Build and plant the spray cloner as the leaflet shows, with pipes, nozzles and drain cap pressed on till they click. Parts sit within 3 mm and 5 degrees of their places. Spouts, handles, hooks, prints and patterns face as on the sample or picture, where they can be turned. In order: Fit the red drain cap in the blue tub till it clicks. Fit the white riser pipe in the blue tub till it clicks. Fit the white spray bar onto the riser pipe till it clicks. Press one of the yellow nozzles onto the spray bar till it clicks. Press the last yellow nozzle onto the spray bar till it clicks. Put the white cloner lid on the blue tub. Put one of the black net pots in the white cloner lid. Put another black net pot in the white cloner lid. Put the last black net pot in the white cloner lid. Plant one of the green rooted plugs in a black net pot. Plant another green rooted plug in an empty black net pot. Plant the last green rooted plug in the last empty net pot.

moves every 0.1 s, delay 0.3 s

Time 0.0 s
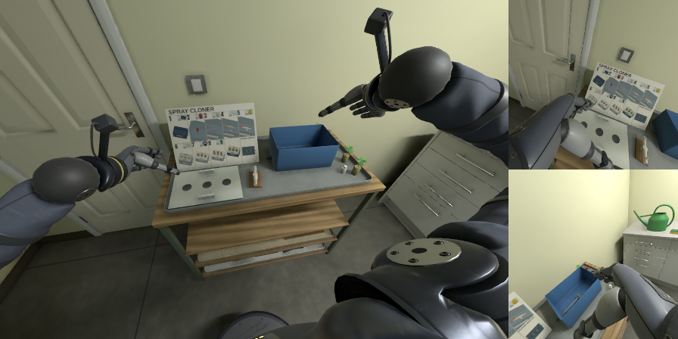C544 R559550360462568563585500552096t515488623i521606624m504606625r487607622l472604602e626548293 L440582342557565550569496428096t515512623i521394624m504394625r487393622l472396602e378581245

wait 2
Li501500500r500511501l500502501
Li502500500m501500500r500542494l502524507
Lm502500500r502564467l506554496
Lr503552448l507562468
Li501500500r502525456l504539454
Ll502512462
Lr500500495
Lr500499495l501499494
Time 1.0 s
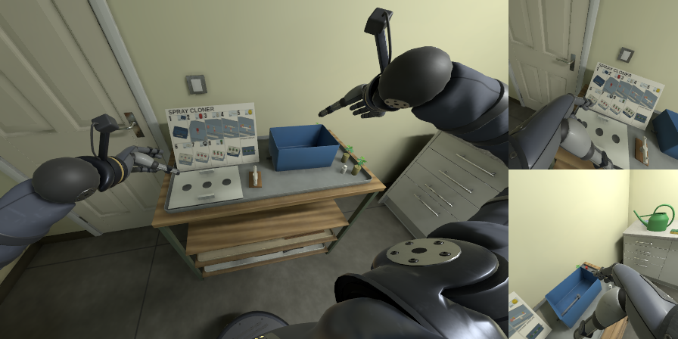C544 R559550360462568563585500552096t515488623i521606624m504606625r487607622l472604602e626548293 L440582342557565550569496428096t515512623i523394624m506394625r489457592l477449599e378581245

hold
Ri501500500r500489501l500498501 Ll500500499
Ri502500500m501500500r500458494l502476507
Rm502500500r502436467l506446496
Rm502500500r503448447l507438468
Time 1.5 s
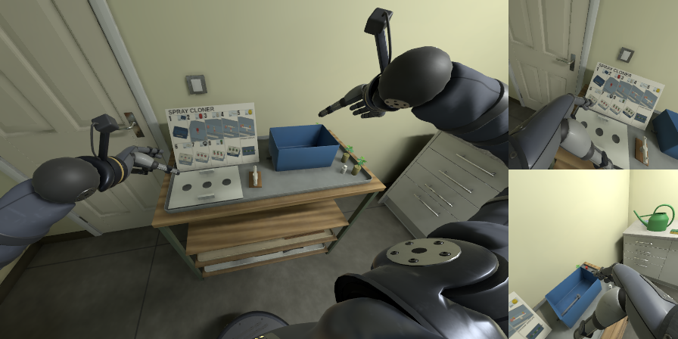C544 R559550360462568563585500552096t515488623i521606624m504606625r487607622l472604602e626548293 L440582342557565550569496428096t515512623i524395624m506394625r490460567l479461560e378581245

Ri501500500r502475456l504461454
Rl502488462
hold
Rr500501495l501501494
hold
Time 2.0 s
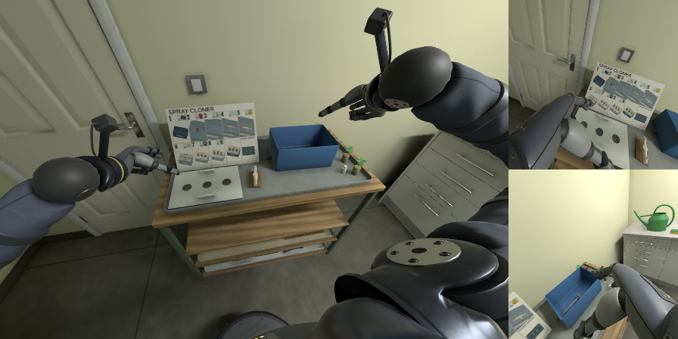C544 R559550360462568563585500552096t515488623i523605624m506606625r490539575l478538577e626548293 L440582342557565550569496428096t515512623i524395624m506394625r490460567l479461560e378581245

Rl500500499 L502500499500501499500
L506501498499502497500
L509501497498503495500e499499499
L513501495498504493500e498496499
L516500494497505491500e497495498
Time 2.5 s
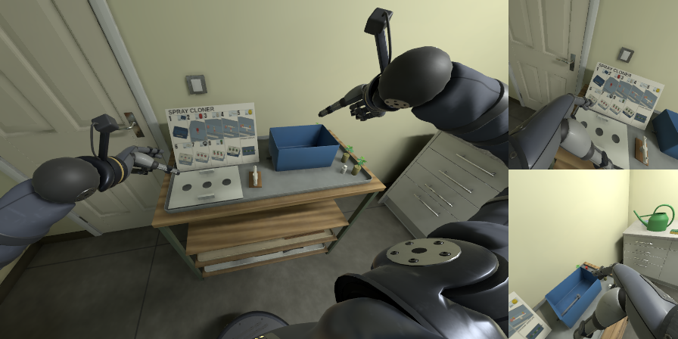C544 R559551360462568563585500552096t515488623i524605624m506606625r490540567l479539560e626548293 L440582342557565550569495427096t515512623i524395624m506394625r490460567l479461560e378581244

L519500492496506488500e498496498
L522499490495506486500e498496498
L524498488494507484500e497496497
L526496486493508482500e497495497
L527493484492507479500e496494496
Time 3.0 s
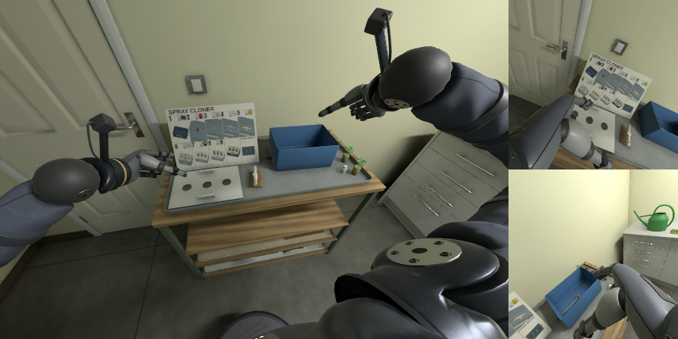C544 R559551360462568563585500552096t515488623i524605624m506606625r490540567l479539560e626549294 L448583339570558542561482423096t515512623i524395624m506394625r490460567l479461560e377580244

L527490483491507477500e496494496
L526487482490506475500e496494495
L524484482488505473500e496493495
L521480483487504471500e496494494
L518476485485503470500e496493495
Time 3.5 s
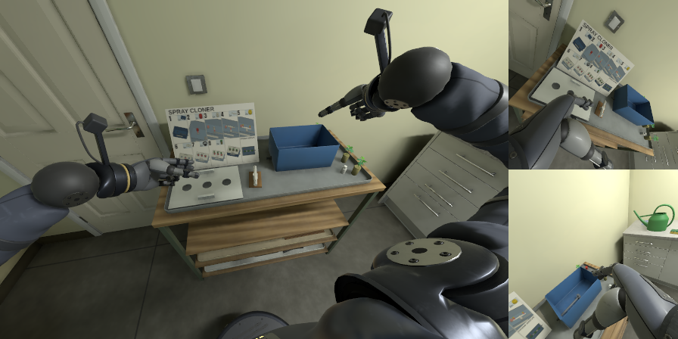C544 R559551360462568563585500552096t515488623i524605624m506606625r490540567l479539560e626548293 L462579330591533526539453421096t515512623i524395624m506394625r490460567l479461560e376577243

L513472487483501468500e496491495
L507468491482499466500e495491493
L500465497481497464500e495492492
L492464502479495463500e496492492
L484464508477492463500e496490492
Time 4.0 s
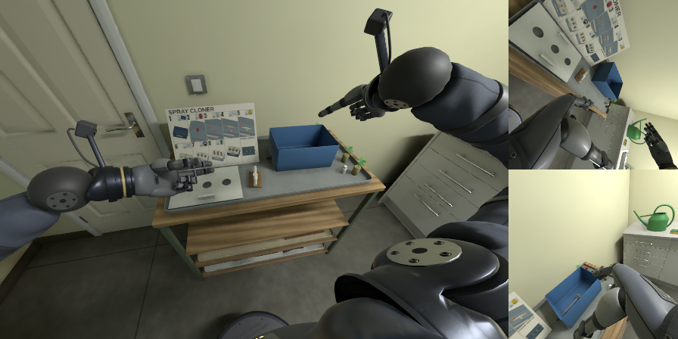C544 R559551360462568563585500552096t515488623i524605624m506606625r490540567l479539560e626548293 L473566322597486518501423436096t515512623i524395624m506394625r490460567l479461560e374573240

L477465513475491462500e495491491
L470469516475490461500e496492491
L463475519474488460500
L459482520474487460500
L456490520474486461500
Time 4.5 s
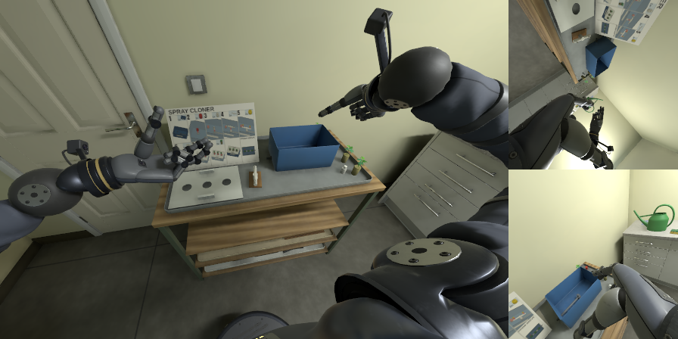C544 R559551360462568563585500552096t515488623i524605624m506606625r490540567l479539560e626548293 L467545325567440544450420466096t515512623i524395624m506394625r490460567l479461560e371567236

L454498519473485462500e497490490
L453506516473485463500e497491489
L453515513473484463500
L455521509474483464500
L458526504475483466500
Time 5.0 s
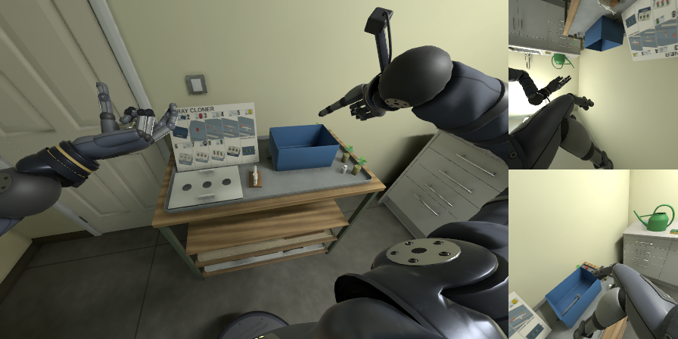C544 R559550360462568563585500552096t515488623i524605624m506606625r490540567l479539560e626548293 L442537337505445583411460478096t515512623i524395624m506394625r490460567l479461560e369562230

L462530498475483468500
L466534493475483469500
L471534489476483471500
L477535485477484473500
L481534481478484476500
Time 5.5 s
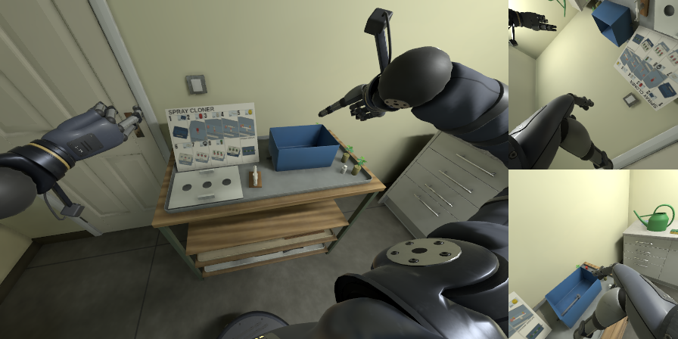C544 R559551360462568563585500552096t515488623i524605624m506606625r490540567l479539560e626548293 L417551341458502591409506458096t515512623i524395624m506394625r490460567l479461560e368558224

L486532478479485478500
L489529477480486479500e500494492
L493526476481487481500e500493493
L495523477483488484500e500495494
L498520477484489486500e500498496
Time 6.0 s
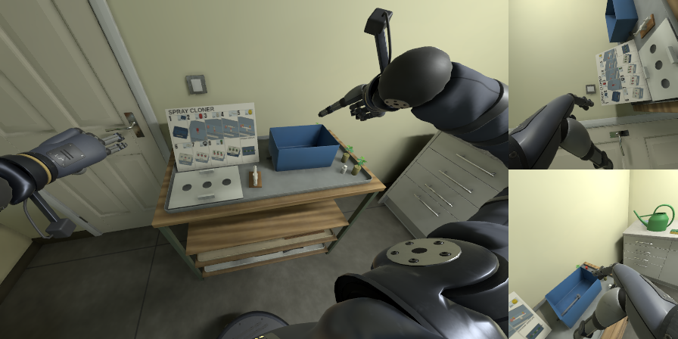C544 R559551360462568563585500552096t515488623i524605624m506606625r490540567l479539560e626548293 L404571331449558563434521428096t515512623i524395624m506394625r490460567l479461560e367556219

L499516479486491488500e500497495
L501513481488492490500
L501511484490493492500
L501508487492495493500
L501505490494496495500
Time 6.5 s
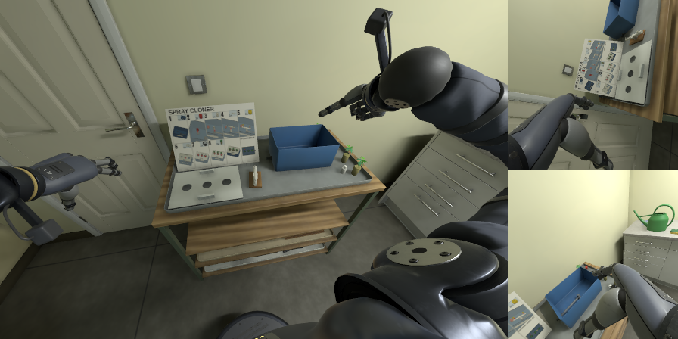C544 R559550360462568563585500552096t515488623i524605624m506606625r490540567l479539560e626548293 L402584318461587531456512411096t515512623i524395624m506394625r490460567l479461560e367554215

L500503493496497497500
L500501497
L500501499499500499500
hold
L500500500
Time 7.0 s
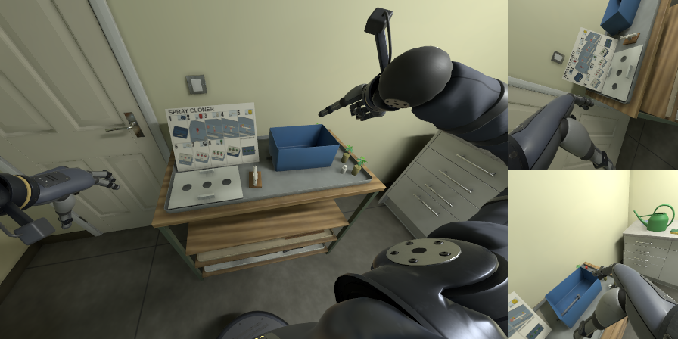C544 R559550360462568563585500552096t515488623i524605624m506606625r490540567l479539560e626548293 L403589311469594516466504406096t515512623i524395624m506394625r490460567l479461560e367554214

hold
hold
R500501500499499499500
R499503501498498498500
R498505502498496498500
R496507502497494496500e499509504
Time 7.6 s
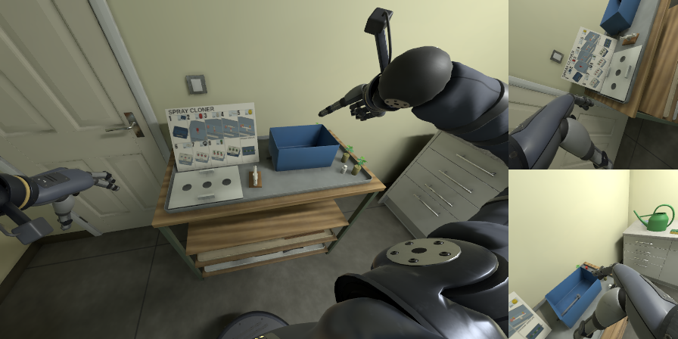C544 R559550360462568563585500552096t515488623i524605624m506606625r490540567l479539560e626548293 L403589310469594515466504406096t515512623i524395624m506394625r490460567l479461560e367554214

R495509503495491495500e500503502
R494511503494490493500e499504502
R491511503494487493500e497509507
R489514504494485492500e497509508
R486514505494483490500e496511508
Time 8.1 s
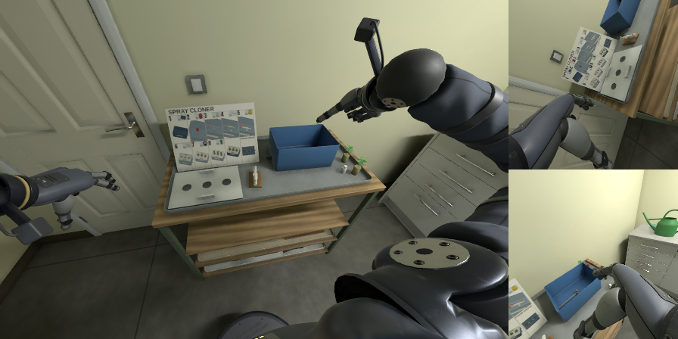C544 R557554361461575553579498561096t515488623i524605624m506606625r490540567l479539560e625551294 L403589310469594515466504406096t515512623i524395624m506394625r490460567l479461560e367554214

R484514504494481489500
R481514504494479488500
R479514504495478487500
R478512504497476486500e492501513
R477510503498475486500e499480505
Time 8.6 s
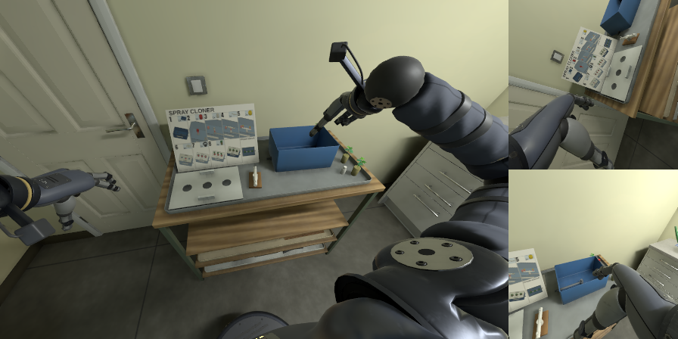C544 R550563362462587532556494583096t515488623i524605624m506606625r490540567l479539560e623558300 L403590311469594515466504406096t515512623i524395624m506394625r490460567l479461560e367554214

R479507502499475485500
R479506501500474484500e492491513
R479507503500474484500
R481504504502476484500
R483504503503477484500
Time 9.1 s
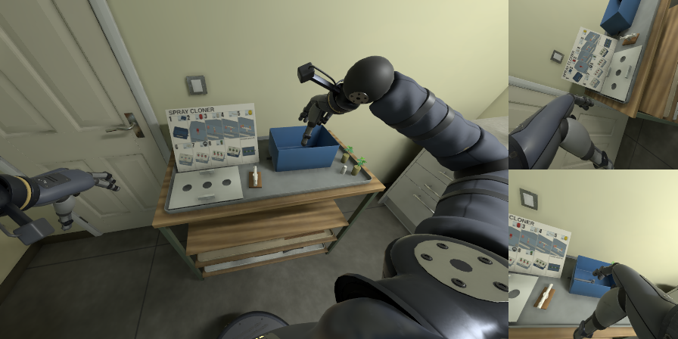C544 R538569363477596513512489599096t515488623i524605624m506606625r490540567l479539560e617560308 L403589311469594515466504406096t515512623i524395624m506394625r490460567l479461560e367554214

R486501503504478484500
R488499504504480484500
R490499504504482485500
R493499504503484487500
R495499504503486488500
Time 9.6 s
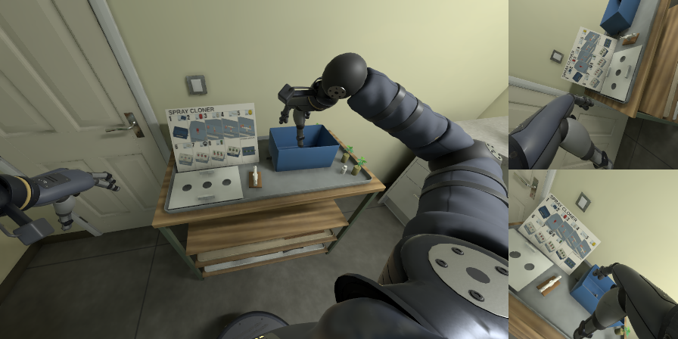C544 R530570365502599513466489593096t515488623i524605624m506606625r490540567l479539560e610560316 L403589310469594515466504406096t515512623i524395624m506394625r490460567l479461560e367554214

R497498504503489489500e511444487 Le499500500
R498498503503491491500e515433482
R503498503502493493500
R505500503501495494500
R505499503501497497500
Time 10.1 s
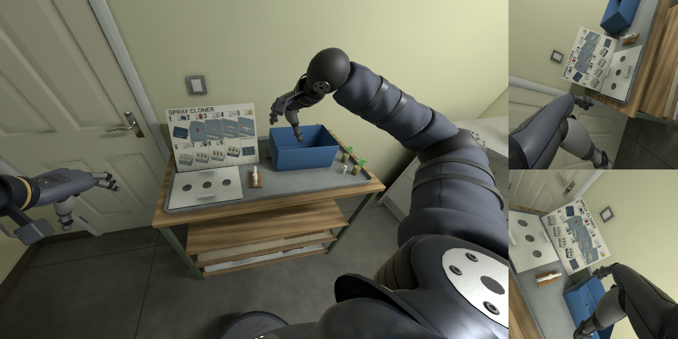C544 R526570367519596521441494581096t515488623i524605624m506606625r490540567l479539560e604557321 L403589310469594515466504406096t515512623i524395624m506394625r490460567l479461560e367554213

hold
hold
hold
hold
hold
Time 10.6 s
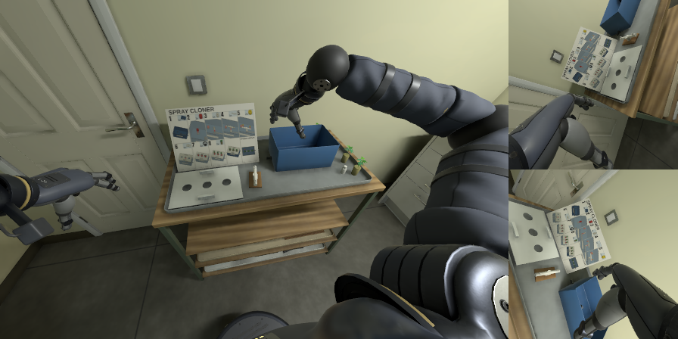C544 R528569368524594524436497577096t515488623i524605624m506606625r490540567l479539560e607543317 L403589310469594515466504406096t515512623i524395624m506394625r490460567l479461560e367554214

hold
R500498500e500494499 L500497500
R500491500e500488499 L500491500e500489500
R499483499e500482500 L500483500e500481500
R500477499e499477500 L500477499e500477500
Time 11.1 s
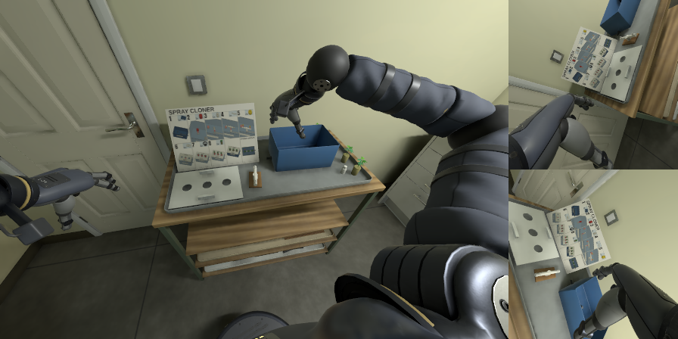C544 R528569368524594524436496577096t515488623i524605624m506606625r490540567l479539560e608543317 L403589310469594515466504406096t515512623i524395624m506394625r490460567l479461560e367554214

R500472500e499475500 L501473499e500476501
R500473500e499477501 L500474500e500477501
R500476500e499478501 L500476501e500478501
R500479500e500478500 L500478500e500478500
R500479500e500478500 L500479500e500478500
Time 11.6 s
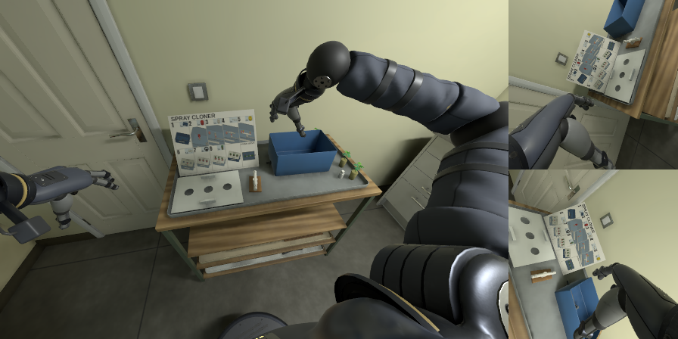C544 R528567368524594525436496577096t515488623i524605624m506606625r490540567l479539560e607543317 L403587310469594515466504406096t515512623i524395624m506394625r490460567l479461560e367554214

R500478499e500478500 L500478499e500478500
R501479500e500478500 L500479499e500478500
R501483500e501479499 L500483500e500479500
R500491500e501486499 L500490500e500486500
L500497500
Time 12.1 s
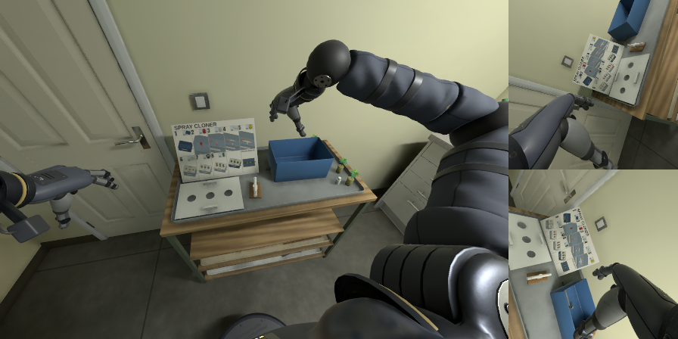C544 R528567368524594525436496577096t515488623i524605624m506606625r490540567l479539560e607543317 L403587310469594515466504406096t515512623i524395624m506394625r490460567l479461560e367554214

hold
hold
hold
hold
B500500498
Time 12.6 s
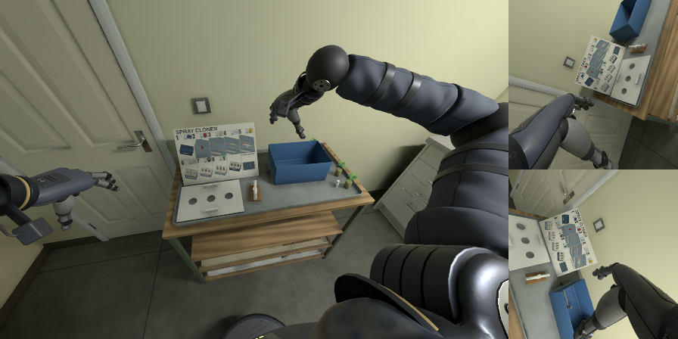C544 R528569368524594524436496577096t515488623i524605624m506606625r490540567l479539560e608542317 L403589310469594515466504406096t515512623i524395624m506394625r490460567l479461560e367553214

B500500493
B500500485
B500500476
R502500500 L502500501 B500500468
B500500460
R502499500 B500500453
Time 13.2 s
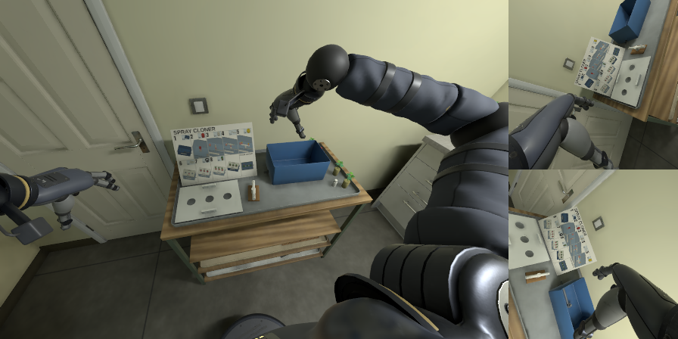C544 R528569368524594525436496577096t515488623i524605624m506606625r490540567l479539560e608542317 L403589311470594515466504406096t515512623i524395624m506394625r490460567l479461560e367553214

B500500447
R501500500 B500500441
L501499500 B500500435
B500500430
B500500426
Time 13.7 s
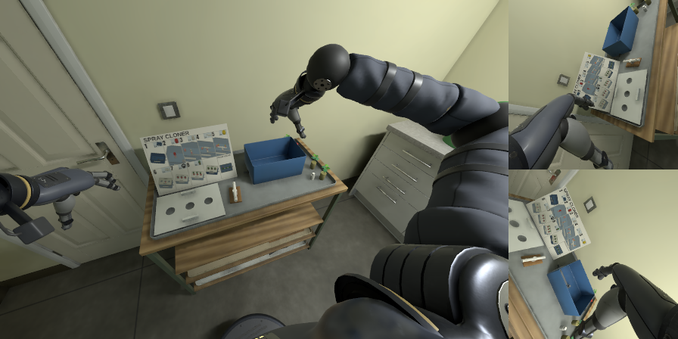C544 R528569368524594524436496577096t515488623i524605624m506606625r490540567l479539560e608542317 L404589311469594515466504406096t515512623i524395624m506394625r490460567l479461560e367553214

B500500422
R501499499 L500500500 B500500419
R501499499 L500500500 B500500417
B500500415
B500500414
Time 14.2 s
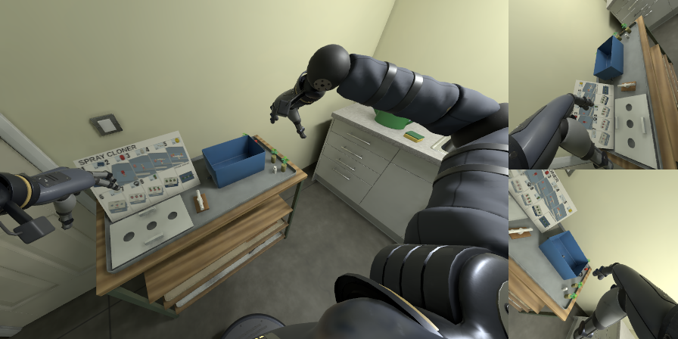C544 R528569368524594524436496577096t515488623i524605624m506606625r490540567l479539560e608542316 L404589311469594515466504406096t515512623i524395624m506394625r490460567l479461560e367553214

B500500415
B500500416
B500500418
B500500420
B500500424
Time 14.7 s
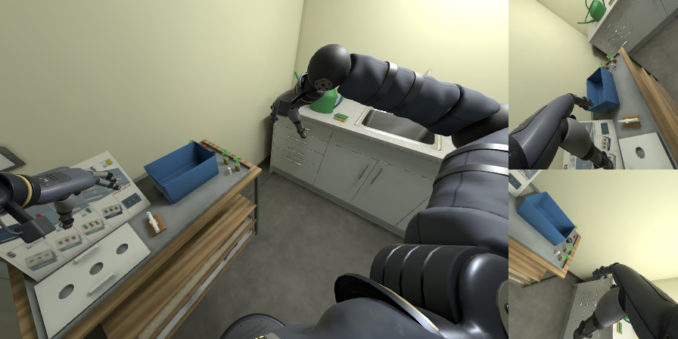C544 R528569368524594524436496577096t515488623i524605624m506606625r490540567l479539560e608542316 L404589311469594515466504406096t515512623i524395624m506394625r490460567l479461560e367553214

B500500428
B500500433
B500500438
B500500444
B500500451
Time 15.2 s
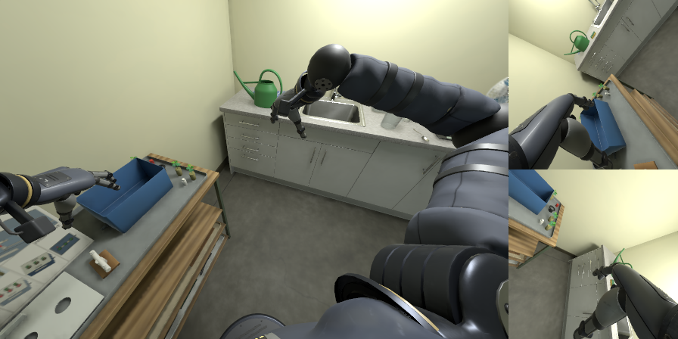C544 R528569368524594524436496577096t515488623i524605624m506606625r490540567l479539560e608542316 L404589311469594515466503406096t515512623i524395624m506394625r490460567l479461560e367553214

R499500499 L499500499 B500500458
B500500466
R498500500 L499500499 B500500473
B500500481
L499500499 B500500489
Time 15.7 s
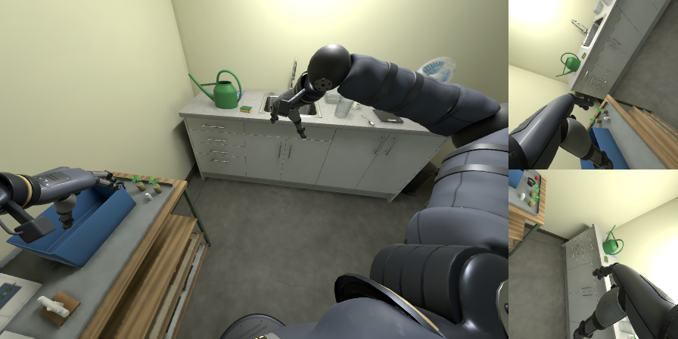C544 R528569368524594524436496577096t515488623i524605624m506606625r490540567l479539560e608542316 L404589311469594515466503406096t515512623i524395624m506394625r490460567l479461560e367553214

R499499500 B501500496
L499500499 B507500500
B515500501
R498501502 B525500500
B534500500
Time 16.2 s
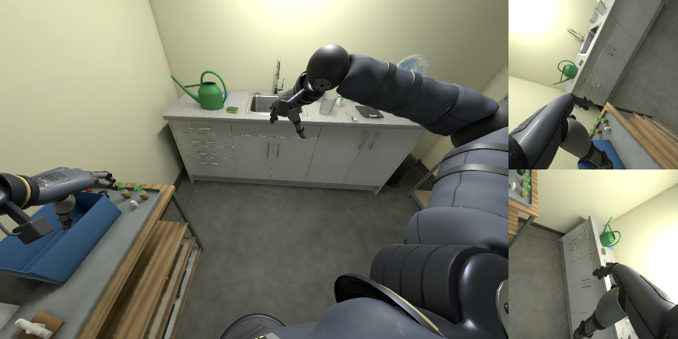C544 R528569368524594524436496577096t515488623i524605624m506606625r490540567l479539560e608542317 L403589311469594515466504406096t515512623i524395624m506394625r490460567l479461560e367553214

B543500500
B550500500
B556500499
B561500499
B565500499
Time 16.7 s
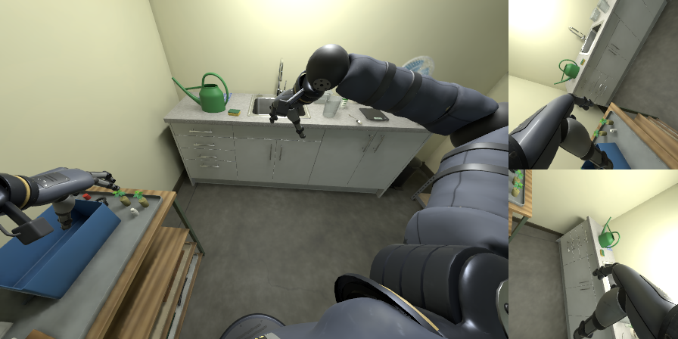C544 R528568368524594525436496577096t515488623i524605624m506606625r490540567l479539560e607542317 L403589311469594515466504406096t515512623i524395624m506394625r490460567l479461560e366553214

B568500499
B570500499
B570500499
B569500500
B567500500
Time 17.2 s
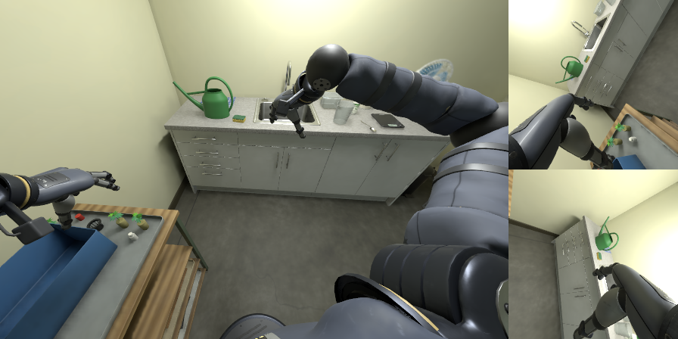C544 R528569368524594525436496577096t515488623i524605624m506606625r490540567l479539560e607542317 L403589311469594515466504406096t515512623i524395624m506394625r490460567l479461560e367553214

B564500499
B559500499
B554500499
B547500500
B539500500
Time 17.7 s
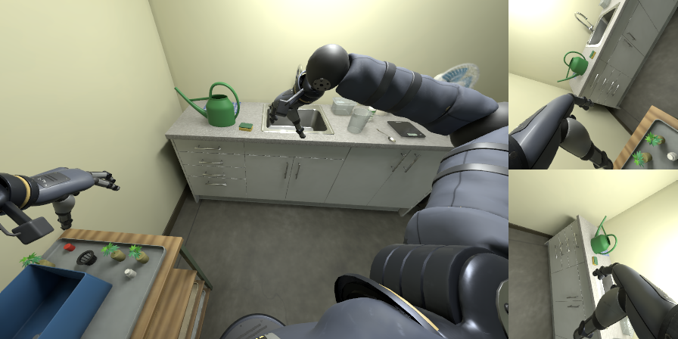C544 R528569368524594524436496577096t515488623i524605624m506606625r490540567l479539560e608542317 L403589310469594515466504406096t515512623i524395624m506394625r490460567l479461560e367553213

B531500500
B522500500
B512500500
hold
B500500504
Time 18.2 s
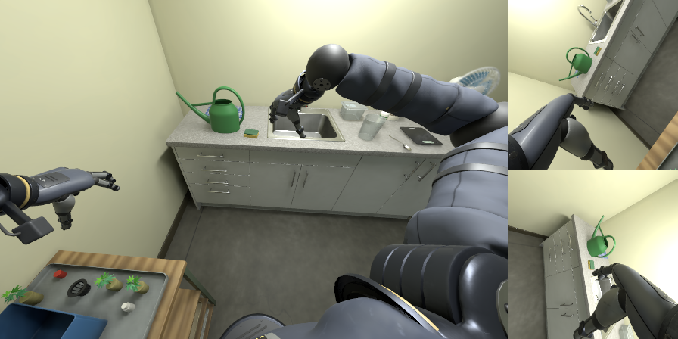C544 R528569368524594524436497577096t515488623i524605624m506606625r490540567l479539560e608542316 L403589310470594515466503406096t515512623i524395624m506394625r490460567l479461560e367553213

B500500511
B500500520
B500500527
L497501501 B500500532
B500500538
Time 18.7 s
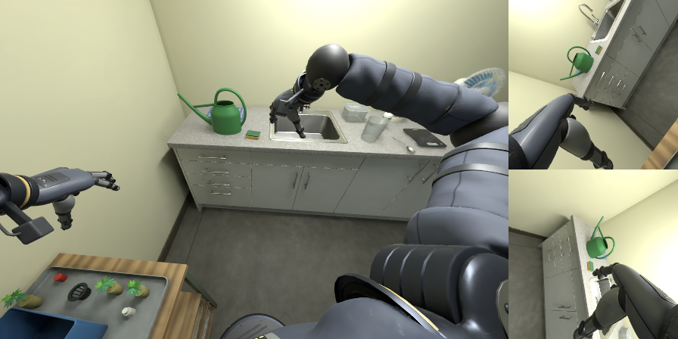C544 R528569368524594525436496577096t515488623i524605624m506606625r490540567l479539560e607542317 L403588311469594515466504406096t515512623i524395624m506394625r490460567l479461560e366553214

L500499498 B500500544
R500499498 B500500550
B500500556
R498500501 L499500500 B500500561
B500500565
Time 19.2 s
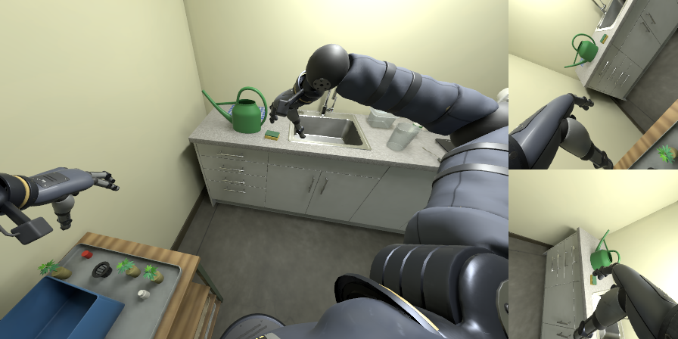C544 R528569368524594524436496577096t515488623i524605624m506606625r490540567l479539560e608542317 L403589310469594515466504406096t515512623i524395624m506394625r490460567l479461560e367553213

L499500499 B500500569
B500500574
B500500577
L500500499 B500500580
B500500582
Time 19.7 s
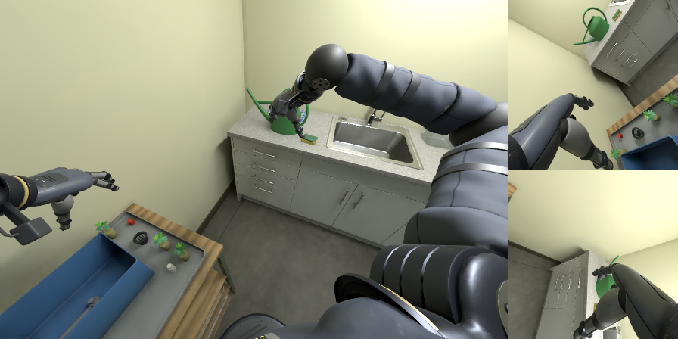C544 R527569368524594524436496577096t515488623i524605624m506606625r490540567l479539560e607542317 L403589310469594515466504406096t515512623i524395624m506394625r490460567l479461560e367553213

R499500500 B500500584
B500500586
B500500587
B500500587
B500500586
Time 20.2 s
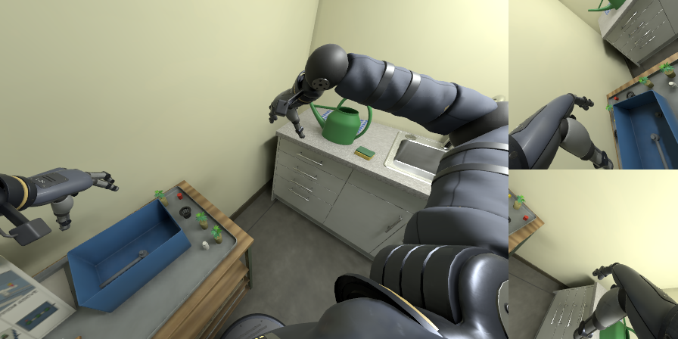C544 R527569368524594524436496577096t515488623i524605624m506606625r490540567l479539560e607542317 L403589310469594515466504406096t515512623i524395624m506394625r490460567l479461560e367553213

B500500586
B500500585
B500500583
B500500580
B500500577
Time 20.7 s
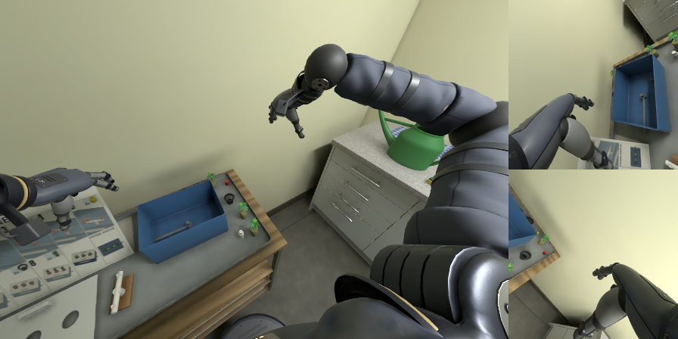C544 R527569368524594524436496577096t515488623i524605624m506606625r490540567l479539560e607542317 L403589310470594515466504406096t515512623i524395624m506394625r490460567l479461560e367553213

R501500499 B500500573
B500500569
B500500565
B500500560
B500500555
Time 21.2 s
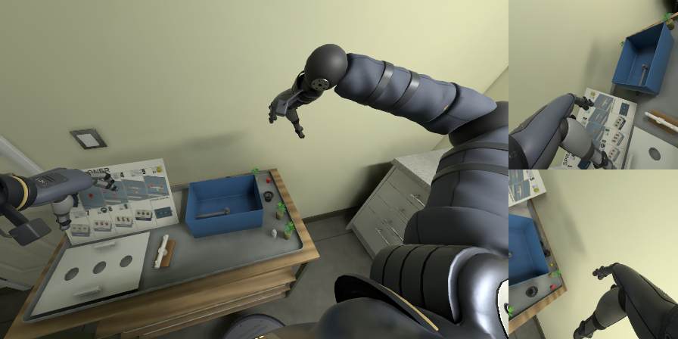C544 R527569368524594524436497577096t515488623i524605624m506606625r490540567l479539560e607542317 L403589310470594515466504406096t515512623i524395624m506394625r490460567l479461560e367553213

B500500550
R501500500 L501500500 B500500544
B500500537
R502500500 B500500531
L501499501 B500500525
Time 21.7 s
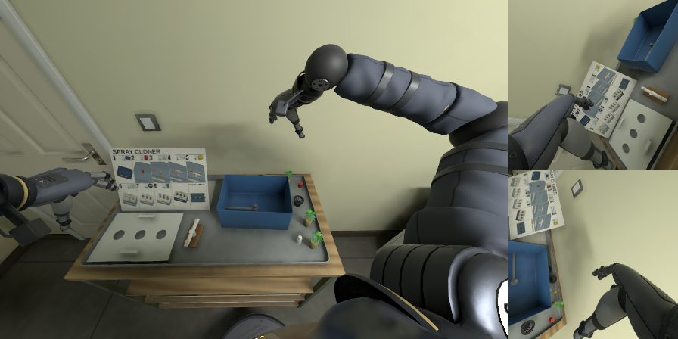C544 R527569368524594524436496577096t515488623i524605624m506606625r490540567l479539560e607542317 L403589310470594515466504406096t515512623i524395624m506394625r490460567l479461560e367553213

B500500518
R501499500 L501500501 B500500511
hold
R501500500 L501500500
hold
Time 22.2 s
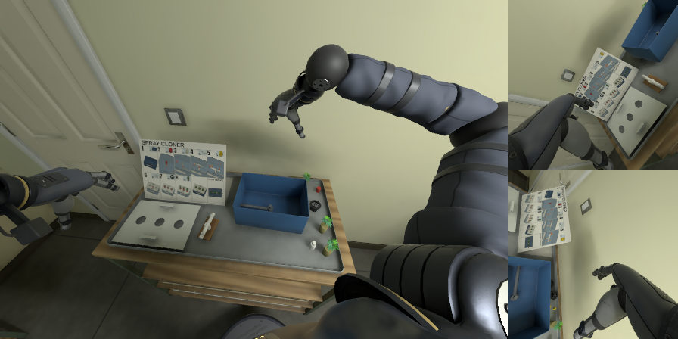C544 R528569368524594524436496577096t515488623i524605624m506606625r490540567l479539560e608542317 L403589310470594515466504406096t515512623i524395624m506394625r490460567l479461560e367553213

hold
hold
hold
R505507502499502501500t500508501i500489501m500492500
R511516506498504502500t500512501i500485501m500488500
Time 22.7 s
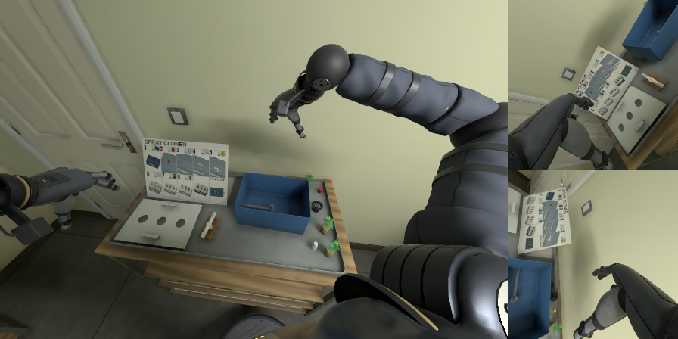C544 R528569368524594525436496577096t515488623i524605624m506606625r490540567l479539560e607542317 L403589310469594515466504406096t515512623i524395624m506394625r490460567l479461560e367553214

R519528510497505504500t500512501i500487500m500488500
R525536513497507505500t500512500i500489500m500488500
R529541513497508505500t500513500i500488500m500488500
R529543513496509506500t500513500i500487500m500488500
R530544513496509506500t500512500i500488500m500488500
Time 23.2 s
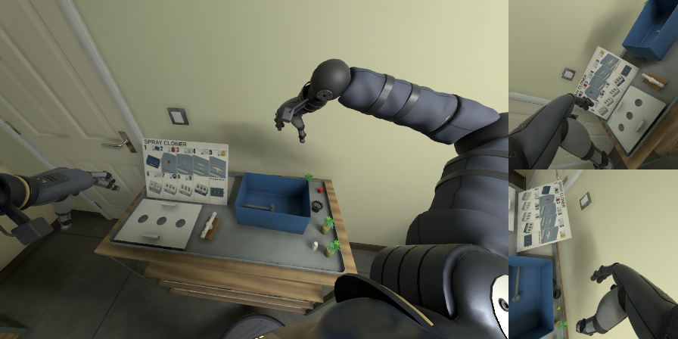C544 R533577371522596520441497581077t515500624i524590625m506594625r490540567l479539560e611545315 L403589310469594515466504406096t515512623i524395624m506394625r490460567l479461560e367553214

R531543513497509506500t500511500i500495500m500488500
R532542513497509507500t500508500i500495500m500495500
R533542513497509507500t500502500m500495500
R534542513497509507500t500498500i500499500m500499500
R534541513498509507500t501513498i499493499m500491498r500500498l500500499
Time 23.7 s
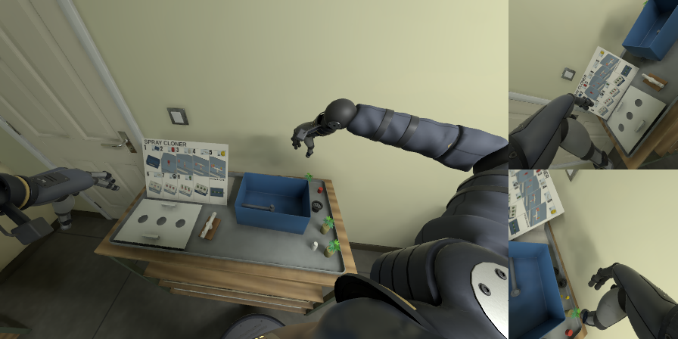C544 R549600378514599511455497589042t515518624i524575625m506575625r490540567l479539560e619554305 L403589310469594515466504406096t515512623i524395624m506394625r490460567l479461560e367553214

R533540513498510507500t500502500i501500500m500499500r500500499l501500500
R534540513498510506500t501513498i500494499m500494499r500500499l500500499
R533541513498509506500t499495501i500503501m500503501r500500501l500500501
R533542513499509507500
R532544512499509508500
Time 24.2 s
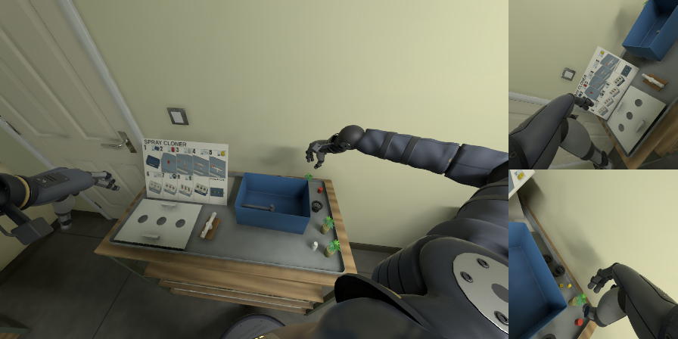C544 R566623385502600504472497596029t515525624i524570625m506570625r490540565l479539559e623557299 L403589310469594515466504406096t515512623i524395624m506394625r490460567l479461560e367553214

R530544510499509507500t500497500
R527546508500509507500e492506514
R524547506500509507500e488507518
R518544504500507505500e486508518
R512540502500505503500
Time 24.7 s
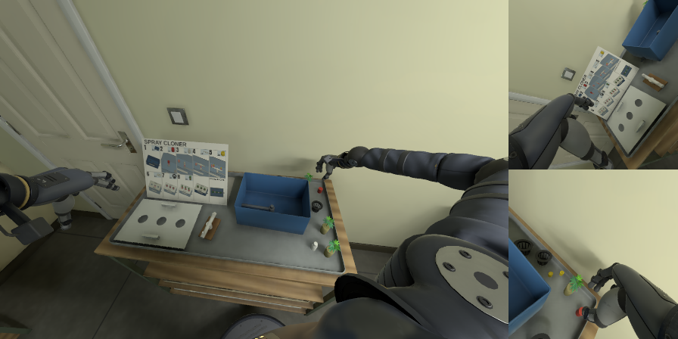C544 R583646391489599502488497599035t515522624i523572626m506572625r490540566l478539560e621560302 L403589310469594515466504406096t515512623i524395624m506394625r490460567l479461560e367553214

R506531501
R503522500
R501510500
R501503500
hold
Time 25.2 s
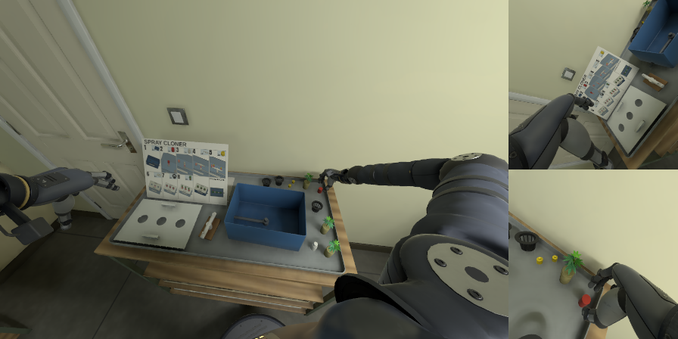C544 R589667392482598503498497600036t515521624i523572626m506572625r490540566l478539560e614565310 L403589310469594515466504406096t515512623i524395624m506394625r490460567l479461560e367553213

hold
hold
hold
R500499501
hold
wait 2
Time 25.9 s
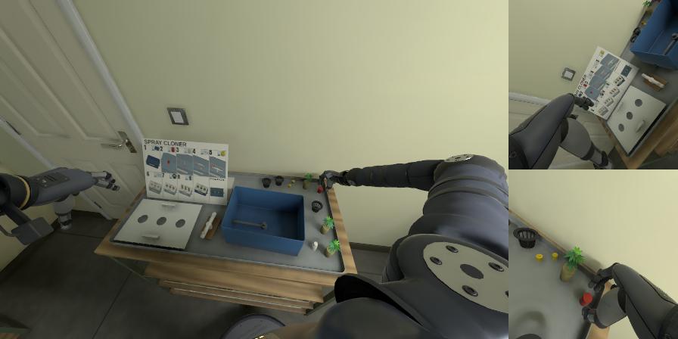C544 R590668392483598503498497600036t515521624i523572626m506572625r490540566l478539560e613566312 L403589310469594515466504406096t515512623i524395624m506394625r490460567l479461560e367553214

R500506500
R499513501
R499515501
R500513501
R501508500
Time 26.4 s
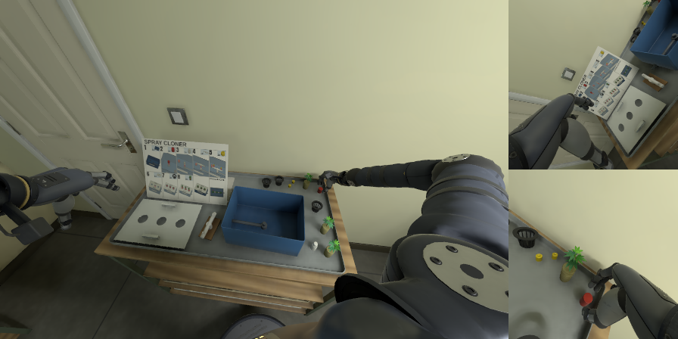C544 R590670393483598503498497600036t515521624i523572626m506572625r490540566l478539560e613567312 L403589310469594515466504406096t515512623i524395624m506394625r490460567l479461560e367553214

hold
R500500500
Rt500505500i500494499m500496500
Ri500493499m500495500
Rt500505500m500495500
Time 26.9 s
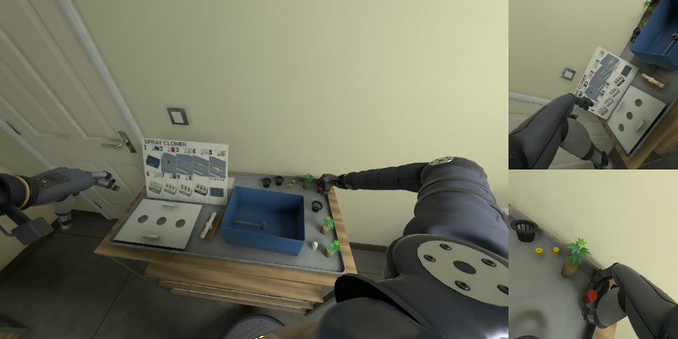C544 R590675393483598503498497600036t515521624i523572626m506572625r490540566l478539560e610570314 L403589310469594515466504406096t515512623i524395624m506394625r490460567l479461560e367553214

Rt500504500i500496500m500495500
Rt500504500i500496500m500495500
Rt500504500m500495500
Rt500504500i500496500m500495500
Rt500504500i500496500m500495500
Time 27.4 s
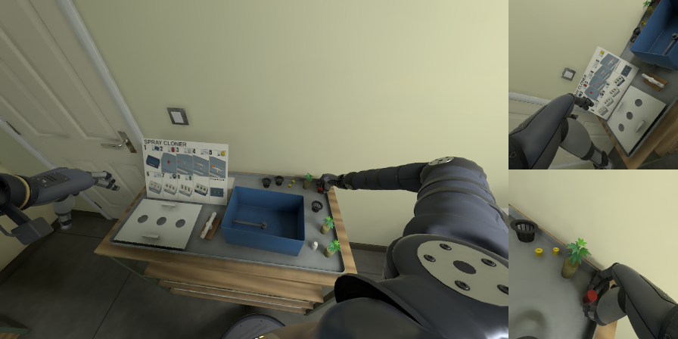C544 R590675393483598503498497600023t515527624i523564625m506565625r490540566l478539560e610570314 L403589310469594515466504406096t515512623i524395624m506394625r490460567l479461560e367553214

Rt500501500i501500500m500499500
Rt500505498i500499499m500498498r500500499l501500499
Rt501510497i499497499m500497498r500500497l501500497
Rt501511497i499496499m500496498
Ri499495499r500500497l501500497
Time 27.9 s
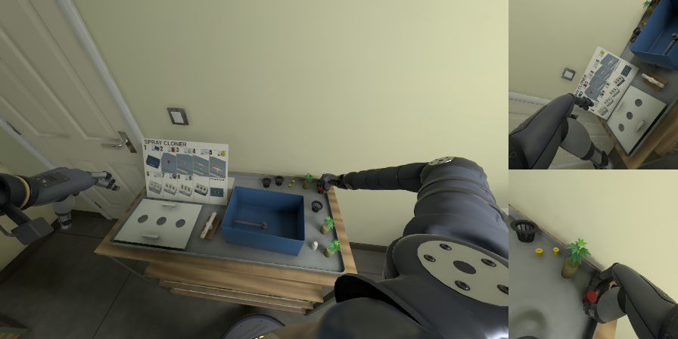C544 R590675393483598503498497600017t515529625i524562626m506561626r490540566l478539560e610570314 L403589310469594515466504406096t515512623i524395624m506394625r490460567l479461560e367553214

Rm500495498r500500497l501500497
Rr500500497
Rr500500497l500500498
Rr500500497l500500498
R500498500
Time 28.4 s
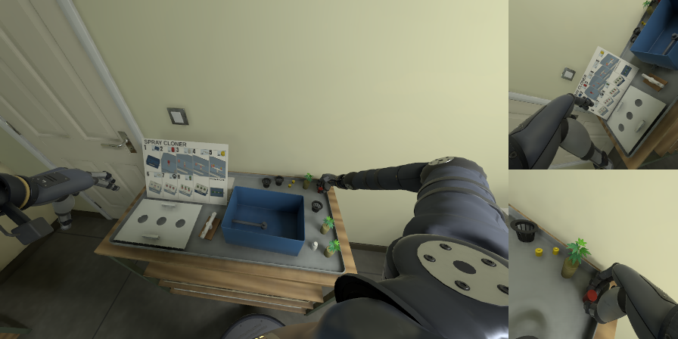C544 R590675393483598503498497600015t515531624i524562625m506561625r490540562l479539556e610570314 L403589310469594515466504406096t515512623i524395624m506394625r490460567l479461560e367553214

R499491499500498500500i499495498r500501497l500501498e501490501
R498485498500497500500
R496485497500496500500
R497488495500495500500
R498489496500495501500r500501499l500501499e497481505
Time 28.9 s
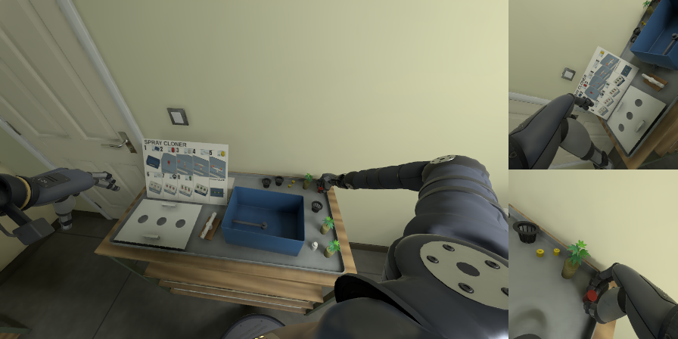C544 R589673392483598503496497600015t515531624i524562625m506561625r490540558l479540553e610569314 L403589310469594515466504406096t515512623i524395624m506394625r490460567l479461560e367554213

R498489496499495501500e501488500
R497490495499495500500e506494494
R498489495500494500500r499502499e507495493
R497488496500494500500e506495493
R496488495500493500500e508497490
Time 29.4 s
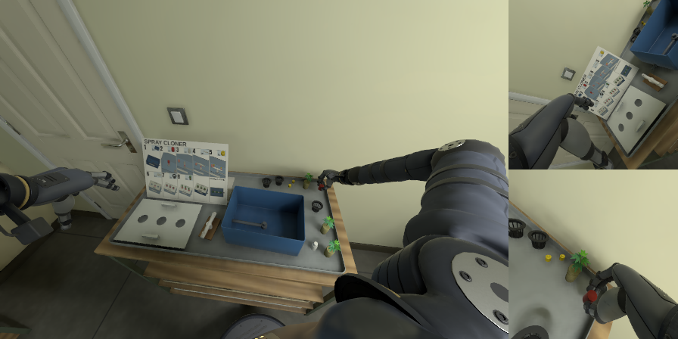C544 R588666390482598501488497599015t515531624i523562625m506561625r490541557l478541551e610560316 L403589310469594515466504406096t515512623i524395624m506394625r490460567l479461560e367553213

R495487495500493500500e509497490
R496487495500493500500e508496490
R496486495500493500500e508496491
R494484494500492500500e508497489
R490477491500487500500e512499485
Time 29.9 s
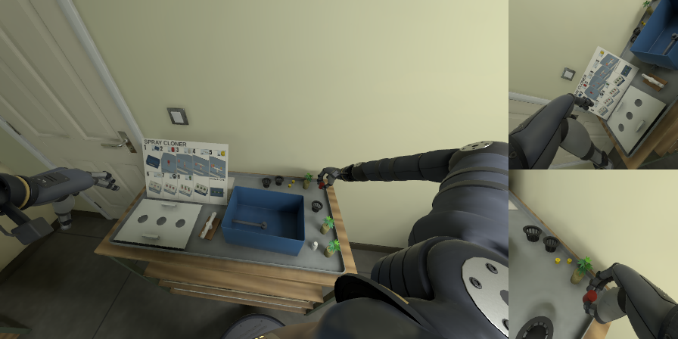C544 R586659388482598499476496597015t515531624i523562625m506561625r490543556l478541551e615558311 L403589310469594515466504406096t515512623i524395624m506394625r490460567l479461560e367553214

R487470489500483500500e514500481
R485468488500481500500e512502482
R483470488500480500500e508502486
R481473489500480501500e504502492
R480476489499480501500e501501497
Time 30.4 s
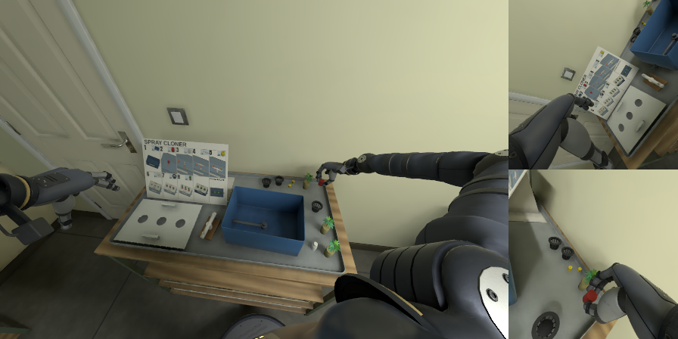C544 R581648384483598496455496589015t515531624i523562625m506561625r490543556l478541551e620557304 L403589310469594515466504406096t515512623i524395624m506394625r490460567l479461560e367553214

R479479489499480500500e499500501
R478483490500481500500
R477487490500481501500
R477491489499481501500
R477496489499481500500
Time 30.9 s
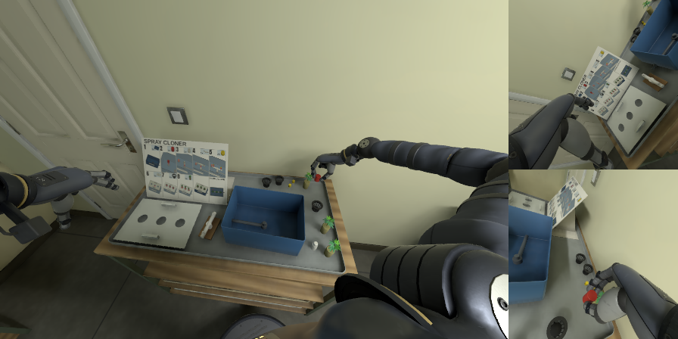C544 R571634377486598489426496567015t515531624i523562625m506561625r490543556l478541551e622557300 L403588310469594515466504406096t515512623i524395624m506394625r490460567l479461560e367553214

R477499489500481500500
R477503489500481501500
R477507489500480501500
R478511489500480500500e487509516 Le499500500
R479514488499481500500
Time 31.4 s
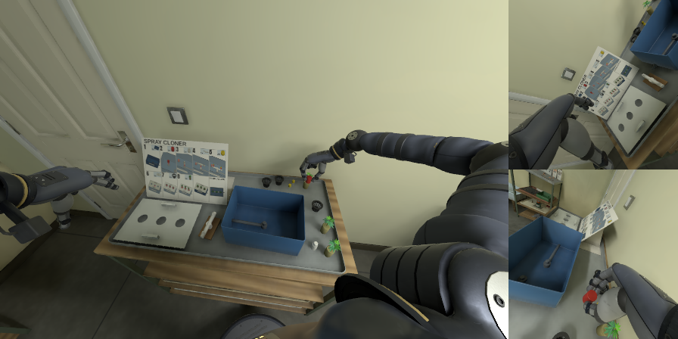C544 R559631371490598485407496537015t515531624i523562625m506561625r490543556l478541551e618554306 L403588310469594515466504406096t515512623i524395624m506394625r490460567l479461560e367553214

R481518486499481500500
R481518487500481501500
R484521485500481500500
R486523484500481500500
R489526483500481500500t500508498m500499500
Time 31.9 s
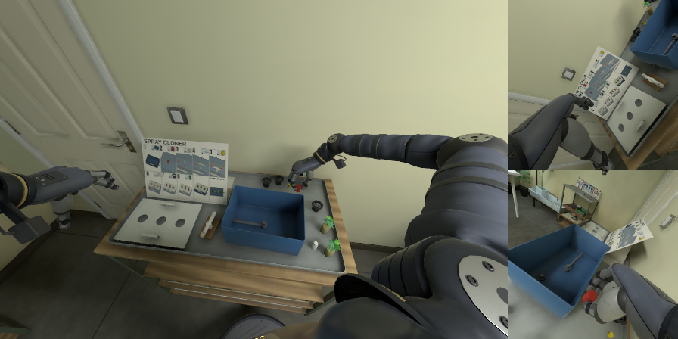C544 R548638365495598481400496502015t515531624i523562625m506561625r490543556l478541551e611557315 L403588310469594515466504406096t515512623i524395624m506394625r490460567l479461560e367553214

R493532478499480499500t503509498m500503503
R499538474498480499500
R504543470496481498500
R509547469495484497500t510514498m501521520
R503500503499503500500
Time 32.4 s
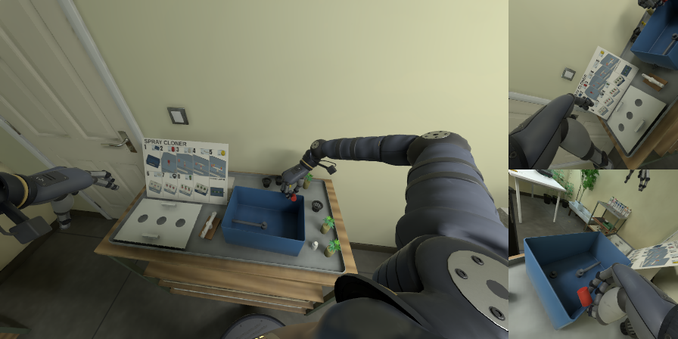C544 R540645360500599484406495467005t506528624i523557624m505539607r490543556l478541551e602560324 L403588311469594515466504406096t515512623i524395624m506394625r490460567l479461560e367553214

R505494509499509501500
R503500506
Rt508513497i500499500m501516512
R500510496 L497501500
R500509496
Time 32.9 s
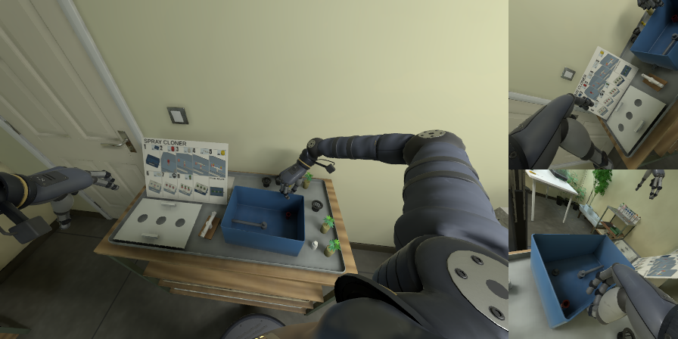C544 R538644360500599488409495460004t507530624i523557624m505540612r490543556l478541551e600560325 L403588311469594515466504406096t515512623i524395624m506394625r490460567l479461560e366553214

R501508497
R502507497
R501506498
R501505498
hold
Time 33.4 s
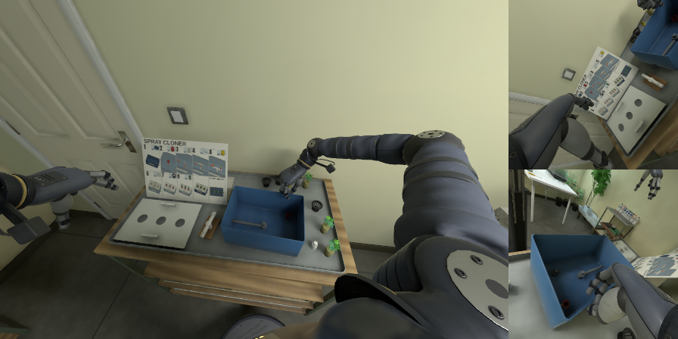C544 R539644360499599487409494460003t507531624i523556624m505541612r490543556l478541551e600560325 L403588310469594515466504406096t515512623i524395624m506394625r490460567l479461560e366553214

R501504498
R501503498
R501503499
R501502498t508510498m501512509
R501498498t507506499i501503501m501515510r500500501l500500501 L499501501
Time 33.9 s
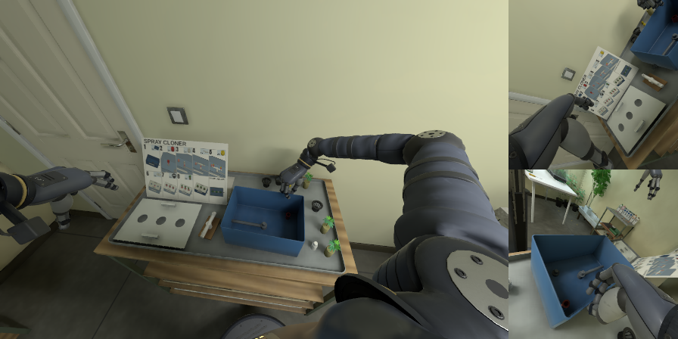C544 R539644360499599486409494460002t508532623i523556624m505542613r490543556l478541551e600560325 L403588310469594515466504406096t515512623i524395624m506394625r490460567l479461560e367553214

R500491498t507498500i501509501m501521510r500499504l501499503
R500484498t505490501i501514502m501524508r500498508l501498507
R500479499t502487501i500512501m501519504r500499505l500499504 L500500499
R500471500
R500466500i500503500m500503500r500500502l500500502
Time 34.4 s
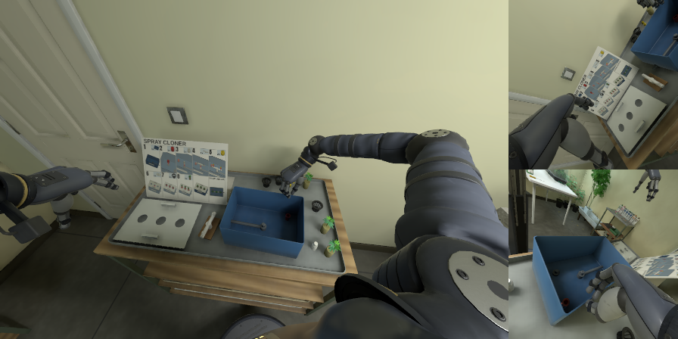C544 R540641360500599485409494460011t514534623i524561624m506558623r490542558l478541553e601559324 L403588310469594515466504406096t515512623i524395624m506394625r490460567l479461560e367553213

R500463501e506487495
R500464501e505486495
R500471501r500500502l501500501
R500480500
R500489500l501500501
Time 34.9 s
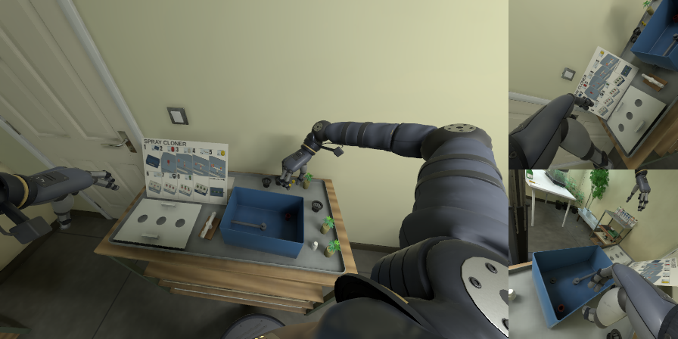C544 R540625360500599485408494460034t515522624i524571625m506571625r490541564l478540558e604555321 L403588310469594515466504406096t515512623i524395624m506394625r490460567l479461560e367553214

Rr500499501
R500500500
hold
L500500500
hold
hold
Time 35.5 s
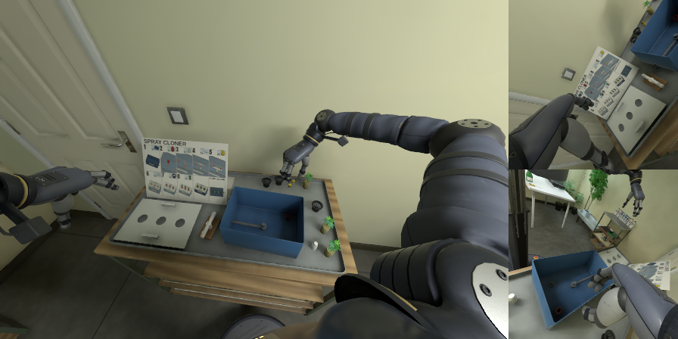C544 R540617360500599485408494460035t515522624i524571625m506571625r490540566l479539560e606551320 L403588310469594515466504406096t515512623i524395624m506394625r490460567l479461560e367553214

R500501500
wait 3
R500500499 B500500498
B500500490
B500500475
R502500500 B500500459
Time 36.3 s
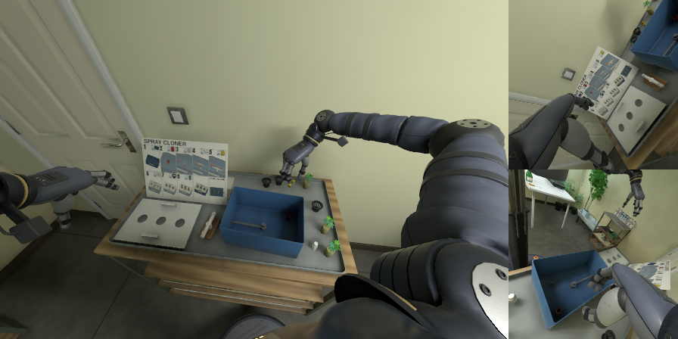C544 R540617360500599485408494460035t515522624i524571625m506571625r490540566l479539560e606551320 L403588310469594515466504406096t515512623i524395624m506394625r490460567l479461560e367553214

L503500501 B500500446
L503499502 B500500437
R502500500 B500500430
B500500426
R501499499500501500500 L500500499 B500500426
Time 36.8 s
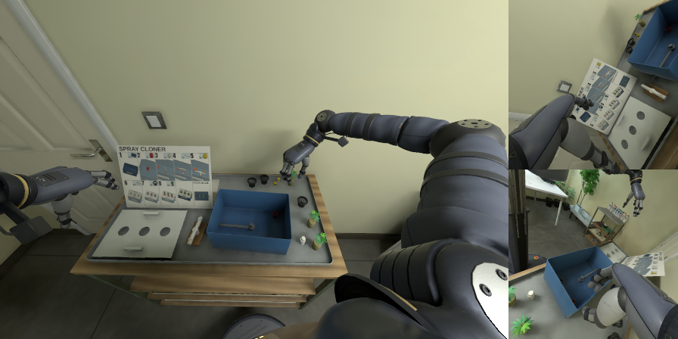C544 R540617360500599485408494460035t515522624i524571625m506571625r490540566l479539560e604551322 L404588311470594515466504406096t515512623i524395624m506394625r490460567l479461560e367553210

B500500430
R500500500 B500500437
B500500446
B500500458
R498500499 B500500471
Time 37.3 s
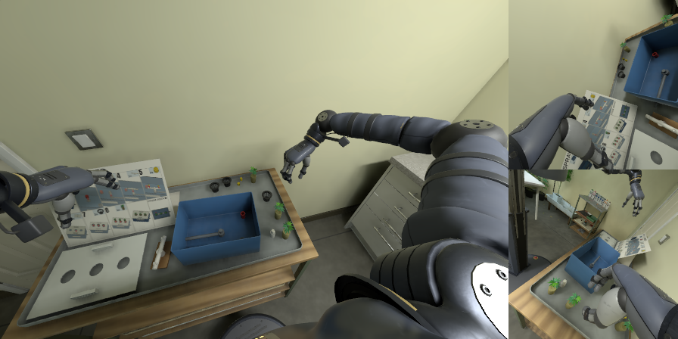C544 R540617360500599485408494461035t515522624i524571625m506571625r490540566l479539560e604551322 L404588311469594515466504406096t515512623i524395624m506394625r490460567l479461560e367553211

L498500498 B500500487
R497499499500499500500
L498500498
hold
hold
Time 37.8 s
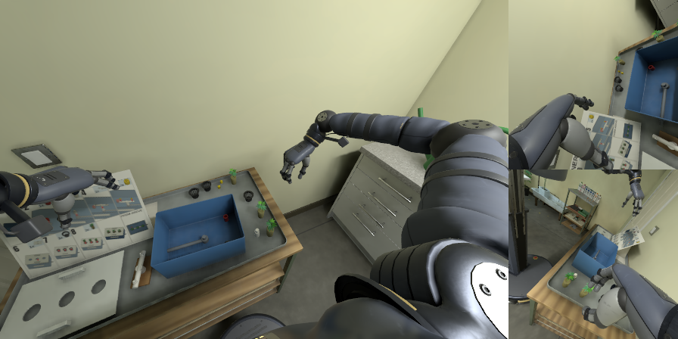C544 R540618360500599485408494461035t515522624i524571625m506571625r490540566l479539560e606551319 L403588311469594515466503406096t515512623i524395624m506394625r490460567l479461560e366553214

hold
hold
Li499500500m500504500
Li497499500m499524497
Li494500500m499550480
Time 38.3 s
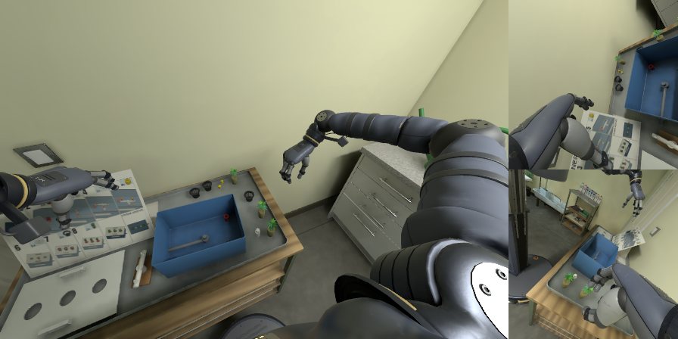C544 R540617360500599485408494460035t515522624i524571625m506571625r490540566l479539560e606551320 L403588310469594515466504406096t515512623i524395624m506394625r490460567l479461560e367553214

Li493500500m500555456
Lm501535456
Li497500500m501513473
hold
Lm500501495
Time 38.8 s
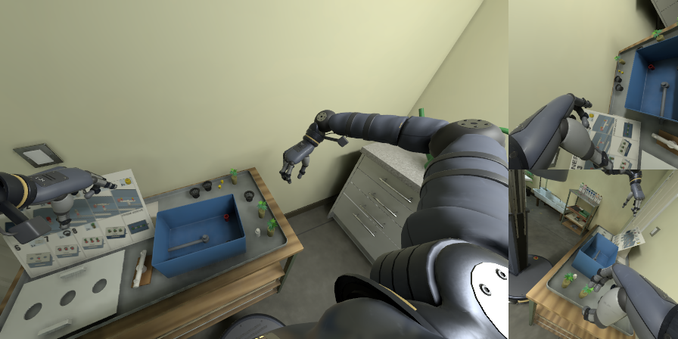C544 R540617360500599485408494460035t515522624i524571625m506571625r490540566l479539560e606551320 L403588310469594515466504406075t515512623i517395624m505451595r490460567l479461560e367553214

Lt500498501i500502501
L503502502500498499500t500490501i500510501
L507505504499495498500t500488501i500511501
L512510508498491496500t500487501i500512501
L517514512497487495500i500512500
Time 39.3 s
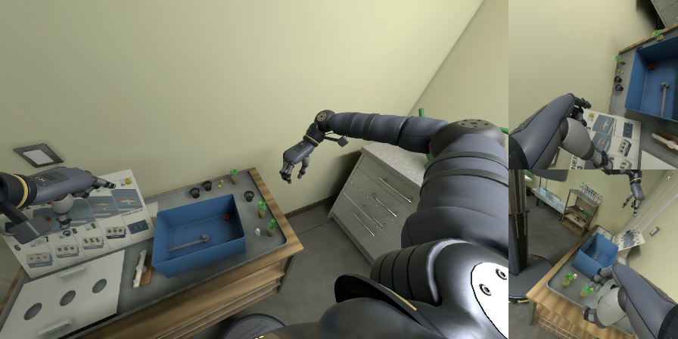C544 R540617360500599485408494460035t515522624i524571625m506571625r490540566l479539560e606551320 L403588310470594515466504406071t515511623i515396624m506456575r490460567l479461560e367553214

L521517515497484494500i500513500
L522517515497483493500t500497498i500511500
L522518515498483492500t500492499i500512500
L522518514499483492500t500490500i500511500
L522518513499483493500t500489500i500505500
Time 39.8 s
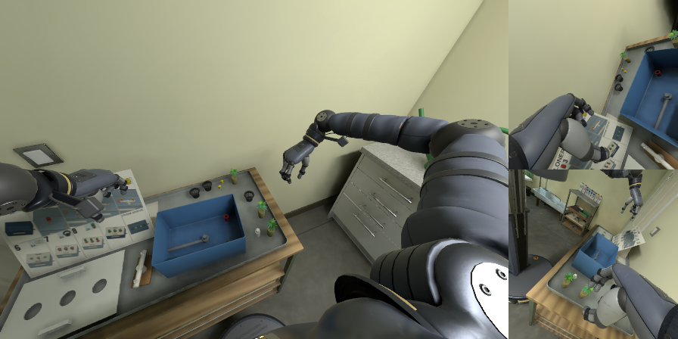C544 R540617360500599485408494460035t515522624i524571625m506571625r490540566l479539560e606551320 L412595316476597505487502401045t515497625i515417625m506456575r490460567l479461560e368554225

L521517514499483493500t500489500i500504500e511506530
L522518514500483492500t500490500
L522518514501483492500t500491498i501514497m500500499r500500499l500500499
L521518513501483492500t500500499i500501500m500501500l501500500
L521517513501483493500t501490498i501510498m500500499
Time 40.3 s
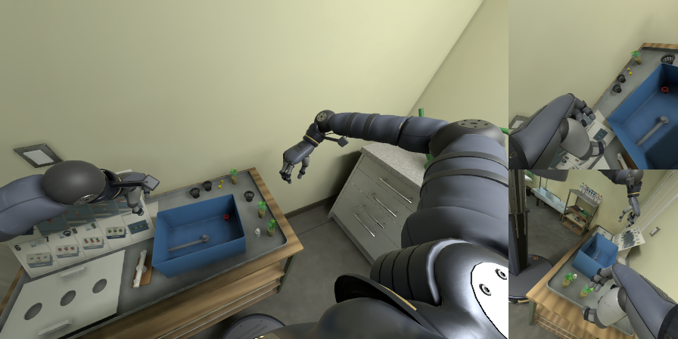C544 R540618360500599485408494460035t515522624i524571625m506571625r490540566l479539560e606552320 L424605323490599497519499402025t515482624i515428626m506456574r490460567l479461560e373559243

L521517513502483493500t500501501i499494501m500500501l500500501
L522518513502483493500
L521518513503483493500e518515521
L521518512503483493500e518515519
L521518512504483493500e519516518
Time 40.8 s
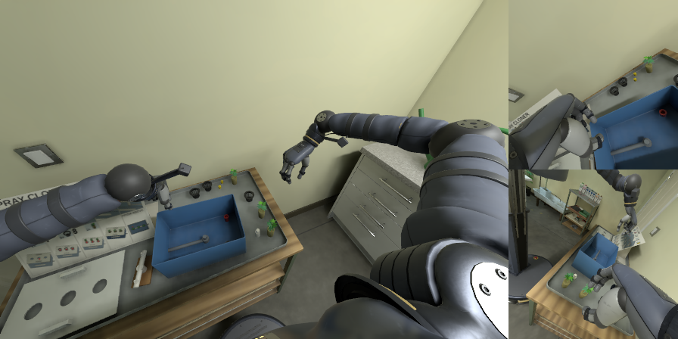C544 R540618360500599485408494460035t515522624i524571625m506571625r490540566l479539560e606552320 L436614330505600498548496412014t516474624i516434625m506456574r490460566l479461560e381566257

L522517512504483493500
L522518512504483494500
L521517512505483494500
L521518512505483494500
L521518511505483495500
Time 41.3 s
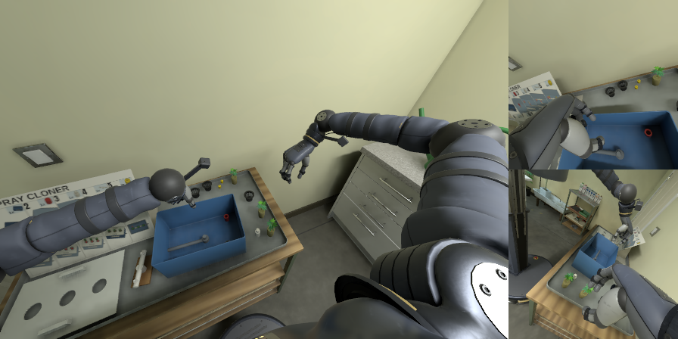C544 R540617360500599485408494460035t515522624i524571625m506571625r490540566l479539560e606551320 L448623337517598508572493431019t515477624i515430625m506456575r490460566l478461560e392574267

L522518511506483495500
L522517511506483496500e528515512
L522517512506483496500e530514512
L522518512507483496500e532516510
L521521510506484497500e532518507
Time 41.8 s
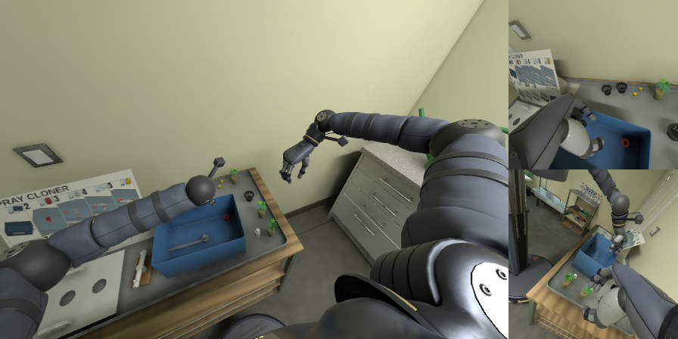C544 R540617360500599485408494460035t515522624i524571625m506571625r490540566l479539560e606551320 L460633344522595523589490456019t515477624i515430625m506456575r490460566l478461560e405585274

L518524508506486498500e530517505
L511531505504491498500e521516500
L505537502
L501538501
L499536500
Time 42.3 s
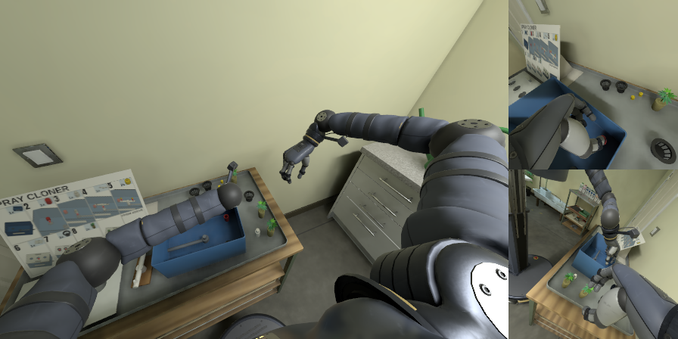C544 R540617360500599485408494460035t515522624i524571625m506571625r490540566l479539560e606551320 L470644350518590539598488482019t515477624i515430625m506456575r490460566l478461560e421593279

L499529499
L500522499
L500513500
hold
L500500500
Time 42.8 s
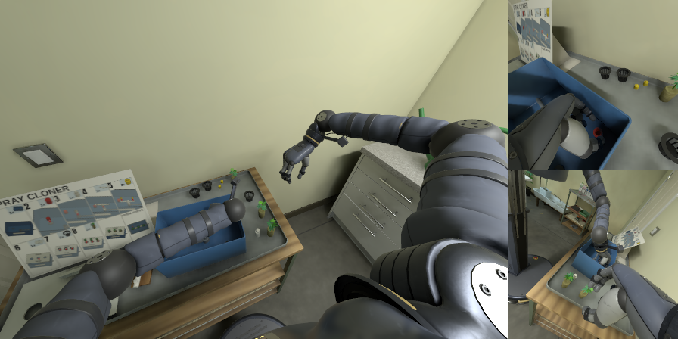C544 R540617360500599485408494460035t515522624i524571625m506571625r490540566l479539560e606551320 L471663351518590540598488483019t515477624i515430625m506456575r490460566l478461560e427602276

hold
hold
L500503500
L501508499
L501512499
L500512500500499501500
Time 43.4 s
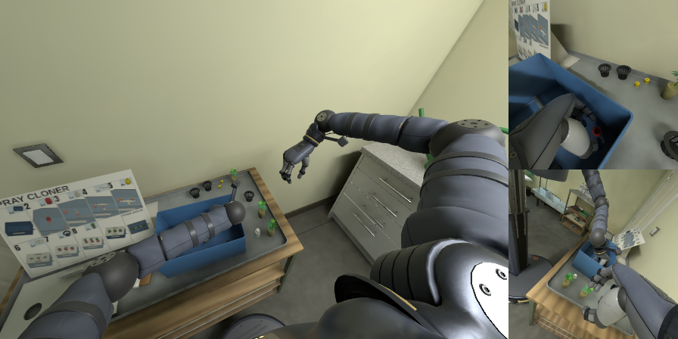C544 R540617360500599485408494460035t515522624i524571625m506571625r490540566l479539560e606551320 L471665351518590540598488483019t515477624i515430625m506456575r490460566l478461560e428603275

L500511500
L500510500e505508495
L500506499
hold
L500500500
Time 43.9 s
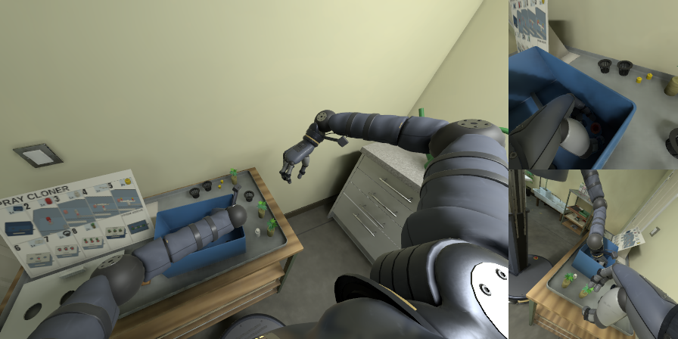C544 R540617360500599485408494460035t515522624i524571625m506571625r490540566l479539560e606551320 L471671351517590540598488484019t515477624i515430625m506456575r490460566l478461560e431605274

Lt500497500i500502500
L500500500t500494500i500504500
hold
Lt500495500i500504500
Lt500496500i500504500
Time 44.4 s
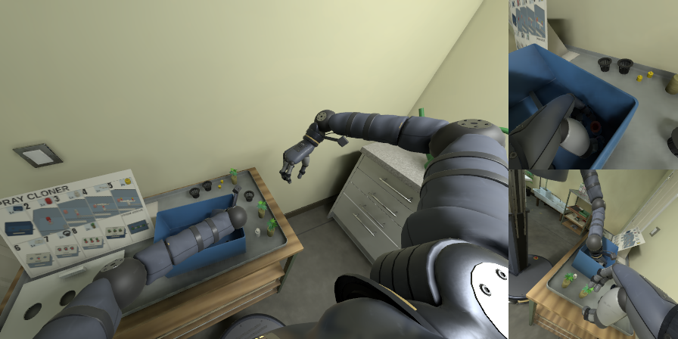C544 R540617360500599485408494460035t515522624i524571625m506571625r490540566l479539560e606551320 L471672351517590540598488484018t515476624i515430625m506456575r490460566l478461560e432607273

Lt500496500i500504500
Lt500496500i500504500
Lt500499500i500501500
Lt500496498i500505498m500500499r500500499l501500499
Lt500491497i501509497m500500497r500500497l501500497
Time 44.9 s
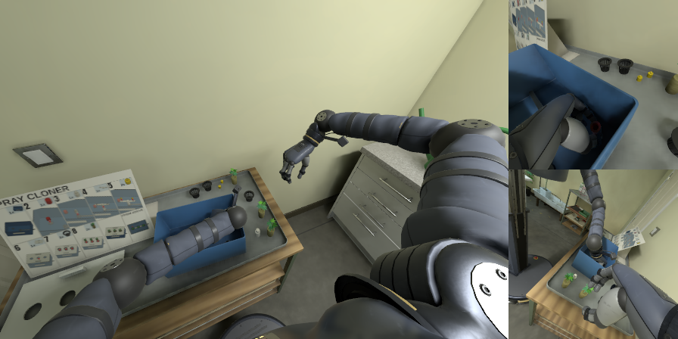C544 R540617360500599485408494460035t515522624i524571625m506571625r490540566l479539560e606551320 L471672351517590540598488484009t515469625i516435626m506456575r490460566l478461560e432607273

Lt500489497i501511497
Lm500500497r500500497l501500497
Lt501490497m500500497r500500497l501500497
Lm500500497
Lm500500497r500500497l500500498
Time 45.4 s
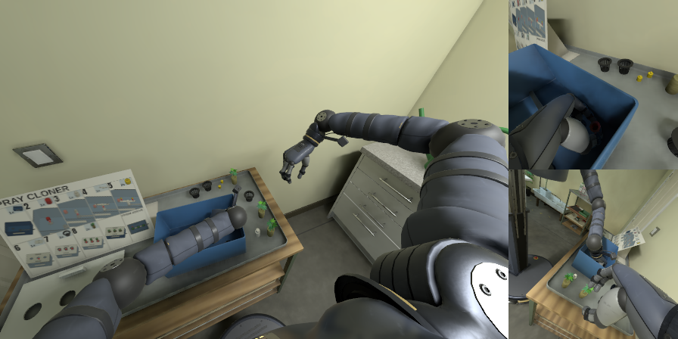C544 R540617360500599485408494460035t515522624i524571625m506571625r490540566l479539560e606551320 L471672351517590540598488484006t515468624i515437625m506456572r490460563l479461557e432607273

L500499500m500500497r500499497l500500498
L500492500
L500483500m500500497r500499498l500499498
L499471500
L500461500m500500497r500499498
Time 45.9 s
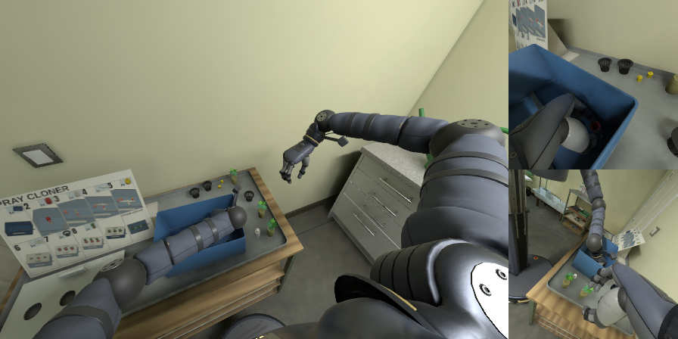C544 R540617360500599485408494460035t515522624i524571625m506571625r490540566l479539560e606551320 L471672351517590540598488484006t515468624i515437625m506456568r490460559l479461554e432607273

L500455500e488483508
L500454500m500499498l500499499e489481509
L499454500m500499498r499499499e490482508
L499455499500500499500e491484507
L497463497499500496500e488488502
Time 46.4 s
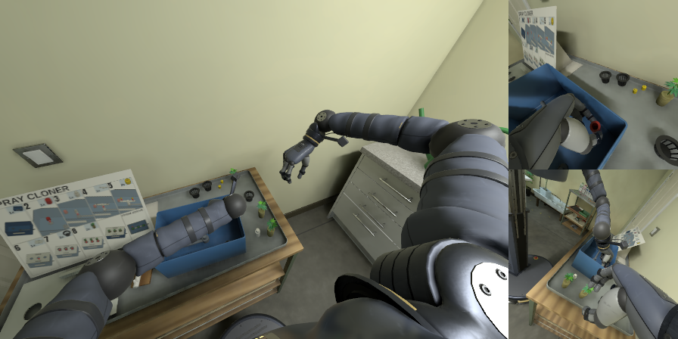C544 R540617360500599485408494460035t515522624i524571625m506571625r490540566l479539560e606551320 L471653351517590540598488484006t516468624i515437625m506456564r490458557l478460552e427602276

L494474495499500491500e484494497
L492483495498500486500
L492489496497500483500
R496499497501499502500 L492492496497500481500
R491500494503497504500 L492493495497500481500
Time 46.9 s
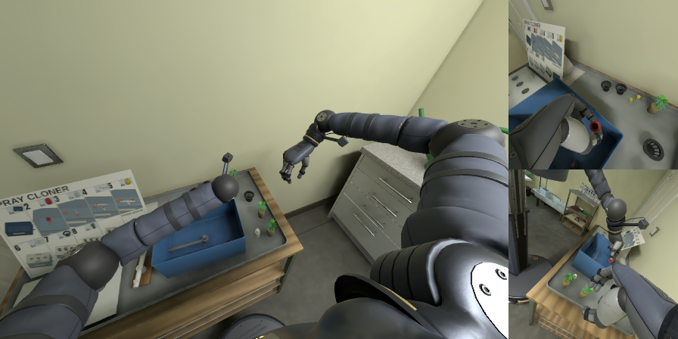C544 R540617360500599485408494460035t515522624i524571625m506571625r490540566l479539560e606551320 L469634349526588539596479484007t516468624i515437625m506455562r490458556l478459551e420595278

R484500490506494506500 L492493494497500481500
R478500487508492509500 L492493494497500481500
R474500484508491511500 L491494494497500481500
R472501482509490512500 L491494494497500481500
R472501482510490512500 L491495494497500481500e485507482
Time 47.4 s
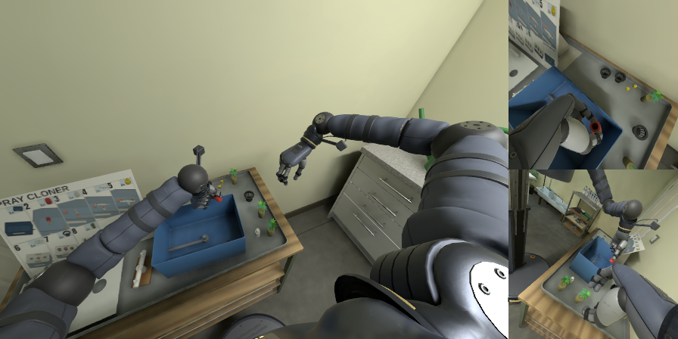C544 R534617357494599491412490454035t515522624i524571625m506571625r490540566l479539560e607552319 L467629347554577534584447486007t516468624i515437625m506455562r490458556l478459551e410599270

R472501483510490512500 L491496493497500481500
R472501483509490512500 L490497493497500481500
R472502483509490512500 L490499492497500481500t500491498i502511497r500499500
R472501483510490513500 L490500493497500481500
R471501483510490513500 L491500493497500481500
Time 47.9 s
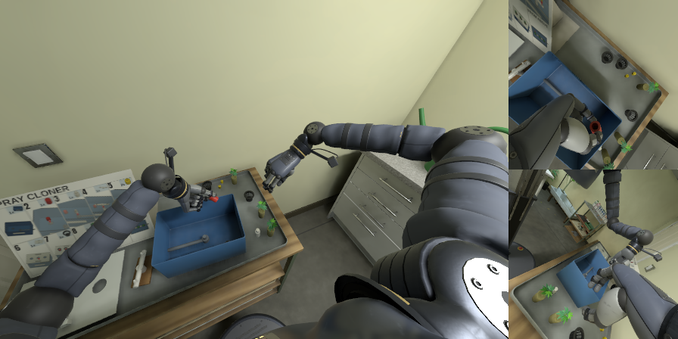C544 R519618349473596505425482437035t515522624i524571625m506571625r490540566l479539560e608554318 L463625343578555531560421490007t516468624i515437625m506455562r490458556l478459551e403603261

R472502483509490512500e493503507 L492501493497500481500
R472502483509490512500 L492502493497500481500
R472501484509490512500 L492503493497500481500
R471502484509490513500 L492504493497500481500
R472502484510490513500 L493504493497500481500
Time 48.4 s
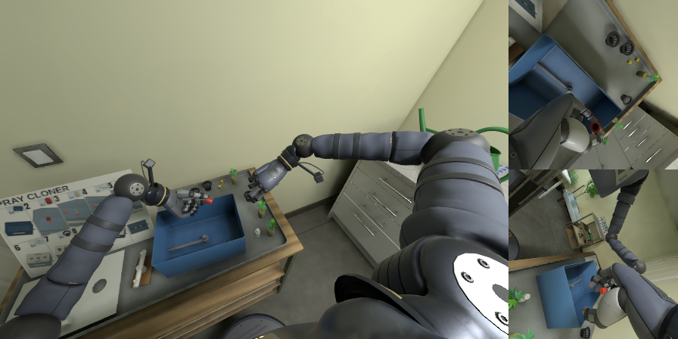C544 R503618340451586514442480421035t515522624i524571625m506571625r490540566l479539560e605557321 L459624339592527528529404495007t515468624i516438625m506455562r490457556l478459551e400609251

R472502484510490512500 L493505493497500481500
R472503487510491512500 L493505492497500481500
R471505489509490512500 L493505492497500481500
R470506493509490512500 L493506492497500482500
R470507497510490512500 L493506493497500483500
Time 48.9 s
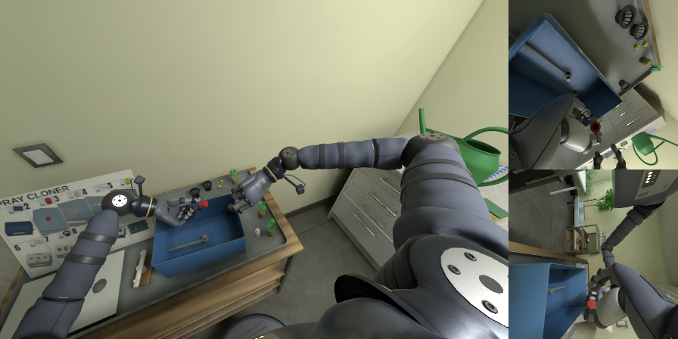C544 R487619332430570517462484409035t515522624i524571625m506571625r490540566l479539560e599562325 L455625336596495528494400501007t515468624i516438625m506455562r490457556l478459551e401615243

R471508501509491512500 L494505494498500487500
R473509503508491511500 L497503496499500491500
R479507503507493509500 L499502498500500495500
R485505502505495506500
R492502501503498503500
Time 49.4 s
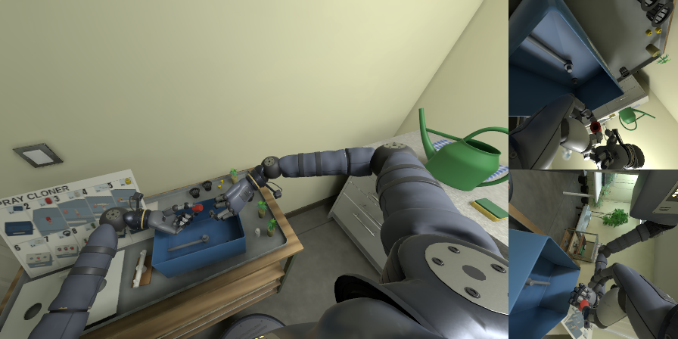C544 R470621330414550513482494402035t515522624i524571625m506571625r490540566l479539560e588572330 L451627332590469529466406505007t515468624i516438625m506455562r490457556l478459551e405621238

hold
hold
hold
hold
hold
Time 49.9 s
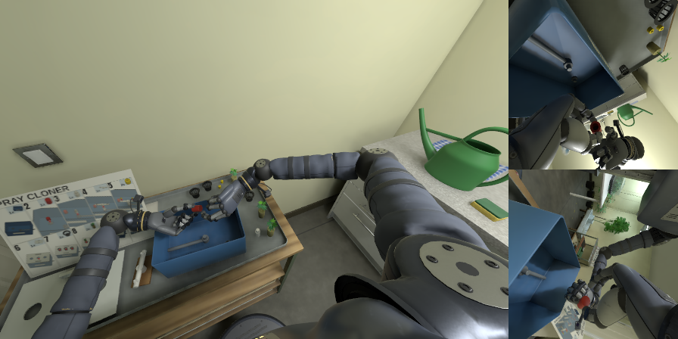C544 R465623330410542511488499401035t515522624i524571625m506571625r490540566l479539560e582578332 L451627332589466529463407505007t515468624i516438625m506455562r490457556l478459551e406621238

R494502501
R488504502
R485504502
R485504503500501499500
R487503502
R489503501
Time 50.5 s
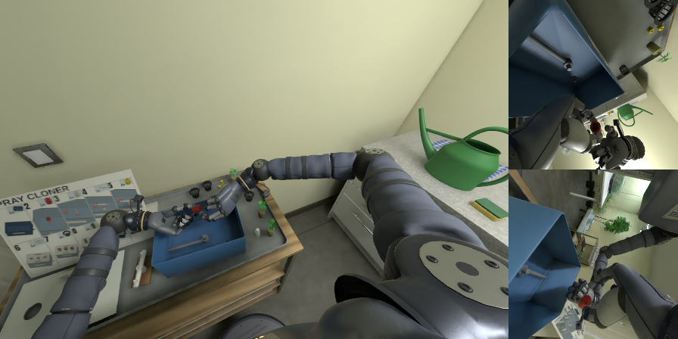C544 R462624331410542510488499401035t515522624i524571625m506571625r490540566l479539560e579578332 L451627332589466529463407505007t515468624i516438625m506455562r490457556l478459551e406621238

R494502500
R498501500
hold
Rt500504500i500496500m500496500
Ri500495500m500495500
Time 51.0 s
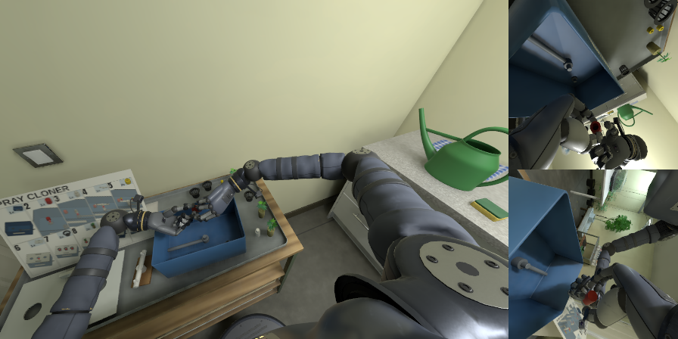C544 R456625332410543511487499401035t515522624i524571625m506571625r490540566l479539560e574580334 L451627332589466529463407505007t515468624i516438625m506455562r490457556l478459551e406621238

Rt500504500i500495500
Rt500504500i500495500m500495500
Ri500495500m500495500
Rt500503500i500495500m500495500
Rt500504500i500495500m500495500
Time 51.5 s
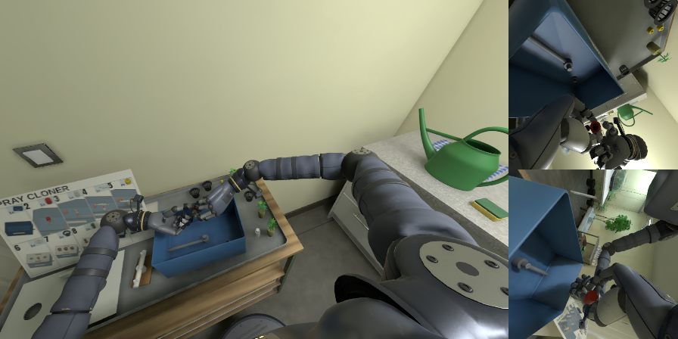C544 R456626332410543511487499401026t515526624i524566625m506567625r490540566l479539560e574580334 L451627332589466529463407505007t515468624i516438625m506455562r490457556l478459551e406621238

Rt500504500i500495500m500501500
Rt500501500i500494500m500501500
Rt500503499i499498499m500497499r500500499
Rt501506498i499497498m500495498r500500497l500500498
Rt501504499i499499499m500497499
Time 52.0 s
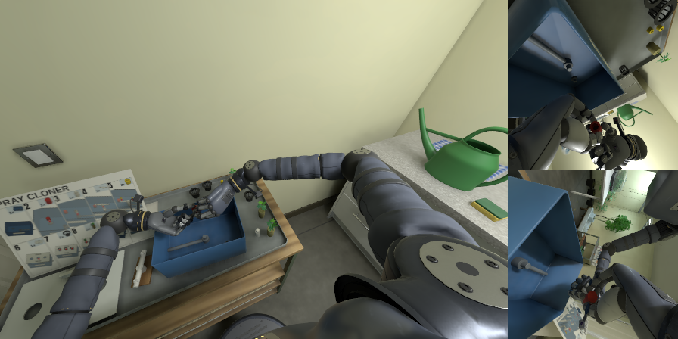C544 R456626332410543511487499401017t515530624i524560626m506563626r490540566l479539560e574580334 L451627332589466529463407505007t515468624i516438625m506455562r490457556l478459551e406621238

Rt501505499i500498499r500500497l500500497
Ri499497499m500497499r500500497
Rt500506499r500500497l501501498
Rr500500497l501501498
Rl500501498
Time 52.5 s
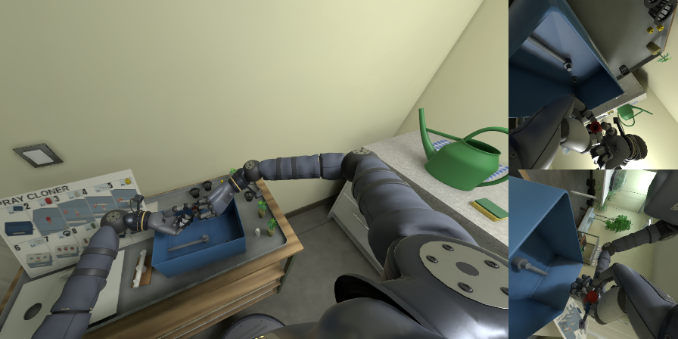C544 R456626332410543511487499401016t515530624i524560625m507562625r490540563l479540557e574580334 L451627332589466529463407505007t515468624i516438625m506455562r490457556l478459551e406621238

Rr500501498l500500498 Lt500492498i501507498
Lt500497499i500502499
Rr500501498l500501498 Lt500501500i500499500
Lt500502500i500498500
Lt500503500i500497500
Rr500501499 Lt500504500i500496500
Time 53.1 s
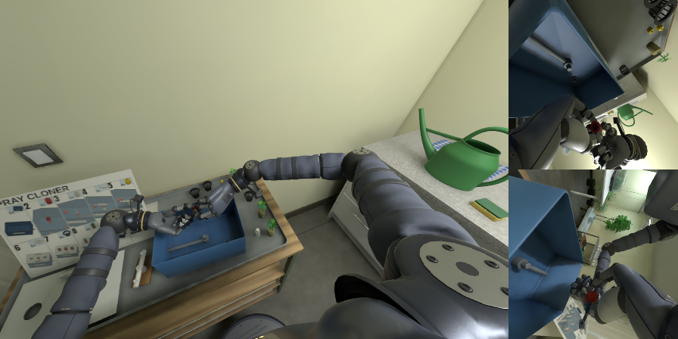C544 R456626332410543511487499401016t515531624i523560625m507562625r490541559l478540554e574580334 L451627332589466529463407505008t515469624i516437625m506455562r490457556l478459551e406621238

Lt500508500i500493500m500501505r500502503l500501501
Lm500502507r500503504l501502505
Lm500501508r500502506l500501504
Lm500500506
Lm500500505l500500502
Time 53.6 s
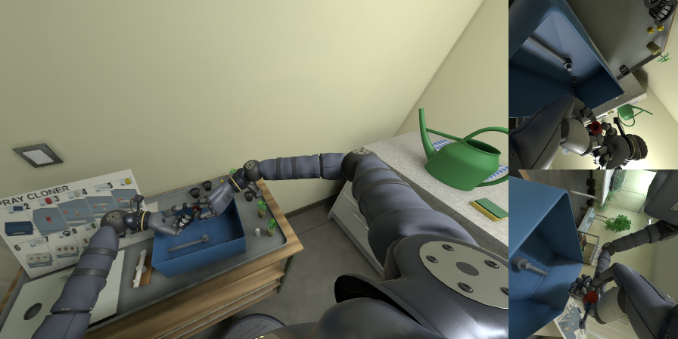C544 R456626332410543511487499401016t515530624i523560625m507562625r490542557l478542552e574580334 L451627332589466529463407505015t515474624i516432625m506455563r490458557l478459551e406621238

Lr500500502
Lr500500502
Lr500500502l501500502
L499500500r500500502
L492502500r500500502
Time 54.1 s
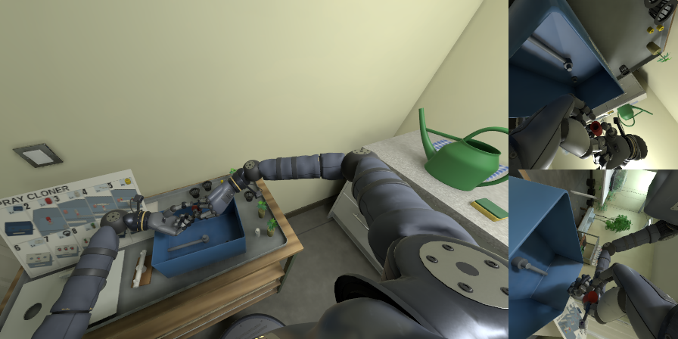C544 R456626332410543511487499401016t515530624i523560625m507562625r490542557l478542552e574580334 L451627332589466529463407505021t515479624i516428625m506457574r490460563l478460557e406621238

L484504501l500500501
R501500499499501497500 L479504501500501501500
R503500499498502494500 L479503501502502503500
R505500498497503490500 L485500501505505507500
R507501496496503486500 L492497502508507510500
R508500496496504484500e493470508 L497496502509509512500
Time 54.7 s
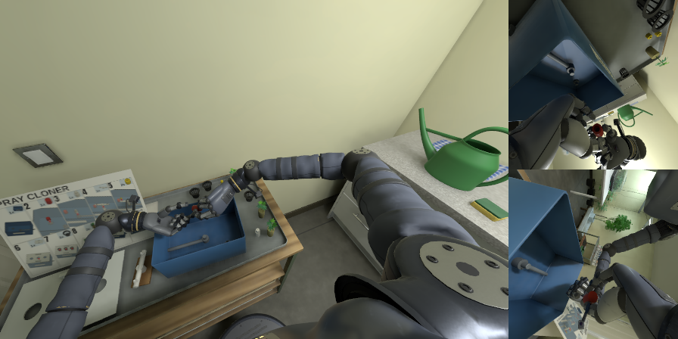C544 R456626332411545511487499401016t515530624i523560625m507562625r490542557l478542552e574579334 L445629332590467529464407505021t515479624i516428625m506457574r490460566l478460559e405620239

R508501496495504483500 L497496501510509513500
R507501496495504483500 L497495501510509514500
R508502495495504483500 L497494500510509514500
R508501495495505483500 L498493500510509513500
R508502496495505482500 L499494500510509513500
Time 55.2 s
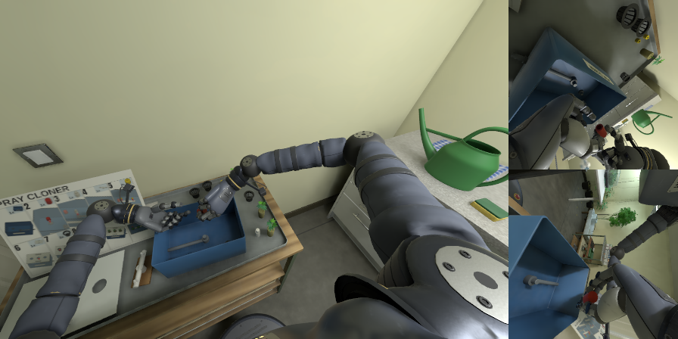C544 R460627330426566513480496402016t515530624i523560625m507562625r490542557l478542552e571567337 L441628332597480513481402496021t515479624i516428625m506457574r490460566l478460559e401614244

R507502496495504482500 L499493501510509513500
R507502496495504483500 L499493500510509513500
R507502496495505483500 L498493500510509513500
R508502497496505482500 L499494500510509513500
R508502497496505482500 L499493500510509513500
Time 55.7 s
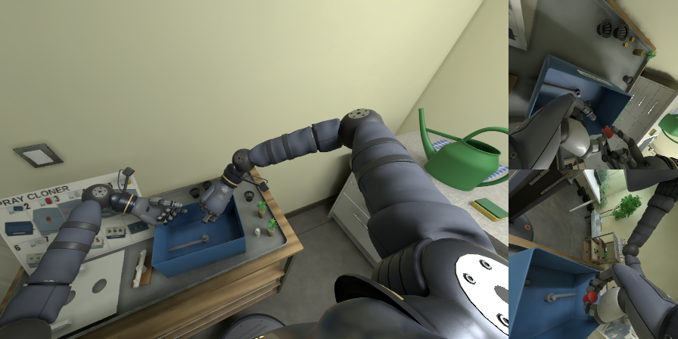C544 R465629328451587511470495405016t515530624i523560625m507562625r490542557l478542552e564554340 L440626332600504495503402478021t515479624i516428625m506457574r490460566l478460559e397609248

R507503496495504483500 L500493500510509514500
R506504496495504483500 L500493500510509514500
R506504497495505483500 L500493500510509513500
R505505498495505483500 L499493499510509513500
R504507498495504484500 L499494499510509513500
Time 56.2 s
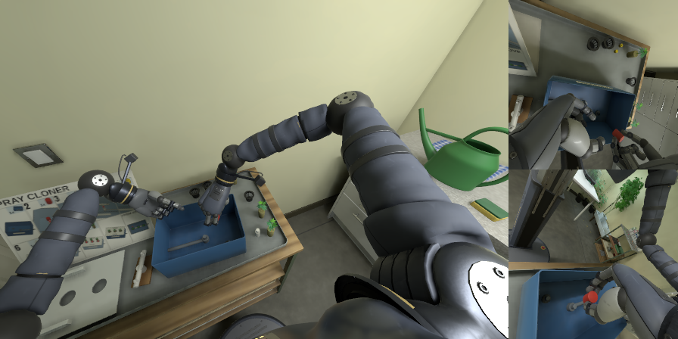C544 R471631326482598506461498408016t515530624i523560625m507562625r490542557l478542552e554545340 L439623331593531482521411459021t515479624i516428625m506457574r490460566l478460559e395604251

R505514497497503488500 L500494499510509513500
R506523497498502492500e492519502 L500494499510509513500
R505531498 L500494499510509513500
R503537499 L501494499510509513500
R501540500500500500500 L501495498510509513500
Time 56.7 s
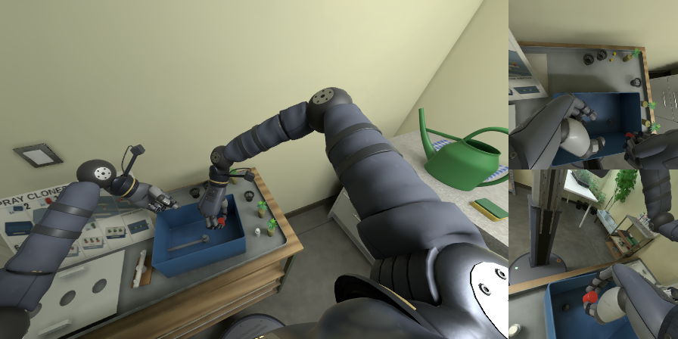C544 R475635324511599498454503411016t515530624i523560625m507562625r490542557l478542552e542544339 L438621331579556475532428439021t515479624i516428625m506457574r490460566l478460559e392600252

R499539500 L500495498511509513500
R499535500e496527498 L499496498510509513500
R500530499e499528498 L499496498510509513500
R500523500e499522498 L500496498510509513500e493494497
R501517500 L501496498510509513500t500502500i500498500e493493496
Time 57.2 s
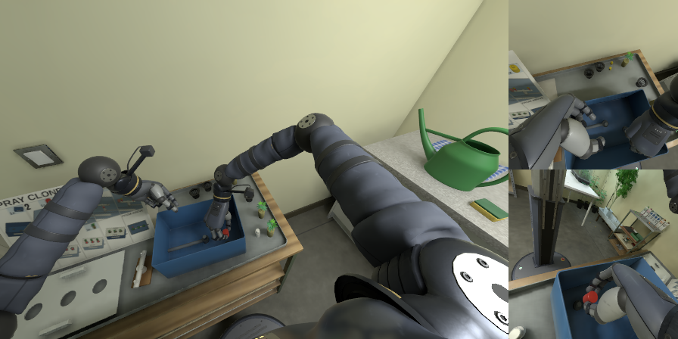C544 R476655323514599496453503412016t515530624i523560625m507562625r490542557l478542552e538559339 L437620330558578476536450421021t515479624i516428625m506457574r490460566l478460559e389597251

R500510500 L501496497510509513500
L500497496510509513500
L499497497510509513500i499499500
L499497497510509513500
L499497497510509513500
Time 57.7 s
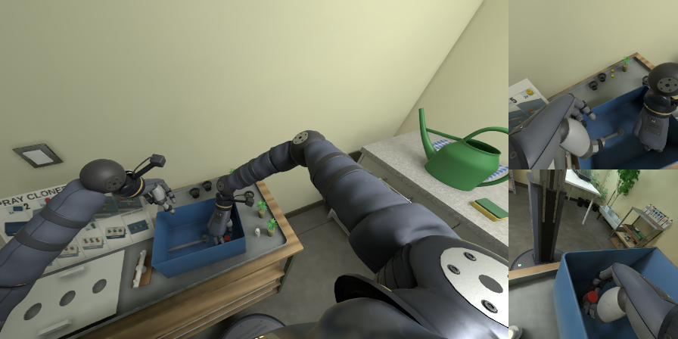C544 R476666323514599496453503412016t515530624i523560625m507562625r490542557l478542552e537569338 L436618329534593485531474409023t515480624i516426625m506457574r490460566l478460559e386594249

L499498496510509513500
L499499496510509513500
L499500496510509513500
L498500496510509513500
L498500496510509513500
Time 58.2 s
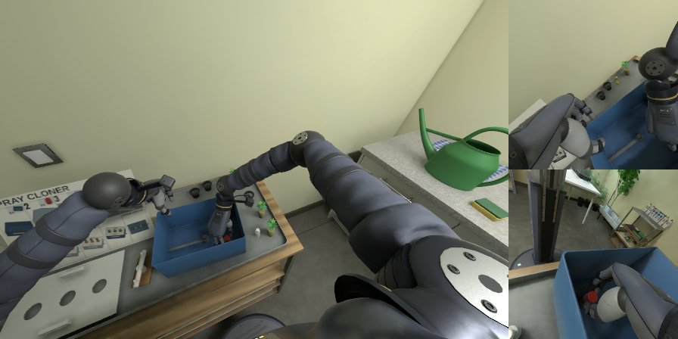C544 R476666323514599496453503412016t515530624i523560625m507562625r490542557l478542552e537569338 L434616328509600499518498402024t515480624i515426625m506457574r490460566l478460559e384592246

L498500496510509513500
L498500496510508513500
L498501496509508512500
L498502496508508511500
L498501497507506509500
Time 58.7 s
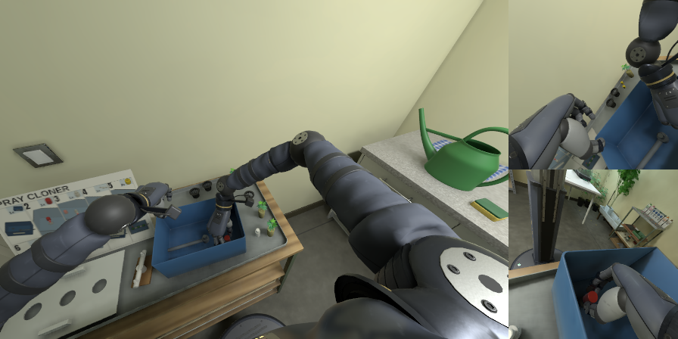C544 R476666324514599496453503412016t515530624i523560625m507562625r490542557l478542552e537569338 L433616327486597518499519402024t515480624i515426625m506457574r490460566l478460559e381592240

L499501497505504506500
hold
hold
hold
R500500499501500501500
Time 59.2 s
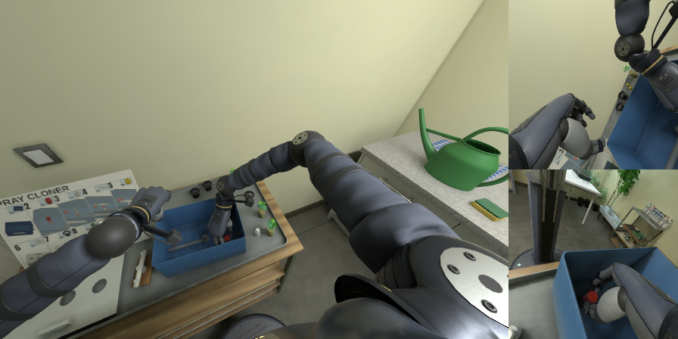C544 R476666324514599496453503412016t515530624i523560625m507562625r490542557l478542552e537569338 L431616326472590534483530406024t515480624i515426625m506457574r490460566l478460559e379593235

R501501498502500502500
R501503498502500502500
R500504499
R500505500501500501500
R500505500
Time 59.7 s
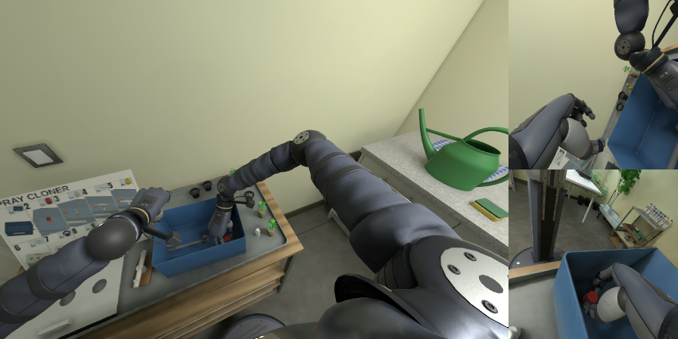C544 R476666323512599498453504412016t515530624i523560625m507562625r490542557l478542552e538568339 L431617326472589534483531406024t515480624i515426625m506457574r490460566l478460559e379593234

R500505500
R500505500
hold
R500501500
hold
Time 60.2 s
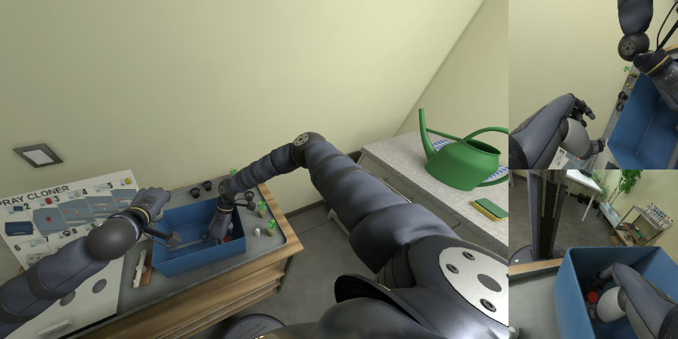C544 R476669323511599499453505412016t515530624i523560625m507562625r490542557l478542552e538570338 L431617326472590534483531406024t515480624i515426625m506457574r490460566l478460559e379593234

hold
hold
Rt500503499i500499500m500498500
Rt500501500i500499500m500499500
Rt500498500i500502500m500502500
Rt500497500i500503500m500503500
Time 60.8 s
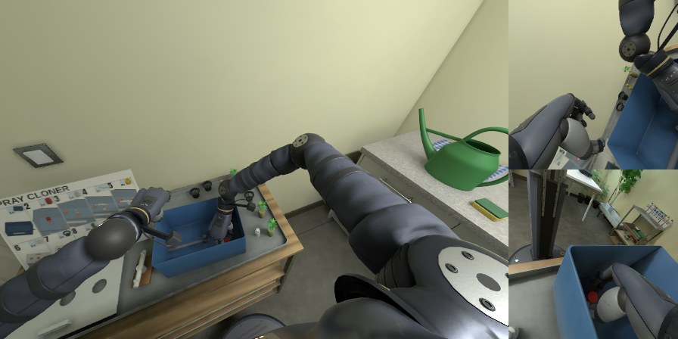C544 R476669323511599499453505412016t515530624i523560625m507562625r490542557l478542552e538570338 L431617326472590534483531406024t515480624i515426625m506457574r490460566l478460559e379593235

Rt500497500m500503500
Ri500503500m500502500
Rt500499500i500503500r500498503l500498503
Rm500501500r500499506l500499503
R501498500500500501500r500499506l501498505
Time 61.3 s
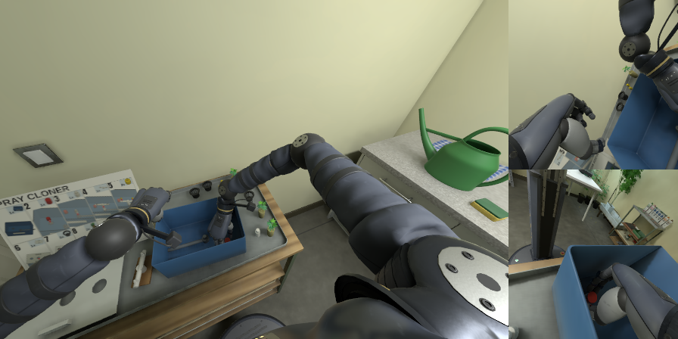C544 R476669323511599499453505412022t515527624i524563626m507565626r490542557l478542552e538570338 L431617326472590534483531406024t515480624i515426625m506457574r490460566l478460559e379593235

R501495500499500503500l501499504
R501491500499500505500r500500502l501499504
R501488500499500507500r500500502l500500502
R501487501499499507500r500500502
R501490501499499506500t500501500l500500501
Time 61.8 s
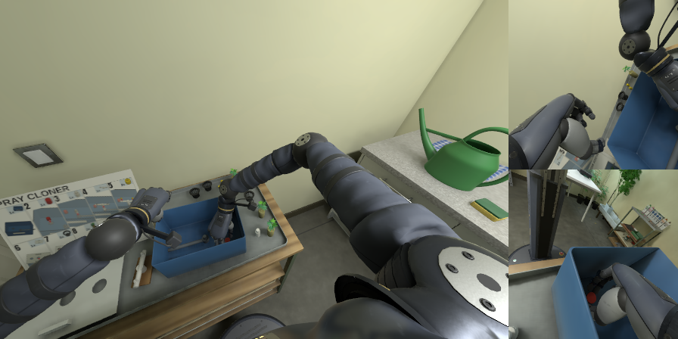C544 R476668323508600498453503412024t515527624i524566626m507566626r490540564l479539558e539570339 L431617326472590534483531406024t515480624i515426625m506457574r490460566l478460559e379593235

R501494501499500504500
hold
hold
R500500500
Rt500505500i500494500m500494500
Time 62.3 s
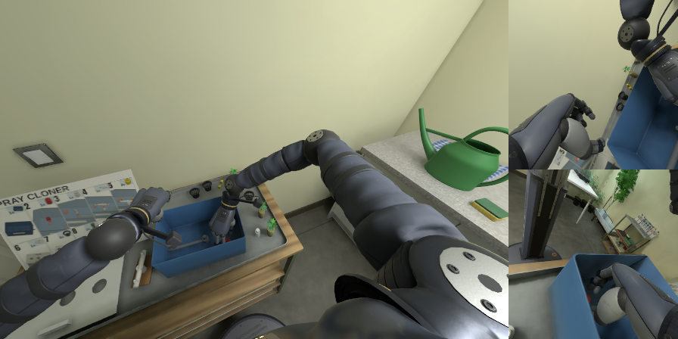C544 R476663324498600497454497411024t515527624i524566626m507566626r490540566l479539560e546568339 L431617326472590534483531406024t515480624i515426625m506457574r490460566l478460559e379593235

hold
Ri500494500m500494500
Rt500504500i500494500m500494500
Rt500504500i500495500m500495500
Rt500504500
Rt500501500
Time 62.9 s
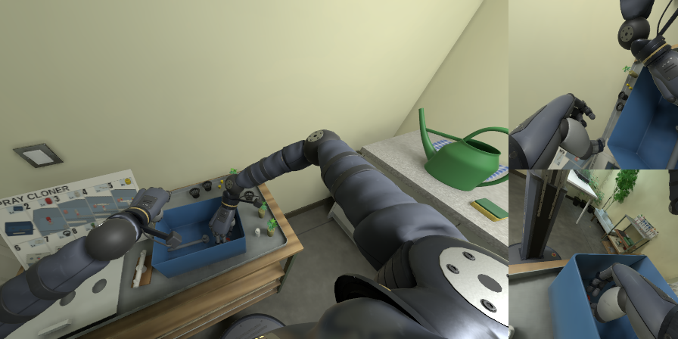C544 R476663324498600497454497411013t515532624i524560626m507560626r490540566l479539560e547569339 L431617326472590534483531406024t515480624i515426625m506457574r490460566l478460559e379593235

Rt501510497i499494498m499494497r500500499l500500499
R500501500t500502500i500500499m499500500r500500501l501500500
R500504500i500501500m500501500
R500507500r500500501
R500507500
R500507500
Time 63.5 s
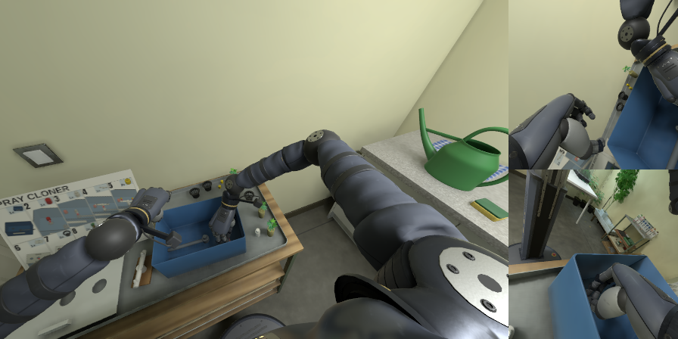C544 R476663324498600497454497411000t515541623i523553625m506553624r490540565l479539559e547569339 L431617326472590534483531406024t515480624i515426625m506457574r490460566l478460559e379593235

R501507499
R503508499
R503510499
R503511499
Ri501502501m500501501
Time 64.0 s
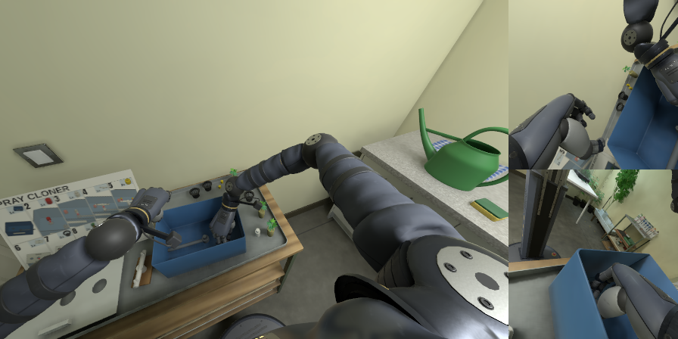C544 R476666324498600497454496411002t515538624i523555625m506555625r490540566l479539560e546571339 L431616326472589534483531406024t515480624i515426625m506457574r490460566l478460559e379593235

Ri501503501
Rt501501500
Rt501502500i502504502m500502502 L500500502
R503506500 L496500500
R500498500i502505502m500503502 L488500497
R499484499 L477500491e487487477
R497468499i500501500 L467499485e483481465
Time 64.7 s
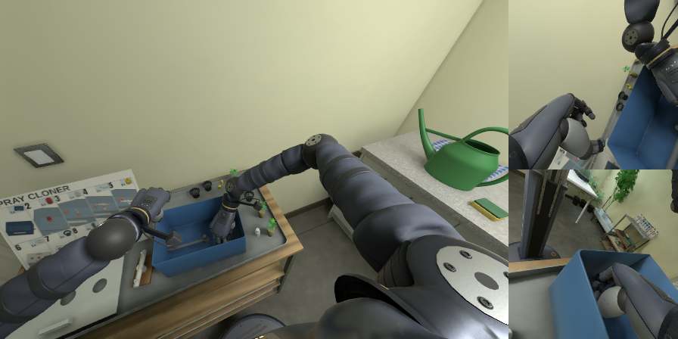C544 R476666324498600497453496412001t515537625i523553625m506554625r490540566l479539560e546571340 L431616326472589535483531406024t515480624i515426625m506457574r490460566l478460559e379593235

R498455499t500499500i499498499m500499499 L459498480e483476457
R499448498 L455499477
R501449499499501501500t500492500i499506500m500506499 L454499478
R503455501498502503500t500484500i500515500m500515500 L454499479
R506467503496504506500t500484500i500515500m500515500 L454500480
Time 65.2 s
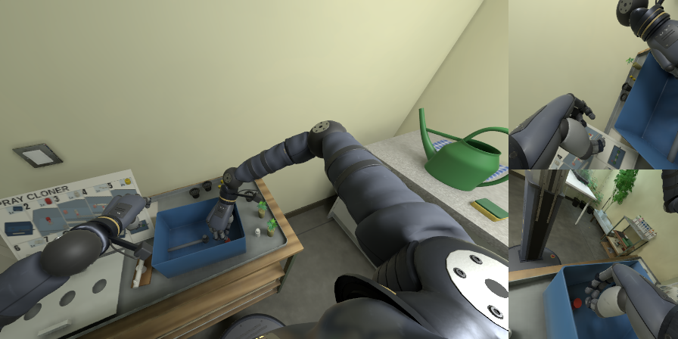C544 R475652323498600497454497411003t515539624i524556626m506556626r490540566l479539560e548563340 L415616319472589534483531406024t515480624i515426625m506457574r490460566l478460559e373586221

R508481504494507510500m500510500 L454500479
R510492503492510513500i500504500 L455499480
R510496503491511514500 L458499481
R511498503492511514500 L465499484
R510498503493512513500 L474500488
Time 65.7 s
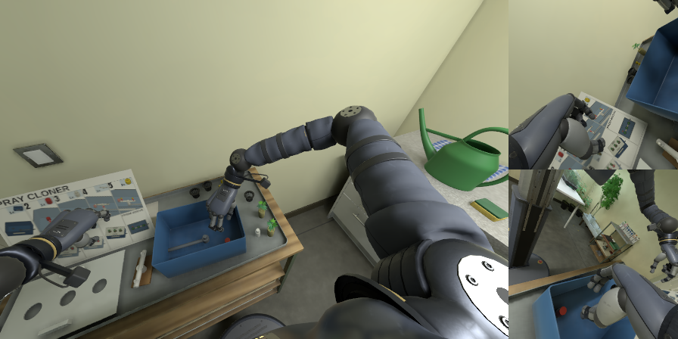C544 R477634324486599491448486416034t515522625i524571625m506571625r490540566l479539560e561553340 L391616307472590534483531406024t515480624i515426625m506457574r490460566l478460559e370571196

R510498503493514512500 L485501493
R510498503493514511500 L494501498
R511498503494515510500
R511498502494516509500
R511499502494516508500
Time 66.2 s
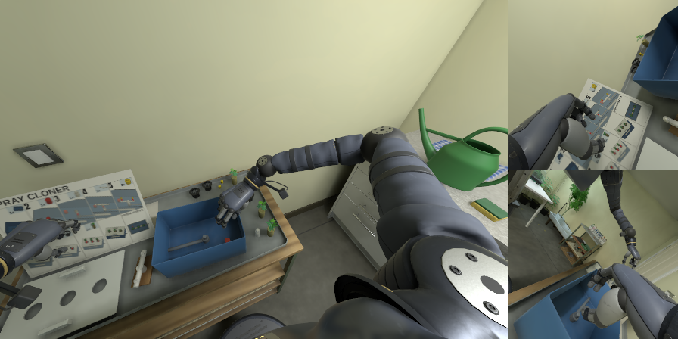C544 R482632325461591484436461433036t515521624i524572625m506572625r490540566l479539560e581564335 L376616301472590535483531406024t515480624i515426625m506457574r490460566l478460559e371562185

R510499502495516507500
R510499502495517506500
R510500501495518505500
R510501501495518503500
R510500501495518502500
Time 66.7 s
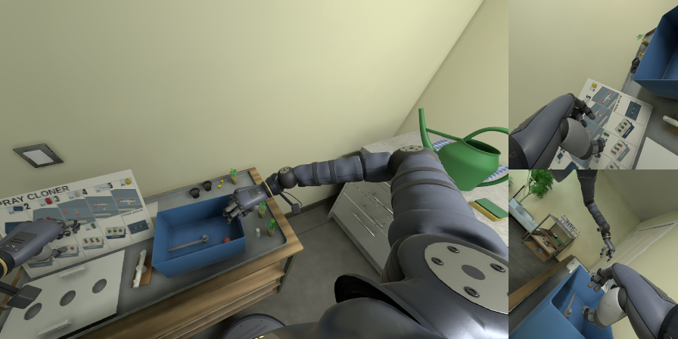C544 R486631326444582490428445458036t515521624i524572626m506572625r490540566l479539560e597571325 L376616301472590534483531406024t515480624i515426625m506457574r490460566l478460559e371562185

R509501502495518501500
R509502502495518499500
R509502502495518497500
R509503502495518496500
R509504502495517495500
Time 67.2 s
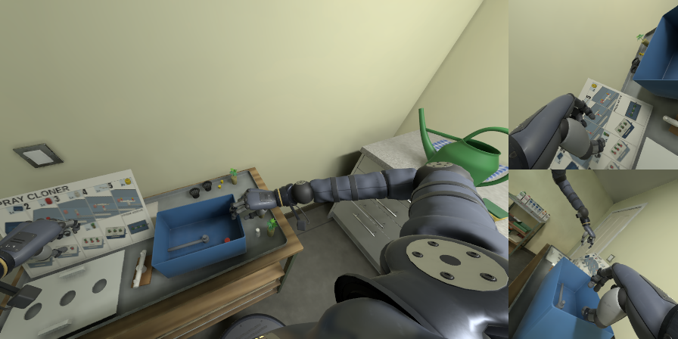C544 R491631328439579502421440490036t515521624i524572625m506572625r490540566l479539560e608575315 L376616301472590534483531406024t515480624i515426625m506457574r490460566l478460559e371562185

R510505502495516493500
R509505503494516491500
R508505503494515490500
R507506503494514489500
R508507504494513487500
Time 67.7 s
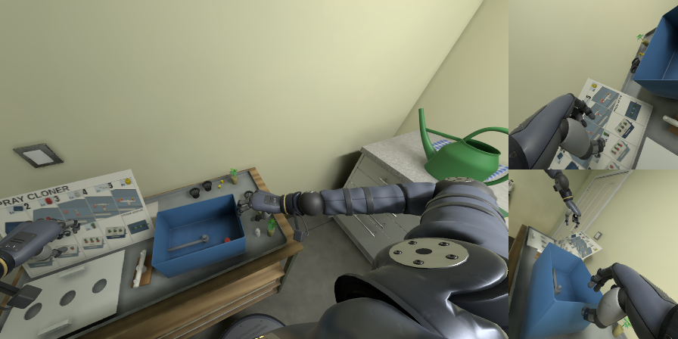C544 R497633329450586512417449521036t515521624i524572625m506572625r490540566l479539560e615578306 L376616301472590534483531406024t515480624i515426625m506457574r490460566l478460559e371562185

R508507504494512486500
R508508504494511486500
R507508504493509485500
R507509503492508484500
R506517503494507486500
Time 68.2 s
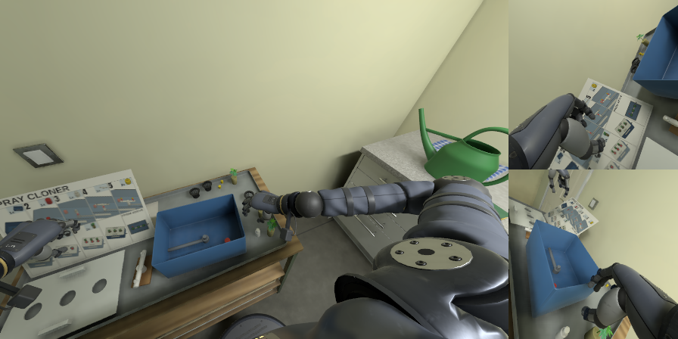C544 R502637331474596511416471546036t515521624i524572625m506572625r490540566l479539560e614578308 L376616301472590534483531406024t515480624i515426625m506457574r490460566l478460559e371562185

R504531503496504491500
R503540502498502495500
R502541500
R501535500
R500527500
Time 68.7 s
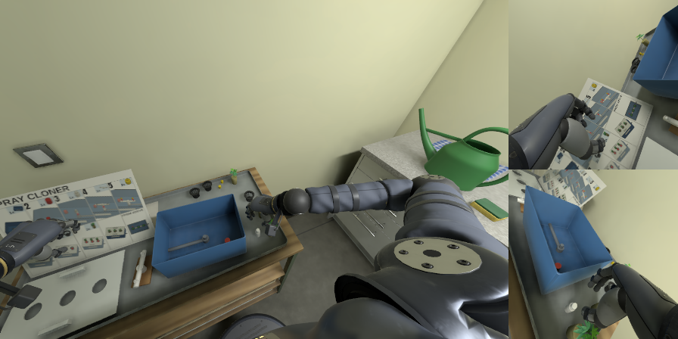C544 R506648333496600502419496558036t515521624i524572626m506572625r490540566l479539560e607583313 L376616301472590534483531406024t515480624i515426625m506457574r490460566l478460559e371562185

R500517500
R500507499
hold
hold
hold
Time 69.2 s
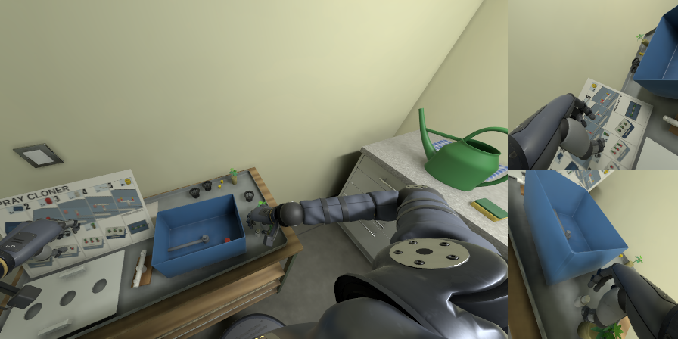C544 R506663333497600502419497558036t515521624i524572626m506572625r490540566l479539560e604590311 L376616301472590534483531406024t515480624i515426625m506457574r490460566l478460559e371562185

hold
R500506503
R499513504499500500500
R499517503
R500517502
R500516500
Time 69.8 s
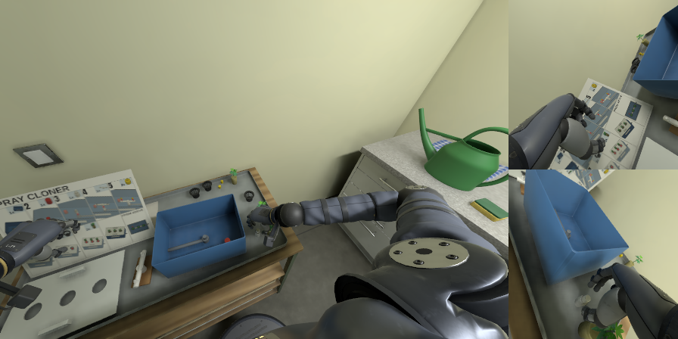C544 R506664333497600503419496558036t515521624i524572625m506572625r490540566l479539560e604591311 L376616301472590534483531406024t515480624i515426625m506457574r490460566l478460559e371562185

R500514499
R500508500
hold
hold
Rt500506500i500495500m500496500
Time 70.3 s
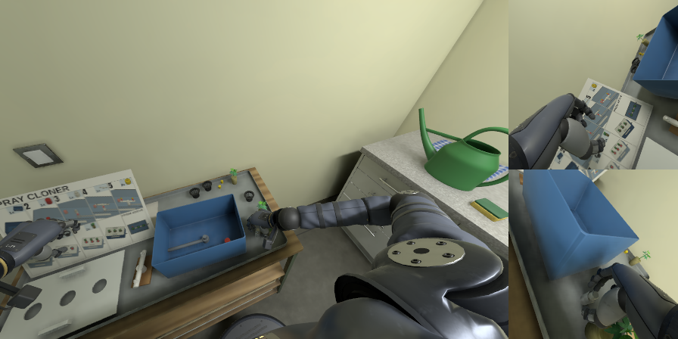C544 R506672334497600501419497558036t515521624i524572626m506572625r490540566l479539560e602595311 L376616301472590534483531406024t515480624i515426625m506457574r490460566l478460559e371562185

Rm500495500
Rt500506500i500494500m500495500
Rt500505500i500494500m500495500
Rt500505500i500494500m500495500
Rt500504500i500494500m500495500
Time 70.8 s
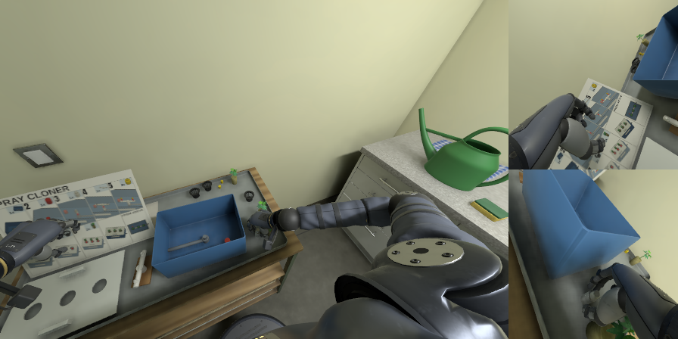C544 R506673334497600502419497558027t515526625i524568626m506568625r490540566l479539560e602595310 L376616301472590534483531406024t515480624i515426625m506457574r490460566l478460559e371562185

Rt500504500i500494500m500495500
Rt500500499i500499500m500495500
Rm500494500
Rt500506499i499496499m500499499r500500499l500500499
Rt501512497i499493498m500498498r500500497l500500498
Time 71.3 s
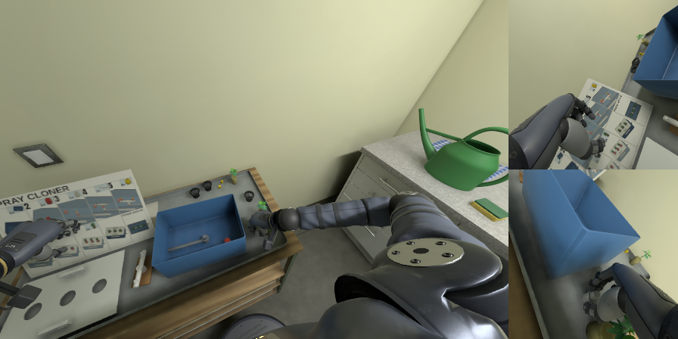C544 R506673334497600502419497558016t515530625i524561626m506561626r490540566l479539560e602595310 L376616301472590534483531406024t515480624i515426625m506457574r490460566l478460559e371562185

Rt500509499i499495499m500500499l500500497
Rt501509498m500498499r500500497
Rm500497498r500500497l500500497
Ri499495498r500500497
Rr500500497l500500498
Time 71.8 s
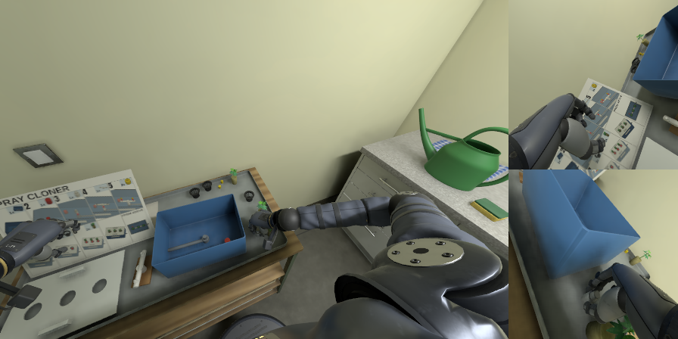C544 R506673334497600502419497558015t515531625i524560626m507561626r490540564l479539557e602595310 L376616301472590534483531406024t515480624i515426625m506457574r490460566l478460559e371562185

Rr500500497l500501498
R500499500
R500491499
R500481499500501500500r499501499l500501499
R499468499
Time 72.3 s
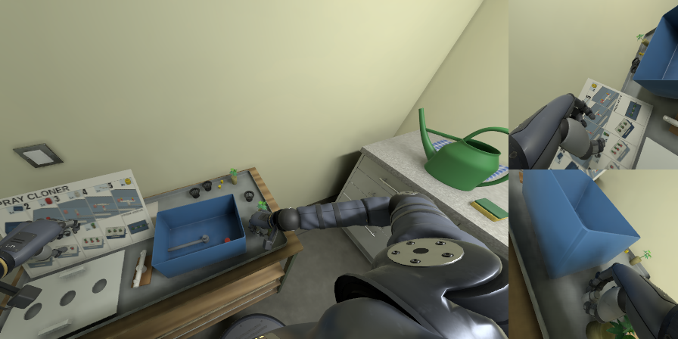C544 R506673334497600502419497558015t515531625i524560626m507561625r491540559l479540554e602595310 L376616301472590534483531406024t515480624i515426625m506457574r490460566l478460559e371562185

R499457498500501500500
R499450498500501500500r500502499e507477507
R498447500500501500500t502509498e505476508
R494447504500502500500t502510497i499494498l500500499
R488449506500502500500t502511497m499496499r500501499l500501499
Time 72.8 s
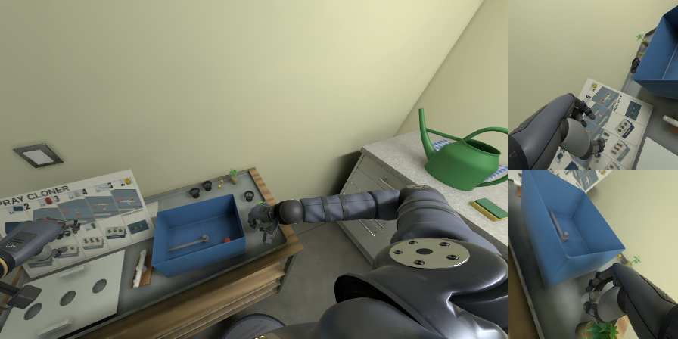C544 R506657333497600502420497559015t515531625i524560626m507561625r490541558l478541553e604590311 L376616301472590534483531406024t515480624i515426625m506457574r490460566l478460559e371562185

R474460505500502500500
R460473503499502500500i498493498r500500499l500501499
R451489499499502500500t502511497r500500499
R448503494500502500500e444523522
R448514490501502499500e444524516
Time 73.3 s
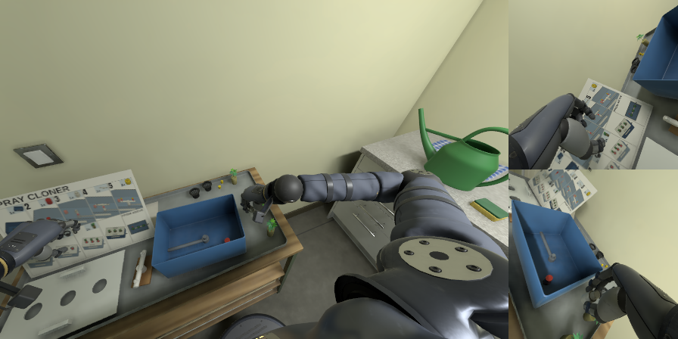C544 R498633335497600502422496562014t515531624i524560626m506561625r490543557l478542552e602583318 L376616301472589534483531406024t515480624i515426625m506457574r490460566l478460559e371562185

R451519489501502500500e446525508 L500499499
R454524488e451525501
R457530489500501500500e455524497
R461535492500502500500e461522493
R466537494
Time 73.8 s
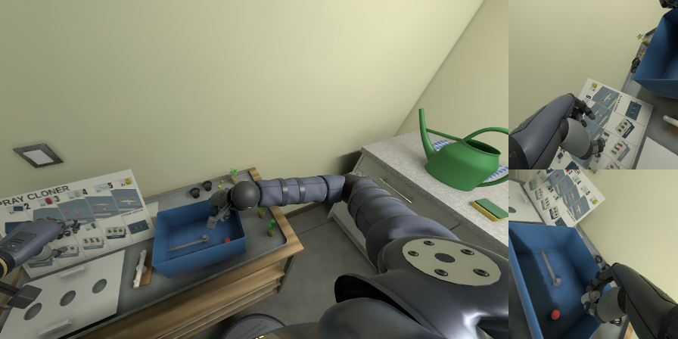C544 R471637331498600502424497565014t515531624i524560626m506561625r490543556l478542551e574595327 L376616301472590534483530406024t515480624i515426625m506457574r490460566l478460559e371562185

R476534497
R485529498
R493523500
R498518500
R500510500
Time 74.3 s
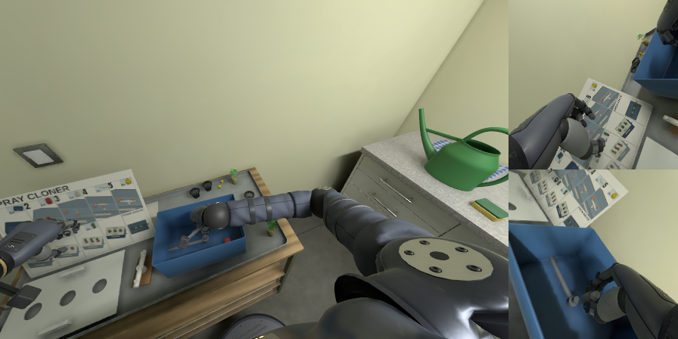C544 R454655328498600502425498566014t515531624i524560626m506561625r490543556l478542551e554606324 L376616301472590534483531406024t515480624i515426625m506457574r490460566l478460559e371562185

hold
hold
hold
hold
Rt500511497
R501499500
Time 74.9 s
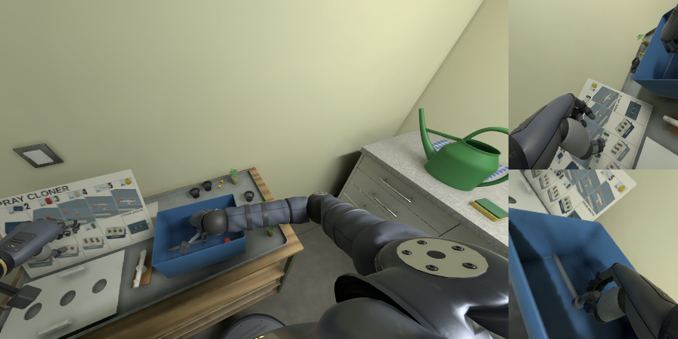C544 R452661328498600502425497566014t515531624i524560626m506561625r490543556l478542551e552609321 L376616301472590534483531406024t515480624i515426625m506457574r490460566l478460559e371562185

hold
hold
hold
R500501500499500501500
R499503499498501501500
R499504499498501501500
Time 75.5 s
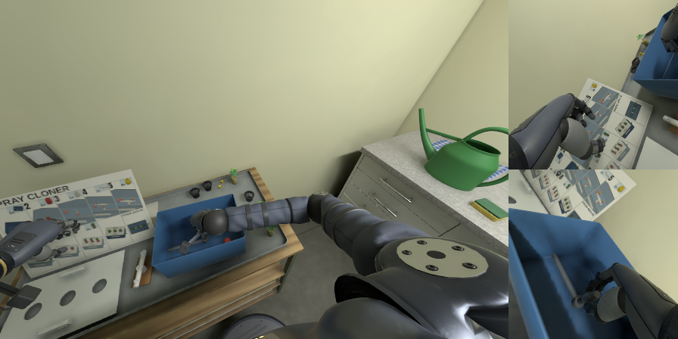C544 R452661328498600502425497566014t514531624i524560626m506561625r490543556l478542551e553609321 L376616301472590534483531406024t515480624i515426625m506457574r490460566l478460559e371562185

R499505499
R500506500
R500506500
R500505500
R500505500
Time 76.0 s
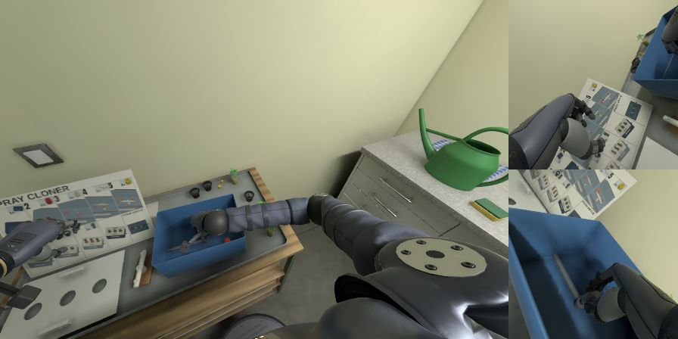C544 R452663327496600500426498567014t514531624i524560626m506561625r490543556l478542551e553610321 L376616301472590534483531406024t515480624i515426625m506457574r490460566l478460559e371562185

R500504500
Rt503511497
hold
hold
Rt501505499i499496499m500498499
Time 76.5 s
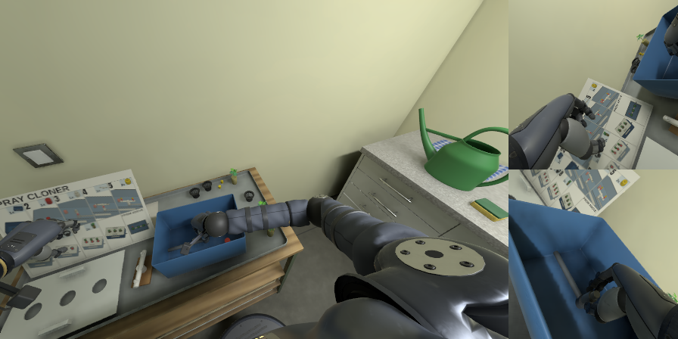C544 R452666327496600500426498567014t514531624i524560626m506561625r490543556l478542551e553611320 L376616301472590534483531406024t515480624i515426625m506457574r490460566l478460559e371562185

Rt499500500i500499500m500500501
Rt499499500i500501500m500502500
Rt500498500i500503500m500503500
Rt500497500i500504500m500504500
Rt500497500i500504500m500504500
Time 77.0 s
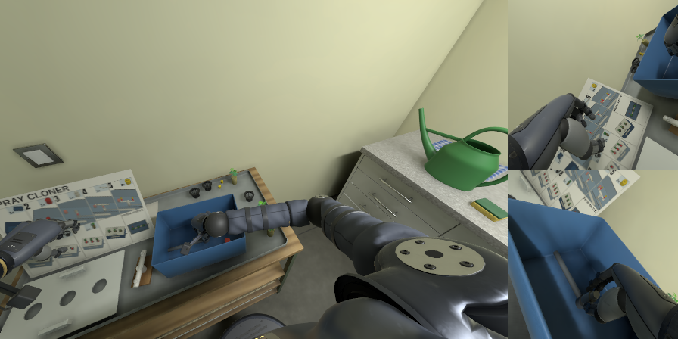C544 R452666327496600500426498567016t514530625i524561626m506561626r490543556l478542551e553611320 L376616301472590534483531406024t515480624i515426625m506457574r490460566l478460559e371562185

Rt500498500i500504500r500499502l500499501
Rt501500500r500498504l501498505
Rr500499503l500499503
Ri500500499r500499506l501498505
R501498500l501499504
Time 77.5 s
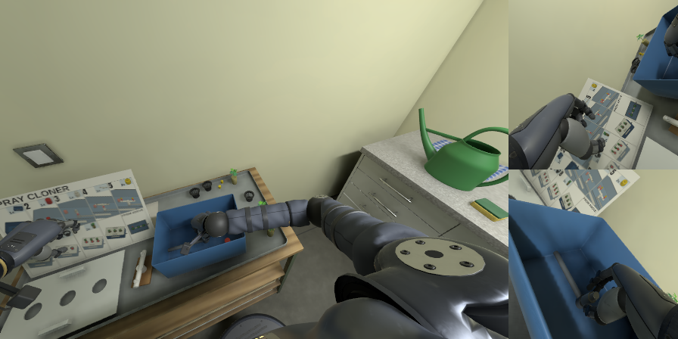C544 R452665327496600500426497567025t514527625i524566626m506566625r490542557l478542552e553611320 L376616301472590534483531406024t515480624i515426625m506457574r490460566l478460559e371562185

R501492499501500500500r500499505
R500487500r500500502e499493506
R500484500502500499500r500500502l500500501
R500485500l500500501
R501487499
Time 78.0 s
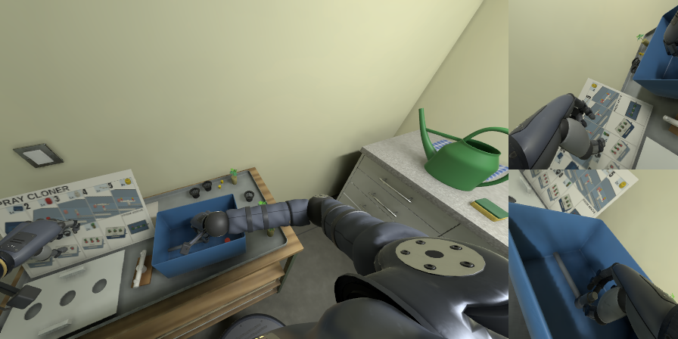C544 R452663327496600500426497567024t515527625i524567625m506566625r490540564l479539558e553611320 L376616301472590534483531406024t515480624i515426625m506457574r490460566l478460559e371562185

R502492499
hold
R500499500501499500500
Rt500505500i500497501m501496500
R500500500500500500500t500506500m501495500
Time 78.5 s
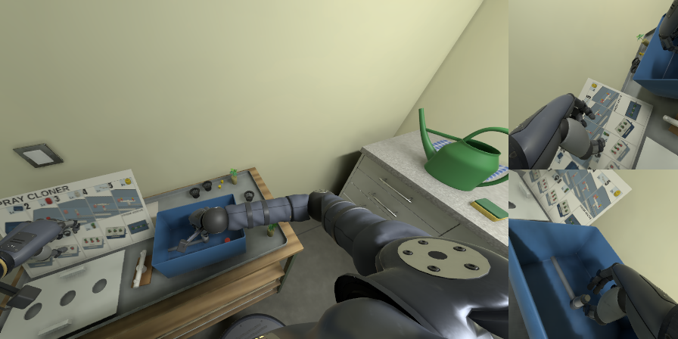C544 R452657327497600502426497567024t515527625i524567625m506566625r490541566l479539559e553608322 L376616301472590534483531406024t515480624i515426625m506457574r490460566l478460559e371562185

Rt500506500i500495500m500495500
Rt500506500i500493500m500494500
Rt500505500i500493500m500494500
Rt500504500i500494500m500495500
Rt501515495i499492497m499493497r500500499l500500499
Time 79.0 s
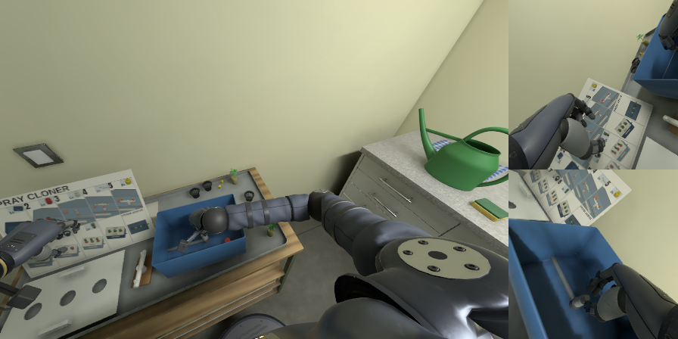C544 R452657327497600503425496567014t515533625i524563626m506561626r490541566l479539559e553608322 L376616301472590534483531406024t515480624i515426625m506457574r490460566l478460559e371562185

Rt500501500i500498500m500499500r500500501l501500500
hold
R500503500i500502501r500500501l500500501
R500506499
R501507499
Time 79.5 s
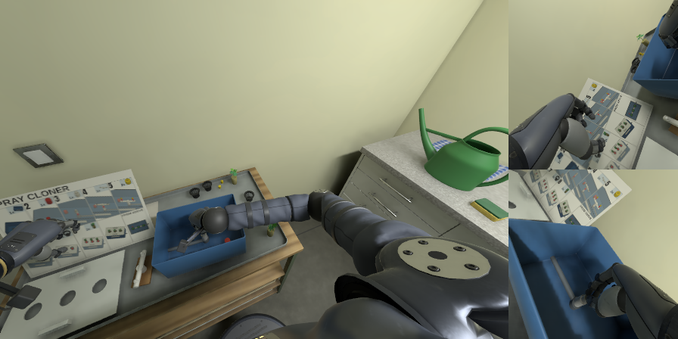C544 R452657327497600502426496567000t515542623i524554625m506554625r490540566l479539559e553608322 L376616301472590534483531406024t515480624i515426625m506457574r490460566l478460559e371562185

R502507499
R503509499
R503511498
R504513498m500503502
R504515498t500501499
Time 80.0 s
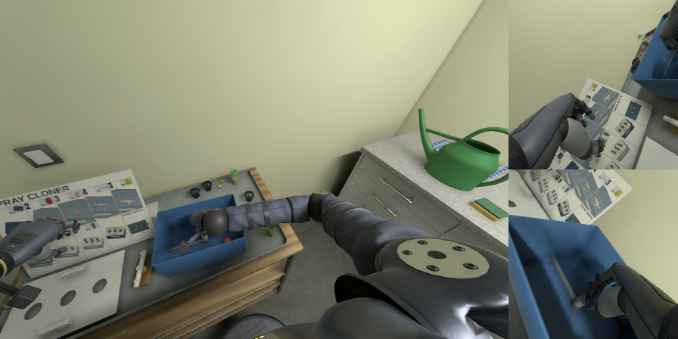C544 R452659327496600503425495567002t515538625i523556626m506554624r490540566l478539560e553609322 L376616301472589534483531406024t515480624i515426625m506457574r490460566l478460559e371562185

R504515498m500503503
Rm500503504
Rt501503499i500498499m500505503
Rt502513496i499494498m500499501r500500498l501500498
Rt503523490i498489495m500494498r500500497
Rt503524490i498489496m500492498l501500497 Lt500504501i501495501m500500505
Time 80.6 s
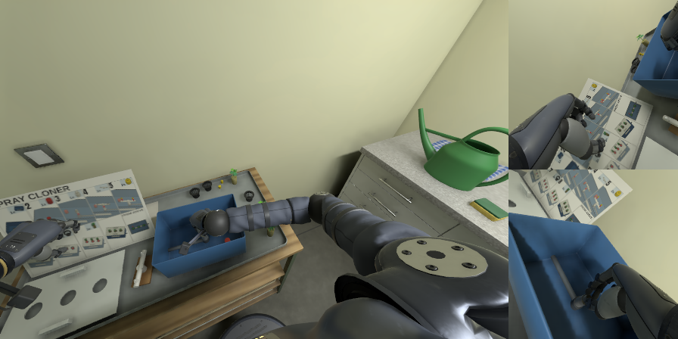C544 R452660328495600504425494566002t515538624i523556626m506554623r490540566l478539560e553609322 L376616301472589535483531406024t515480624i515426625m506457574r490460566l478460559e371562186

Rt503521491i498490496r500500497 Lt500513502i501485502m499498521
Rt504520490i497489495m499494498r500500497l500500497 Lt500524500i504478500m498478542
Rt504520490i497489495r500500497 L499501502t500526498i506477498m500445545
Rt504521489m499493497r500500497l500500498 Lt500520497i507483497m501448530
Rt505522489i497488495r500500497l501501498 Li505490498m502461508
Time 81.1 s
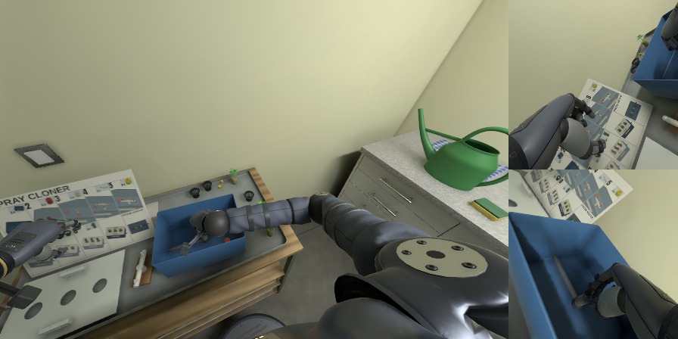C544 R452660327496600504425494566000t515545622i524552625m506552621r490540563l479539557e553610322 L376616301472589535483531406031t515485625i515420627m506457581r490460566l478460559e371562186

Lm501481500
Rt505520489m500494498r500501497l500501498
R503511502t505518491i497491496m500495499 L499502502500501500500t500496501i500508501m500506500
R501504502t504514494i498493497m500496500l500501498 L501505502499503500500t500489501i500516501m500511500
R501494503t503511495i498494497m500498500r499501499l500501499 L503508501498506499500t500486501m500511500
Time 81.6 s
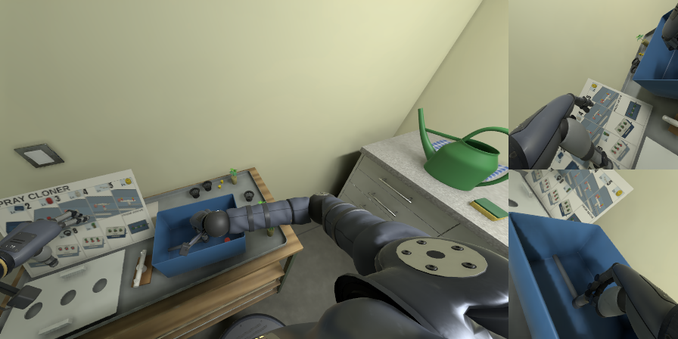C544 R452660327496600503425495566000t514546621i524551624m505552621r490540559l479540553e553610322 L376616301472589535483531406096t515512623i523394624m506399625r490460566l478460559e371562186

R505481507502500499500t503509497i498495498m501499501l500501499 L506513501497511499500t500487500i500512500m500512500
R513469511505498499500t502507497i498496498e511483512 L509517499496515499500t500488500i500512500m500512500
R523464514507497500500t501499499i499502499m501504501r500500501l500500501e522479514 L511520498496517499500t500487500i500513500m500512500
R532464518508497500500t501485502i501513501m500513502r500499504l501498503e532477512 L512521498496517500500t500487500i500512500m500512500
R537468521508497500500t500475503i502520501m500520503r500499508l500499505 L512522499495518500500t500489500i500505500m500511500
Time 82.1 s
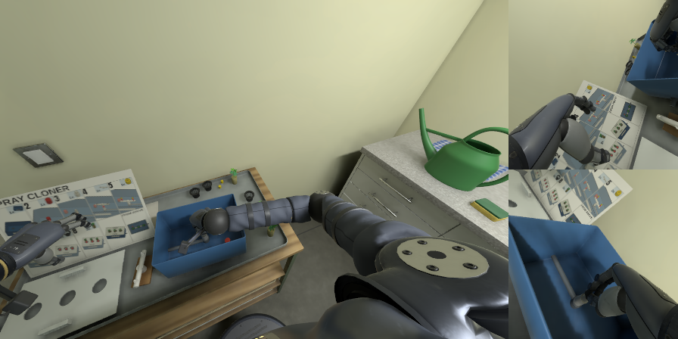C544 R454656327497600504425495566000t515546622i523552624m505553622r490542557l478542551e554608322 L378619300476591535474528408074t515498624i523410625m506408626r490460566l478460559e371562185

R539472524508497500500t500476503i501519501m500517502r500499507l500499504 L512522500495518500500t500496500i500505500m500505500
R541477525508497500500l500499502 L512522500495519500500t500498500m500503500
R543481525508497500500r500500502l500500502 L512522499495519500500t500497500
R545486524508498500500r500500502e549475491 L512521499495518501500t501486498i500506499m500508498r500500499
R547492524509498500500l500500502 L512522498495518501500t500498500i501500500m500501500r501500500
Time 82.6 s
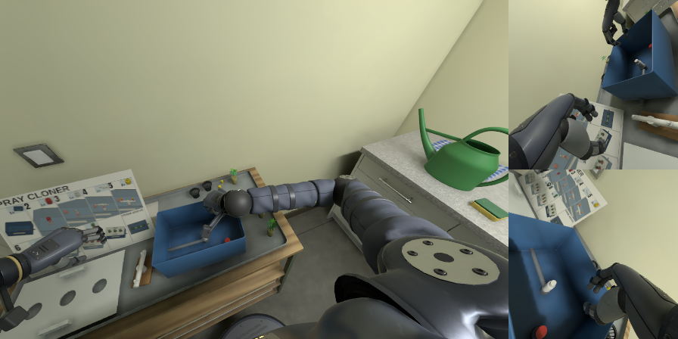C544 R470639338497598518422486561030t515525624i525570625m506571625r490540563l478540556e571597327 L384631300487594533447521418042t515482624i523425625m506426626r490460566l478460559e370566190

R548499525509497500500 L512522499496518501500i500499500r500500501e499512519
R547505525509497501500 L512522499496518502500r500500501
R545508524509498501500l501500501 L512521499495518503500
R541509522508498501500 L512522499495518503500
R531509518505499501500 L512523499496518503500
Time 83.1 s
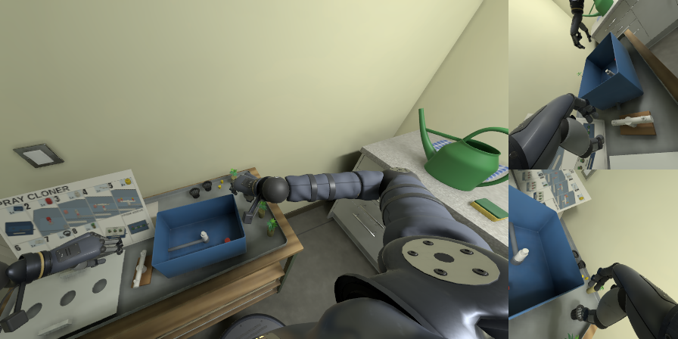C544 R494632352495594533419477554040t515519625i524574625m506574625r490540566l478540558e597584321 L391643299496596527422514439033t515477624i524429625m506429625r490460566l478460559e369574199

R520507512503500501500l500499501 L511523499496518503500
R509504506 L510523499496516502500
R502501502 L507522499497512502500
L505521499498507502500
L502518500
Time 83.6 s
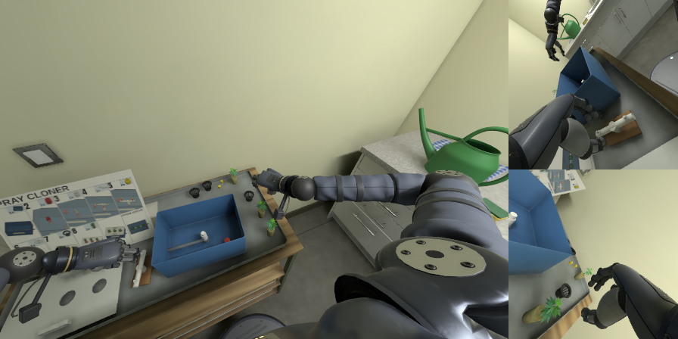C544 R512636363492590544418469549040t515519625i524574625m506574625r490540566l479540559e611577311 L397654298499598520406506467037t515480624i523428625m506427625r490460566l478460559e370581210

L501511500
hold
hold
hold
L500506501
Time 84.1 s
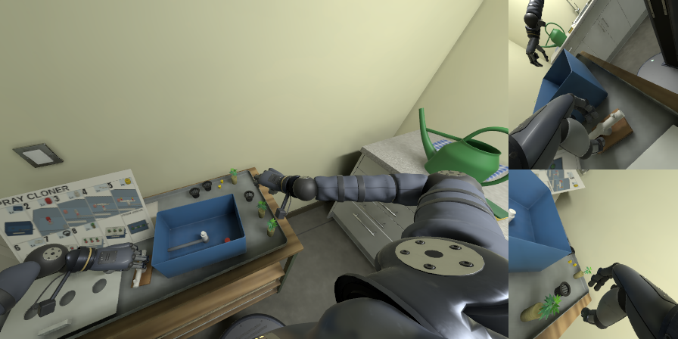C544 R513636363492589544418469549040t515519625i524574625m506574625r490540566l478539560e612577311 L400664298499599517402503479037t515480624i523428625m506427625r490460566l478460559e373586216

L500512502501500499500
L500515501
L500513500
L500508500
hold
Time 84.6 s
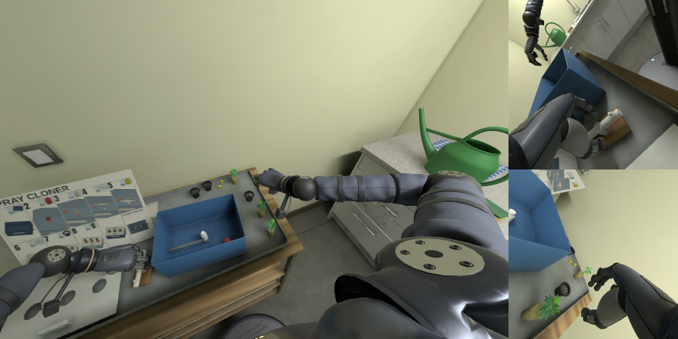C544 R513636363492589544418469549040t515519625i524574625m506574625r490540566l478539560e611577311 L400667299500598518402504479037t515480624i523428625m506427625r490460566l478460559e373588217

L500500500
Lt500495500i500503500m500505500
Lt500494500i500504500
Li500504500m500505500
Lt500495500i500504500m500505500
Lt500496500i500504500m500505500
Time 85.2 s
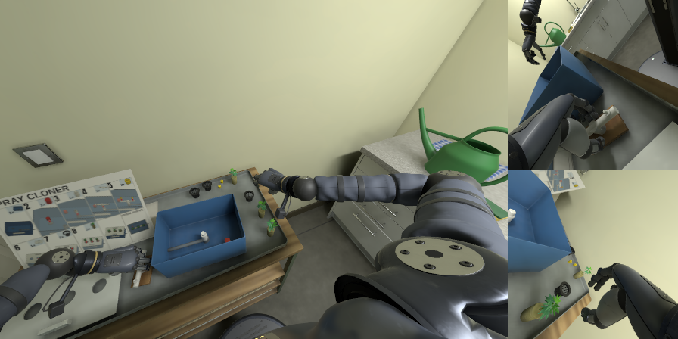C544 R513636363492589544418469549040t515519625i524574625m506574625r490540566l478539560e611577311 L400670299500598518402504479033t515477624i523429625m506430626r490460566l478460559e374590217

Lt500496500i500504500m500506500
Lt500496500i500504500m500506500
Lt500496500i500504500m500501499
Lt500501500i500504500m500500499
Li500504500
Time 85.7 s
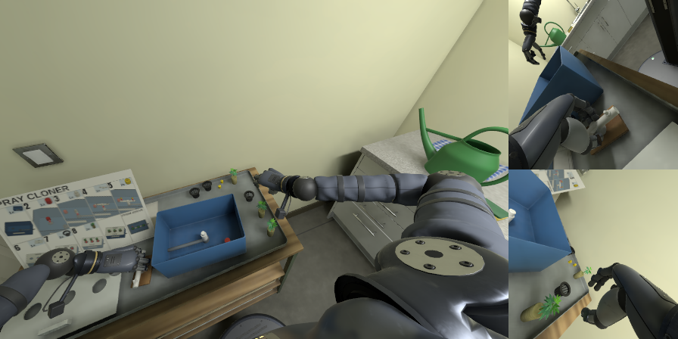C544 R513636363492589544418469549040t515519625i524574625m506574625r490540566l478539560e611577311 L400670299500598518402504479020t515471625i523435625m506437626r490460566l478460559e374590217

Lt500494499i500501500m500504499r500500499
Lt501486497i500503499m500507498r500500497l501500499
Lt501485496l501500497
Lt501486496i499505498m500507497r500500497
Lt501485496i499506498m499508497r500500497
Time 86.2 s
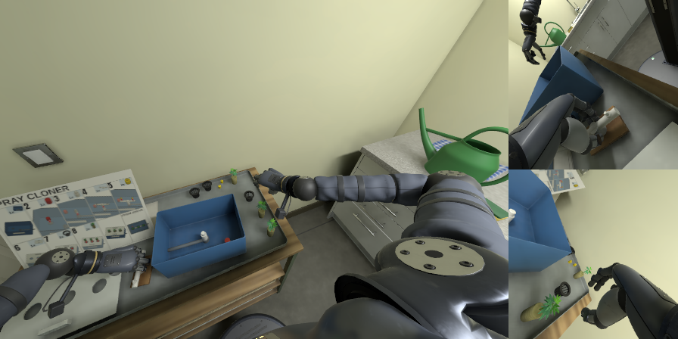C544 R513636363492589544418469549040t515519625i524574625m506574625r490540566l478539560e611577311 L400670299500598518402504479018t515471625i524438626m506438625r490460566l478460559e374590217

Lr500500497l500500498
Lt501485495m499509496r500500497l500500498
L500499500i499507498r500500497l500499498
L500492500t501484495l500499498
L500482500500499500500r500499497l500499498e495488497
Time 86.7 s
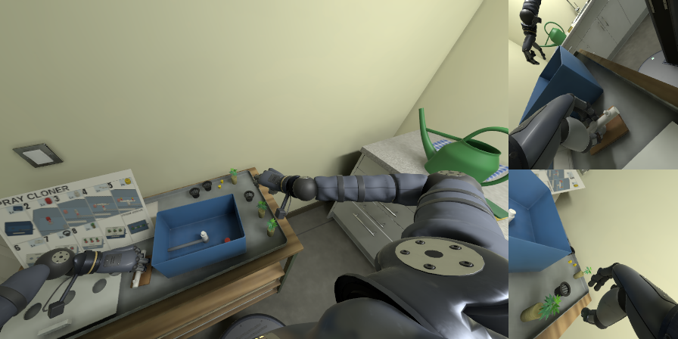C544 R513636363492589544418469549040t515519625i524574625m506574625r490540566l478539560e611577311 L400670299500598518402504479015t515468625i524438625m506438626r490460561l479460555e374590217

L501472500500496500500l500499498
L503465501500492500500t501483494m500509496l500499498
L507457502500488500500i498507497r500499499
L511451505500485500500i498508497m500510496
L516452509500483500500t501482494r499499499
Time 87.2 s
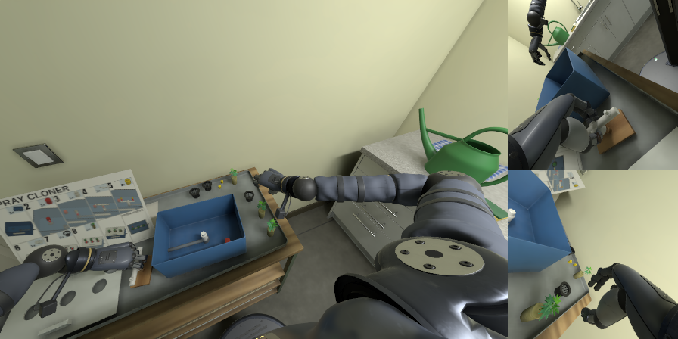C544 R513637363492589544418469549040t515519625i524574625m506574625r490540566l478539560e612577310 L400662299499598518403504475015t516468624i524439625m506438625r490459557l478459552e372586215

L520456512500481500500r499499499
L523462514500481499500
L524467516500481499500t502481494r500499499e497488508
L525473517500481499500t502481493
L526478517500481500500
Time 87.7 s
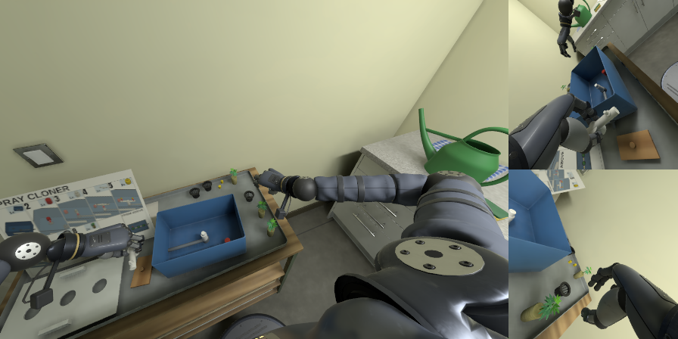C544 R513637363492589544418469549040t515519625i524574625m506574625r490540566l478539560e611577311 L407638303493598517415503447015t515468624i523439625m506438625r490458556l478458551e369576210

L526484516499481500500
L524488516500480500500
L522493515500480499500
L521497514500481499500
L520501513500481500500
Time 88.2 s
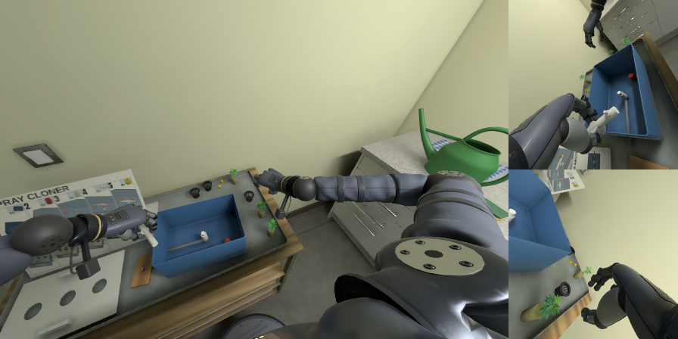C544 R513636363492589544418469549040t515519625i524574625m506574625r490540566l478539560e611577311 L420626312488598514438503422015t516468624i523439625m506438625r490457556l478458551e369574218

L518505512501480500500
L517509510501480500500
L517512509500481500500
L517516508500481500500
L517520508500481500500
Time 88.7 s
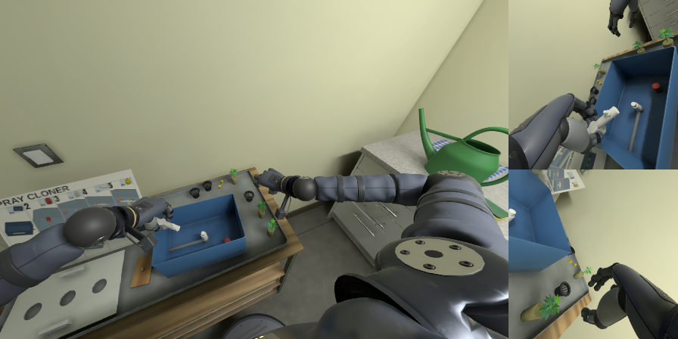C544 R513636363492589544418469549040t515519625i524574625m506574625r490540566l478539560e611577311 L431626318484598509470504405015t516468624i523439625m506438625r490457556l478458551e373581232

L518523508500481500500
L520525508500482500500
L525528509500482501500e532524527
L527529510500482501500e536523528
L524527509500485500500e533520521
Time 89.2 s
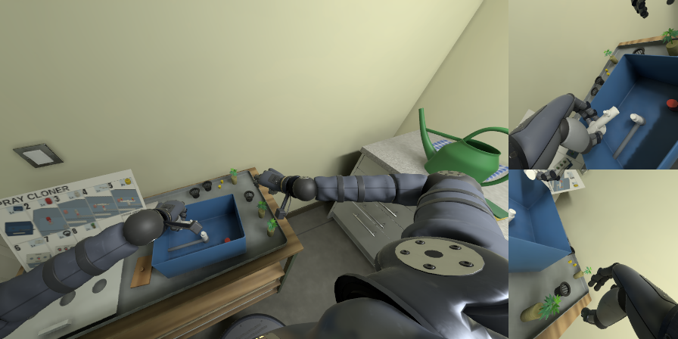C544 R513636363492589544418469549040t515519625i524574625m506574625r490540566l478539560e611577311 L440636323483598503504504400015t516468624i523439625m506438625r490457556l478458551e384593245

L518524506500489500500
L510520504
L504517501
L501510500t501481494i499509497m500511495
hold
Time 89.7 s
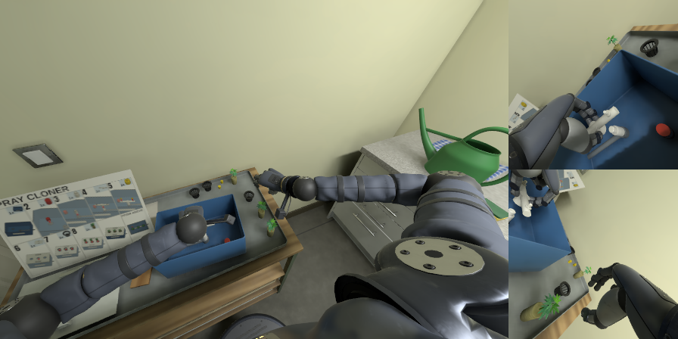C544 R513637363492589544418469549040t515519625i524574625m506574625r490540566l478539560e611577310 L451650327482598498530504405015t516468624i523439625m506438625r490457556l478458551e400604256

hold
hold
hold
hold
L500502500500498499500
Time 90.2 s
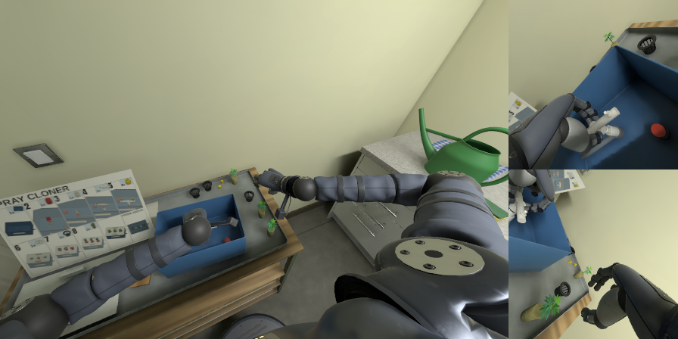C544 R513637363492589544418469549040t515519625i524574625m506574625r490540566l478539560e611577311 L452654327482598498530504405015t515468624i524439625m507438625r490457556l478458551e402606257

L500504501499497499500
L500505501
L500505500
L500505500
L500505500
L500505500
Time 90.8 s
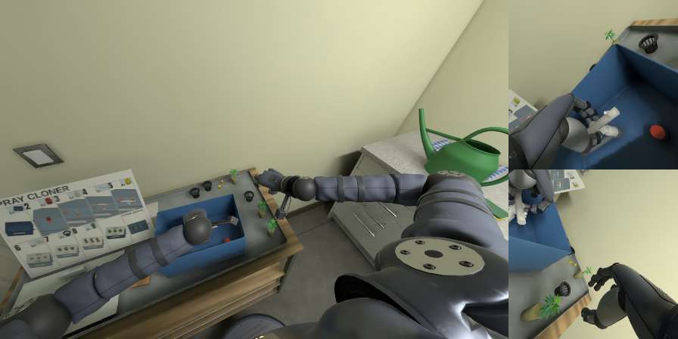C544 R513637363492589544418469549040t515519625i524574625m506574625r490540566l478539560e611577311 L452655327483598497533503405015t515468624i524439625m507438625r490457556l478458551e403607257

L499506499
hold
hold
L500500500
hold
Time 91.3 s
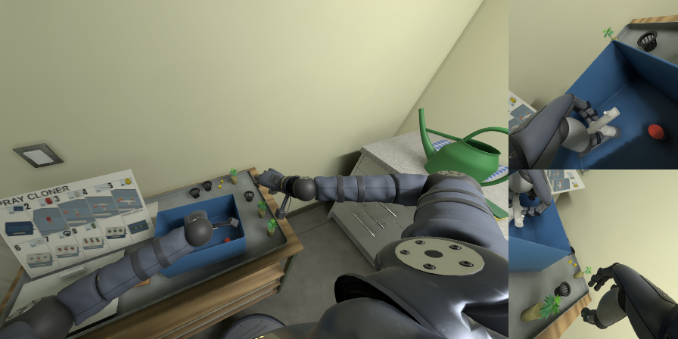C544 R513637363492589544418469549040t515519625i524574625m506574625r490540566l478539560e611577311 L452658327483598497533503405015t515468624i524439625m507438625r490457556l478458551e404608256

Lt501485495i498506498m499508496
Lt500495499i499502500m500503499
Lt500501500i500499500m500499500
Lt500502500i501498500m500498500
Lt500503500i501497500m500497500
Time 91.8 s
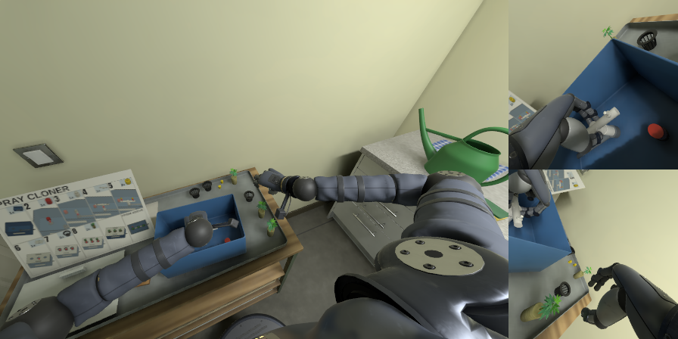C544 R513637363492589544418469549040t515519625i524574625m506574625r490540566l478539560e611577311 L452658327483598497533503406015t515468624i524439625m506438625r490457556l478458551e404608256

Li500497500m500497500
Lt500502500
Lr500502503l500500502
L500499500500500499500i500499500r500502506l500501504
L499497500501500497500r500501504l501502506
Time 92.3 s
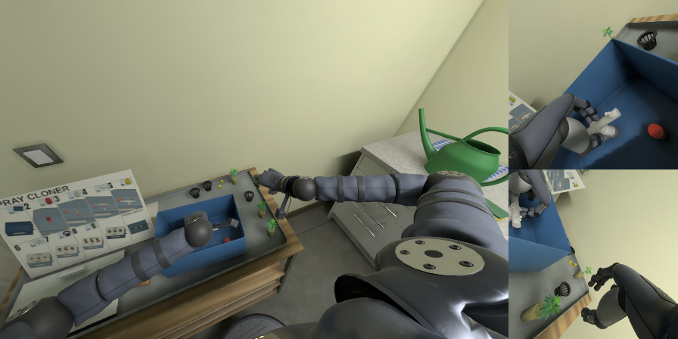C544 R513637363492589544418469549040t515519625i524574625m506574625r490540566l478539560e611577311 L452658327483598497533503406022t515472625i525436625m506435625r490457556l478458551e404608256

L499494500502500495500i500499500r500501507l500501504
L499490499503500492500l500500503
L498488499503500491500l500500502
L498490499503500492500r500500502e488496492
L499493500503500494500
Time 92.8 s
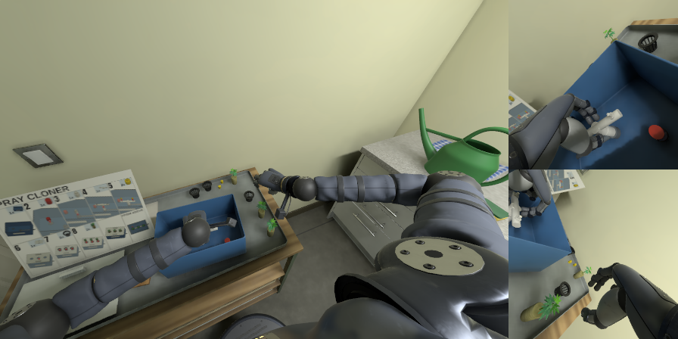C544 R513637363492589544418469549040t515519625i524574625m506574625r490540566l478539560e611577311 L452657327487599498533503406024t515473625i524434625m506433625r490459561l478460556e402608255

Ll501501501
L500499500500500499500
hold
Lt500494500i500504500m500505500
hold
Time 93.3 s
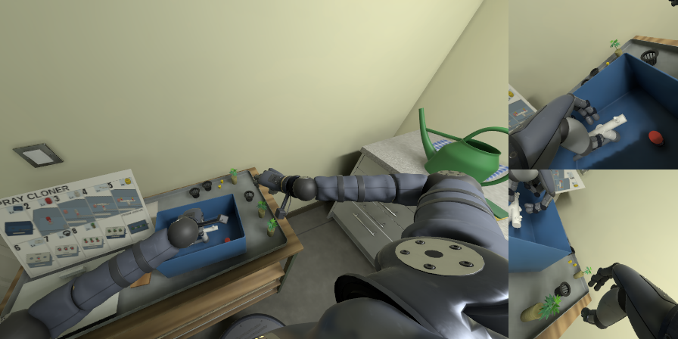C544 R513636363492589544418469549040t515519625i524574625m506574625r490540566l478539560e612577311 L452652328499600503533504406024t515473625i524434625m506433625r490460566l478460559e398607251

Li500504500m500505500
Lt500495500i500504500m500505500
Lt500495500i500504500m500505500
Lt500495500i500504500m500505500
Li499504500
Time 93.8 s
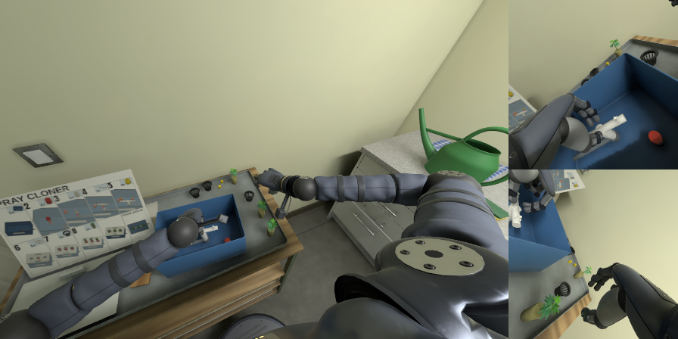C544 R513636363492589544418469549040t515519625i524574625m506574625r490540566l478539560e611577311 L452652327499600503533503406014t515467625i524438625m506439625r490460566l479461559e398607251

Lt500494498m500503499
Lt502480492i498509497m499510495r500499498l500500498
Lt500501500i500501500m499500500r500499500l500500501
L500501500t499505502m500498501l500500501
L500504500r500500501
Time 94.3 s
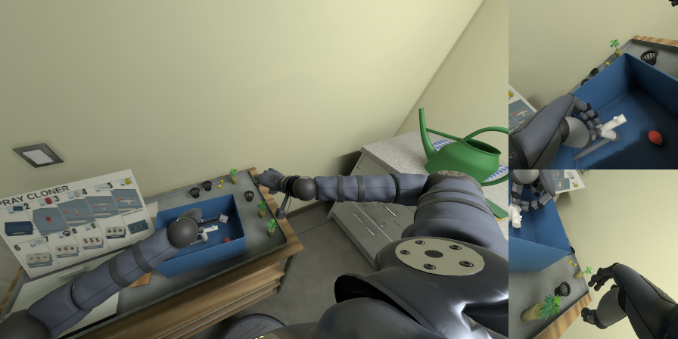C544 R513636363492589544418469549040t515519625i524574625m506574625r490540566l478539560e611577311 L452652327499600503533503406000t515460624i523444625m506445625r490460566l479461559e398607251

L500506499
L499506499t500501500
L499506499
L499507498
L499509497m500499501
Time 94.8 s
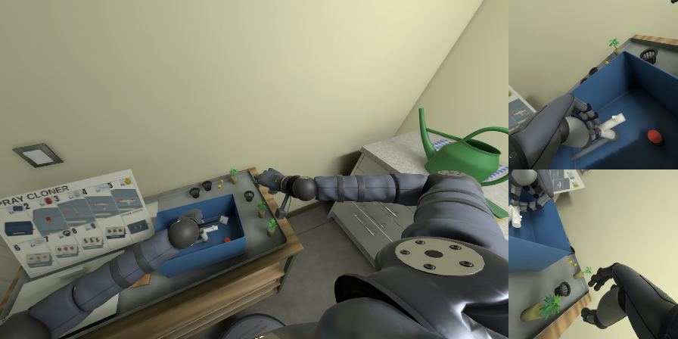C544 R513636363492589544418469549040t515519625i524574625m506574625r490540566l478539560e611577311 L452654327499600503533503406002t515462625i523444625m506445625r490459566l479461560e398607251

L499511497
L499512497
Lm500499502
hold
Lt501494498i500503499m500501500r500500499l500500499
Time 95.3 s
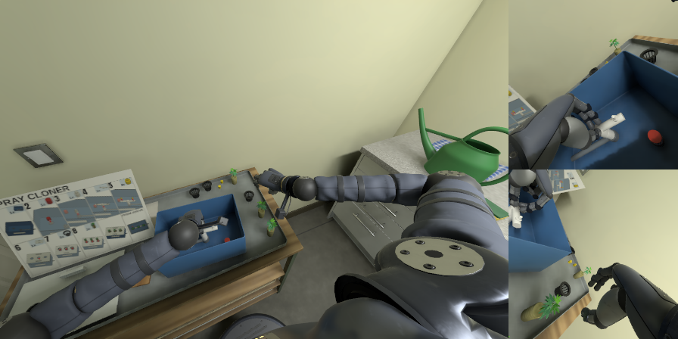C544 R513636363492589544418469549040t515519625i524574625m506574625r490540566l478539560e611577311 L452655328499600504533505406002t515462624i523444625m506445624r490459566l479461560e398608250

Lt501493498r500500498l500500498
L499513497r500500497
L498515496t501493498i499503499m500502500r500500497l501499498
L498517496t501491498i499504499l501499498
L498519496t501493498i499503499r500500498
L497521495t501494498l500500499
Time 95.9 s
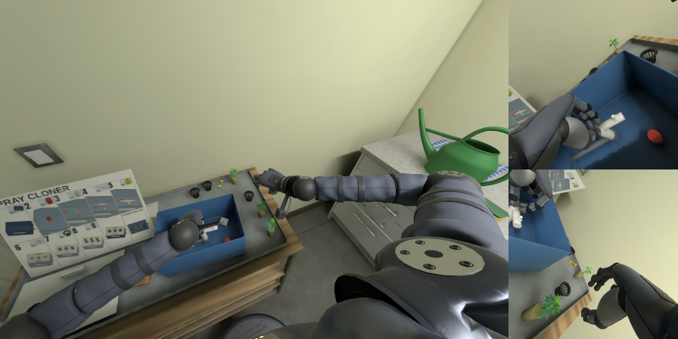C544 R513636363492589544418469549040t515519625i524574625m506574625r490540566l478539560e611577311 L452655328498600504533505406002t515461624i524445625m506444624r490459564l478461558e398608251

L497524495
L497525495
hold
Lr500500501l500500501
hold
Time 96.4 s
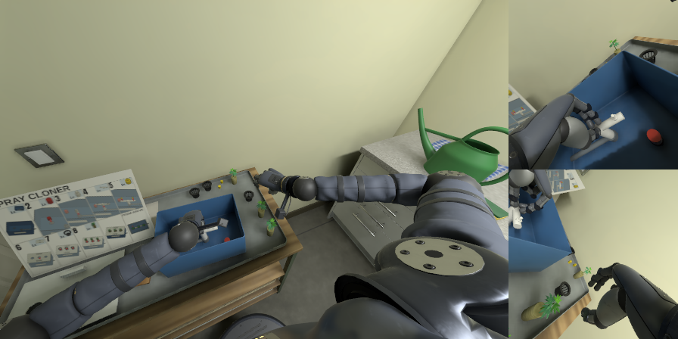C544 R513636364492589544418469548040t515519625i524574625m506574625r490540566l478539560e611577312 L452655328499600506533506406002t515461624i524444625m506444624r490459562l479460556e397608250

hold
R496495508 L498515497
R493488514 L498505498
R490478521 L496492500498500501500e497493504
R488470524 L492478500500500503500t501495499e494487506
R488465524 L485462499503501509500t500502500i500498500m500496500r500500501l501500501e490482507
R488468522 L479455497505502513500t500516502i501487501m500486501r500500502l500500502e487479506
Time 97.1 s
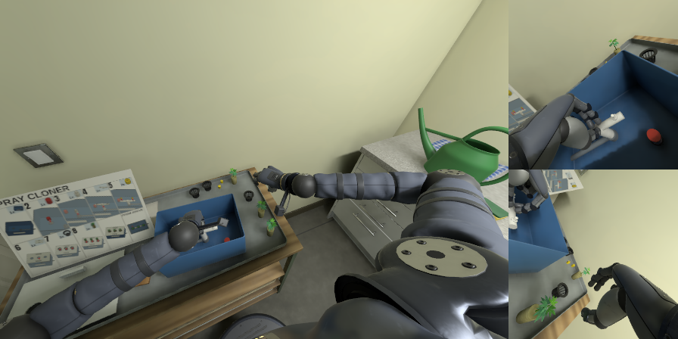C544 R512634365492589544418469549040t515519625i524574625m506574625r490540566l478539560e610577312 L452655327498600504533505406002t515460623i524443625m506443624r490459563l478460557e398608250

R491476519 L475453498506502516500t500523502i500481501m500481501l500501503e485477505
R494485514 L474454499506501516500i500484500m500485501r500500502l500500502e486477504
R498493507 L475456498506500515500r500500502l500500501e487477504
L477459498506500514500m500497500
R500500499 L483469498505500511500
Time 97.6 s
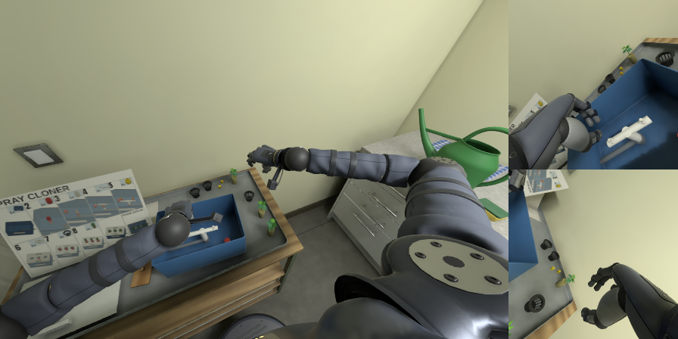C544 R506618377492589544418469549040t515519625i524574625m506574625r490540566l478539560e605573318 L443636327481598510529516406020t515470624i524435626m506434625r490460564l478460559e392599253

L489480499503500507500
L495491499501500504500
hold
hold
L500500500
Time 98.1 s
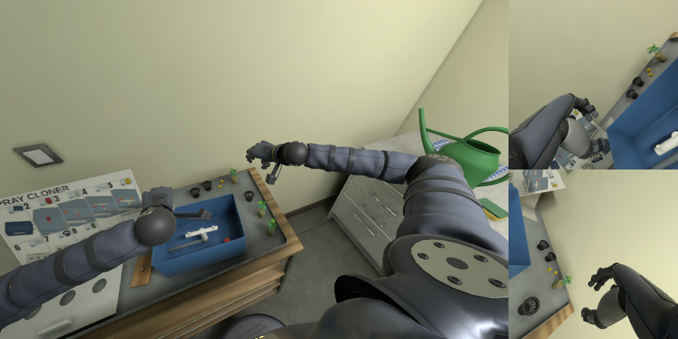C544 R506616379492589544418469549040t515519625i524574625m506574625r490540566l478539560e605572319 L432617326461590519524530408039t515480625i524426625m506426625r490460566l478461560e387590253

hold
hold
hold
R500501499
hold
L500500500
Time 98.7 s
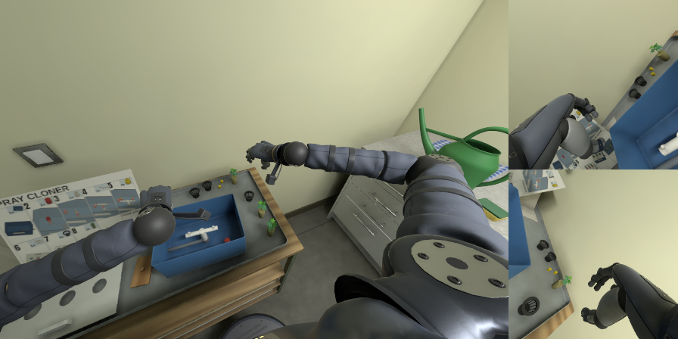C544 R506616379492589544418469549040t515519625i524574625m506574625r490540566l478539560e605572319 L431616326459589519523531408039t515480625i524426625m506426625r490460566l478461560e387589253

R500500500
hold
B500500504
B500500514
B500500530
R498500499 L498500499 B500500546
R496500499500499499500 B500500559
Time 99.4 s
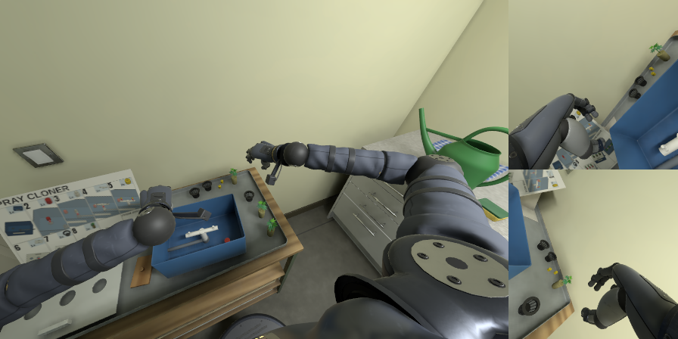C544 R506617379492589544418469549040t515519625i524574625m506574625r490540566l478539560e605572319 L431616326459589519523531408039t515480625i524426625m506426625r490460566l478461560e387589253

L497501499 B500500567
R498499500 B500500572
L500500499 B500500572
B500500569
B500500562
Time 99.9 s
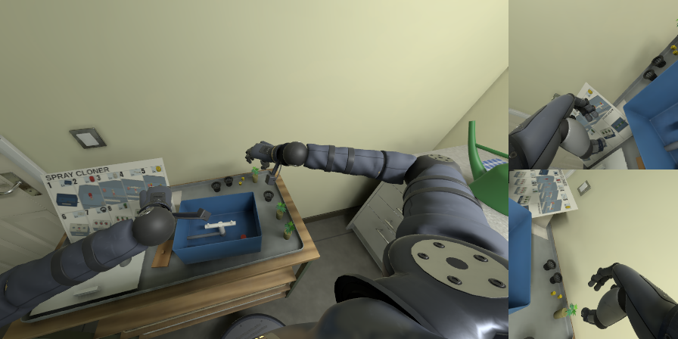C544 R505617379492589544418469548040t515519625i524574625m506574625r490540566l478539560e604572319 L431616326459589519523531408039t515480625i524426625m506426625r490460566l478461560e387589253

B500500553
B500500539
B500500524
R503500500
R504500500 L503499501
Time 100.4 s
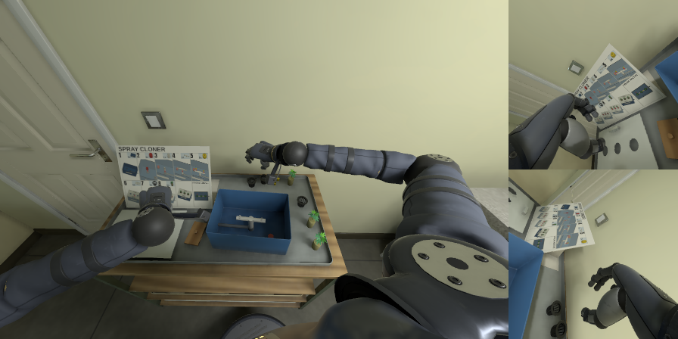C544 R505617379493590544418470548040t515519625i524574625m506574625r490540566l478539560e605572319 L431617326459589519523531408039t515480625i524426625m506426625r490460566l478461560e387589253

hold
hold
hold
hold
hold
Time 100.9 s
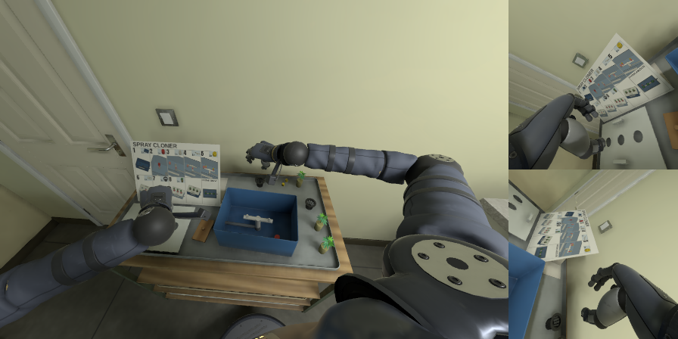C544 R506617379492589544418469548040t515519625i524574625m506574625r490540566l478539560e604572319 L431616326459589519523531408039t515480625i524426625m506426625r490460566l478461560e386589253

hold
R505506503498503500500t500502500i500499500m500498500
R510513507496506500500t500506500i500495500m500495500
R516523512494509499500t500505500m500495500
R522530517492512499500t500501500i500499500m500499500
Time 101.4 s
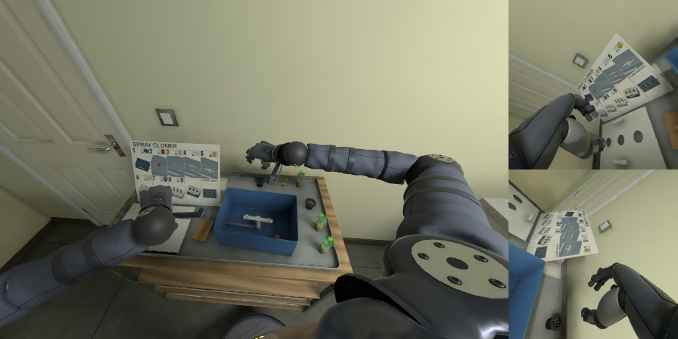C544 R506617379492589544418470548040t515519625i524574625m506574625r490540566l478539560e605572319 L431616326459589519523531408039t515480625i524426625m506426625r490460566l478461560e387589253

R527535520491514500500t501514497i499494499m500493498r500500498l501500499
R529537520490515501500t500501500i499500500m500499500r500500499l501500500
R529537520490516501500t501514497i499493499m500493498r500500498l500501498
R528537520491516502500t500494501i500501501m500502501r500500501l500500501
R528537520491516503500
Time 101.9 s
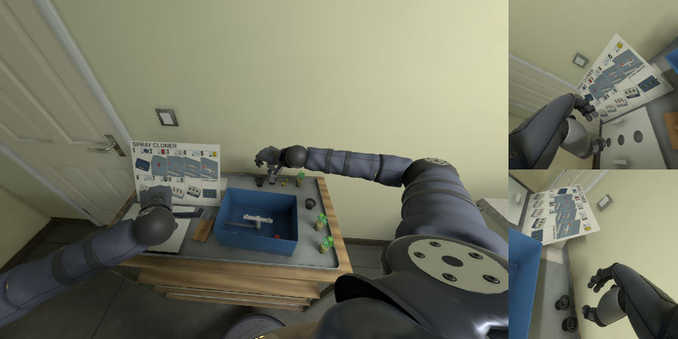C544 R515629386500594534428477565029t515525624i524570625m506569625r490540566l479539560e604575319 L431616326459589519523531408039t515480625i524426625m506426625r490460566l478461560e387589253

R528536520491516503500l500500501
R528535520491516503500e490508505
R527535519492516504500
R524533517493514504500
R518531513495511503500
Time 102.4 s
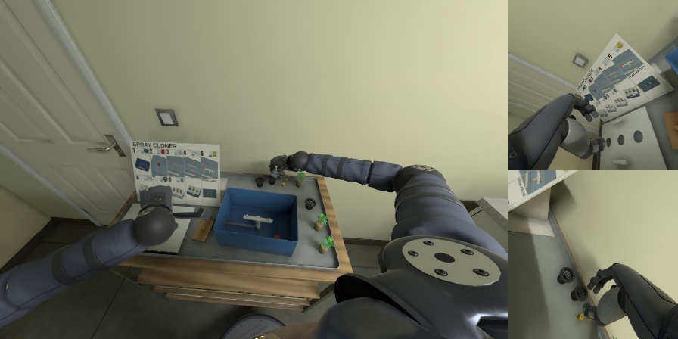C544 R531650396503599515451488586027t515526624i523568626m506568625r490540566l479539560e601581319 L431616326459589519523531408039t515480625i524426625m506426625r490460566l478461560e387589253

R511525507497507502500
R504519503
R501511500
hold
hold
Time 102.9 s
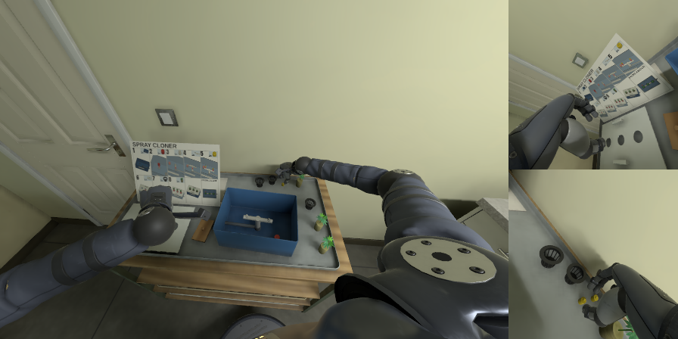C544 R541667403499600503472497596029t515525624i523568626m506568625r490540566l478539560e595586321 L431616326459589519523531408039t515480625i524426625m506426625r490460566l478461560e387589253

hold
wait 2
R499505501
R499511502500500499500
R499514501
R500512500
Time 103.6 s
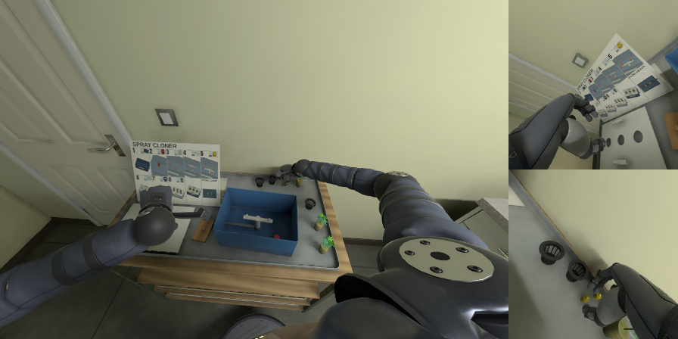C544 R542670403499600503472497596029t515525624i523568626m506568625r490540566l478539560e594588321 L431616326459589519523531408039t515480625i524426625m506426625r490460566l478461560e387589253

R500507500
hold
hold
Rt500505500i500495500m500496500
Ri500494500m500495500
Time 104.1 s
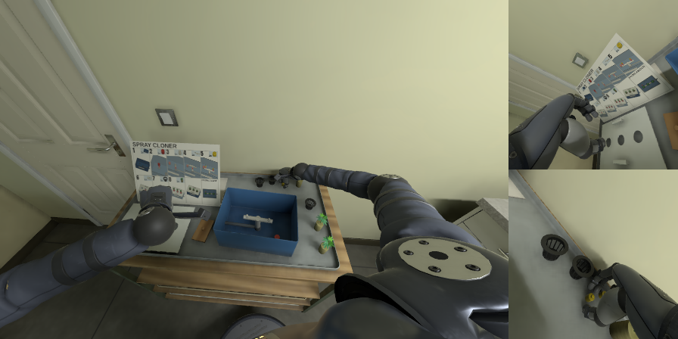C544 R541675403500600503472497596029t515525624i523568626m506568625r490540566l478539560e591591321 L431616326459589519523531408039t515480625i524426625m506426625r490460566l478461560e387589253

Rt500505500i500493500m500495500
Rt500504500i500493500m500495500
Rt500504500i500493500m500495500
Rt499504500i500493499m500495500
Rt499504500i500493499m500495500
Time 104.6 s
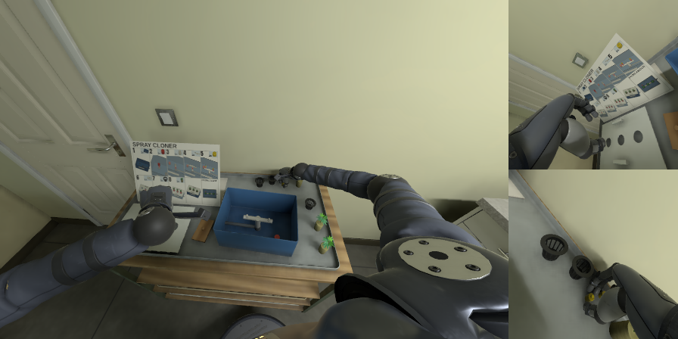C544 R542675404500600503472497596018t516530624i523562626m506563625r490540566l478539560e591591321 L431616326459589519523531408039t515480625i524426625m506426625r490460566l478461560e387589253

Rt499500500i500498500m500495500
Rt500501500i500499500m500499500
Rt501506498i499498499m500498499r500500499l501500499
Rt501508498r500500497l501500497
Ri500497499
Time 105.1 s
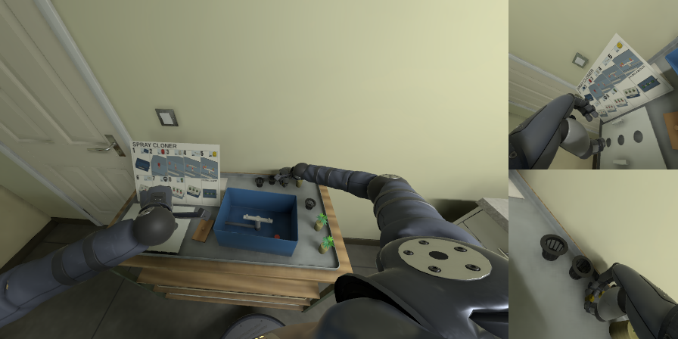C544 R542675404500600503472497596009t514532625i524555626m506557626r490540566l478539560e591591321 L431616326459589519523531408039t515480625i524426625m506426625r490460566l478461560e387589253

Rt501506499m500497499r500500497
Rr500501497l500501498
hold
R500499499
R499492497500499500500
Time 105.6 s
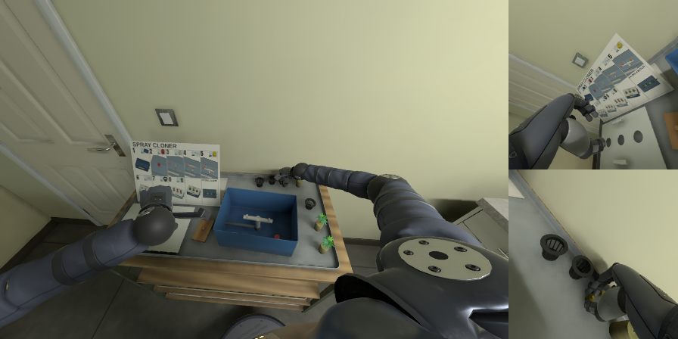C544 R542675404500600503472497596008t515534625i524555626m507558626r490540563l479539557e591591321 L431616326459589519523531408039t515480625i524426625m506426625r490460566l478461560e387589253

R497482494500498500500
R492472485501495500500
R488465474500491500500
R486461467500487500500
R486458466500484500500i499496499m499496498l500500499e525472491
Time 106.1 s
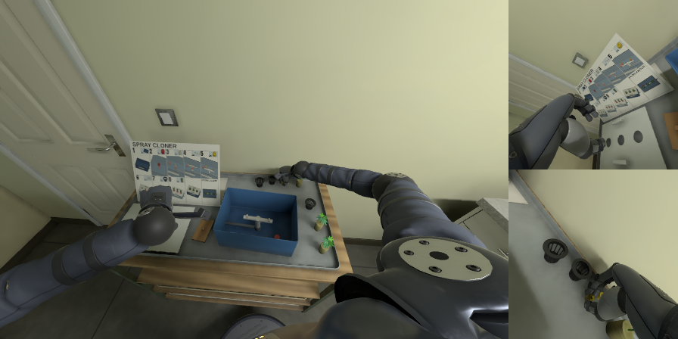C544 R541670402500600503470497595008t515534625i524555626m507558626r490541561l479540555e594589321 L431616326459589519523531408039t515480625i524426625m506426625r490460566l478461560e387589253

R487458464499482500500t500507498r500501499
R488459463499482500500r500501498
R488462462499481501500l500500499
R489465462499480501500
R489470462499480500500
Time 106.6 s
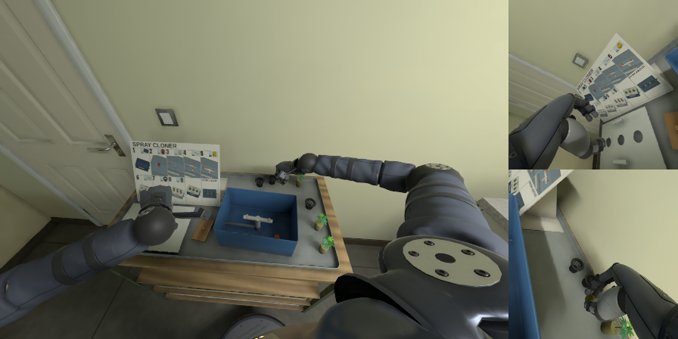C544 R534649384499600504446496584007t515534625i524554626m506557626r490541561l478540555e606577316 L431616326459589519523531408039t515480625i524426625m506426625r490460566l478461560e387589253

R488477462499480500500
R488485463499480500500
R488493464499480500500
R488502465499480500500
R487510466499481500500
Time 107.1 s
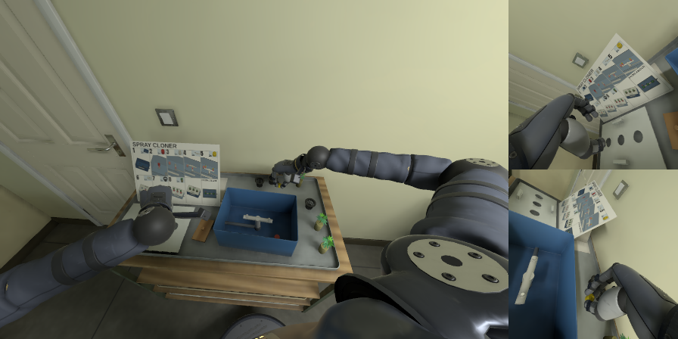C544 R528633364498600503420496560007t515534625i524554626m506557626r490542559l478540554e615567310 L431616326459589519523531408039t515480625i524426625m506426625r490460566l478461560e387589253

R486517466500481500500
R485522468500481501500
R487525474499484501500
R490525481499488500500
R495522489500493500500
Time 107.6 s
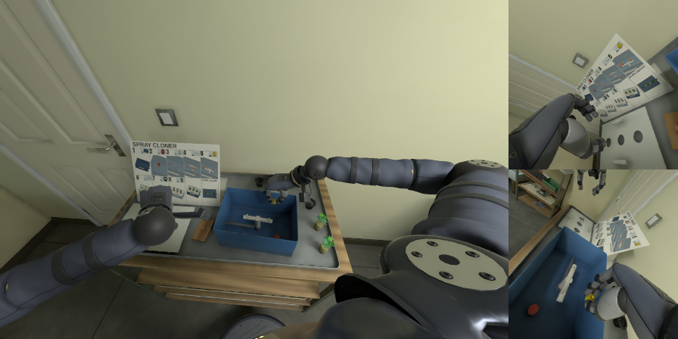C544 R521637346497600502404497528007t515534625i524554626m506557626r490542559l478540554e616567308 L431616326459589519523531408039t515480625i524426625m506426625r490460566l478461560e387589253

R498518495
R500511498
hold
hold
hold
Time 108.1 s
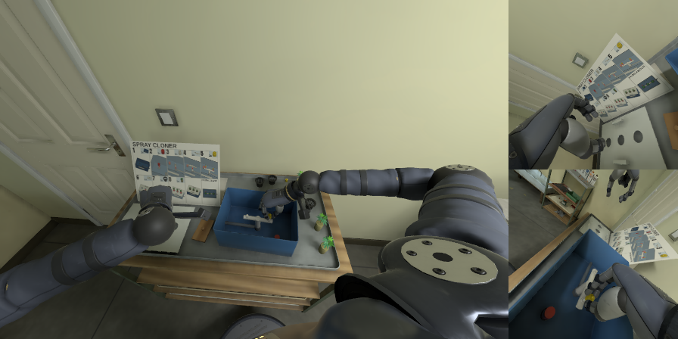C544 R517649338497600501401497513007t515534625i524554626m506557626r490542559l478540554e613573311 L431616326459589519523531408039t515480625i524426625m506426625r490460566l478461560e387589253

hold
hold
R500499501
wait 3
R499501500
R499503499500500501500
R500504499
hold
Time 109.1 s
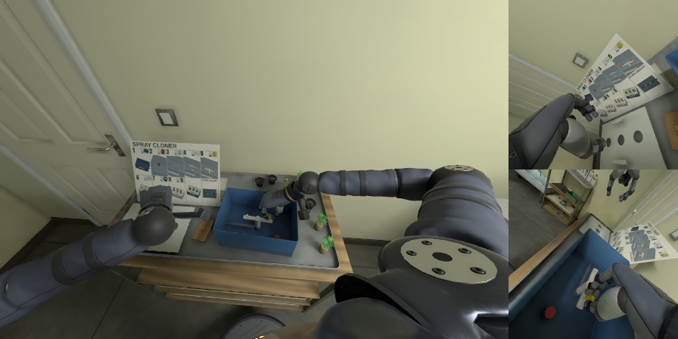C544 R517649339497600501401497514007t515534625i524554626m506557626r490542559l478540554e613573311 L431616326459589519523531408039t515480625i524426625m506426625r490460566l478461560e387589253

R500501500
hold
hold
hold
R500501500t500511497i498494498m500494498
R501501499t501516494i497491496m500492496r500500499l501501499
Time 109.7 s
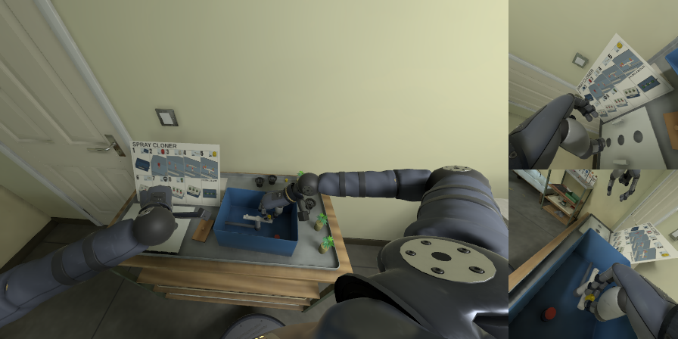C544 R517650339496600501401496514007t515534625i524554626m506557626r490542559l478540554e612574311 L431616326459589519523531408039t515480625i524426625m506426625r490460566l478461560e387589253

R501502499t501518494m500491496r500501498l500501498
Ri498491496m500490495
R500503499r500501498
R500504499t502518494l500500499
hold
R501504500
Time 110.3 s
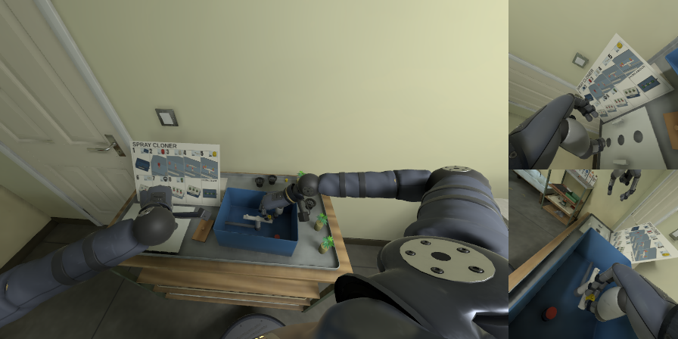C544 R517651338496600501401496514005t514535624i524553625m506557626r490543557l478541552e612574311 L431616326459589519523531408039t515480625i524426625m506426625r490460566l478461560e387589253

hold
hold
hold
R501504499
hold
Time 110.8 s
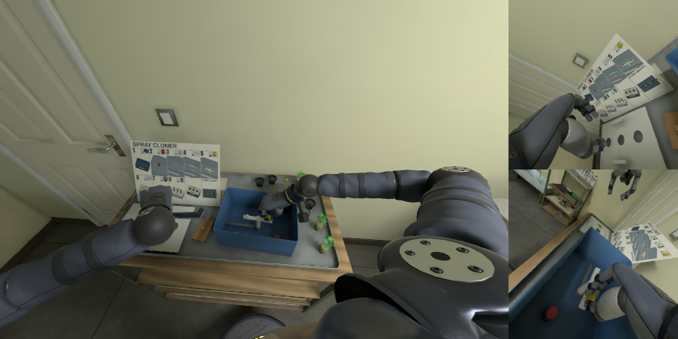C544 R517651339495600501401495514005t515535624i524552625m507557625r490543557l478541551e612574311 L431616326459589519523531408039t515480625i524426625m506426625r490460566l478461560e387589254

R501505499
hold
hold
hold
R501503500
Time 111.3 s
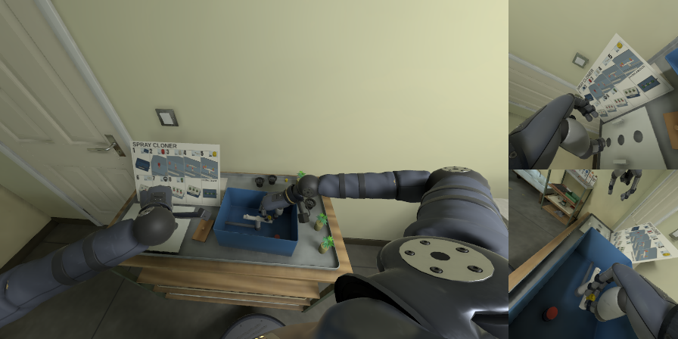C544 R517652338495600501401495514005t515535624i524552625m507557625r490543557l478541551e612574311 L431616326459589519523531408039t515480625i524426625m506426625r490460566l478461560e387589254

R501501501t502514496i498494498m499493497e498497503
Rt500505499i499498499m500497499
Rt500499500i500501500m500501500
Rt500498500i500502500m500502500
Rt500497500i500503500m500503500
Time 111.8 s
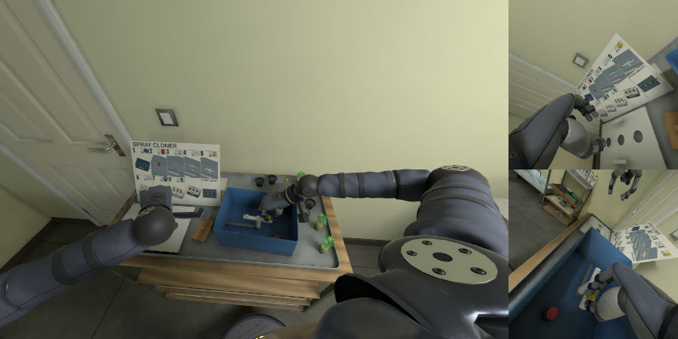C544 R517651338496600501401495514005t515534624i524553625m506557625r490543557l478541551e612574311 L431616326459589519523531408039t515480625i524426625m506426625r490460566l478461560e387589254

Rt500496500i500504500m500504500
R500500500t500498500i500508500m500504500r500499502l500499501
Ri500508500r500498506l501498505
Ri500505500l500499504
Rt500501500r500499503l500499503
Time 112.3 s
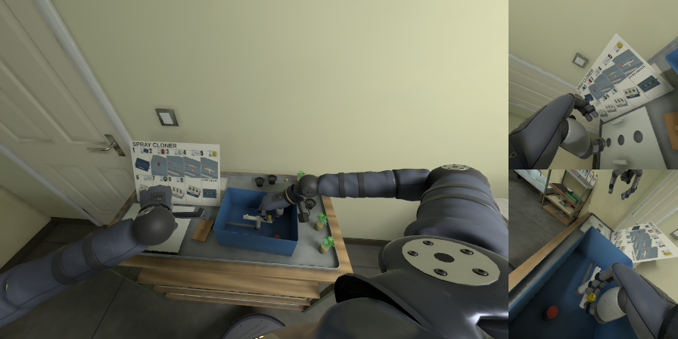C544 R517652338496600501401496514014t514530625i524557625m507561625r490543557l478541551e612573311 L431616326459589519523531408039t515480625i524426625m506426625r490460566l478461560e387589253

R500499500r500500502l500500502
R500494500r500500502
R500489500499500499500l501500502
R501488500r500500502
R502490501r500500502l500500502
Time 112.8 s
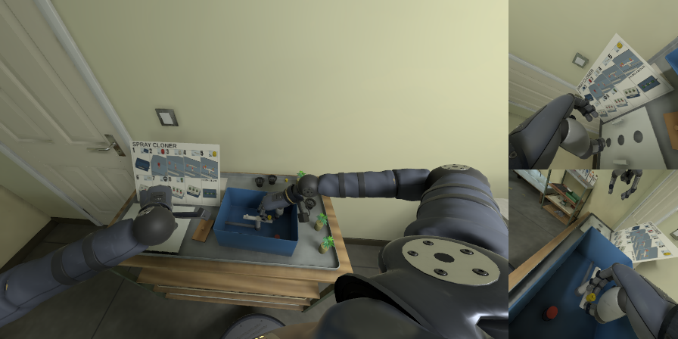C544 R517651338496600501401496514018t515531625i524563625m507563625r490541563l478539556e612573311 L431616326459589519523531408039t515480625i524426625m506426625r490460566l478461560e387589253

R502494501l500500502
Rr500499501
hold
Rt500505500i500497500m500496500
Rt500506500i500496500m500495500
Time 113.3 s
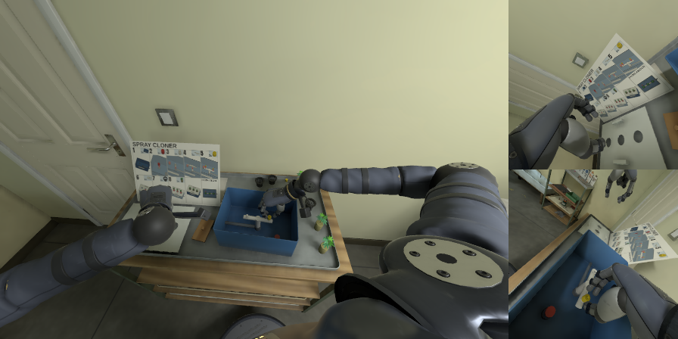C544 R518647339497600500401497514017t515531625i524563625m507563625r490541566l478539559e613571311 L431616326459589519523531408039t515480625i524426625m506426625r490460566l478461560e387589253

Rt500506500i500496500m500495500
Rt500504500i500496500m500495500
Rt500501500m500499500
Rt501506498i499498499m500497499
Rt500501500i500498500m500499500
hold
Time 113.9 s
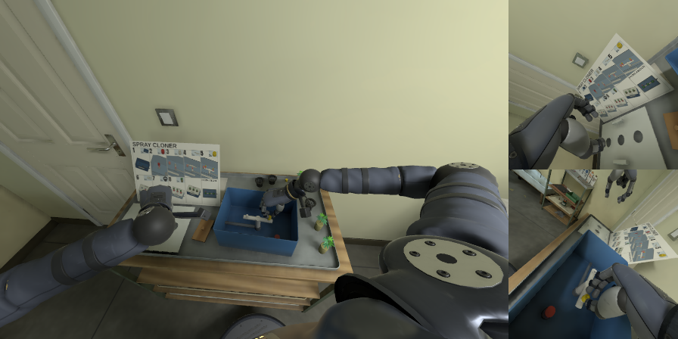C544 R518647339497600500401497514006t515537625i524559625m507558625r490540566l478539559e613571311 L431616326459589519523531408039t515480625i524426625m506426625r490460566l478461560e387589253

Ri500499501
Rt500499500
hold
hold
R499501499
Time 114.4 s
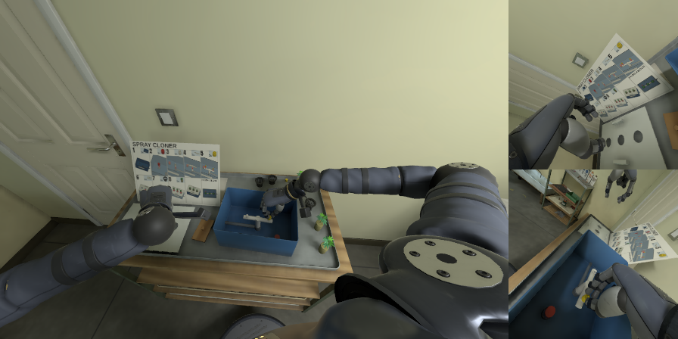C544 R518647339497600500401497514002t515538625i524556626m507556625r490540566l478539559e613571311 L431616326459589519523531408039t515480625i524426625m506426625r490460566l478461560e387589253

R499502499
R499503499
R499503500
R499504500
R500504499
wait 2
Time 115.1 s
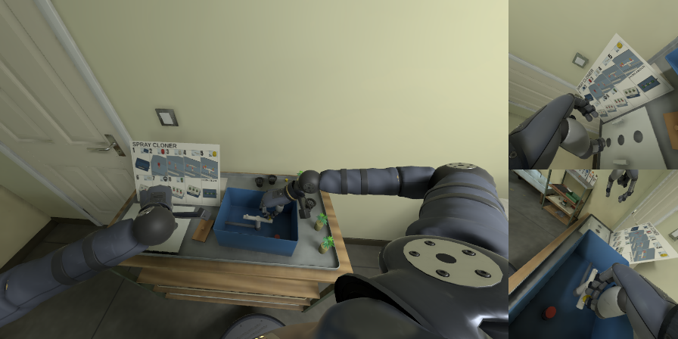C544 R518648339497600500401497514002t515538624i524556626m507555625r490540566l478539559e613572311 L431616326459589519523531408039t515480625i524426625m506426625r490460566l478461560e387589253

Rm500501501
R502504499
R503505498m500502501
R503506498
R503507497
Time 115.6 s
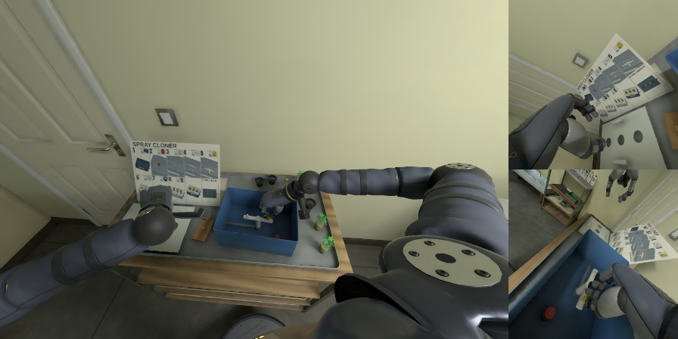C544 R517648339496600500401496514002t515538624i524556626m506555625r490540566l478539559e613572311 L431616326459589519523531408039t515480625i524426625m506426625r490460566l478461560e387589253

R504507497m500502502
R503506498
Rt501500500
Rm500505504
Rt501501500
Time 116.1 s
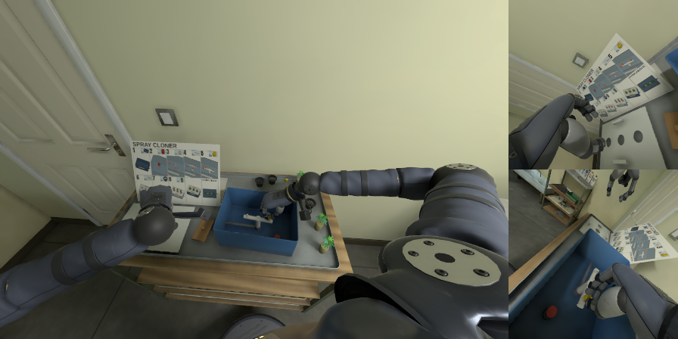C544 R518649338496600501401496514002t515538624i524556626m506553623r490540566l478539559e613572311 L431616326459589519523531408039t515480625i524426625m506426625r490460566l478461560e387589254

Rm501506505
Rm501507505
R501507498m501508505
R501509498m501509505
R501510498t500501499m501510505
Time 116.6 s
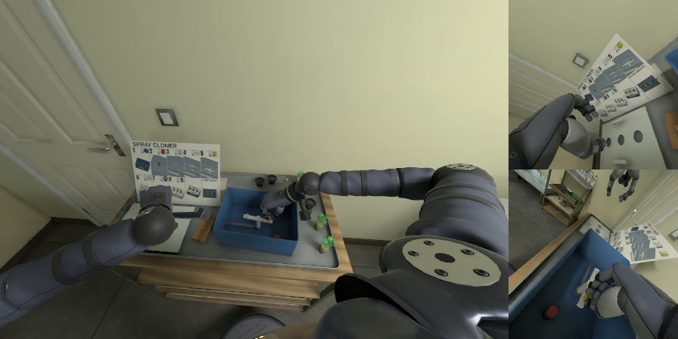C544 R518649338496600501401496514002t515538625i524556626m506552624r490540566l478539559e613572311 L431616326459589519523531408039t515480625i524426625m506426625r490460566l478461560e387589254

R501511497m501511505
Rt499502499m501512506
hold
Rm501514507
hold
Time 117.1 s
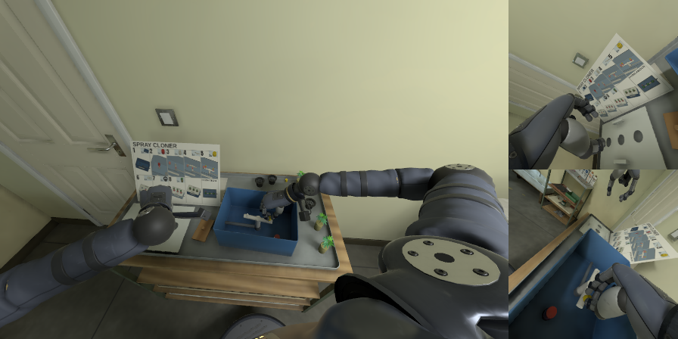C544 R518649339496600501401496514002t516537624i524556626m506552623r490540566l478539559e613572311 L431616326459589519523531408039t515480625i524426625m506426625r490460566l478461560e387589254

R502510498t499503500m501515508
R502511498m501516508
R502513497m502516508
R502514496
R503515496m502517508
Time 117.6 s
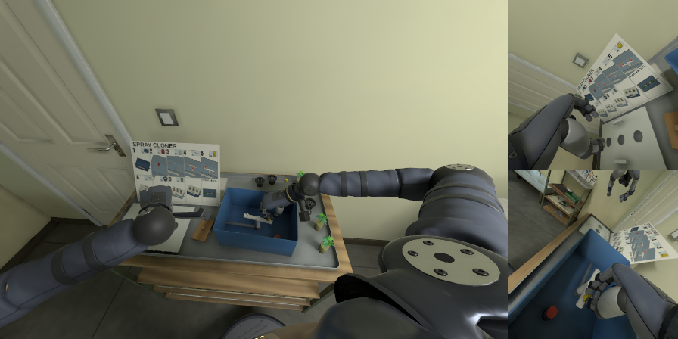C544 R518649339496600501401496514001t515539624i524556626m506553623r490540566l478539559e613572311 L431616326459589519523531408039t515480625i524426625m506426625r490460566l478461560e387589254

Rt499501500
Rm502518508
hold
Rt499500500m501519509
hold
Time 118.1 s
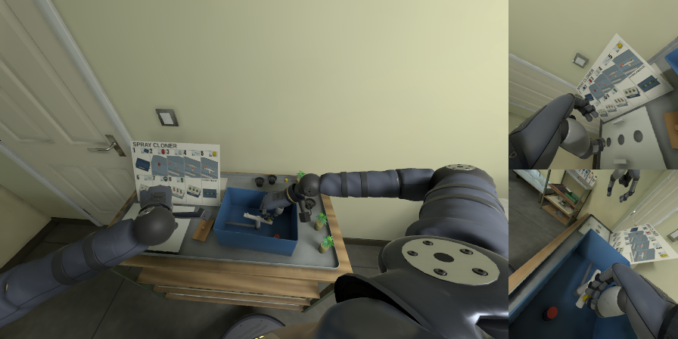C544 R518649338495600502401495514000t515539625i524556626m506553624r490540566l478539559e613573311 L431616326459589520523531408039t515480625i524426625m506426625r490460566l478461560e387589254

R502514498m501519509
R501510499t500499499m501520508
R501507500t500498499
R500507498498500498500
R500508496t500498500
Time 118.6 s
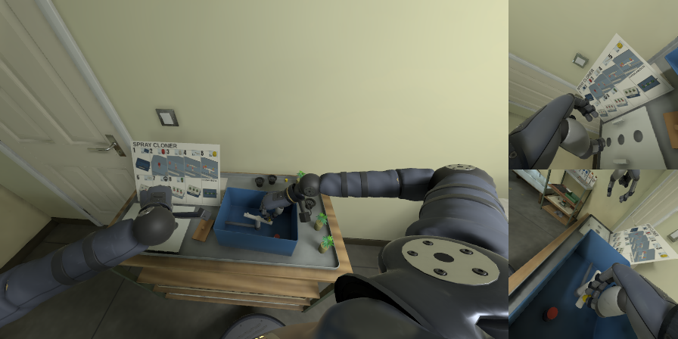C544 R518649338495600502401495514000t514540624i524556626m506555625r490540566l478539559e613572312 L431616326459589520523531408039t515480625i524426625m506426625r490460566l478461560e387589254

R500508497t500500501m500501501
R501505498m499487496
R501506498t501505498i499496498m499480492l500500499
R501506498t502510497i499494498m499483493r500500497l501500497
R502507499t500499500i501500500m500490495r499500500l501500500
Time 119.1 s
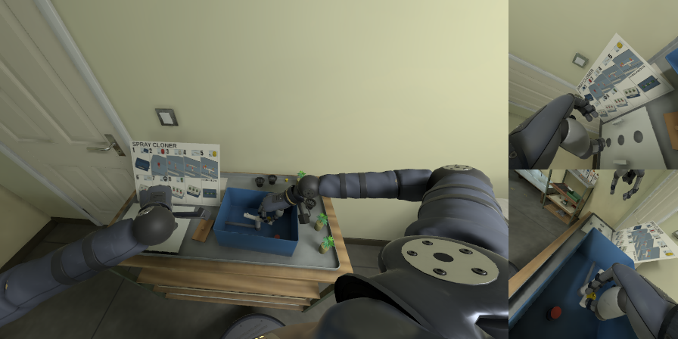C544 R518651336497600500401497514011t514538624i524556626m507570631r490540566l478539559e613573311 L431616326459589519523531408039t515480625i524426625m506426625r490460566l478461560e387589253

R503507498i501502501m500490496
Ri501504501m500490495r500500502l500500502
R504505498m499489495
Rt499501500i500501500m499489495
Rm499489496
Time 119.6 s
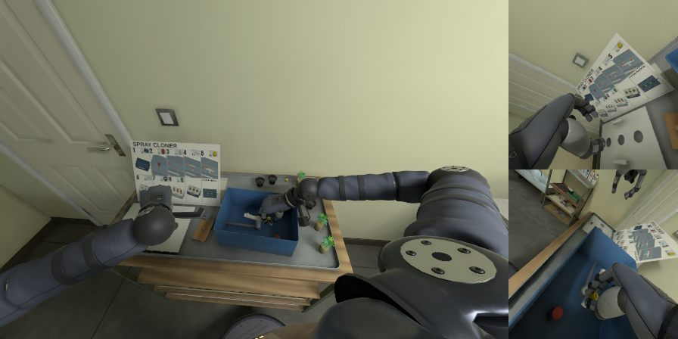C544 R518653336496600501401496514006t516537624i524555625m507561627r490540566l479539559e613574311 L431616326459589519523531408039t515480625i524426625m506426625r490460566l478461560e387589254

Rt500508498i499497499m499492496 L503501501
R502502500t501521492i498490496m499488494r500500498l500500498 L509503502499502498500
R501501501t501518493i498492497m499490495 L518507504498505495500
R501500501t500503499i500501500m500496499r500500499l500500499 L531513508498508492500
Rt499496501i501507502m501500500r500500501l500500501 L540518511497510490500e515511510
Rt499494501i501508502m501501500 L545520512496511489500e517511512
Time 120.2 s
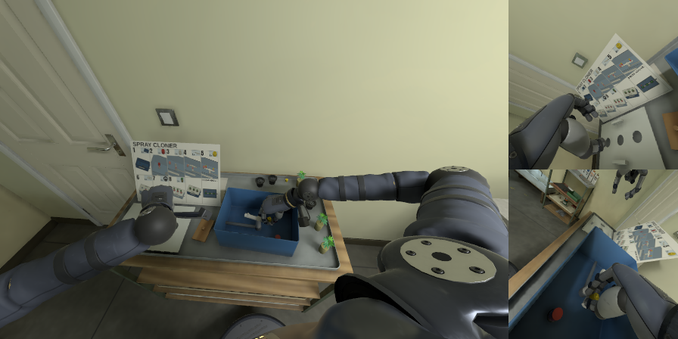C544 R518654336497600500401497514003t516538624i523553624m506560626r490540566l479539559e612574311 L433617327461590519523530407039t515480625i524426625m506426625r490460566l478461560e388590254

Rt499494501i501508502m500502500 L546521512496511488500e518511512
R502500501t499494500i501507501m500504500 L547521512495511487500
R503498502t499494500i500507500m500506500 L547520513495511487500
R503495502m500505499 L547521513495511488500
R501493501m500501499 L547522513494511488500e523510512
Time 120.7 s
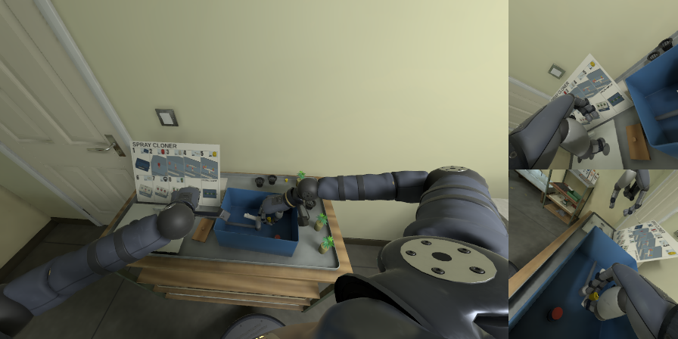C544 R518654336497600500401497514011t516534625i524558625m507562626r490540566l478539559e612574311 L454626332481596519511521403039t515480625i524426625m506426625r490460566l478461560e395596259

R500489500m500498500 L547521513494510488500e525508513
R500486500m500498500 L546521512494509488500e526508512
R500486500m500498500 L541522511494509490500
R500489500t500507500i500495500m500495500 L533522509495507492500
Rm500495500 L519521505497504495500
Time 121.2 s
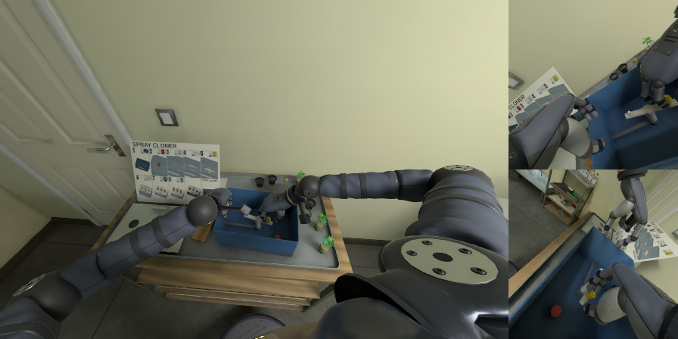C544 R519651337497600500401497514023t515528625i524565625m506567625r490540566l478539559e613573310 L480638338505599509495509401039t515480625i524426625m506426625r490460566l478461560e408602266

Ri500495500m500494500 L506518502
R499499499t500505500i500495500m500494500 L500511500
Ri500495500m500494500
Rt502518493i498492497m499492496r500501499l501500499
Rt500503499i499498500m500498499r500500501l500500501
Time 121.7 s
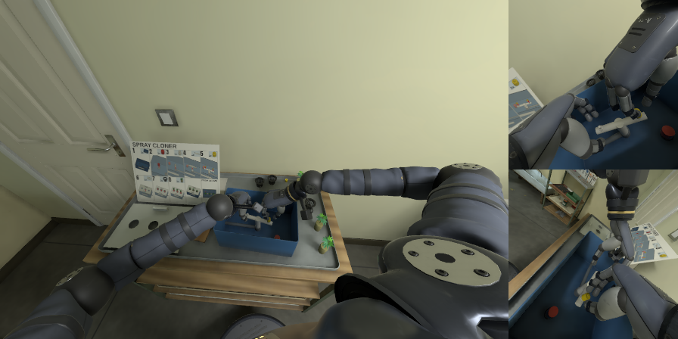C544 R519646337497600500401497514011t515534625i524560625m506561626r490540566l478539559e614571310 L495649342518598500485503401039t515480625i524426625m506426625r490460566l478461560e417606269

Rt500498500r500500501 L500501501
Rt499494502i501501501 L499505502
Rm500501501 L499510502
L500512502501500500500
L500513501
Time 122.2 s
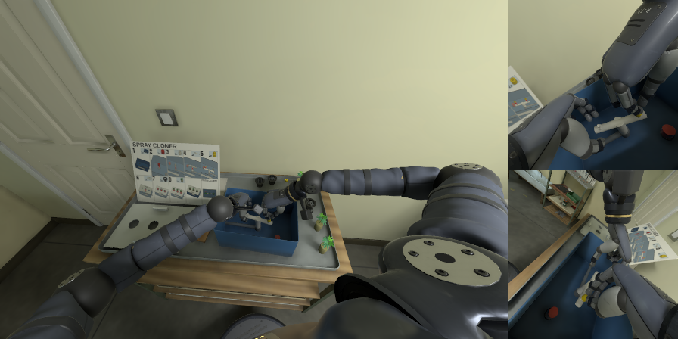C544 R519646337497600500401497514000t515542623i523555625m506554624r490540566l478539560e614571310 L495650342518598500485503401039t515480625i524426625m506426625r490460566l478461560e418606268

L500512500
L500511500
L500506500
hold
hold
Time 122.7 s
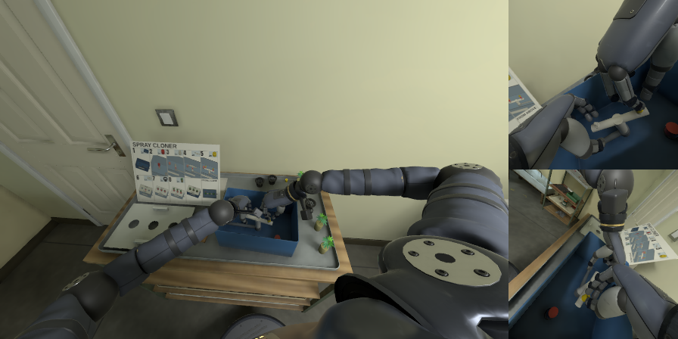C544 R519646337497600500401497514002t515538624i524555625m506556625r490540566l478539560e614571310 L495656343518598501485504401039t515480625i524426625m506426625r490460566l478461560e419609267

Lt500493500i500504500m500505500
hold
Lt500493500i500504500m500505500
Lt500494500i500504500m500505500
Lt500495500i500504500m500505500
Lt499495500i500504500m500501500
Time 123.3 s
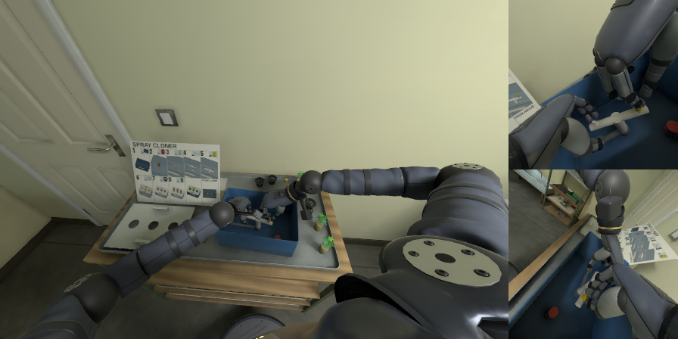C544 R519646337497600500401497514002t515538624i524555625m506556625r490540566l478539560e614571310 L495658343518598501485504401032t515476625i524429625m506429625r490460566l478461560e419609267

R500500500 Lt499495499i500504500m500499499
Lt500495499i500504500
Lt500495500i500504500
Li499500500
Lt500497500i500499500
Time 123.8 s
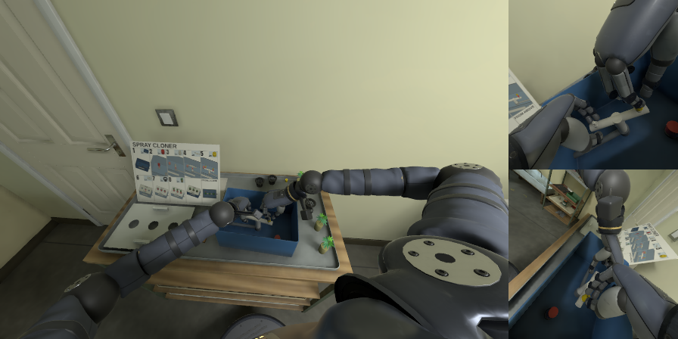C544 R519646337497600500401497514002t515538624i524555625m506556625r490540566l478539560e614571310 L495658343518598501485504401020t515468625i524435625m506432625r490460566l478461560e419609267

Lt500496500m500499501
Lt500495500
Lt500499500i500501500
Lt501495498i499504499m500503499r500500499l501500499
Lt501489495i499508498m500507498r500500497l501500497
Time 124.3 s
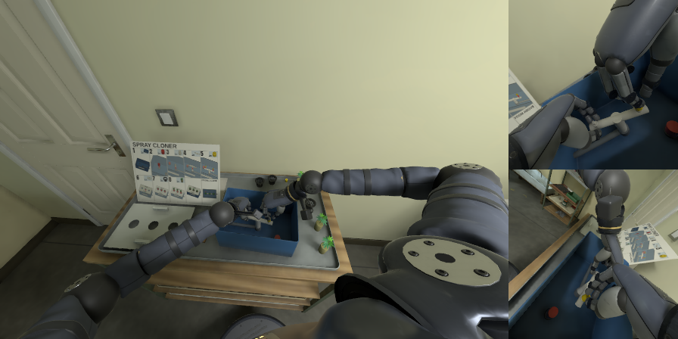C544 R519646337497600500401497514002t515538624i524555625m506556625r490540566l478539560e614571310 L495658343518598501485504401015t515462625i524435626m506431625r490460566l478461560e419609267

Lt502484493i499509497m500508497
R500500501 Lr500500497
R500500502 Li499508498r500500497l500500498
R500500502 Ll501500498
R500500502 L499499499r500500497l501499498
R500500502 L499499498r500500497l500499498
R500500502 L499500498
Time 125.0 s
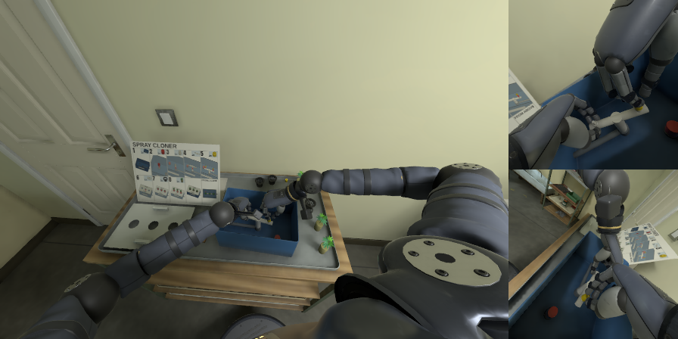C544 R519646337497600500401497514002t515538624i524555625m506556625r490540566l478539560e614571310 L495658343518598501485504401011t515460624i524436625m507433625r490460562l479460556e419609267

R500499502 L499500498i498509497m499507498r500499497l500500498
R500499502
L499500498t501486495l500499498
Lr499499499
hold
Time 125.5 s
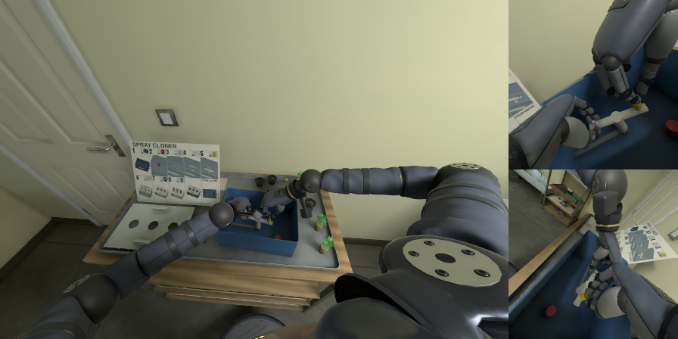C544 R519646338497600500401497514002t515538624i524555625m506556625r490540566l478539560e613571310 L494658342518598501485504401010t515460623i524436625m507432625r491460559l479459553e419609266

hold
Lm500506498r500499499
hold
R500500499
hold
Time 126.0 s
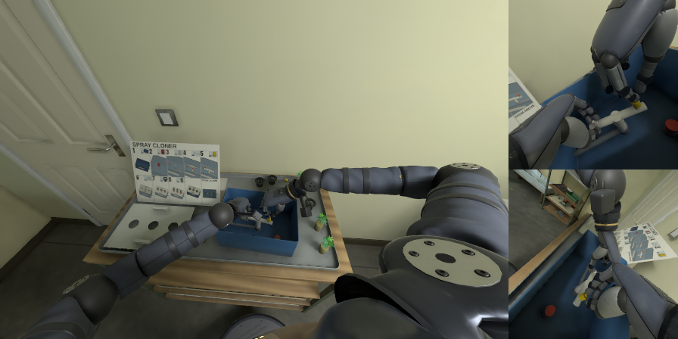C544 R519646339497600500401497514002t515538624i524555625m506556625r490540566l478539560e613571310 L494658342518598501485504401010t515460624i524436625m506433625r490458557l478458551e419609266

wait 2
R499501500
R498501500 L499499498
R498501500 L499499497
R498501501 L499500497
R497501500 L500500497
L500500497
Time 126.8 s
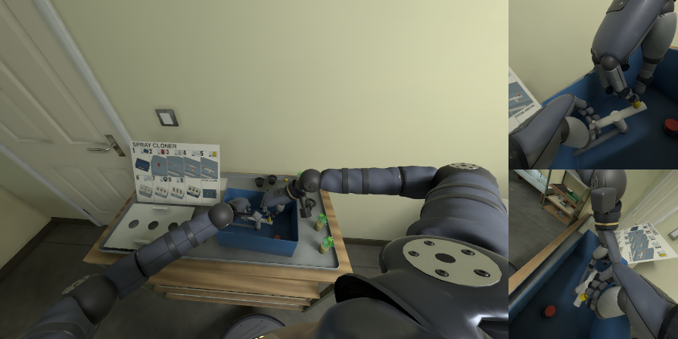C544 R518647338497600500401497514002t515538624i524555625m506556625r490540566l478539560e613571310 L494658342518598501485504401010t515460624i524436625m506433625r490458556l478458551e419609266

R499500500 L500500497
hold
Lt500487495i499511497r500499500
hold
R499499499
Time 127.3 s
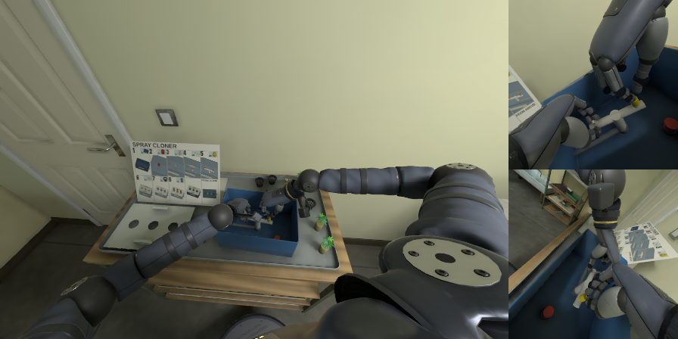C544 R518647339497600500401497514002t515538624i524555625m506556625r490540566l478539560e613572311 L494658341518598501486504401010t516459624i524435625m506433625r490458556l478458551e418610265

R499499498
R499500497
R499500497
R499500497
R499501497
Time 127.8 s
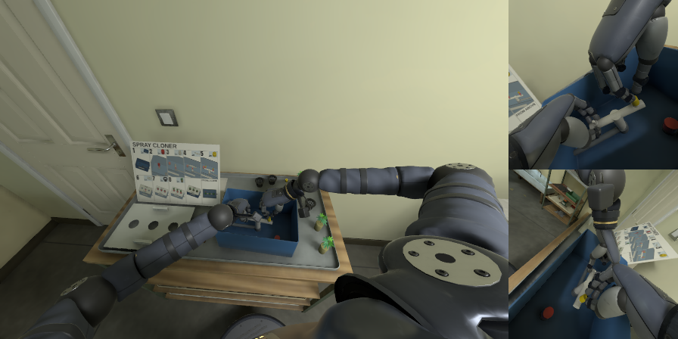C544 R517647339497600500401497514002t515538624i524555625m506556625r490540566l478539560e613572311 L494658341518598501486504401010t516460624i524435625m506433625r490457556l478458551e418610265

R500502498
R500502499 Lt499487495
R500503499
R500503499
R501503499
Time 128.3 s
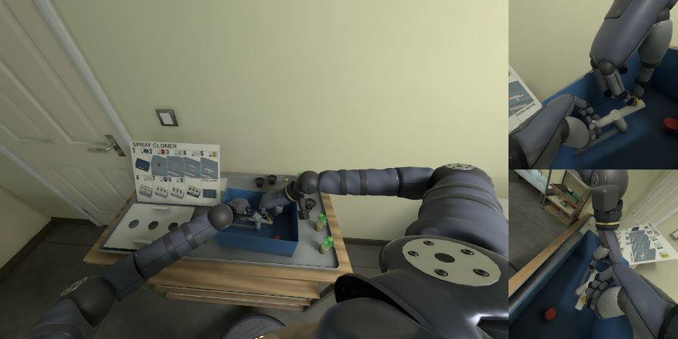C544 R517648338497600500401497514002t515538624i524555625m506556625r490540566l478539560e613572311 L494658341518598501486504401010t516460624i524435625m506433625r490457556l478458551e418610265

R501503499
R501503498
R501503498
hold
hold
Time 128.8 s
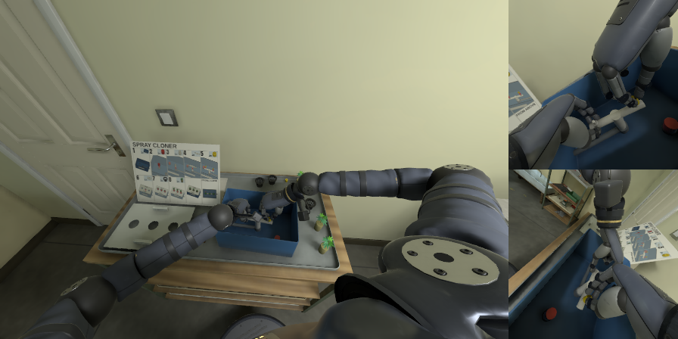C544 R517649337497600500401497514002t515538624i524555625m506555625r490540566l478539560e612573311 L494658341518598501486504401010t516460624i524435625m506433625r490457556l478458551e418610265

R502504498 Lt498488495
R503505498
R503506498 L500500499
R503507498m501501501 L500500499
Rm501501502
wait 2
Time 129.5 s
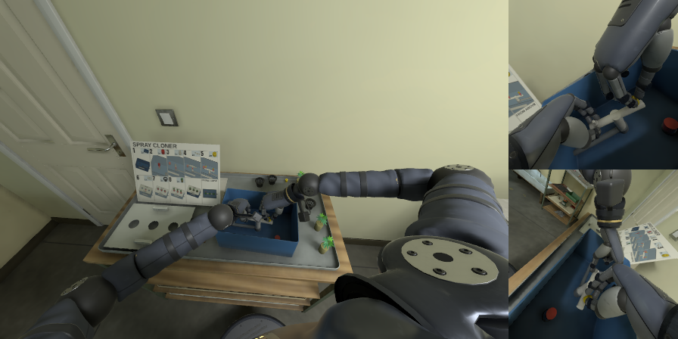C544 R517649338496600501401496514002t515538624i524555625m506555624r490540566l478539560e613573311 L494657341518598502486504401010t515460624i524435625m506433625r490457556l478458551e418610265

R504508497
R505509496m500501503
R505511496
R505511497
Rm500503503
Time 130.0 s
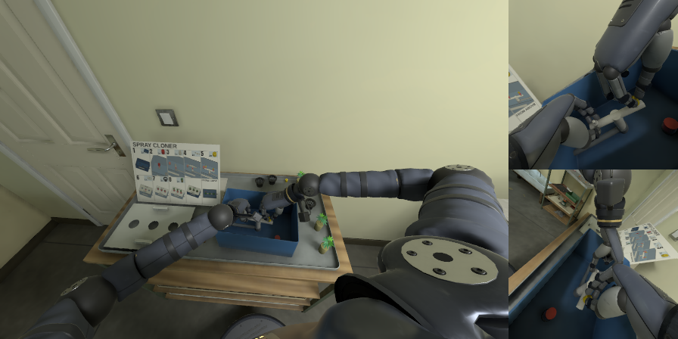C544 R518649338496600501401496514002t515538624i524555625m507555624r490540566l478539560e613573311 L494657341518598502486504401010t515459624i524435625m506433625r490457556l478458551e418610265

Rm500504503
hold
Rm500505504
Rm500505504 L500500500
Rm500506504
Lt498489496
Rm501506504
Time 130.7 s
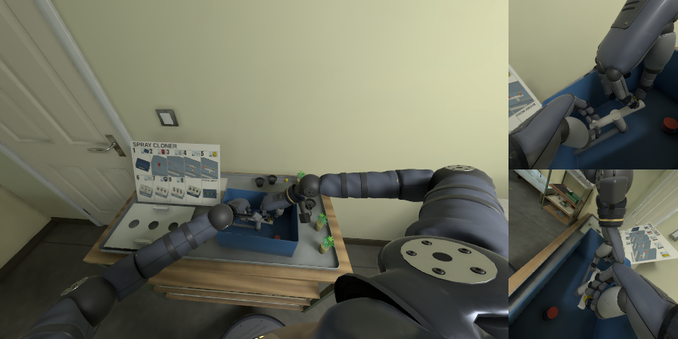C544 R518650337496600501401496514001t515538624i524555625m506554624r490540566l478539560e613573311 L494657341518598502486504401010t515459623i524435626m506433625r490457556l478458551e418610266

Rm501506504 Lt498491497i498510497m500505498
R502503500m501507504 Lt499496499i499504499m500502499
R500494502m501507505 Lt500501500i500499500m500499500
R499489503 Lt500502500i501498500m500498500
R499486505m500503501 L501499500t500503500i501497500m500497500
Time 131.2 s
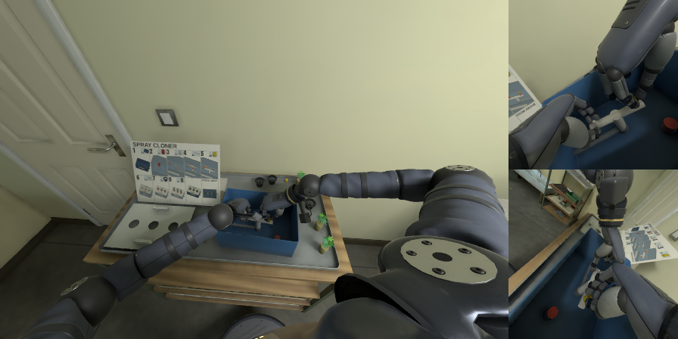C544 R518650337496600501401496514002t515538624i524555625m506555625r490540566l478539560e613573311 L494657341518598501486504401011t515460624i524435625m506433625r490457556l478458551e418610266

R503486512501499499500m500496497 L500493500t500504500i500496500m500496500
R508485522502498499500t500498500i500502500m499497496 L500485499t500512500i500495500m500495500r500502503l500501501
R513479532503498498500t500490500i500510500m500506497 L497477499i499498500m500498500r500503504l500502505
R516473539503498498500t500490500i500510500 L492472499501500501500t500509500i500501500m500501500r500502507l500501504
R517469542503498498500m500507500 L481470497505500504500m500504501l500501503
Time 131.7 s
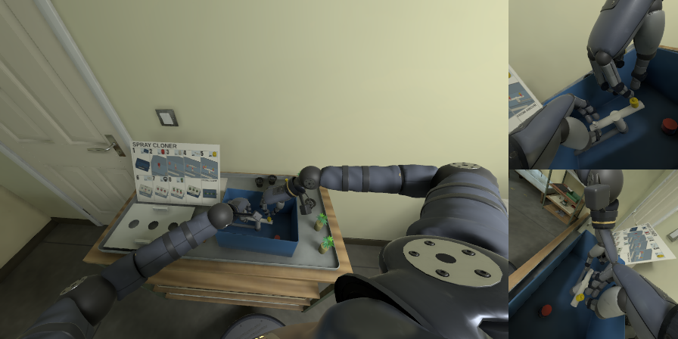C544 R519644341498600501401498513004t515538624i524555625m507559627r490540566l478539560e613571311 L494655341518598501485504401019t515464624i524431626m506429625r490457556l478458551e418609266

R517469542504498498500 L470470493508500507500i500501500r500500504l500500502
R516469541504498498500 L461471491511499509500t500501500m500502500e468486488
R516469541504498498500 L457474489512499509500r500500502l501500502e465486484
R517469542504497498500 L455479488512499509500r500500502
R518470542504497498500 L454484488512498510500l500500502
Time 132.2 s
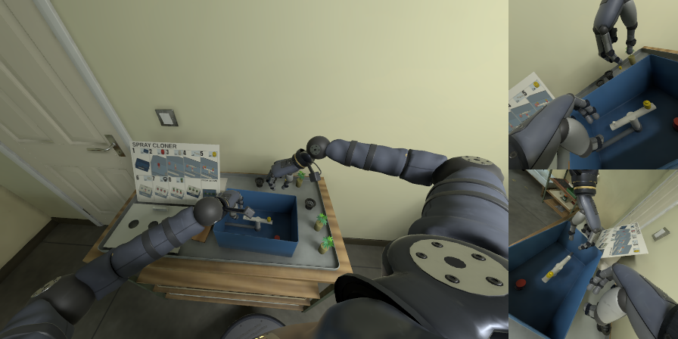C544 R528629362501600507400500509022t515528624i524566625m506566625r490540566l478539560e613568311 L484640339511599510485511402029t515475624i524431626m506431626r490460564l478460556e410605265

R517469542504498498500 L452489487512498510500t500501500l500500502
R517469542504498497500 L451495486512498509500
R517469542504498497500e481492518 L451500485512497508500e472495459
R517469541504498498500 L451505485511496508500e476495458
R517469541504498498500 L454510485511496508500e482498458
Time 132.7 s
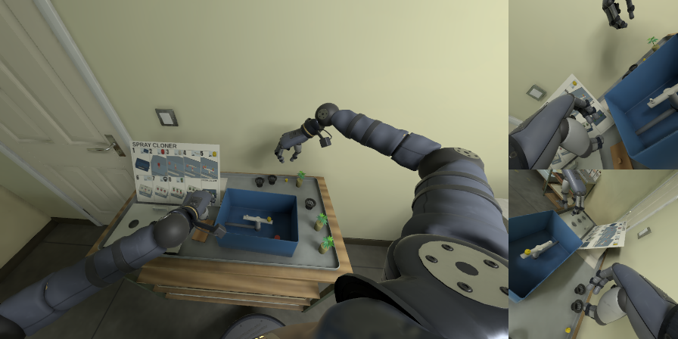C544 R537612385503599514400503505023t515528624i524566625m506566625r490540566l478539560e608566317 L459631333493594532484531406029t515475624i524431626m506431625r490460566l478460559e392600252

R517472541504498498500 L458513487511496508500
R514490533504498498500 L469512490508497506500
R509515520 L479510493505498504500
R505534510 L490506497
R503540504 L497502499
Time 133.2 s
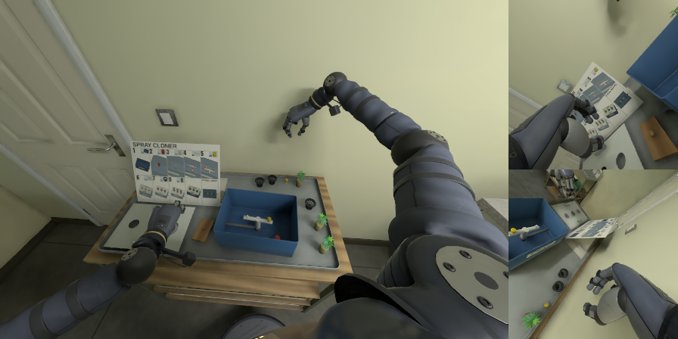C544 R546597407506598521400506501023t515528624i524566625m506566625r490540566l478539560e596562328 L434635327477584550485547413030t515476624i524431626m506431625r490460566l478460560e381599230

R501542500
R500542499
R499542499
R500541500e496513500
R500541500
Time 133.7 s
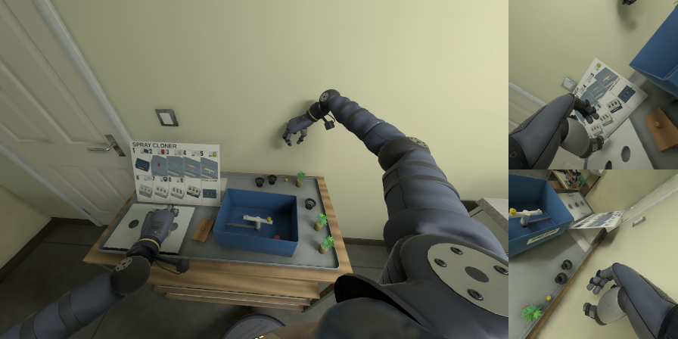C544 R548615411507597522400507500023t515528624i524566625m506566625r490540566l478539560e591567329 L430636325475582552485549414030t515476624i524431626m506431625r490460566l478460560e380599224

R500540500
R500535500
R500526500
R500514499
hold
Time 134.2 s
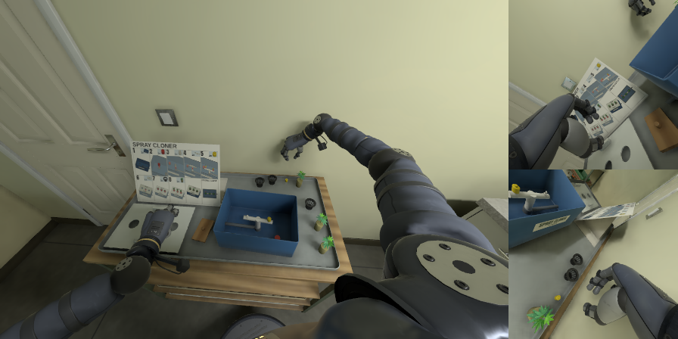C544 R548637411507597522400507500023t515528624i524566625m506566625r490540566l478539560e589575329 L430636325475582552485549414030t515476624i524431626m506431625r490460566l478460560e380599224

hold
hold
hold
R500503501e499502501 L500504500e500503500
R500510500e499509501 L500510500e500509500
R499518500e499516500 L500518500e500517500
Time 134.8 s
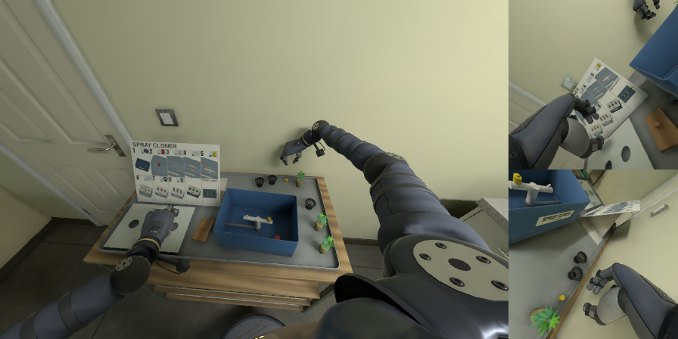C544 R548642411507597522400507500023t515528624i524566625m506566625r490540566l478539560e587579329 L430636325475582552485549414030t515476624i524431626m506431625r490460566l478460560e380599224

R500524500e499522500 L500524500e501522500
R500525500e499523500 L500526500e501523499
R500522500e500521500 L500522500e500521500
R500521500e500521500 L500520500501500500500e500521500
R501521500e500522500 L500520500e500521500
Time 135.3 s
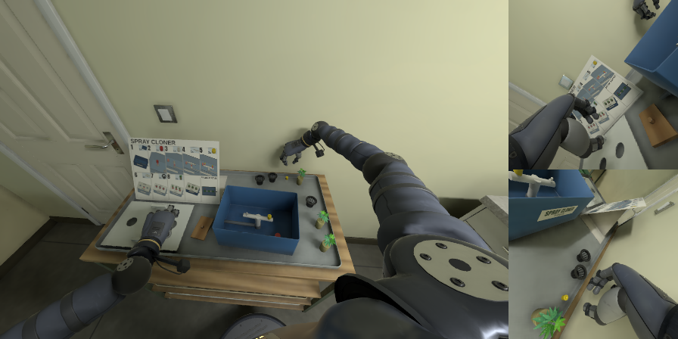C544 R548644411507597522400507500023t515528624i524566625m506566625r490540566l478539560e586579329 L430638325475582552485549414030t515476624i524431626m506431625r490460566l478460560e380599224

R500520499e500521500 L500520500e500521500
R500519500e501520500 L500520500e500520500
R500519500e501520500 L500519500e500520500
R500515500e502518500 L500515500e498518501
R500508500e502511500 L500507500e498511501
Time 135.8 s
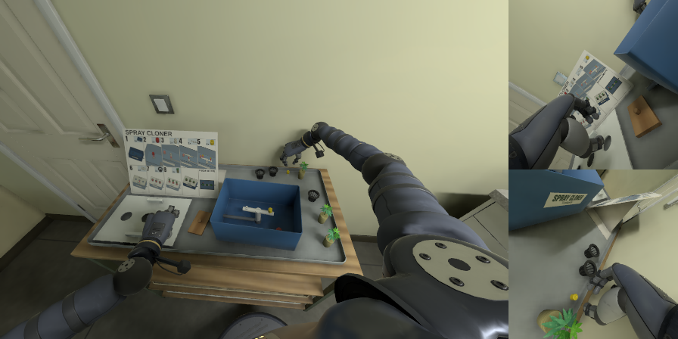C544 R548644411507597522400507500023t515528624i524566625m506566625r490540566l478539560e586579329 L430638326475581552485550415030t515476624i524431626m506431625r490460566l478460560e380600224

hold
hold
R500499499
hold
R500501500
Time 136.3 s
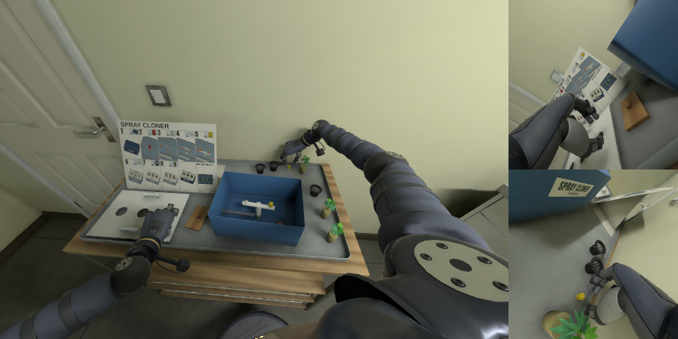C544 R548642411507597522400507500023t515528624i524566625m506566625r490540566l478539560e587578329 L430636326475581552485550415030t515476624i524431626m506431625r490460566l478460560e380599224

R500505500
R499509499500499500500
R499513498
R500514499
R500513499
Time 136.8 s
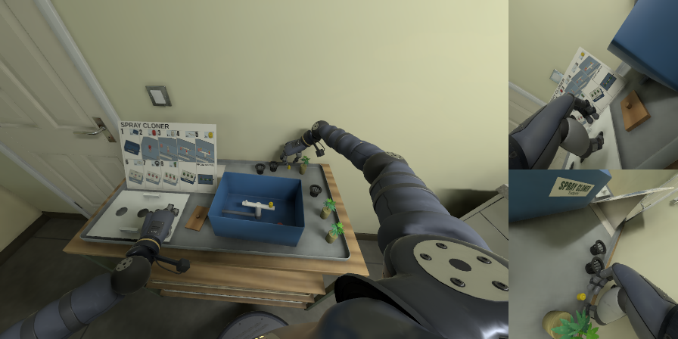C544 R548643411507597522400507500023t515528624i524566625m506566625r490540566l478539560e587578329 L430636326475581552485550415030t515476624i524431626m506431625r490460566l478460560e380599224

R499511500
R500508500
hold
hold
Rt500503500i500498500m500498500 L500500500
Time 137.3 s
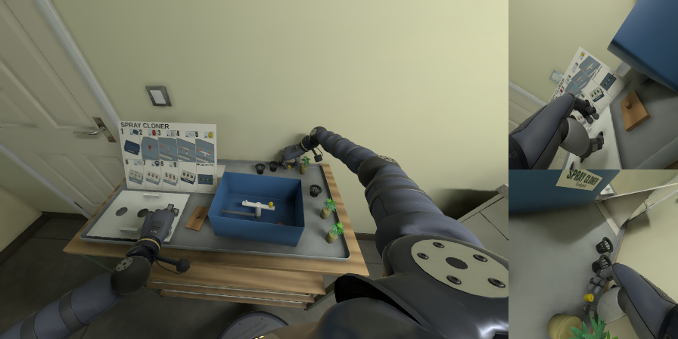C544 R547650411507597522400507499022t515528624i524565625m506566625r490540566l478539560e584582329 L430636326475581552485550415030t515476624i524431626m506431625r490460566l478460560e380599224

Rt500505500i500496500m500495500
Rt500505500
Rt500504500i500495500m500495500
Rt500504500i500495500m500495500
Rt500504500i500495500m500495500
Rt500499500i500494500m500500499
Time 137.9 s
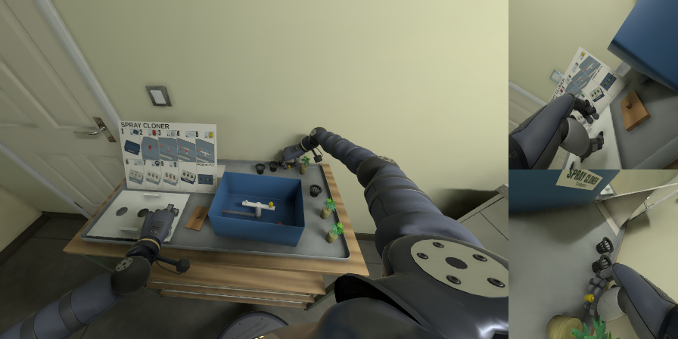C544 R547650411506597522400507499015t515532624i524563625m506562625r490540566l478539560e584582330 L430636326475581552485550415030t515476624i524431626m506431625r490460566l478460560e380599224

Ri500494500
Ri500493500m500501500
Rt500501499
Rt500506498i499497498m500498499r500500499l501500499
Rt501508499i499497498m500496499r500500497l501500497
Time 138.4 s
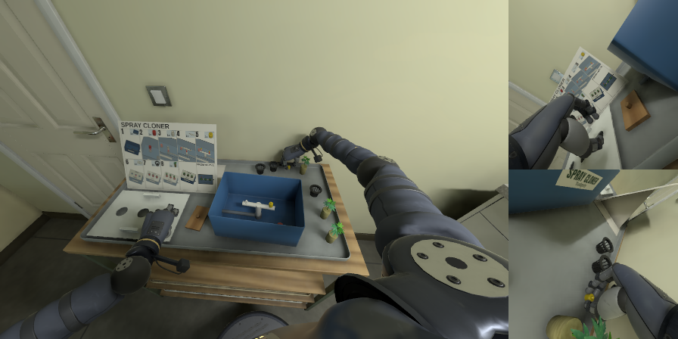C544 R547650411506597522400507499011t515533625i524557626m506560625r490540566l478539560e584582330 L430636326475581552485550415030t515476624i524431626m506431625r490460566l478460560e380599224

Rt501507499
Rr500500497
Rr500500497l500500498
Rl500500498
Rr500500497l500500498
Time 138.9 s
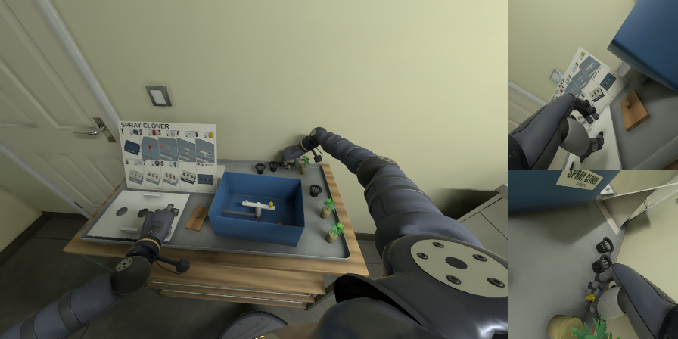C544 R547650411506597522400507499007t515535624i524554625m507559626r490540564l479539558e584582329 L430636326475581552485550415030t515476624i524431626m506431625r490460566l478460560e380599224

hold
R501498500t500505498r499501498l500501498e502496499 L500497500e500497500
R501491500e502489499 L500490500e500490500
R500482500t500504499i499498499r499502499e502483499 L500482500e500483500
R500475500r500501500e502479499 L500476499e500479500
R500475499r500501501l500500501e502479499 L500476499e500479500
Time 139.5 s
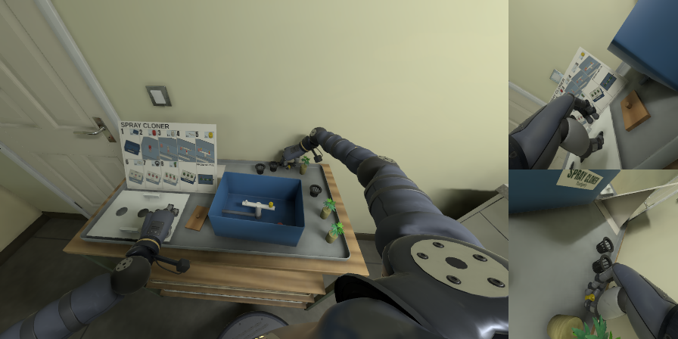C544 R548650411507597522400507499007t515535624i524554625m507559626r490540560l479540554e584582329 L430636326475581552485550415030t515476624i524431626m506431625r490460566l478460560e380599224

R500478500i500499500m500498499e501479499 L500478500e500479500
R499481500e500480500 L500481500e500480500
R499482500e500481500 L500482500e500481500
R500482500e500482500 L500482500e501481500
R501480500e500481500 L500480500e501480500
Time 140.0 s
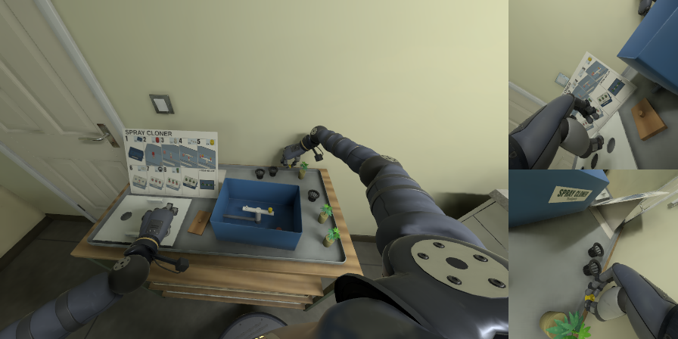C544 R548648411507597522400507499008t515534624i524554625m507559626r490541560l478541554e585581329 L430634326475581552485550415030t515476624i524431626m506431625r490460566l478460560e379598225

R500480500e500480500 L500480500e501480500
R499483500e500481500 L500483500e501481500
R499488500e498484500 L500489500e502484499
R500495500m499497498
hold
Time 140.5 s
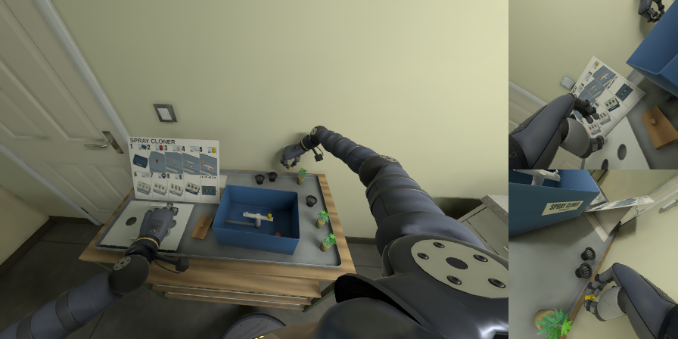C544 R548649411507597522400507499008t515535624i524555626m507560626r490542560l478541555e585581329 L430635326475581552485550415030t515476624i524431626m506431625r490460566l478460560e379598224

hold
hold
hold
R497497495500503500500
R492493490500507500500
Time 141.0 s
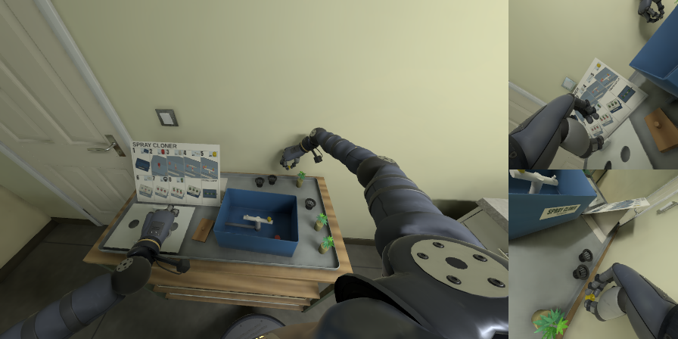C544 R547650411507597522400507499007t515535624i524555626m506559625r490542560l478541555e584582329 L430637326475581552485550415030t515476624i524431626m506431625r490460566l478460560e380599224

R487489482500512500500
R481484476500516500500
R477482471499518501500
R474481469499518502500
R473481469499519501500t499505498i499498499
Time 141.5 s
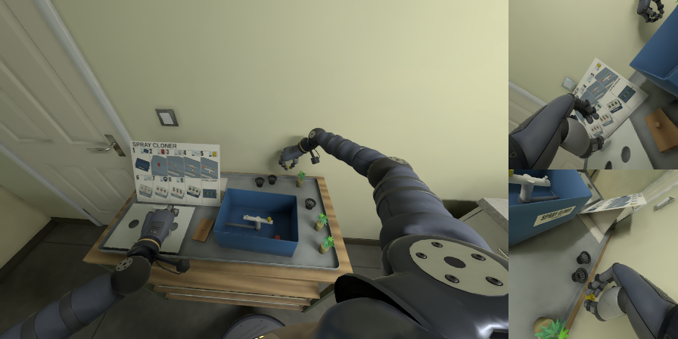C544 R545648407509597521401507509007t515535624i524554626m506559625r490542560l478541555e592580326 L430636325475581552485550415030t515476624i524431626m506431625r490460566l478460560e380599224

R473482468499519501500t499506498i499497499m500497499
R473485467499520501500r500500499l501500499
R473486467499520501500m500496499
R473488466499520501500
R473491465499519501500
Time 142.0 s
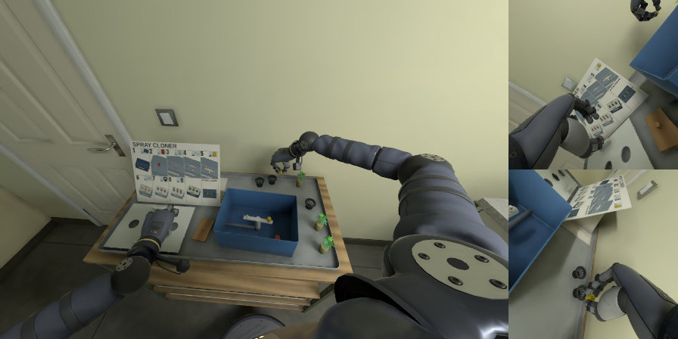C544 R532638391515597517409507541007t514535624i524554625m506560625r490542560l478541555e603573320 L430636326475581552485550415030t515476624i524431626m506431625r490460566l478460560e380599224

R474495465499519501500
R474497465500520501500e484507510
R473501465500520501500
R473504464499520501500
R474509465499519501500
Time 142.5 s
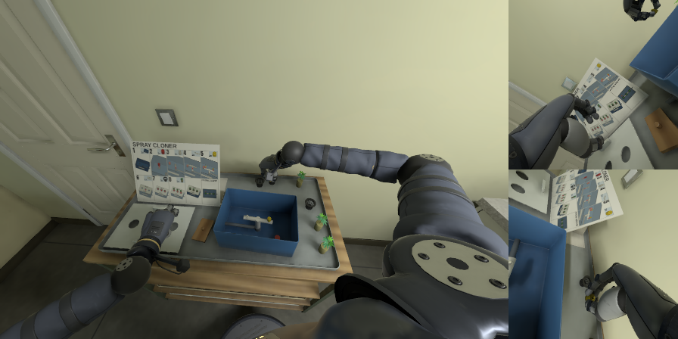C544 R518633372518598510429506570007t514535624i524554625m506560625r490541559l479541554e601574321 L430636326475581552485550415030t515476624i524431626m506431625r490460566l478460560e380599224

R474512466500519501500
R475516467500519501500
R476519470499519501500
R480520477499516500500
R485520484500512500500t501504499i500499499
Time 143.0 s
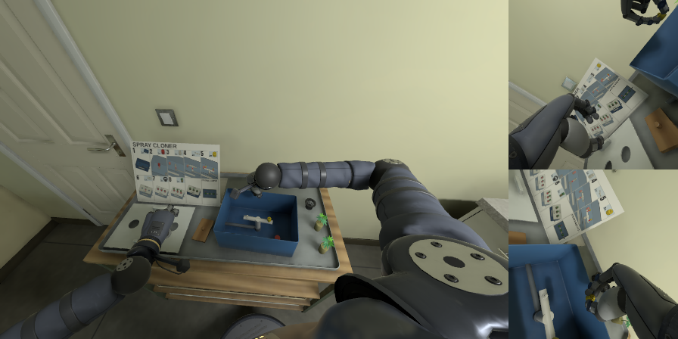C544 R504636353518598503458505591007t514535624i524554625m506560625r490541559l479541554e587584327 L430637326475581552485550415030t515476624i524431626m506431625r490460566l478460560e380599224

R492519491500507500500r500500501l500500501e485511499
R497517496
R500510499
hold
hold
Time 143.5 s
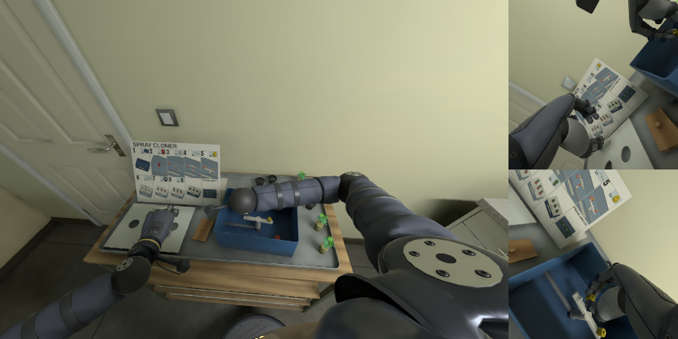C544 R495647342517598498482505598007t515535624i524554625m506559625r490541559l479541554e572595328 L430637326475581552485550415030t515476624i524431626m506431625r490460566l478460560e380599224

R500500500
hold
R499502501501500498500
R498503502502500496500
R498503501
R499503500500500498500
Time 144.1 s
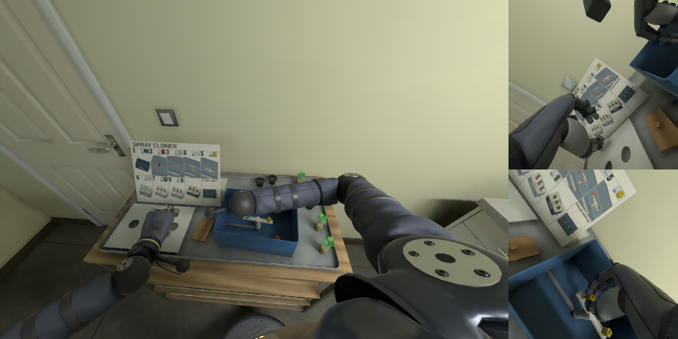C544 R495649342518598498482505598007t515535624i524554625m506559625r490541560l478541555e571596328 L430637326475581552485550415030t515476624i524431626m506431625r490460566l478460560e380599224

hold
hold
hold
Rt500508498i499497500m500495498
R501501500t500512497i499495499m500493497r500501498l501500499
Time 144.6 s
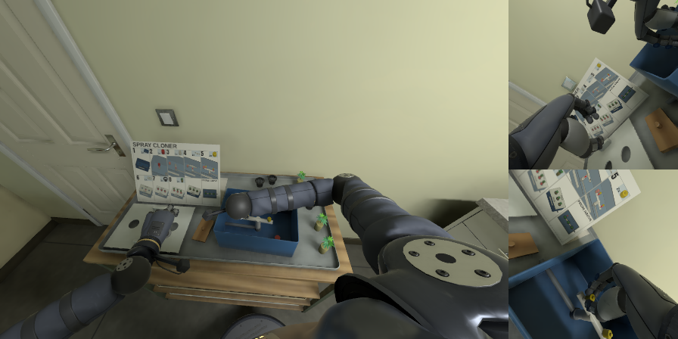C544 R494651342522598499483504598007t515535624i524554625m506559625r490541560l478541555e569597328 L430637326475581552485550415030t515476624i524431626m506431625r490460566l478460560e380599224

R501502499t500512496l500501498
R501503499i499495498r500501497
R501503500t501513496i498495498m500492496l500501498
R501504500t501514495i498494497m500491495r500501498
R501505499t501516494m500490495
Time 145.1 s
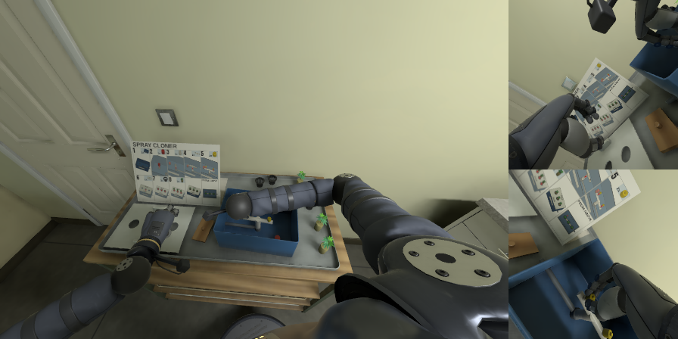C544 R494651342522598500483504598005t515536624i524553625m506559625r490542559l478541553e569597328 L430637326475581552485550415030t515476624i524431626m506431625r490460566l478460560e380599224

Rl500500499
R502504500
hold
hold
R501503499 Lt500497500i500505500m500504500
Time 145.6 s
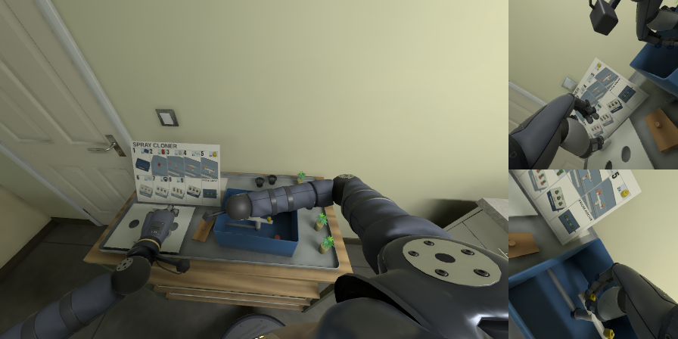C544 R494652342522598500483504598005t515536624i523553625m507559625r490543556l478542551e569597328 L430637326475581552485550415030t515476624i524431626m506431625r490460566l478460560e380599224

R500503500t501512496i499496499m499493497 Lt500496500i500506500m500505500
Rt500504499i500499500m500497499 Li500506499
Rt500499500i500501500m500501500 Lt500496500i500506499m500505500
Rt500498500i500502500m500502500 Li500505500m500505500
R501502499t500497500i500503500m500503500 Lt500497500m500505500
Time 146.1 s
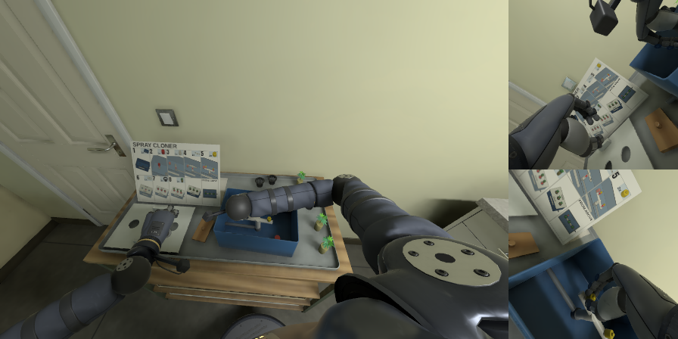C544 R494652342522598500483504598005t515536624i524553625m506559625r490543556l478542551e568597328 L430637326475581552485550415023t515473624i524435626m506435625r490460566l478460560e380599224

Rt500496500i500504500m500504500 Lt500497500i500504500m500505500
Rt500488500i501517500m500512500r500498503l501498502 Lt500496500i500504500m500505500
R500500500t501489500i500517500m500510500r500499503l500499503 Lt500496500
Ri500512500r500498507l501498506 Lt500496500
Rr500500504 Lt500496500
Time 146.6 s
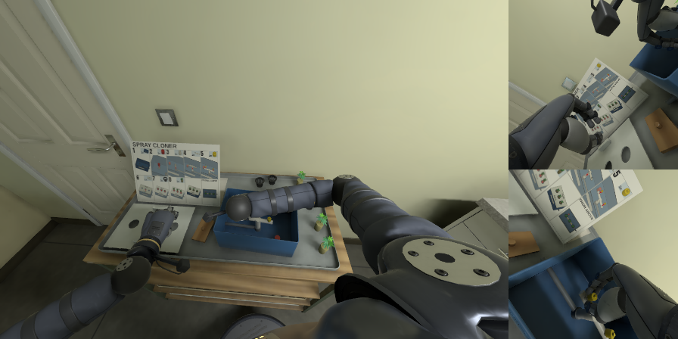C544 R494652342522598499483505598014t514532624i524557625m507564625r490543556l478542551e568597327 L430637326475581552485550415012t515469624i524442625m506442625r490460566l478460560e380599224

Rr500500504l500500502 L501500500499500500500t500498500
Rr500500502l500500502 L504498501497501501500t500496499i499503499m500502499r500500499
R500498500 L509495503494502503500t500498500i500501500m500499500r499500500
R500492500r500500502 L515493506490503505500t500496499i499502499m500502499
R501485500r500499502l500500501 L520492507486504506500t501491497i499504498m500504498r500500497l501500498
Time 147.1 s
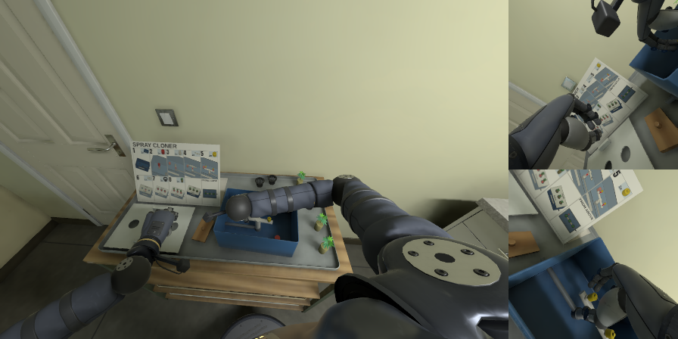C544 R494652342522598499483504598036t515522624i524572625m507573625r490541563l478540557e569598327 L431637326475582551484549414004t515464624i524444625m506445625r490460566l478460560e380599224

R507485499501502502500l500500501 L524490508484506506500t500500501i500499501m500499501r501500500l501501500
R515490498502506505500 L526488509484508506500i501497501m500498501
R524495495502510507500 L527489509484510506500r500500502
R530498494503513509500e532497490 L527490508484511505500i500499500e512479540
R534500494503514510500 L526492508484511504500t500501500
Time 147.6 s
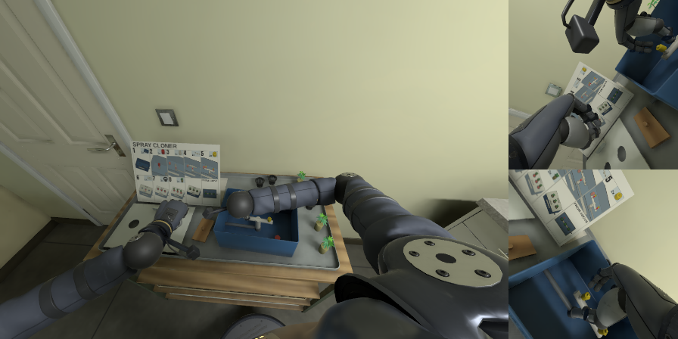C544 R496647341520598500485503599036t515521624i524572625m507573625r490540566l478539559e570596328 L440633328470589535474527408000t515459623i523446625m506446625r490460565l479461559e382595238

R533500494503514510500 L524493508485512503500
R530501494503513510500 L524494508486513501500
R526502495503512509500 L524495508487514500500
R518507496501508506500 L524496507488515499500
R510513498500504503500 L523498507489516498500
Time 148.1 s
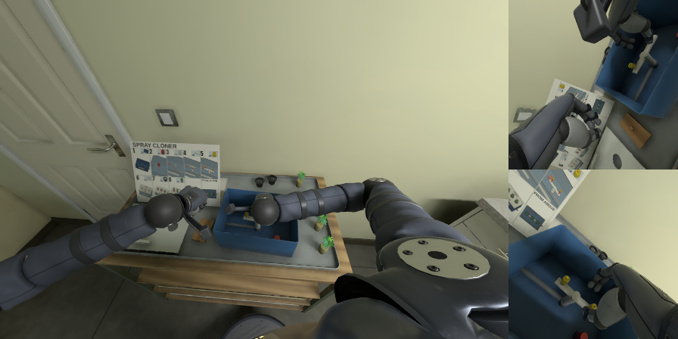C544 R511646339503600503508497600036t515521624i524572625m507573625r490540566l478539559e586595322 L453629332467593515453498412002t515462625i524444625m506445625r490460566l479461560e388586258

R504519499 L523499508490516497500
R501521500 L523500508491517497500
R499519500 L523501507492517496500
R500516500t500503500i500497500m500497500e497504500 L522502506493517495500
R500509499t500504500i500496500m500496500 L522503506494517493500
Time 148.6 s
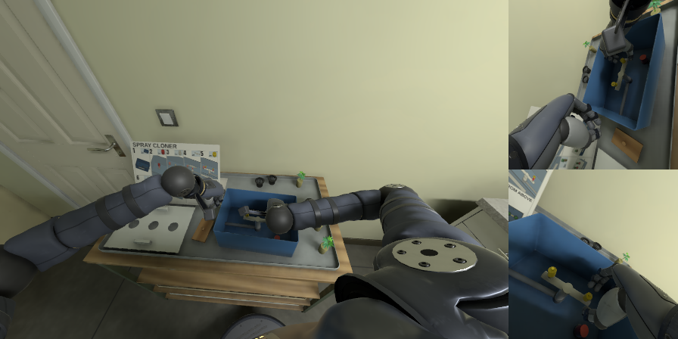C544 R518653337495600504519497598036t515521624i524572625m507573625r490540566l478539559e596595316 L466627336472596504430483431002t515462625i524444625m506445625r490460566l479461560e397580270

R500503500i500496500 L521504507495517493500
R499500500t500503500i500496500m500496500 L521506507496517492500
Rt500503500i500496500m500496500 L521506506497517491500
Ri500496500 L521506506499517491500
Rt500503500i500496500m500496500 L521507505500516490500
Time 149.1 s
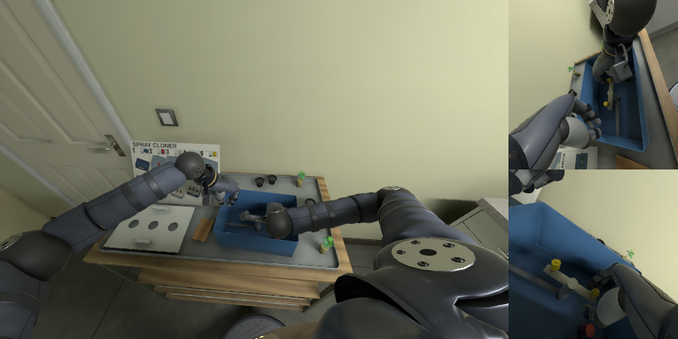C544 R518658337495600504519497598029t515525624i524568625m507569625r490540566l478539559e595596316 L478629339483599500410485458002t515462625i524444625m506445625r490460566l479461560e406581277

Rt500503500i500496500m500496500 L521509505500515490500
Rt500503500i500496500 L520514504500513492500
Rt500503500i499500500m500496500 L517522502500508495500
Rt500503500m500496500 L513528499e512511499
Rt500503500i500501500m500501500 L507526498
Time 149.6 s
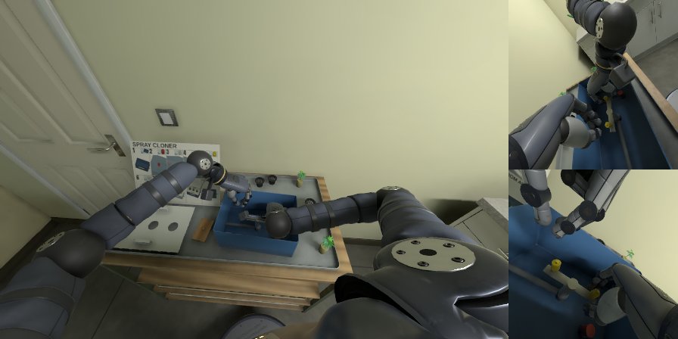C544 R518658338495600504519496598019t515529624i524563625m507563625r490540566l478539559e595596316 L490633343501600500401501487002t515462625i524444625m506445625r490460566l479461560e416587280

Rt499503500m500501500 L502520499
Rt499503500 L499512499
Rt500504500
Rt500499500i500499500
Rt501505499i499496499m499496499r500500499 L500500500
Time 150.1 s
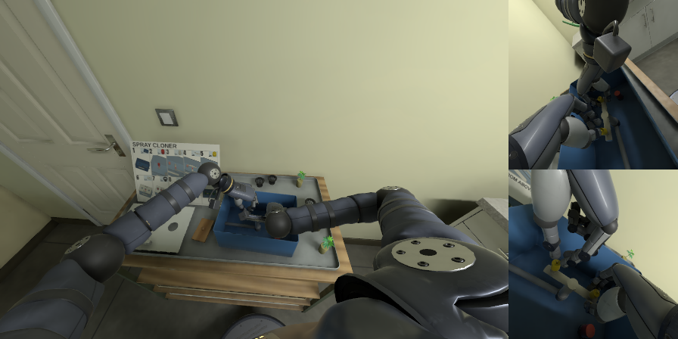C544 R518658337495600504519497598015t515533624i524563625m507563625r490540566l478539559e595596316 L495645342504600499400503491002t515462625i524444625m506445625r490460566l479461560e423593280

Rt501512496i499493498m499493497r500500497l501500498
Rt502516494i499492497m499492496 L499501501
Rm500493497r500500497l501501497 L498502502
Rt501515495i499492498m500492497r500500497 L498503501
Rl500500498 L499504500
Rr500500497l500500498 L500504499
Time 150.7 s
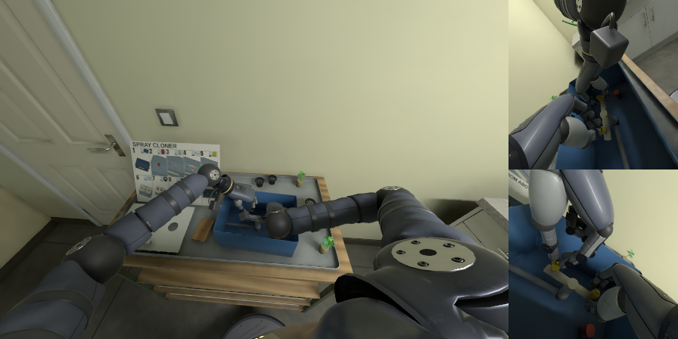C544 R518658337495600504519497598011t515535624i524561625m506561625r490540563l479539557e595596316 L495646343503600500400503491002t515462625i524444625m506445625r490460566l479461560e424593280

Rl500500498 L500503499
Rr500500497l500501498 L500503498
L500503498
Rr499501498l500501498 L500503498
L500504499m500499501
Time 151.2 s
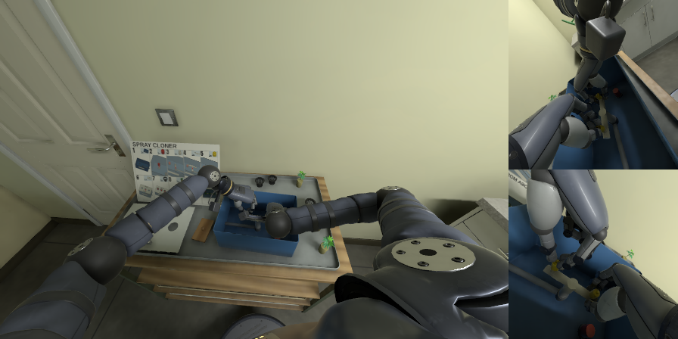C544 R518658337495600504519497598011t515535624i524561625m506561625r491540560l479540554e595596316 L495648343503600500400503491002t515462625i523444625m506445625r490460566l479461560e424594280

hold
Rr500501499l500501499
hold
Lm500498502
Rr500501499 L499503499t500499500
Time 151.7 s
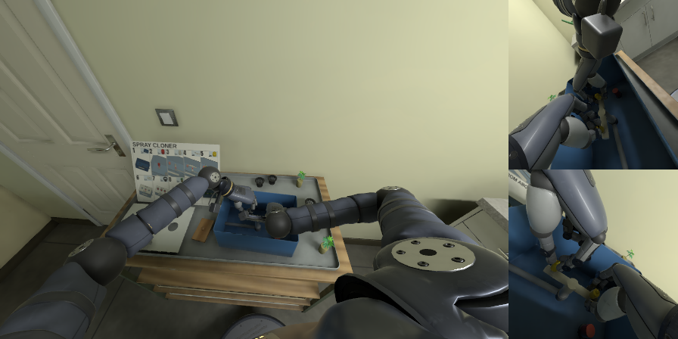C544 R518658338495600504519496598011t515535624i524561625m506561625r490541557l478541552e595596316 L495648343504600500400504491002t515462625i524444625m506446625r490460566l479461560e424595279

L498505498m500497502
L498507497
hold
hold
Lm501498501
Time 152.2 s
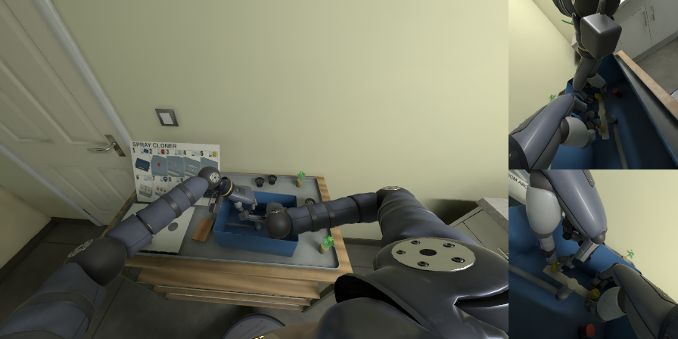C544 R517658338495600504519496598011t515535624i524561625m506561625r490542556l478542551e595596316 L495648342504600500400504491002t515461625i523444625m506445625r490460566l479461560e424595279

Lt501501499
hold
L497507498
L496508498t500499500i500501500
L495510498t500494499i499504499m500503499r500500499l500499499
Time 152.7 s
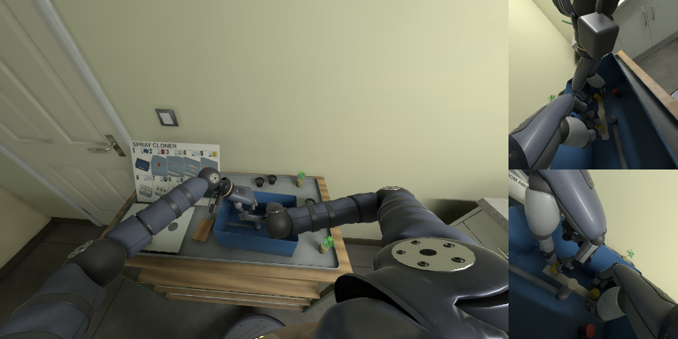C544 R517658338495600504519496598011t515535624i524561625m506561625r490542556l478542551e595596316 L495649342504600500400504491003t515461624i524444625m507443625r490460566l479461560e423595279

L495511497r500500498l500499498
hold
Li500502499r500500498
Ll500500499
hold
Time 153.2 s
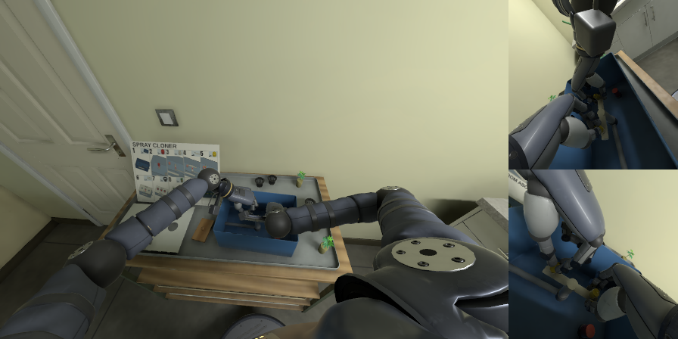C544 R517658338495600505519496598011t515535624i524561625m507561625r490542556l478542551e594596316 L495649342505600501401505491001t515460624i523446625m507443624r490460565l479460558e423596279

Lr500499499l500500499
L496508499
L497506499
L497504499
L497503499
L497503499m499504499
L496503499m499505499
Li499503499
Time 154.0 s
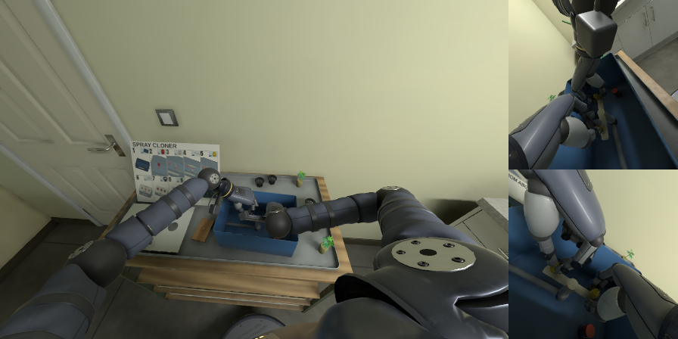C544 R517658338495600505519496598011t515535624i524561625m507561625r490542556l478542551e594596316 L495649342504600500400504491001t515460624i524446625m507442624r490459563l479460557e423595279

Lr500500499
hold
Ll500500499
Lm500505498
L497504499
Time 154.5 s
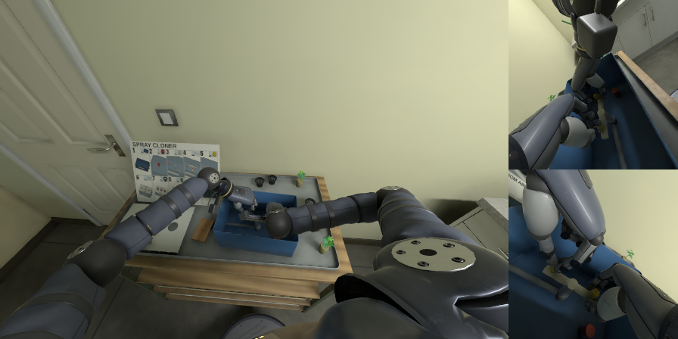C544 R517658338495600505519496598011t515535624i524561625m507561625r490542556l478542551e595596316 L494649342504600500400504491000t515459623i523446625m506443625r490459563l479460557e423595279

L497503498m500504499
L497503498t500496498
L497503498t500495498r500500499l500500499
Lt500497499
hold
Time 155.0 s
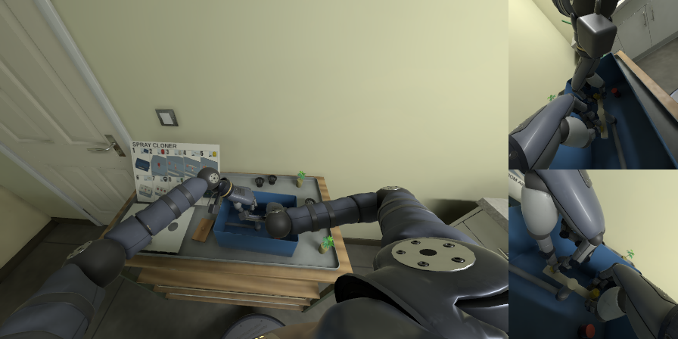C544 R517658338495600504519496598011t515535624i524561625m507561625r490542556l478542551e595596316 L494649342504600500400504491000t515458623i523447624m506446623r490459562l478460556e423595279

hold
L500504499
Rt500514495i498491497r500501500
L500505499
L500507499
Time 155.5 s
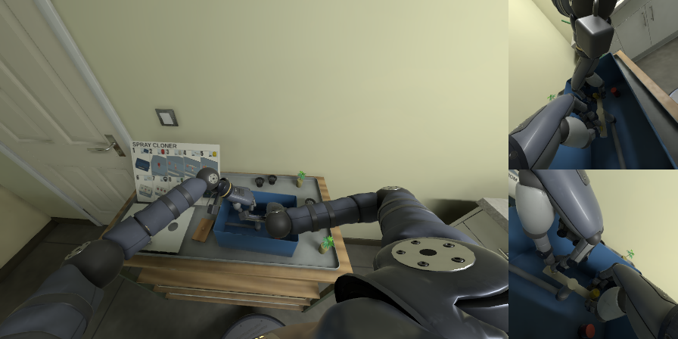C544 R518658338495600504519496598011t515535624i524561625m507561625r490542556l478542551e595596316 L494649342504600500400504491000t515459623i523447624m506447623r490459561l478460555e423595278

L500508499
L499509498
L499510498
L499511498
L499511498
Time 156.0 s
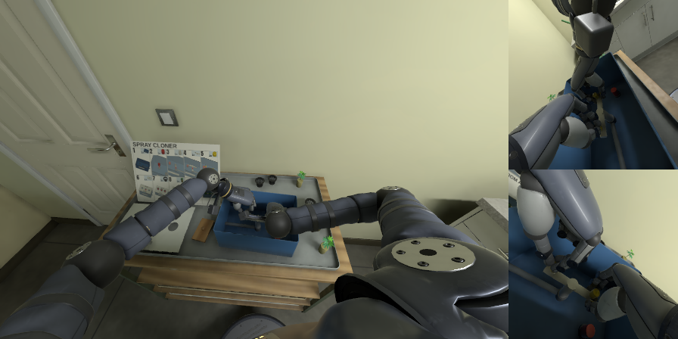C544 R518658338495600505519496598011t515535624i524561625m506561625r490543556l478542551e595596316 L494649342504600500400504491000t516460624i523448624m506448622r490459561l478460555e423596279

hold
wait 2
L499511499
L500512499
hold
L500512500
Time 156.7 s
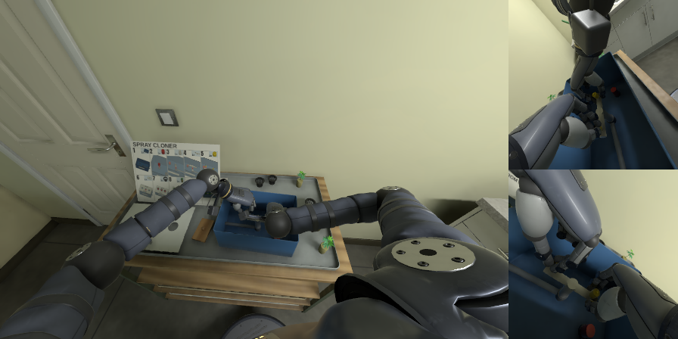C544 R518658338495600505519496598011t515535624i524561625m506561625r490543556l478542551e595596316 L494650342504600501400504491000t516460624i523448624m505449622r490459561l478460555e423596279

L500512500t500493498
L500512500t500492497i500501500
Lt500490497m500498502r499499499l501499499
Lt500489496i500502499m500499502
hold
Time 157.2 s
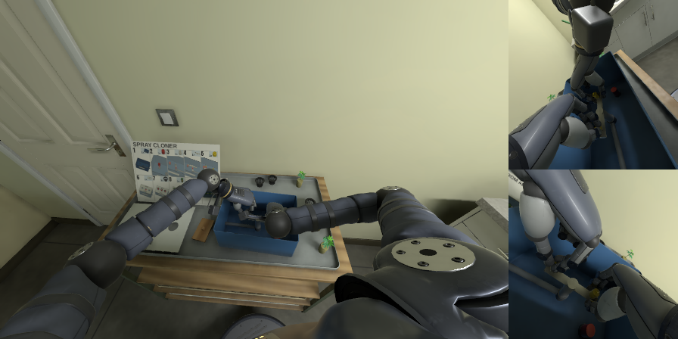C544 R518658338495600505519496598011t515535624i524561625m506561625r490543556l478542551e595597316 L494650342504600501400504491000t516461624i523449624m505450621r490459561l478460555e424596279

Lt500489496i499504499m500501501r500499498l500500499
L499509498t500488496i499504499
R501500502 L499508498l500500499
R501500503 L499508498r500500499
R501500503 L499507498r500500499l500499499
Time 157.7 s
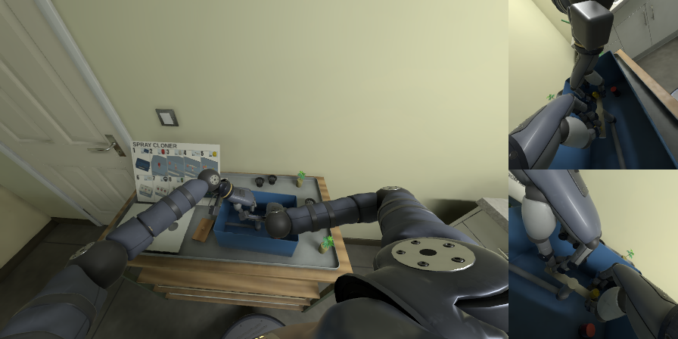C544 R518658338495600505519496598011t515535624i524561625m506561625r490543556l478542551e595597316 L494651342504600500400504491000t516459623i523448624m505449622r490458560l479459554e424596279

R501500503 L500507497t500491497i499503499r500499498l500499498
R501500503 Lt500497499i499500500m501498502
L500507498l501500500
Lt499498499r500501501
Lt499499500i501500500m501497503r500501502l501501502
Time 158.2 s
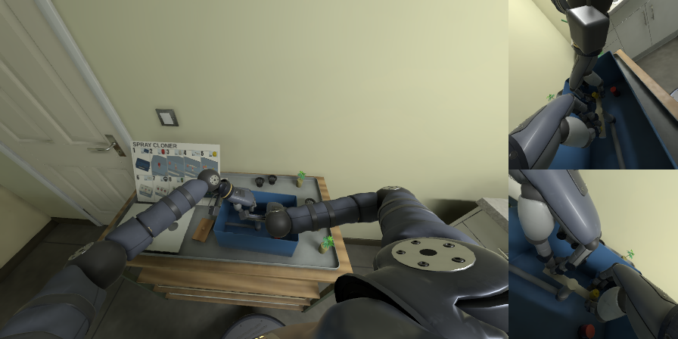C544 R518658338495600504519497598011t515534624i524561625m506560625r490543556l478542551e595596316 L494650342504600500400504491000t516458623i523449624m505449622r490458557l478459552e424596279

Lr500501503
Rt500512496i499495498m500495498 Lt499498499l500501502
Rt500504499i500498499m500498499 Lt499499499i500499500
Rt500499500i500501500m500501500 Lr500501501l500500501
Rt500498500i500502500m500502500 Lt499500500m500496503r500501501l501500501
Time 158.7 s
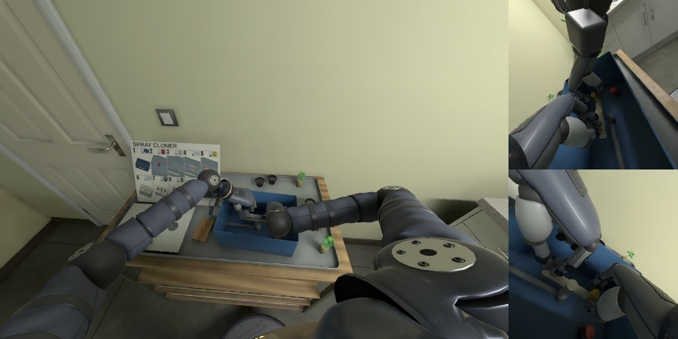C544 R518658339495600504519496598011t515534624i524560625m506561625r490543556l478542551e595596316 L494650342504600500400504491000t517459624i524448625m506449622r490458559l479459553e424596279

Rt500497500i500503500m500503500 Lt499496499i499501500m500498502
Rt500496500i500505500m500504500 Lt499492497i499503499m500499501
Rt500492500i500508500m500507500r500498503l500498503 Lr500499499l500500499
Rr500497504l500499503 Lr500499498
Rr500498506l500499504 Ll500499498
Rl501497504 Lt499494499i500501500m500498502
R500500501r500500502l501498504 Lt499496499l501500500
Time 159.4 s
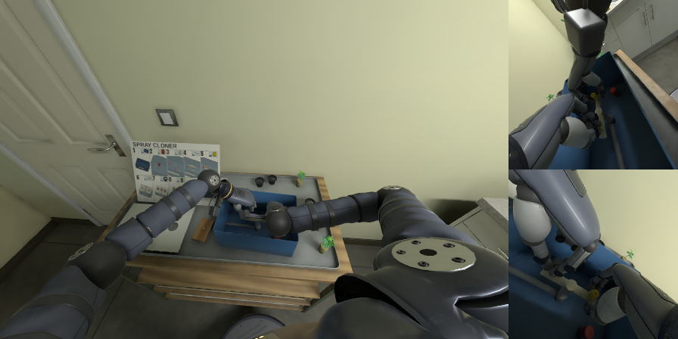C544 R518658339495600505519496598023t515528624i524566625m507566625r490543557l478542552e595596316 L494650342504600500400504491000t516459623i523448624m506449622r490459560l479460555e423596279

R500495501r500500502 Lr500500501l500501501
R500489501r500500502 Ll500501502
R500483501l500500502 Ll500500501
R500480501r500500502
R500481501r500500502 Lr500500499l500499499
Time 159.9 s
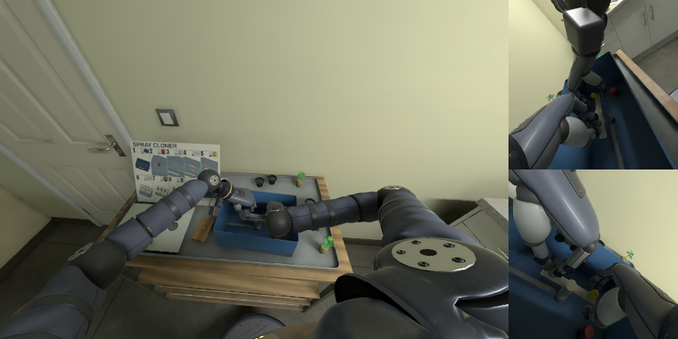C544 R518657339495600505519496598031t514524624i524570625m507570625r490540563l479539558e595596316 L494650342504600500400504491000t516459623i523448625m506449622r490458559l479460553e423596279

R500487501
R500493500 Lr500500498l500500499
hold
Lt499497499m501497502
Li500500499
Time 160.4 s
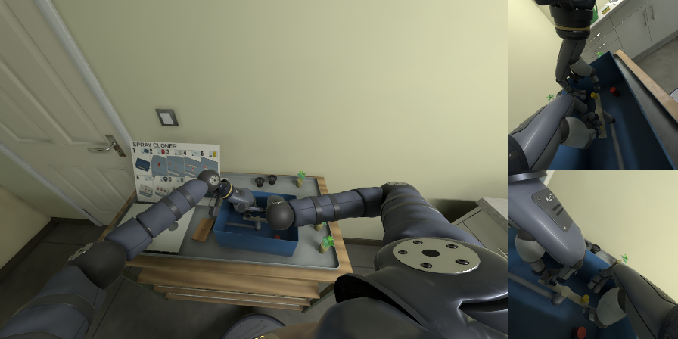C544 R518648339495600505519496598031t514524624i524570625m507570625r490540566l478539560e596593317 L494650342504600500400504491000t516459623i523448625m506449622r490458559l478459554e423596279

hold
Lm500498502
R500501502 Lt499496499i499501500r500500501
Lr500500502l501500501
R500501502 Ll501500502
Lr500501502
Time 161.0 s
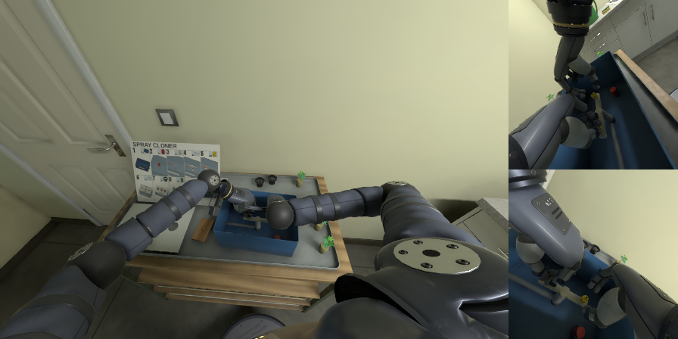C544 R518647338495600505519496598031t514524624i524570625m507570625r490540566l478539560e596593317 L494651342504600500400504491000t517459623i524447624m506449622r490458558l478459553e423596279

hold
hold
Re499504497
R499500501e500515489
Re501524482 Lr499499499
Re501527478 Ll500500499
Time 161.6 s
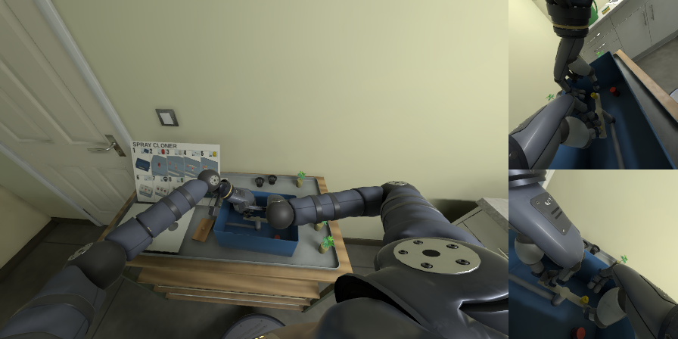C544 R518647339495600505519496598031t514524624i524570625m507570625r490540566l478539560e596593317 L494650342504600500400504491000t516459623i523447624m506449622r490459561l479460555e423596279

Re499528476
Re497528474 Lr500500499
Re495529473
Re492529471
Re489529469 Ll500500499
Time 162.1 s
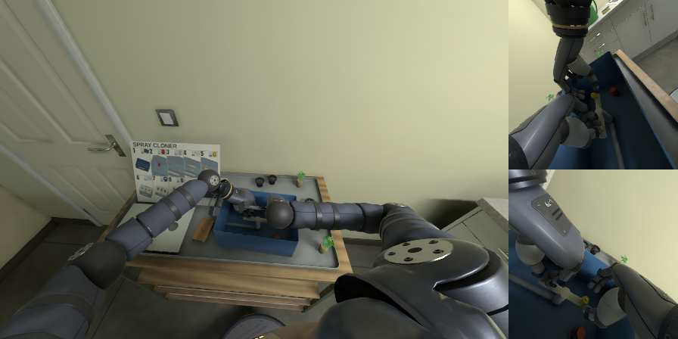C544 R518647339495600504519497598032t514524624i524570625m507570625r490540566l478539560e596604308 L494651342504600500400504491000t516459623i523447625m506449622r490458560l478459554e423596279

Re487529467
Re483529466 Lr500499499
Re480528465
Re476526463
Re473523462
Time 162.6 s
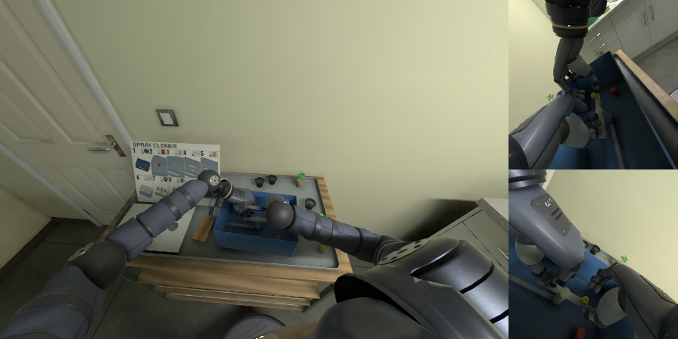C544 R518648339495600504519497598032t515524624i524570625m507570625r490540566l478539560e592620293 L494651342504600500400504491000t516459623i523447625m506449622r490459559l478459553e423596279

Re469521462
Re466519463
Re472513471
hold
hold
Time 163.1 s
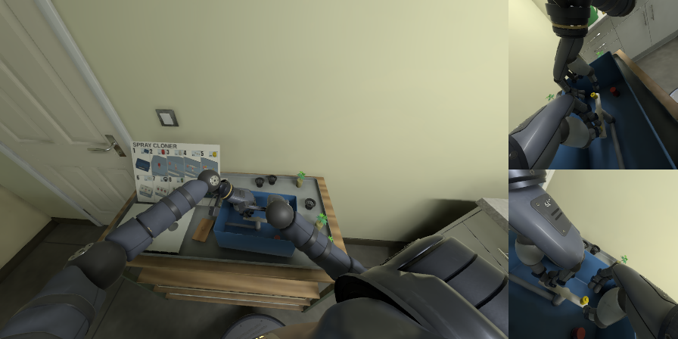C544 R518648339495600504519497598032t515524624i524570625m507570625r490540566l478539560e578633273 L494651342504600500400504491000t516459623i523447625m506449622r490458559l478459553e423596279

hold
hold
R504497504500498498500t500497500i500503500m500503500 L500504499
R510492507499495496500t500488500i500511500m500512500 L500501499r500500499l500499499
R517487511498491494500t500483500i500516500m500517500 Lt499499499i500499500m500497502r500501501l501500501
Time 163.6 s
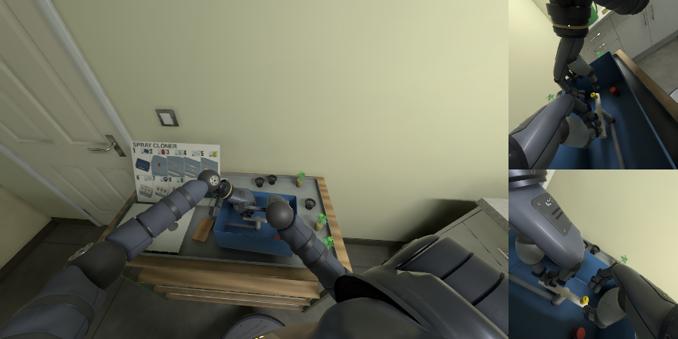C544 R518648339495600505519496598032t515524624i524570625m507570625r490540566l478539560e571636266 L494651342504600500400504491000t516459623i523447625m506449622r490458559l478460553e423596279

R521483514498487492500 L500500500t499505500i501496500m501494502r500502503l500500502
R526480516498485491500 L500493499t499508501i501493501m501492503r500503505l501502506
R529479517498484491500 L498484499500499500500t499508502m501491503
R529480518499484491500i500501500 L489476499500495499500t499505501r500500502e481490498
R529482518499484491500 L477472498500490498500t500505500i500496500m500496500r500500502l500500502e469489492
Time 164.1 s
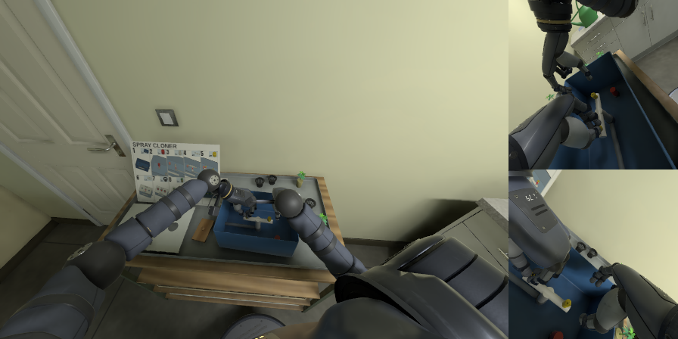C544 R526642344505600502503498600063t514508624i524586625m507586625r490540566l478539560e576634272 L494650341503600500400503491000t516460623i523445625m506446623r490459560l478459554e423596278

R529486517500484491500 L465474495501486497500m500497500
R529488517501483492500 L458477493501483496500r500500502
R530491516502483492500 L454483492501482496500r500499501
R531494517503484492500 L454488492501482496500r500499501
R531498517504484492500 L454494492501482497500
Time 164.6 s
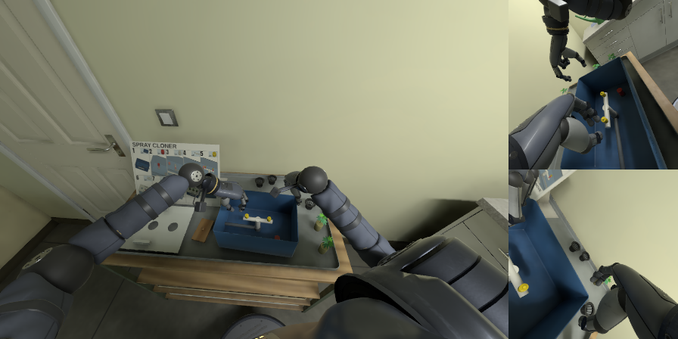C544 R542632353521598505473501596066t514506624i524587625m507587625r490540566l478539560e591624283 L483637340506600502403506475017t515469624i524438625m507437625r490461565l478461559e411592274

R531501517506484492500 L454499492501482497500
R532504517507485492500 L453504491502482497500e470500461
R532506517507486492500 L452507490503481497500e473499460
R530507516508487491500 L452511489503481497500
R527508514508488492500 L452514489502482497500
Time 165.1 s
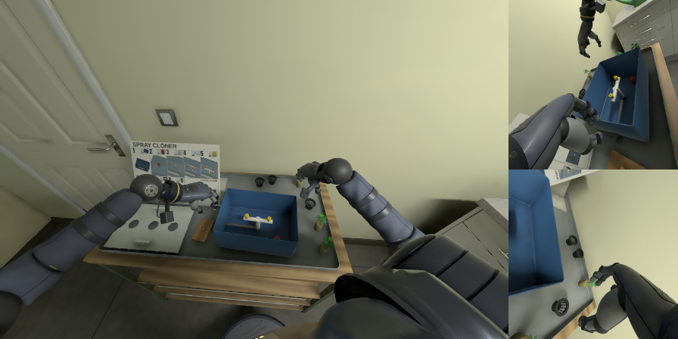C544 R559630363532593520446501584066t514506624i524587625m507587625r490540566l478539560e607613280 L459633336511599507418513445018t515469624i524437625m507437626r490460566l478461560e391592256

R520507510506491494500 L452517490502482498500
R513505507504494496500 L451518490503482498500
R506502503502497497500 L451521489504482498500
L451522489504482498500
L452522489503482499500
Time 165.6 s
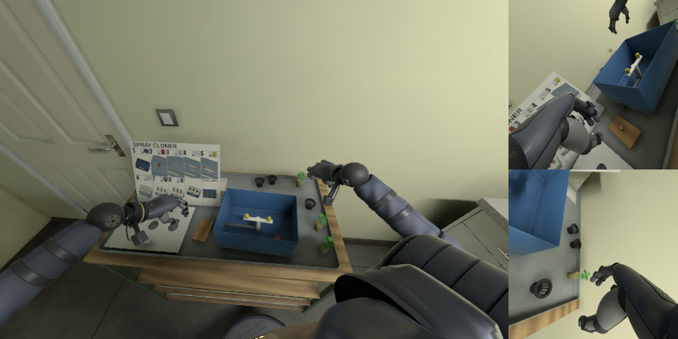C544 R573634371537585538429500571066t514506624i524587625m507587625r490540566l478539560e616605273 L433640331512598516442520421018t515469624i524437625m507437626r490460566l478461560e379593235

R500500500 L451522490503482499500
L452523491504482499500
L453523492504482500500
L460523493503484500500
L467523494503486500500
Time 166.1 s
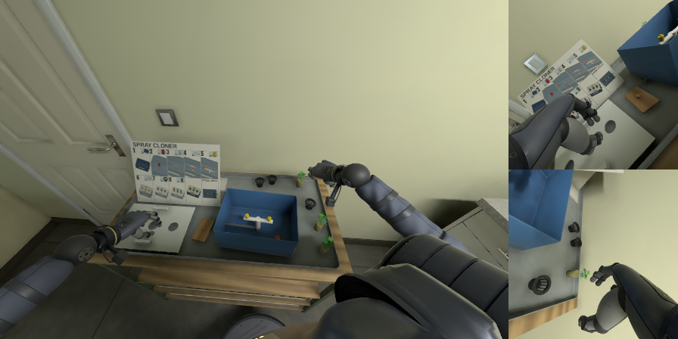C544 R574634372538584539428500570066t514506624i524587625m507587625r490540566l478539560e617605272 L407651325509596526472528408018t515469624i524437625m507437626r490460566l478461560e376594217

L480522496502492500500
L491519498
L498511501
hold
hold
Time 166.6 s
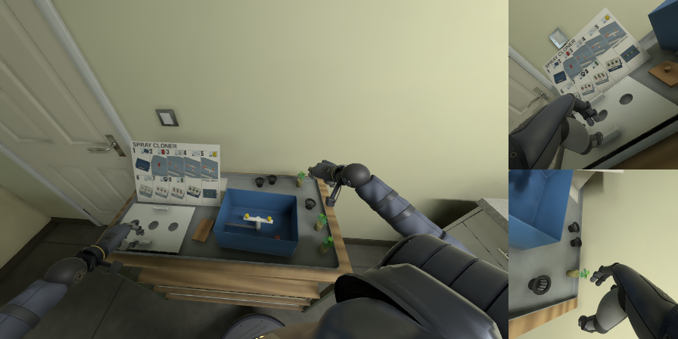C544 R574634372538584539428500570066t514506624i524587625m507587625r490540566l478539560e617605272 L390663323503595532493532406018t515469624i524437625m507437626r490460566l478461560e379599209

hold
hold
hold
R500500499
hold
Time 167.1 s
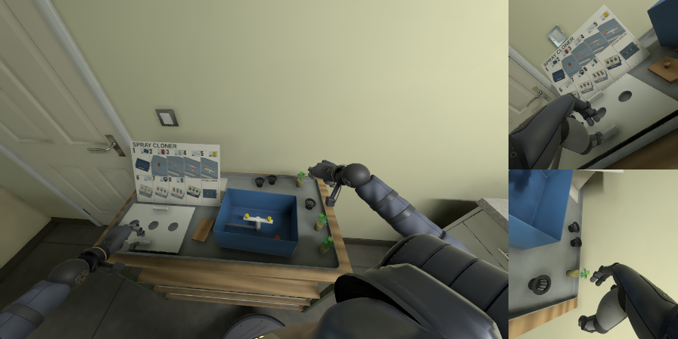C544 R574634372538584539428500570066t514506624i524587625m507587625r490540566l478539560e617605272 L390665323502595532493532406018t515469624i524437625m507437626r490460566l478461560e379600210

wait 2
L500506500500499500500
L500512501
L500514500
L500512500t500497500i500504500m500505500
L500508500t500496500i500505500
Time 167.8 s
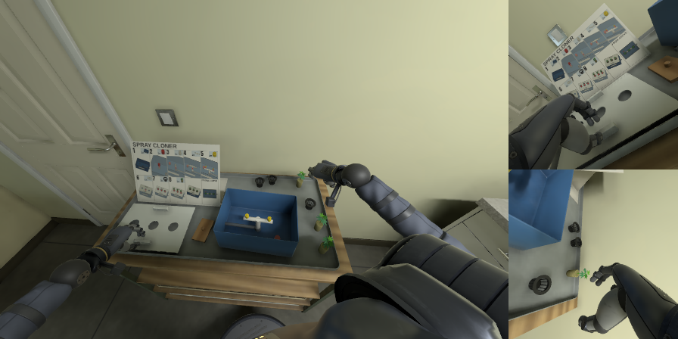C544 R574634371538584539428500570066t514506624i524587625m507587625r490540566l478539560e617605272 L390667323502595532494532406018t515469624i524437625m507437626r490460566l478461560e380601210

L500505500t500496500i500505500m500506500
Lt500496500i500506499m500501499
L500502499t501490497i499506498m499506497
Lt504467484i496517493m498517491r500500498l500500498
Lt508450465i494527485m498527483r500500497l501500497
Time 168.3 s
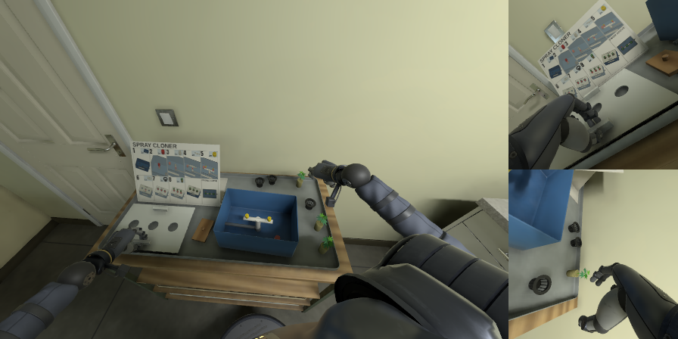C544 R574634371538584539428500570066t514506624i524587625m507587625r490540566l478539560e617605272 L390671323502595532494532406011t515467624i524441626m507441626r490460566l478461560e381603212

Lt510448459i494531482m498530480
Li494532481r500500497l501499497
Lm498531479r500500497
Lt510450461l500500498
L500499501r500500497l500500498
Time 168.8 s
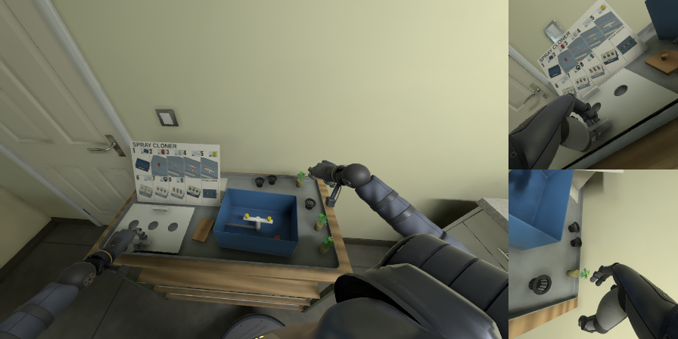C544 R574634371538584539428500570066t514506624i524587625m507587625r490540566l478539560e617605272 L390672323502595532494532406005t515462623i523442625m506441625r490460563l479461557e381603212

L500491500
L500482500r500499497l500499498
L502474501
L507470501
L517464501r499499499l500499498
L527460502
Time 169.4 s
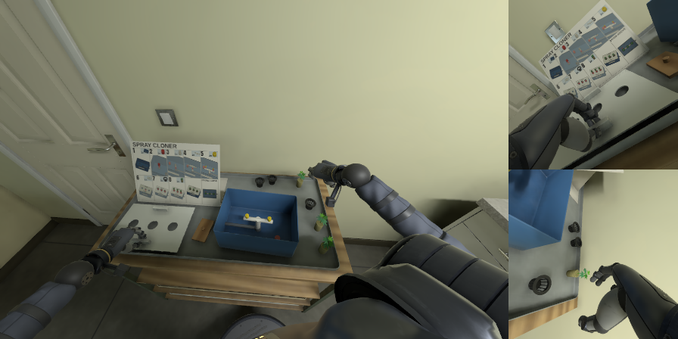C544 R574634371538584539428500570066t514506624i524587625m507587625r490540566l478539560e617605272 L390668323502595532494532405005t516462623i524442625m507442625r490460559l479460553e381602210

L535458503e502503499
L539460502r500499499e502504503
L541461502
L544465501500501500500
L547468500
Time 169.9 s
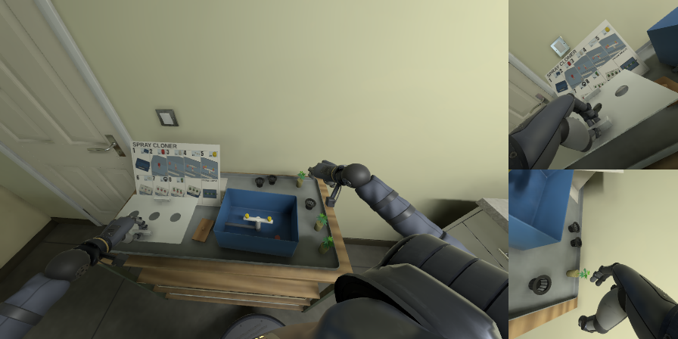C544 R574634371538584539428500570066t514506624i524587625m507587625r490540566l478539560e617605272 L400650324502595532494532405005t516462623i524442625m507442625r490459557l478458551e380602208

L549472500501502499500
L551475499
L552478498
L554481497500501500500
L554484497
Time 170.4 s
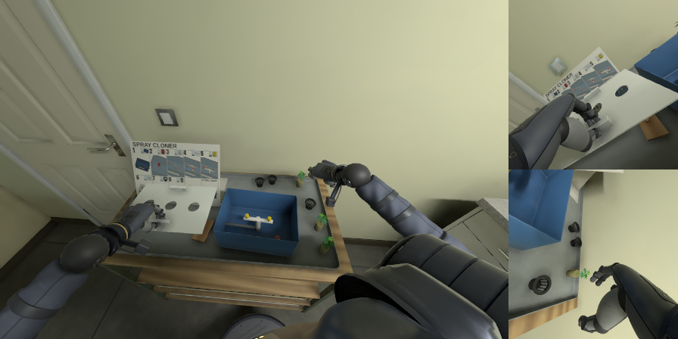C544 R574634371539584539428500570066t514506624i524587625m507587625r490540566l478539560e617604272 L424632324502595531493532405005t516462623i524442625m507442625r490458556l478458551e384607215

L555488497500502500500
L556491497501502500500
L556495496e535515529
L556498496501501500500
L556500496
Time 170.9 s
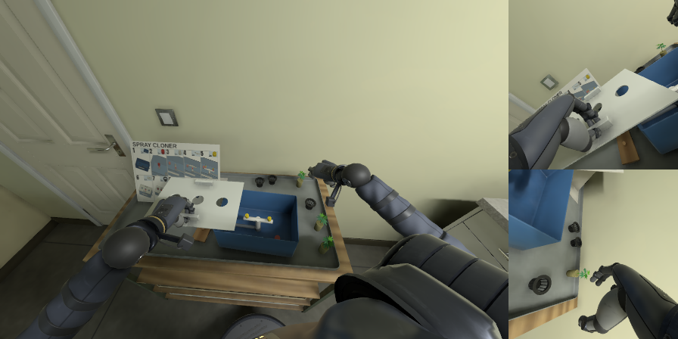C544 R574634371539584539428500570066t514506624i524587625m507587625r490540566l478539560e617604272 L452623323503595531491531405005t516462623i524442625m507442625r490458556l478458551e397617231

L556503496501502500500
L555506496
L553509497e540507514
L546511497501501500500e533505510
L535513498e524504504
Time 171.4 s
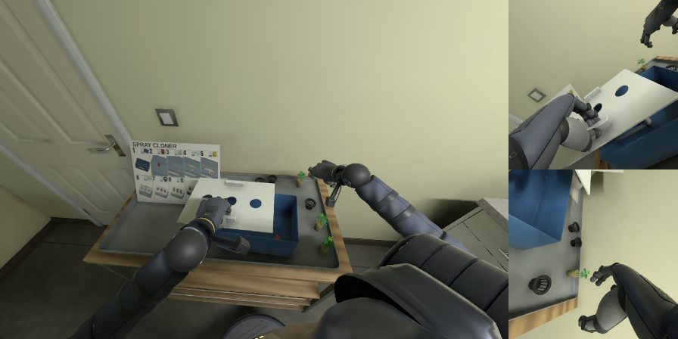C544 R574634371538584539428500570066t514506624i524587625m507587625r490540566l478539560e617605272 L482623321504595532488532406005t516462623i524442625m507442625r490458556l478458551e418625245

L520516499500501499500
L508516499
L501510499t509450462i493533481r500499499
hold
hold
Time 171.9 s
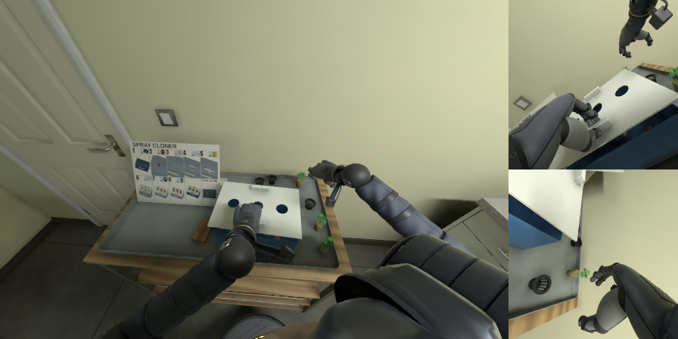C544 R574634371538584539428500570066t514506624i524587625m507587625r490540566l478539560e617605272 L503630320504595531487531406005t516462623i524442625m507442625r490458556l478458551e433628248

L500499500501500500500
hold
L499503500503500500500
L499507500504500500500
L499509500504500500500
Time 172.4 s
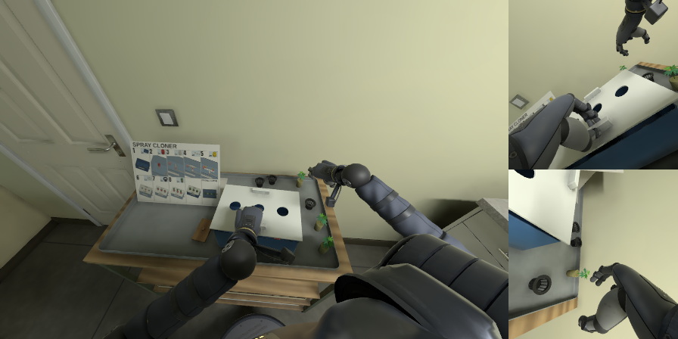C544 R574634371538584539428500570066t514506624i524587625m507587625r490540566l478539560e617605272 L504632320504595531487531406005t515462623i524442626m507442625r490457556l478458551e433629247

L500508500503500500500
L500507500
L499506500
L499505499
L500505499
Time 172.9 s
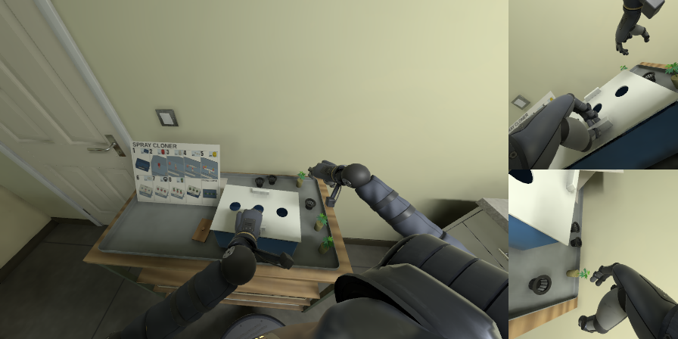C544 R574634371538584539428500570066t514506624i524587625m507587625r490540566l478539560e617605272 L504636321504594535487535407005t516462623i524442626m507442625r490457556l478458551e432630245

hold
hold
hold
L500500500
L499499499
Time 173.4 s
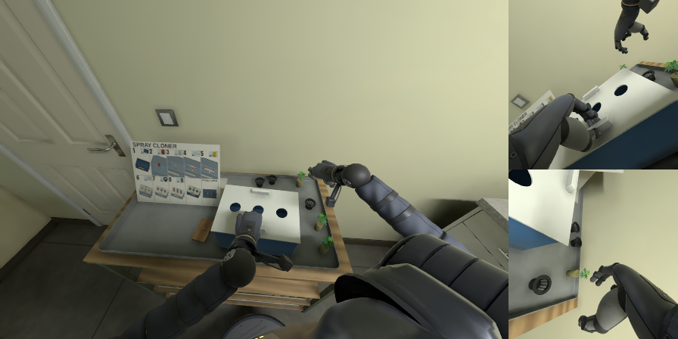C544 R574634371538584539428500570066t514506624i524587625m507587625r490540566l478539560e617605272 L504638321504593536487536408005t515462623i524442626m507442625r490457556l478458551e432630243

L499500499
L499502499
Lt508451463i493533480
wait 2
L500500500
L500499499
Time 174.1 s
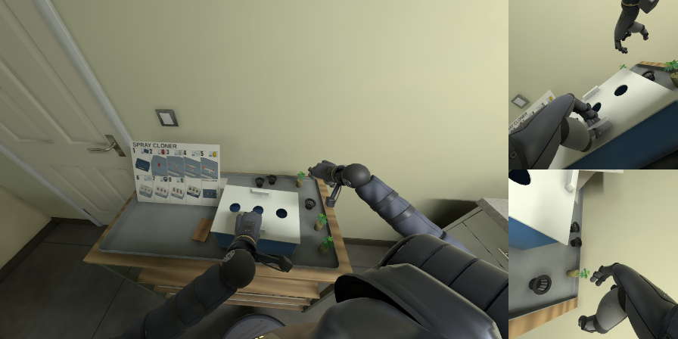C544 R574634371538584539428500570066t514506624i524587625m507587625r490540566l478539560e617605272 L503638320504593536487536408005t515462623i524442626m507442625r490457556l478458551e431630243

L500500499
L500501499
L500501500
hold
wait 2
L500499500
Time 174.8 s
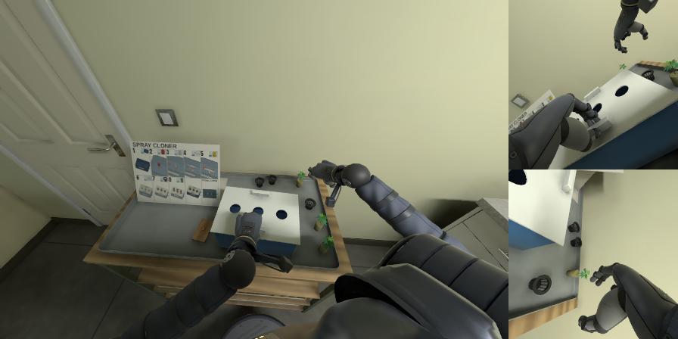C544 R574634371538584539428500570066t514506624i524587625m507587625r490540566l478539560e617605272 L503639320504593535487536408005t515462623i524442626m507442625r490457556l478458551e432630243

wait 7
L500500500500500500500t505462478i495525487m498523486
Lt501488496i498508497m499507497
Lt500501500i500499500m500499500
L500501500501500500500t500502500i501498500m501498500
Lt500502500i500497500m501497500
Lt500504500i500496500m500496500r500500501
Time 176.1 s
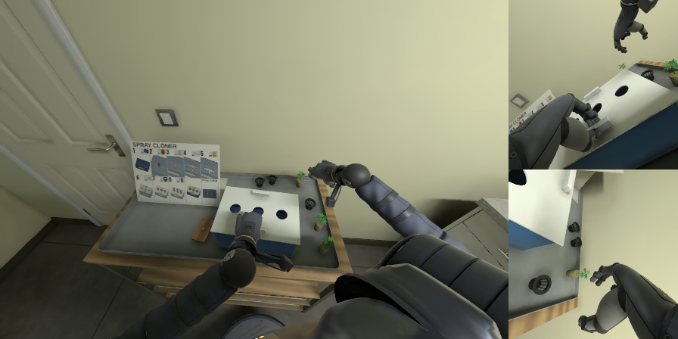C544 R574634371538584539428500570066t514506624i524587625m507587625r490540566l478539560e617605272 L504639320504594535487535407006t515463623i523442626m506441626r490457556l478458551e432630243

Lt500508500i500493499m499494499r500501502l500501501
Lt500507501i500496500m499496500r500502506l501502505
Lm500499500r500501504l500502504
Li500501500r500501506l501502504
Lr500501505l501502503
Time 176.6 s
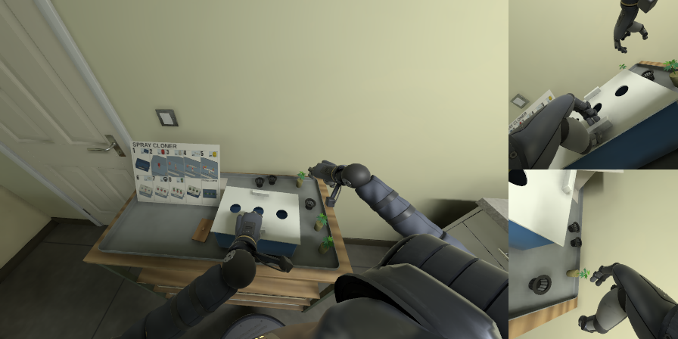C544 R574634371538584539428500570066t514506624i524587625m507587625r490540566l478539560e617605272 L504639320504593536487536408017t515468623i524436626m507436626r490457556l478459551e432630243

L499500499t500504502r500501505l501501503
L499499499t500505502r500500502
L500499500r500500501
L500499500t500505501l500499501
hold
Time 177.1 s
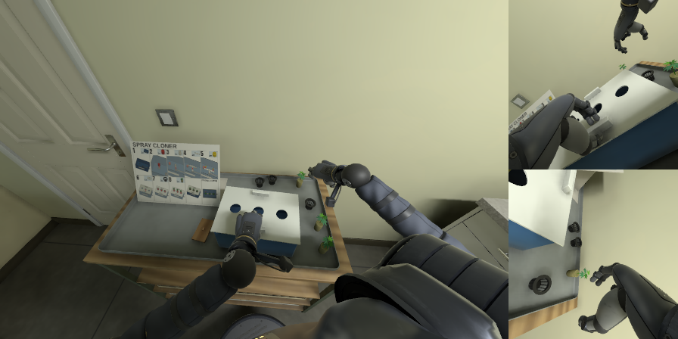C544 R574634371538584539428500570066t514506624i524587625m507587625r490540566l478539560e617605272 L504638320504593536487536408020t515470624i524435625m507435626r490460565l479462557e432630243

hold
Lt500503500l500500501
Rt501499500i500502500m499499500
Rt501495501i498507501m499486496
Rt500489500i494513500m498469481 Lt500502500
Rt500485499i493515499m500460459 Lt500501500
Rt500487498i494511498m501472456
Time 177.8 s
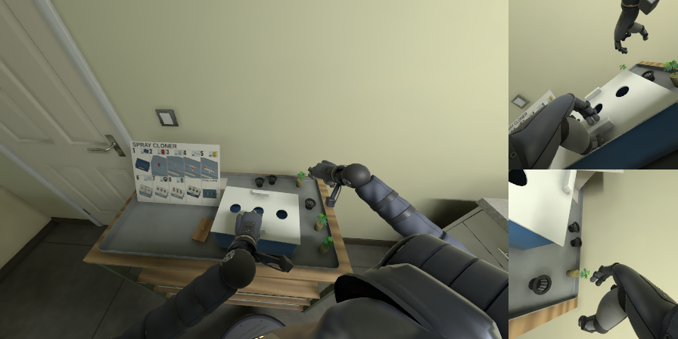C544 R574634371538584539428500570066t515506624i524587625m507587625r490540566l478539560e617605272 L503638320504593536487536408023t515473625i524435625m507435626r490460566l479461559e432630243

hold
hold
Ri499500500m500499496 Lt500500499
hold
hold
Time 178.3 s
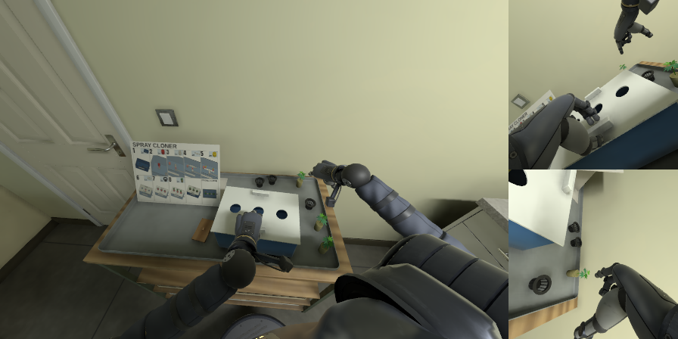C544 R574634371538584539428500570071t515489623i516605624m506544578r490540566l478539560e617605272 L503638320504593536487536408023t515473625i524435625m507435626r490460566l479461560e432630243

Lt500499500
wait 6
R498507499t500512502i500495502 L500492500
R497515498t500518502i500489502 L497484500
R495525496i500489501 L486480500500500502500
R493533495t500505500i500488500 L473482501500499504500t500505501i500495500m500495500
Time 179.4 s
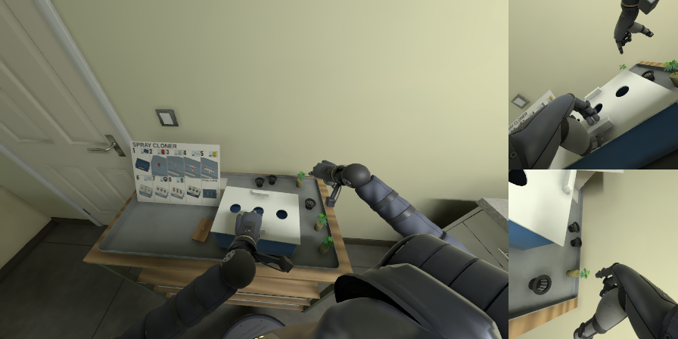C544 R574634371538584539428500570071t515488623i515605624m506543574r490540566l478539560e617605272 L503638320504593535487536408022t515472624i524435625m507435626r490460566l479461560e432630243

R492540494t500503500i500496500 L461486502500499505500t500509501i500491500m500491500
R491542494t501518499i501484501m500500499r500500499l500500499 L453490503500498506500t500508500e467489499
R493538495t500502500i500497500m500501500r499500500l501500500 L450495504500498507500
R495532496t501519498i501480498m500500499r500500499l501500499 L450499504500498507500
R498525498t499492500i499505499m500500501r500500501l501500500 L451501505499499507500
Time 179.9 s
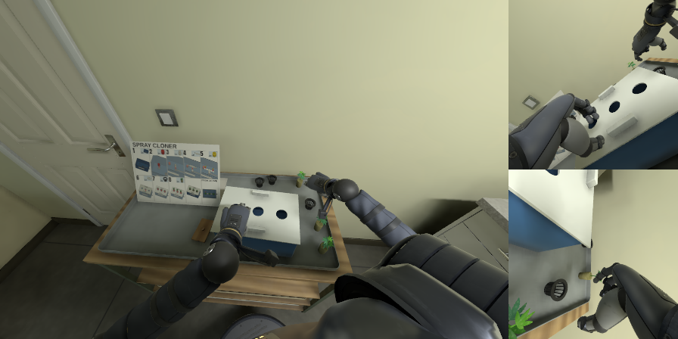C544 R571651369539584539428500570047t515505625i515590626m506543574r490540566l478539560e613611268 L490629321498593536486535407034t515478625i524429625m507429626r490460566l479461560e426628244

R500517499 L451503505499499506500
R500508500 L451505505500498506500e466485483
Ri500504500 L450507504500498506500e467484482
L450508504500498506500e470484480
L451509504500499506500e473484479
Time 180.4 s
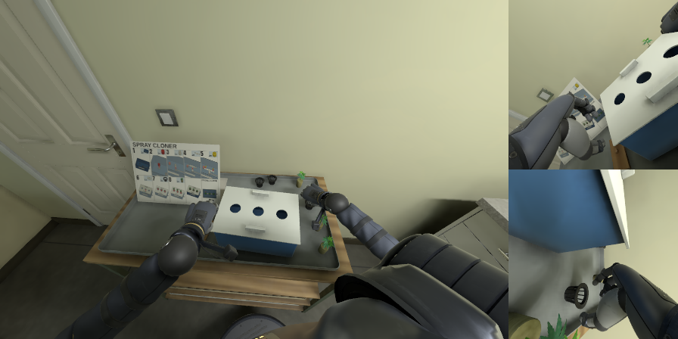C544 R569664368539584539428500570040t515509625i515585625m506543575r490540566l479539559e607617264 L464629323486593535484533407040t515480624i524426625m507426626r490460566l479461560e407622239

L454510503500499506500e477485480
L459511502500499506500e482487482
L469509502500499505500e488491487
L480508502500499503500e493494492
L491505501
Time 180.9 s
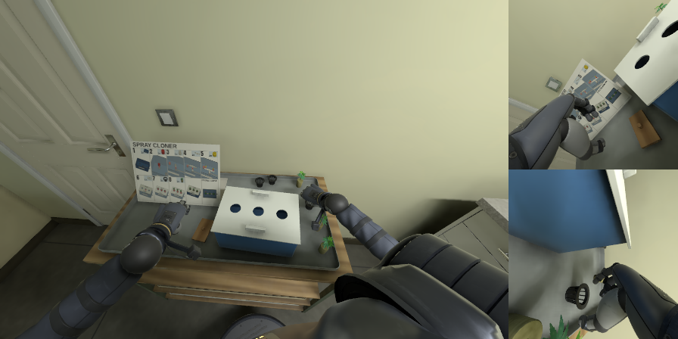C544 R569665368538584539428500570044t515507625i515587625m506543575r490540566l479539559e607617264 L438634325475591534483531406040t515481624i524426625m507426626r490460566l479461560e392613229

hold
hold
hold
R499505500500500501500
R499510501
R499511501
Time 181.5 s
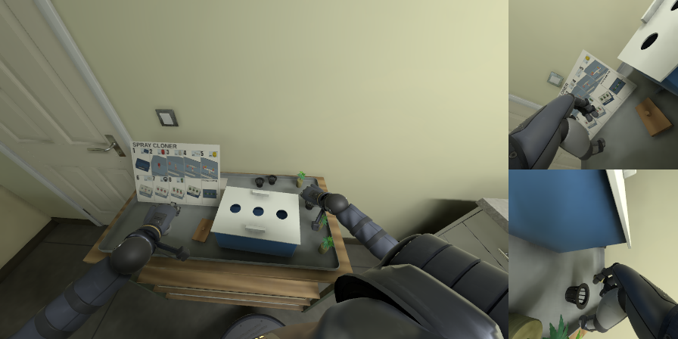C544 R569665368538584539428500570044t515507625i515587625m506543575r490540566l479539559e607617264 L430637326471590534483530406040t515481624i524426625m507426626r490460566l479461560e388610225

R500510501
R500506500
hold
R500500500500499500500
Rt500504500i500496500
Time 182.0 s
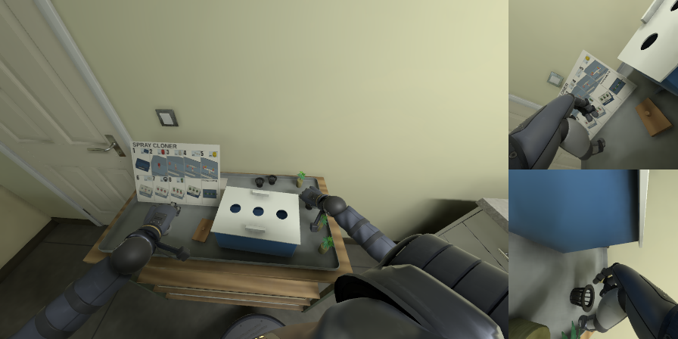C544 R569669368538584539428500570044t515507625i515587625m506543575r490540566l479539559e606618264 L430637326471590534483530406040t515481624i524426625m507426626r490460566l479461560e388610225

Rt500505500i500495500
hold
Rt500503500i500495500
Rt500503500i500495500
Ri500495500
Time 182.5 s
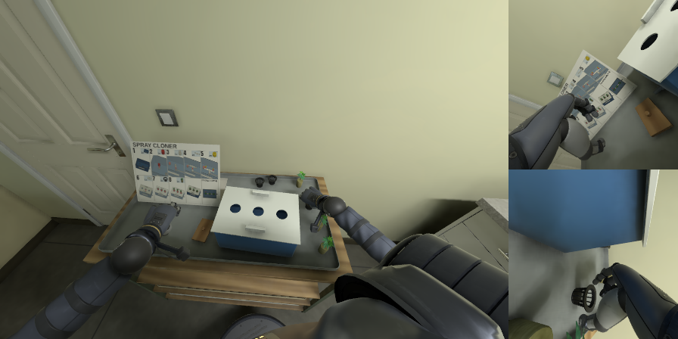C544 R569670368537584539428500569040t515509625i515584625m506543575r490540566l479539559e606618264 L430637326471590534483530406040t515481624i524426625m507426626r490460566l479461560e388610225

Rt501503500i500495500
Rt501504500i500495500
Rt501500500i500499500
Rt500505499i501495499m500500498r500500498l500500499
Rm500500497r500500497l500500498
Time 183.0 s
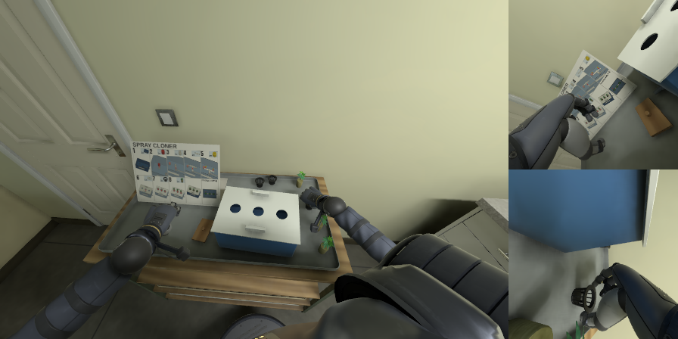C544 R569670368537584539428500569033t515513625i515578626m506543575r490540566l479539559e606618264 L430637326471590534483530406040t515481624i524426625m507426626r490460566l479461560e388610225

Rt499507499i500494499m500500497l500500497
Rt500505500i500495500m500500497r500500497
Rm500500497r500500497l500500497
Rt501505500i501494500m500500497r500500497l500501498
R500499500t501506499m500500497r500501498
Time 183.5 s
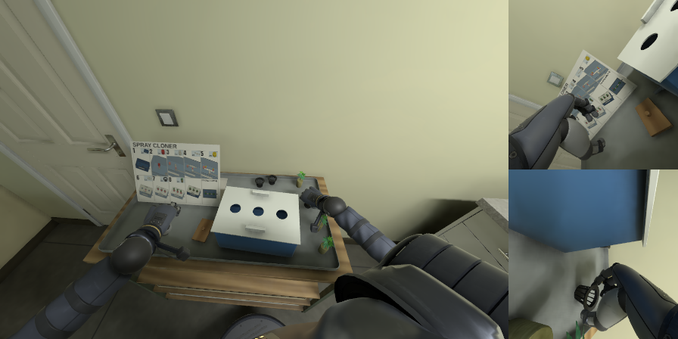C544 R569670368537584539428500569027t515516624i516574625m506544572r490540564l479539557e606618264 L430637326471590534483530406040t515481624i524426625m507426626r490460566l479461560e388610225

R500492500i501493499m500500497r500501498l500501499
R498482502500498500500i500494499l500501499
R494471507500493500500t500504500i500496499r500501499
R490462511500488500500t500503500i500497500
R486457510500485500500t499500501i499500501m500500508r500499507l500498506e524467526
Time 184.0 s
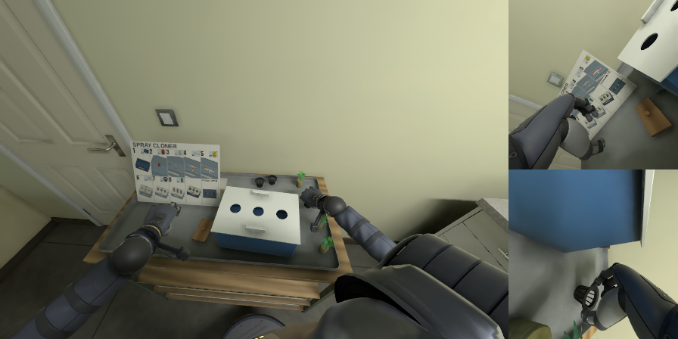C544 R569668368537584540428500569022t515520624i516570625m506544567r490541560l479540554e606618264 L430637326471590534483530406040t515481624i524426625m507426626r490460566l479461560e388610225

R490472505500489500500t499502501i499499501e515478516
R496490501t499503501i499497501
Rt500505500i500495500
Rt500506500i500494500
R500500500t500505500i501493500
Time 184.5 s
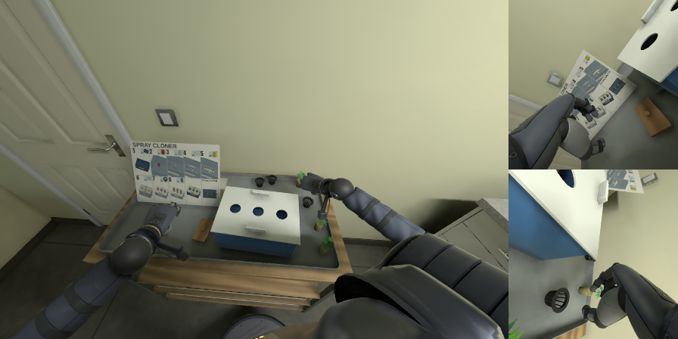C544 R564651373530584546416500555017t515523624i515567625m506543572r490540564l478539558e616605274 L430637326471590534483530406040t515481624i524426625m507426626r490460566l479461560e388610224

Rt500505500i501494500
Rt500504500i501494500
Rt500505500i501494500
Rt500505500i501494500
Rt500505500
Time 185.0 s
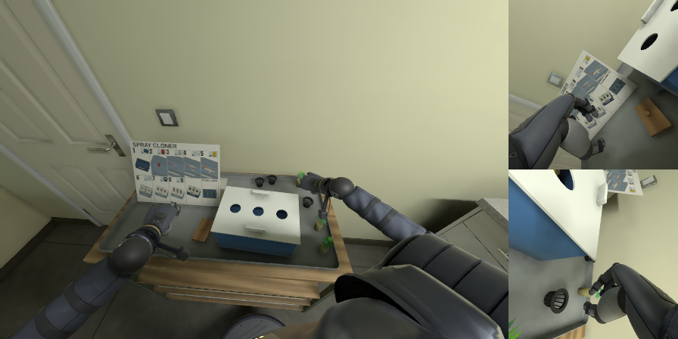C544 R563651373529584546416500554005t515531624i516558626m506544574r490540566l478539560e616605274 L430636326471590534483530406040t515481624i524426625m507426626r490460566l479461560e388610225

R500502500t500498500i499505500
R502508499500503500500t500488500i498518500
R503516498500506500500t500479500i498525500
R505525497500510500500t500475500i499529500
R506530497500512500500t500480500i500521500
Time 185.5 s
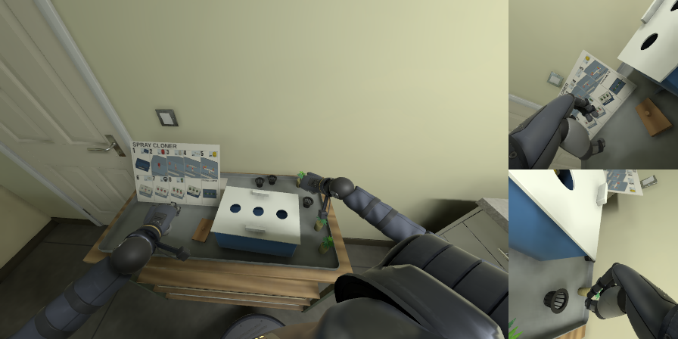C544 R563651373529584546416500554000t515537625i517552626m506544574r490540566l478539560e616605274 L430636326471590534483530406040t515481624i524426625m507426626r490460566l479461560e388610225

R504526497500510500500
R503517498500507499500
R502508499
hold
R500500500
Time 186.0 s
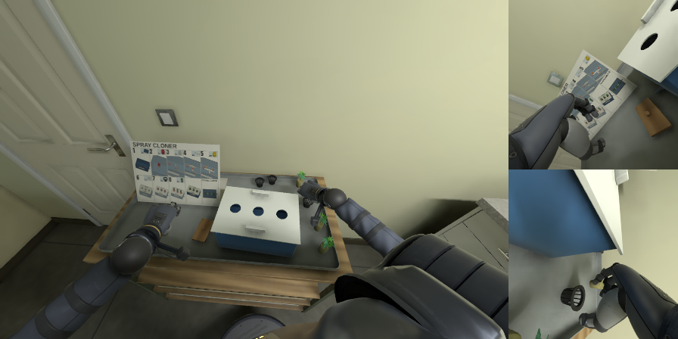C544 R566663371536584540426500567042t515508625i515586626m506544574r490540566l478539560e607616268 L430636326471590534483530406040t515481624i524426625m507426626r490460566l479461560e388610225

hold
R500501500
R499505500500500501500
R499509500
R500510500
R500509500
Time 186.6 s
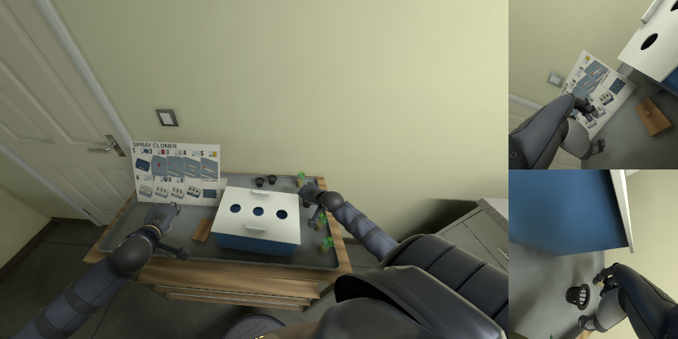C544 R567666371538584539428500569044t515506625i515587626m506544574r490540566l478539560e605618267 L430636326471590534483530406040t515481624i524426625m507426626r490460566l479461560e388610225

hold
R500501500
Ri500501500
Rt500504500i500497500
hold
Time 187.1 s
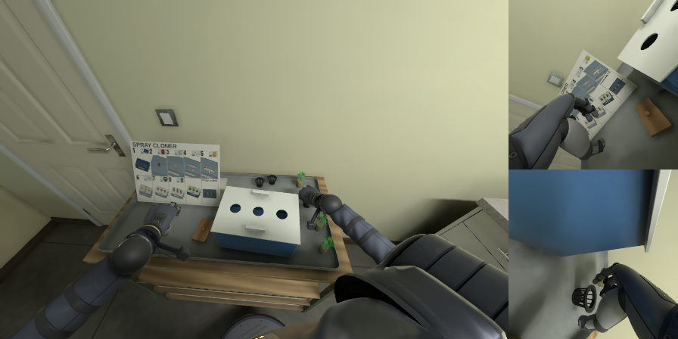C544 R566670371537584539428500569044t515506625i515587626m506544574r490540566l478539560e604619267 L430636326471590534483530406040t515481624i524426625m507426626r490460566l479461560e388610225

hold
R500500500t500503500i500497500
Rt500503500i500496500
hold
Rt500503500i499496500
Rt500503500i499495500
Rt500503500i500495500
Rt500504500i500494500
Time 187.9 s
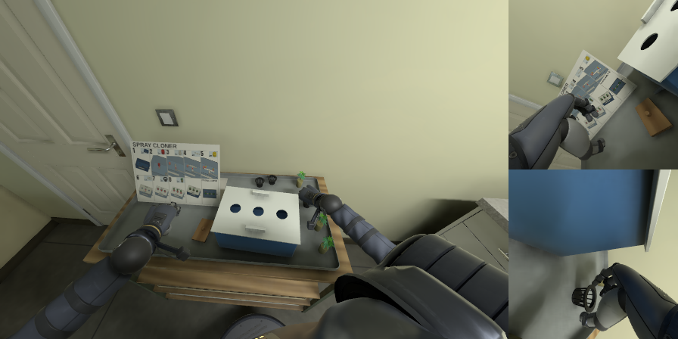C544 R566670371537584539428500569035t515512625i515581626m506544574r490540566l478539560e604619267 L430636326471590534483530406040t515481624i524426625m507426626r490460566l479461560e388610225

Rt500501500i500497500
Rt501505499i501493499m500500498r500500498l501501498
Rt501506499i501492499m500500497r500500497
Rm500500497l501501497
Rt500506499m500500497r500500497
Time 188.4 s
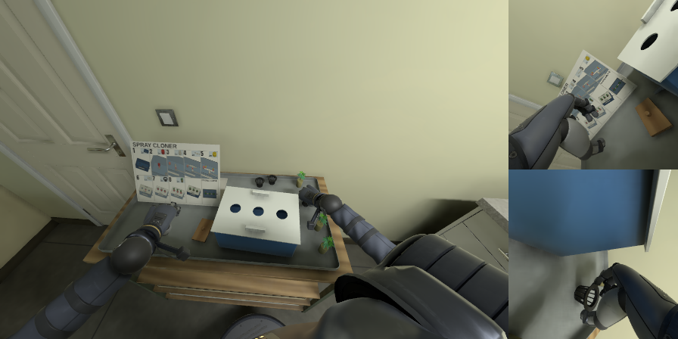C544 R566670371537584539428500569029t515515625i515575626m506544574r490540566l478539560e604619267 L430636326471590534483530406040t515481624i524426625m507426626r490460566l479461560e388610225

Rm500500497r500500497l500500498
Rl500500498
Rt500503500i500497500m500500499r500500499l500500499
R499500501t500499500i500501500m500500502r500500502l500500501
R499499502t500498500i500502500r500500502
R498499502t500497500i500503500
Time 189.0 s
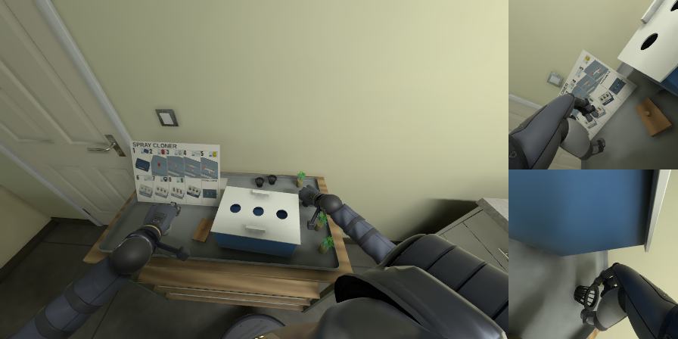C544 R566670371537584539428500569027t515517624i515573626m506544569r491540561l479540556e604619267 L430636326471590534483530406040t515481624i524426625m507426626r490460566l479461560e388610225

R498499502t500496500i500504500
R498499502t500492500i500510500m500500501r500500501l500500501
R498499502t500492500i500512499m500500502r500500502l500500502
R498499501t500495500m500500503
R498500501r500500502
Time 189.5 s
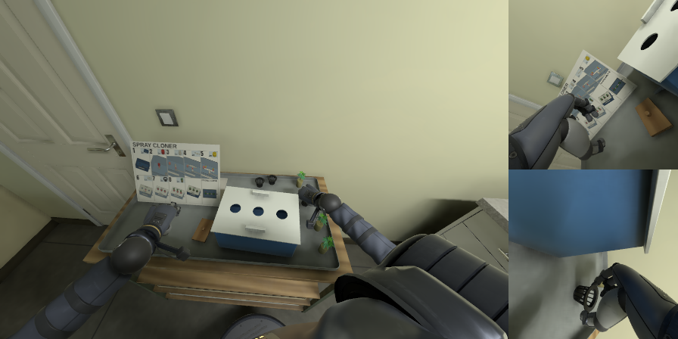C544 R566669372537584539428500569031t515513624i515576626m506544571r491540563l479540557e604619268 L430636326471590534483530406040t515481624i524426625m507426626r490460566l479461560e388610225

Ri500501500l500500501
hold
R500499500
hold
hold
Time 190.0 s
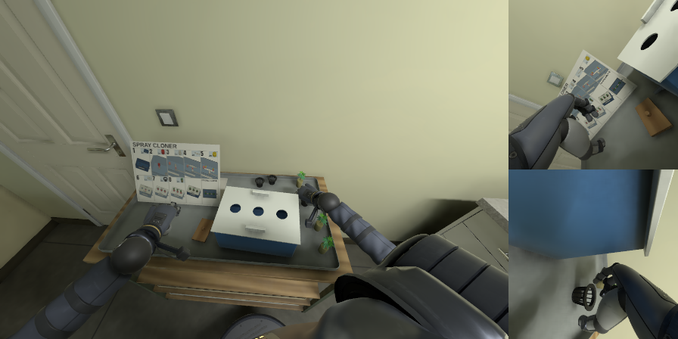C544 R565669373537584539428500569044t515506624i515588625m506544574r491540566l478540559e603620269 L430636326471590534483530406040t515481624i524426625m507426626r490460566l479461560e388610225

R499500500
R499500502499497499500
R498501502499494499500
R499501502500495500500
R500501500
R501500500500499500500
Rt500505500i500495500
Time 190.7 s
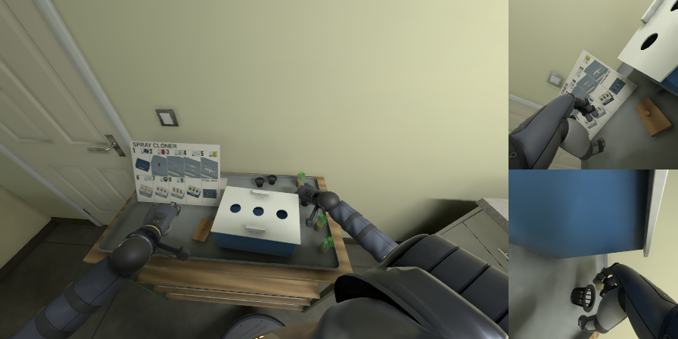C544 R564669373537584540425501566044t515506624i515588625m506544574r491540566l478540559e605618271 L430636326471590534483530406040t515481624i524426625m507426626r490460566l479461560e388610225

Ri500494500
Rt500505500i500494500
Rt500505500i500494500
Ri500495500
Rt500503500i500495500
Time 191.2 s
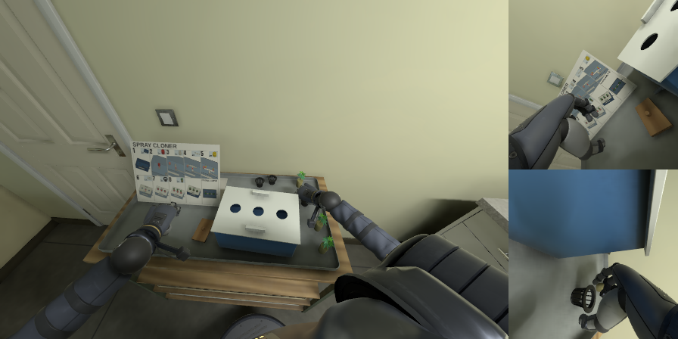C544 R564669373535584541423501564039t515510624i515584625m506544574r491540566l478540559e606617271 L430636326471590534483530406040t515481624i524426625m507426626r490460566l479461560e388610225

Rt500503500i500495500
Rt500499500i500500501
Rt500504500i500497500m500500499r499500499
Rt501506500i501495500m500500497r499500497l501500498
Rt501507500i501493499
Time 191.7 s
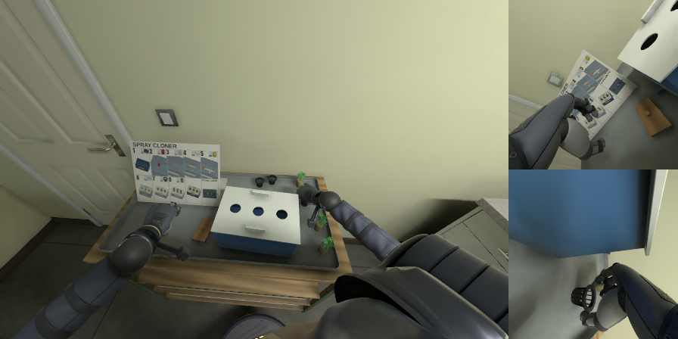C544 R564669373535584541423501564032t515514624i515577625m506544574r491540566l478540559e606617271 L430636326471590534483530406040t515481624i524426625m507426626r490460566l479461560e388610225

Rm500500497r500500497l501500497
Rt500506499i500494499m500500497r500500497
Rt500506499m500500497l500500498
Ri500494499m500500497r500501498l500500498
R500499500m500500497l500501498
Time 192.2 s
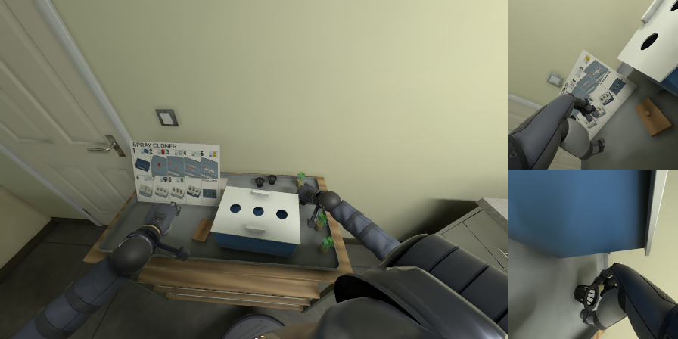C544 R564669373535584541423501564027t515517624i516574625m506544571r490540563l479540557e606617271 L430636326471590534483530406040t515481624i524426625m507426626r490460566l479461560e388610225

R499495500r500501499
R499490500
R500488499
R500487499
R500488500
R500489500
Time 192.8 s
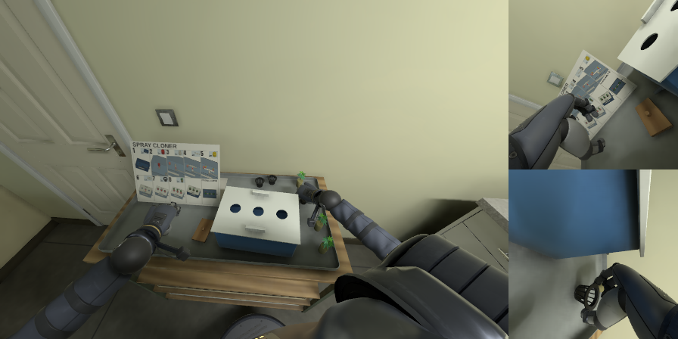C544 R564667373535584541423501564026t515518624i515574625m506544566r490541560l478541554e606617271 L430636326471590534483530406040t515481624i524426625m507426626r490460566l479461560e388610225

R501494500
Rr500501499
hold
hold
R499491500
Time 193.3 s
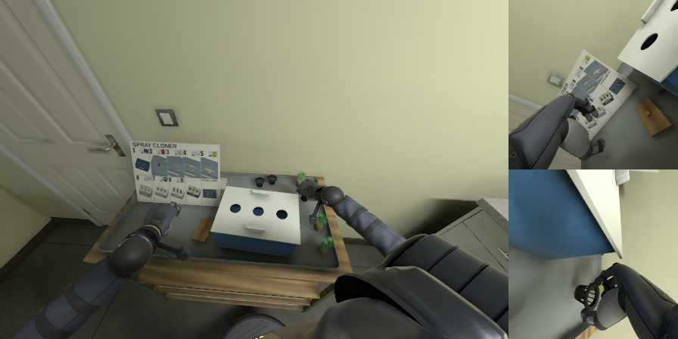C544 R564662373535584541423501564026t515518624i515574625m506544566r490541560l478541554e608615272 L430636326471590534483530406040t515481624i524426625m507426626r490460566l479461560e388610225

R497481501500498500500
R494471503499493499500
R490464504498488498500
R488461503498484498500e519468523
R486461501498482498500
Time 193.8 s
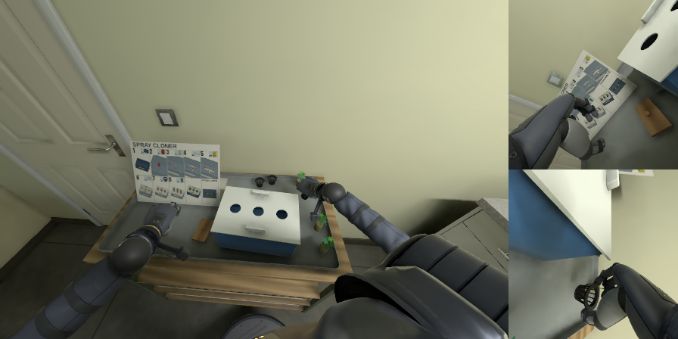C544 R563657374534584542422501563026t515518624i515574625m506544566r490542559l478541554e609613273 L430636326471590534483530406040t515481624i524426625m507426626r490460566l479461560e388610225

R486464497499482498500
R486467494499482498500
R485472489498482498500
R484476486498481497500
R483481482499481497500
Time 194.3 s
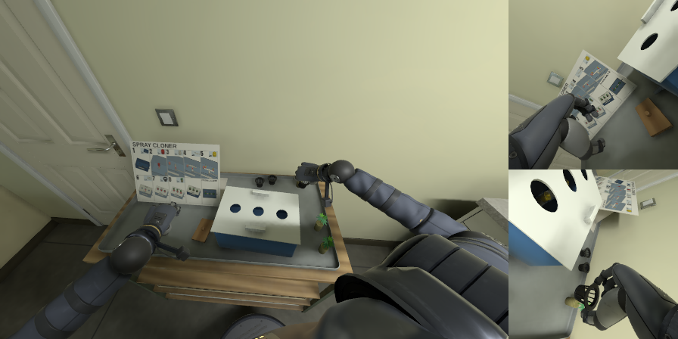C544 R556637374524584549407506536026t515518624i515574625m506544566r490542559l478541554e619596284 L430636326471590534483530406040t515481624i524426625m507426626r490460566l479461560e388610225

R482485479500482498500
R480489474499482498500
R479493470499482497500
R479497467500482497500
R478501464500482497500t499505499
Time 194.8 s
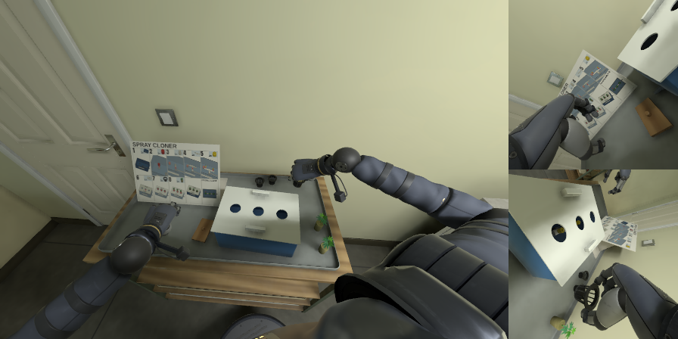C544 R547626365511584554401511503026t515518624i515574625m506544566r490542559l478541554e624582288 L430636326471590534483530406040t515481624i524426625m507426626r490460566l479461560e388610225

R478504461500482497500
R479506461500483498500
R482509465500488499500
R486511472500494499500
R492514483
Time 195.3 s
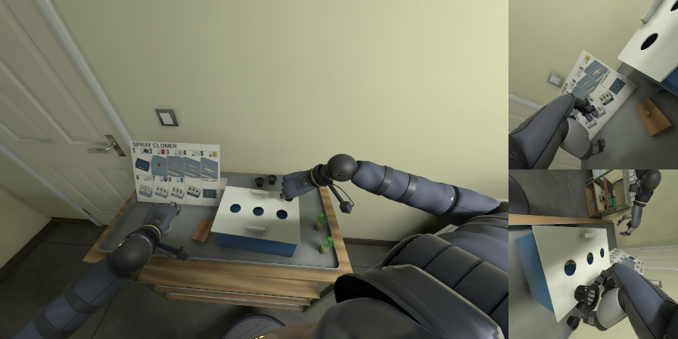C544 R534626346498583555406517470026t514517624i515573625m506544566r490542559l478541554e625577289 L430636326471590534483530406040t515481624i524426625m507426626r490460566l479461560e388610225

R496515493
R499510499e498511496
Re499505498
hold
hold
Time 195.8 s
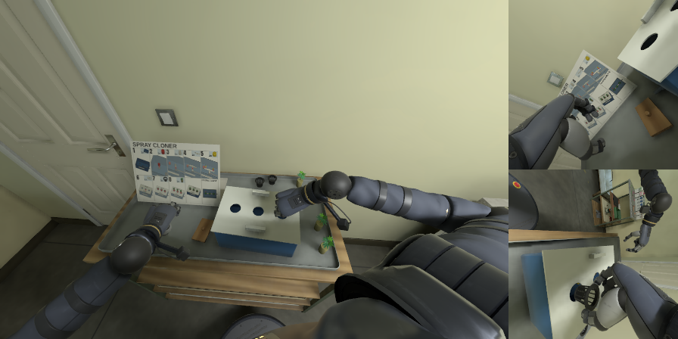C544 R529632336494583555409518463026t514517624i515573625m506544566r490542559l478541554e624580289 L430636326471590534483530406040t515481624i524426625m507426626r490460566l479461560e388610225

R500504500500500502500
R500509501
R500512501500500502500
R500513500
R500511499
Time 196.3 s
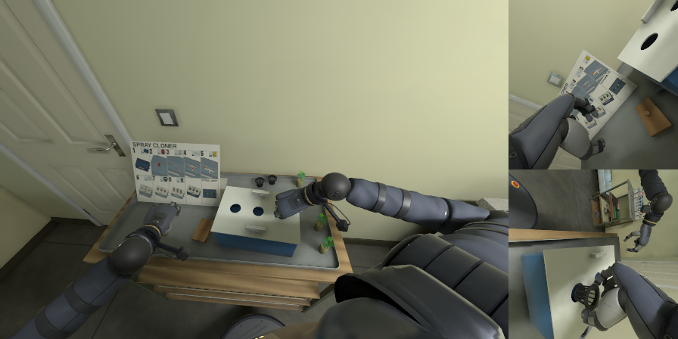C544 R529634336493583555409517463026t514517624i515573625m506544566r490542559l478541554e624582288 L430636326471590534483530406040t515481624i524426625m507426626r490460566l479461560e388610225

R500508500
R500505500t501506500
Rt501504500i501496500
Rt500502500i500499500
Rt500500499i501502500
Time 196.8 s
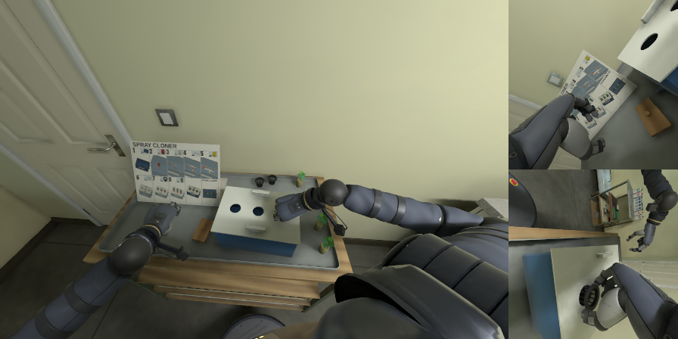C544 R529639336492583555408516463026t514517624i515573625m506544566r490542559l478541554e624585286 L430636326471590534483530406040t515481624i524426625m507426626r490460566l479461560e388610225

Rt499498500i500503500
Rt500497500i501505500
Rt500496500i500506500
Rt500493500i500514501m500500504r500500502l500499502
R500501500t501495500i501516501m500500506r500500503l500499504
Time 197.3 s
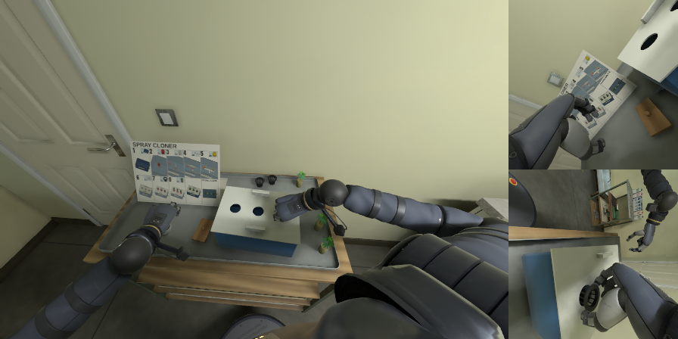C544 R529639336492583555408515463029t514515624i515573625m506544566r490542559l478541554e624585286 L430636326471590534483530406040t515481624i524426625m507426626r490460566l479461560e388610225

Ri501516500m500500506r500500504
Ri502513499m500500504l501499504
Ri501510499r500500502l500500502
Ri502508500m500500502r500500502
Rl500500501
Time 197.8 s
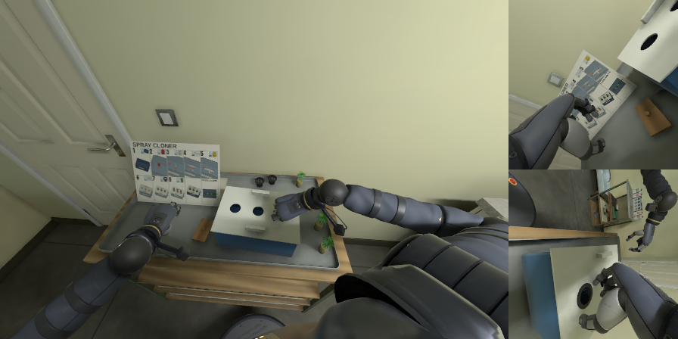C544 R529639337491583555408515463041t515509624i514585625m506544572r490541562l478540557e623585286 L430636326471590534483530406040t515481624i524426625m507426626r490460566l479461560e388610225

Ri502505501
Ri503503501r500499501
Ri503502501
Ri503501500r500499501
hold
Ri503500500
R501499501i503499500
R501491504
R499481513499504499500i502497500
R496474525497509500500i499497500 L500500500
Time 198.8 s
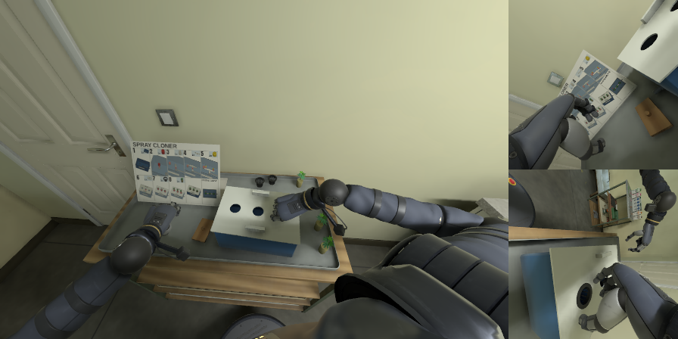C544 R529639337491583555408515463043t515508624i515589625m506543574r490540566l478539560e624585286 L430636326471590534483530406040t515481624i524426625m507426626r490460566l479461560e388610225

R494475537496512501500t500498500i498500500
R492480546496514502500
R492489550495515502500i499501500
R493499552495515502500
R495508552496514503500
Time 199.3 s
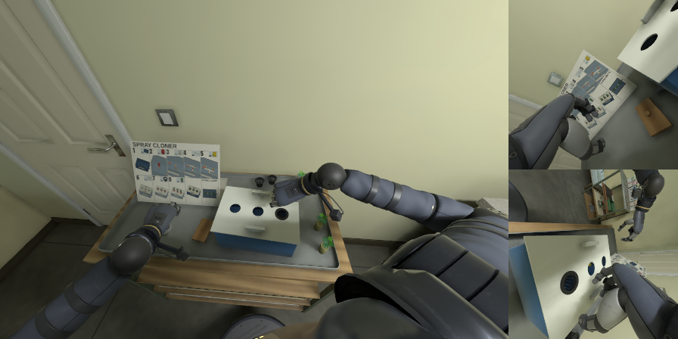C544 R528629346497585552405514472042t515508624i516586625m506543574r490540566l478539560e620586293 L430636326471590534483530406040t515481624i524426625m507426626r490460566l479461560e388610225

R497516550497514503500
R499522547497514503500
R500527545497513503500
R502530543498513503500
R503533542498512503500
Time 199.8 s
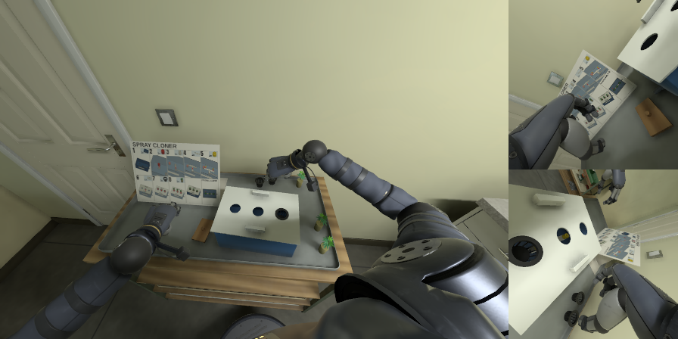C544 R525630373506590544400508498044t515506624i515587625m506543574r490540566l478539560e604599305 L430636326471590534483530406040t515481624i524426625m507426626r490460566l479461560e388610225

R503535540498512503500
R503536539498512503500
R503535535499511503500
R503533529499509502500
R503529519500507501500
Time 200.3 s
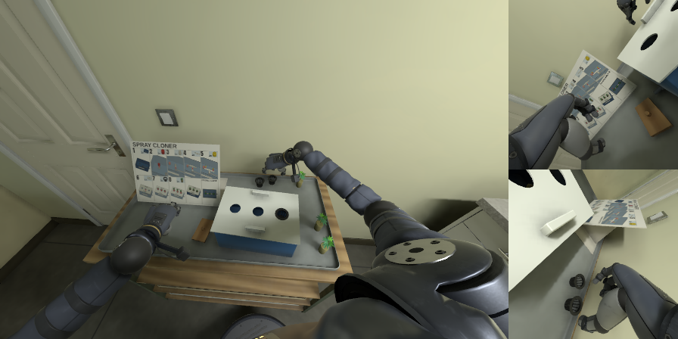C544 R526647395510593536402503520044t515506624i515587625m506543574r490540566l478539560e589607311 L430636326471590534483530406040t515481624i524426625m507426626r490460566l479461560e388610225

R502524509
R502516503
R501507500
hold
hold
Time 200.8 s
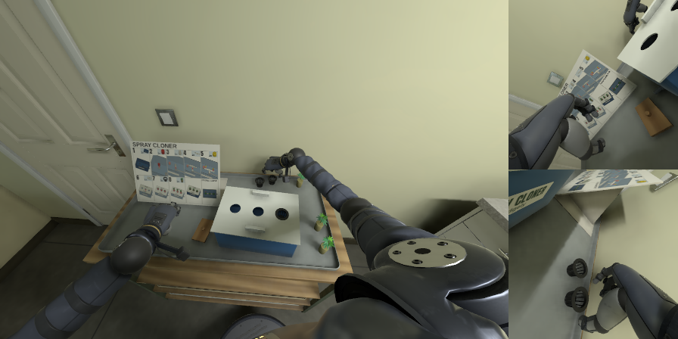C544 R526663408512594532406501534044t515506624i515587625m506543574r490540566l478539560e577610316 L430636326471590534483530406040t515481624i524426625m507426626r490460566l479461560e388610224

hold
R500504501
R500509501500500501500
R500511501
R501509500
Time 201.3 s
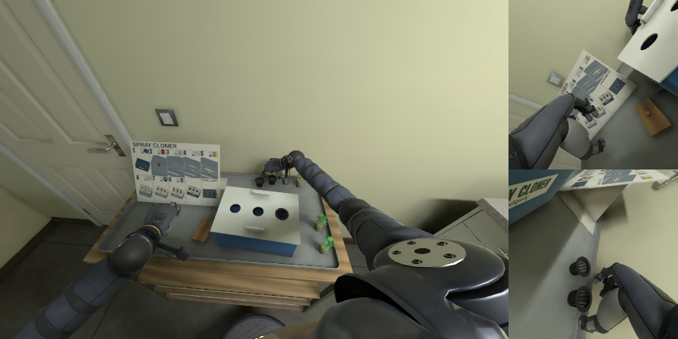C544 R527665408512594532406500534044t515506624i515587625m506543574r490540566l478539560e576610315 L430636326471590534483530406040t515481624i524426625m507426626r490460566l479461560e388610225

R500505500
hold
hold
Rt500505500i500495500
Rt500506500
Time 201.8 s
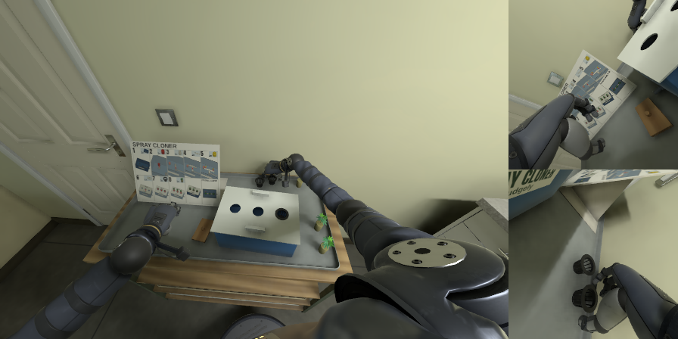C544 R526669409511594532406500534044t515506624i515587625m506543574r490540566l478539560e574611315 L430636326471590534483530406040t515481624i524426625m507426626r490460566l479461560e388610225

Ri500495500
Rt500505500i500495500
Ri500495500
Rt500504500i500495500
Rt500503500i499495500
Rt500499500i499499500
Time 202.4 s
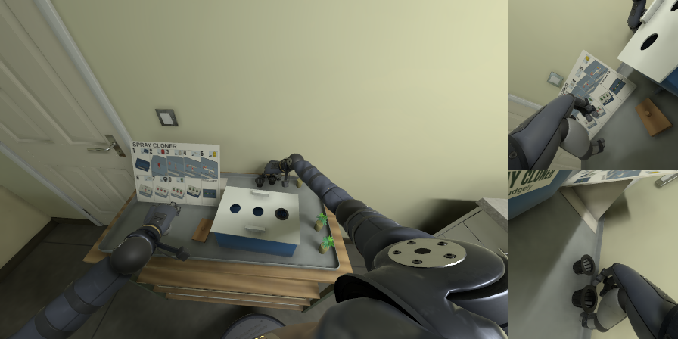C544 R526669409511594532406500534035t515512624i515582625m506543574r490540566l478539560e574611315 L430636326471590534483530406040t515481624i524426625m507426626r490460566l479461560e388610225

Rt500503500i500496500m500500499l501500499
Rt501506500i501495500m500500497r500500497l501500497
Rt500507500i501494500
Rt501507499i501494499m500500497r500500497
Rt500507499m500500497r500500497l500500498
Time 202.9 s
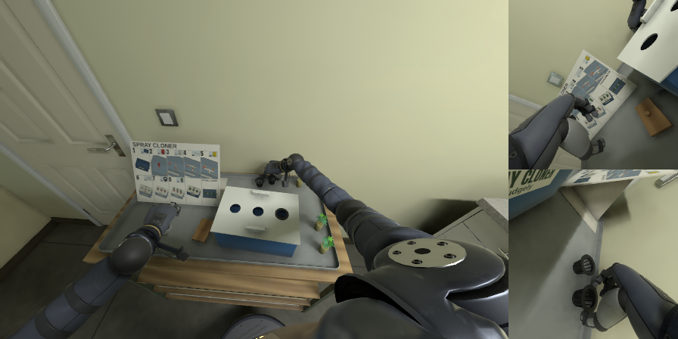C544 R526669409511594532406500534032t515514624i515577625m506543574r490540566l479539560e574611315 L430636326471590534483530406040t515481624i524426625m507426626r490460566l479461560e388610225

Ri500493499m500500497l500500498
Rm500500497r500501498
R500499499m500500497r500501498l500501498
R500492497
R499485494500498500500
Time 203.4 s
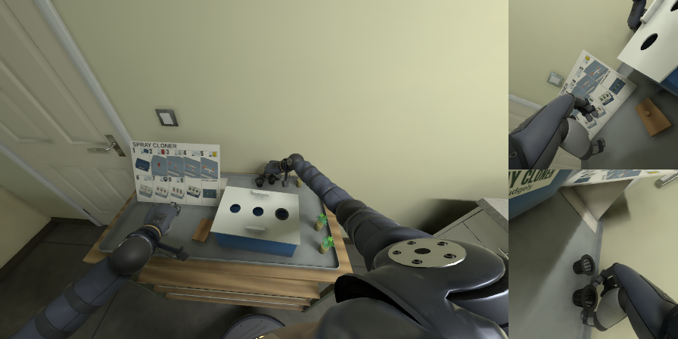C544 R526669409511594532406500534029t515516624i515576625m506544569r490540561l479539555e574611315 L430636326471590534483530406040t515481624i524426625m507426626r490460566l479461560e388610225

R497477484500495500500
R495472473500492500500
R494467467499490500500
R493464466499489500500
R492461467500488500500
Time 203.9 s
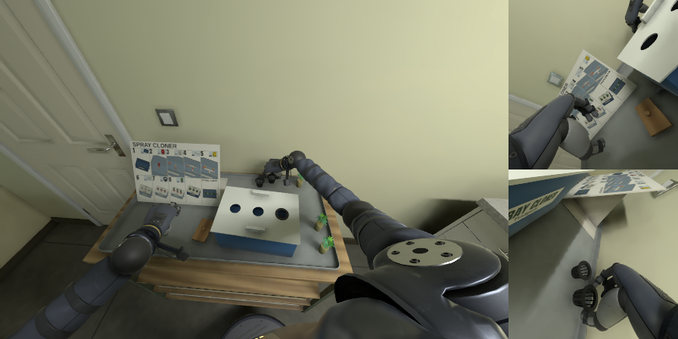C544 R525662404510594533404500529029t515516624i515576625m506544566r490541559l479540554e579611314 L430636326472590534483530406040t515481624i524426625m507426626r490460566l479461560e388610224

R491460468500488500500
R491460469499488500500
R490460469499488500500e511490500
R490460469499487500500e508491501
R489463467499486500500
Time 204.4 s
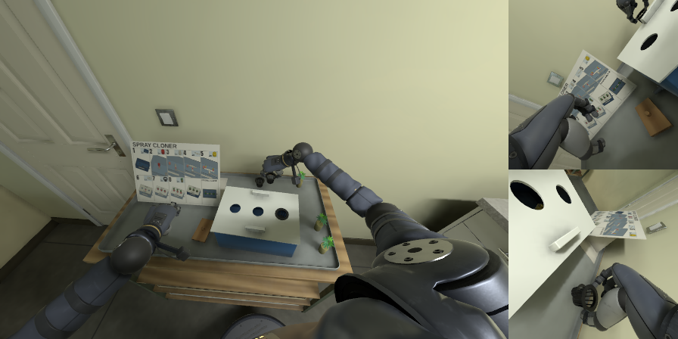C544 R521642386503594535400500509029t515516624i515576625m506544566r490541559l479540554e592607310 L430636326471590534483530406040t515481624i524426625m507426626r490460566l479461560e388610225

R488467463499485500500
R487472460500484500500
R486483456500483500500
R486493453499482500500
R487505453499483500500
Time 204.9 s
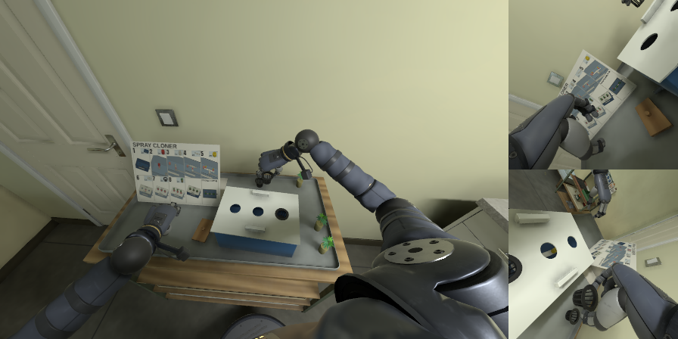C544 R515623368495594534401500484029t515516624i515576625m506544566r490541559l479540554e597602310 L430637326471590534483530406040t515481624i524426625m507426626r490460566l479461560e388610225

R489513457499486500500t499506499i502494499r499501499
R491518466499490501500
R494520476499493501500
R497519487
R499516495500499500500t501505500i500496500
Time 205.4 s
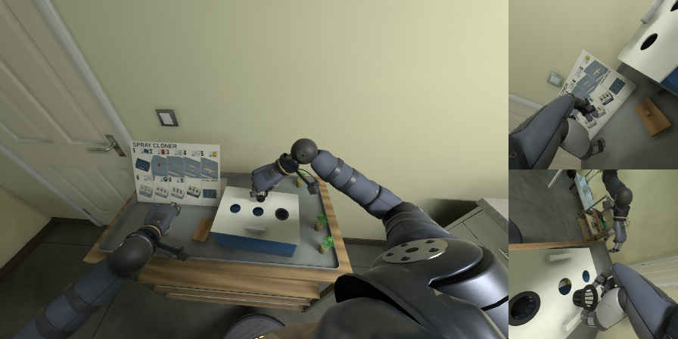C544 R508624344486594531410501457029t514516624i515576625m506544566r490541559l479540554e600602307 L430637326471590534483530406040t515481624i524426625m507426626r490460566l479461560e388610225

R499509499
Ri500495500
R500500500t501505500
hold
hold
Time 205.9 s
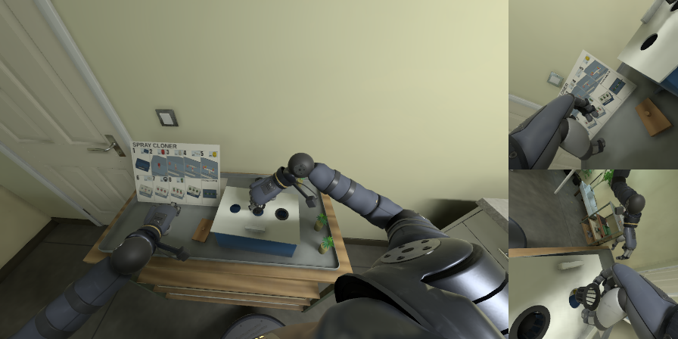C544 R506631339484594530412500453026t514518624i516575625m506544566r490542559l478540554e601605303 L430637326471590534483530406040t515481624i524426625m507426626r490460566l479461560e388610225

hold
R500501500501500498500
R499503500502500495500
R498504500504500493500
R498505501505500492500
R499506500504500493500
R499508500503500495500
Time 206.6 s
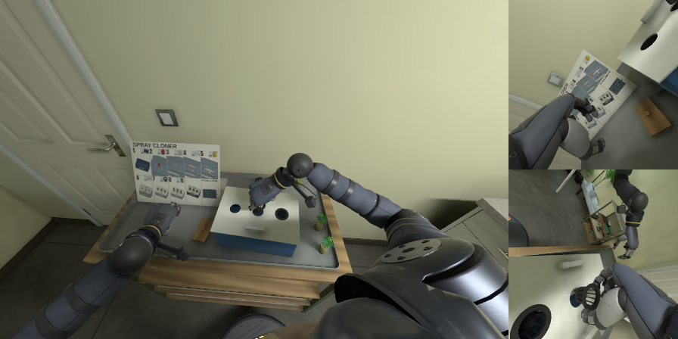C544 R507632339487594531412504453026t514518624i516574626m506544566r490542559l478540554e600605304 L430637326471590534483530406040t515481624i524426625m507426626r490460566l479461560e388610225

R499510500
R500511500
R500510500
R500508500
hold
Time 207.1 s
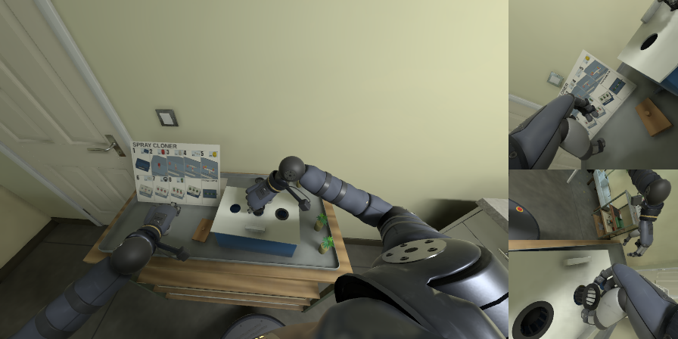C544 R506636340497593537413516453026t514518624i516574626m506544566r490542559l478540554e597606306 L430637326471590534483530406040t515481624i524426625m507426626r490460566l479461560e388610225

Rt501504499i500496499
Rt500502500i500499500
Rt500499500i500501500
Rt500498500i500503500
Rt500497500i500504500
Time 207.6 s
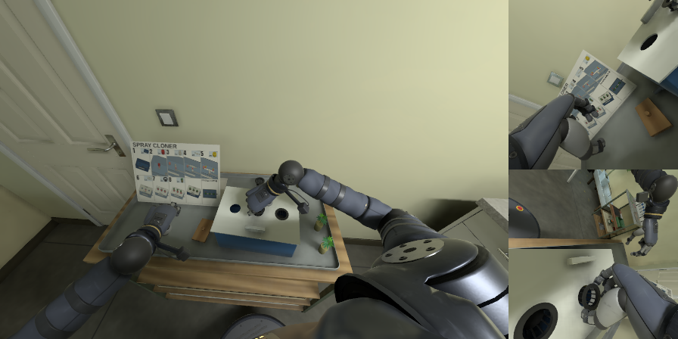C544 R506639340496593537413516453026t515517624i516574625m506544566r490542559l478540554e597607305 L430637326471590534483530406040t515481624i524426625m507426626r490460566l479461560e388610225

R500501499t500496500i500506500
Rt500492500i500512500m500500504r500499503l500500502
Rt500494500i499514500m500500506r500499505l500500503
Ri499515500m500500506l500500503
Ri499516500m500500504r500499504
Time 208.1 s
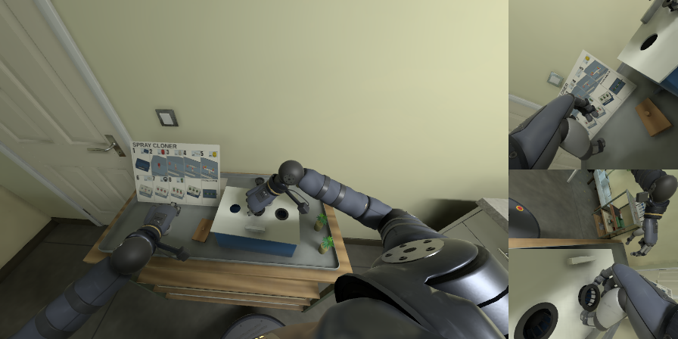C544 R506639340496593537413515453031t514514624i516575625m506544566r490542559l478540554e597607305 L430637326471590534483530406040t515481624i524426625m507426626r490460566l479461560e388610225

Rt501500500i499517499r500500502l500500502
Ri499517499r500500502
Ri499518499m500500501
Ri499517499
hold
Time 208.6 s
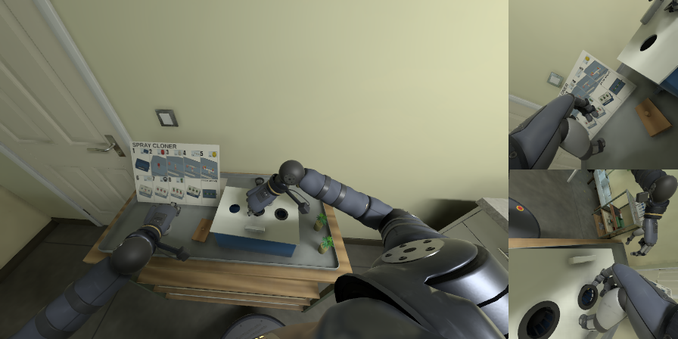C544 R507639340496593537413515453038t514508624i516580625m506543573r490540565l478540557e597606305 L430637326471590534483530406040t515481624i524426625m507426626r490460566l479461560e388610225

Ri499516498l501499501
R497502500i499515498
hold
hold
hold
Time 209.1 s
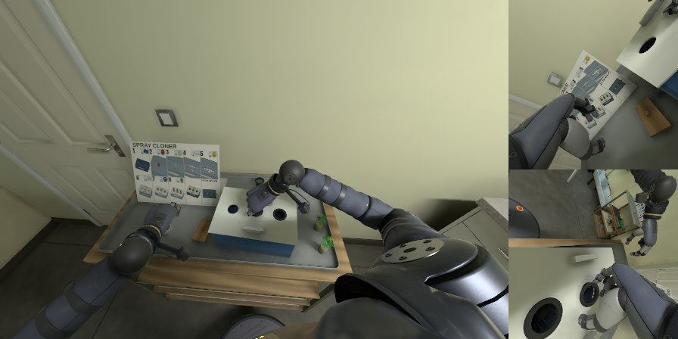C544 R506639340496593537413515453041t515508624i515585626m506543574r490540566l478540558e597606305 L430637326471590534483530406040t515481624i524426625m507426626r490460566l479461560e388610225

hold
R498501500
R497500500
R496499499
R497499499i500502500
R499499499i501491501
R499499499i501488502
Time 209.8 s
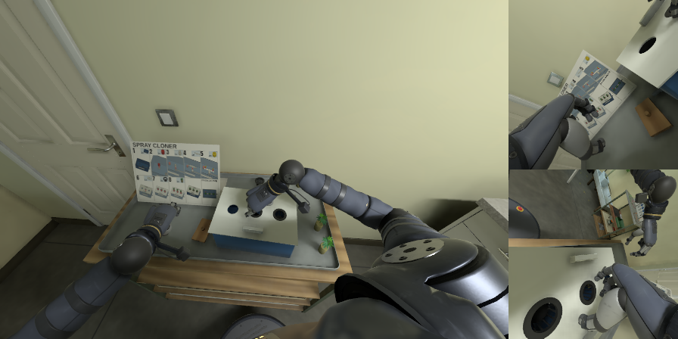C544 R506639340496593537413515453047t515508624i514598624m506543574r490540566l479539559e597606305 L430637326471590534483530406040t515481624i524426625m507426626r490460566l479461560e388610225

R498499499i501489501
R498500499
hold
hold
hold
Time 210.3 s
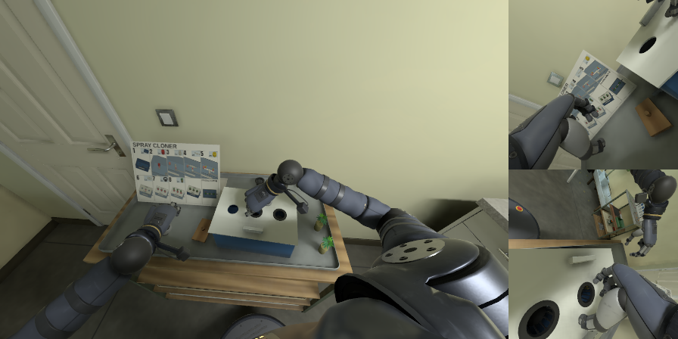C544 R505638340496593537413515453042t515508624i515587625m506543574r490540566l479539559e596607305 L430637326471590534483530406040t515481624i524426625m507426626r490460566l479461560e388610225

hold
hold
R500492504i500499500
R500483510
R501478524
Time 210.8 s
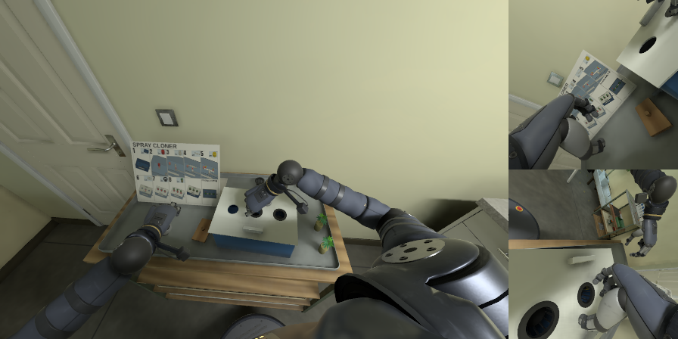C544 R505638339496593537413515453042t515508624i515586625m506543574r490540566l479539559e596607305 L430637326471590534483530406040t515481624i524426625m507426626r490460566l479461560e388610225

R502479538t500498500i500502500
R504482548500500501500
R506488552501500503500
R508498553504499507500
R509508552506499510500
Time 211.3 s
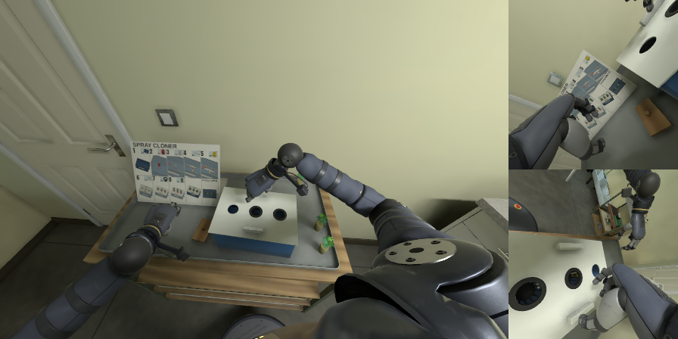C544 R506629352496593537413515453042t515508624i515586625m506543574r490540566l479539559e593604311 L430637326471590534483530406040t515481624i524426625m507426626r490460566l479461560e388610225

R507518549506499510500
R505526546506500510500
R503534542505500509500
R501539539504500507500
R500541536503500504500
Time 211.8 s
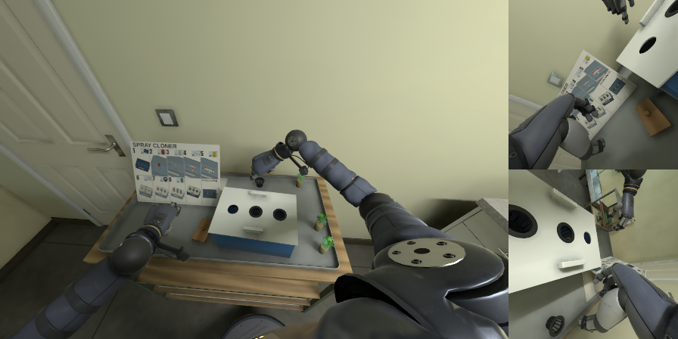C544 R509632379483588543412506453044t515507624i515587625m506543574r490540566l479539559e588603315 L430637326471590534483530406040t515481624i524426625m507426626r490460566l479461560e388610225

R500543532502500502500
R501541526
R501538519
R501530511
R500522504
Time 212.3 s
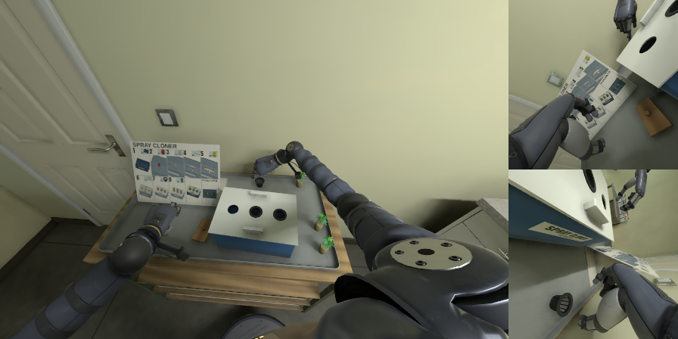C544 R510653399474584547412499453044t515507624i515587625m506543574r490540566l479539559e575607318 L430637326471590534483530406040t515481624i524426625m507426626r490460566l479461560e388610225

R500511500
hold
hold
R501500500
R501501500
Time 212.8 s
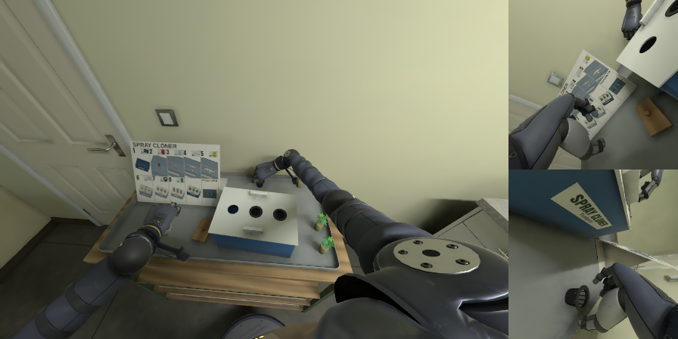C544 R510665403474584548412500453044t515507624i515587625m506543574r490540566l479539559e565607322 L430637326471590534483530406040t515481624i524426625m507426626r490460566l479461560e388610225

R500504501
R500508501
R499510500
R499509500
R500505500
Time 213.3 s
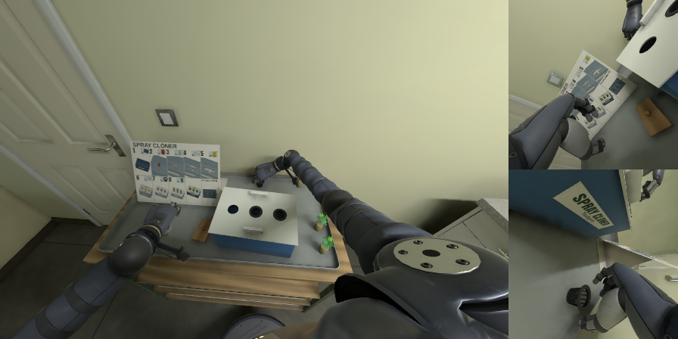C544 R510666403475584548412500453044t515507624i515587625m506543574r490540566l479539559e565607322 L430637326471590534483530406040t515481624i524426625m507426626r490460566l479461560e388610225

hold
hold
R500500500t500504500i500495500
Rt500505500
Ri500495500
Rt500504500i500495500
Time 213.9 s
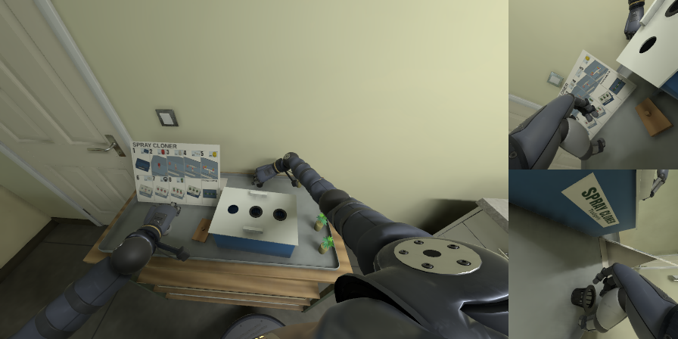C544 R510669403474584548412500453044t515507624i515587625m506543574r490540566l479539559e562607322 L430637326471590534483530406040t515481624i524426625m507426626r490460566l479461560e388610225

Rt500504500i500495500
Ri500495500
Rt500503500i500495500
Rt500504500i500495500
Rt500502500i500498500
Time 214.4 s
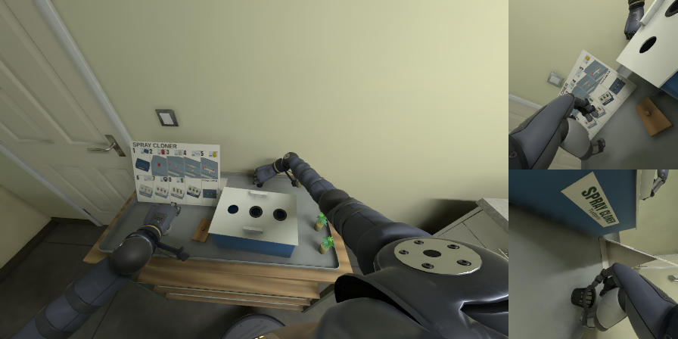C544 R510669403475584548412500453033t515513624i515579625m506543574r490540566l479539559e562607322 L430637326471590534483530406040t515481624i524426625m507426626r490460566l479461560e388610225

Rt500506499i500496499m500500497r500500498l500500498
Rr500500497
Rt500507499i500494499m500500497l501500497
Rt500506500m500500497r500500497
Rm500500497r500500497l501501498
Rt501504500i501495500m500500497l500501498
R500499499t501505500m500500497r500501498
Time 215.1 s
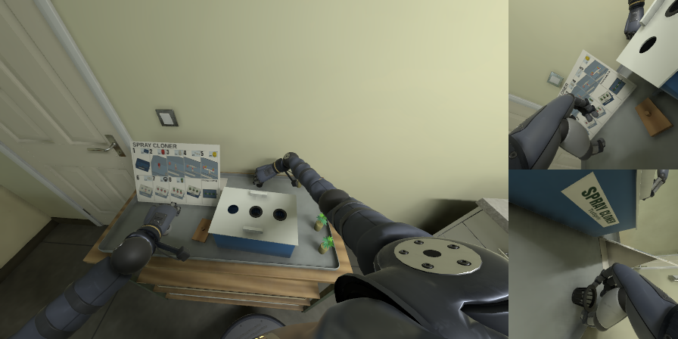C544 R510669403475584548412500453029t515516624i515576625m506543571r490540563l479539557e562607322 L430637326471590534483530406040t515481624i524426625m507426626r490460566l479461560e388610225

R500492498i501494500m500501498r500501498l500501499
R499483497t500506499
R496472491501502499500
R494465482501503499500
R495460475501504498500
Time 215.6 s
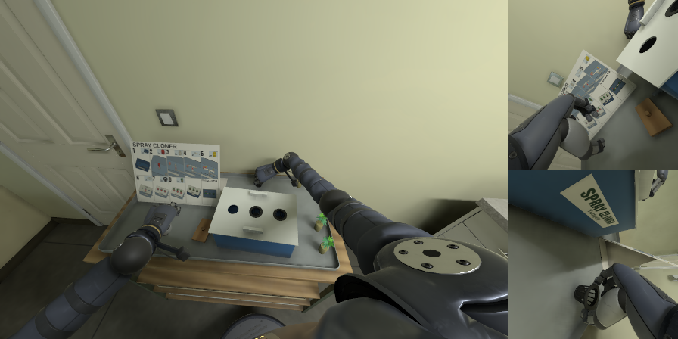C544 R510668403475584548412500453026t515518625i515573625m506544567r490541560l479540554e563607322 L430637326471590534483530406040t515481624i524426625m507426626r490460566l479461560e388610225

R497458472500504498500
R497458470500504498500
R498459469500504498500
R497460466500504498500
R496462465500505497500
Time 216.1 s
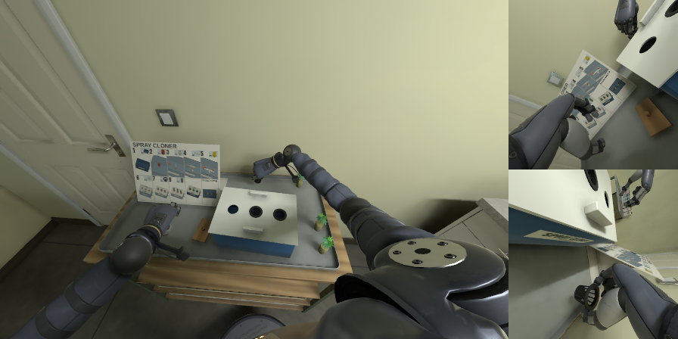C544 R508650394480584550409504458026t515518624i515573626m506544567r490541559l478541554e578609315 L430637326471590534483530406040t515481624i524426625m507426626r490460566l479461560e388610225

R493465462500505497500
R490469460500505497500
R485475458500506497500
R479482458500506497500
R472492459500506497500
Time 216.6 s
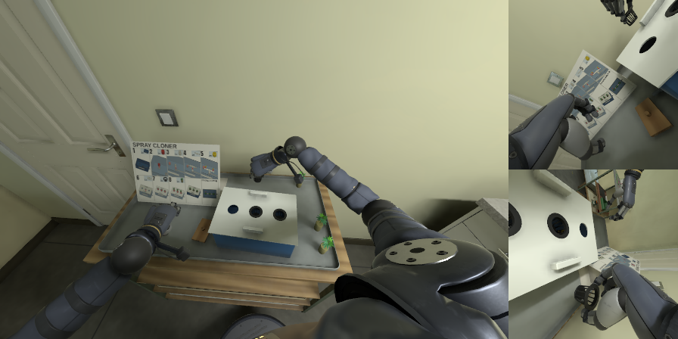C544 R506629375489584553406509466026t515518624i515573626m506544567r490541559l478541554e590606311 L430637326471590534483530406040t515481624i524426625m507426626r490460566l479461560e388610225

R468500461500506497500
R465508463500505497500
R466513467500505497500
R472517475500504498500
R480518483500502498500
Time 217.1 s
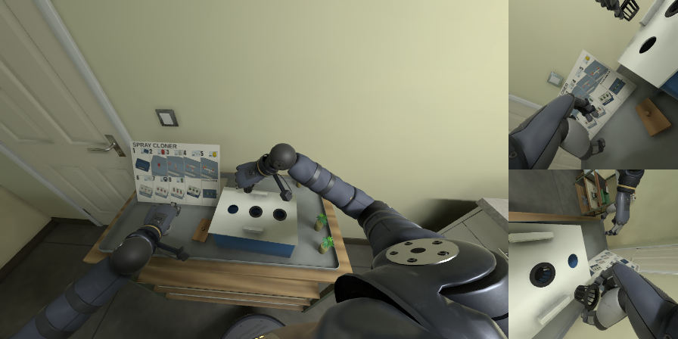C544 R495622354500584554404515477026t515518624i515573626m506544567r490541559l478541554e585608312 L430637326471590534483530406040t515481624i524426625m507426626r490460566l479461560e388610225

R490518491499501499500
R496516496
R499510499
hold
hold
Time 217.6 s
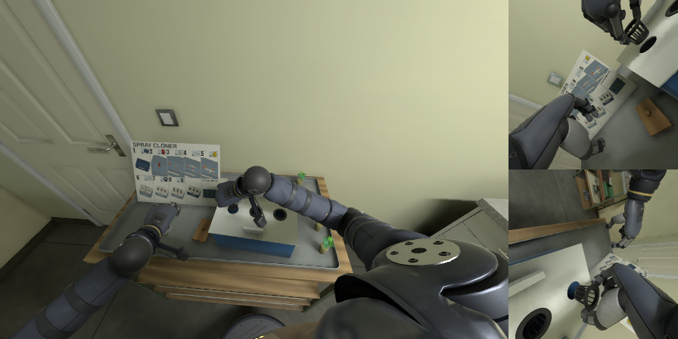C544 R483630342506584554403519482026t515518624i515573626m506544567r490541559l478541554e573616311 L430637326471590534483530406040t515481624i524426625m507426626r490460566l479461560e389610225

R500503500501500501500
R500507500502500502500
R500510500e503506492
R500511500
R500510500
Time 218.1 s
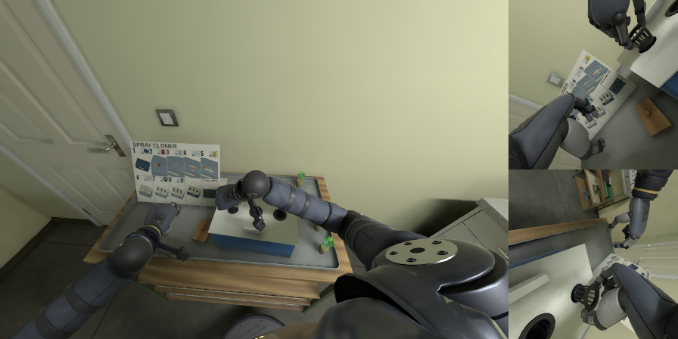C544 R482633342506584554403518482026t515518624i515573626m506544567r490541559l478541554e574617310 L430637326471590534483530406040t515481624i524426625m507426626r490460566l479461560e388610225

R500507500
R500504500
Rt501504500i500496499
Rt500501500i500498500
Rt500499500i500501500
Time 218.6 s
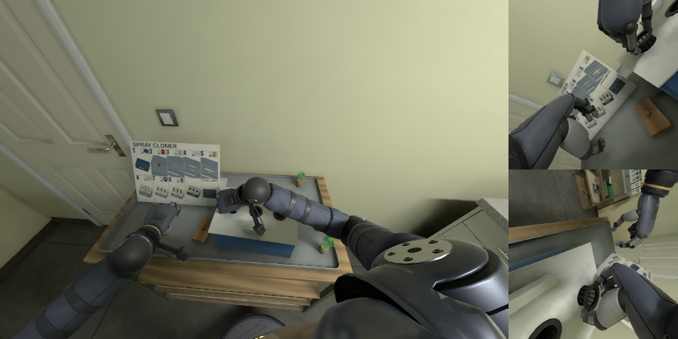C544 R482638342505584555403517483026t515518624i515573626m506544567r490541559l478541554e575619307 L430637326471590534483530406040t515481624i524426625m507426626r490460566l479461560e388610225

Rt500498500i500503500
Rt500497500i500504500
Rt500496500i500504500
Rt500492500i500509500m500499503r500500502l500499502
Rt500494500m500499505r500498503l500498503
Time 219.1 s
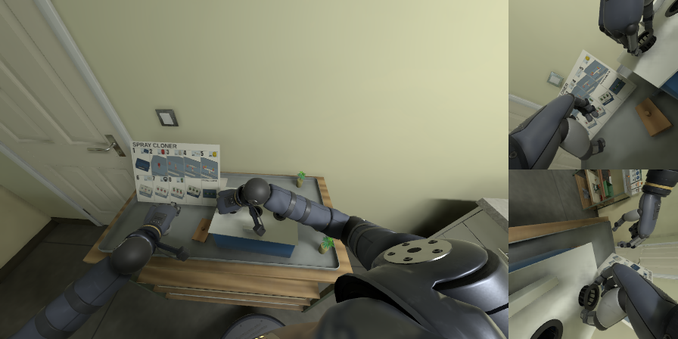C544 R482639342505584555403517483028t515516624i515575626m506544567r490541559l478541554e575619306 L430636326471590534483530406040t515481624i524426625m507426626r490460566l479461560e388610225

Ri500507500m500500506r500498503
Ri500504500m500500504r500499503l501499503
Ri500503500m500500503
Rr500500502
Rr500500502l500500502
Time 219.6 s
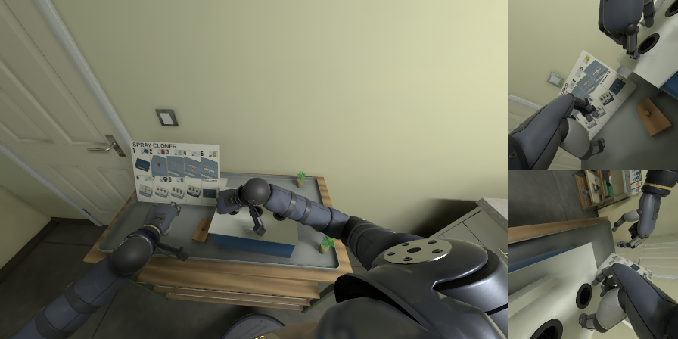C544 R482638342505584555403517483040t515509624i515584625m506543571r490540562l478539556e575619306 L430636326471590534483530406040t515481624i524426625m507426626r490460566l479461560e388610225

hold
Rr500501501
R500500500t500504500i500497500
R502494501500501500500t500505500i500496500
R505488502499503500500
R511486505496507500500t500504500i500495500
R516488507494512500500t500503500i500495500
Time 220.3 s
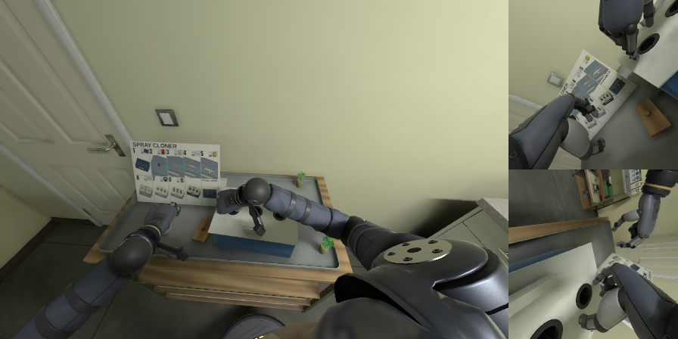C544 R482638342505584555403517483039t515510624i515585625m506543574r490540566l479539560e575619306 L430637326471590534483530406040t515481624i524426625m507426626r490460566l479461560e388610225

R520489509493516501500t500503500
R523490510492517501500t500501500
R524492511492517502500t500505499i501494499m500500498r500500498l500501498
R523493512492516502500t500501500i500498500m499500500r499500500l501500500
R523494513492516502500t500505500i500494500m500500498r500500499l500500499
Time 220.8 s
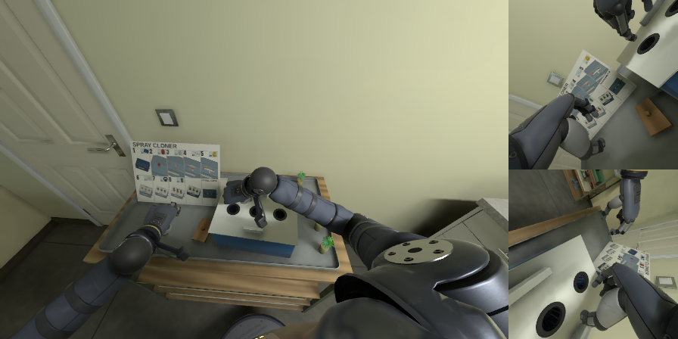C544 R490632345513588545401515501030t515515624i515578626m506543574r490540566l479539560e576617308 L430637326471590534483530406040t515481624i524426625m507426626r490460566l479461560e388610225

R524494514492517503500t500499500i500503500m500500501r500500501l500500501
R524495514492517504500t500499500
R524496514493517504500r500500501
R525497514493517504500i500501500
R525498515493516504500e508501493
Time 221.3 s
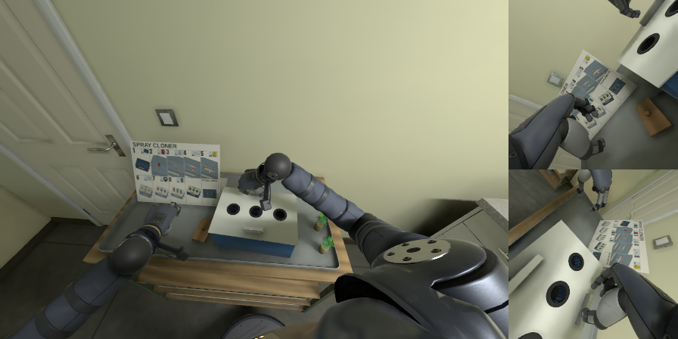C544 R503629351520595526405512529026t515518624i515574625m506543573r490540565l478539559e581615307 L430637326472590534483530406040t515481624i524426625m507426626r490460566l479461560e388610225

R526499516494516505500
R526500515494517505500
R526500515494517506500
R526501515495516506500
R527502516496516506500
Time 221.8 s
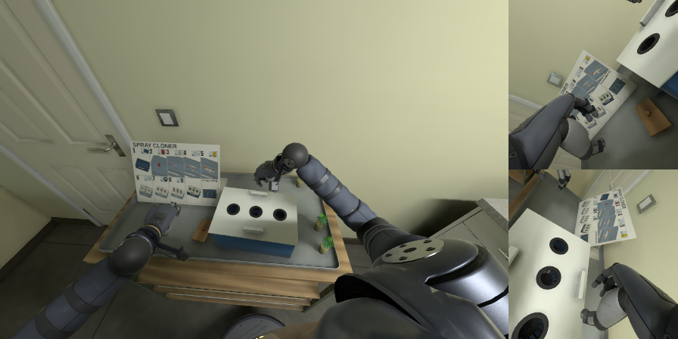C544 R516628358516598508417509555028t515517624i515577625m506543574r490540566l478539560e586615304 L430637326471590534483530406040t515481624i524426625m507426626r490460566l479461560e388610225

R527502515496517507500
R527503515496517507500
R528504515496516507500
R528505515496516508500
R527506514497516508500
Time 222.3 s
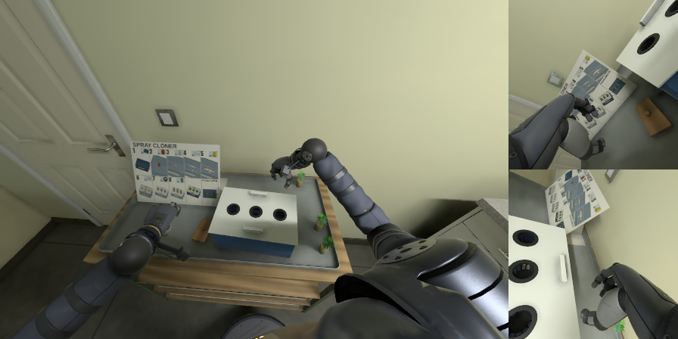C544 R530629366504600495437506577028t515517624i515577625m506543574r490540566l478539560e592615299 L430637326471590534483530406040t515481624i524426625m507426626r490460566l479461560e388610225

R527506513498517508500
R527507514498517508500
R527508513499516508500
R526509513499516508500e497509489
R525509513500517508500e494510489
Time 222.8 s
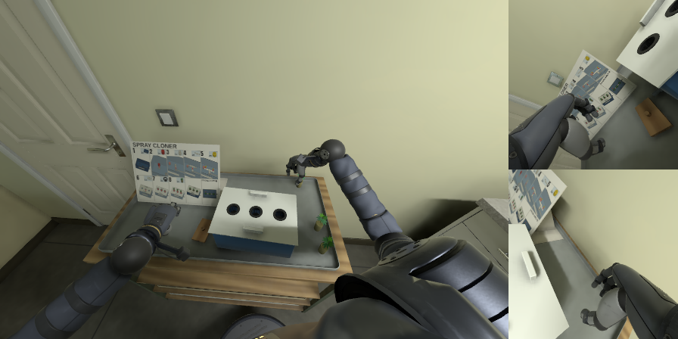C544 R544632373486599490462504592028t515517624i515577625m506543574r490540566l478539560e595617293 L430637326471590534483530406040t515481624i524426625m507426626r490460566l479461560e388610225

R525510512500517508500
R524511512501516508500
R523512511501516509500
R521513511502516509500
R520513511503517508500
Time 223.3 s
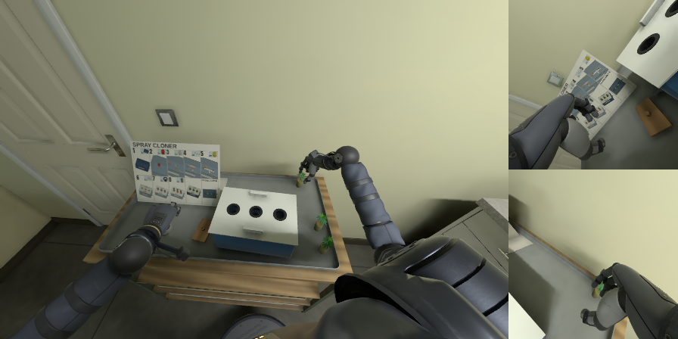C544 R557636380469595496491501600028t515517624i515577625m506543574r490540566l478539560e593621287 L430636326471590534483530406040t515481624i524426625m507426626r490460566l479461560e388610225

R518515511503517508500
R516516510503516508500
R514517510504516507500
R512517510505517507500
R508518510505517507500
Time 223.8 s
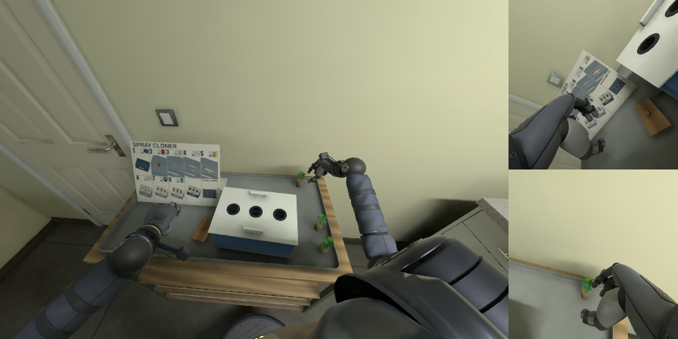C544 R568643387455588512521498598028t515517624i515577625m506543574r490540566l478539560e588626282 L430637326471590534483530406040t515481624i524426625m507426626r490460566l479461560e388610225

R505520511505516507500
R500524513504511505500
R495526515503507503500
R492522513
R491516509
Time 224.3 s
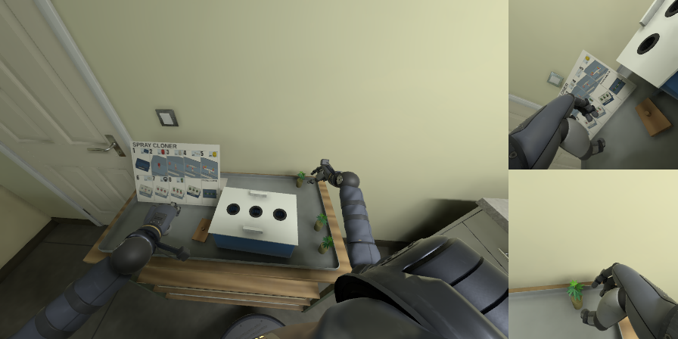C544 R572653394450580532549495587028t515517624i515577625m506543574r490540566l478539560e578632278 L430637326471590534483530406040t515481624i524426625m507426626r490460566l479461560e388610225

R494508505
hold
hold
hold
hold
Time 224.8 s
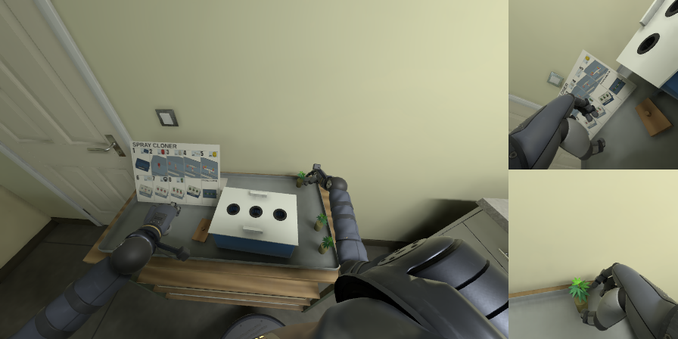C544 R569662399450579536552495585028t515517624i515577625m506543574r490540566l478539560e571633281 L430637326471590534483530406040t515481624i524426625m507426626r490460566l479461560e388610225

R496503502
R493507504500501500500
R491509505
R492509506
R492509505
R493508504
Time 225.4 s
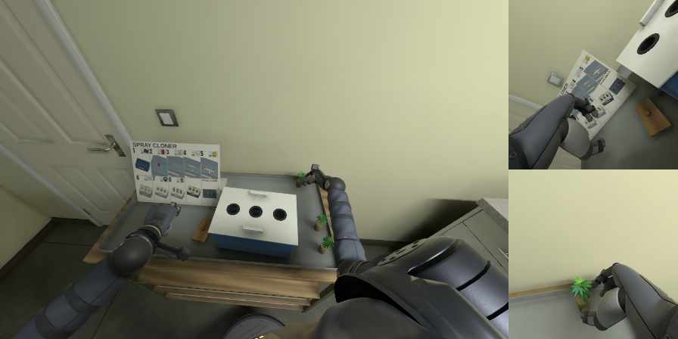C544 R567663400450579536553495585028t515517624i515577625m506543574r490540566l478539560e570633282 L430637326471590534483530406040t515481624i524426625m507426626r490460566l479461560e388610225

R496504503
hold
hold
Rt500504500i500497500
Rt500505500i500496500
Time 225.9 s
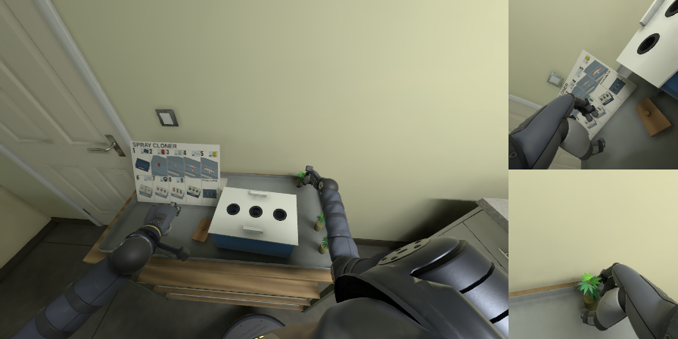C544 R564667402450579536553495585028t515517624i515577625m506543574r490540566l478539560e567633284 L430637326471590534483530406040t515481624i524426625m507426626r490460566l479461560e388610225

Ri500496500
Rt500504500i500496500
Rt500503500i500496500
Rt500503500i500496500
Rt500504500i500496500
Ri500496500
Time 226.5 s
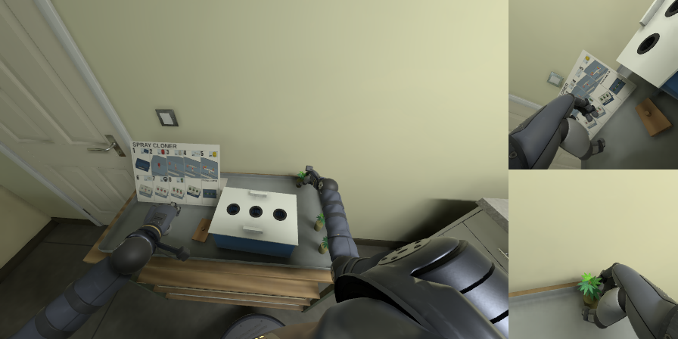C544 R564667402450579536553495585021t515522624i515572625m506543574r490540566l478539560e567633284 L430637326471590534483530406040t515481624i524426625m507426626r490460566l479461560e388610225

Rt500501500i500496500
Rt500502499i500497499l501500499
Rt500505499i500496499m500500497r500500497l501500497
hold
Rt500506499i500495499m500500497r500500497
Rm500500497r500500497l500500498
Rm500500497l500500498
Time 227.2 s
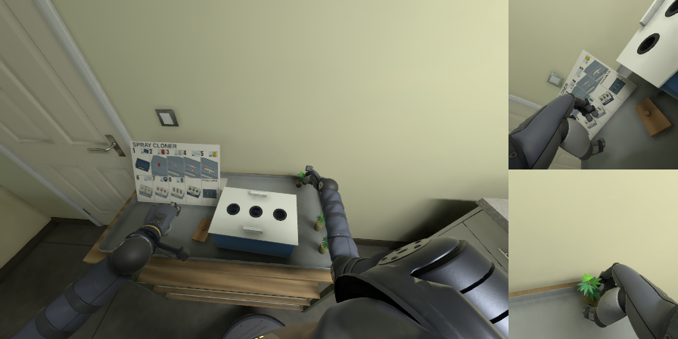C544 R564667402450579536553495585016t515525624i515568625m506543573r490540565l479539559e567633284 L430637326471590534483530406040t515481624i524426625m507426626r490460566l479461560e388610225

R500499500m500500497r500501497l500500498
R499493498500499500500
R496485496500498500500m500501498l500501498
R489477488499494500500
R482471481499490500500
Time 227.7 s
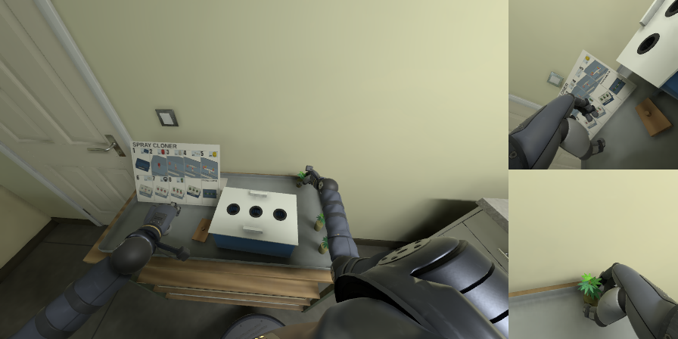C544 R564667402450579536553495585014t515526624i515567625m506544568r490540560l479540555e567633284 L430637326471590534483530406040t515481624i524426625m507426626r490460566l479461560e388610225

R479466477500487500500
R479462476500486500500
R481461475500486500500
R482461473500486500500
R482462471500486501500
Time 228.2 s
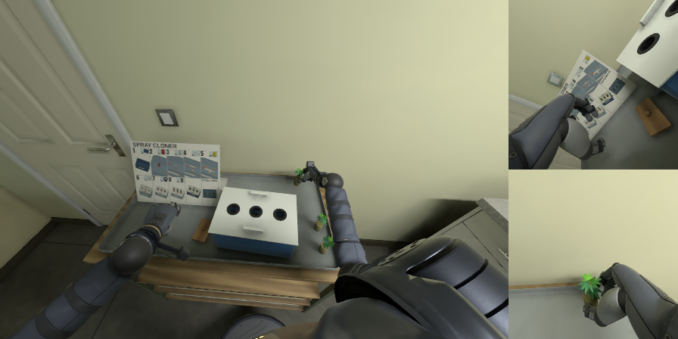C544 R556653393445579528539495592014t515527624i515567625m506544566r490541559l478541553e571634279 L430637326471590534483530406040t515481624i524426625m507426626r490460566l479461560e388610225

R482463469500486501500
R482467467500485500500
R482471464500485500500
R482475462499485501500
R481480459499486501500
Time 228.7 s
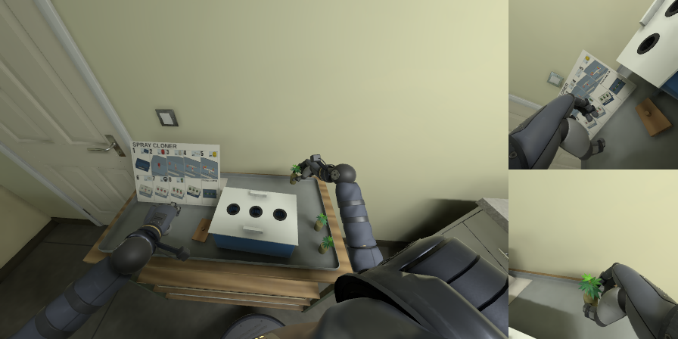C544 R546633378440579514516495599014t515527624i515567625m506544566r490541559l478541553e579632275 L430637326471590534483530406040t515481624i524426625m507426626r490460566l479461560e388610225

R480486457500486500500
R479491455500485500500e504501481
R479498455500485501500
R481503457499486501500
R484509465499490501500
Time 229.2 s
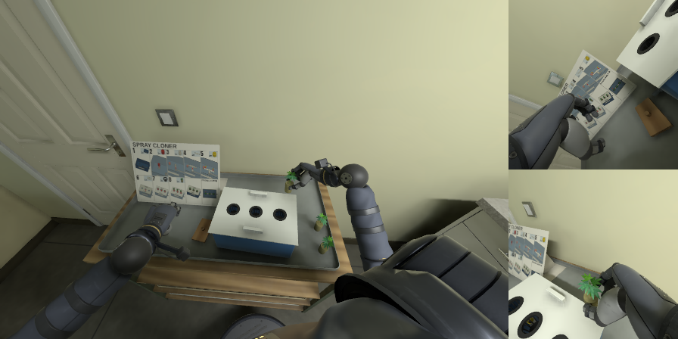C544 R536622355439579498490495599014t515527624i515567625m506544566r490541559l478541553e586631269 L430637326471590534483530406040t515481624i524426625m507426626r490460566l479461560e388610225

R489513475500494500500
R494515486
R497515494
R499510499
hold
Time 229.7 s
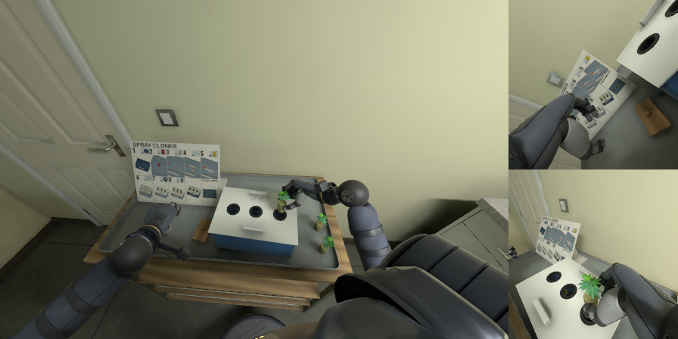C544 R527626337440579487472495596014t515527624i515566625m506544566r490541559l478541553e586631256 L430637326471590534483530406040t515481624i524426625m507426626r490460566l479461560e388610225

hold
hold
hold
R501504500501500501500
R501510500
R500514500
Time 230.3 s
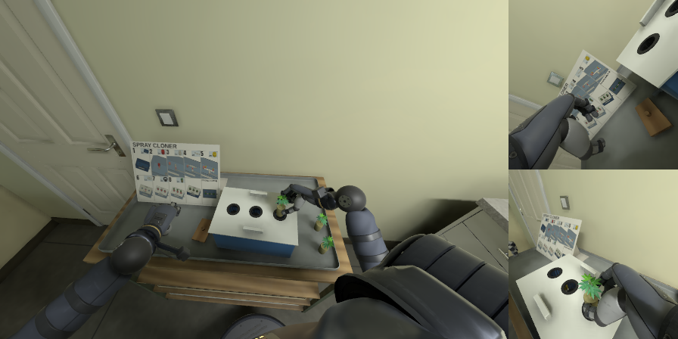C544 R527629336440579487472495596013t515527624i515566625m506544566r490541559l478541553e585632253 L430637326471590534483530406040t515481624i524426625m507426626r490460566l479461560e388610225

R500514500
R500514500
R500513500
R500510500
R500508500
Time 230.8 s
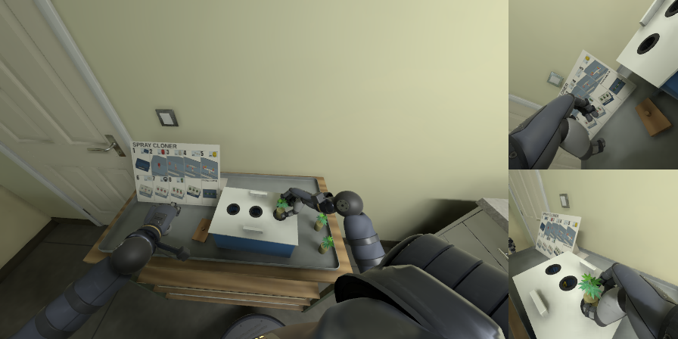C544 R527635336439579487472494596013t515527624i515566625m506544566r490541559l478541553e584632249 L430637326471590534483530406040t515481624i524426625m507426626r490460566l479461560e388610225

hold
R500501500
Rt500501500i500499500
Rt500499500i500501500
Rt499497500i500502500
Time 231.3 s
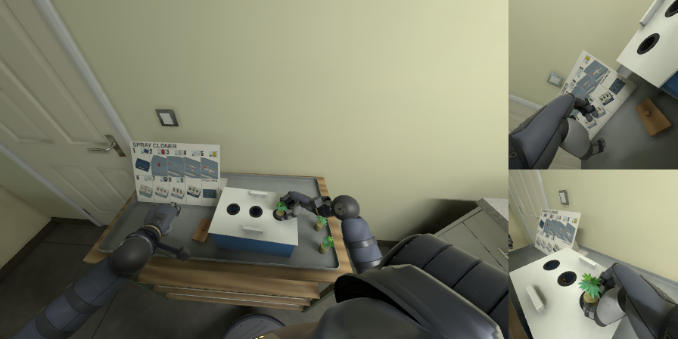C544 R527639336439578487472494596013t515527624i515566625m506544566r490541559l478541553e583632247 L430637326471590534483530406040t515481624i524426625m507426626r490460566l479461560e388610225

Rt499496500i500503500
Rt499495500i500504500
Rt499493500i500505500m500500502r500500502l500499502
Rt499492501i500504500m500499505r500498503l501498503
Rt499492501m500500506r500498503l501498503
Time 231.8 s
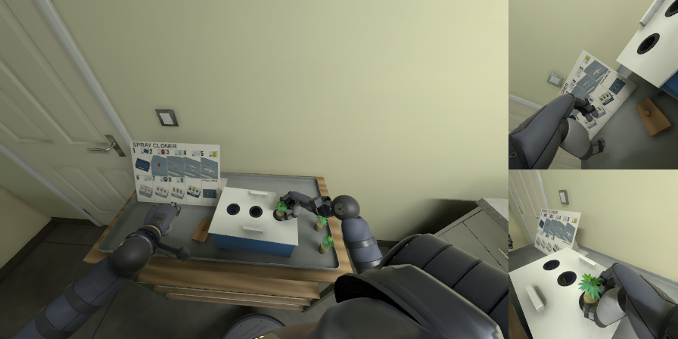C544 R527639336439579487472494596017t516525624i515569625m506544566r490541559l478541553e583632247 L430637326471590534483530406040t515481624i524426625m507426626r490460566l479461560e388610225

Rt499495501m500499505r500499503l501499503
Rt500501500i500501500m500500503l500500502
Rm500500502r500500502
Rr500500502l500500501
Rl500500501
Rr500501501
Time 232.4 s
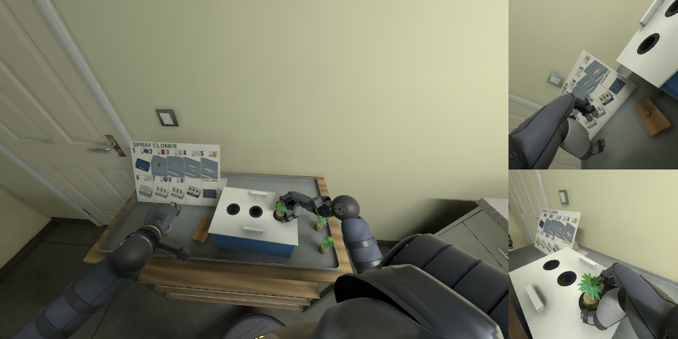C544 R527639336439579487472494596026t515518624i515575625m506544573r490539564l479538558e583632247 L430637326471590534483530406040t515481624i524426625m507426626r490460566l479461560e388610225

R501499500l500501501
R507493501
R513487502e506498505
R519482504
R523481504500501500500
R529487501500506500500
R533496497500511500500t500498500i500502500
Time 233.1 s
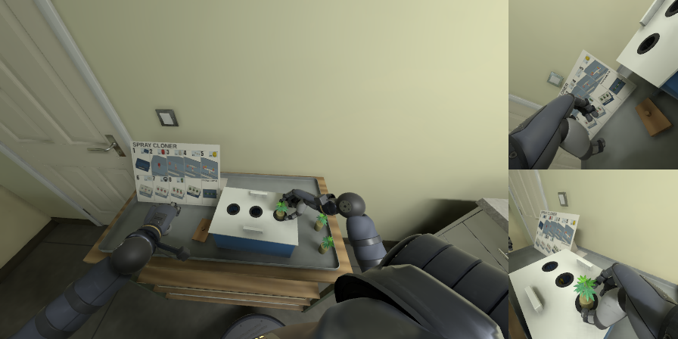C544 R531636337439579488472494596026t515519624i515575625m506544574r490540566l479539559e585631248 L430637326471590534483530406040t515481624i524426625m507426626r490460566l479461560e388610225

R536504495500516500500
R538509497500518500500
R538514499500519500500
R538517501500520500500e499492472
R537519501499520500500e508486471
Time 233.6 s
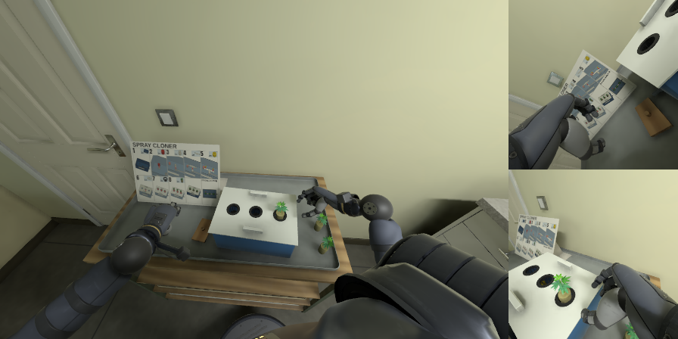C544 R548633337438579499490494599028t515517624i515576625m506544574r490540566l479539559e588629242 L430637326471590534483530406040t515481624i524426625m507426626r490460566l479461560e388610225

R535520499499519499500e510484473
R532522497500519499500e504486474
R529525495500520500500e499489476
R525526493500520500500e493492477
R521527492500520500500e486495480
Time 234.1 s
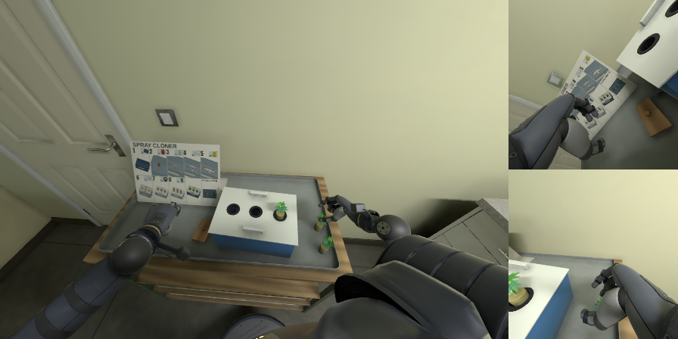C544 R567642338442579520526494597028t515517624i515577625m506544574r490540566l479539559e588624227 L430636326471590534483530406040t515481624i524426625m507426626r490460566l479461560e388610225

R514526492500518500500e478501484
R507525493500515500500e475505489
R498522499500509500500e484506497
R493516505e496504504
R495509505e501502505
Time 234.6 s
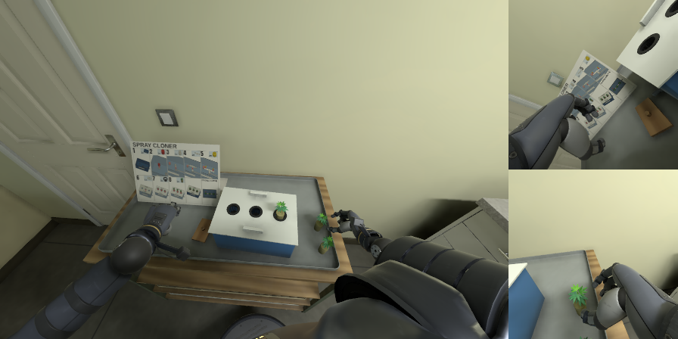C544 R579656335452579539557495582029t515517624i515577625m506544574r490540566l479539559e583620216 L430636326471590534483530406040t515481624i524426625m507426626r490460566l479461560e388610225

Re501501502
R500501500
hold
R499500500
R497503503e500502503
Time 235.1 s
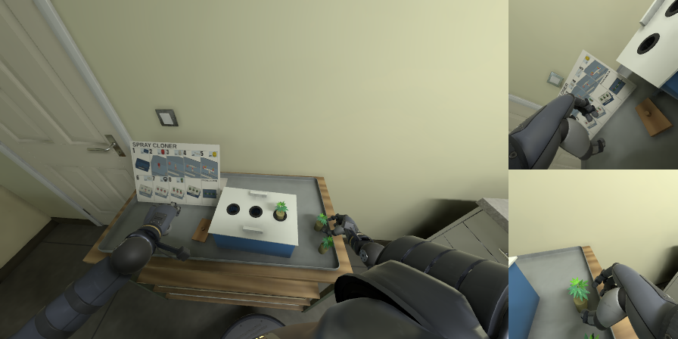C544 R577662336454578541561495579029t515517624i515577625m506544574r490540566l479539559e580622216 L430637326471590534483530406040t515481624i524426625m507426626r490460566l479461560e388610224

R493506506499500499500e500503506
R492509507e503503507
R492510507500500500500e505502507
R493509506e504502507
R494507505e502502506
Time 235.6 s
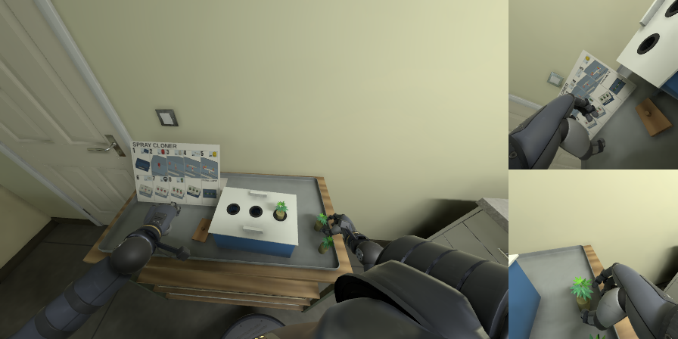C544 R575664337454579541561495579029t515517624i515577625m506544574r490540566l479539559e580623218 L430636326471590534483530406040t515481624i524426625m507426626r490460566l479461560e388610225

R496504503e501502504
Re500501502
hold
R500500500t500505500i500496500
hold
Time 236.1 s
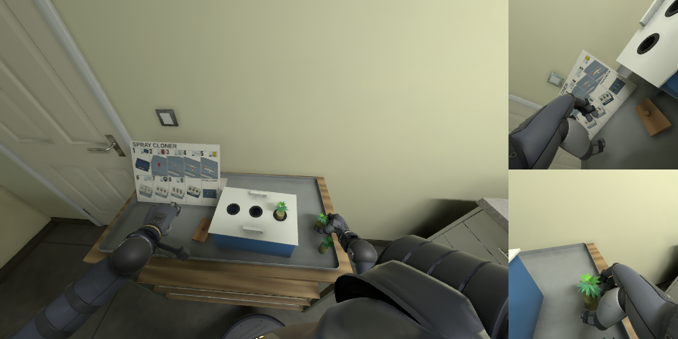C544 R572667340454579541561495579029t515517624i515577625m506544574r490540566l479539559e581624221 L430636326471590534483530406040t515481624i524426625m507426626r490460566l479461560e388610225

Rt500505500i500496500
Rt500504500i500496500
Rt500504500i500496500
Rt500504500i500496500
Rt500504500i500496500
Rt500504500i500496500
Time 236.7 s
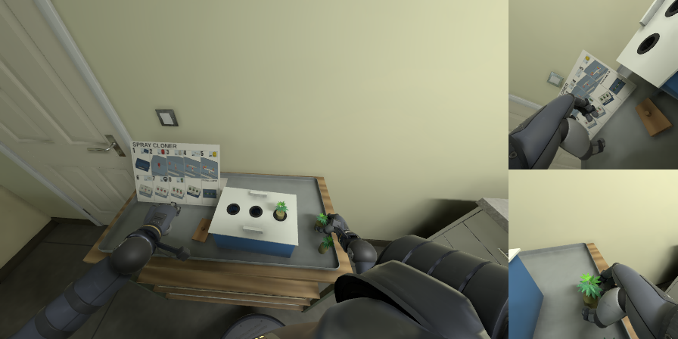C544 R572667340454579541561495579021t515522624i515572625m506544574r490540566l479539559e581624221 L430636326471590534483530406040t515481624i524426625m507426626r490460566l479461560e388610225

Rt500500499i500501500
Rt500504499i500496499m500500499r500500499l500500499
Rt500505499i500495499m500500497r500500497l500500497
hold
Ri501495499m500500497r500500497
Rt501506499i501495499m500500497r500500497l501501498
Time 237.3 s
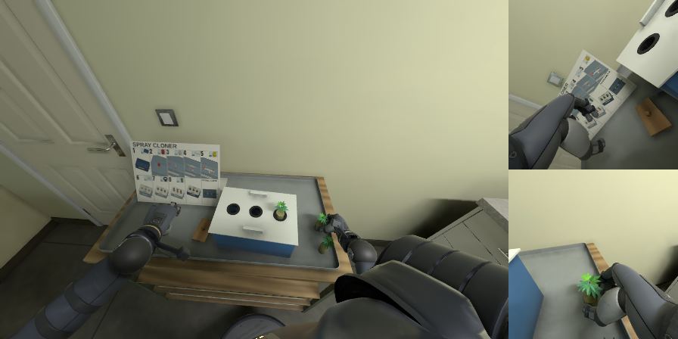C544 R572667340454579541561495579016t515526624i515569625m506544574r490540566l479539559e581624221 L430636326471590534483530406040t515481624i524426625m507426626r490460566l479461560e388610225

Rm500500497l501501498
R500499500m500500497r499501498l500501498
R500492501e508497501
R499483505e516495504
R495473514m500500499r500501499l500500499e522496514
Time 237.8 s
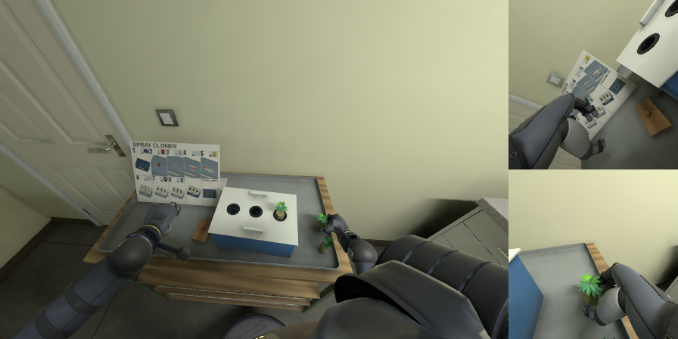C544 R572667340454579541561495579014t515527624i515568625m507544569r491540561l479540555e581624221 L430636326471590534483530406040t515481624i524426625m507426626r490460566l479461560e388610225

R492466522500501500500e517503524
R488461528500502500500e505511532
R484460530500503500500e496517538
R480460531500503500500e491519544
R476462530500504500500e487518548
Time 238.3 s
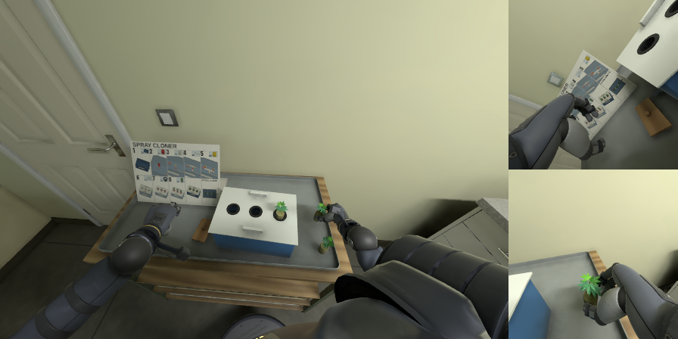C544 R570655347455579541562495578013t515528624i515567625m507544567r490542559l478541554e588623226 L430636326471590534483530406040t515481624i524426625m507426626r490460566l479461560e388610225

R472464528500504500500
R469466526500504500500
R465468523500504500500
R461469519500504500500
R457471513500504500500
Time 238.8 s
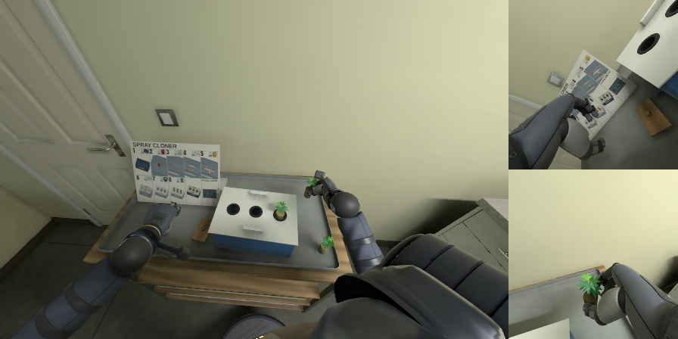C544 R558635363457579544567495574012t515528624i515567625m507544567r490542559l478541554e583632249 L430636326471590534483530406040t515481624i524426625m507426626r490460566l479461560e388610225

R454474507500505500500
R452478499500505500500e472499533
R451483491500505500500e480496528
R454489482500505500500e484497520
R456495473500505500500e483499510
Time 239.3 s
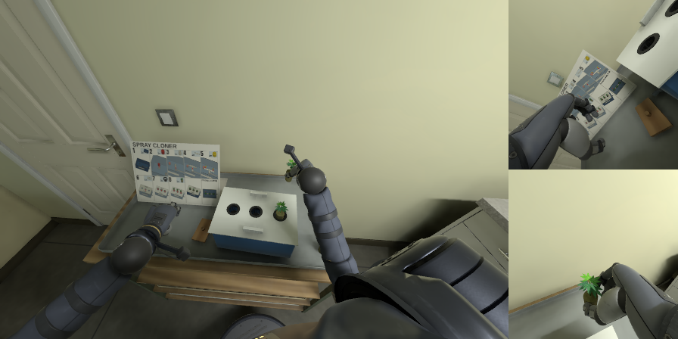C544 R536620370461579548573495568012t515528624i515567625m507544567r490542559l478541554e565636273 L430637326471590534483530406040t515481624i524426625m507426626r490460566l479461560e388610225

R461501465500504500500e481502496
R466507460500504500500e480505483
R473514457499504501500e486507473
R479518457499503501500e493506469
R486519465500502500500e500505471
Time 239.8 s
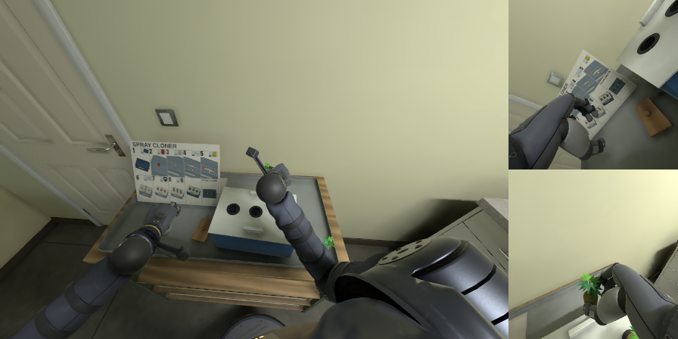C544 R513616357466579551579494561012t515529624i515567625m507544567r490542559l478541554e555635281 L430636326471590534483530406040t515481624i524426625m507426626r490460566l479461560e388610224

R492519475500502500500e504503476
R496519486
R498517494
R500510499
R500504500
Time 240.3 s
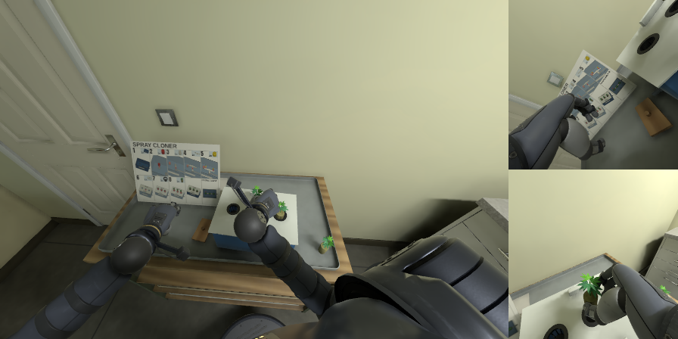C544 R505626339469579553583495556012t515529624i515567625m507544567r490542559l478541554e552638267 L430636326471590534483530406040t515481624i524426625m507426626r490460566l479461560e388610225

R500500500
hold
hold
hold
R501503500499500501500
R501507501498500503500t500504499i501495499
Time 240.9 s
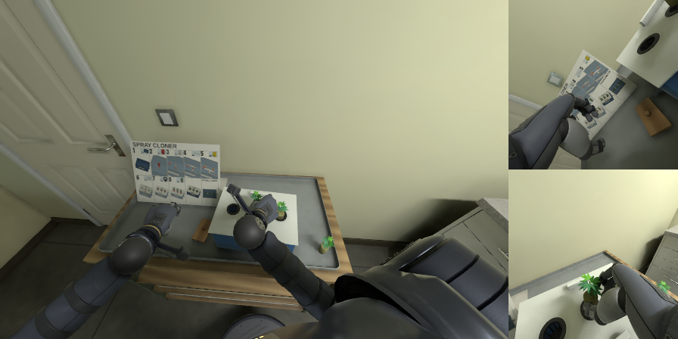C544 R504629338469579553583495556012t515529624i515567625m507544567r490542559l478541554e555639263 L430636326471590534483530406040t515481624i524426625m507426626r490460566l479461560e388610225

R500512501
R500514500
R501515499
R501513500
R500511500e507499498
R500508500e505499500
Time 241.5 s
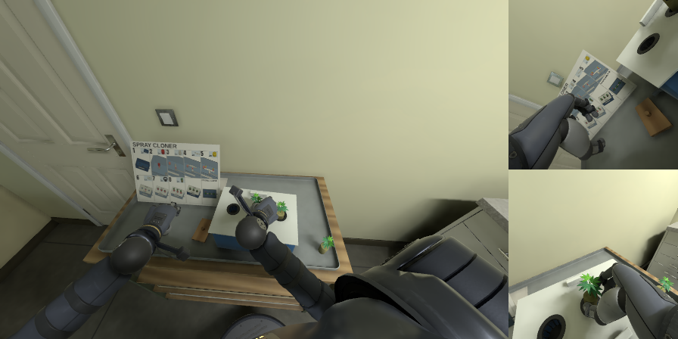C544 R504634338467579551583498556012t515529624i516566625m507544567r490542559l478541554e556639261 L430636326471590534483530406040t515481624i524426625m507426626r490460566l479461560e388610225

hold
R500501500t500503499i500496499
Rt500501500i500499500
Rt500499500i500501500
Rt500498500i500503500
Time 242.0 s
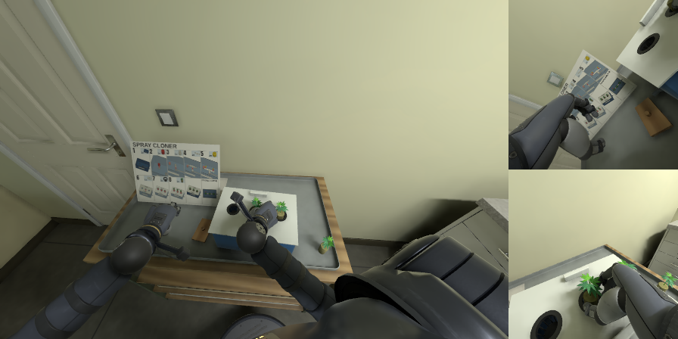C544 R504639338467579551583498556011t515529624i516566625m507544567r490542559l478541554e559639259 L430637326471590534483530406040t515481624i524426625m507426626r490460566l479461560e388610225

Rt500497500i500504500
Rt500496500i500504500
Rt500493500i500505500m500500503r500500502l500499502
Rm500500505r500500503l501498503
Rm500500506r500500504
Rl501499503
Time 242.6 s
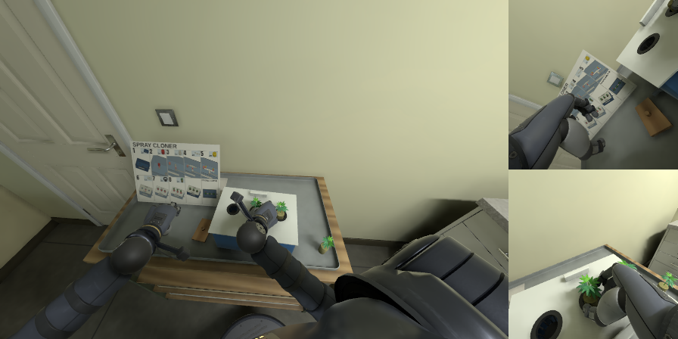C544 R504639339467579551583498556017t515525624i516570625m507544567r490542559l478541554e559639259 L430637326471590534483530406040t515481624i524426625m507426626r490460566l479461560e388610225

Rt500499500i499501500m500500503r500500502
Rr500500502
Rl500500501
Rr500499501
Rr500499501l500501501
R501499499 L499500500
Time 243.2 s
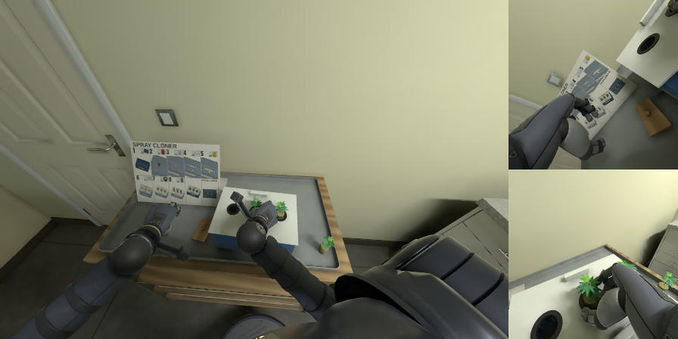C544 R504639339467579551583498556025t515519624i515575625m507544574r490541565l479538558e559639259 L430637326471590534483530406040t515481624i524426625m507426626r490460566l479461560e388610225

R504494494 L494500497
R507487489r500500501 L488500494
R510482484 L480499490
R511478484 L473499487
R508472498500498500500e497500511 L470499486
R505469516500496500500t500497500i500502500e492500528 L472499487
R508473534501494499500 L478500491
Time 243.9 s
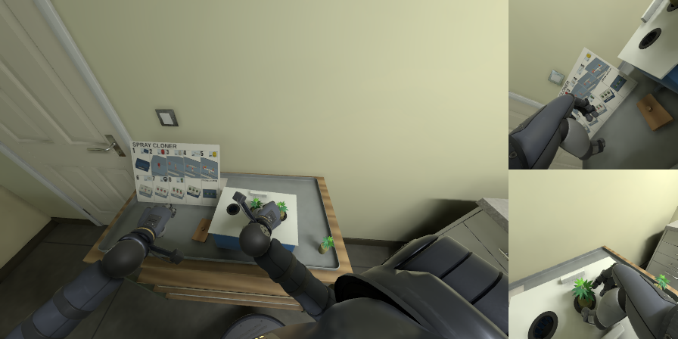C544 R507634334467579551583498556025t515519624i515575625m507544574r490540566l479539559e560638257 L425637323471590534483530406040t515481624i524426625m507426626r490460566l479461560e385608220

R515480544500492499500 L486502494
R525489547500492500500 L493501497
R533496544501492500500e529493520 L498499499
R540501538501493500500e540491510
R545505531501493500500e544489500
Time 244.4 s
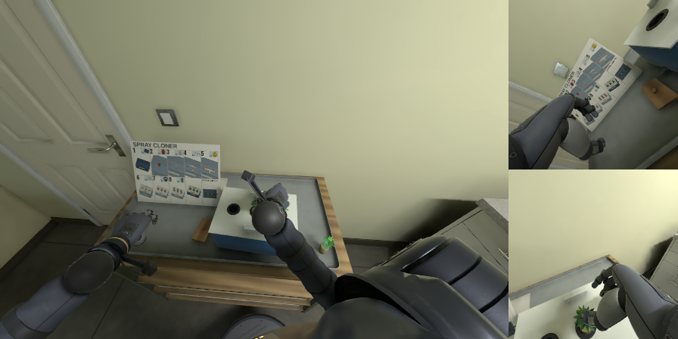C544 R512621344463579548577497563028t515517624i515576625m507544574r490540566l479539559e559638270 L413637317472590534483530406040t515481624i524426625m507426626r490460566l479461560e380600210

R549509522501492500500e548488487
R552511511501492499500e550487477
R553511498501493499500e548484465
R552512487500493500500
R548513477500494500500
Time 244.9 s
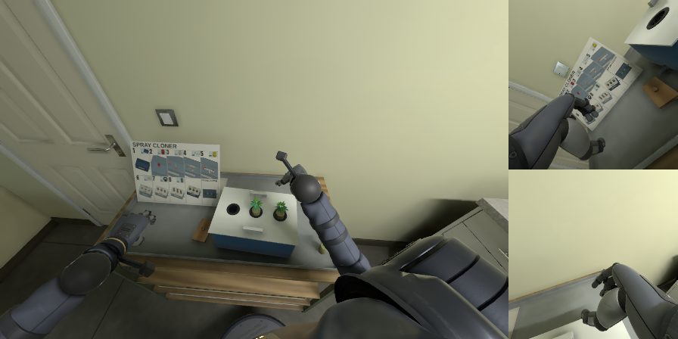C544 R533622363456579543567497574029t515517624i515577625m507544574r490540566l479539559e579633273 L412636317472590534483530406040t515481624i524426625m507426626r490460566l479461560e379599209

R543514470501494500500
R537516465501494500500
R534518461500495500500e516469436
R529521458500496500500e510465437
R525523457501496500500
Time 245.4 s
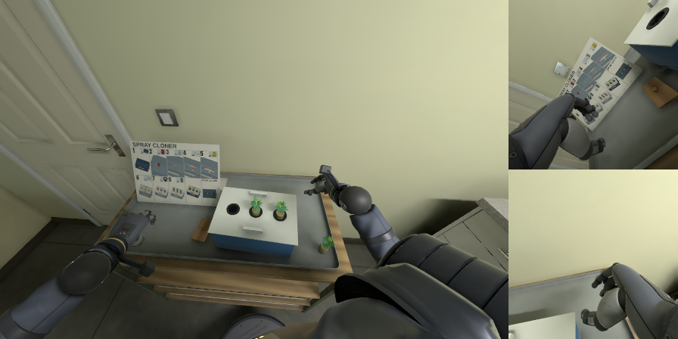C544 R559628355451579538557496582029t515517624i515577625m507544574r490540566l479539559e600622249 L412636317471590534483530406040t515481624i524426625m507426626r490460566l479461560e379599209

R522526457501496499500
R519528457500496499500e492468453
R514532458500496500500e484477460
R511534461500496500500e485481468
R506534467500496500500e495481481
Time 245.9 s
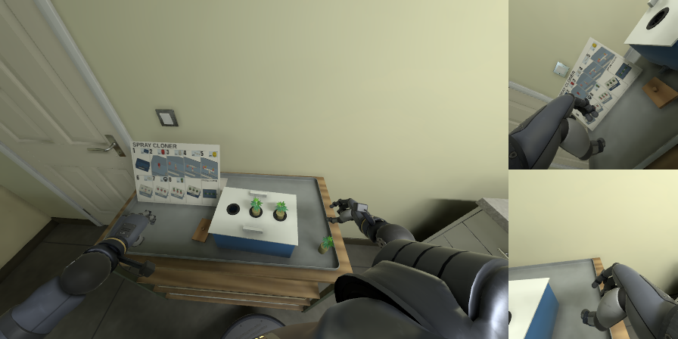C544 R574639333449579534550495586029t515517624i515577625m507544574r490540566l479539559e605604217 L412636317471590534483530406040t515481624i524426625m507426626r490460566l479461560e379600209

R502532474500497500500e504483492
R497527487e501497499
R493519497e495509502
R493509502e495509502
Re498504501
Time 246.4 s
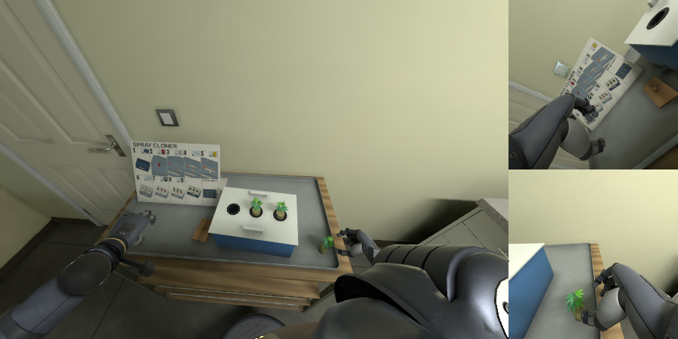C544 R579657314447579531544494589029t515517624i515577625m507544574r490540566l479539559e601593203 L412636317472590534483530406040t515481624i524426625m507426626r490460566l479461560e379599210

hold
hold
hold
R500500500
R498502501
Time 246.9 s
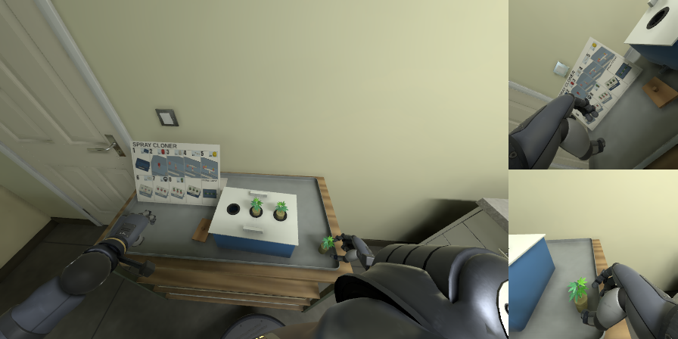C544 R577662313447579531544495590029t515517624i515577625m507544574r490540566l479539559e599595203 L412636317472590534483530406040t515481624i524426625m507426626r490460566l479461560e379599209

R494505503500499500500
R492508505
R491510505
R491510505
R492509505
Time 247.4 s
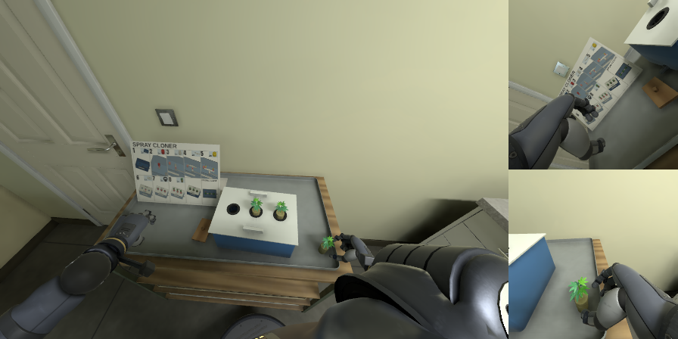C544 R575662314447579531543495590029t515517624i515577625m507544574r490540566l479539559e599597204 L412636317471590534483530406040t515481624i524426625m507426626r490460566l479461560e379599209

R494506504
R497503501
hold
hold
Rt500505500i500496500
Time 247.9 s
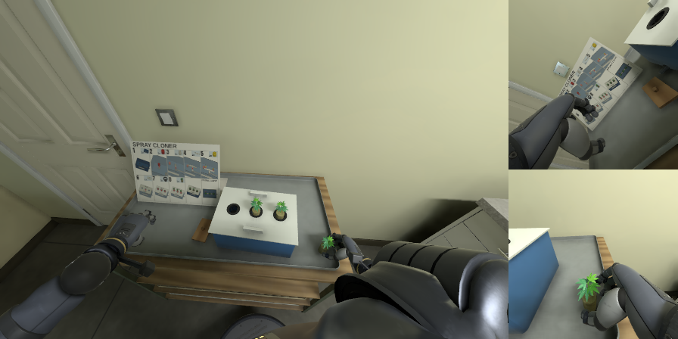C544 R571667317446579530543495590029t515517624i515577625m507544574r490540566l479539559e594603205 L412636317471590534483530406040t515481624i524426625m507426626r490460566l479461560e379599209

hold
Rt500505500i500496500
Rt500504500i500496500
Ri500496500
Rt500503500i500496500
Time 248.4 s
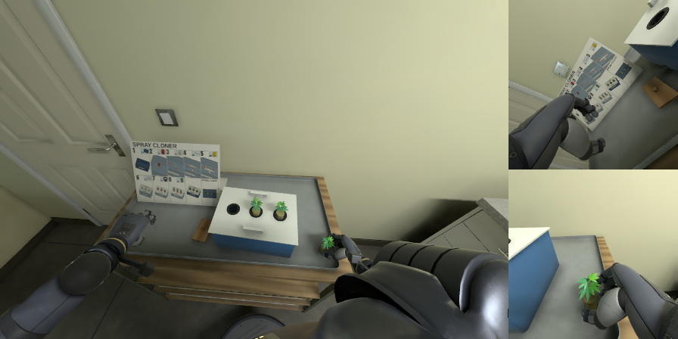C544 R571667316447579530543495590023t515521624i515573625m507544574r490540566l479539559e594604205 L412636317471590534483530406040t515481624i524426625m507426626r490460566l479461560e379599209

Rt500503500i500496500
Rt500503500i500496500
Rt500503500i500496500
Rt500502500i500498500
Rt501505499i501495499m500500497r500500497l500500498
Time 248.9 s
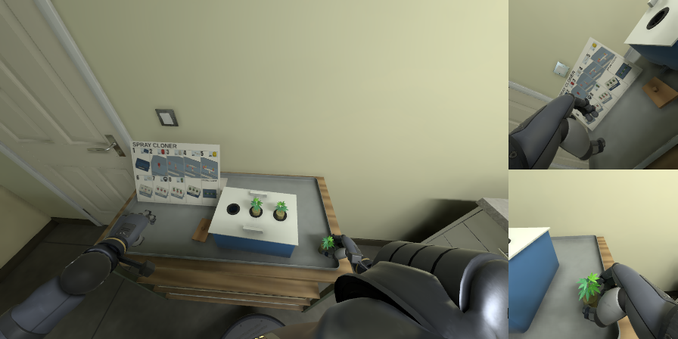C544 R571667316447579530543495590017t515525624i515569625m507544574r490540566l479539559e594604205 L412636317471590534483530406040t515481624i524426625m507426626r490460566l479461560e379599209

hold
Rt501506499i501494499m500500497r500500497l501500497
Rt500506499m500500497r500500497
Rm500500497r500500497l501501498
Rm500500497r500500497l500500498
Rm500500497r500501498l500501498
R500496502
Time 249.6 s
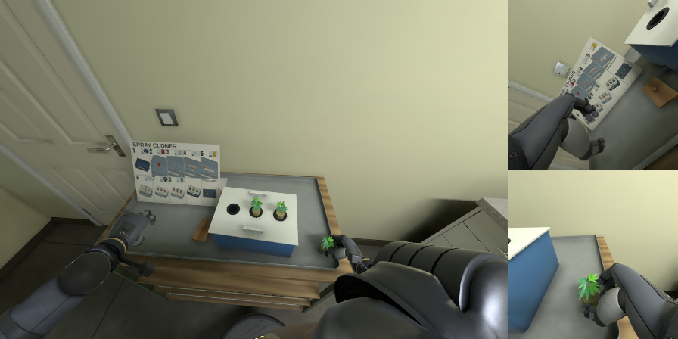C544 R571667316447579530543495590014t515526624i515567625m507544570r490540562l479539556e594604205 L412636317471590534483530406040t515481624i524426625m507426626r490460566l479461560e379599209

R499489504
R497481512500501500500
R494474523
R492470533500502501500
R490468538
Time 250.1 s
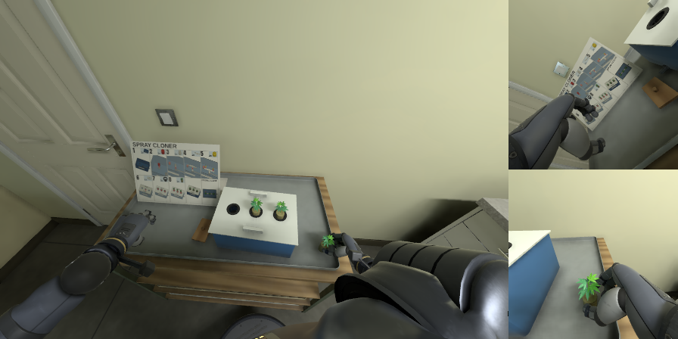C544 R571664318447579530543495590014t515527624i515566625m507544566r490541560l479541554e594604205 L412636317471590534483530406040t515481624i524426625m507426626r490460566l479461560e379599209

R489467540500502500500e501527536
R488467539500502499500e504524542
R486467538500503500500e501525546
R484467538500503500500e497525550
R482467537500503500500
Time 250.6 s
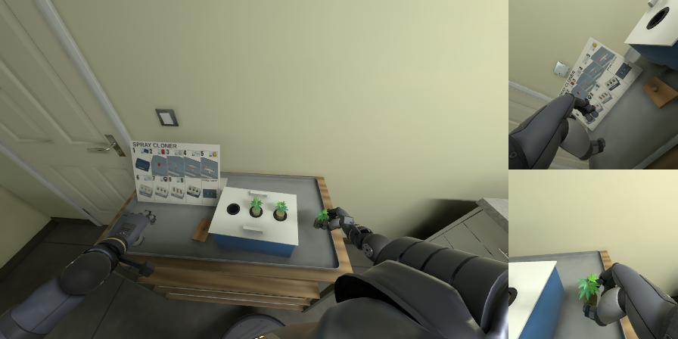C544 R566648336447579532546495589013t515527624i515566625m507544566r490541560l479541554e590617217 L412636317471590534483530406040t515481624i524426625m507426626r490460566l479461560e379599209

R479467536500503500500
R476467534500503500500
R473468532500503499500t501505499i500495499r499501499
R470469528500504499500
R465471525500504500500
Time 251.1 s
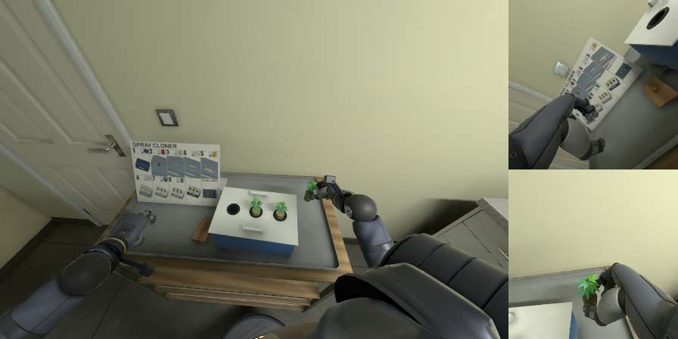C544 R556631356449579535551495586013t515527624i515566625m507544566r490541560l479541554e588629244 L412636317471590534483530406040t515481624i524426625m507426626r490460566l479461560e379599209

R460473519501505500500
R455477513500505500500
R451482506500505500500e464500537
R449487499500506500500e462500528
R449492491500506500500
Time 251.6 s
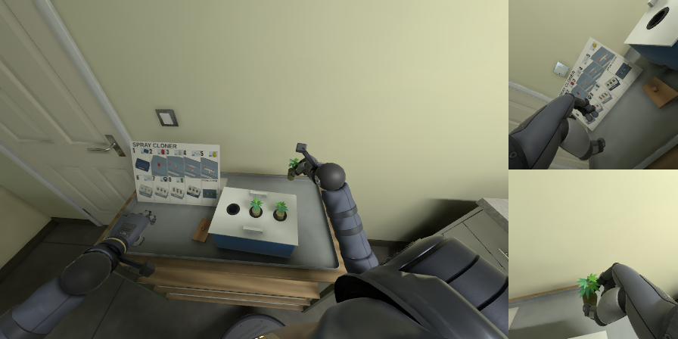C544 R538615369452579539558495581012t515527624i515565625m507544566r490542559l479541554e577633274 L412636317471590534483530406040t515481624i524426625m507426626r490460566l479461560e379600209

R450496485500506501500e467500512
R452502480500506501500e476499508
R454507476500505500500e475501500
R457512472500505500500e471503491
R459515470500505500500e472505484
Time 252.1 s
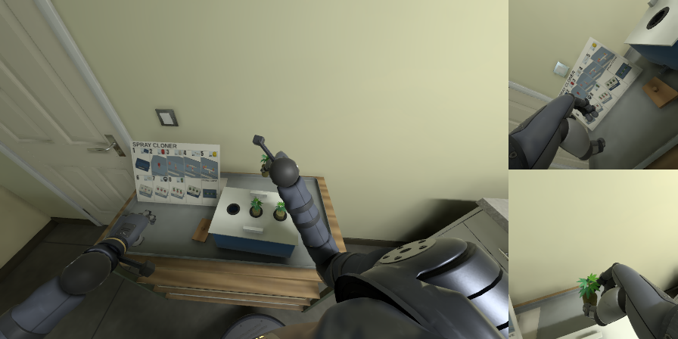C544 R512610366457579544567495574012t515527624i515565625m507544566r490542559l479541554e558633288 L412636317471590534483530406040t515481624i524426625m507426626r490460566l479461560e379599209

R463518467499505500500e476505479
R466520466499504500500e480505477
R473522469500504500500e487505477
R481522476500503500500e494504480
R489520485
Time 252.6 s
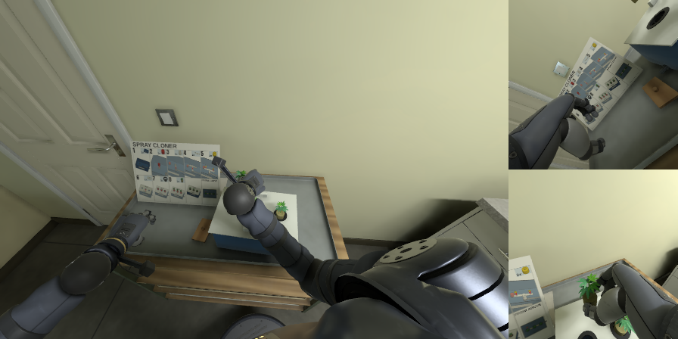C544 R490618350462579548574495568012t515528624i515565625m507544566r490542559l479541554e544635283 L412636317471590534483530406040t515481624i524426625m507426626r490460566l479461560e379600209

R495518493
R499514497
R500506499
hold
R500500500t500505499i501494499
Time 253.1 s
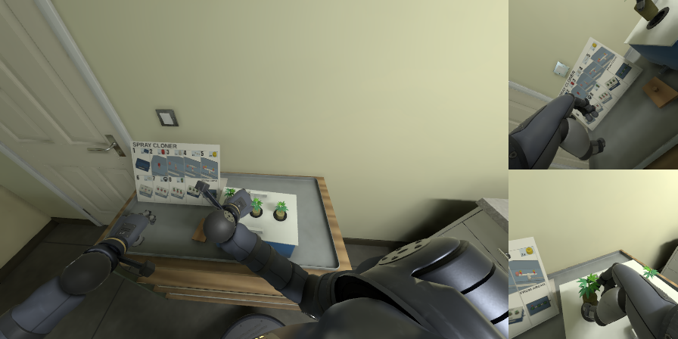C544 R482629341463579549576495565012t515528624i515565625m507544566r490542559l479541554e541637273 L412636317471590534483530406040t515481624i524426625m507426626r490460566l479461560e379599209

R500500500500501500500
hold
hold
R501500501497500500500
R501501502495500499500
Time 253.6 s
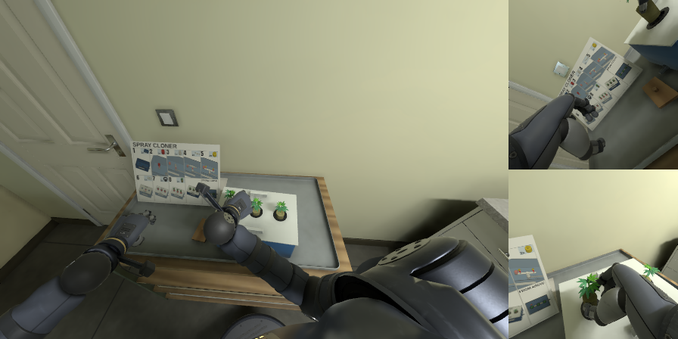C544 R482629341464579549576495564012t515528624i515565625m507544566r490542559l479541554e542637272 L412636317471590534483530406040t515481624i524426625m507426626r490460566l479461560e379599209

R500506502
R500512501
R501515500
R501515500
R501512500
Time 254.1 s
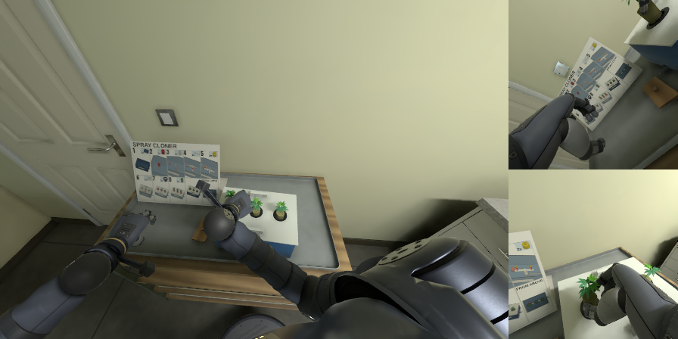C544 R482631342464581546576497564012t515527624i515564625m507544566r490542559l479541554e540637272 L412636317471590534483530406040t515481624i524426625m507426626r490460566l479461560e379599209

R500509500e505501500
R500505500
Rt500504499i501496499
Rt500501500i500499500
Rt500499500i500501500
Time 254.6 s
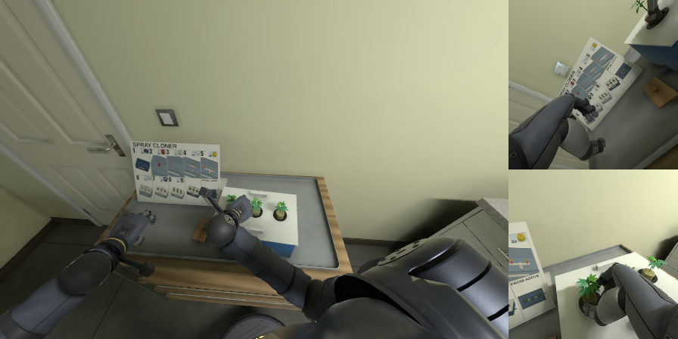C544 R483638342464581546576497564012t515528624i515564625m507544566r490542559l479541554e544638270 L412636317471590534483530406040t515481624i524426625m507426626r490460566l479461560e379599209

Rt500498500i500502500
Rt500497500i500503500
Rt500496500i500504500
Rt500493500i500508500m500499503r500499503l500500502
Rt500495500m500500506r500499505
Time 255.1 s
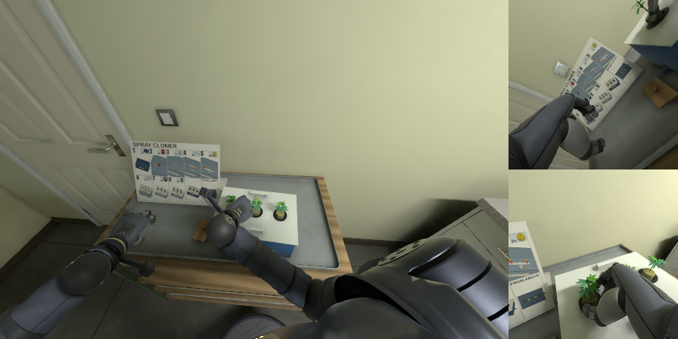C544 R483638342464581546576497564014t515526624i515566626m507544566r490542559l479541554e544638270 L412636317471590534483530406040t515481624i524426625m507426626r490460566l479461560e379599209

Rm499500506
Rm499500505r500499503l500500502
Rr500500502
Rr500500502l500500502
hold
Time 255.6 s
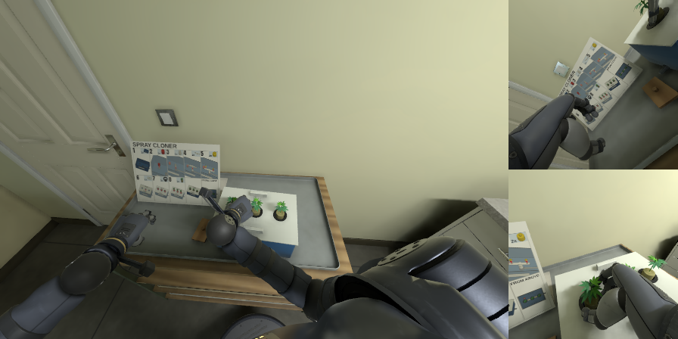C544 R483638342464581546576497564025t515520624i515575626m506543572r490541564l478541556e544638270 L412636317471590534483530406040t515481624i524426625m507426626r490460566l479461560e379599209

hold
R501502499499500500500l500499501
R501503498t500504500i499495500l501498502
Rt500505500
R500501499500500501500i500494500
Rt500504500i500494499
Rt500503500i500494499
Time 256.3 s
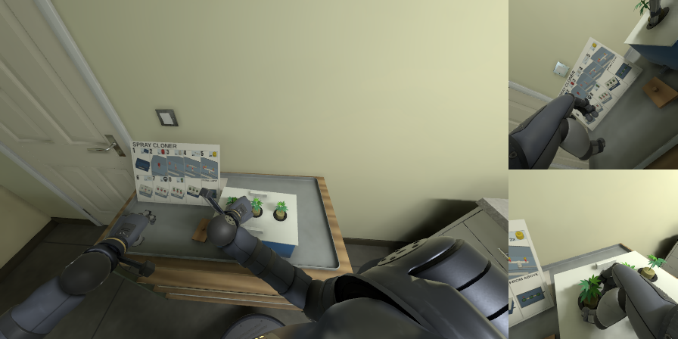C544 R483639341464582545576498565022t515521624i515573626m506543574r490541566l478539559e544638270 L412636317471590534483530406040t515481624i524426625m507426626r490460566l479461560e379599209

Rt500503500i500494500
Rt500502500i500498500l500500499
Rt501505499i501495499m500500498r500500497l500500498
Rt500505499m500500497l501500497
Rt501507499i501493499r500500497
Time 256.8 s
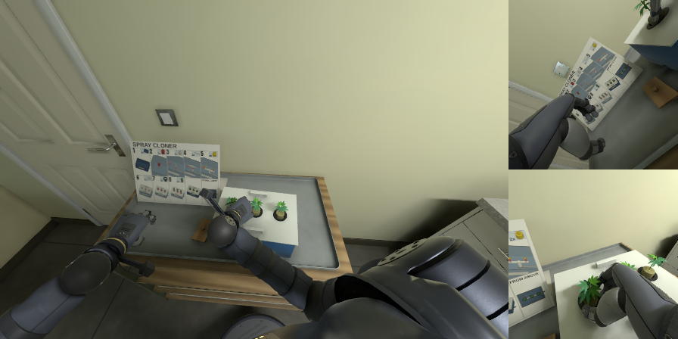C544 R483639341464582545576498564016t515525624i515567626m506543574r490540566l479539560e544638270 L412636317471590534483530406040t515481624i524426625m507426626r490460566l479461560e379599209

Rt500507499m500500497r500500497l501501497
Rm500500497
Rm500500497r500500497
Rm500500497r500501498l500501498
R500498500
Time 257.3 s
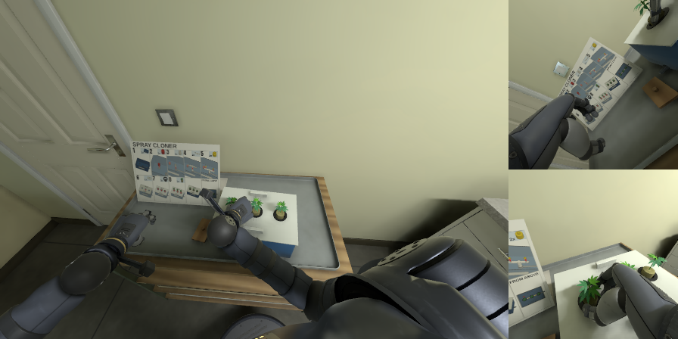C544 R483639341464582545576498564014t515526624i515566626m506543570r490540562l479539556e544638270 L412636317471590534483530406040t515481624i524426625m507426626r490460566l479461560e379599209

R500496500
hold
hold
hold
R500500501500500499500
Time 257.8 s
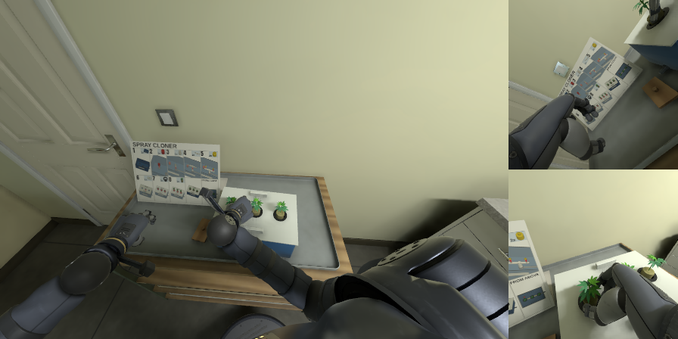C544 R483638341464582545576498564013t515526624i516566626m506543567r490541560l479541554e544638270 L412636317471590534483530406040t515481624i524426625m507426626r490460566l479461560e379599209

R500501502501500498500
R499502502
R500503501
R500502500
Rt501504499i500496499m500501500
Rt500501500i500499500
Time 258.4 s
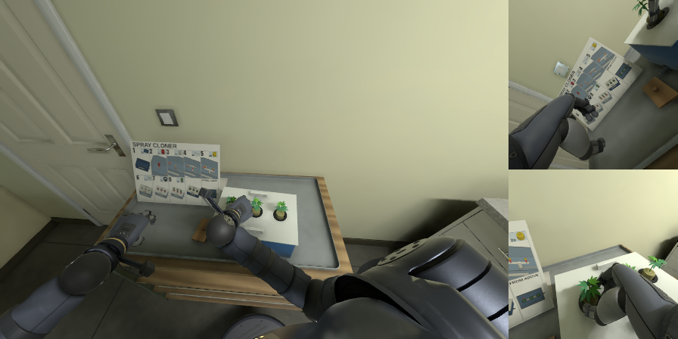C544 R483638342465582546576496564013t515527624i516565626m506543567r490541560l479541554e544638270 L412636317471590534483530406040t515481624i524426625m507426626r490460566l479461560e379599209

Rt500499500i500501500m500499500
Rt500497500i500502500m500499500
Rt500496500i500503500
Rt500495500i500504500
Rt500494500i500508500m500500502r500500502l500500502
Rt500496500m500500505r500500503
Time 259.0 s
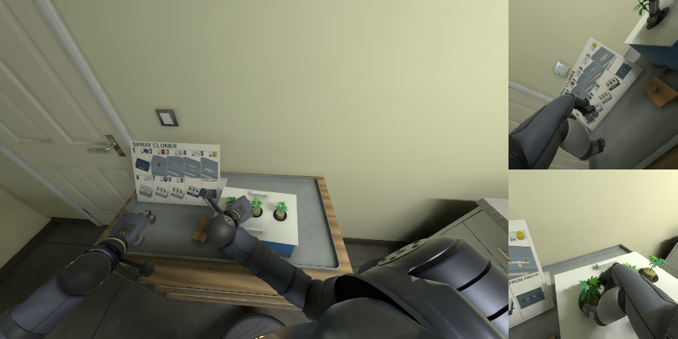C544 R483639342465582546576496564014t515526624i515567626m506543567r490541560l479541554e544638270 L412636317471590534483530406040t515481624i524426625m507426626r490460566l479461560e379599209

Ri500504500m500501506r500500504
Rm500501505l500500502
Rr500500502
Rm500500502r500500502l500500502
hold
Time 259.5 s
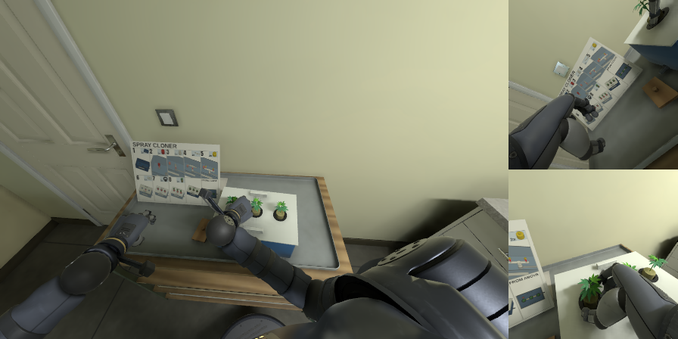C544 R483639342465582546576496564025t515519624i515575626m506543571r490541562l478541556e544638270 L412636317471590534483530406040t515481624i524426625m507426626r490460566l479461560e379599209

Rr500499501
Rr500499501l500499501
R501499499
R504493495
R507487490l501500501
R510482486l501500501
R512479486500500499500e503500500
R511475492499498498500e499499508
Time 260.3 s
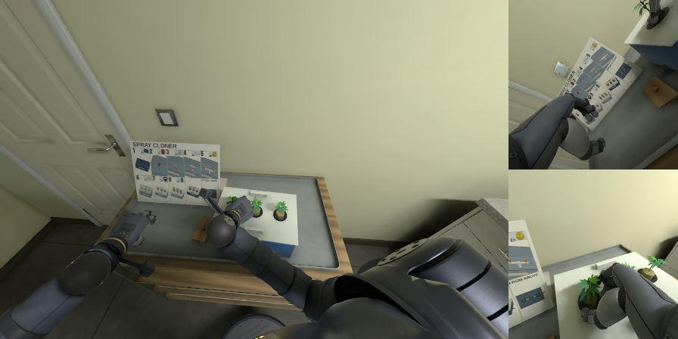C544 R483638341465582546576496564025t515519624i515575626m506543574r490540566l478540559e544638270 L412636317471590534483530406040t515481624i524426625m507426626r490460566l479461560e379599209

R510474501497496496500e495497516
R510476511496492493500
R511480518495489490500
R513485520494487488500
R514488520494487488500
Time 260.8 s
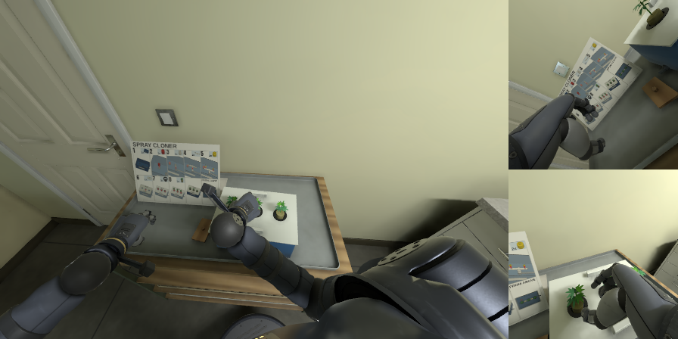C544 R489626336466584543574495567025t515519624i515575626m506543574r490540566l479540560e544637272 L412636317471590534483530406040t515481624i524426625m507426626r490460566l479461560e379599210

R514490519495487487500e503493522
R514492518496488487500e503494517
R513494518497488487500e506494517
R513496517498488487500e511493519
R512497516499488486500e513493519
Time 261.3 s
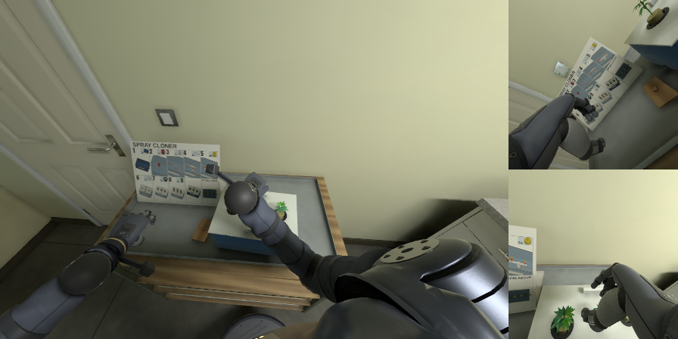C544 R496619346477593528556489582025t515519624i515575626m506543574r490540566l479540560e544634286 L412636317471590534483530406040t515481624i524426625m507426626r490460566l479461560e379599209

R511498515499488486500e514492517
R509498513499488486500
R508499511500488486500
R507500510501488486500
R506500509502488486500
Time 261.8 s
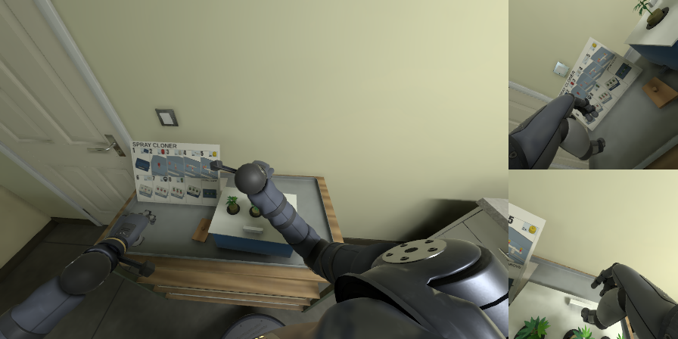C544 R503617354496598521532482593025t515519624i515575626m506543574r490540566l479540560e550630296 L412636317471590534483530406040t515481624i524426625m507426626r490460566l479461560e379599209

R506500508503488487500
R507500507504488487500
R507501507504489487500
R506501506504490489500
R505501505503492492500
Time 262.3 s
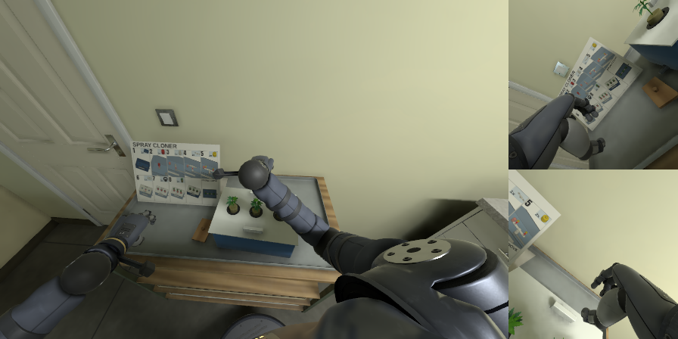C544 R508616360516596524505475597025t515519624i515575626m506543574r490540566l479540560e558626302 L412636317471590534483530406040t515481624i524426625m507426626r490460566l479461560e379599209

R504501503503495495500
hold
hold
R500500500500500500500
hold
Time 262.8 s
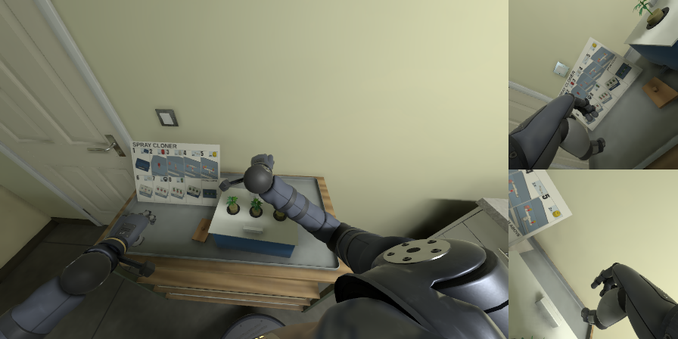C544 R511617363529590534484469594025t515519624i515575626m506543574r490540566l479540560e566623304 L412636317471590534483530406040t515481624i524426625m507426626r490460566l479461560e379599209

R501499500t500496500i499503500 Lt500504500i500496500m500496499
R508497500t500488500i499512500 Lt500513500i500487500m500487499
R517494501t500480500i500520500 Lt500520500i500480500m500480500
R528491502t500475499i500524498e525493499 Lt500525500i500475500m500475501
R537489502t500479498i500519497e533491497 Lt500521498m500479500
R544489502i500511498e537490493 Lt500513498i500489498
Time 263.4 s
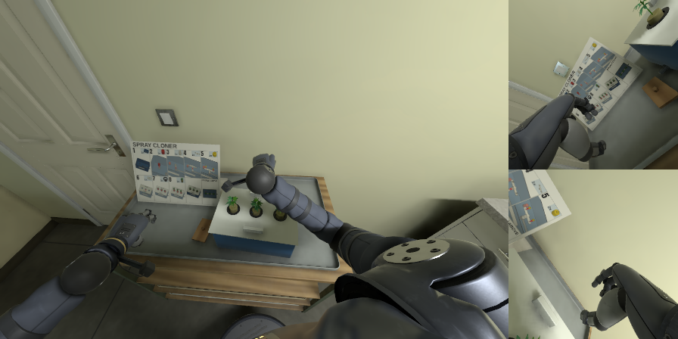C544 R513616363529589534484469594036t515512625i515582626m506543574r490540566l479540560e568623304 L412636317472590534483530406055t515488624i524418626m507418625r490460566l479461560e379599209

R546491502500501500500e538490488 Lt500505499
R546495502500503500500e537489485
R545499503500505500500e536489482 Li500497499
R546501503500506499500
R546501503500505499500
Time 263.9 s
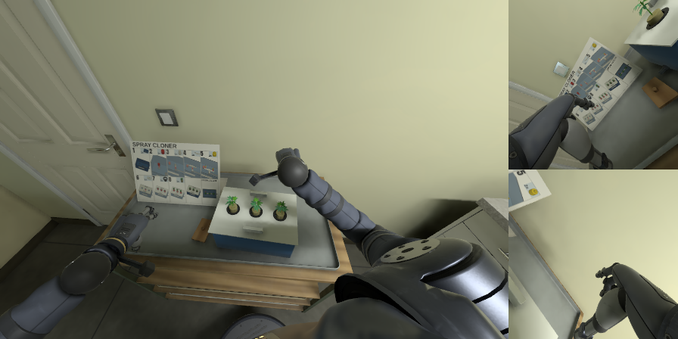C544 R534611364529589534485469594072t515488623i515606624m506543574r490540566l479540560e585619300 L412636317471590534483530406096t515513623i524397625m507393625r490460566l479461560e379599209

R546502503500505500500
R546502503500505500500
R544502502500505500500
R541502502500505499500
R532501502500504499500
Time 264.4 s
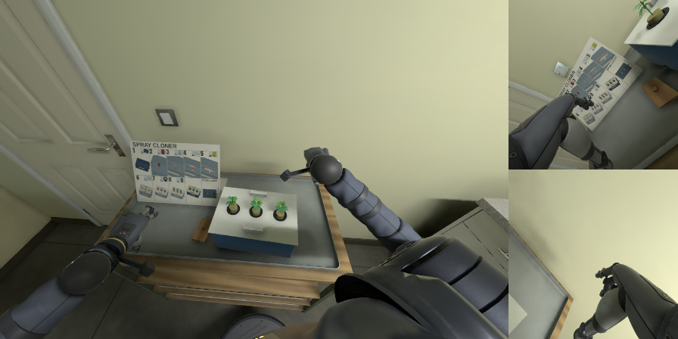C544 R559612366532590531494469595072t515488623i515606624m506543574r490540566l479540560e603613289 L412636317472590534483530406096t515512623i524394624m507393625r490460566l479461560e379599209

R521501501500503500500
R510501500
hold
hold
hold
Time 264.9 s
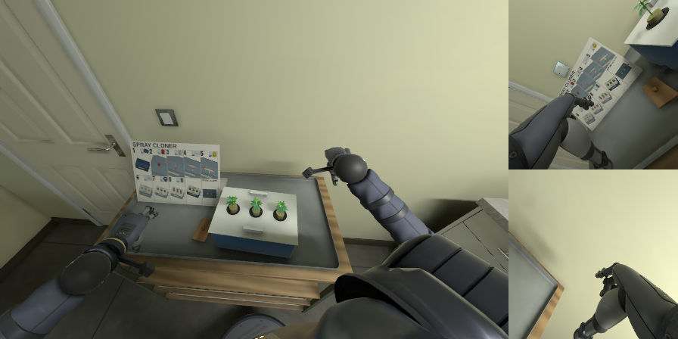C544 R576612367534590529500469595072t515488623i515606624m506543574r490540566l479540560e610610278 L412636317471590534483530406096t515512623i524394624m507393625r490460566l479461560e379599209

hold
hold
hold
hold
hold
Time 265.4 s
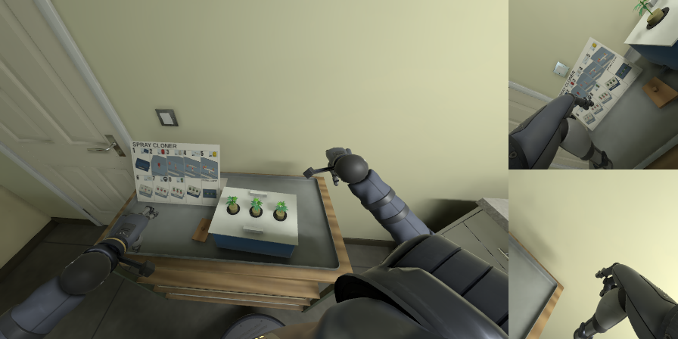C544 R576612367534590529500469595072t515488623i515606624m506543574r490540566l479540560e611610277 L412636317471590534483530406096t515512623i524394624m507393625r490460566l479461560e379599209

hold
hold
hold
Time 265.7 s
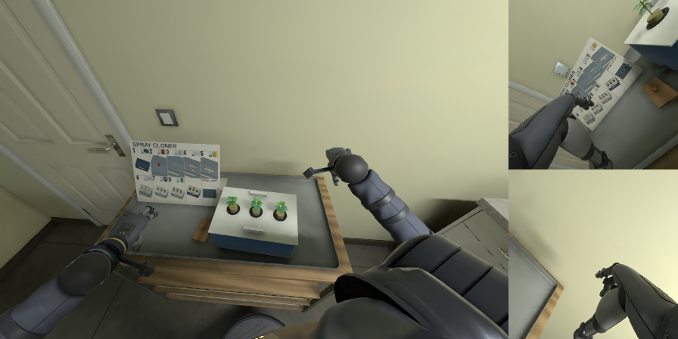C544 R576612367534589529500469595072t515488623i515606624m506543574r490540566l479540560e611610277 L412636317471590534483530406096t515512623i524394624m507393625r490460566l479461560e379599209

hold
hold
hold
hold
hold
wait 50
done
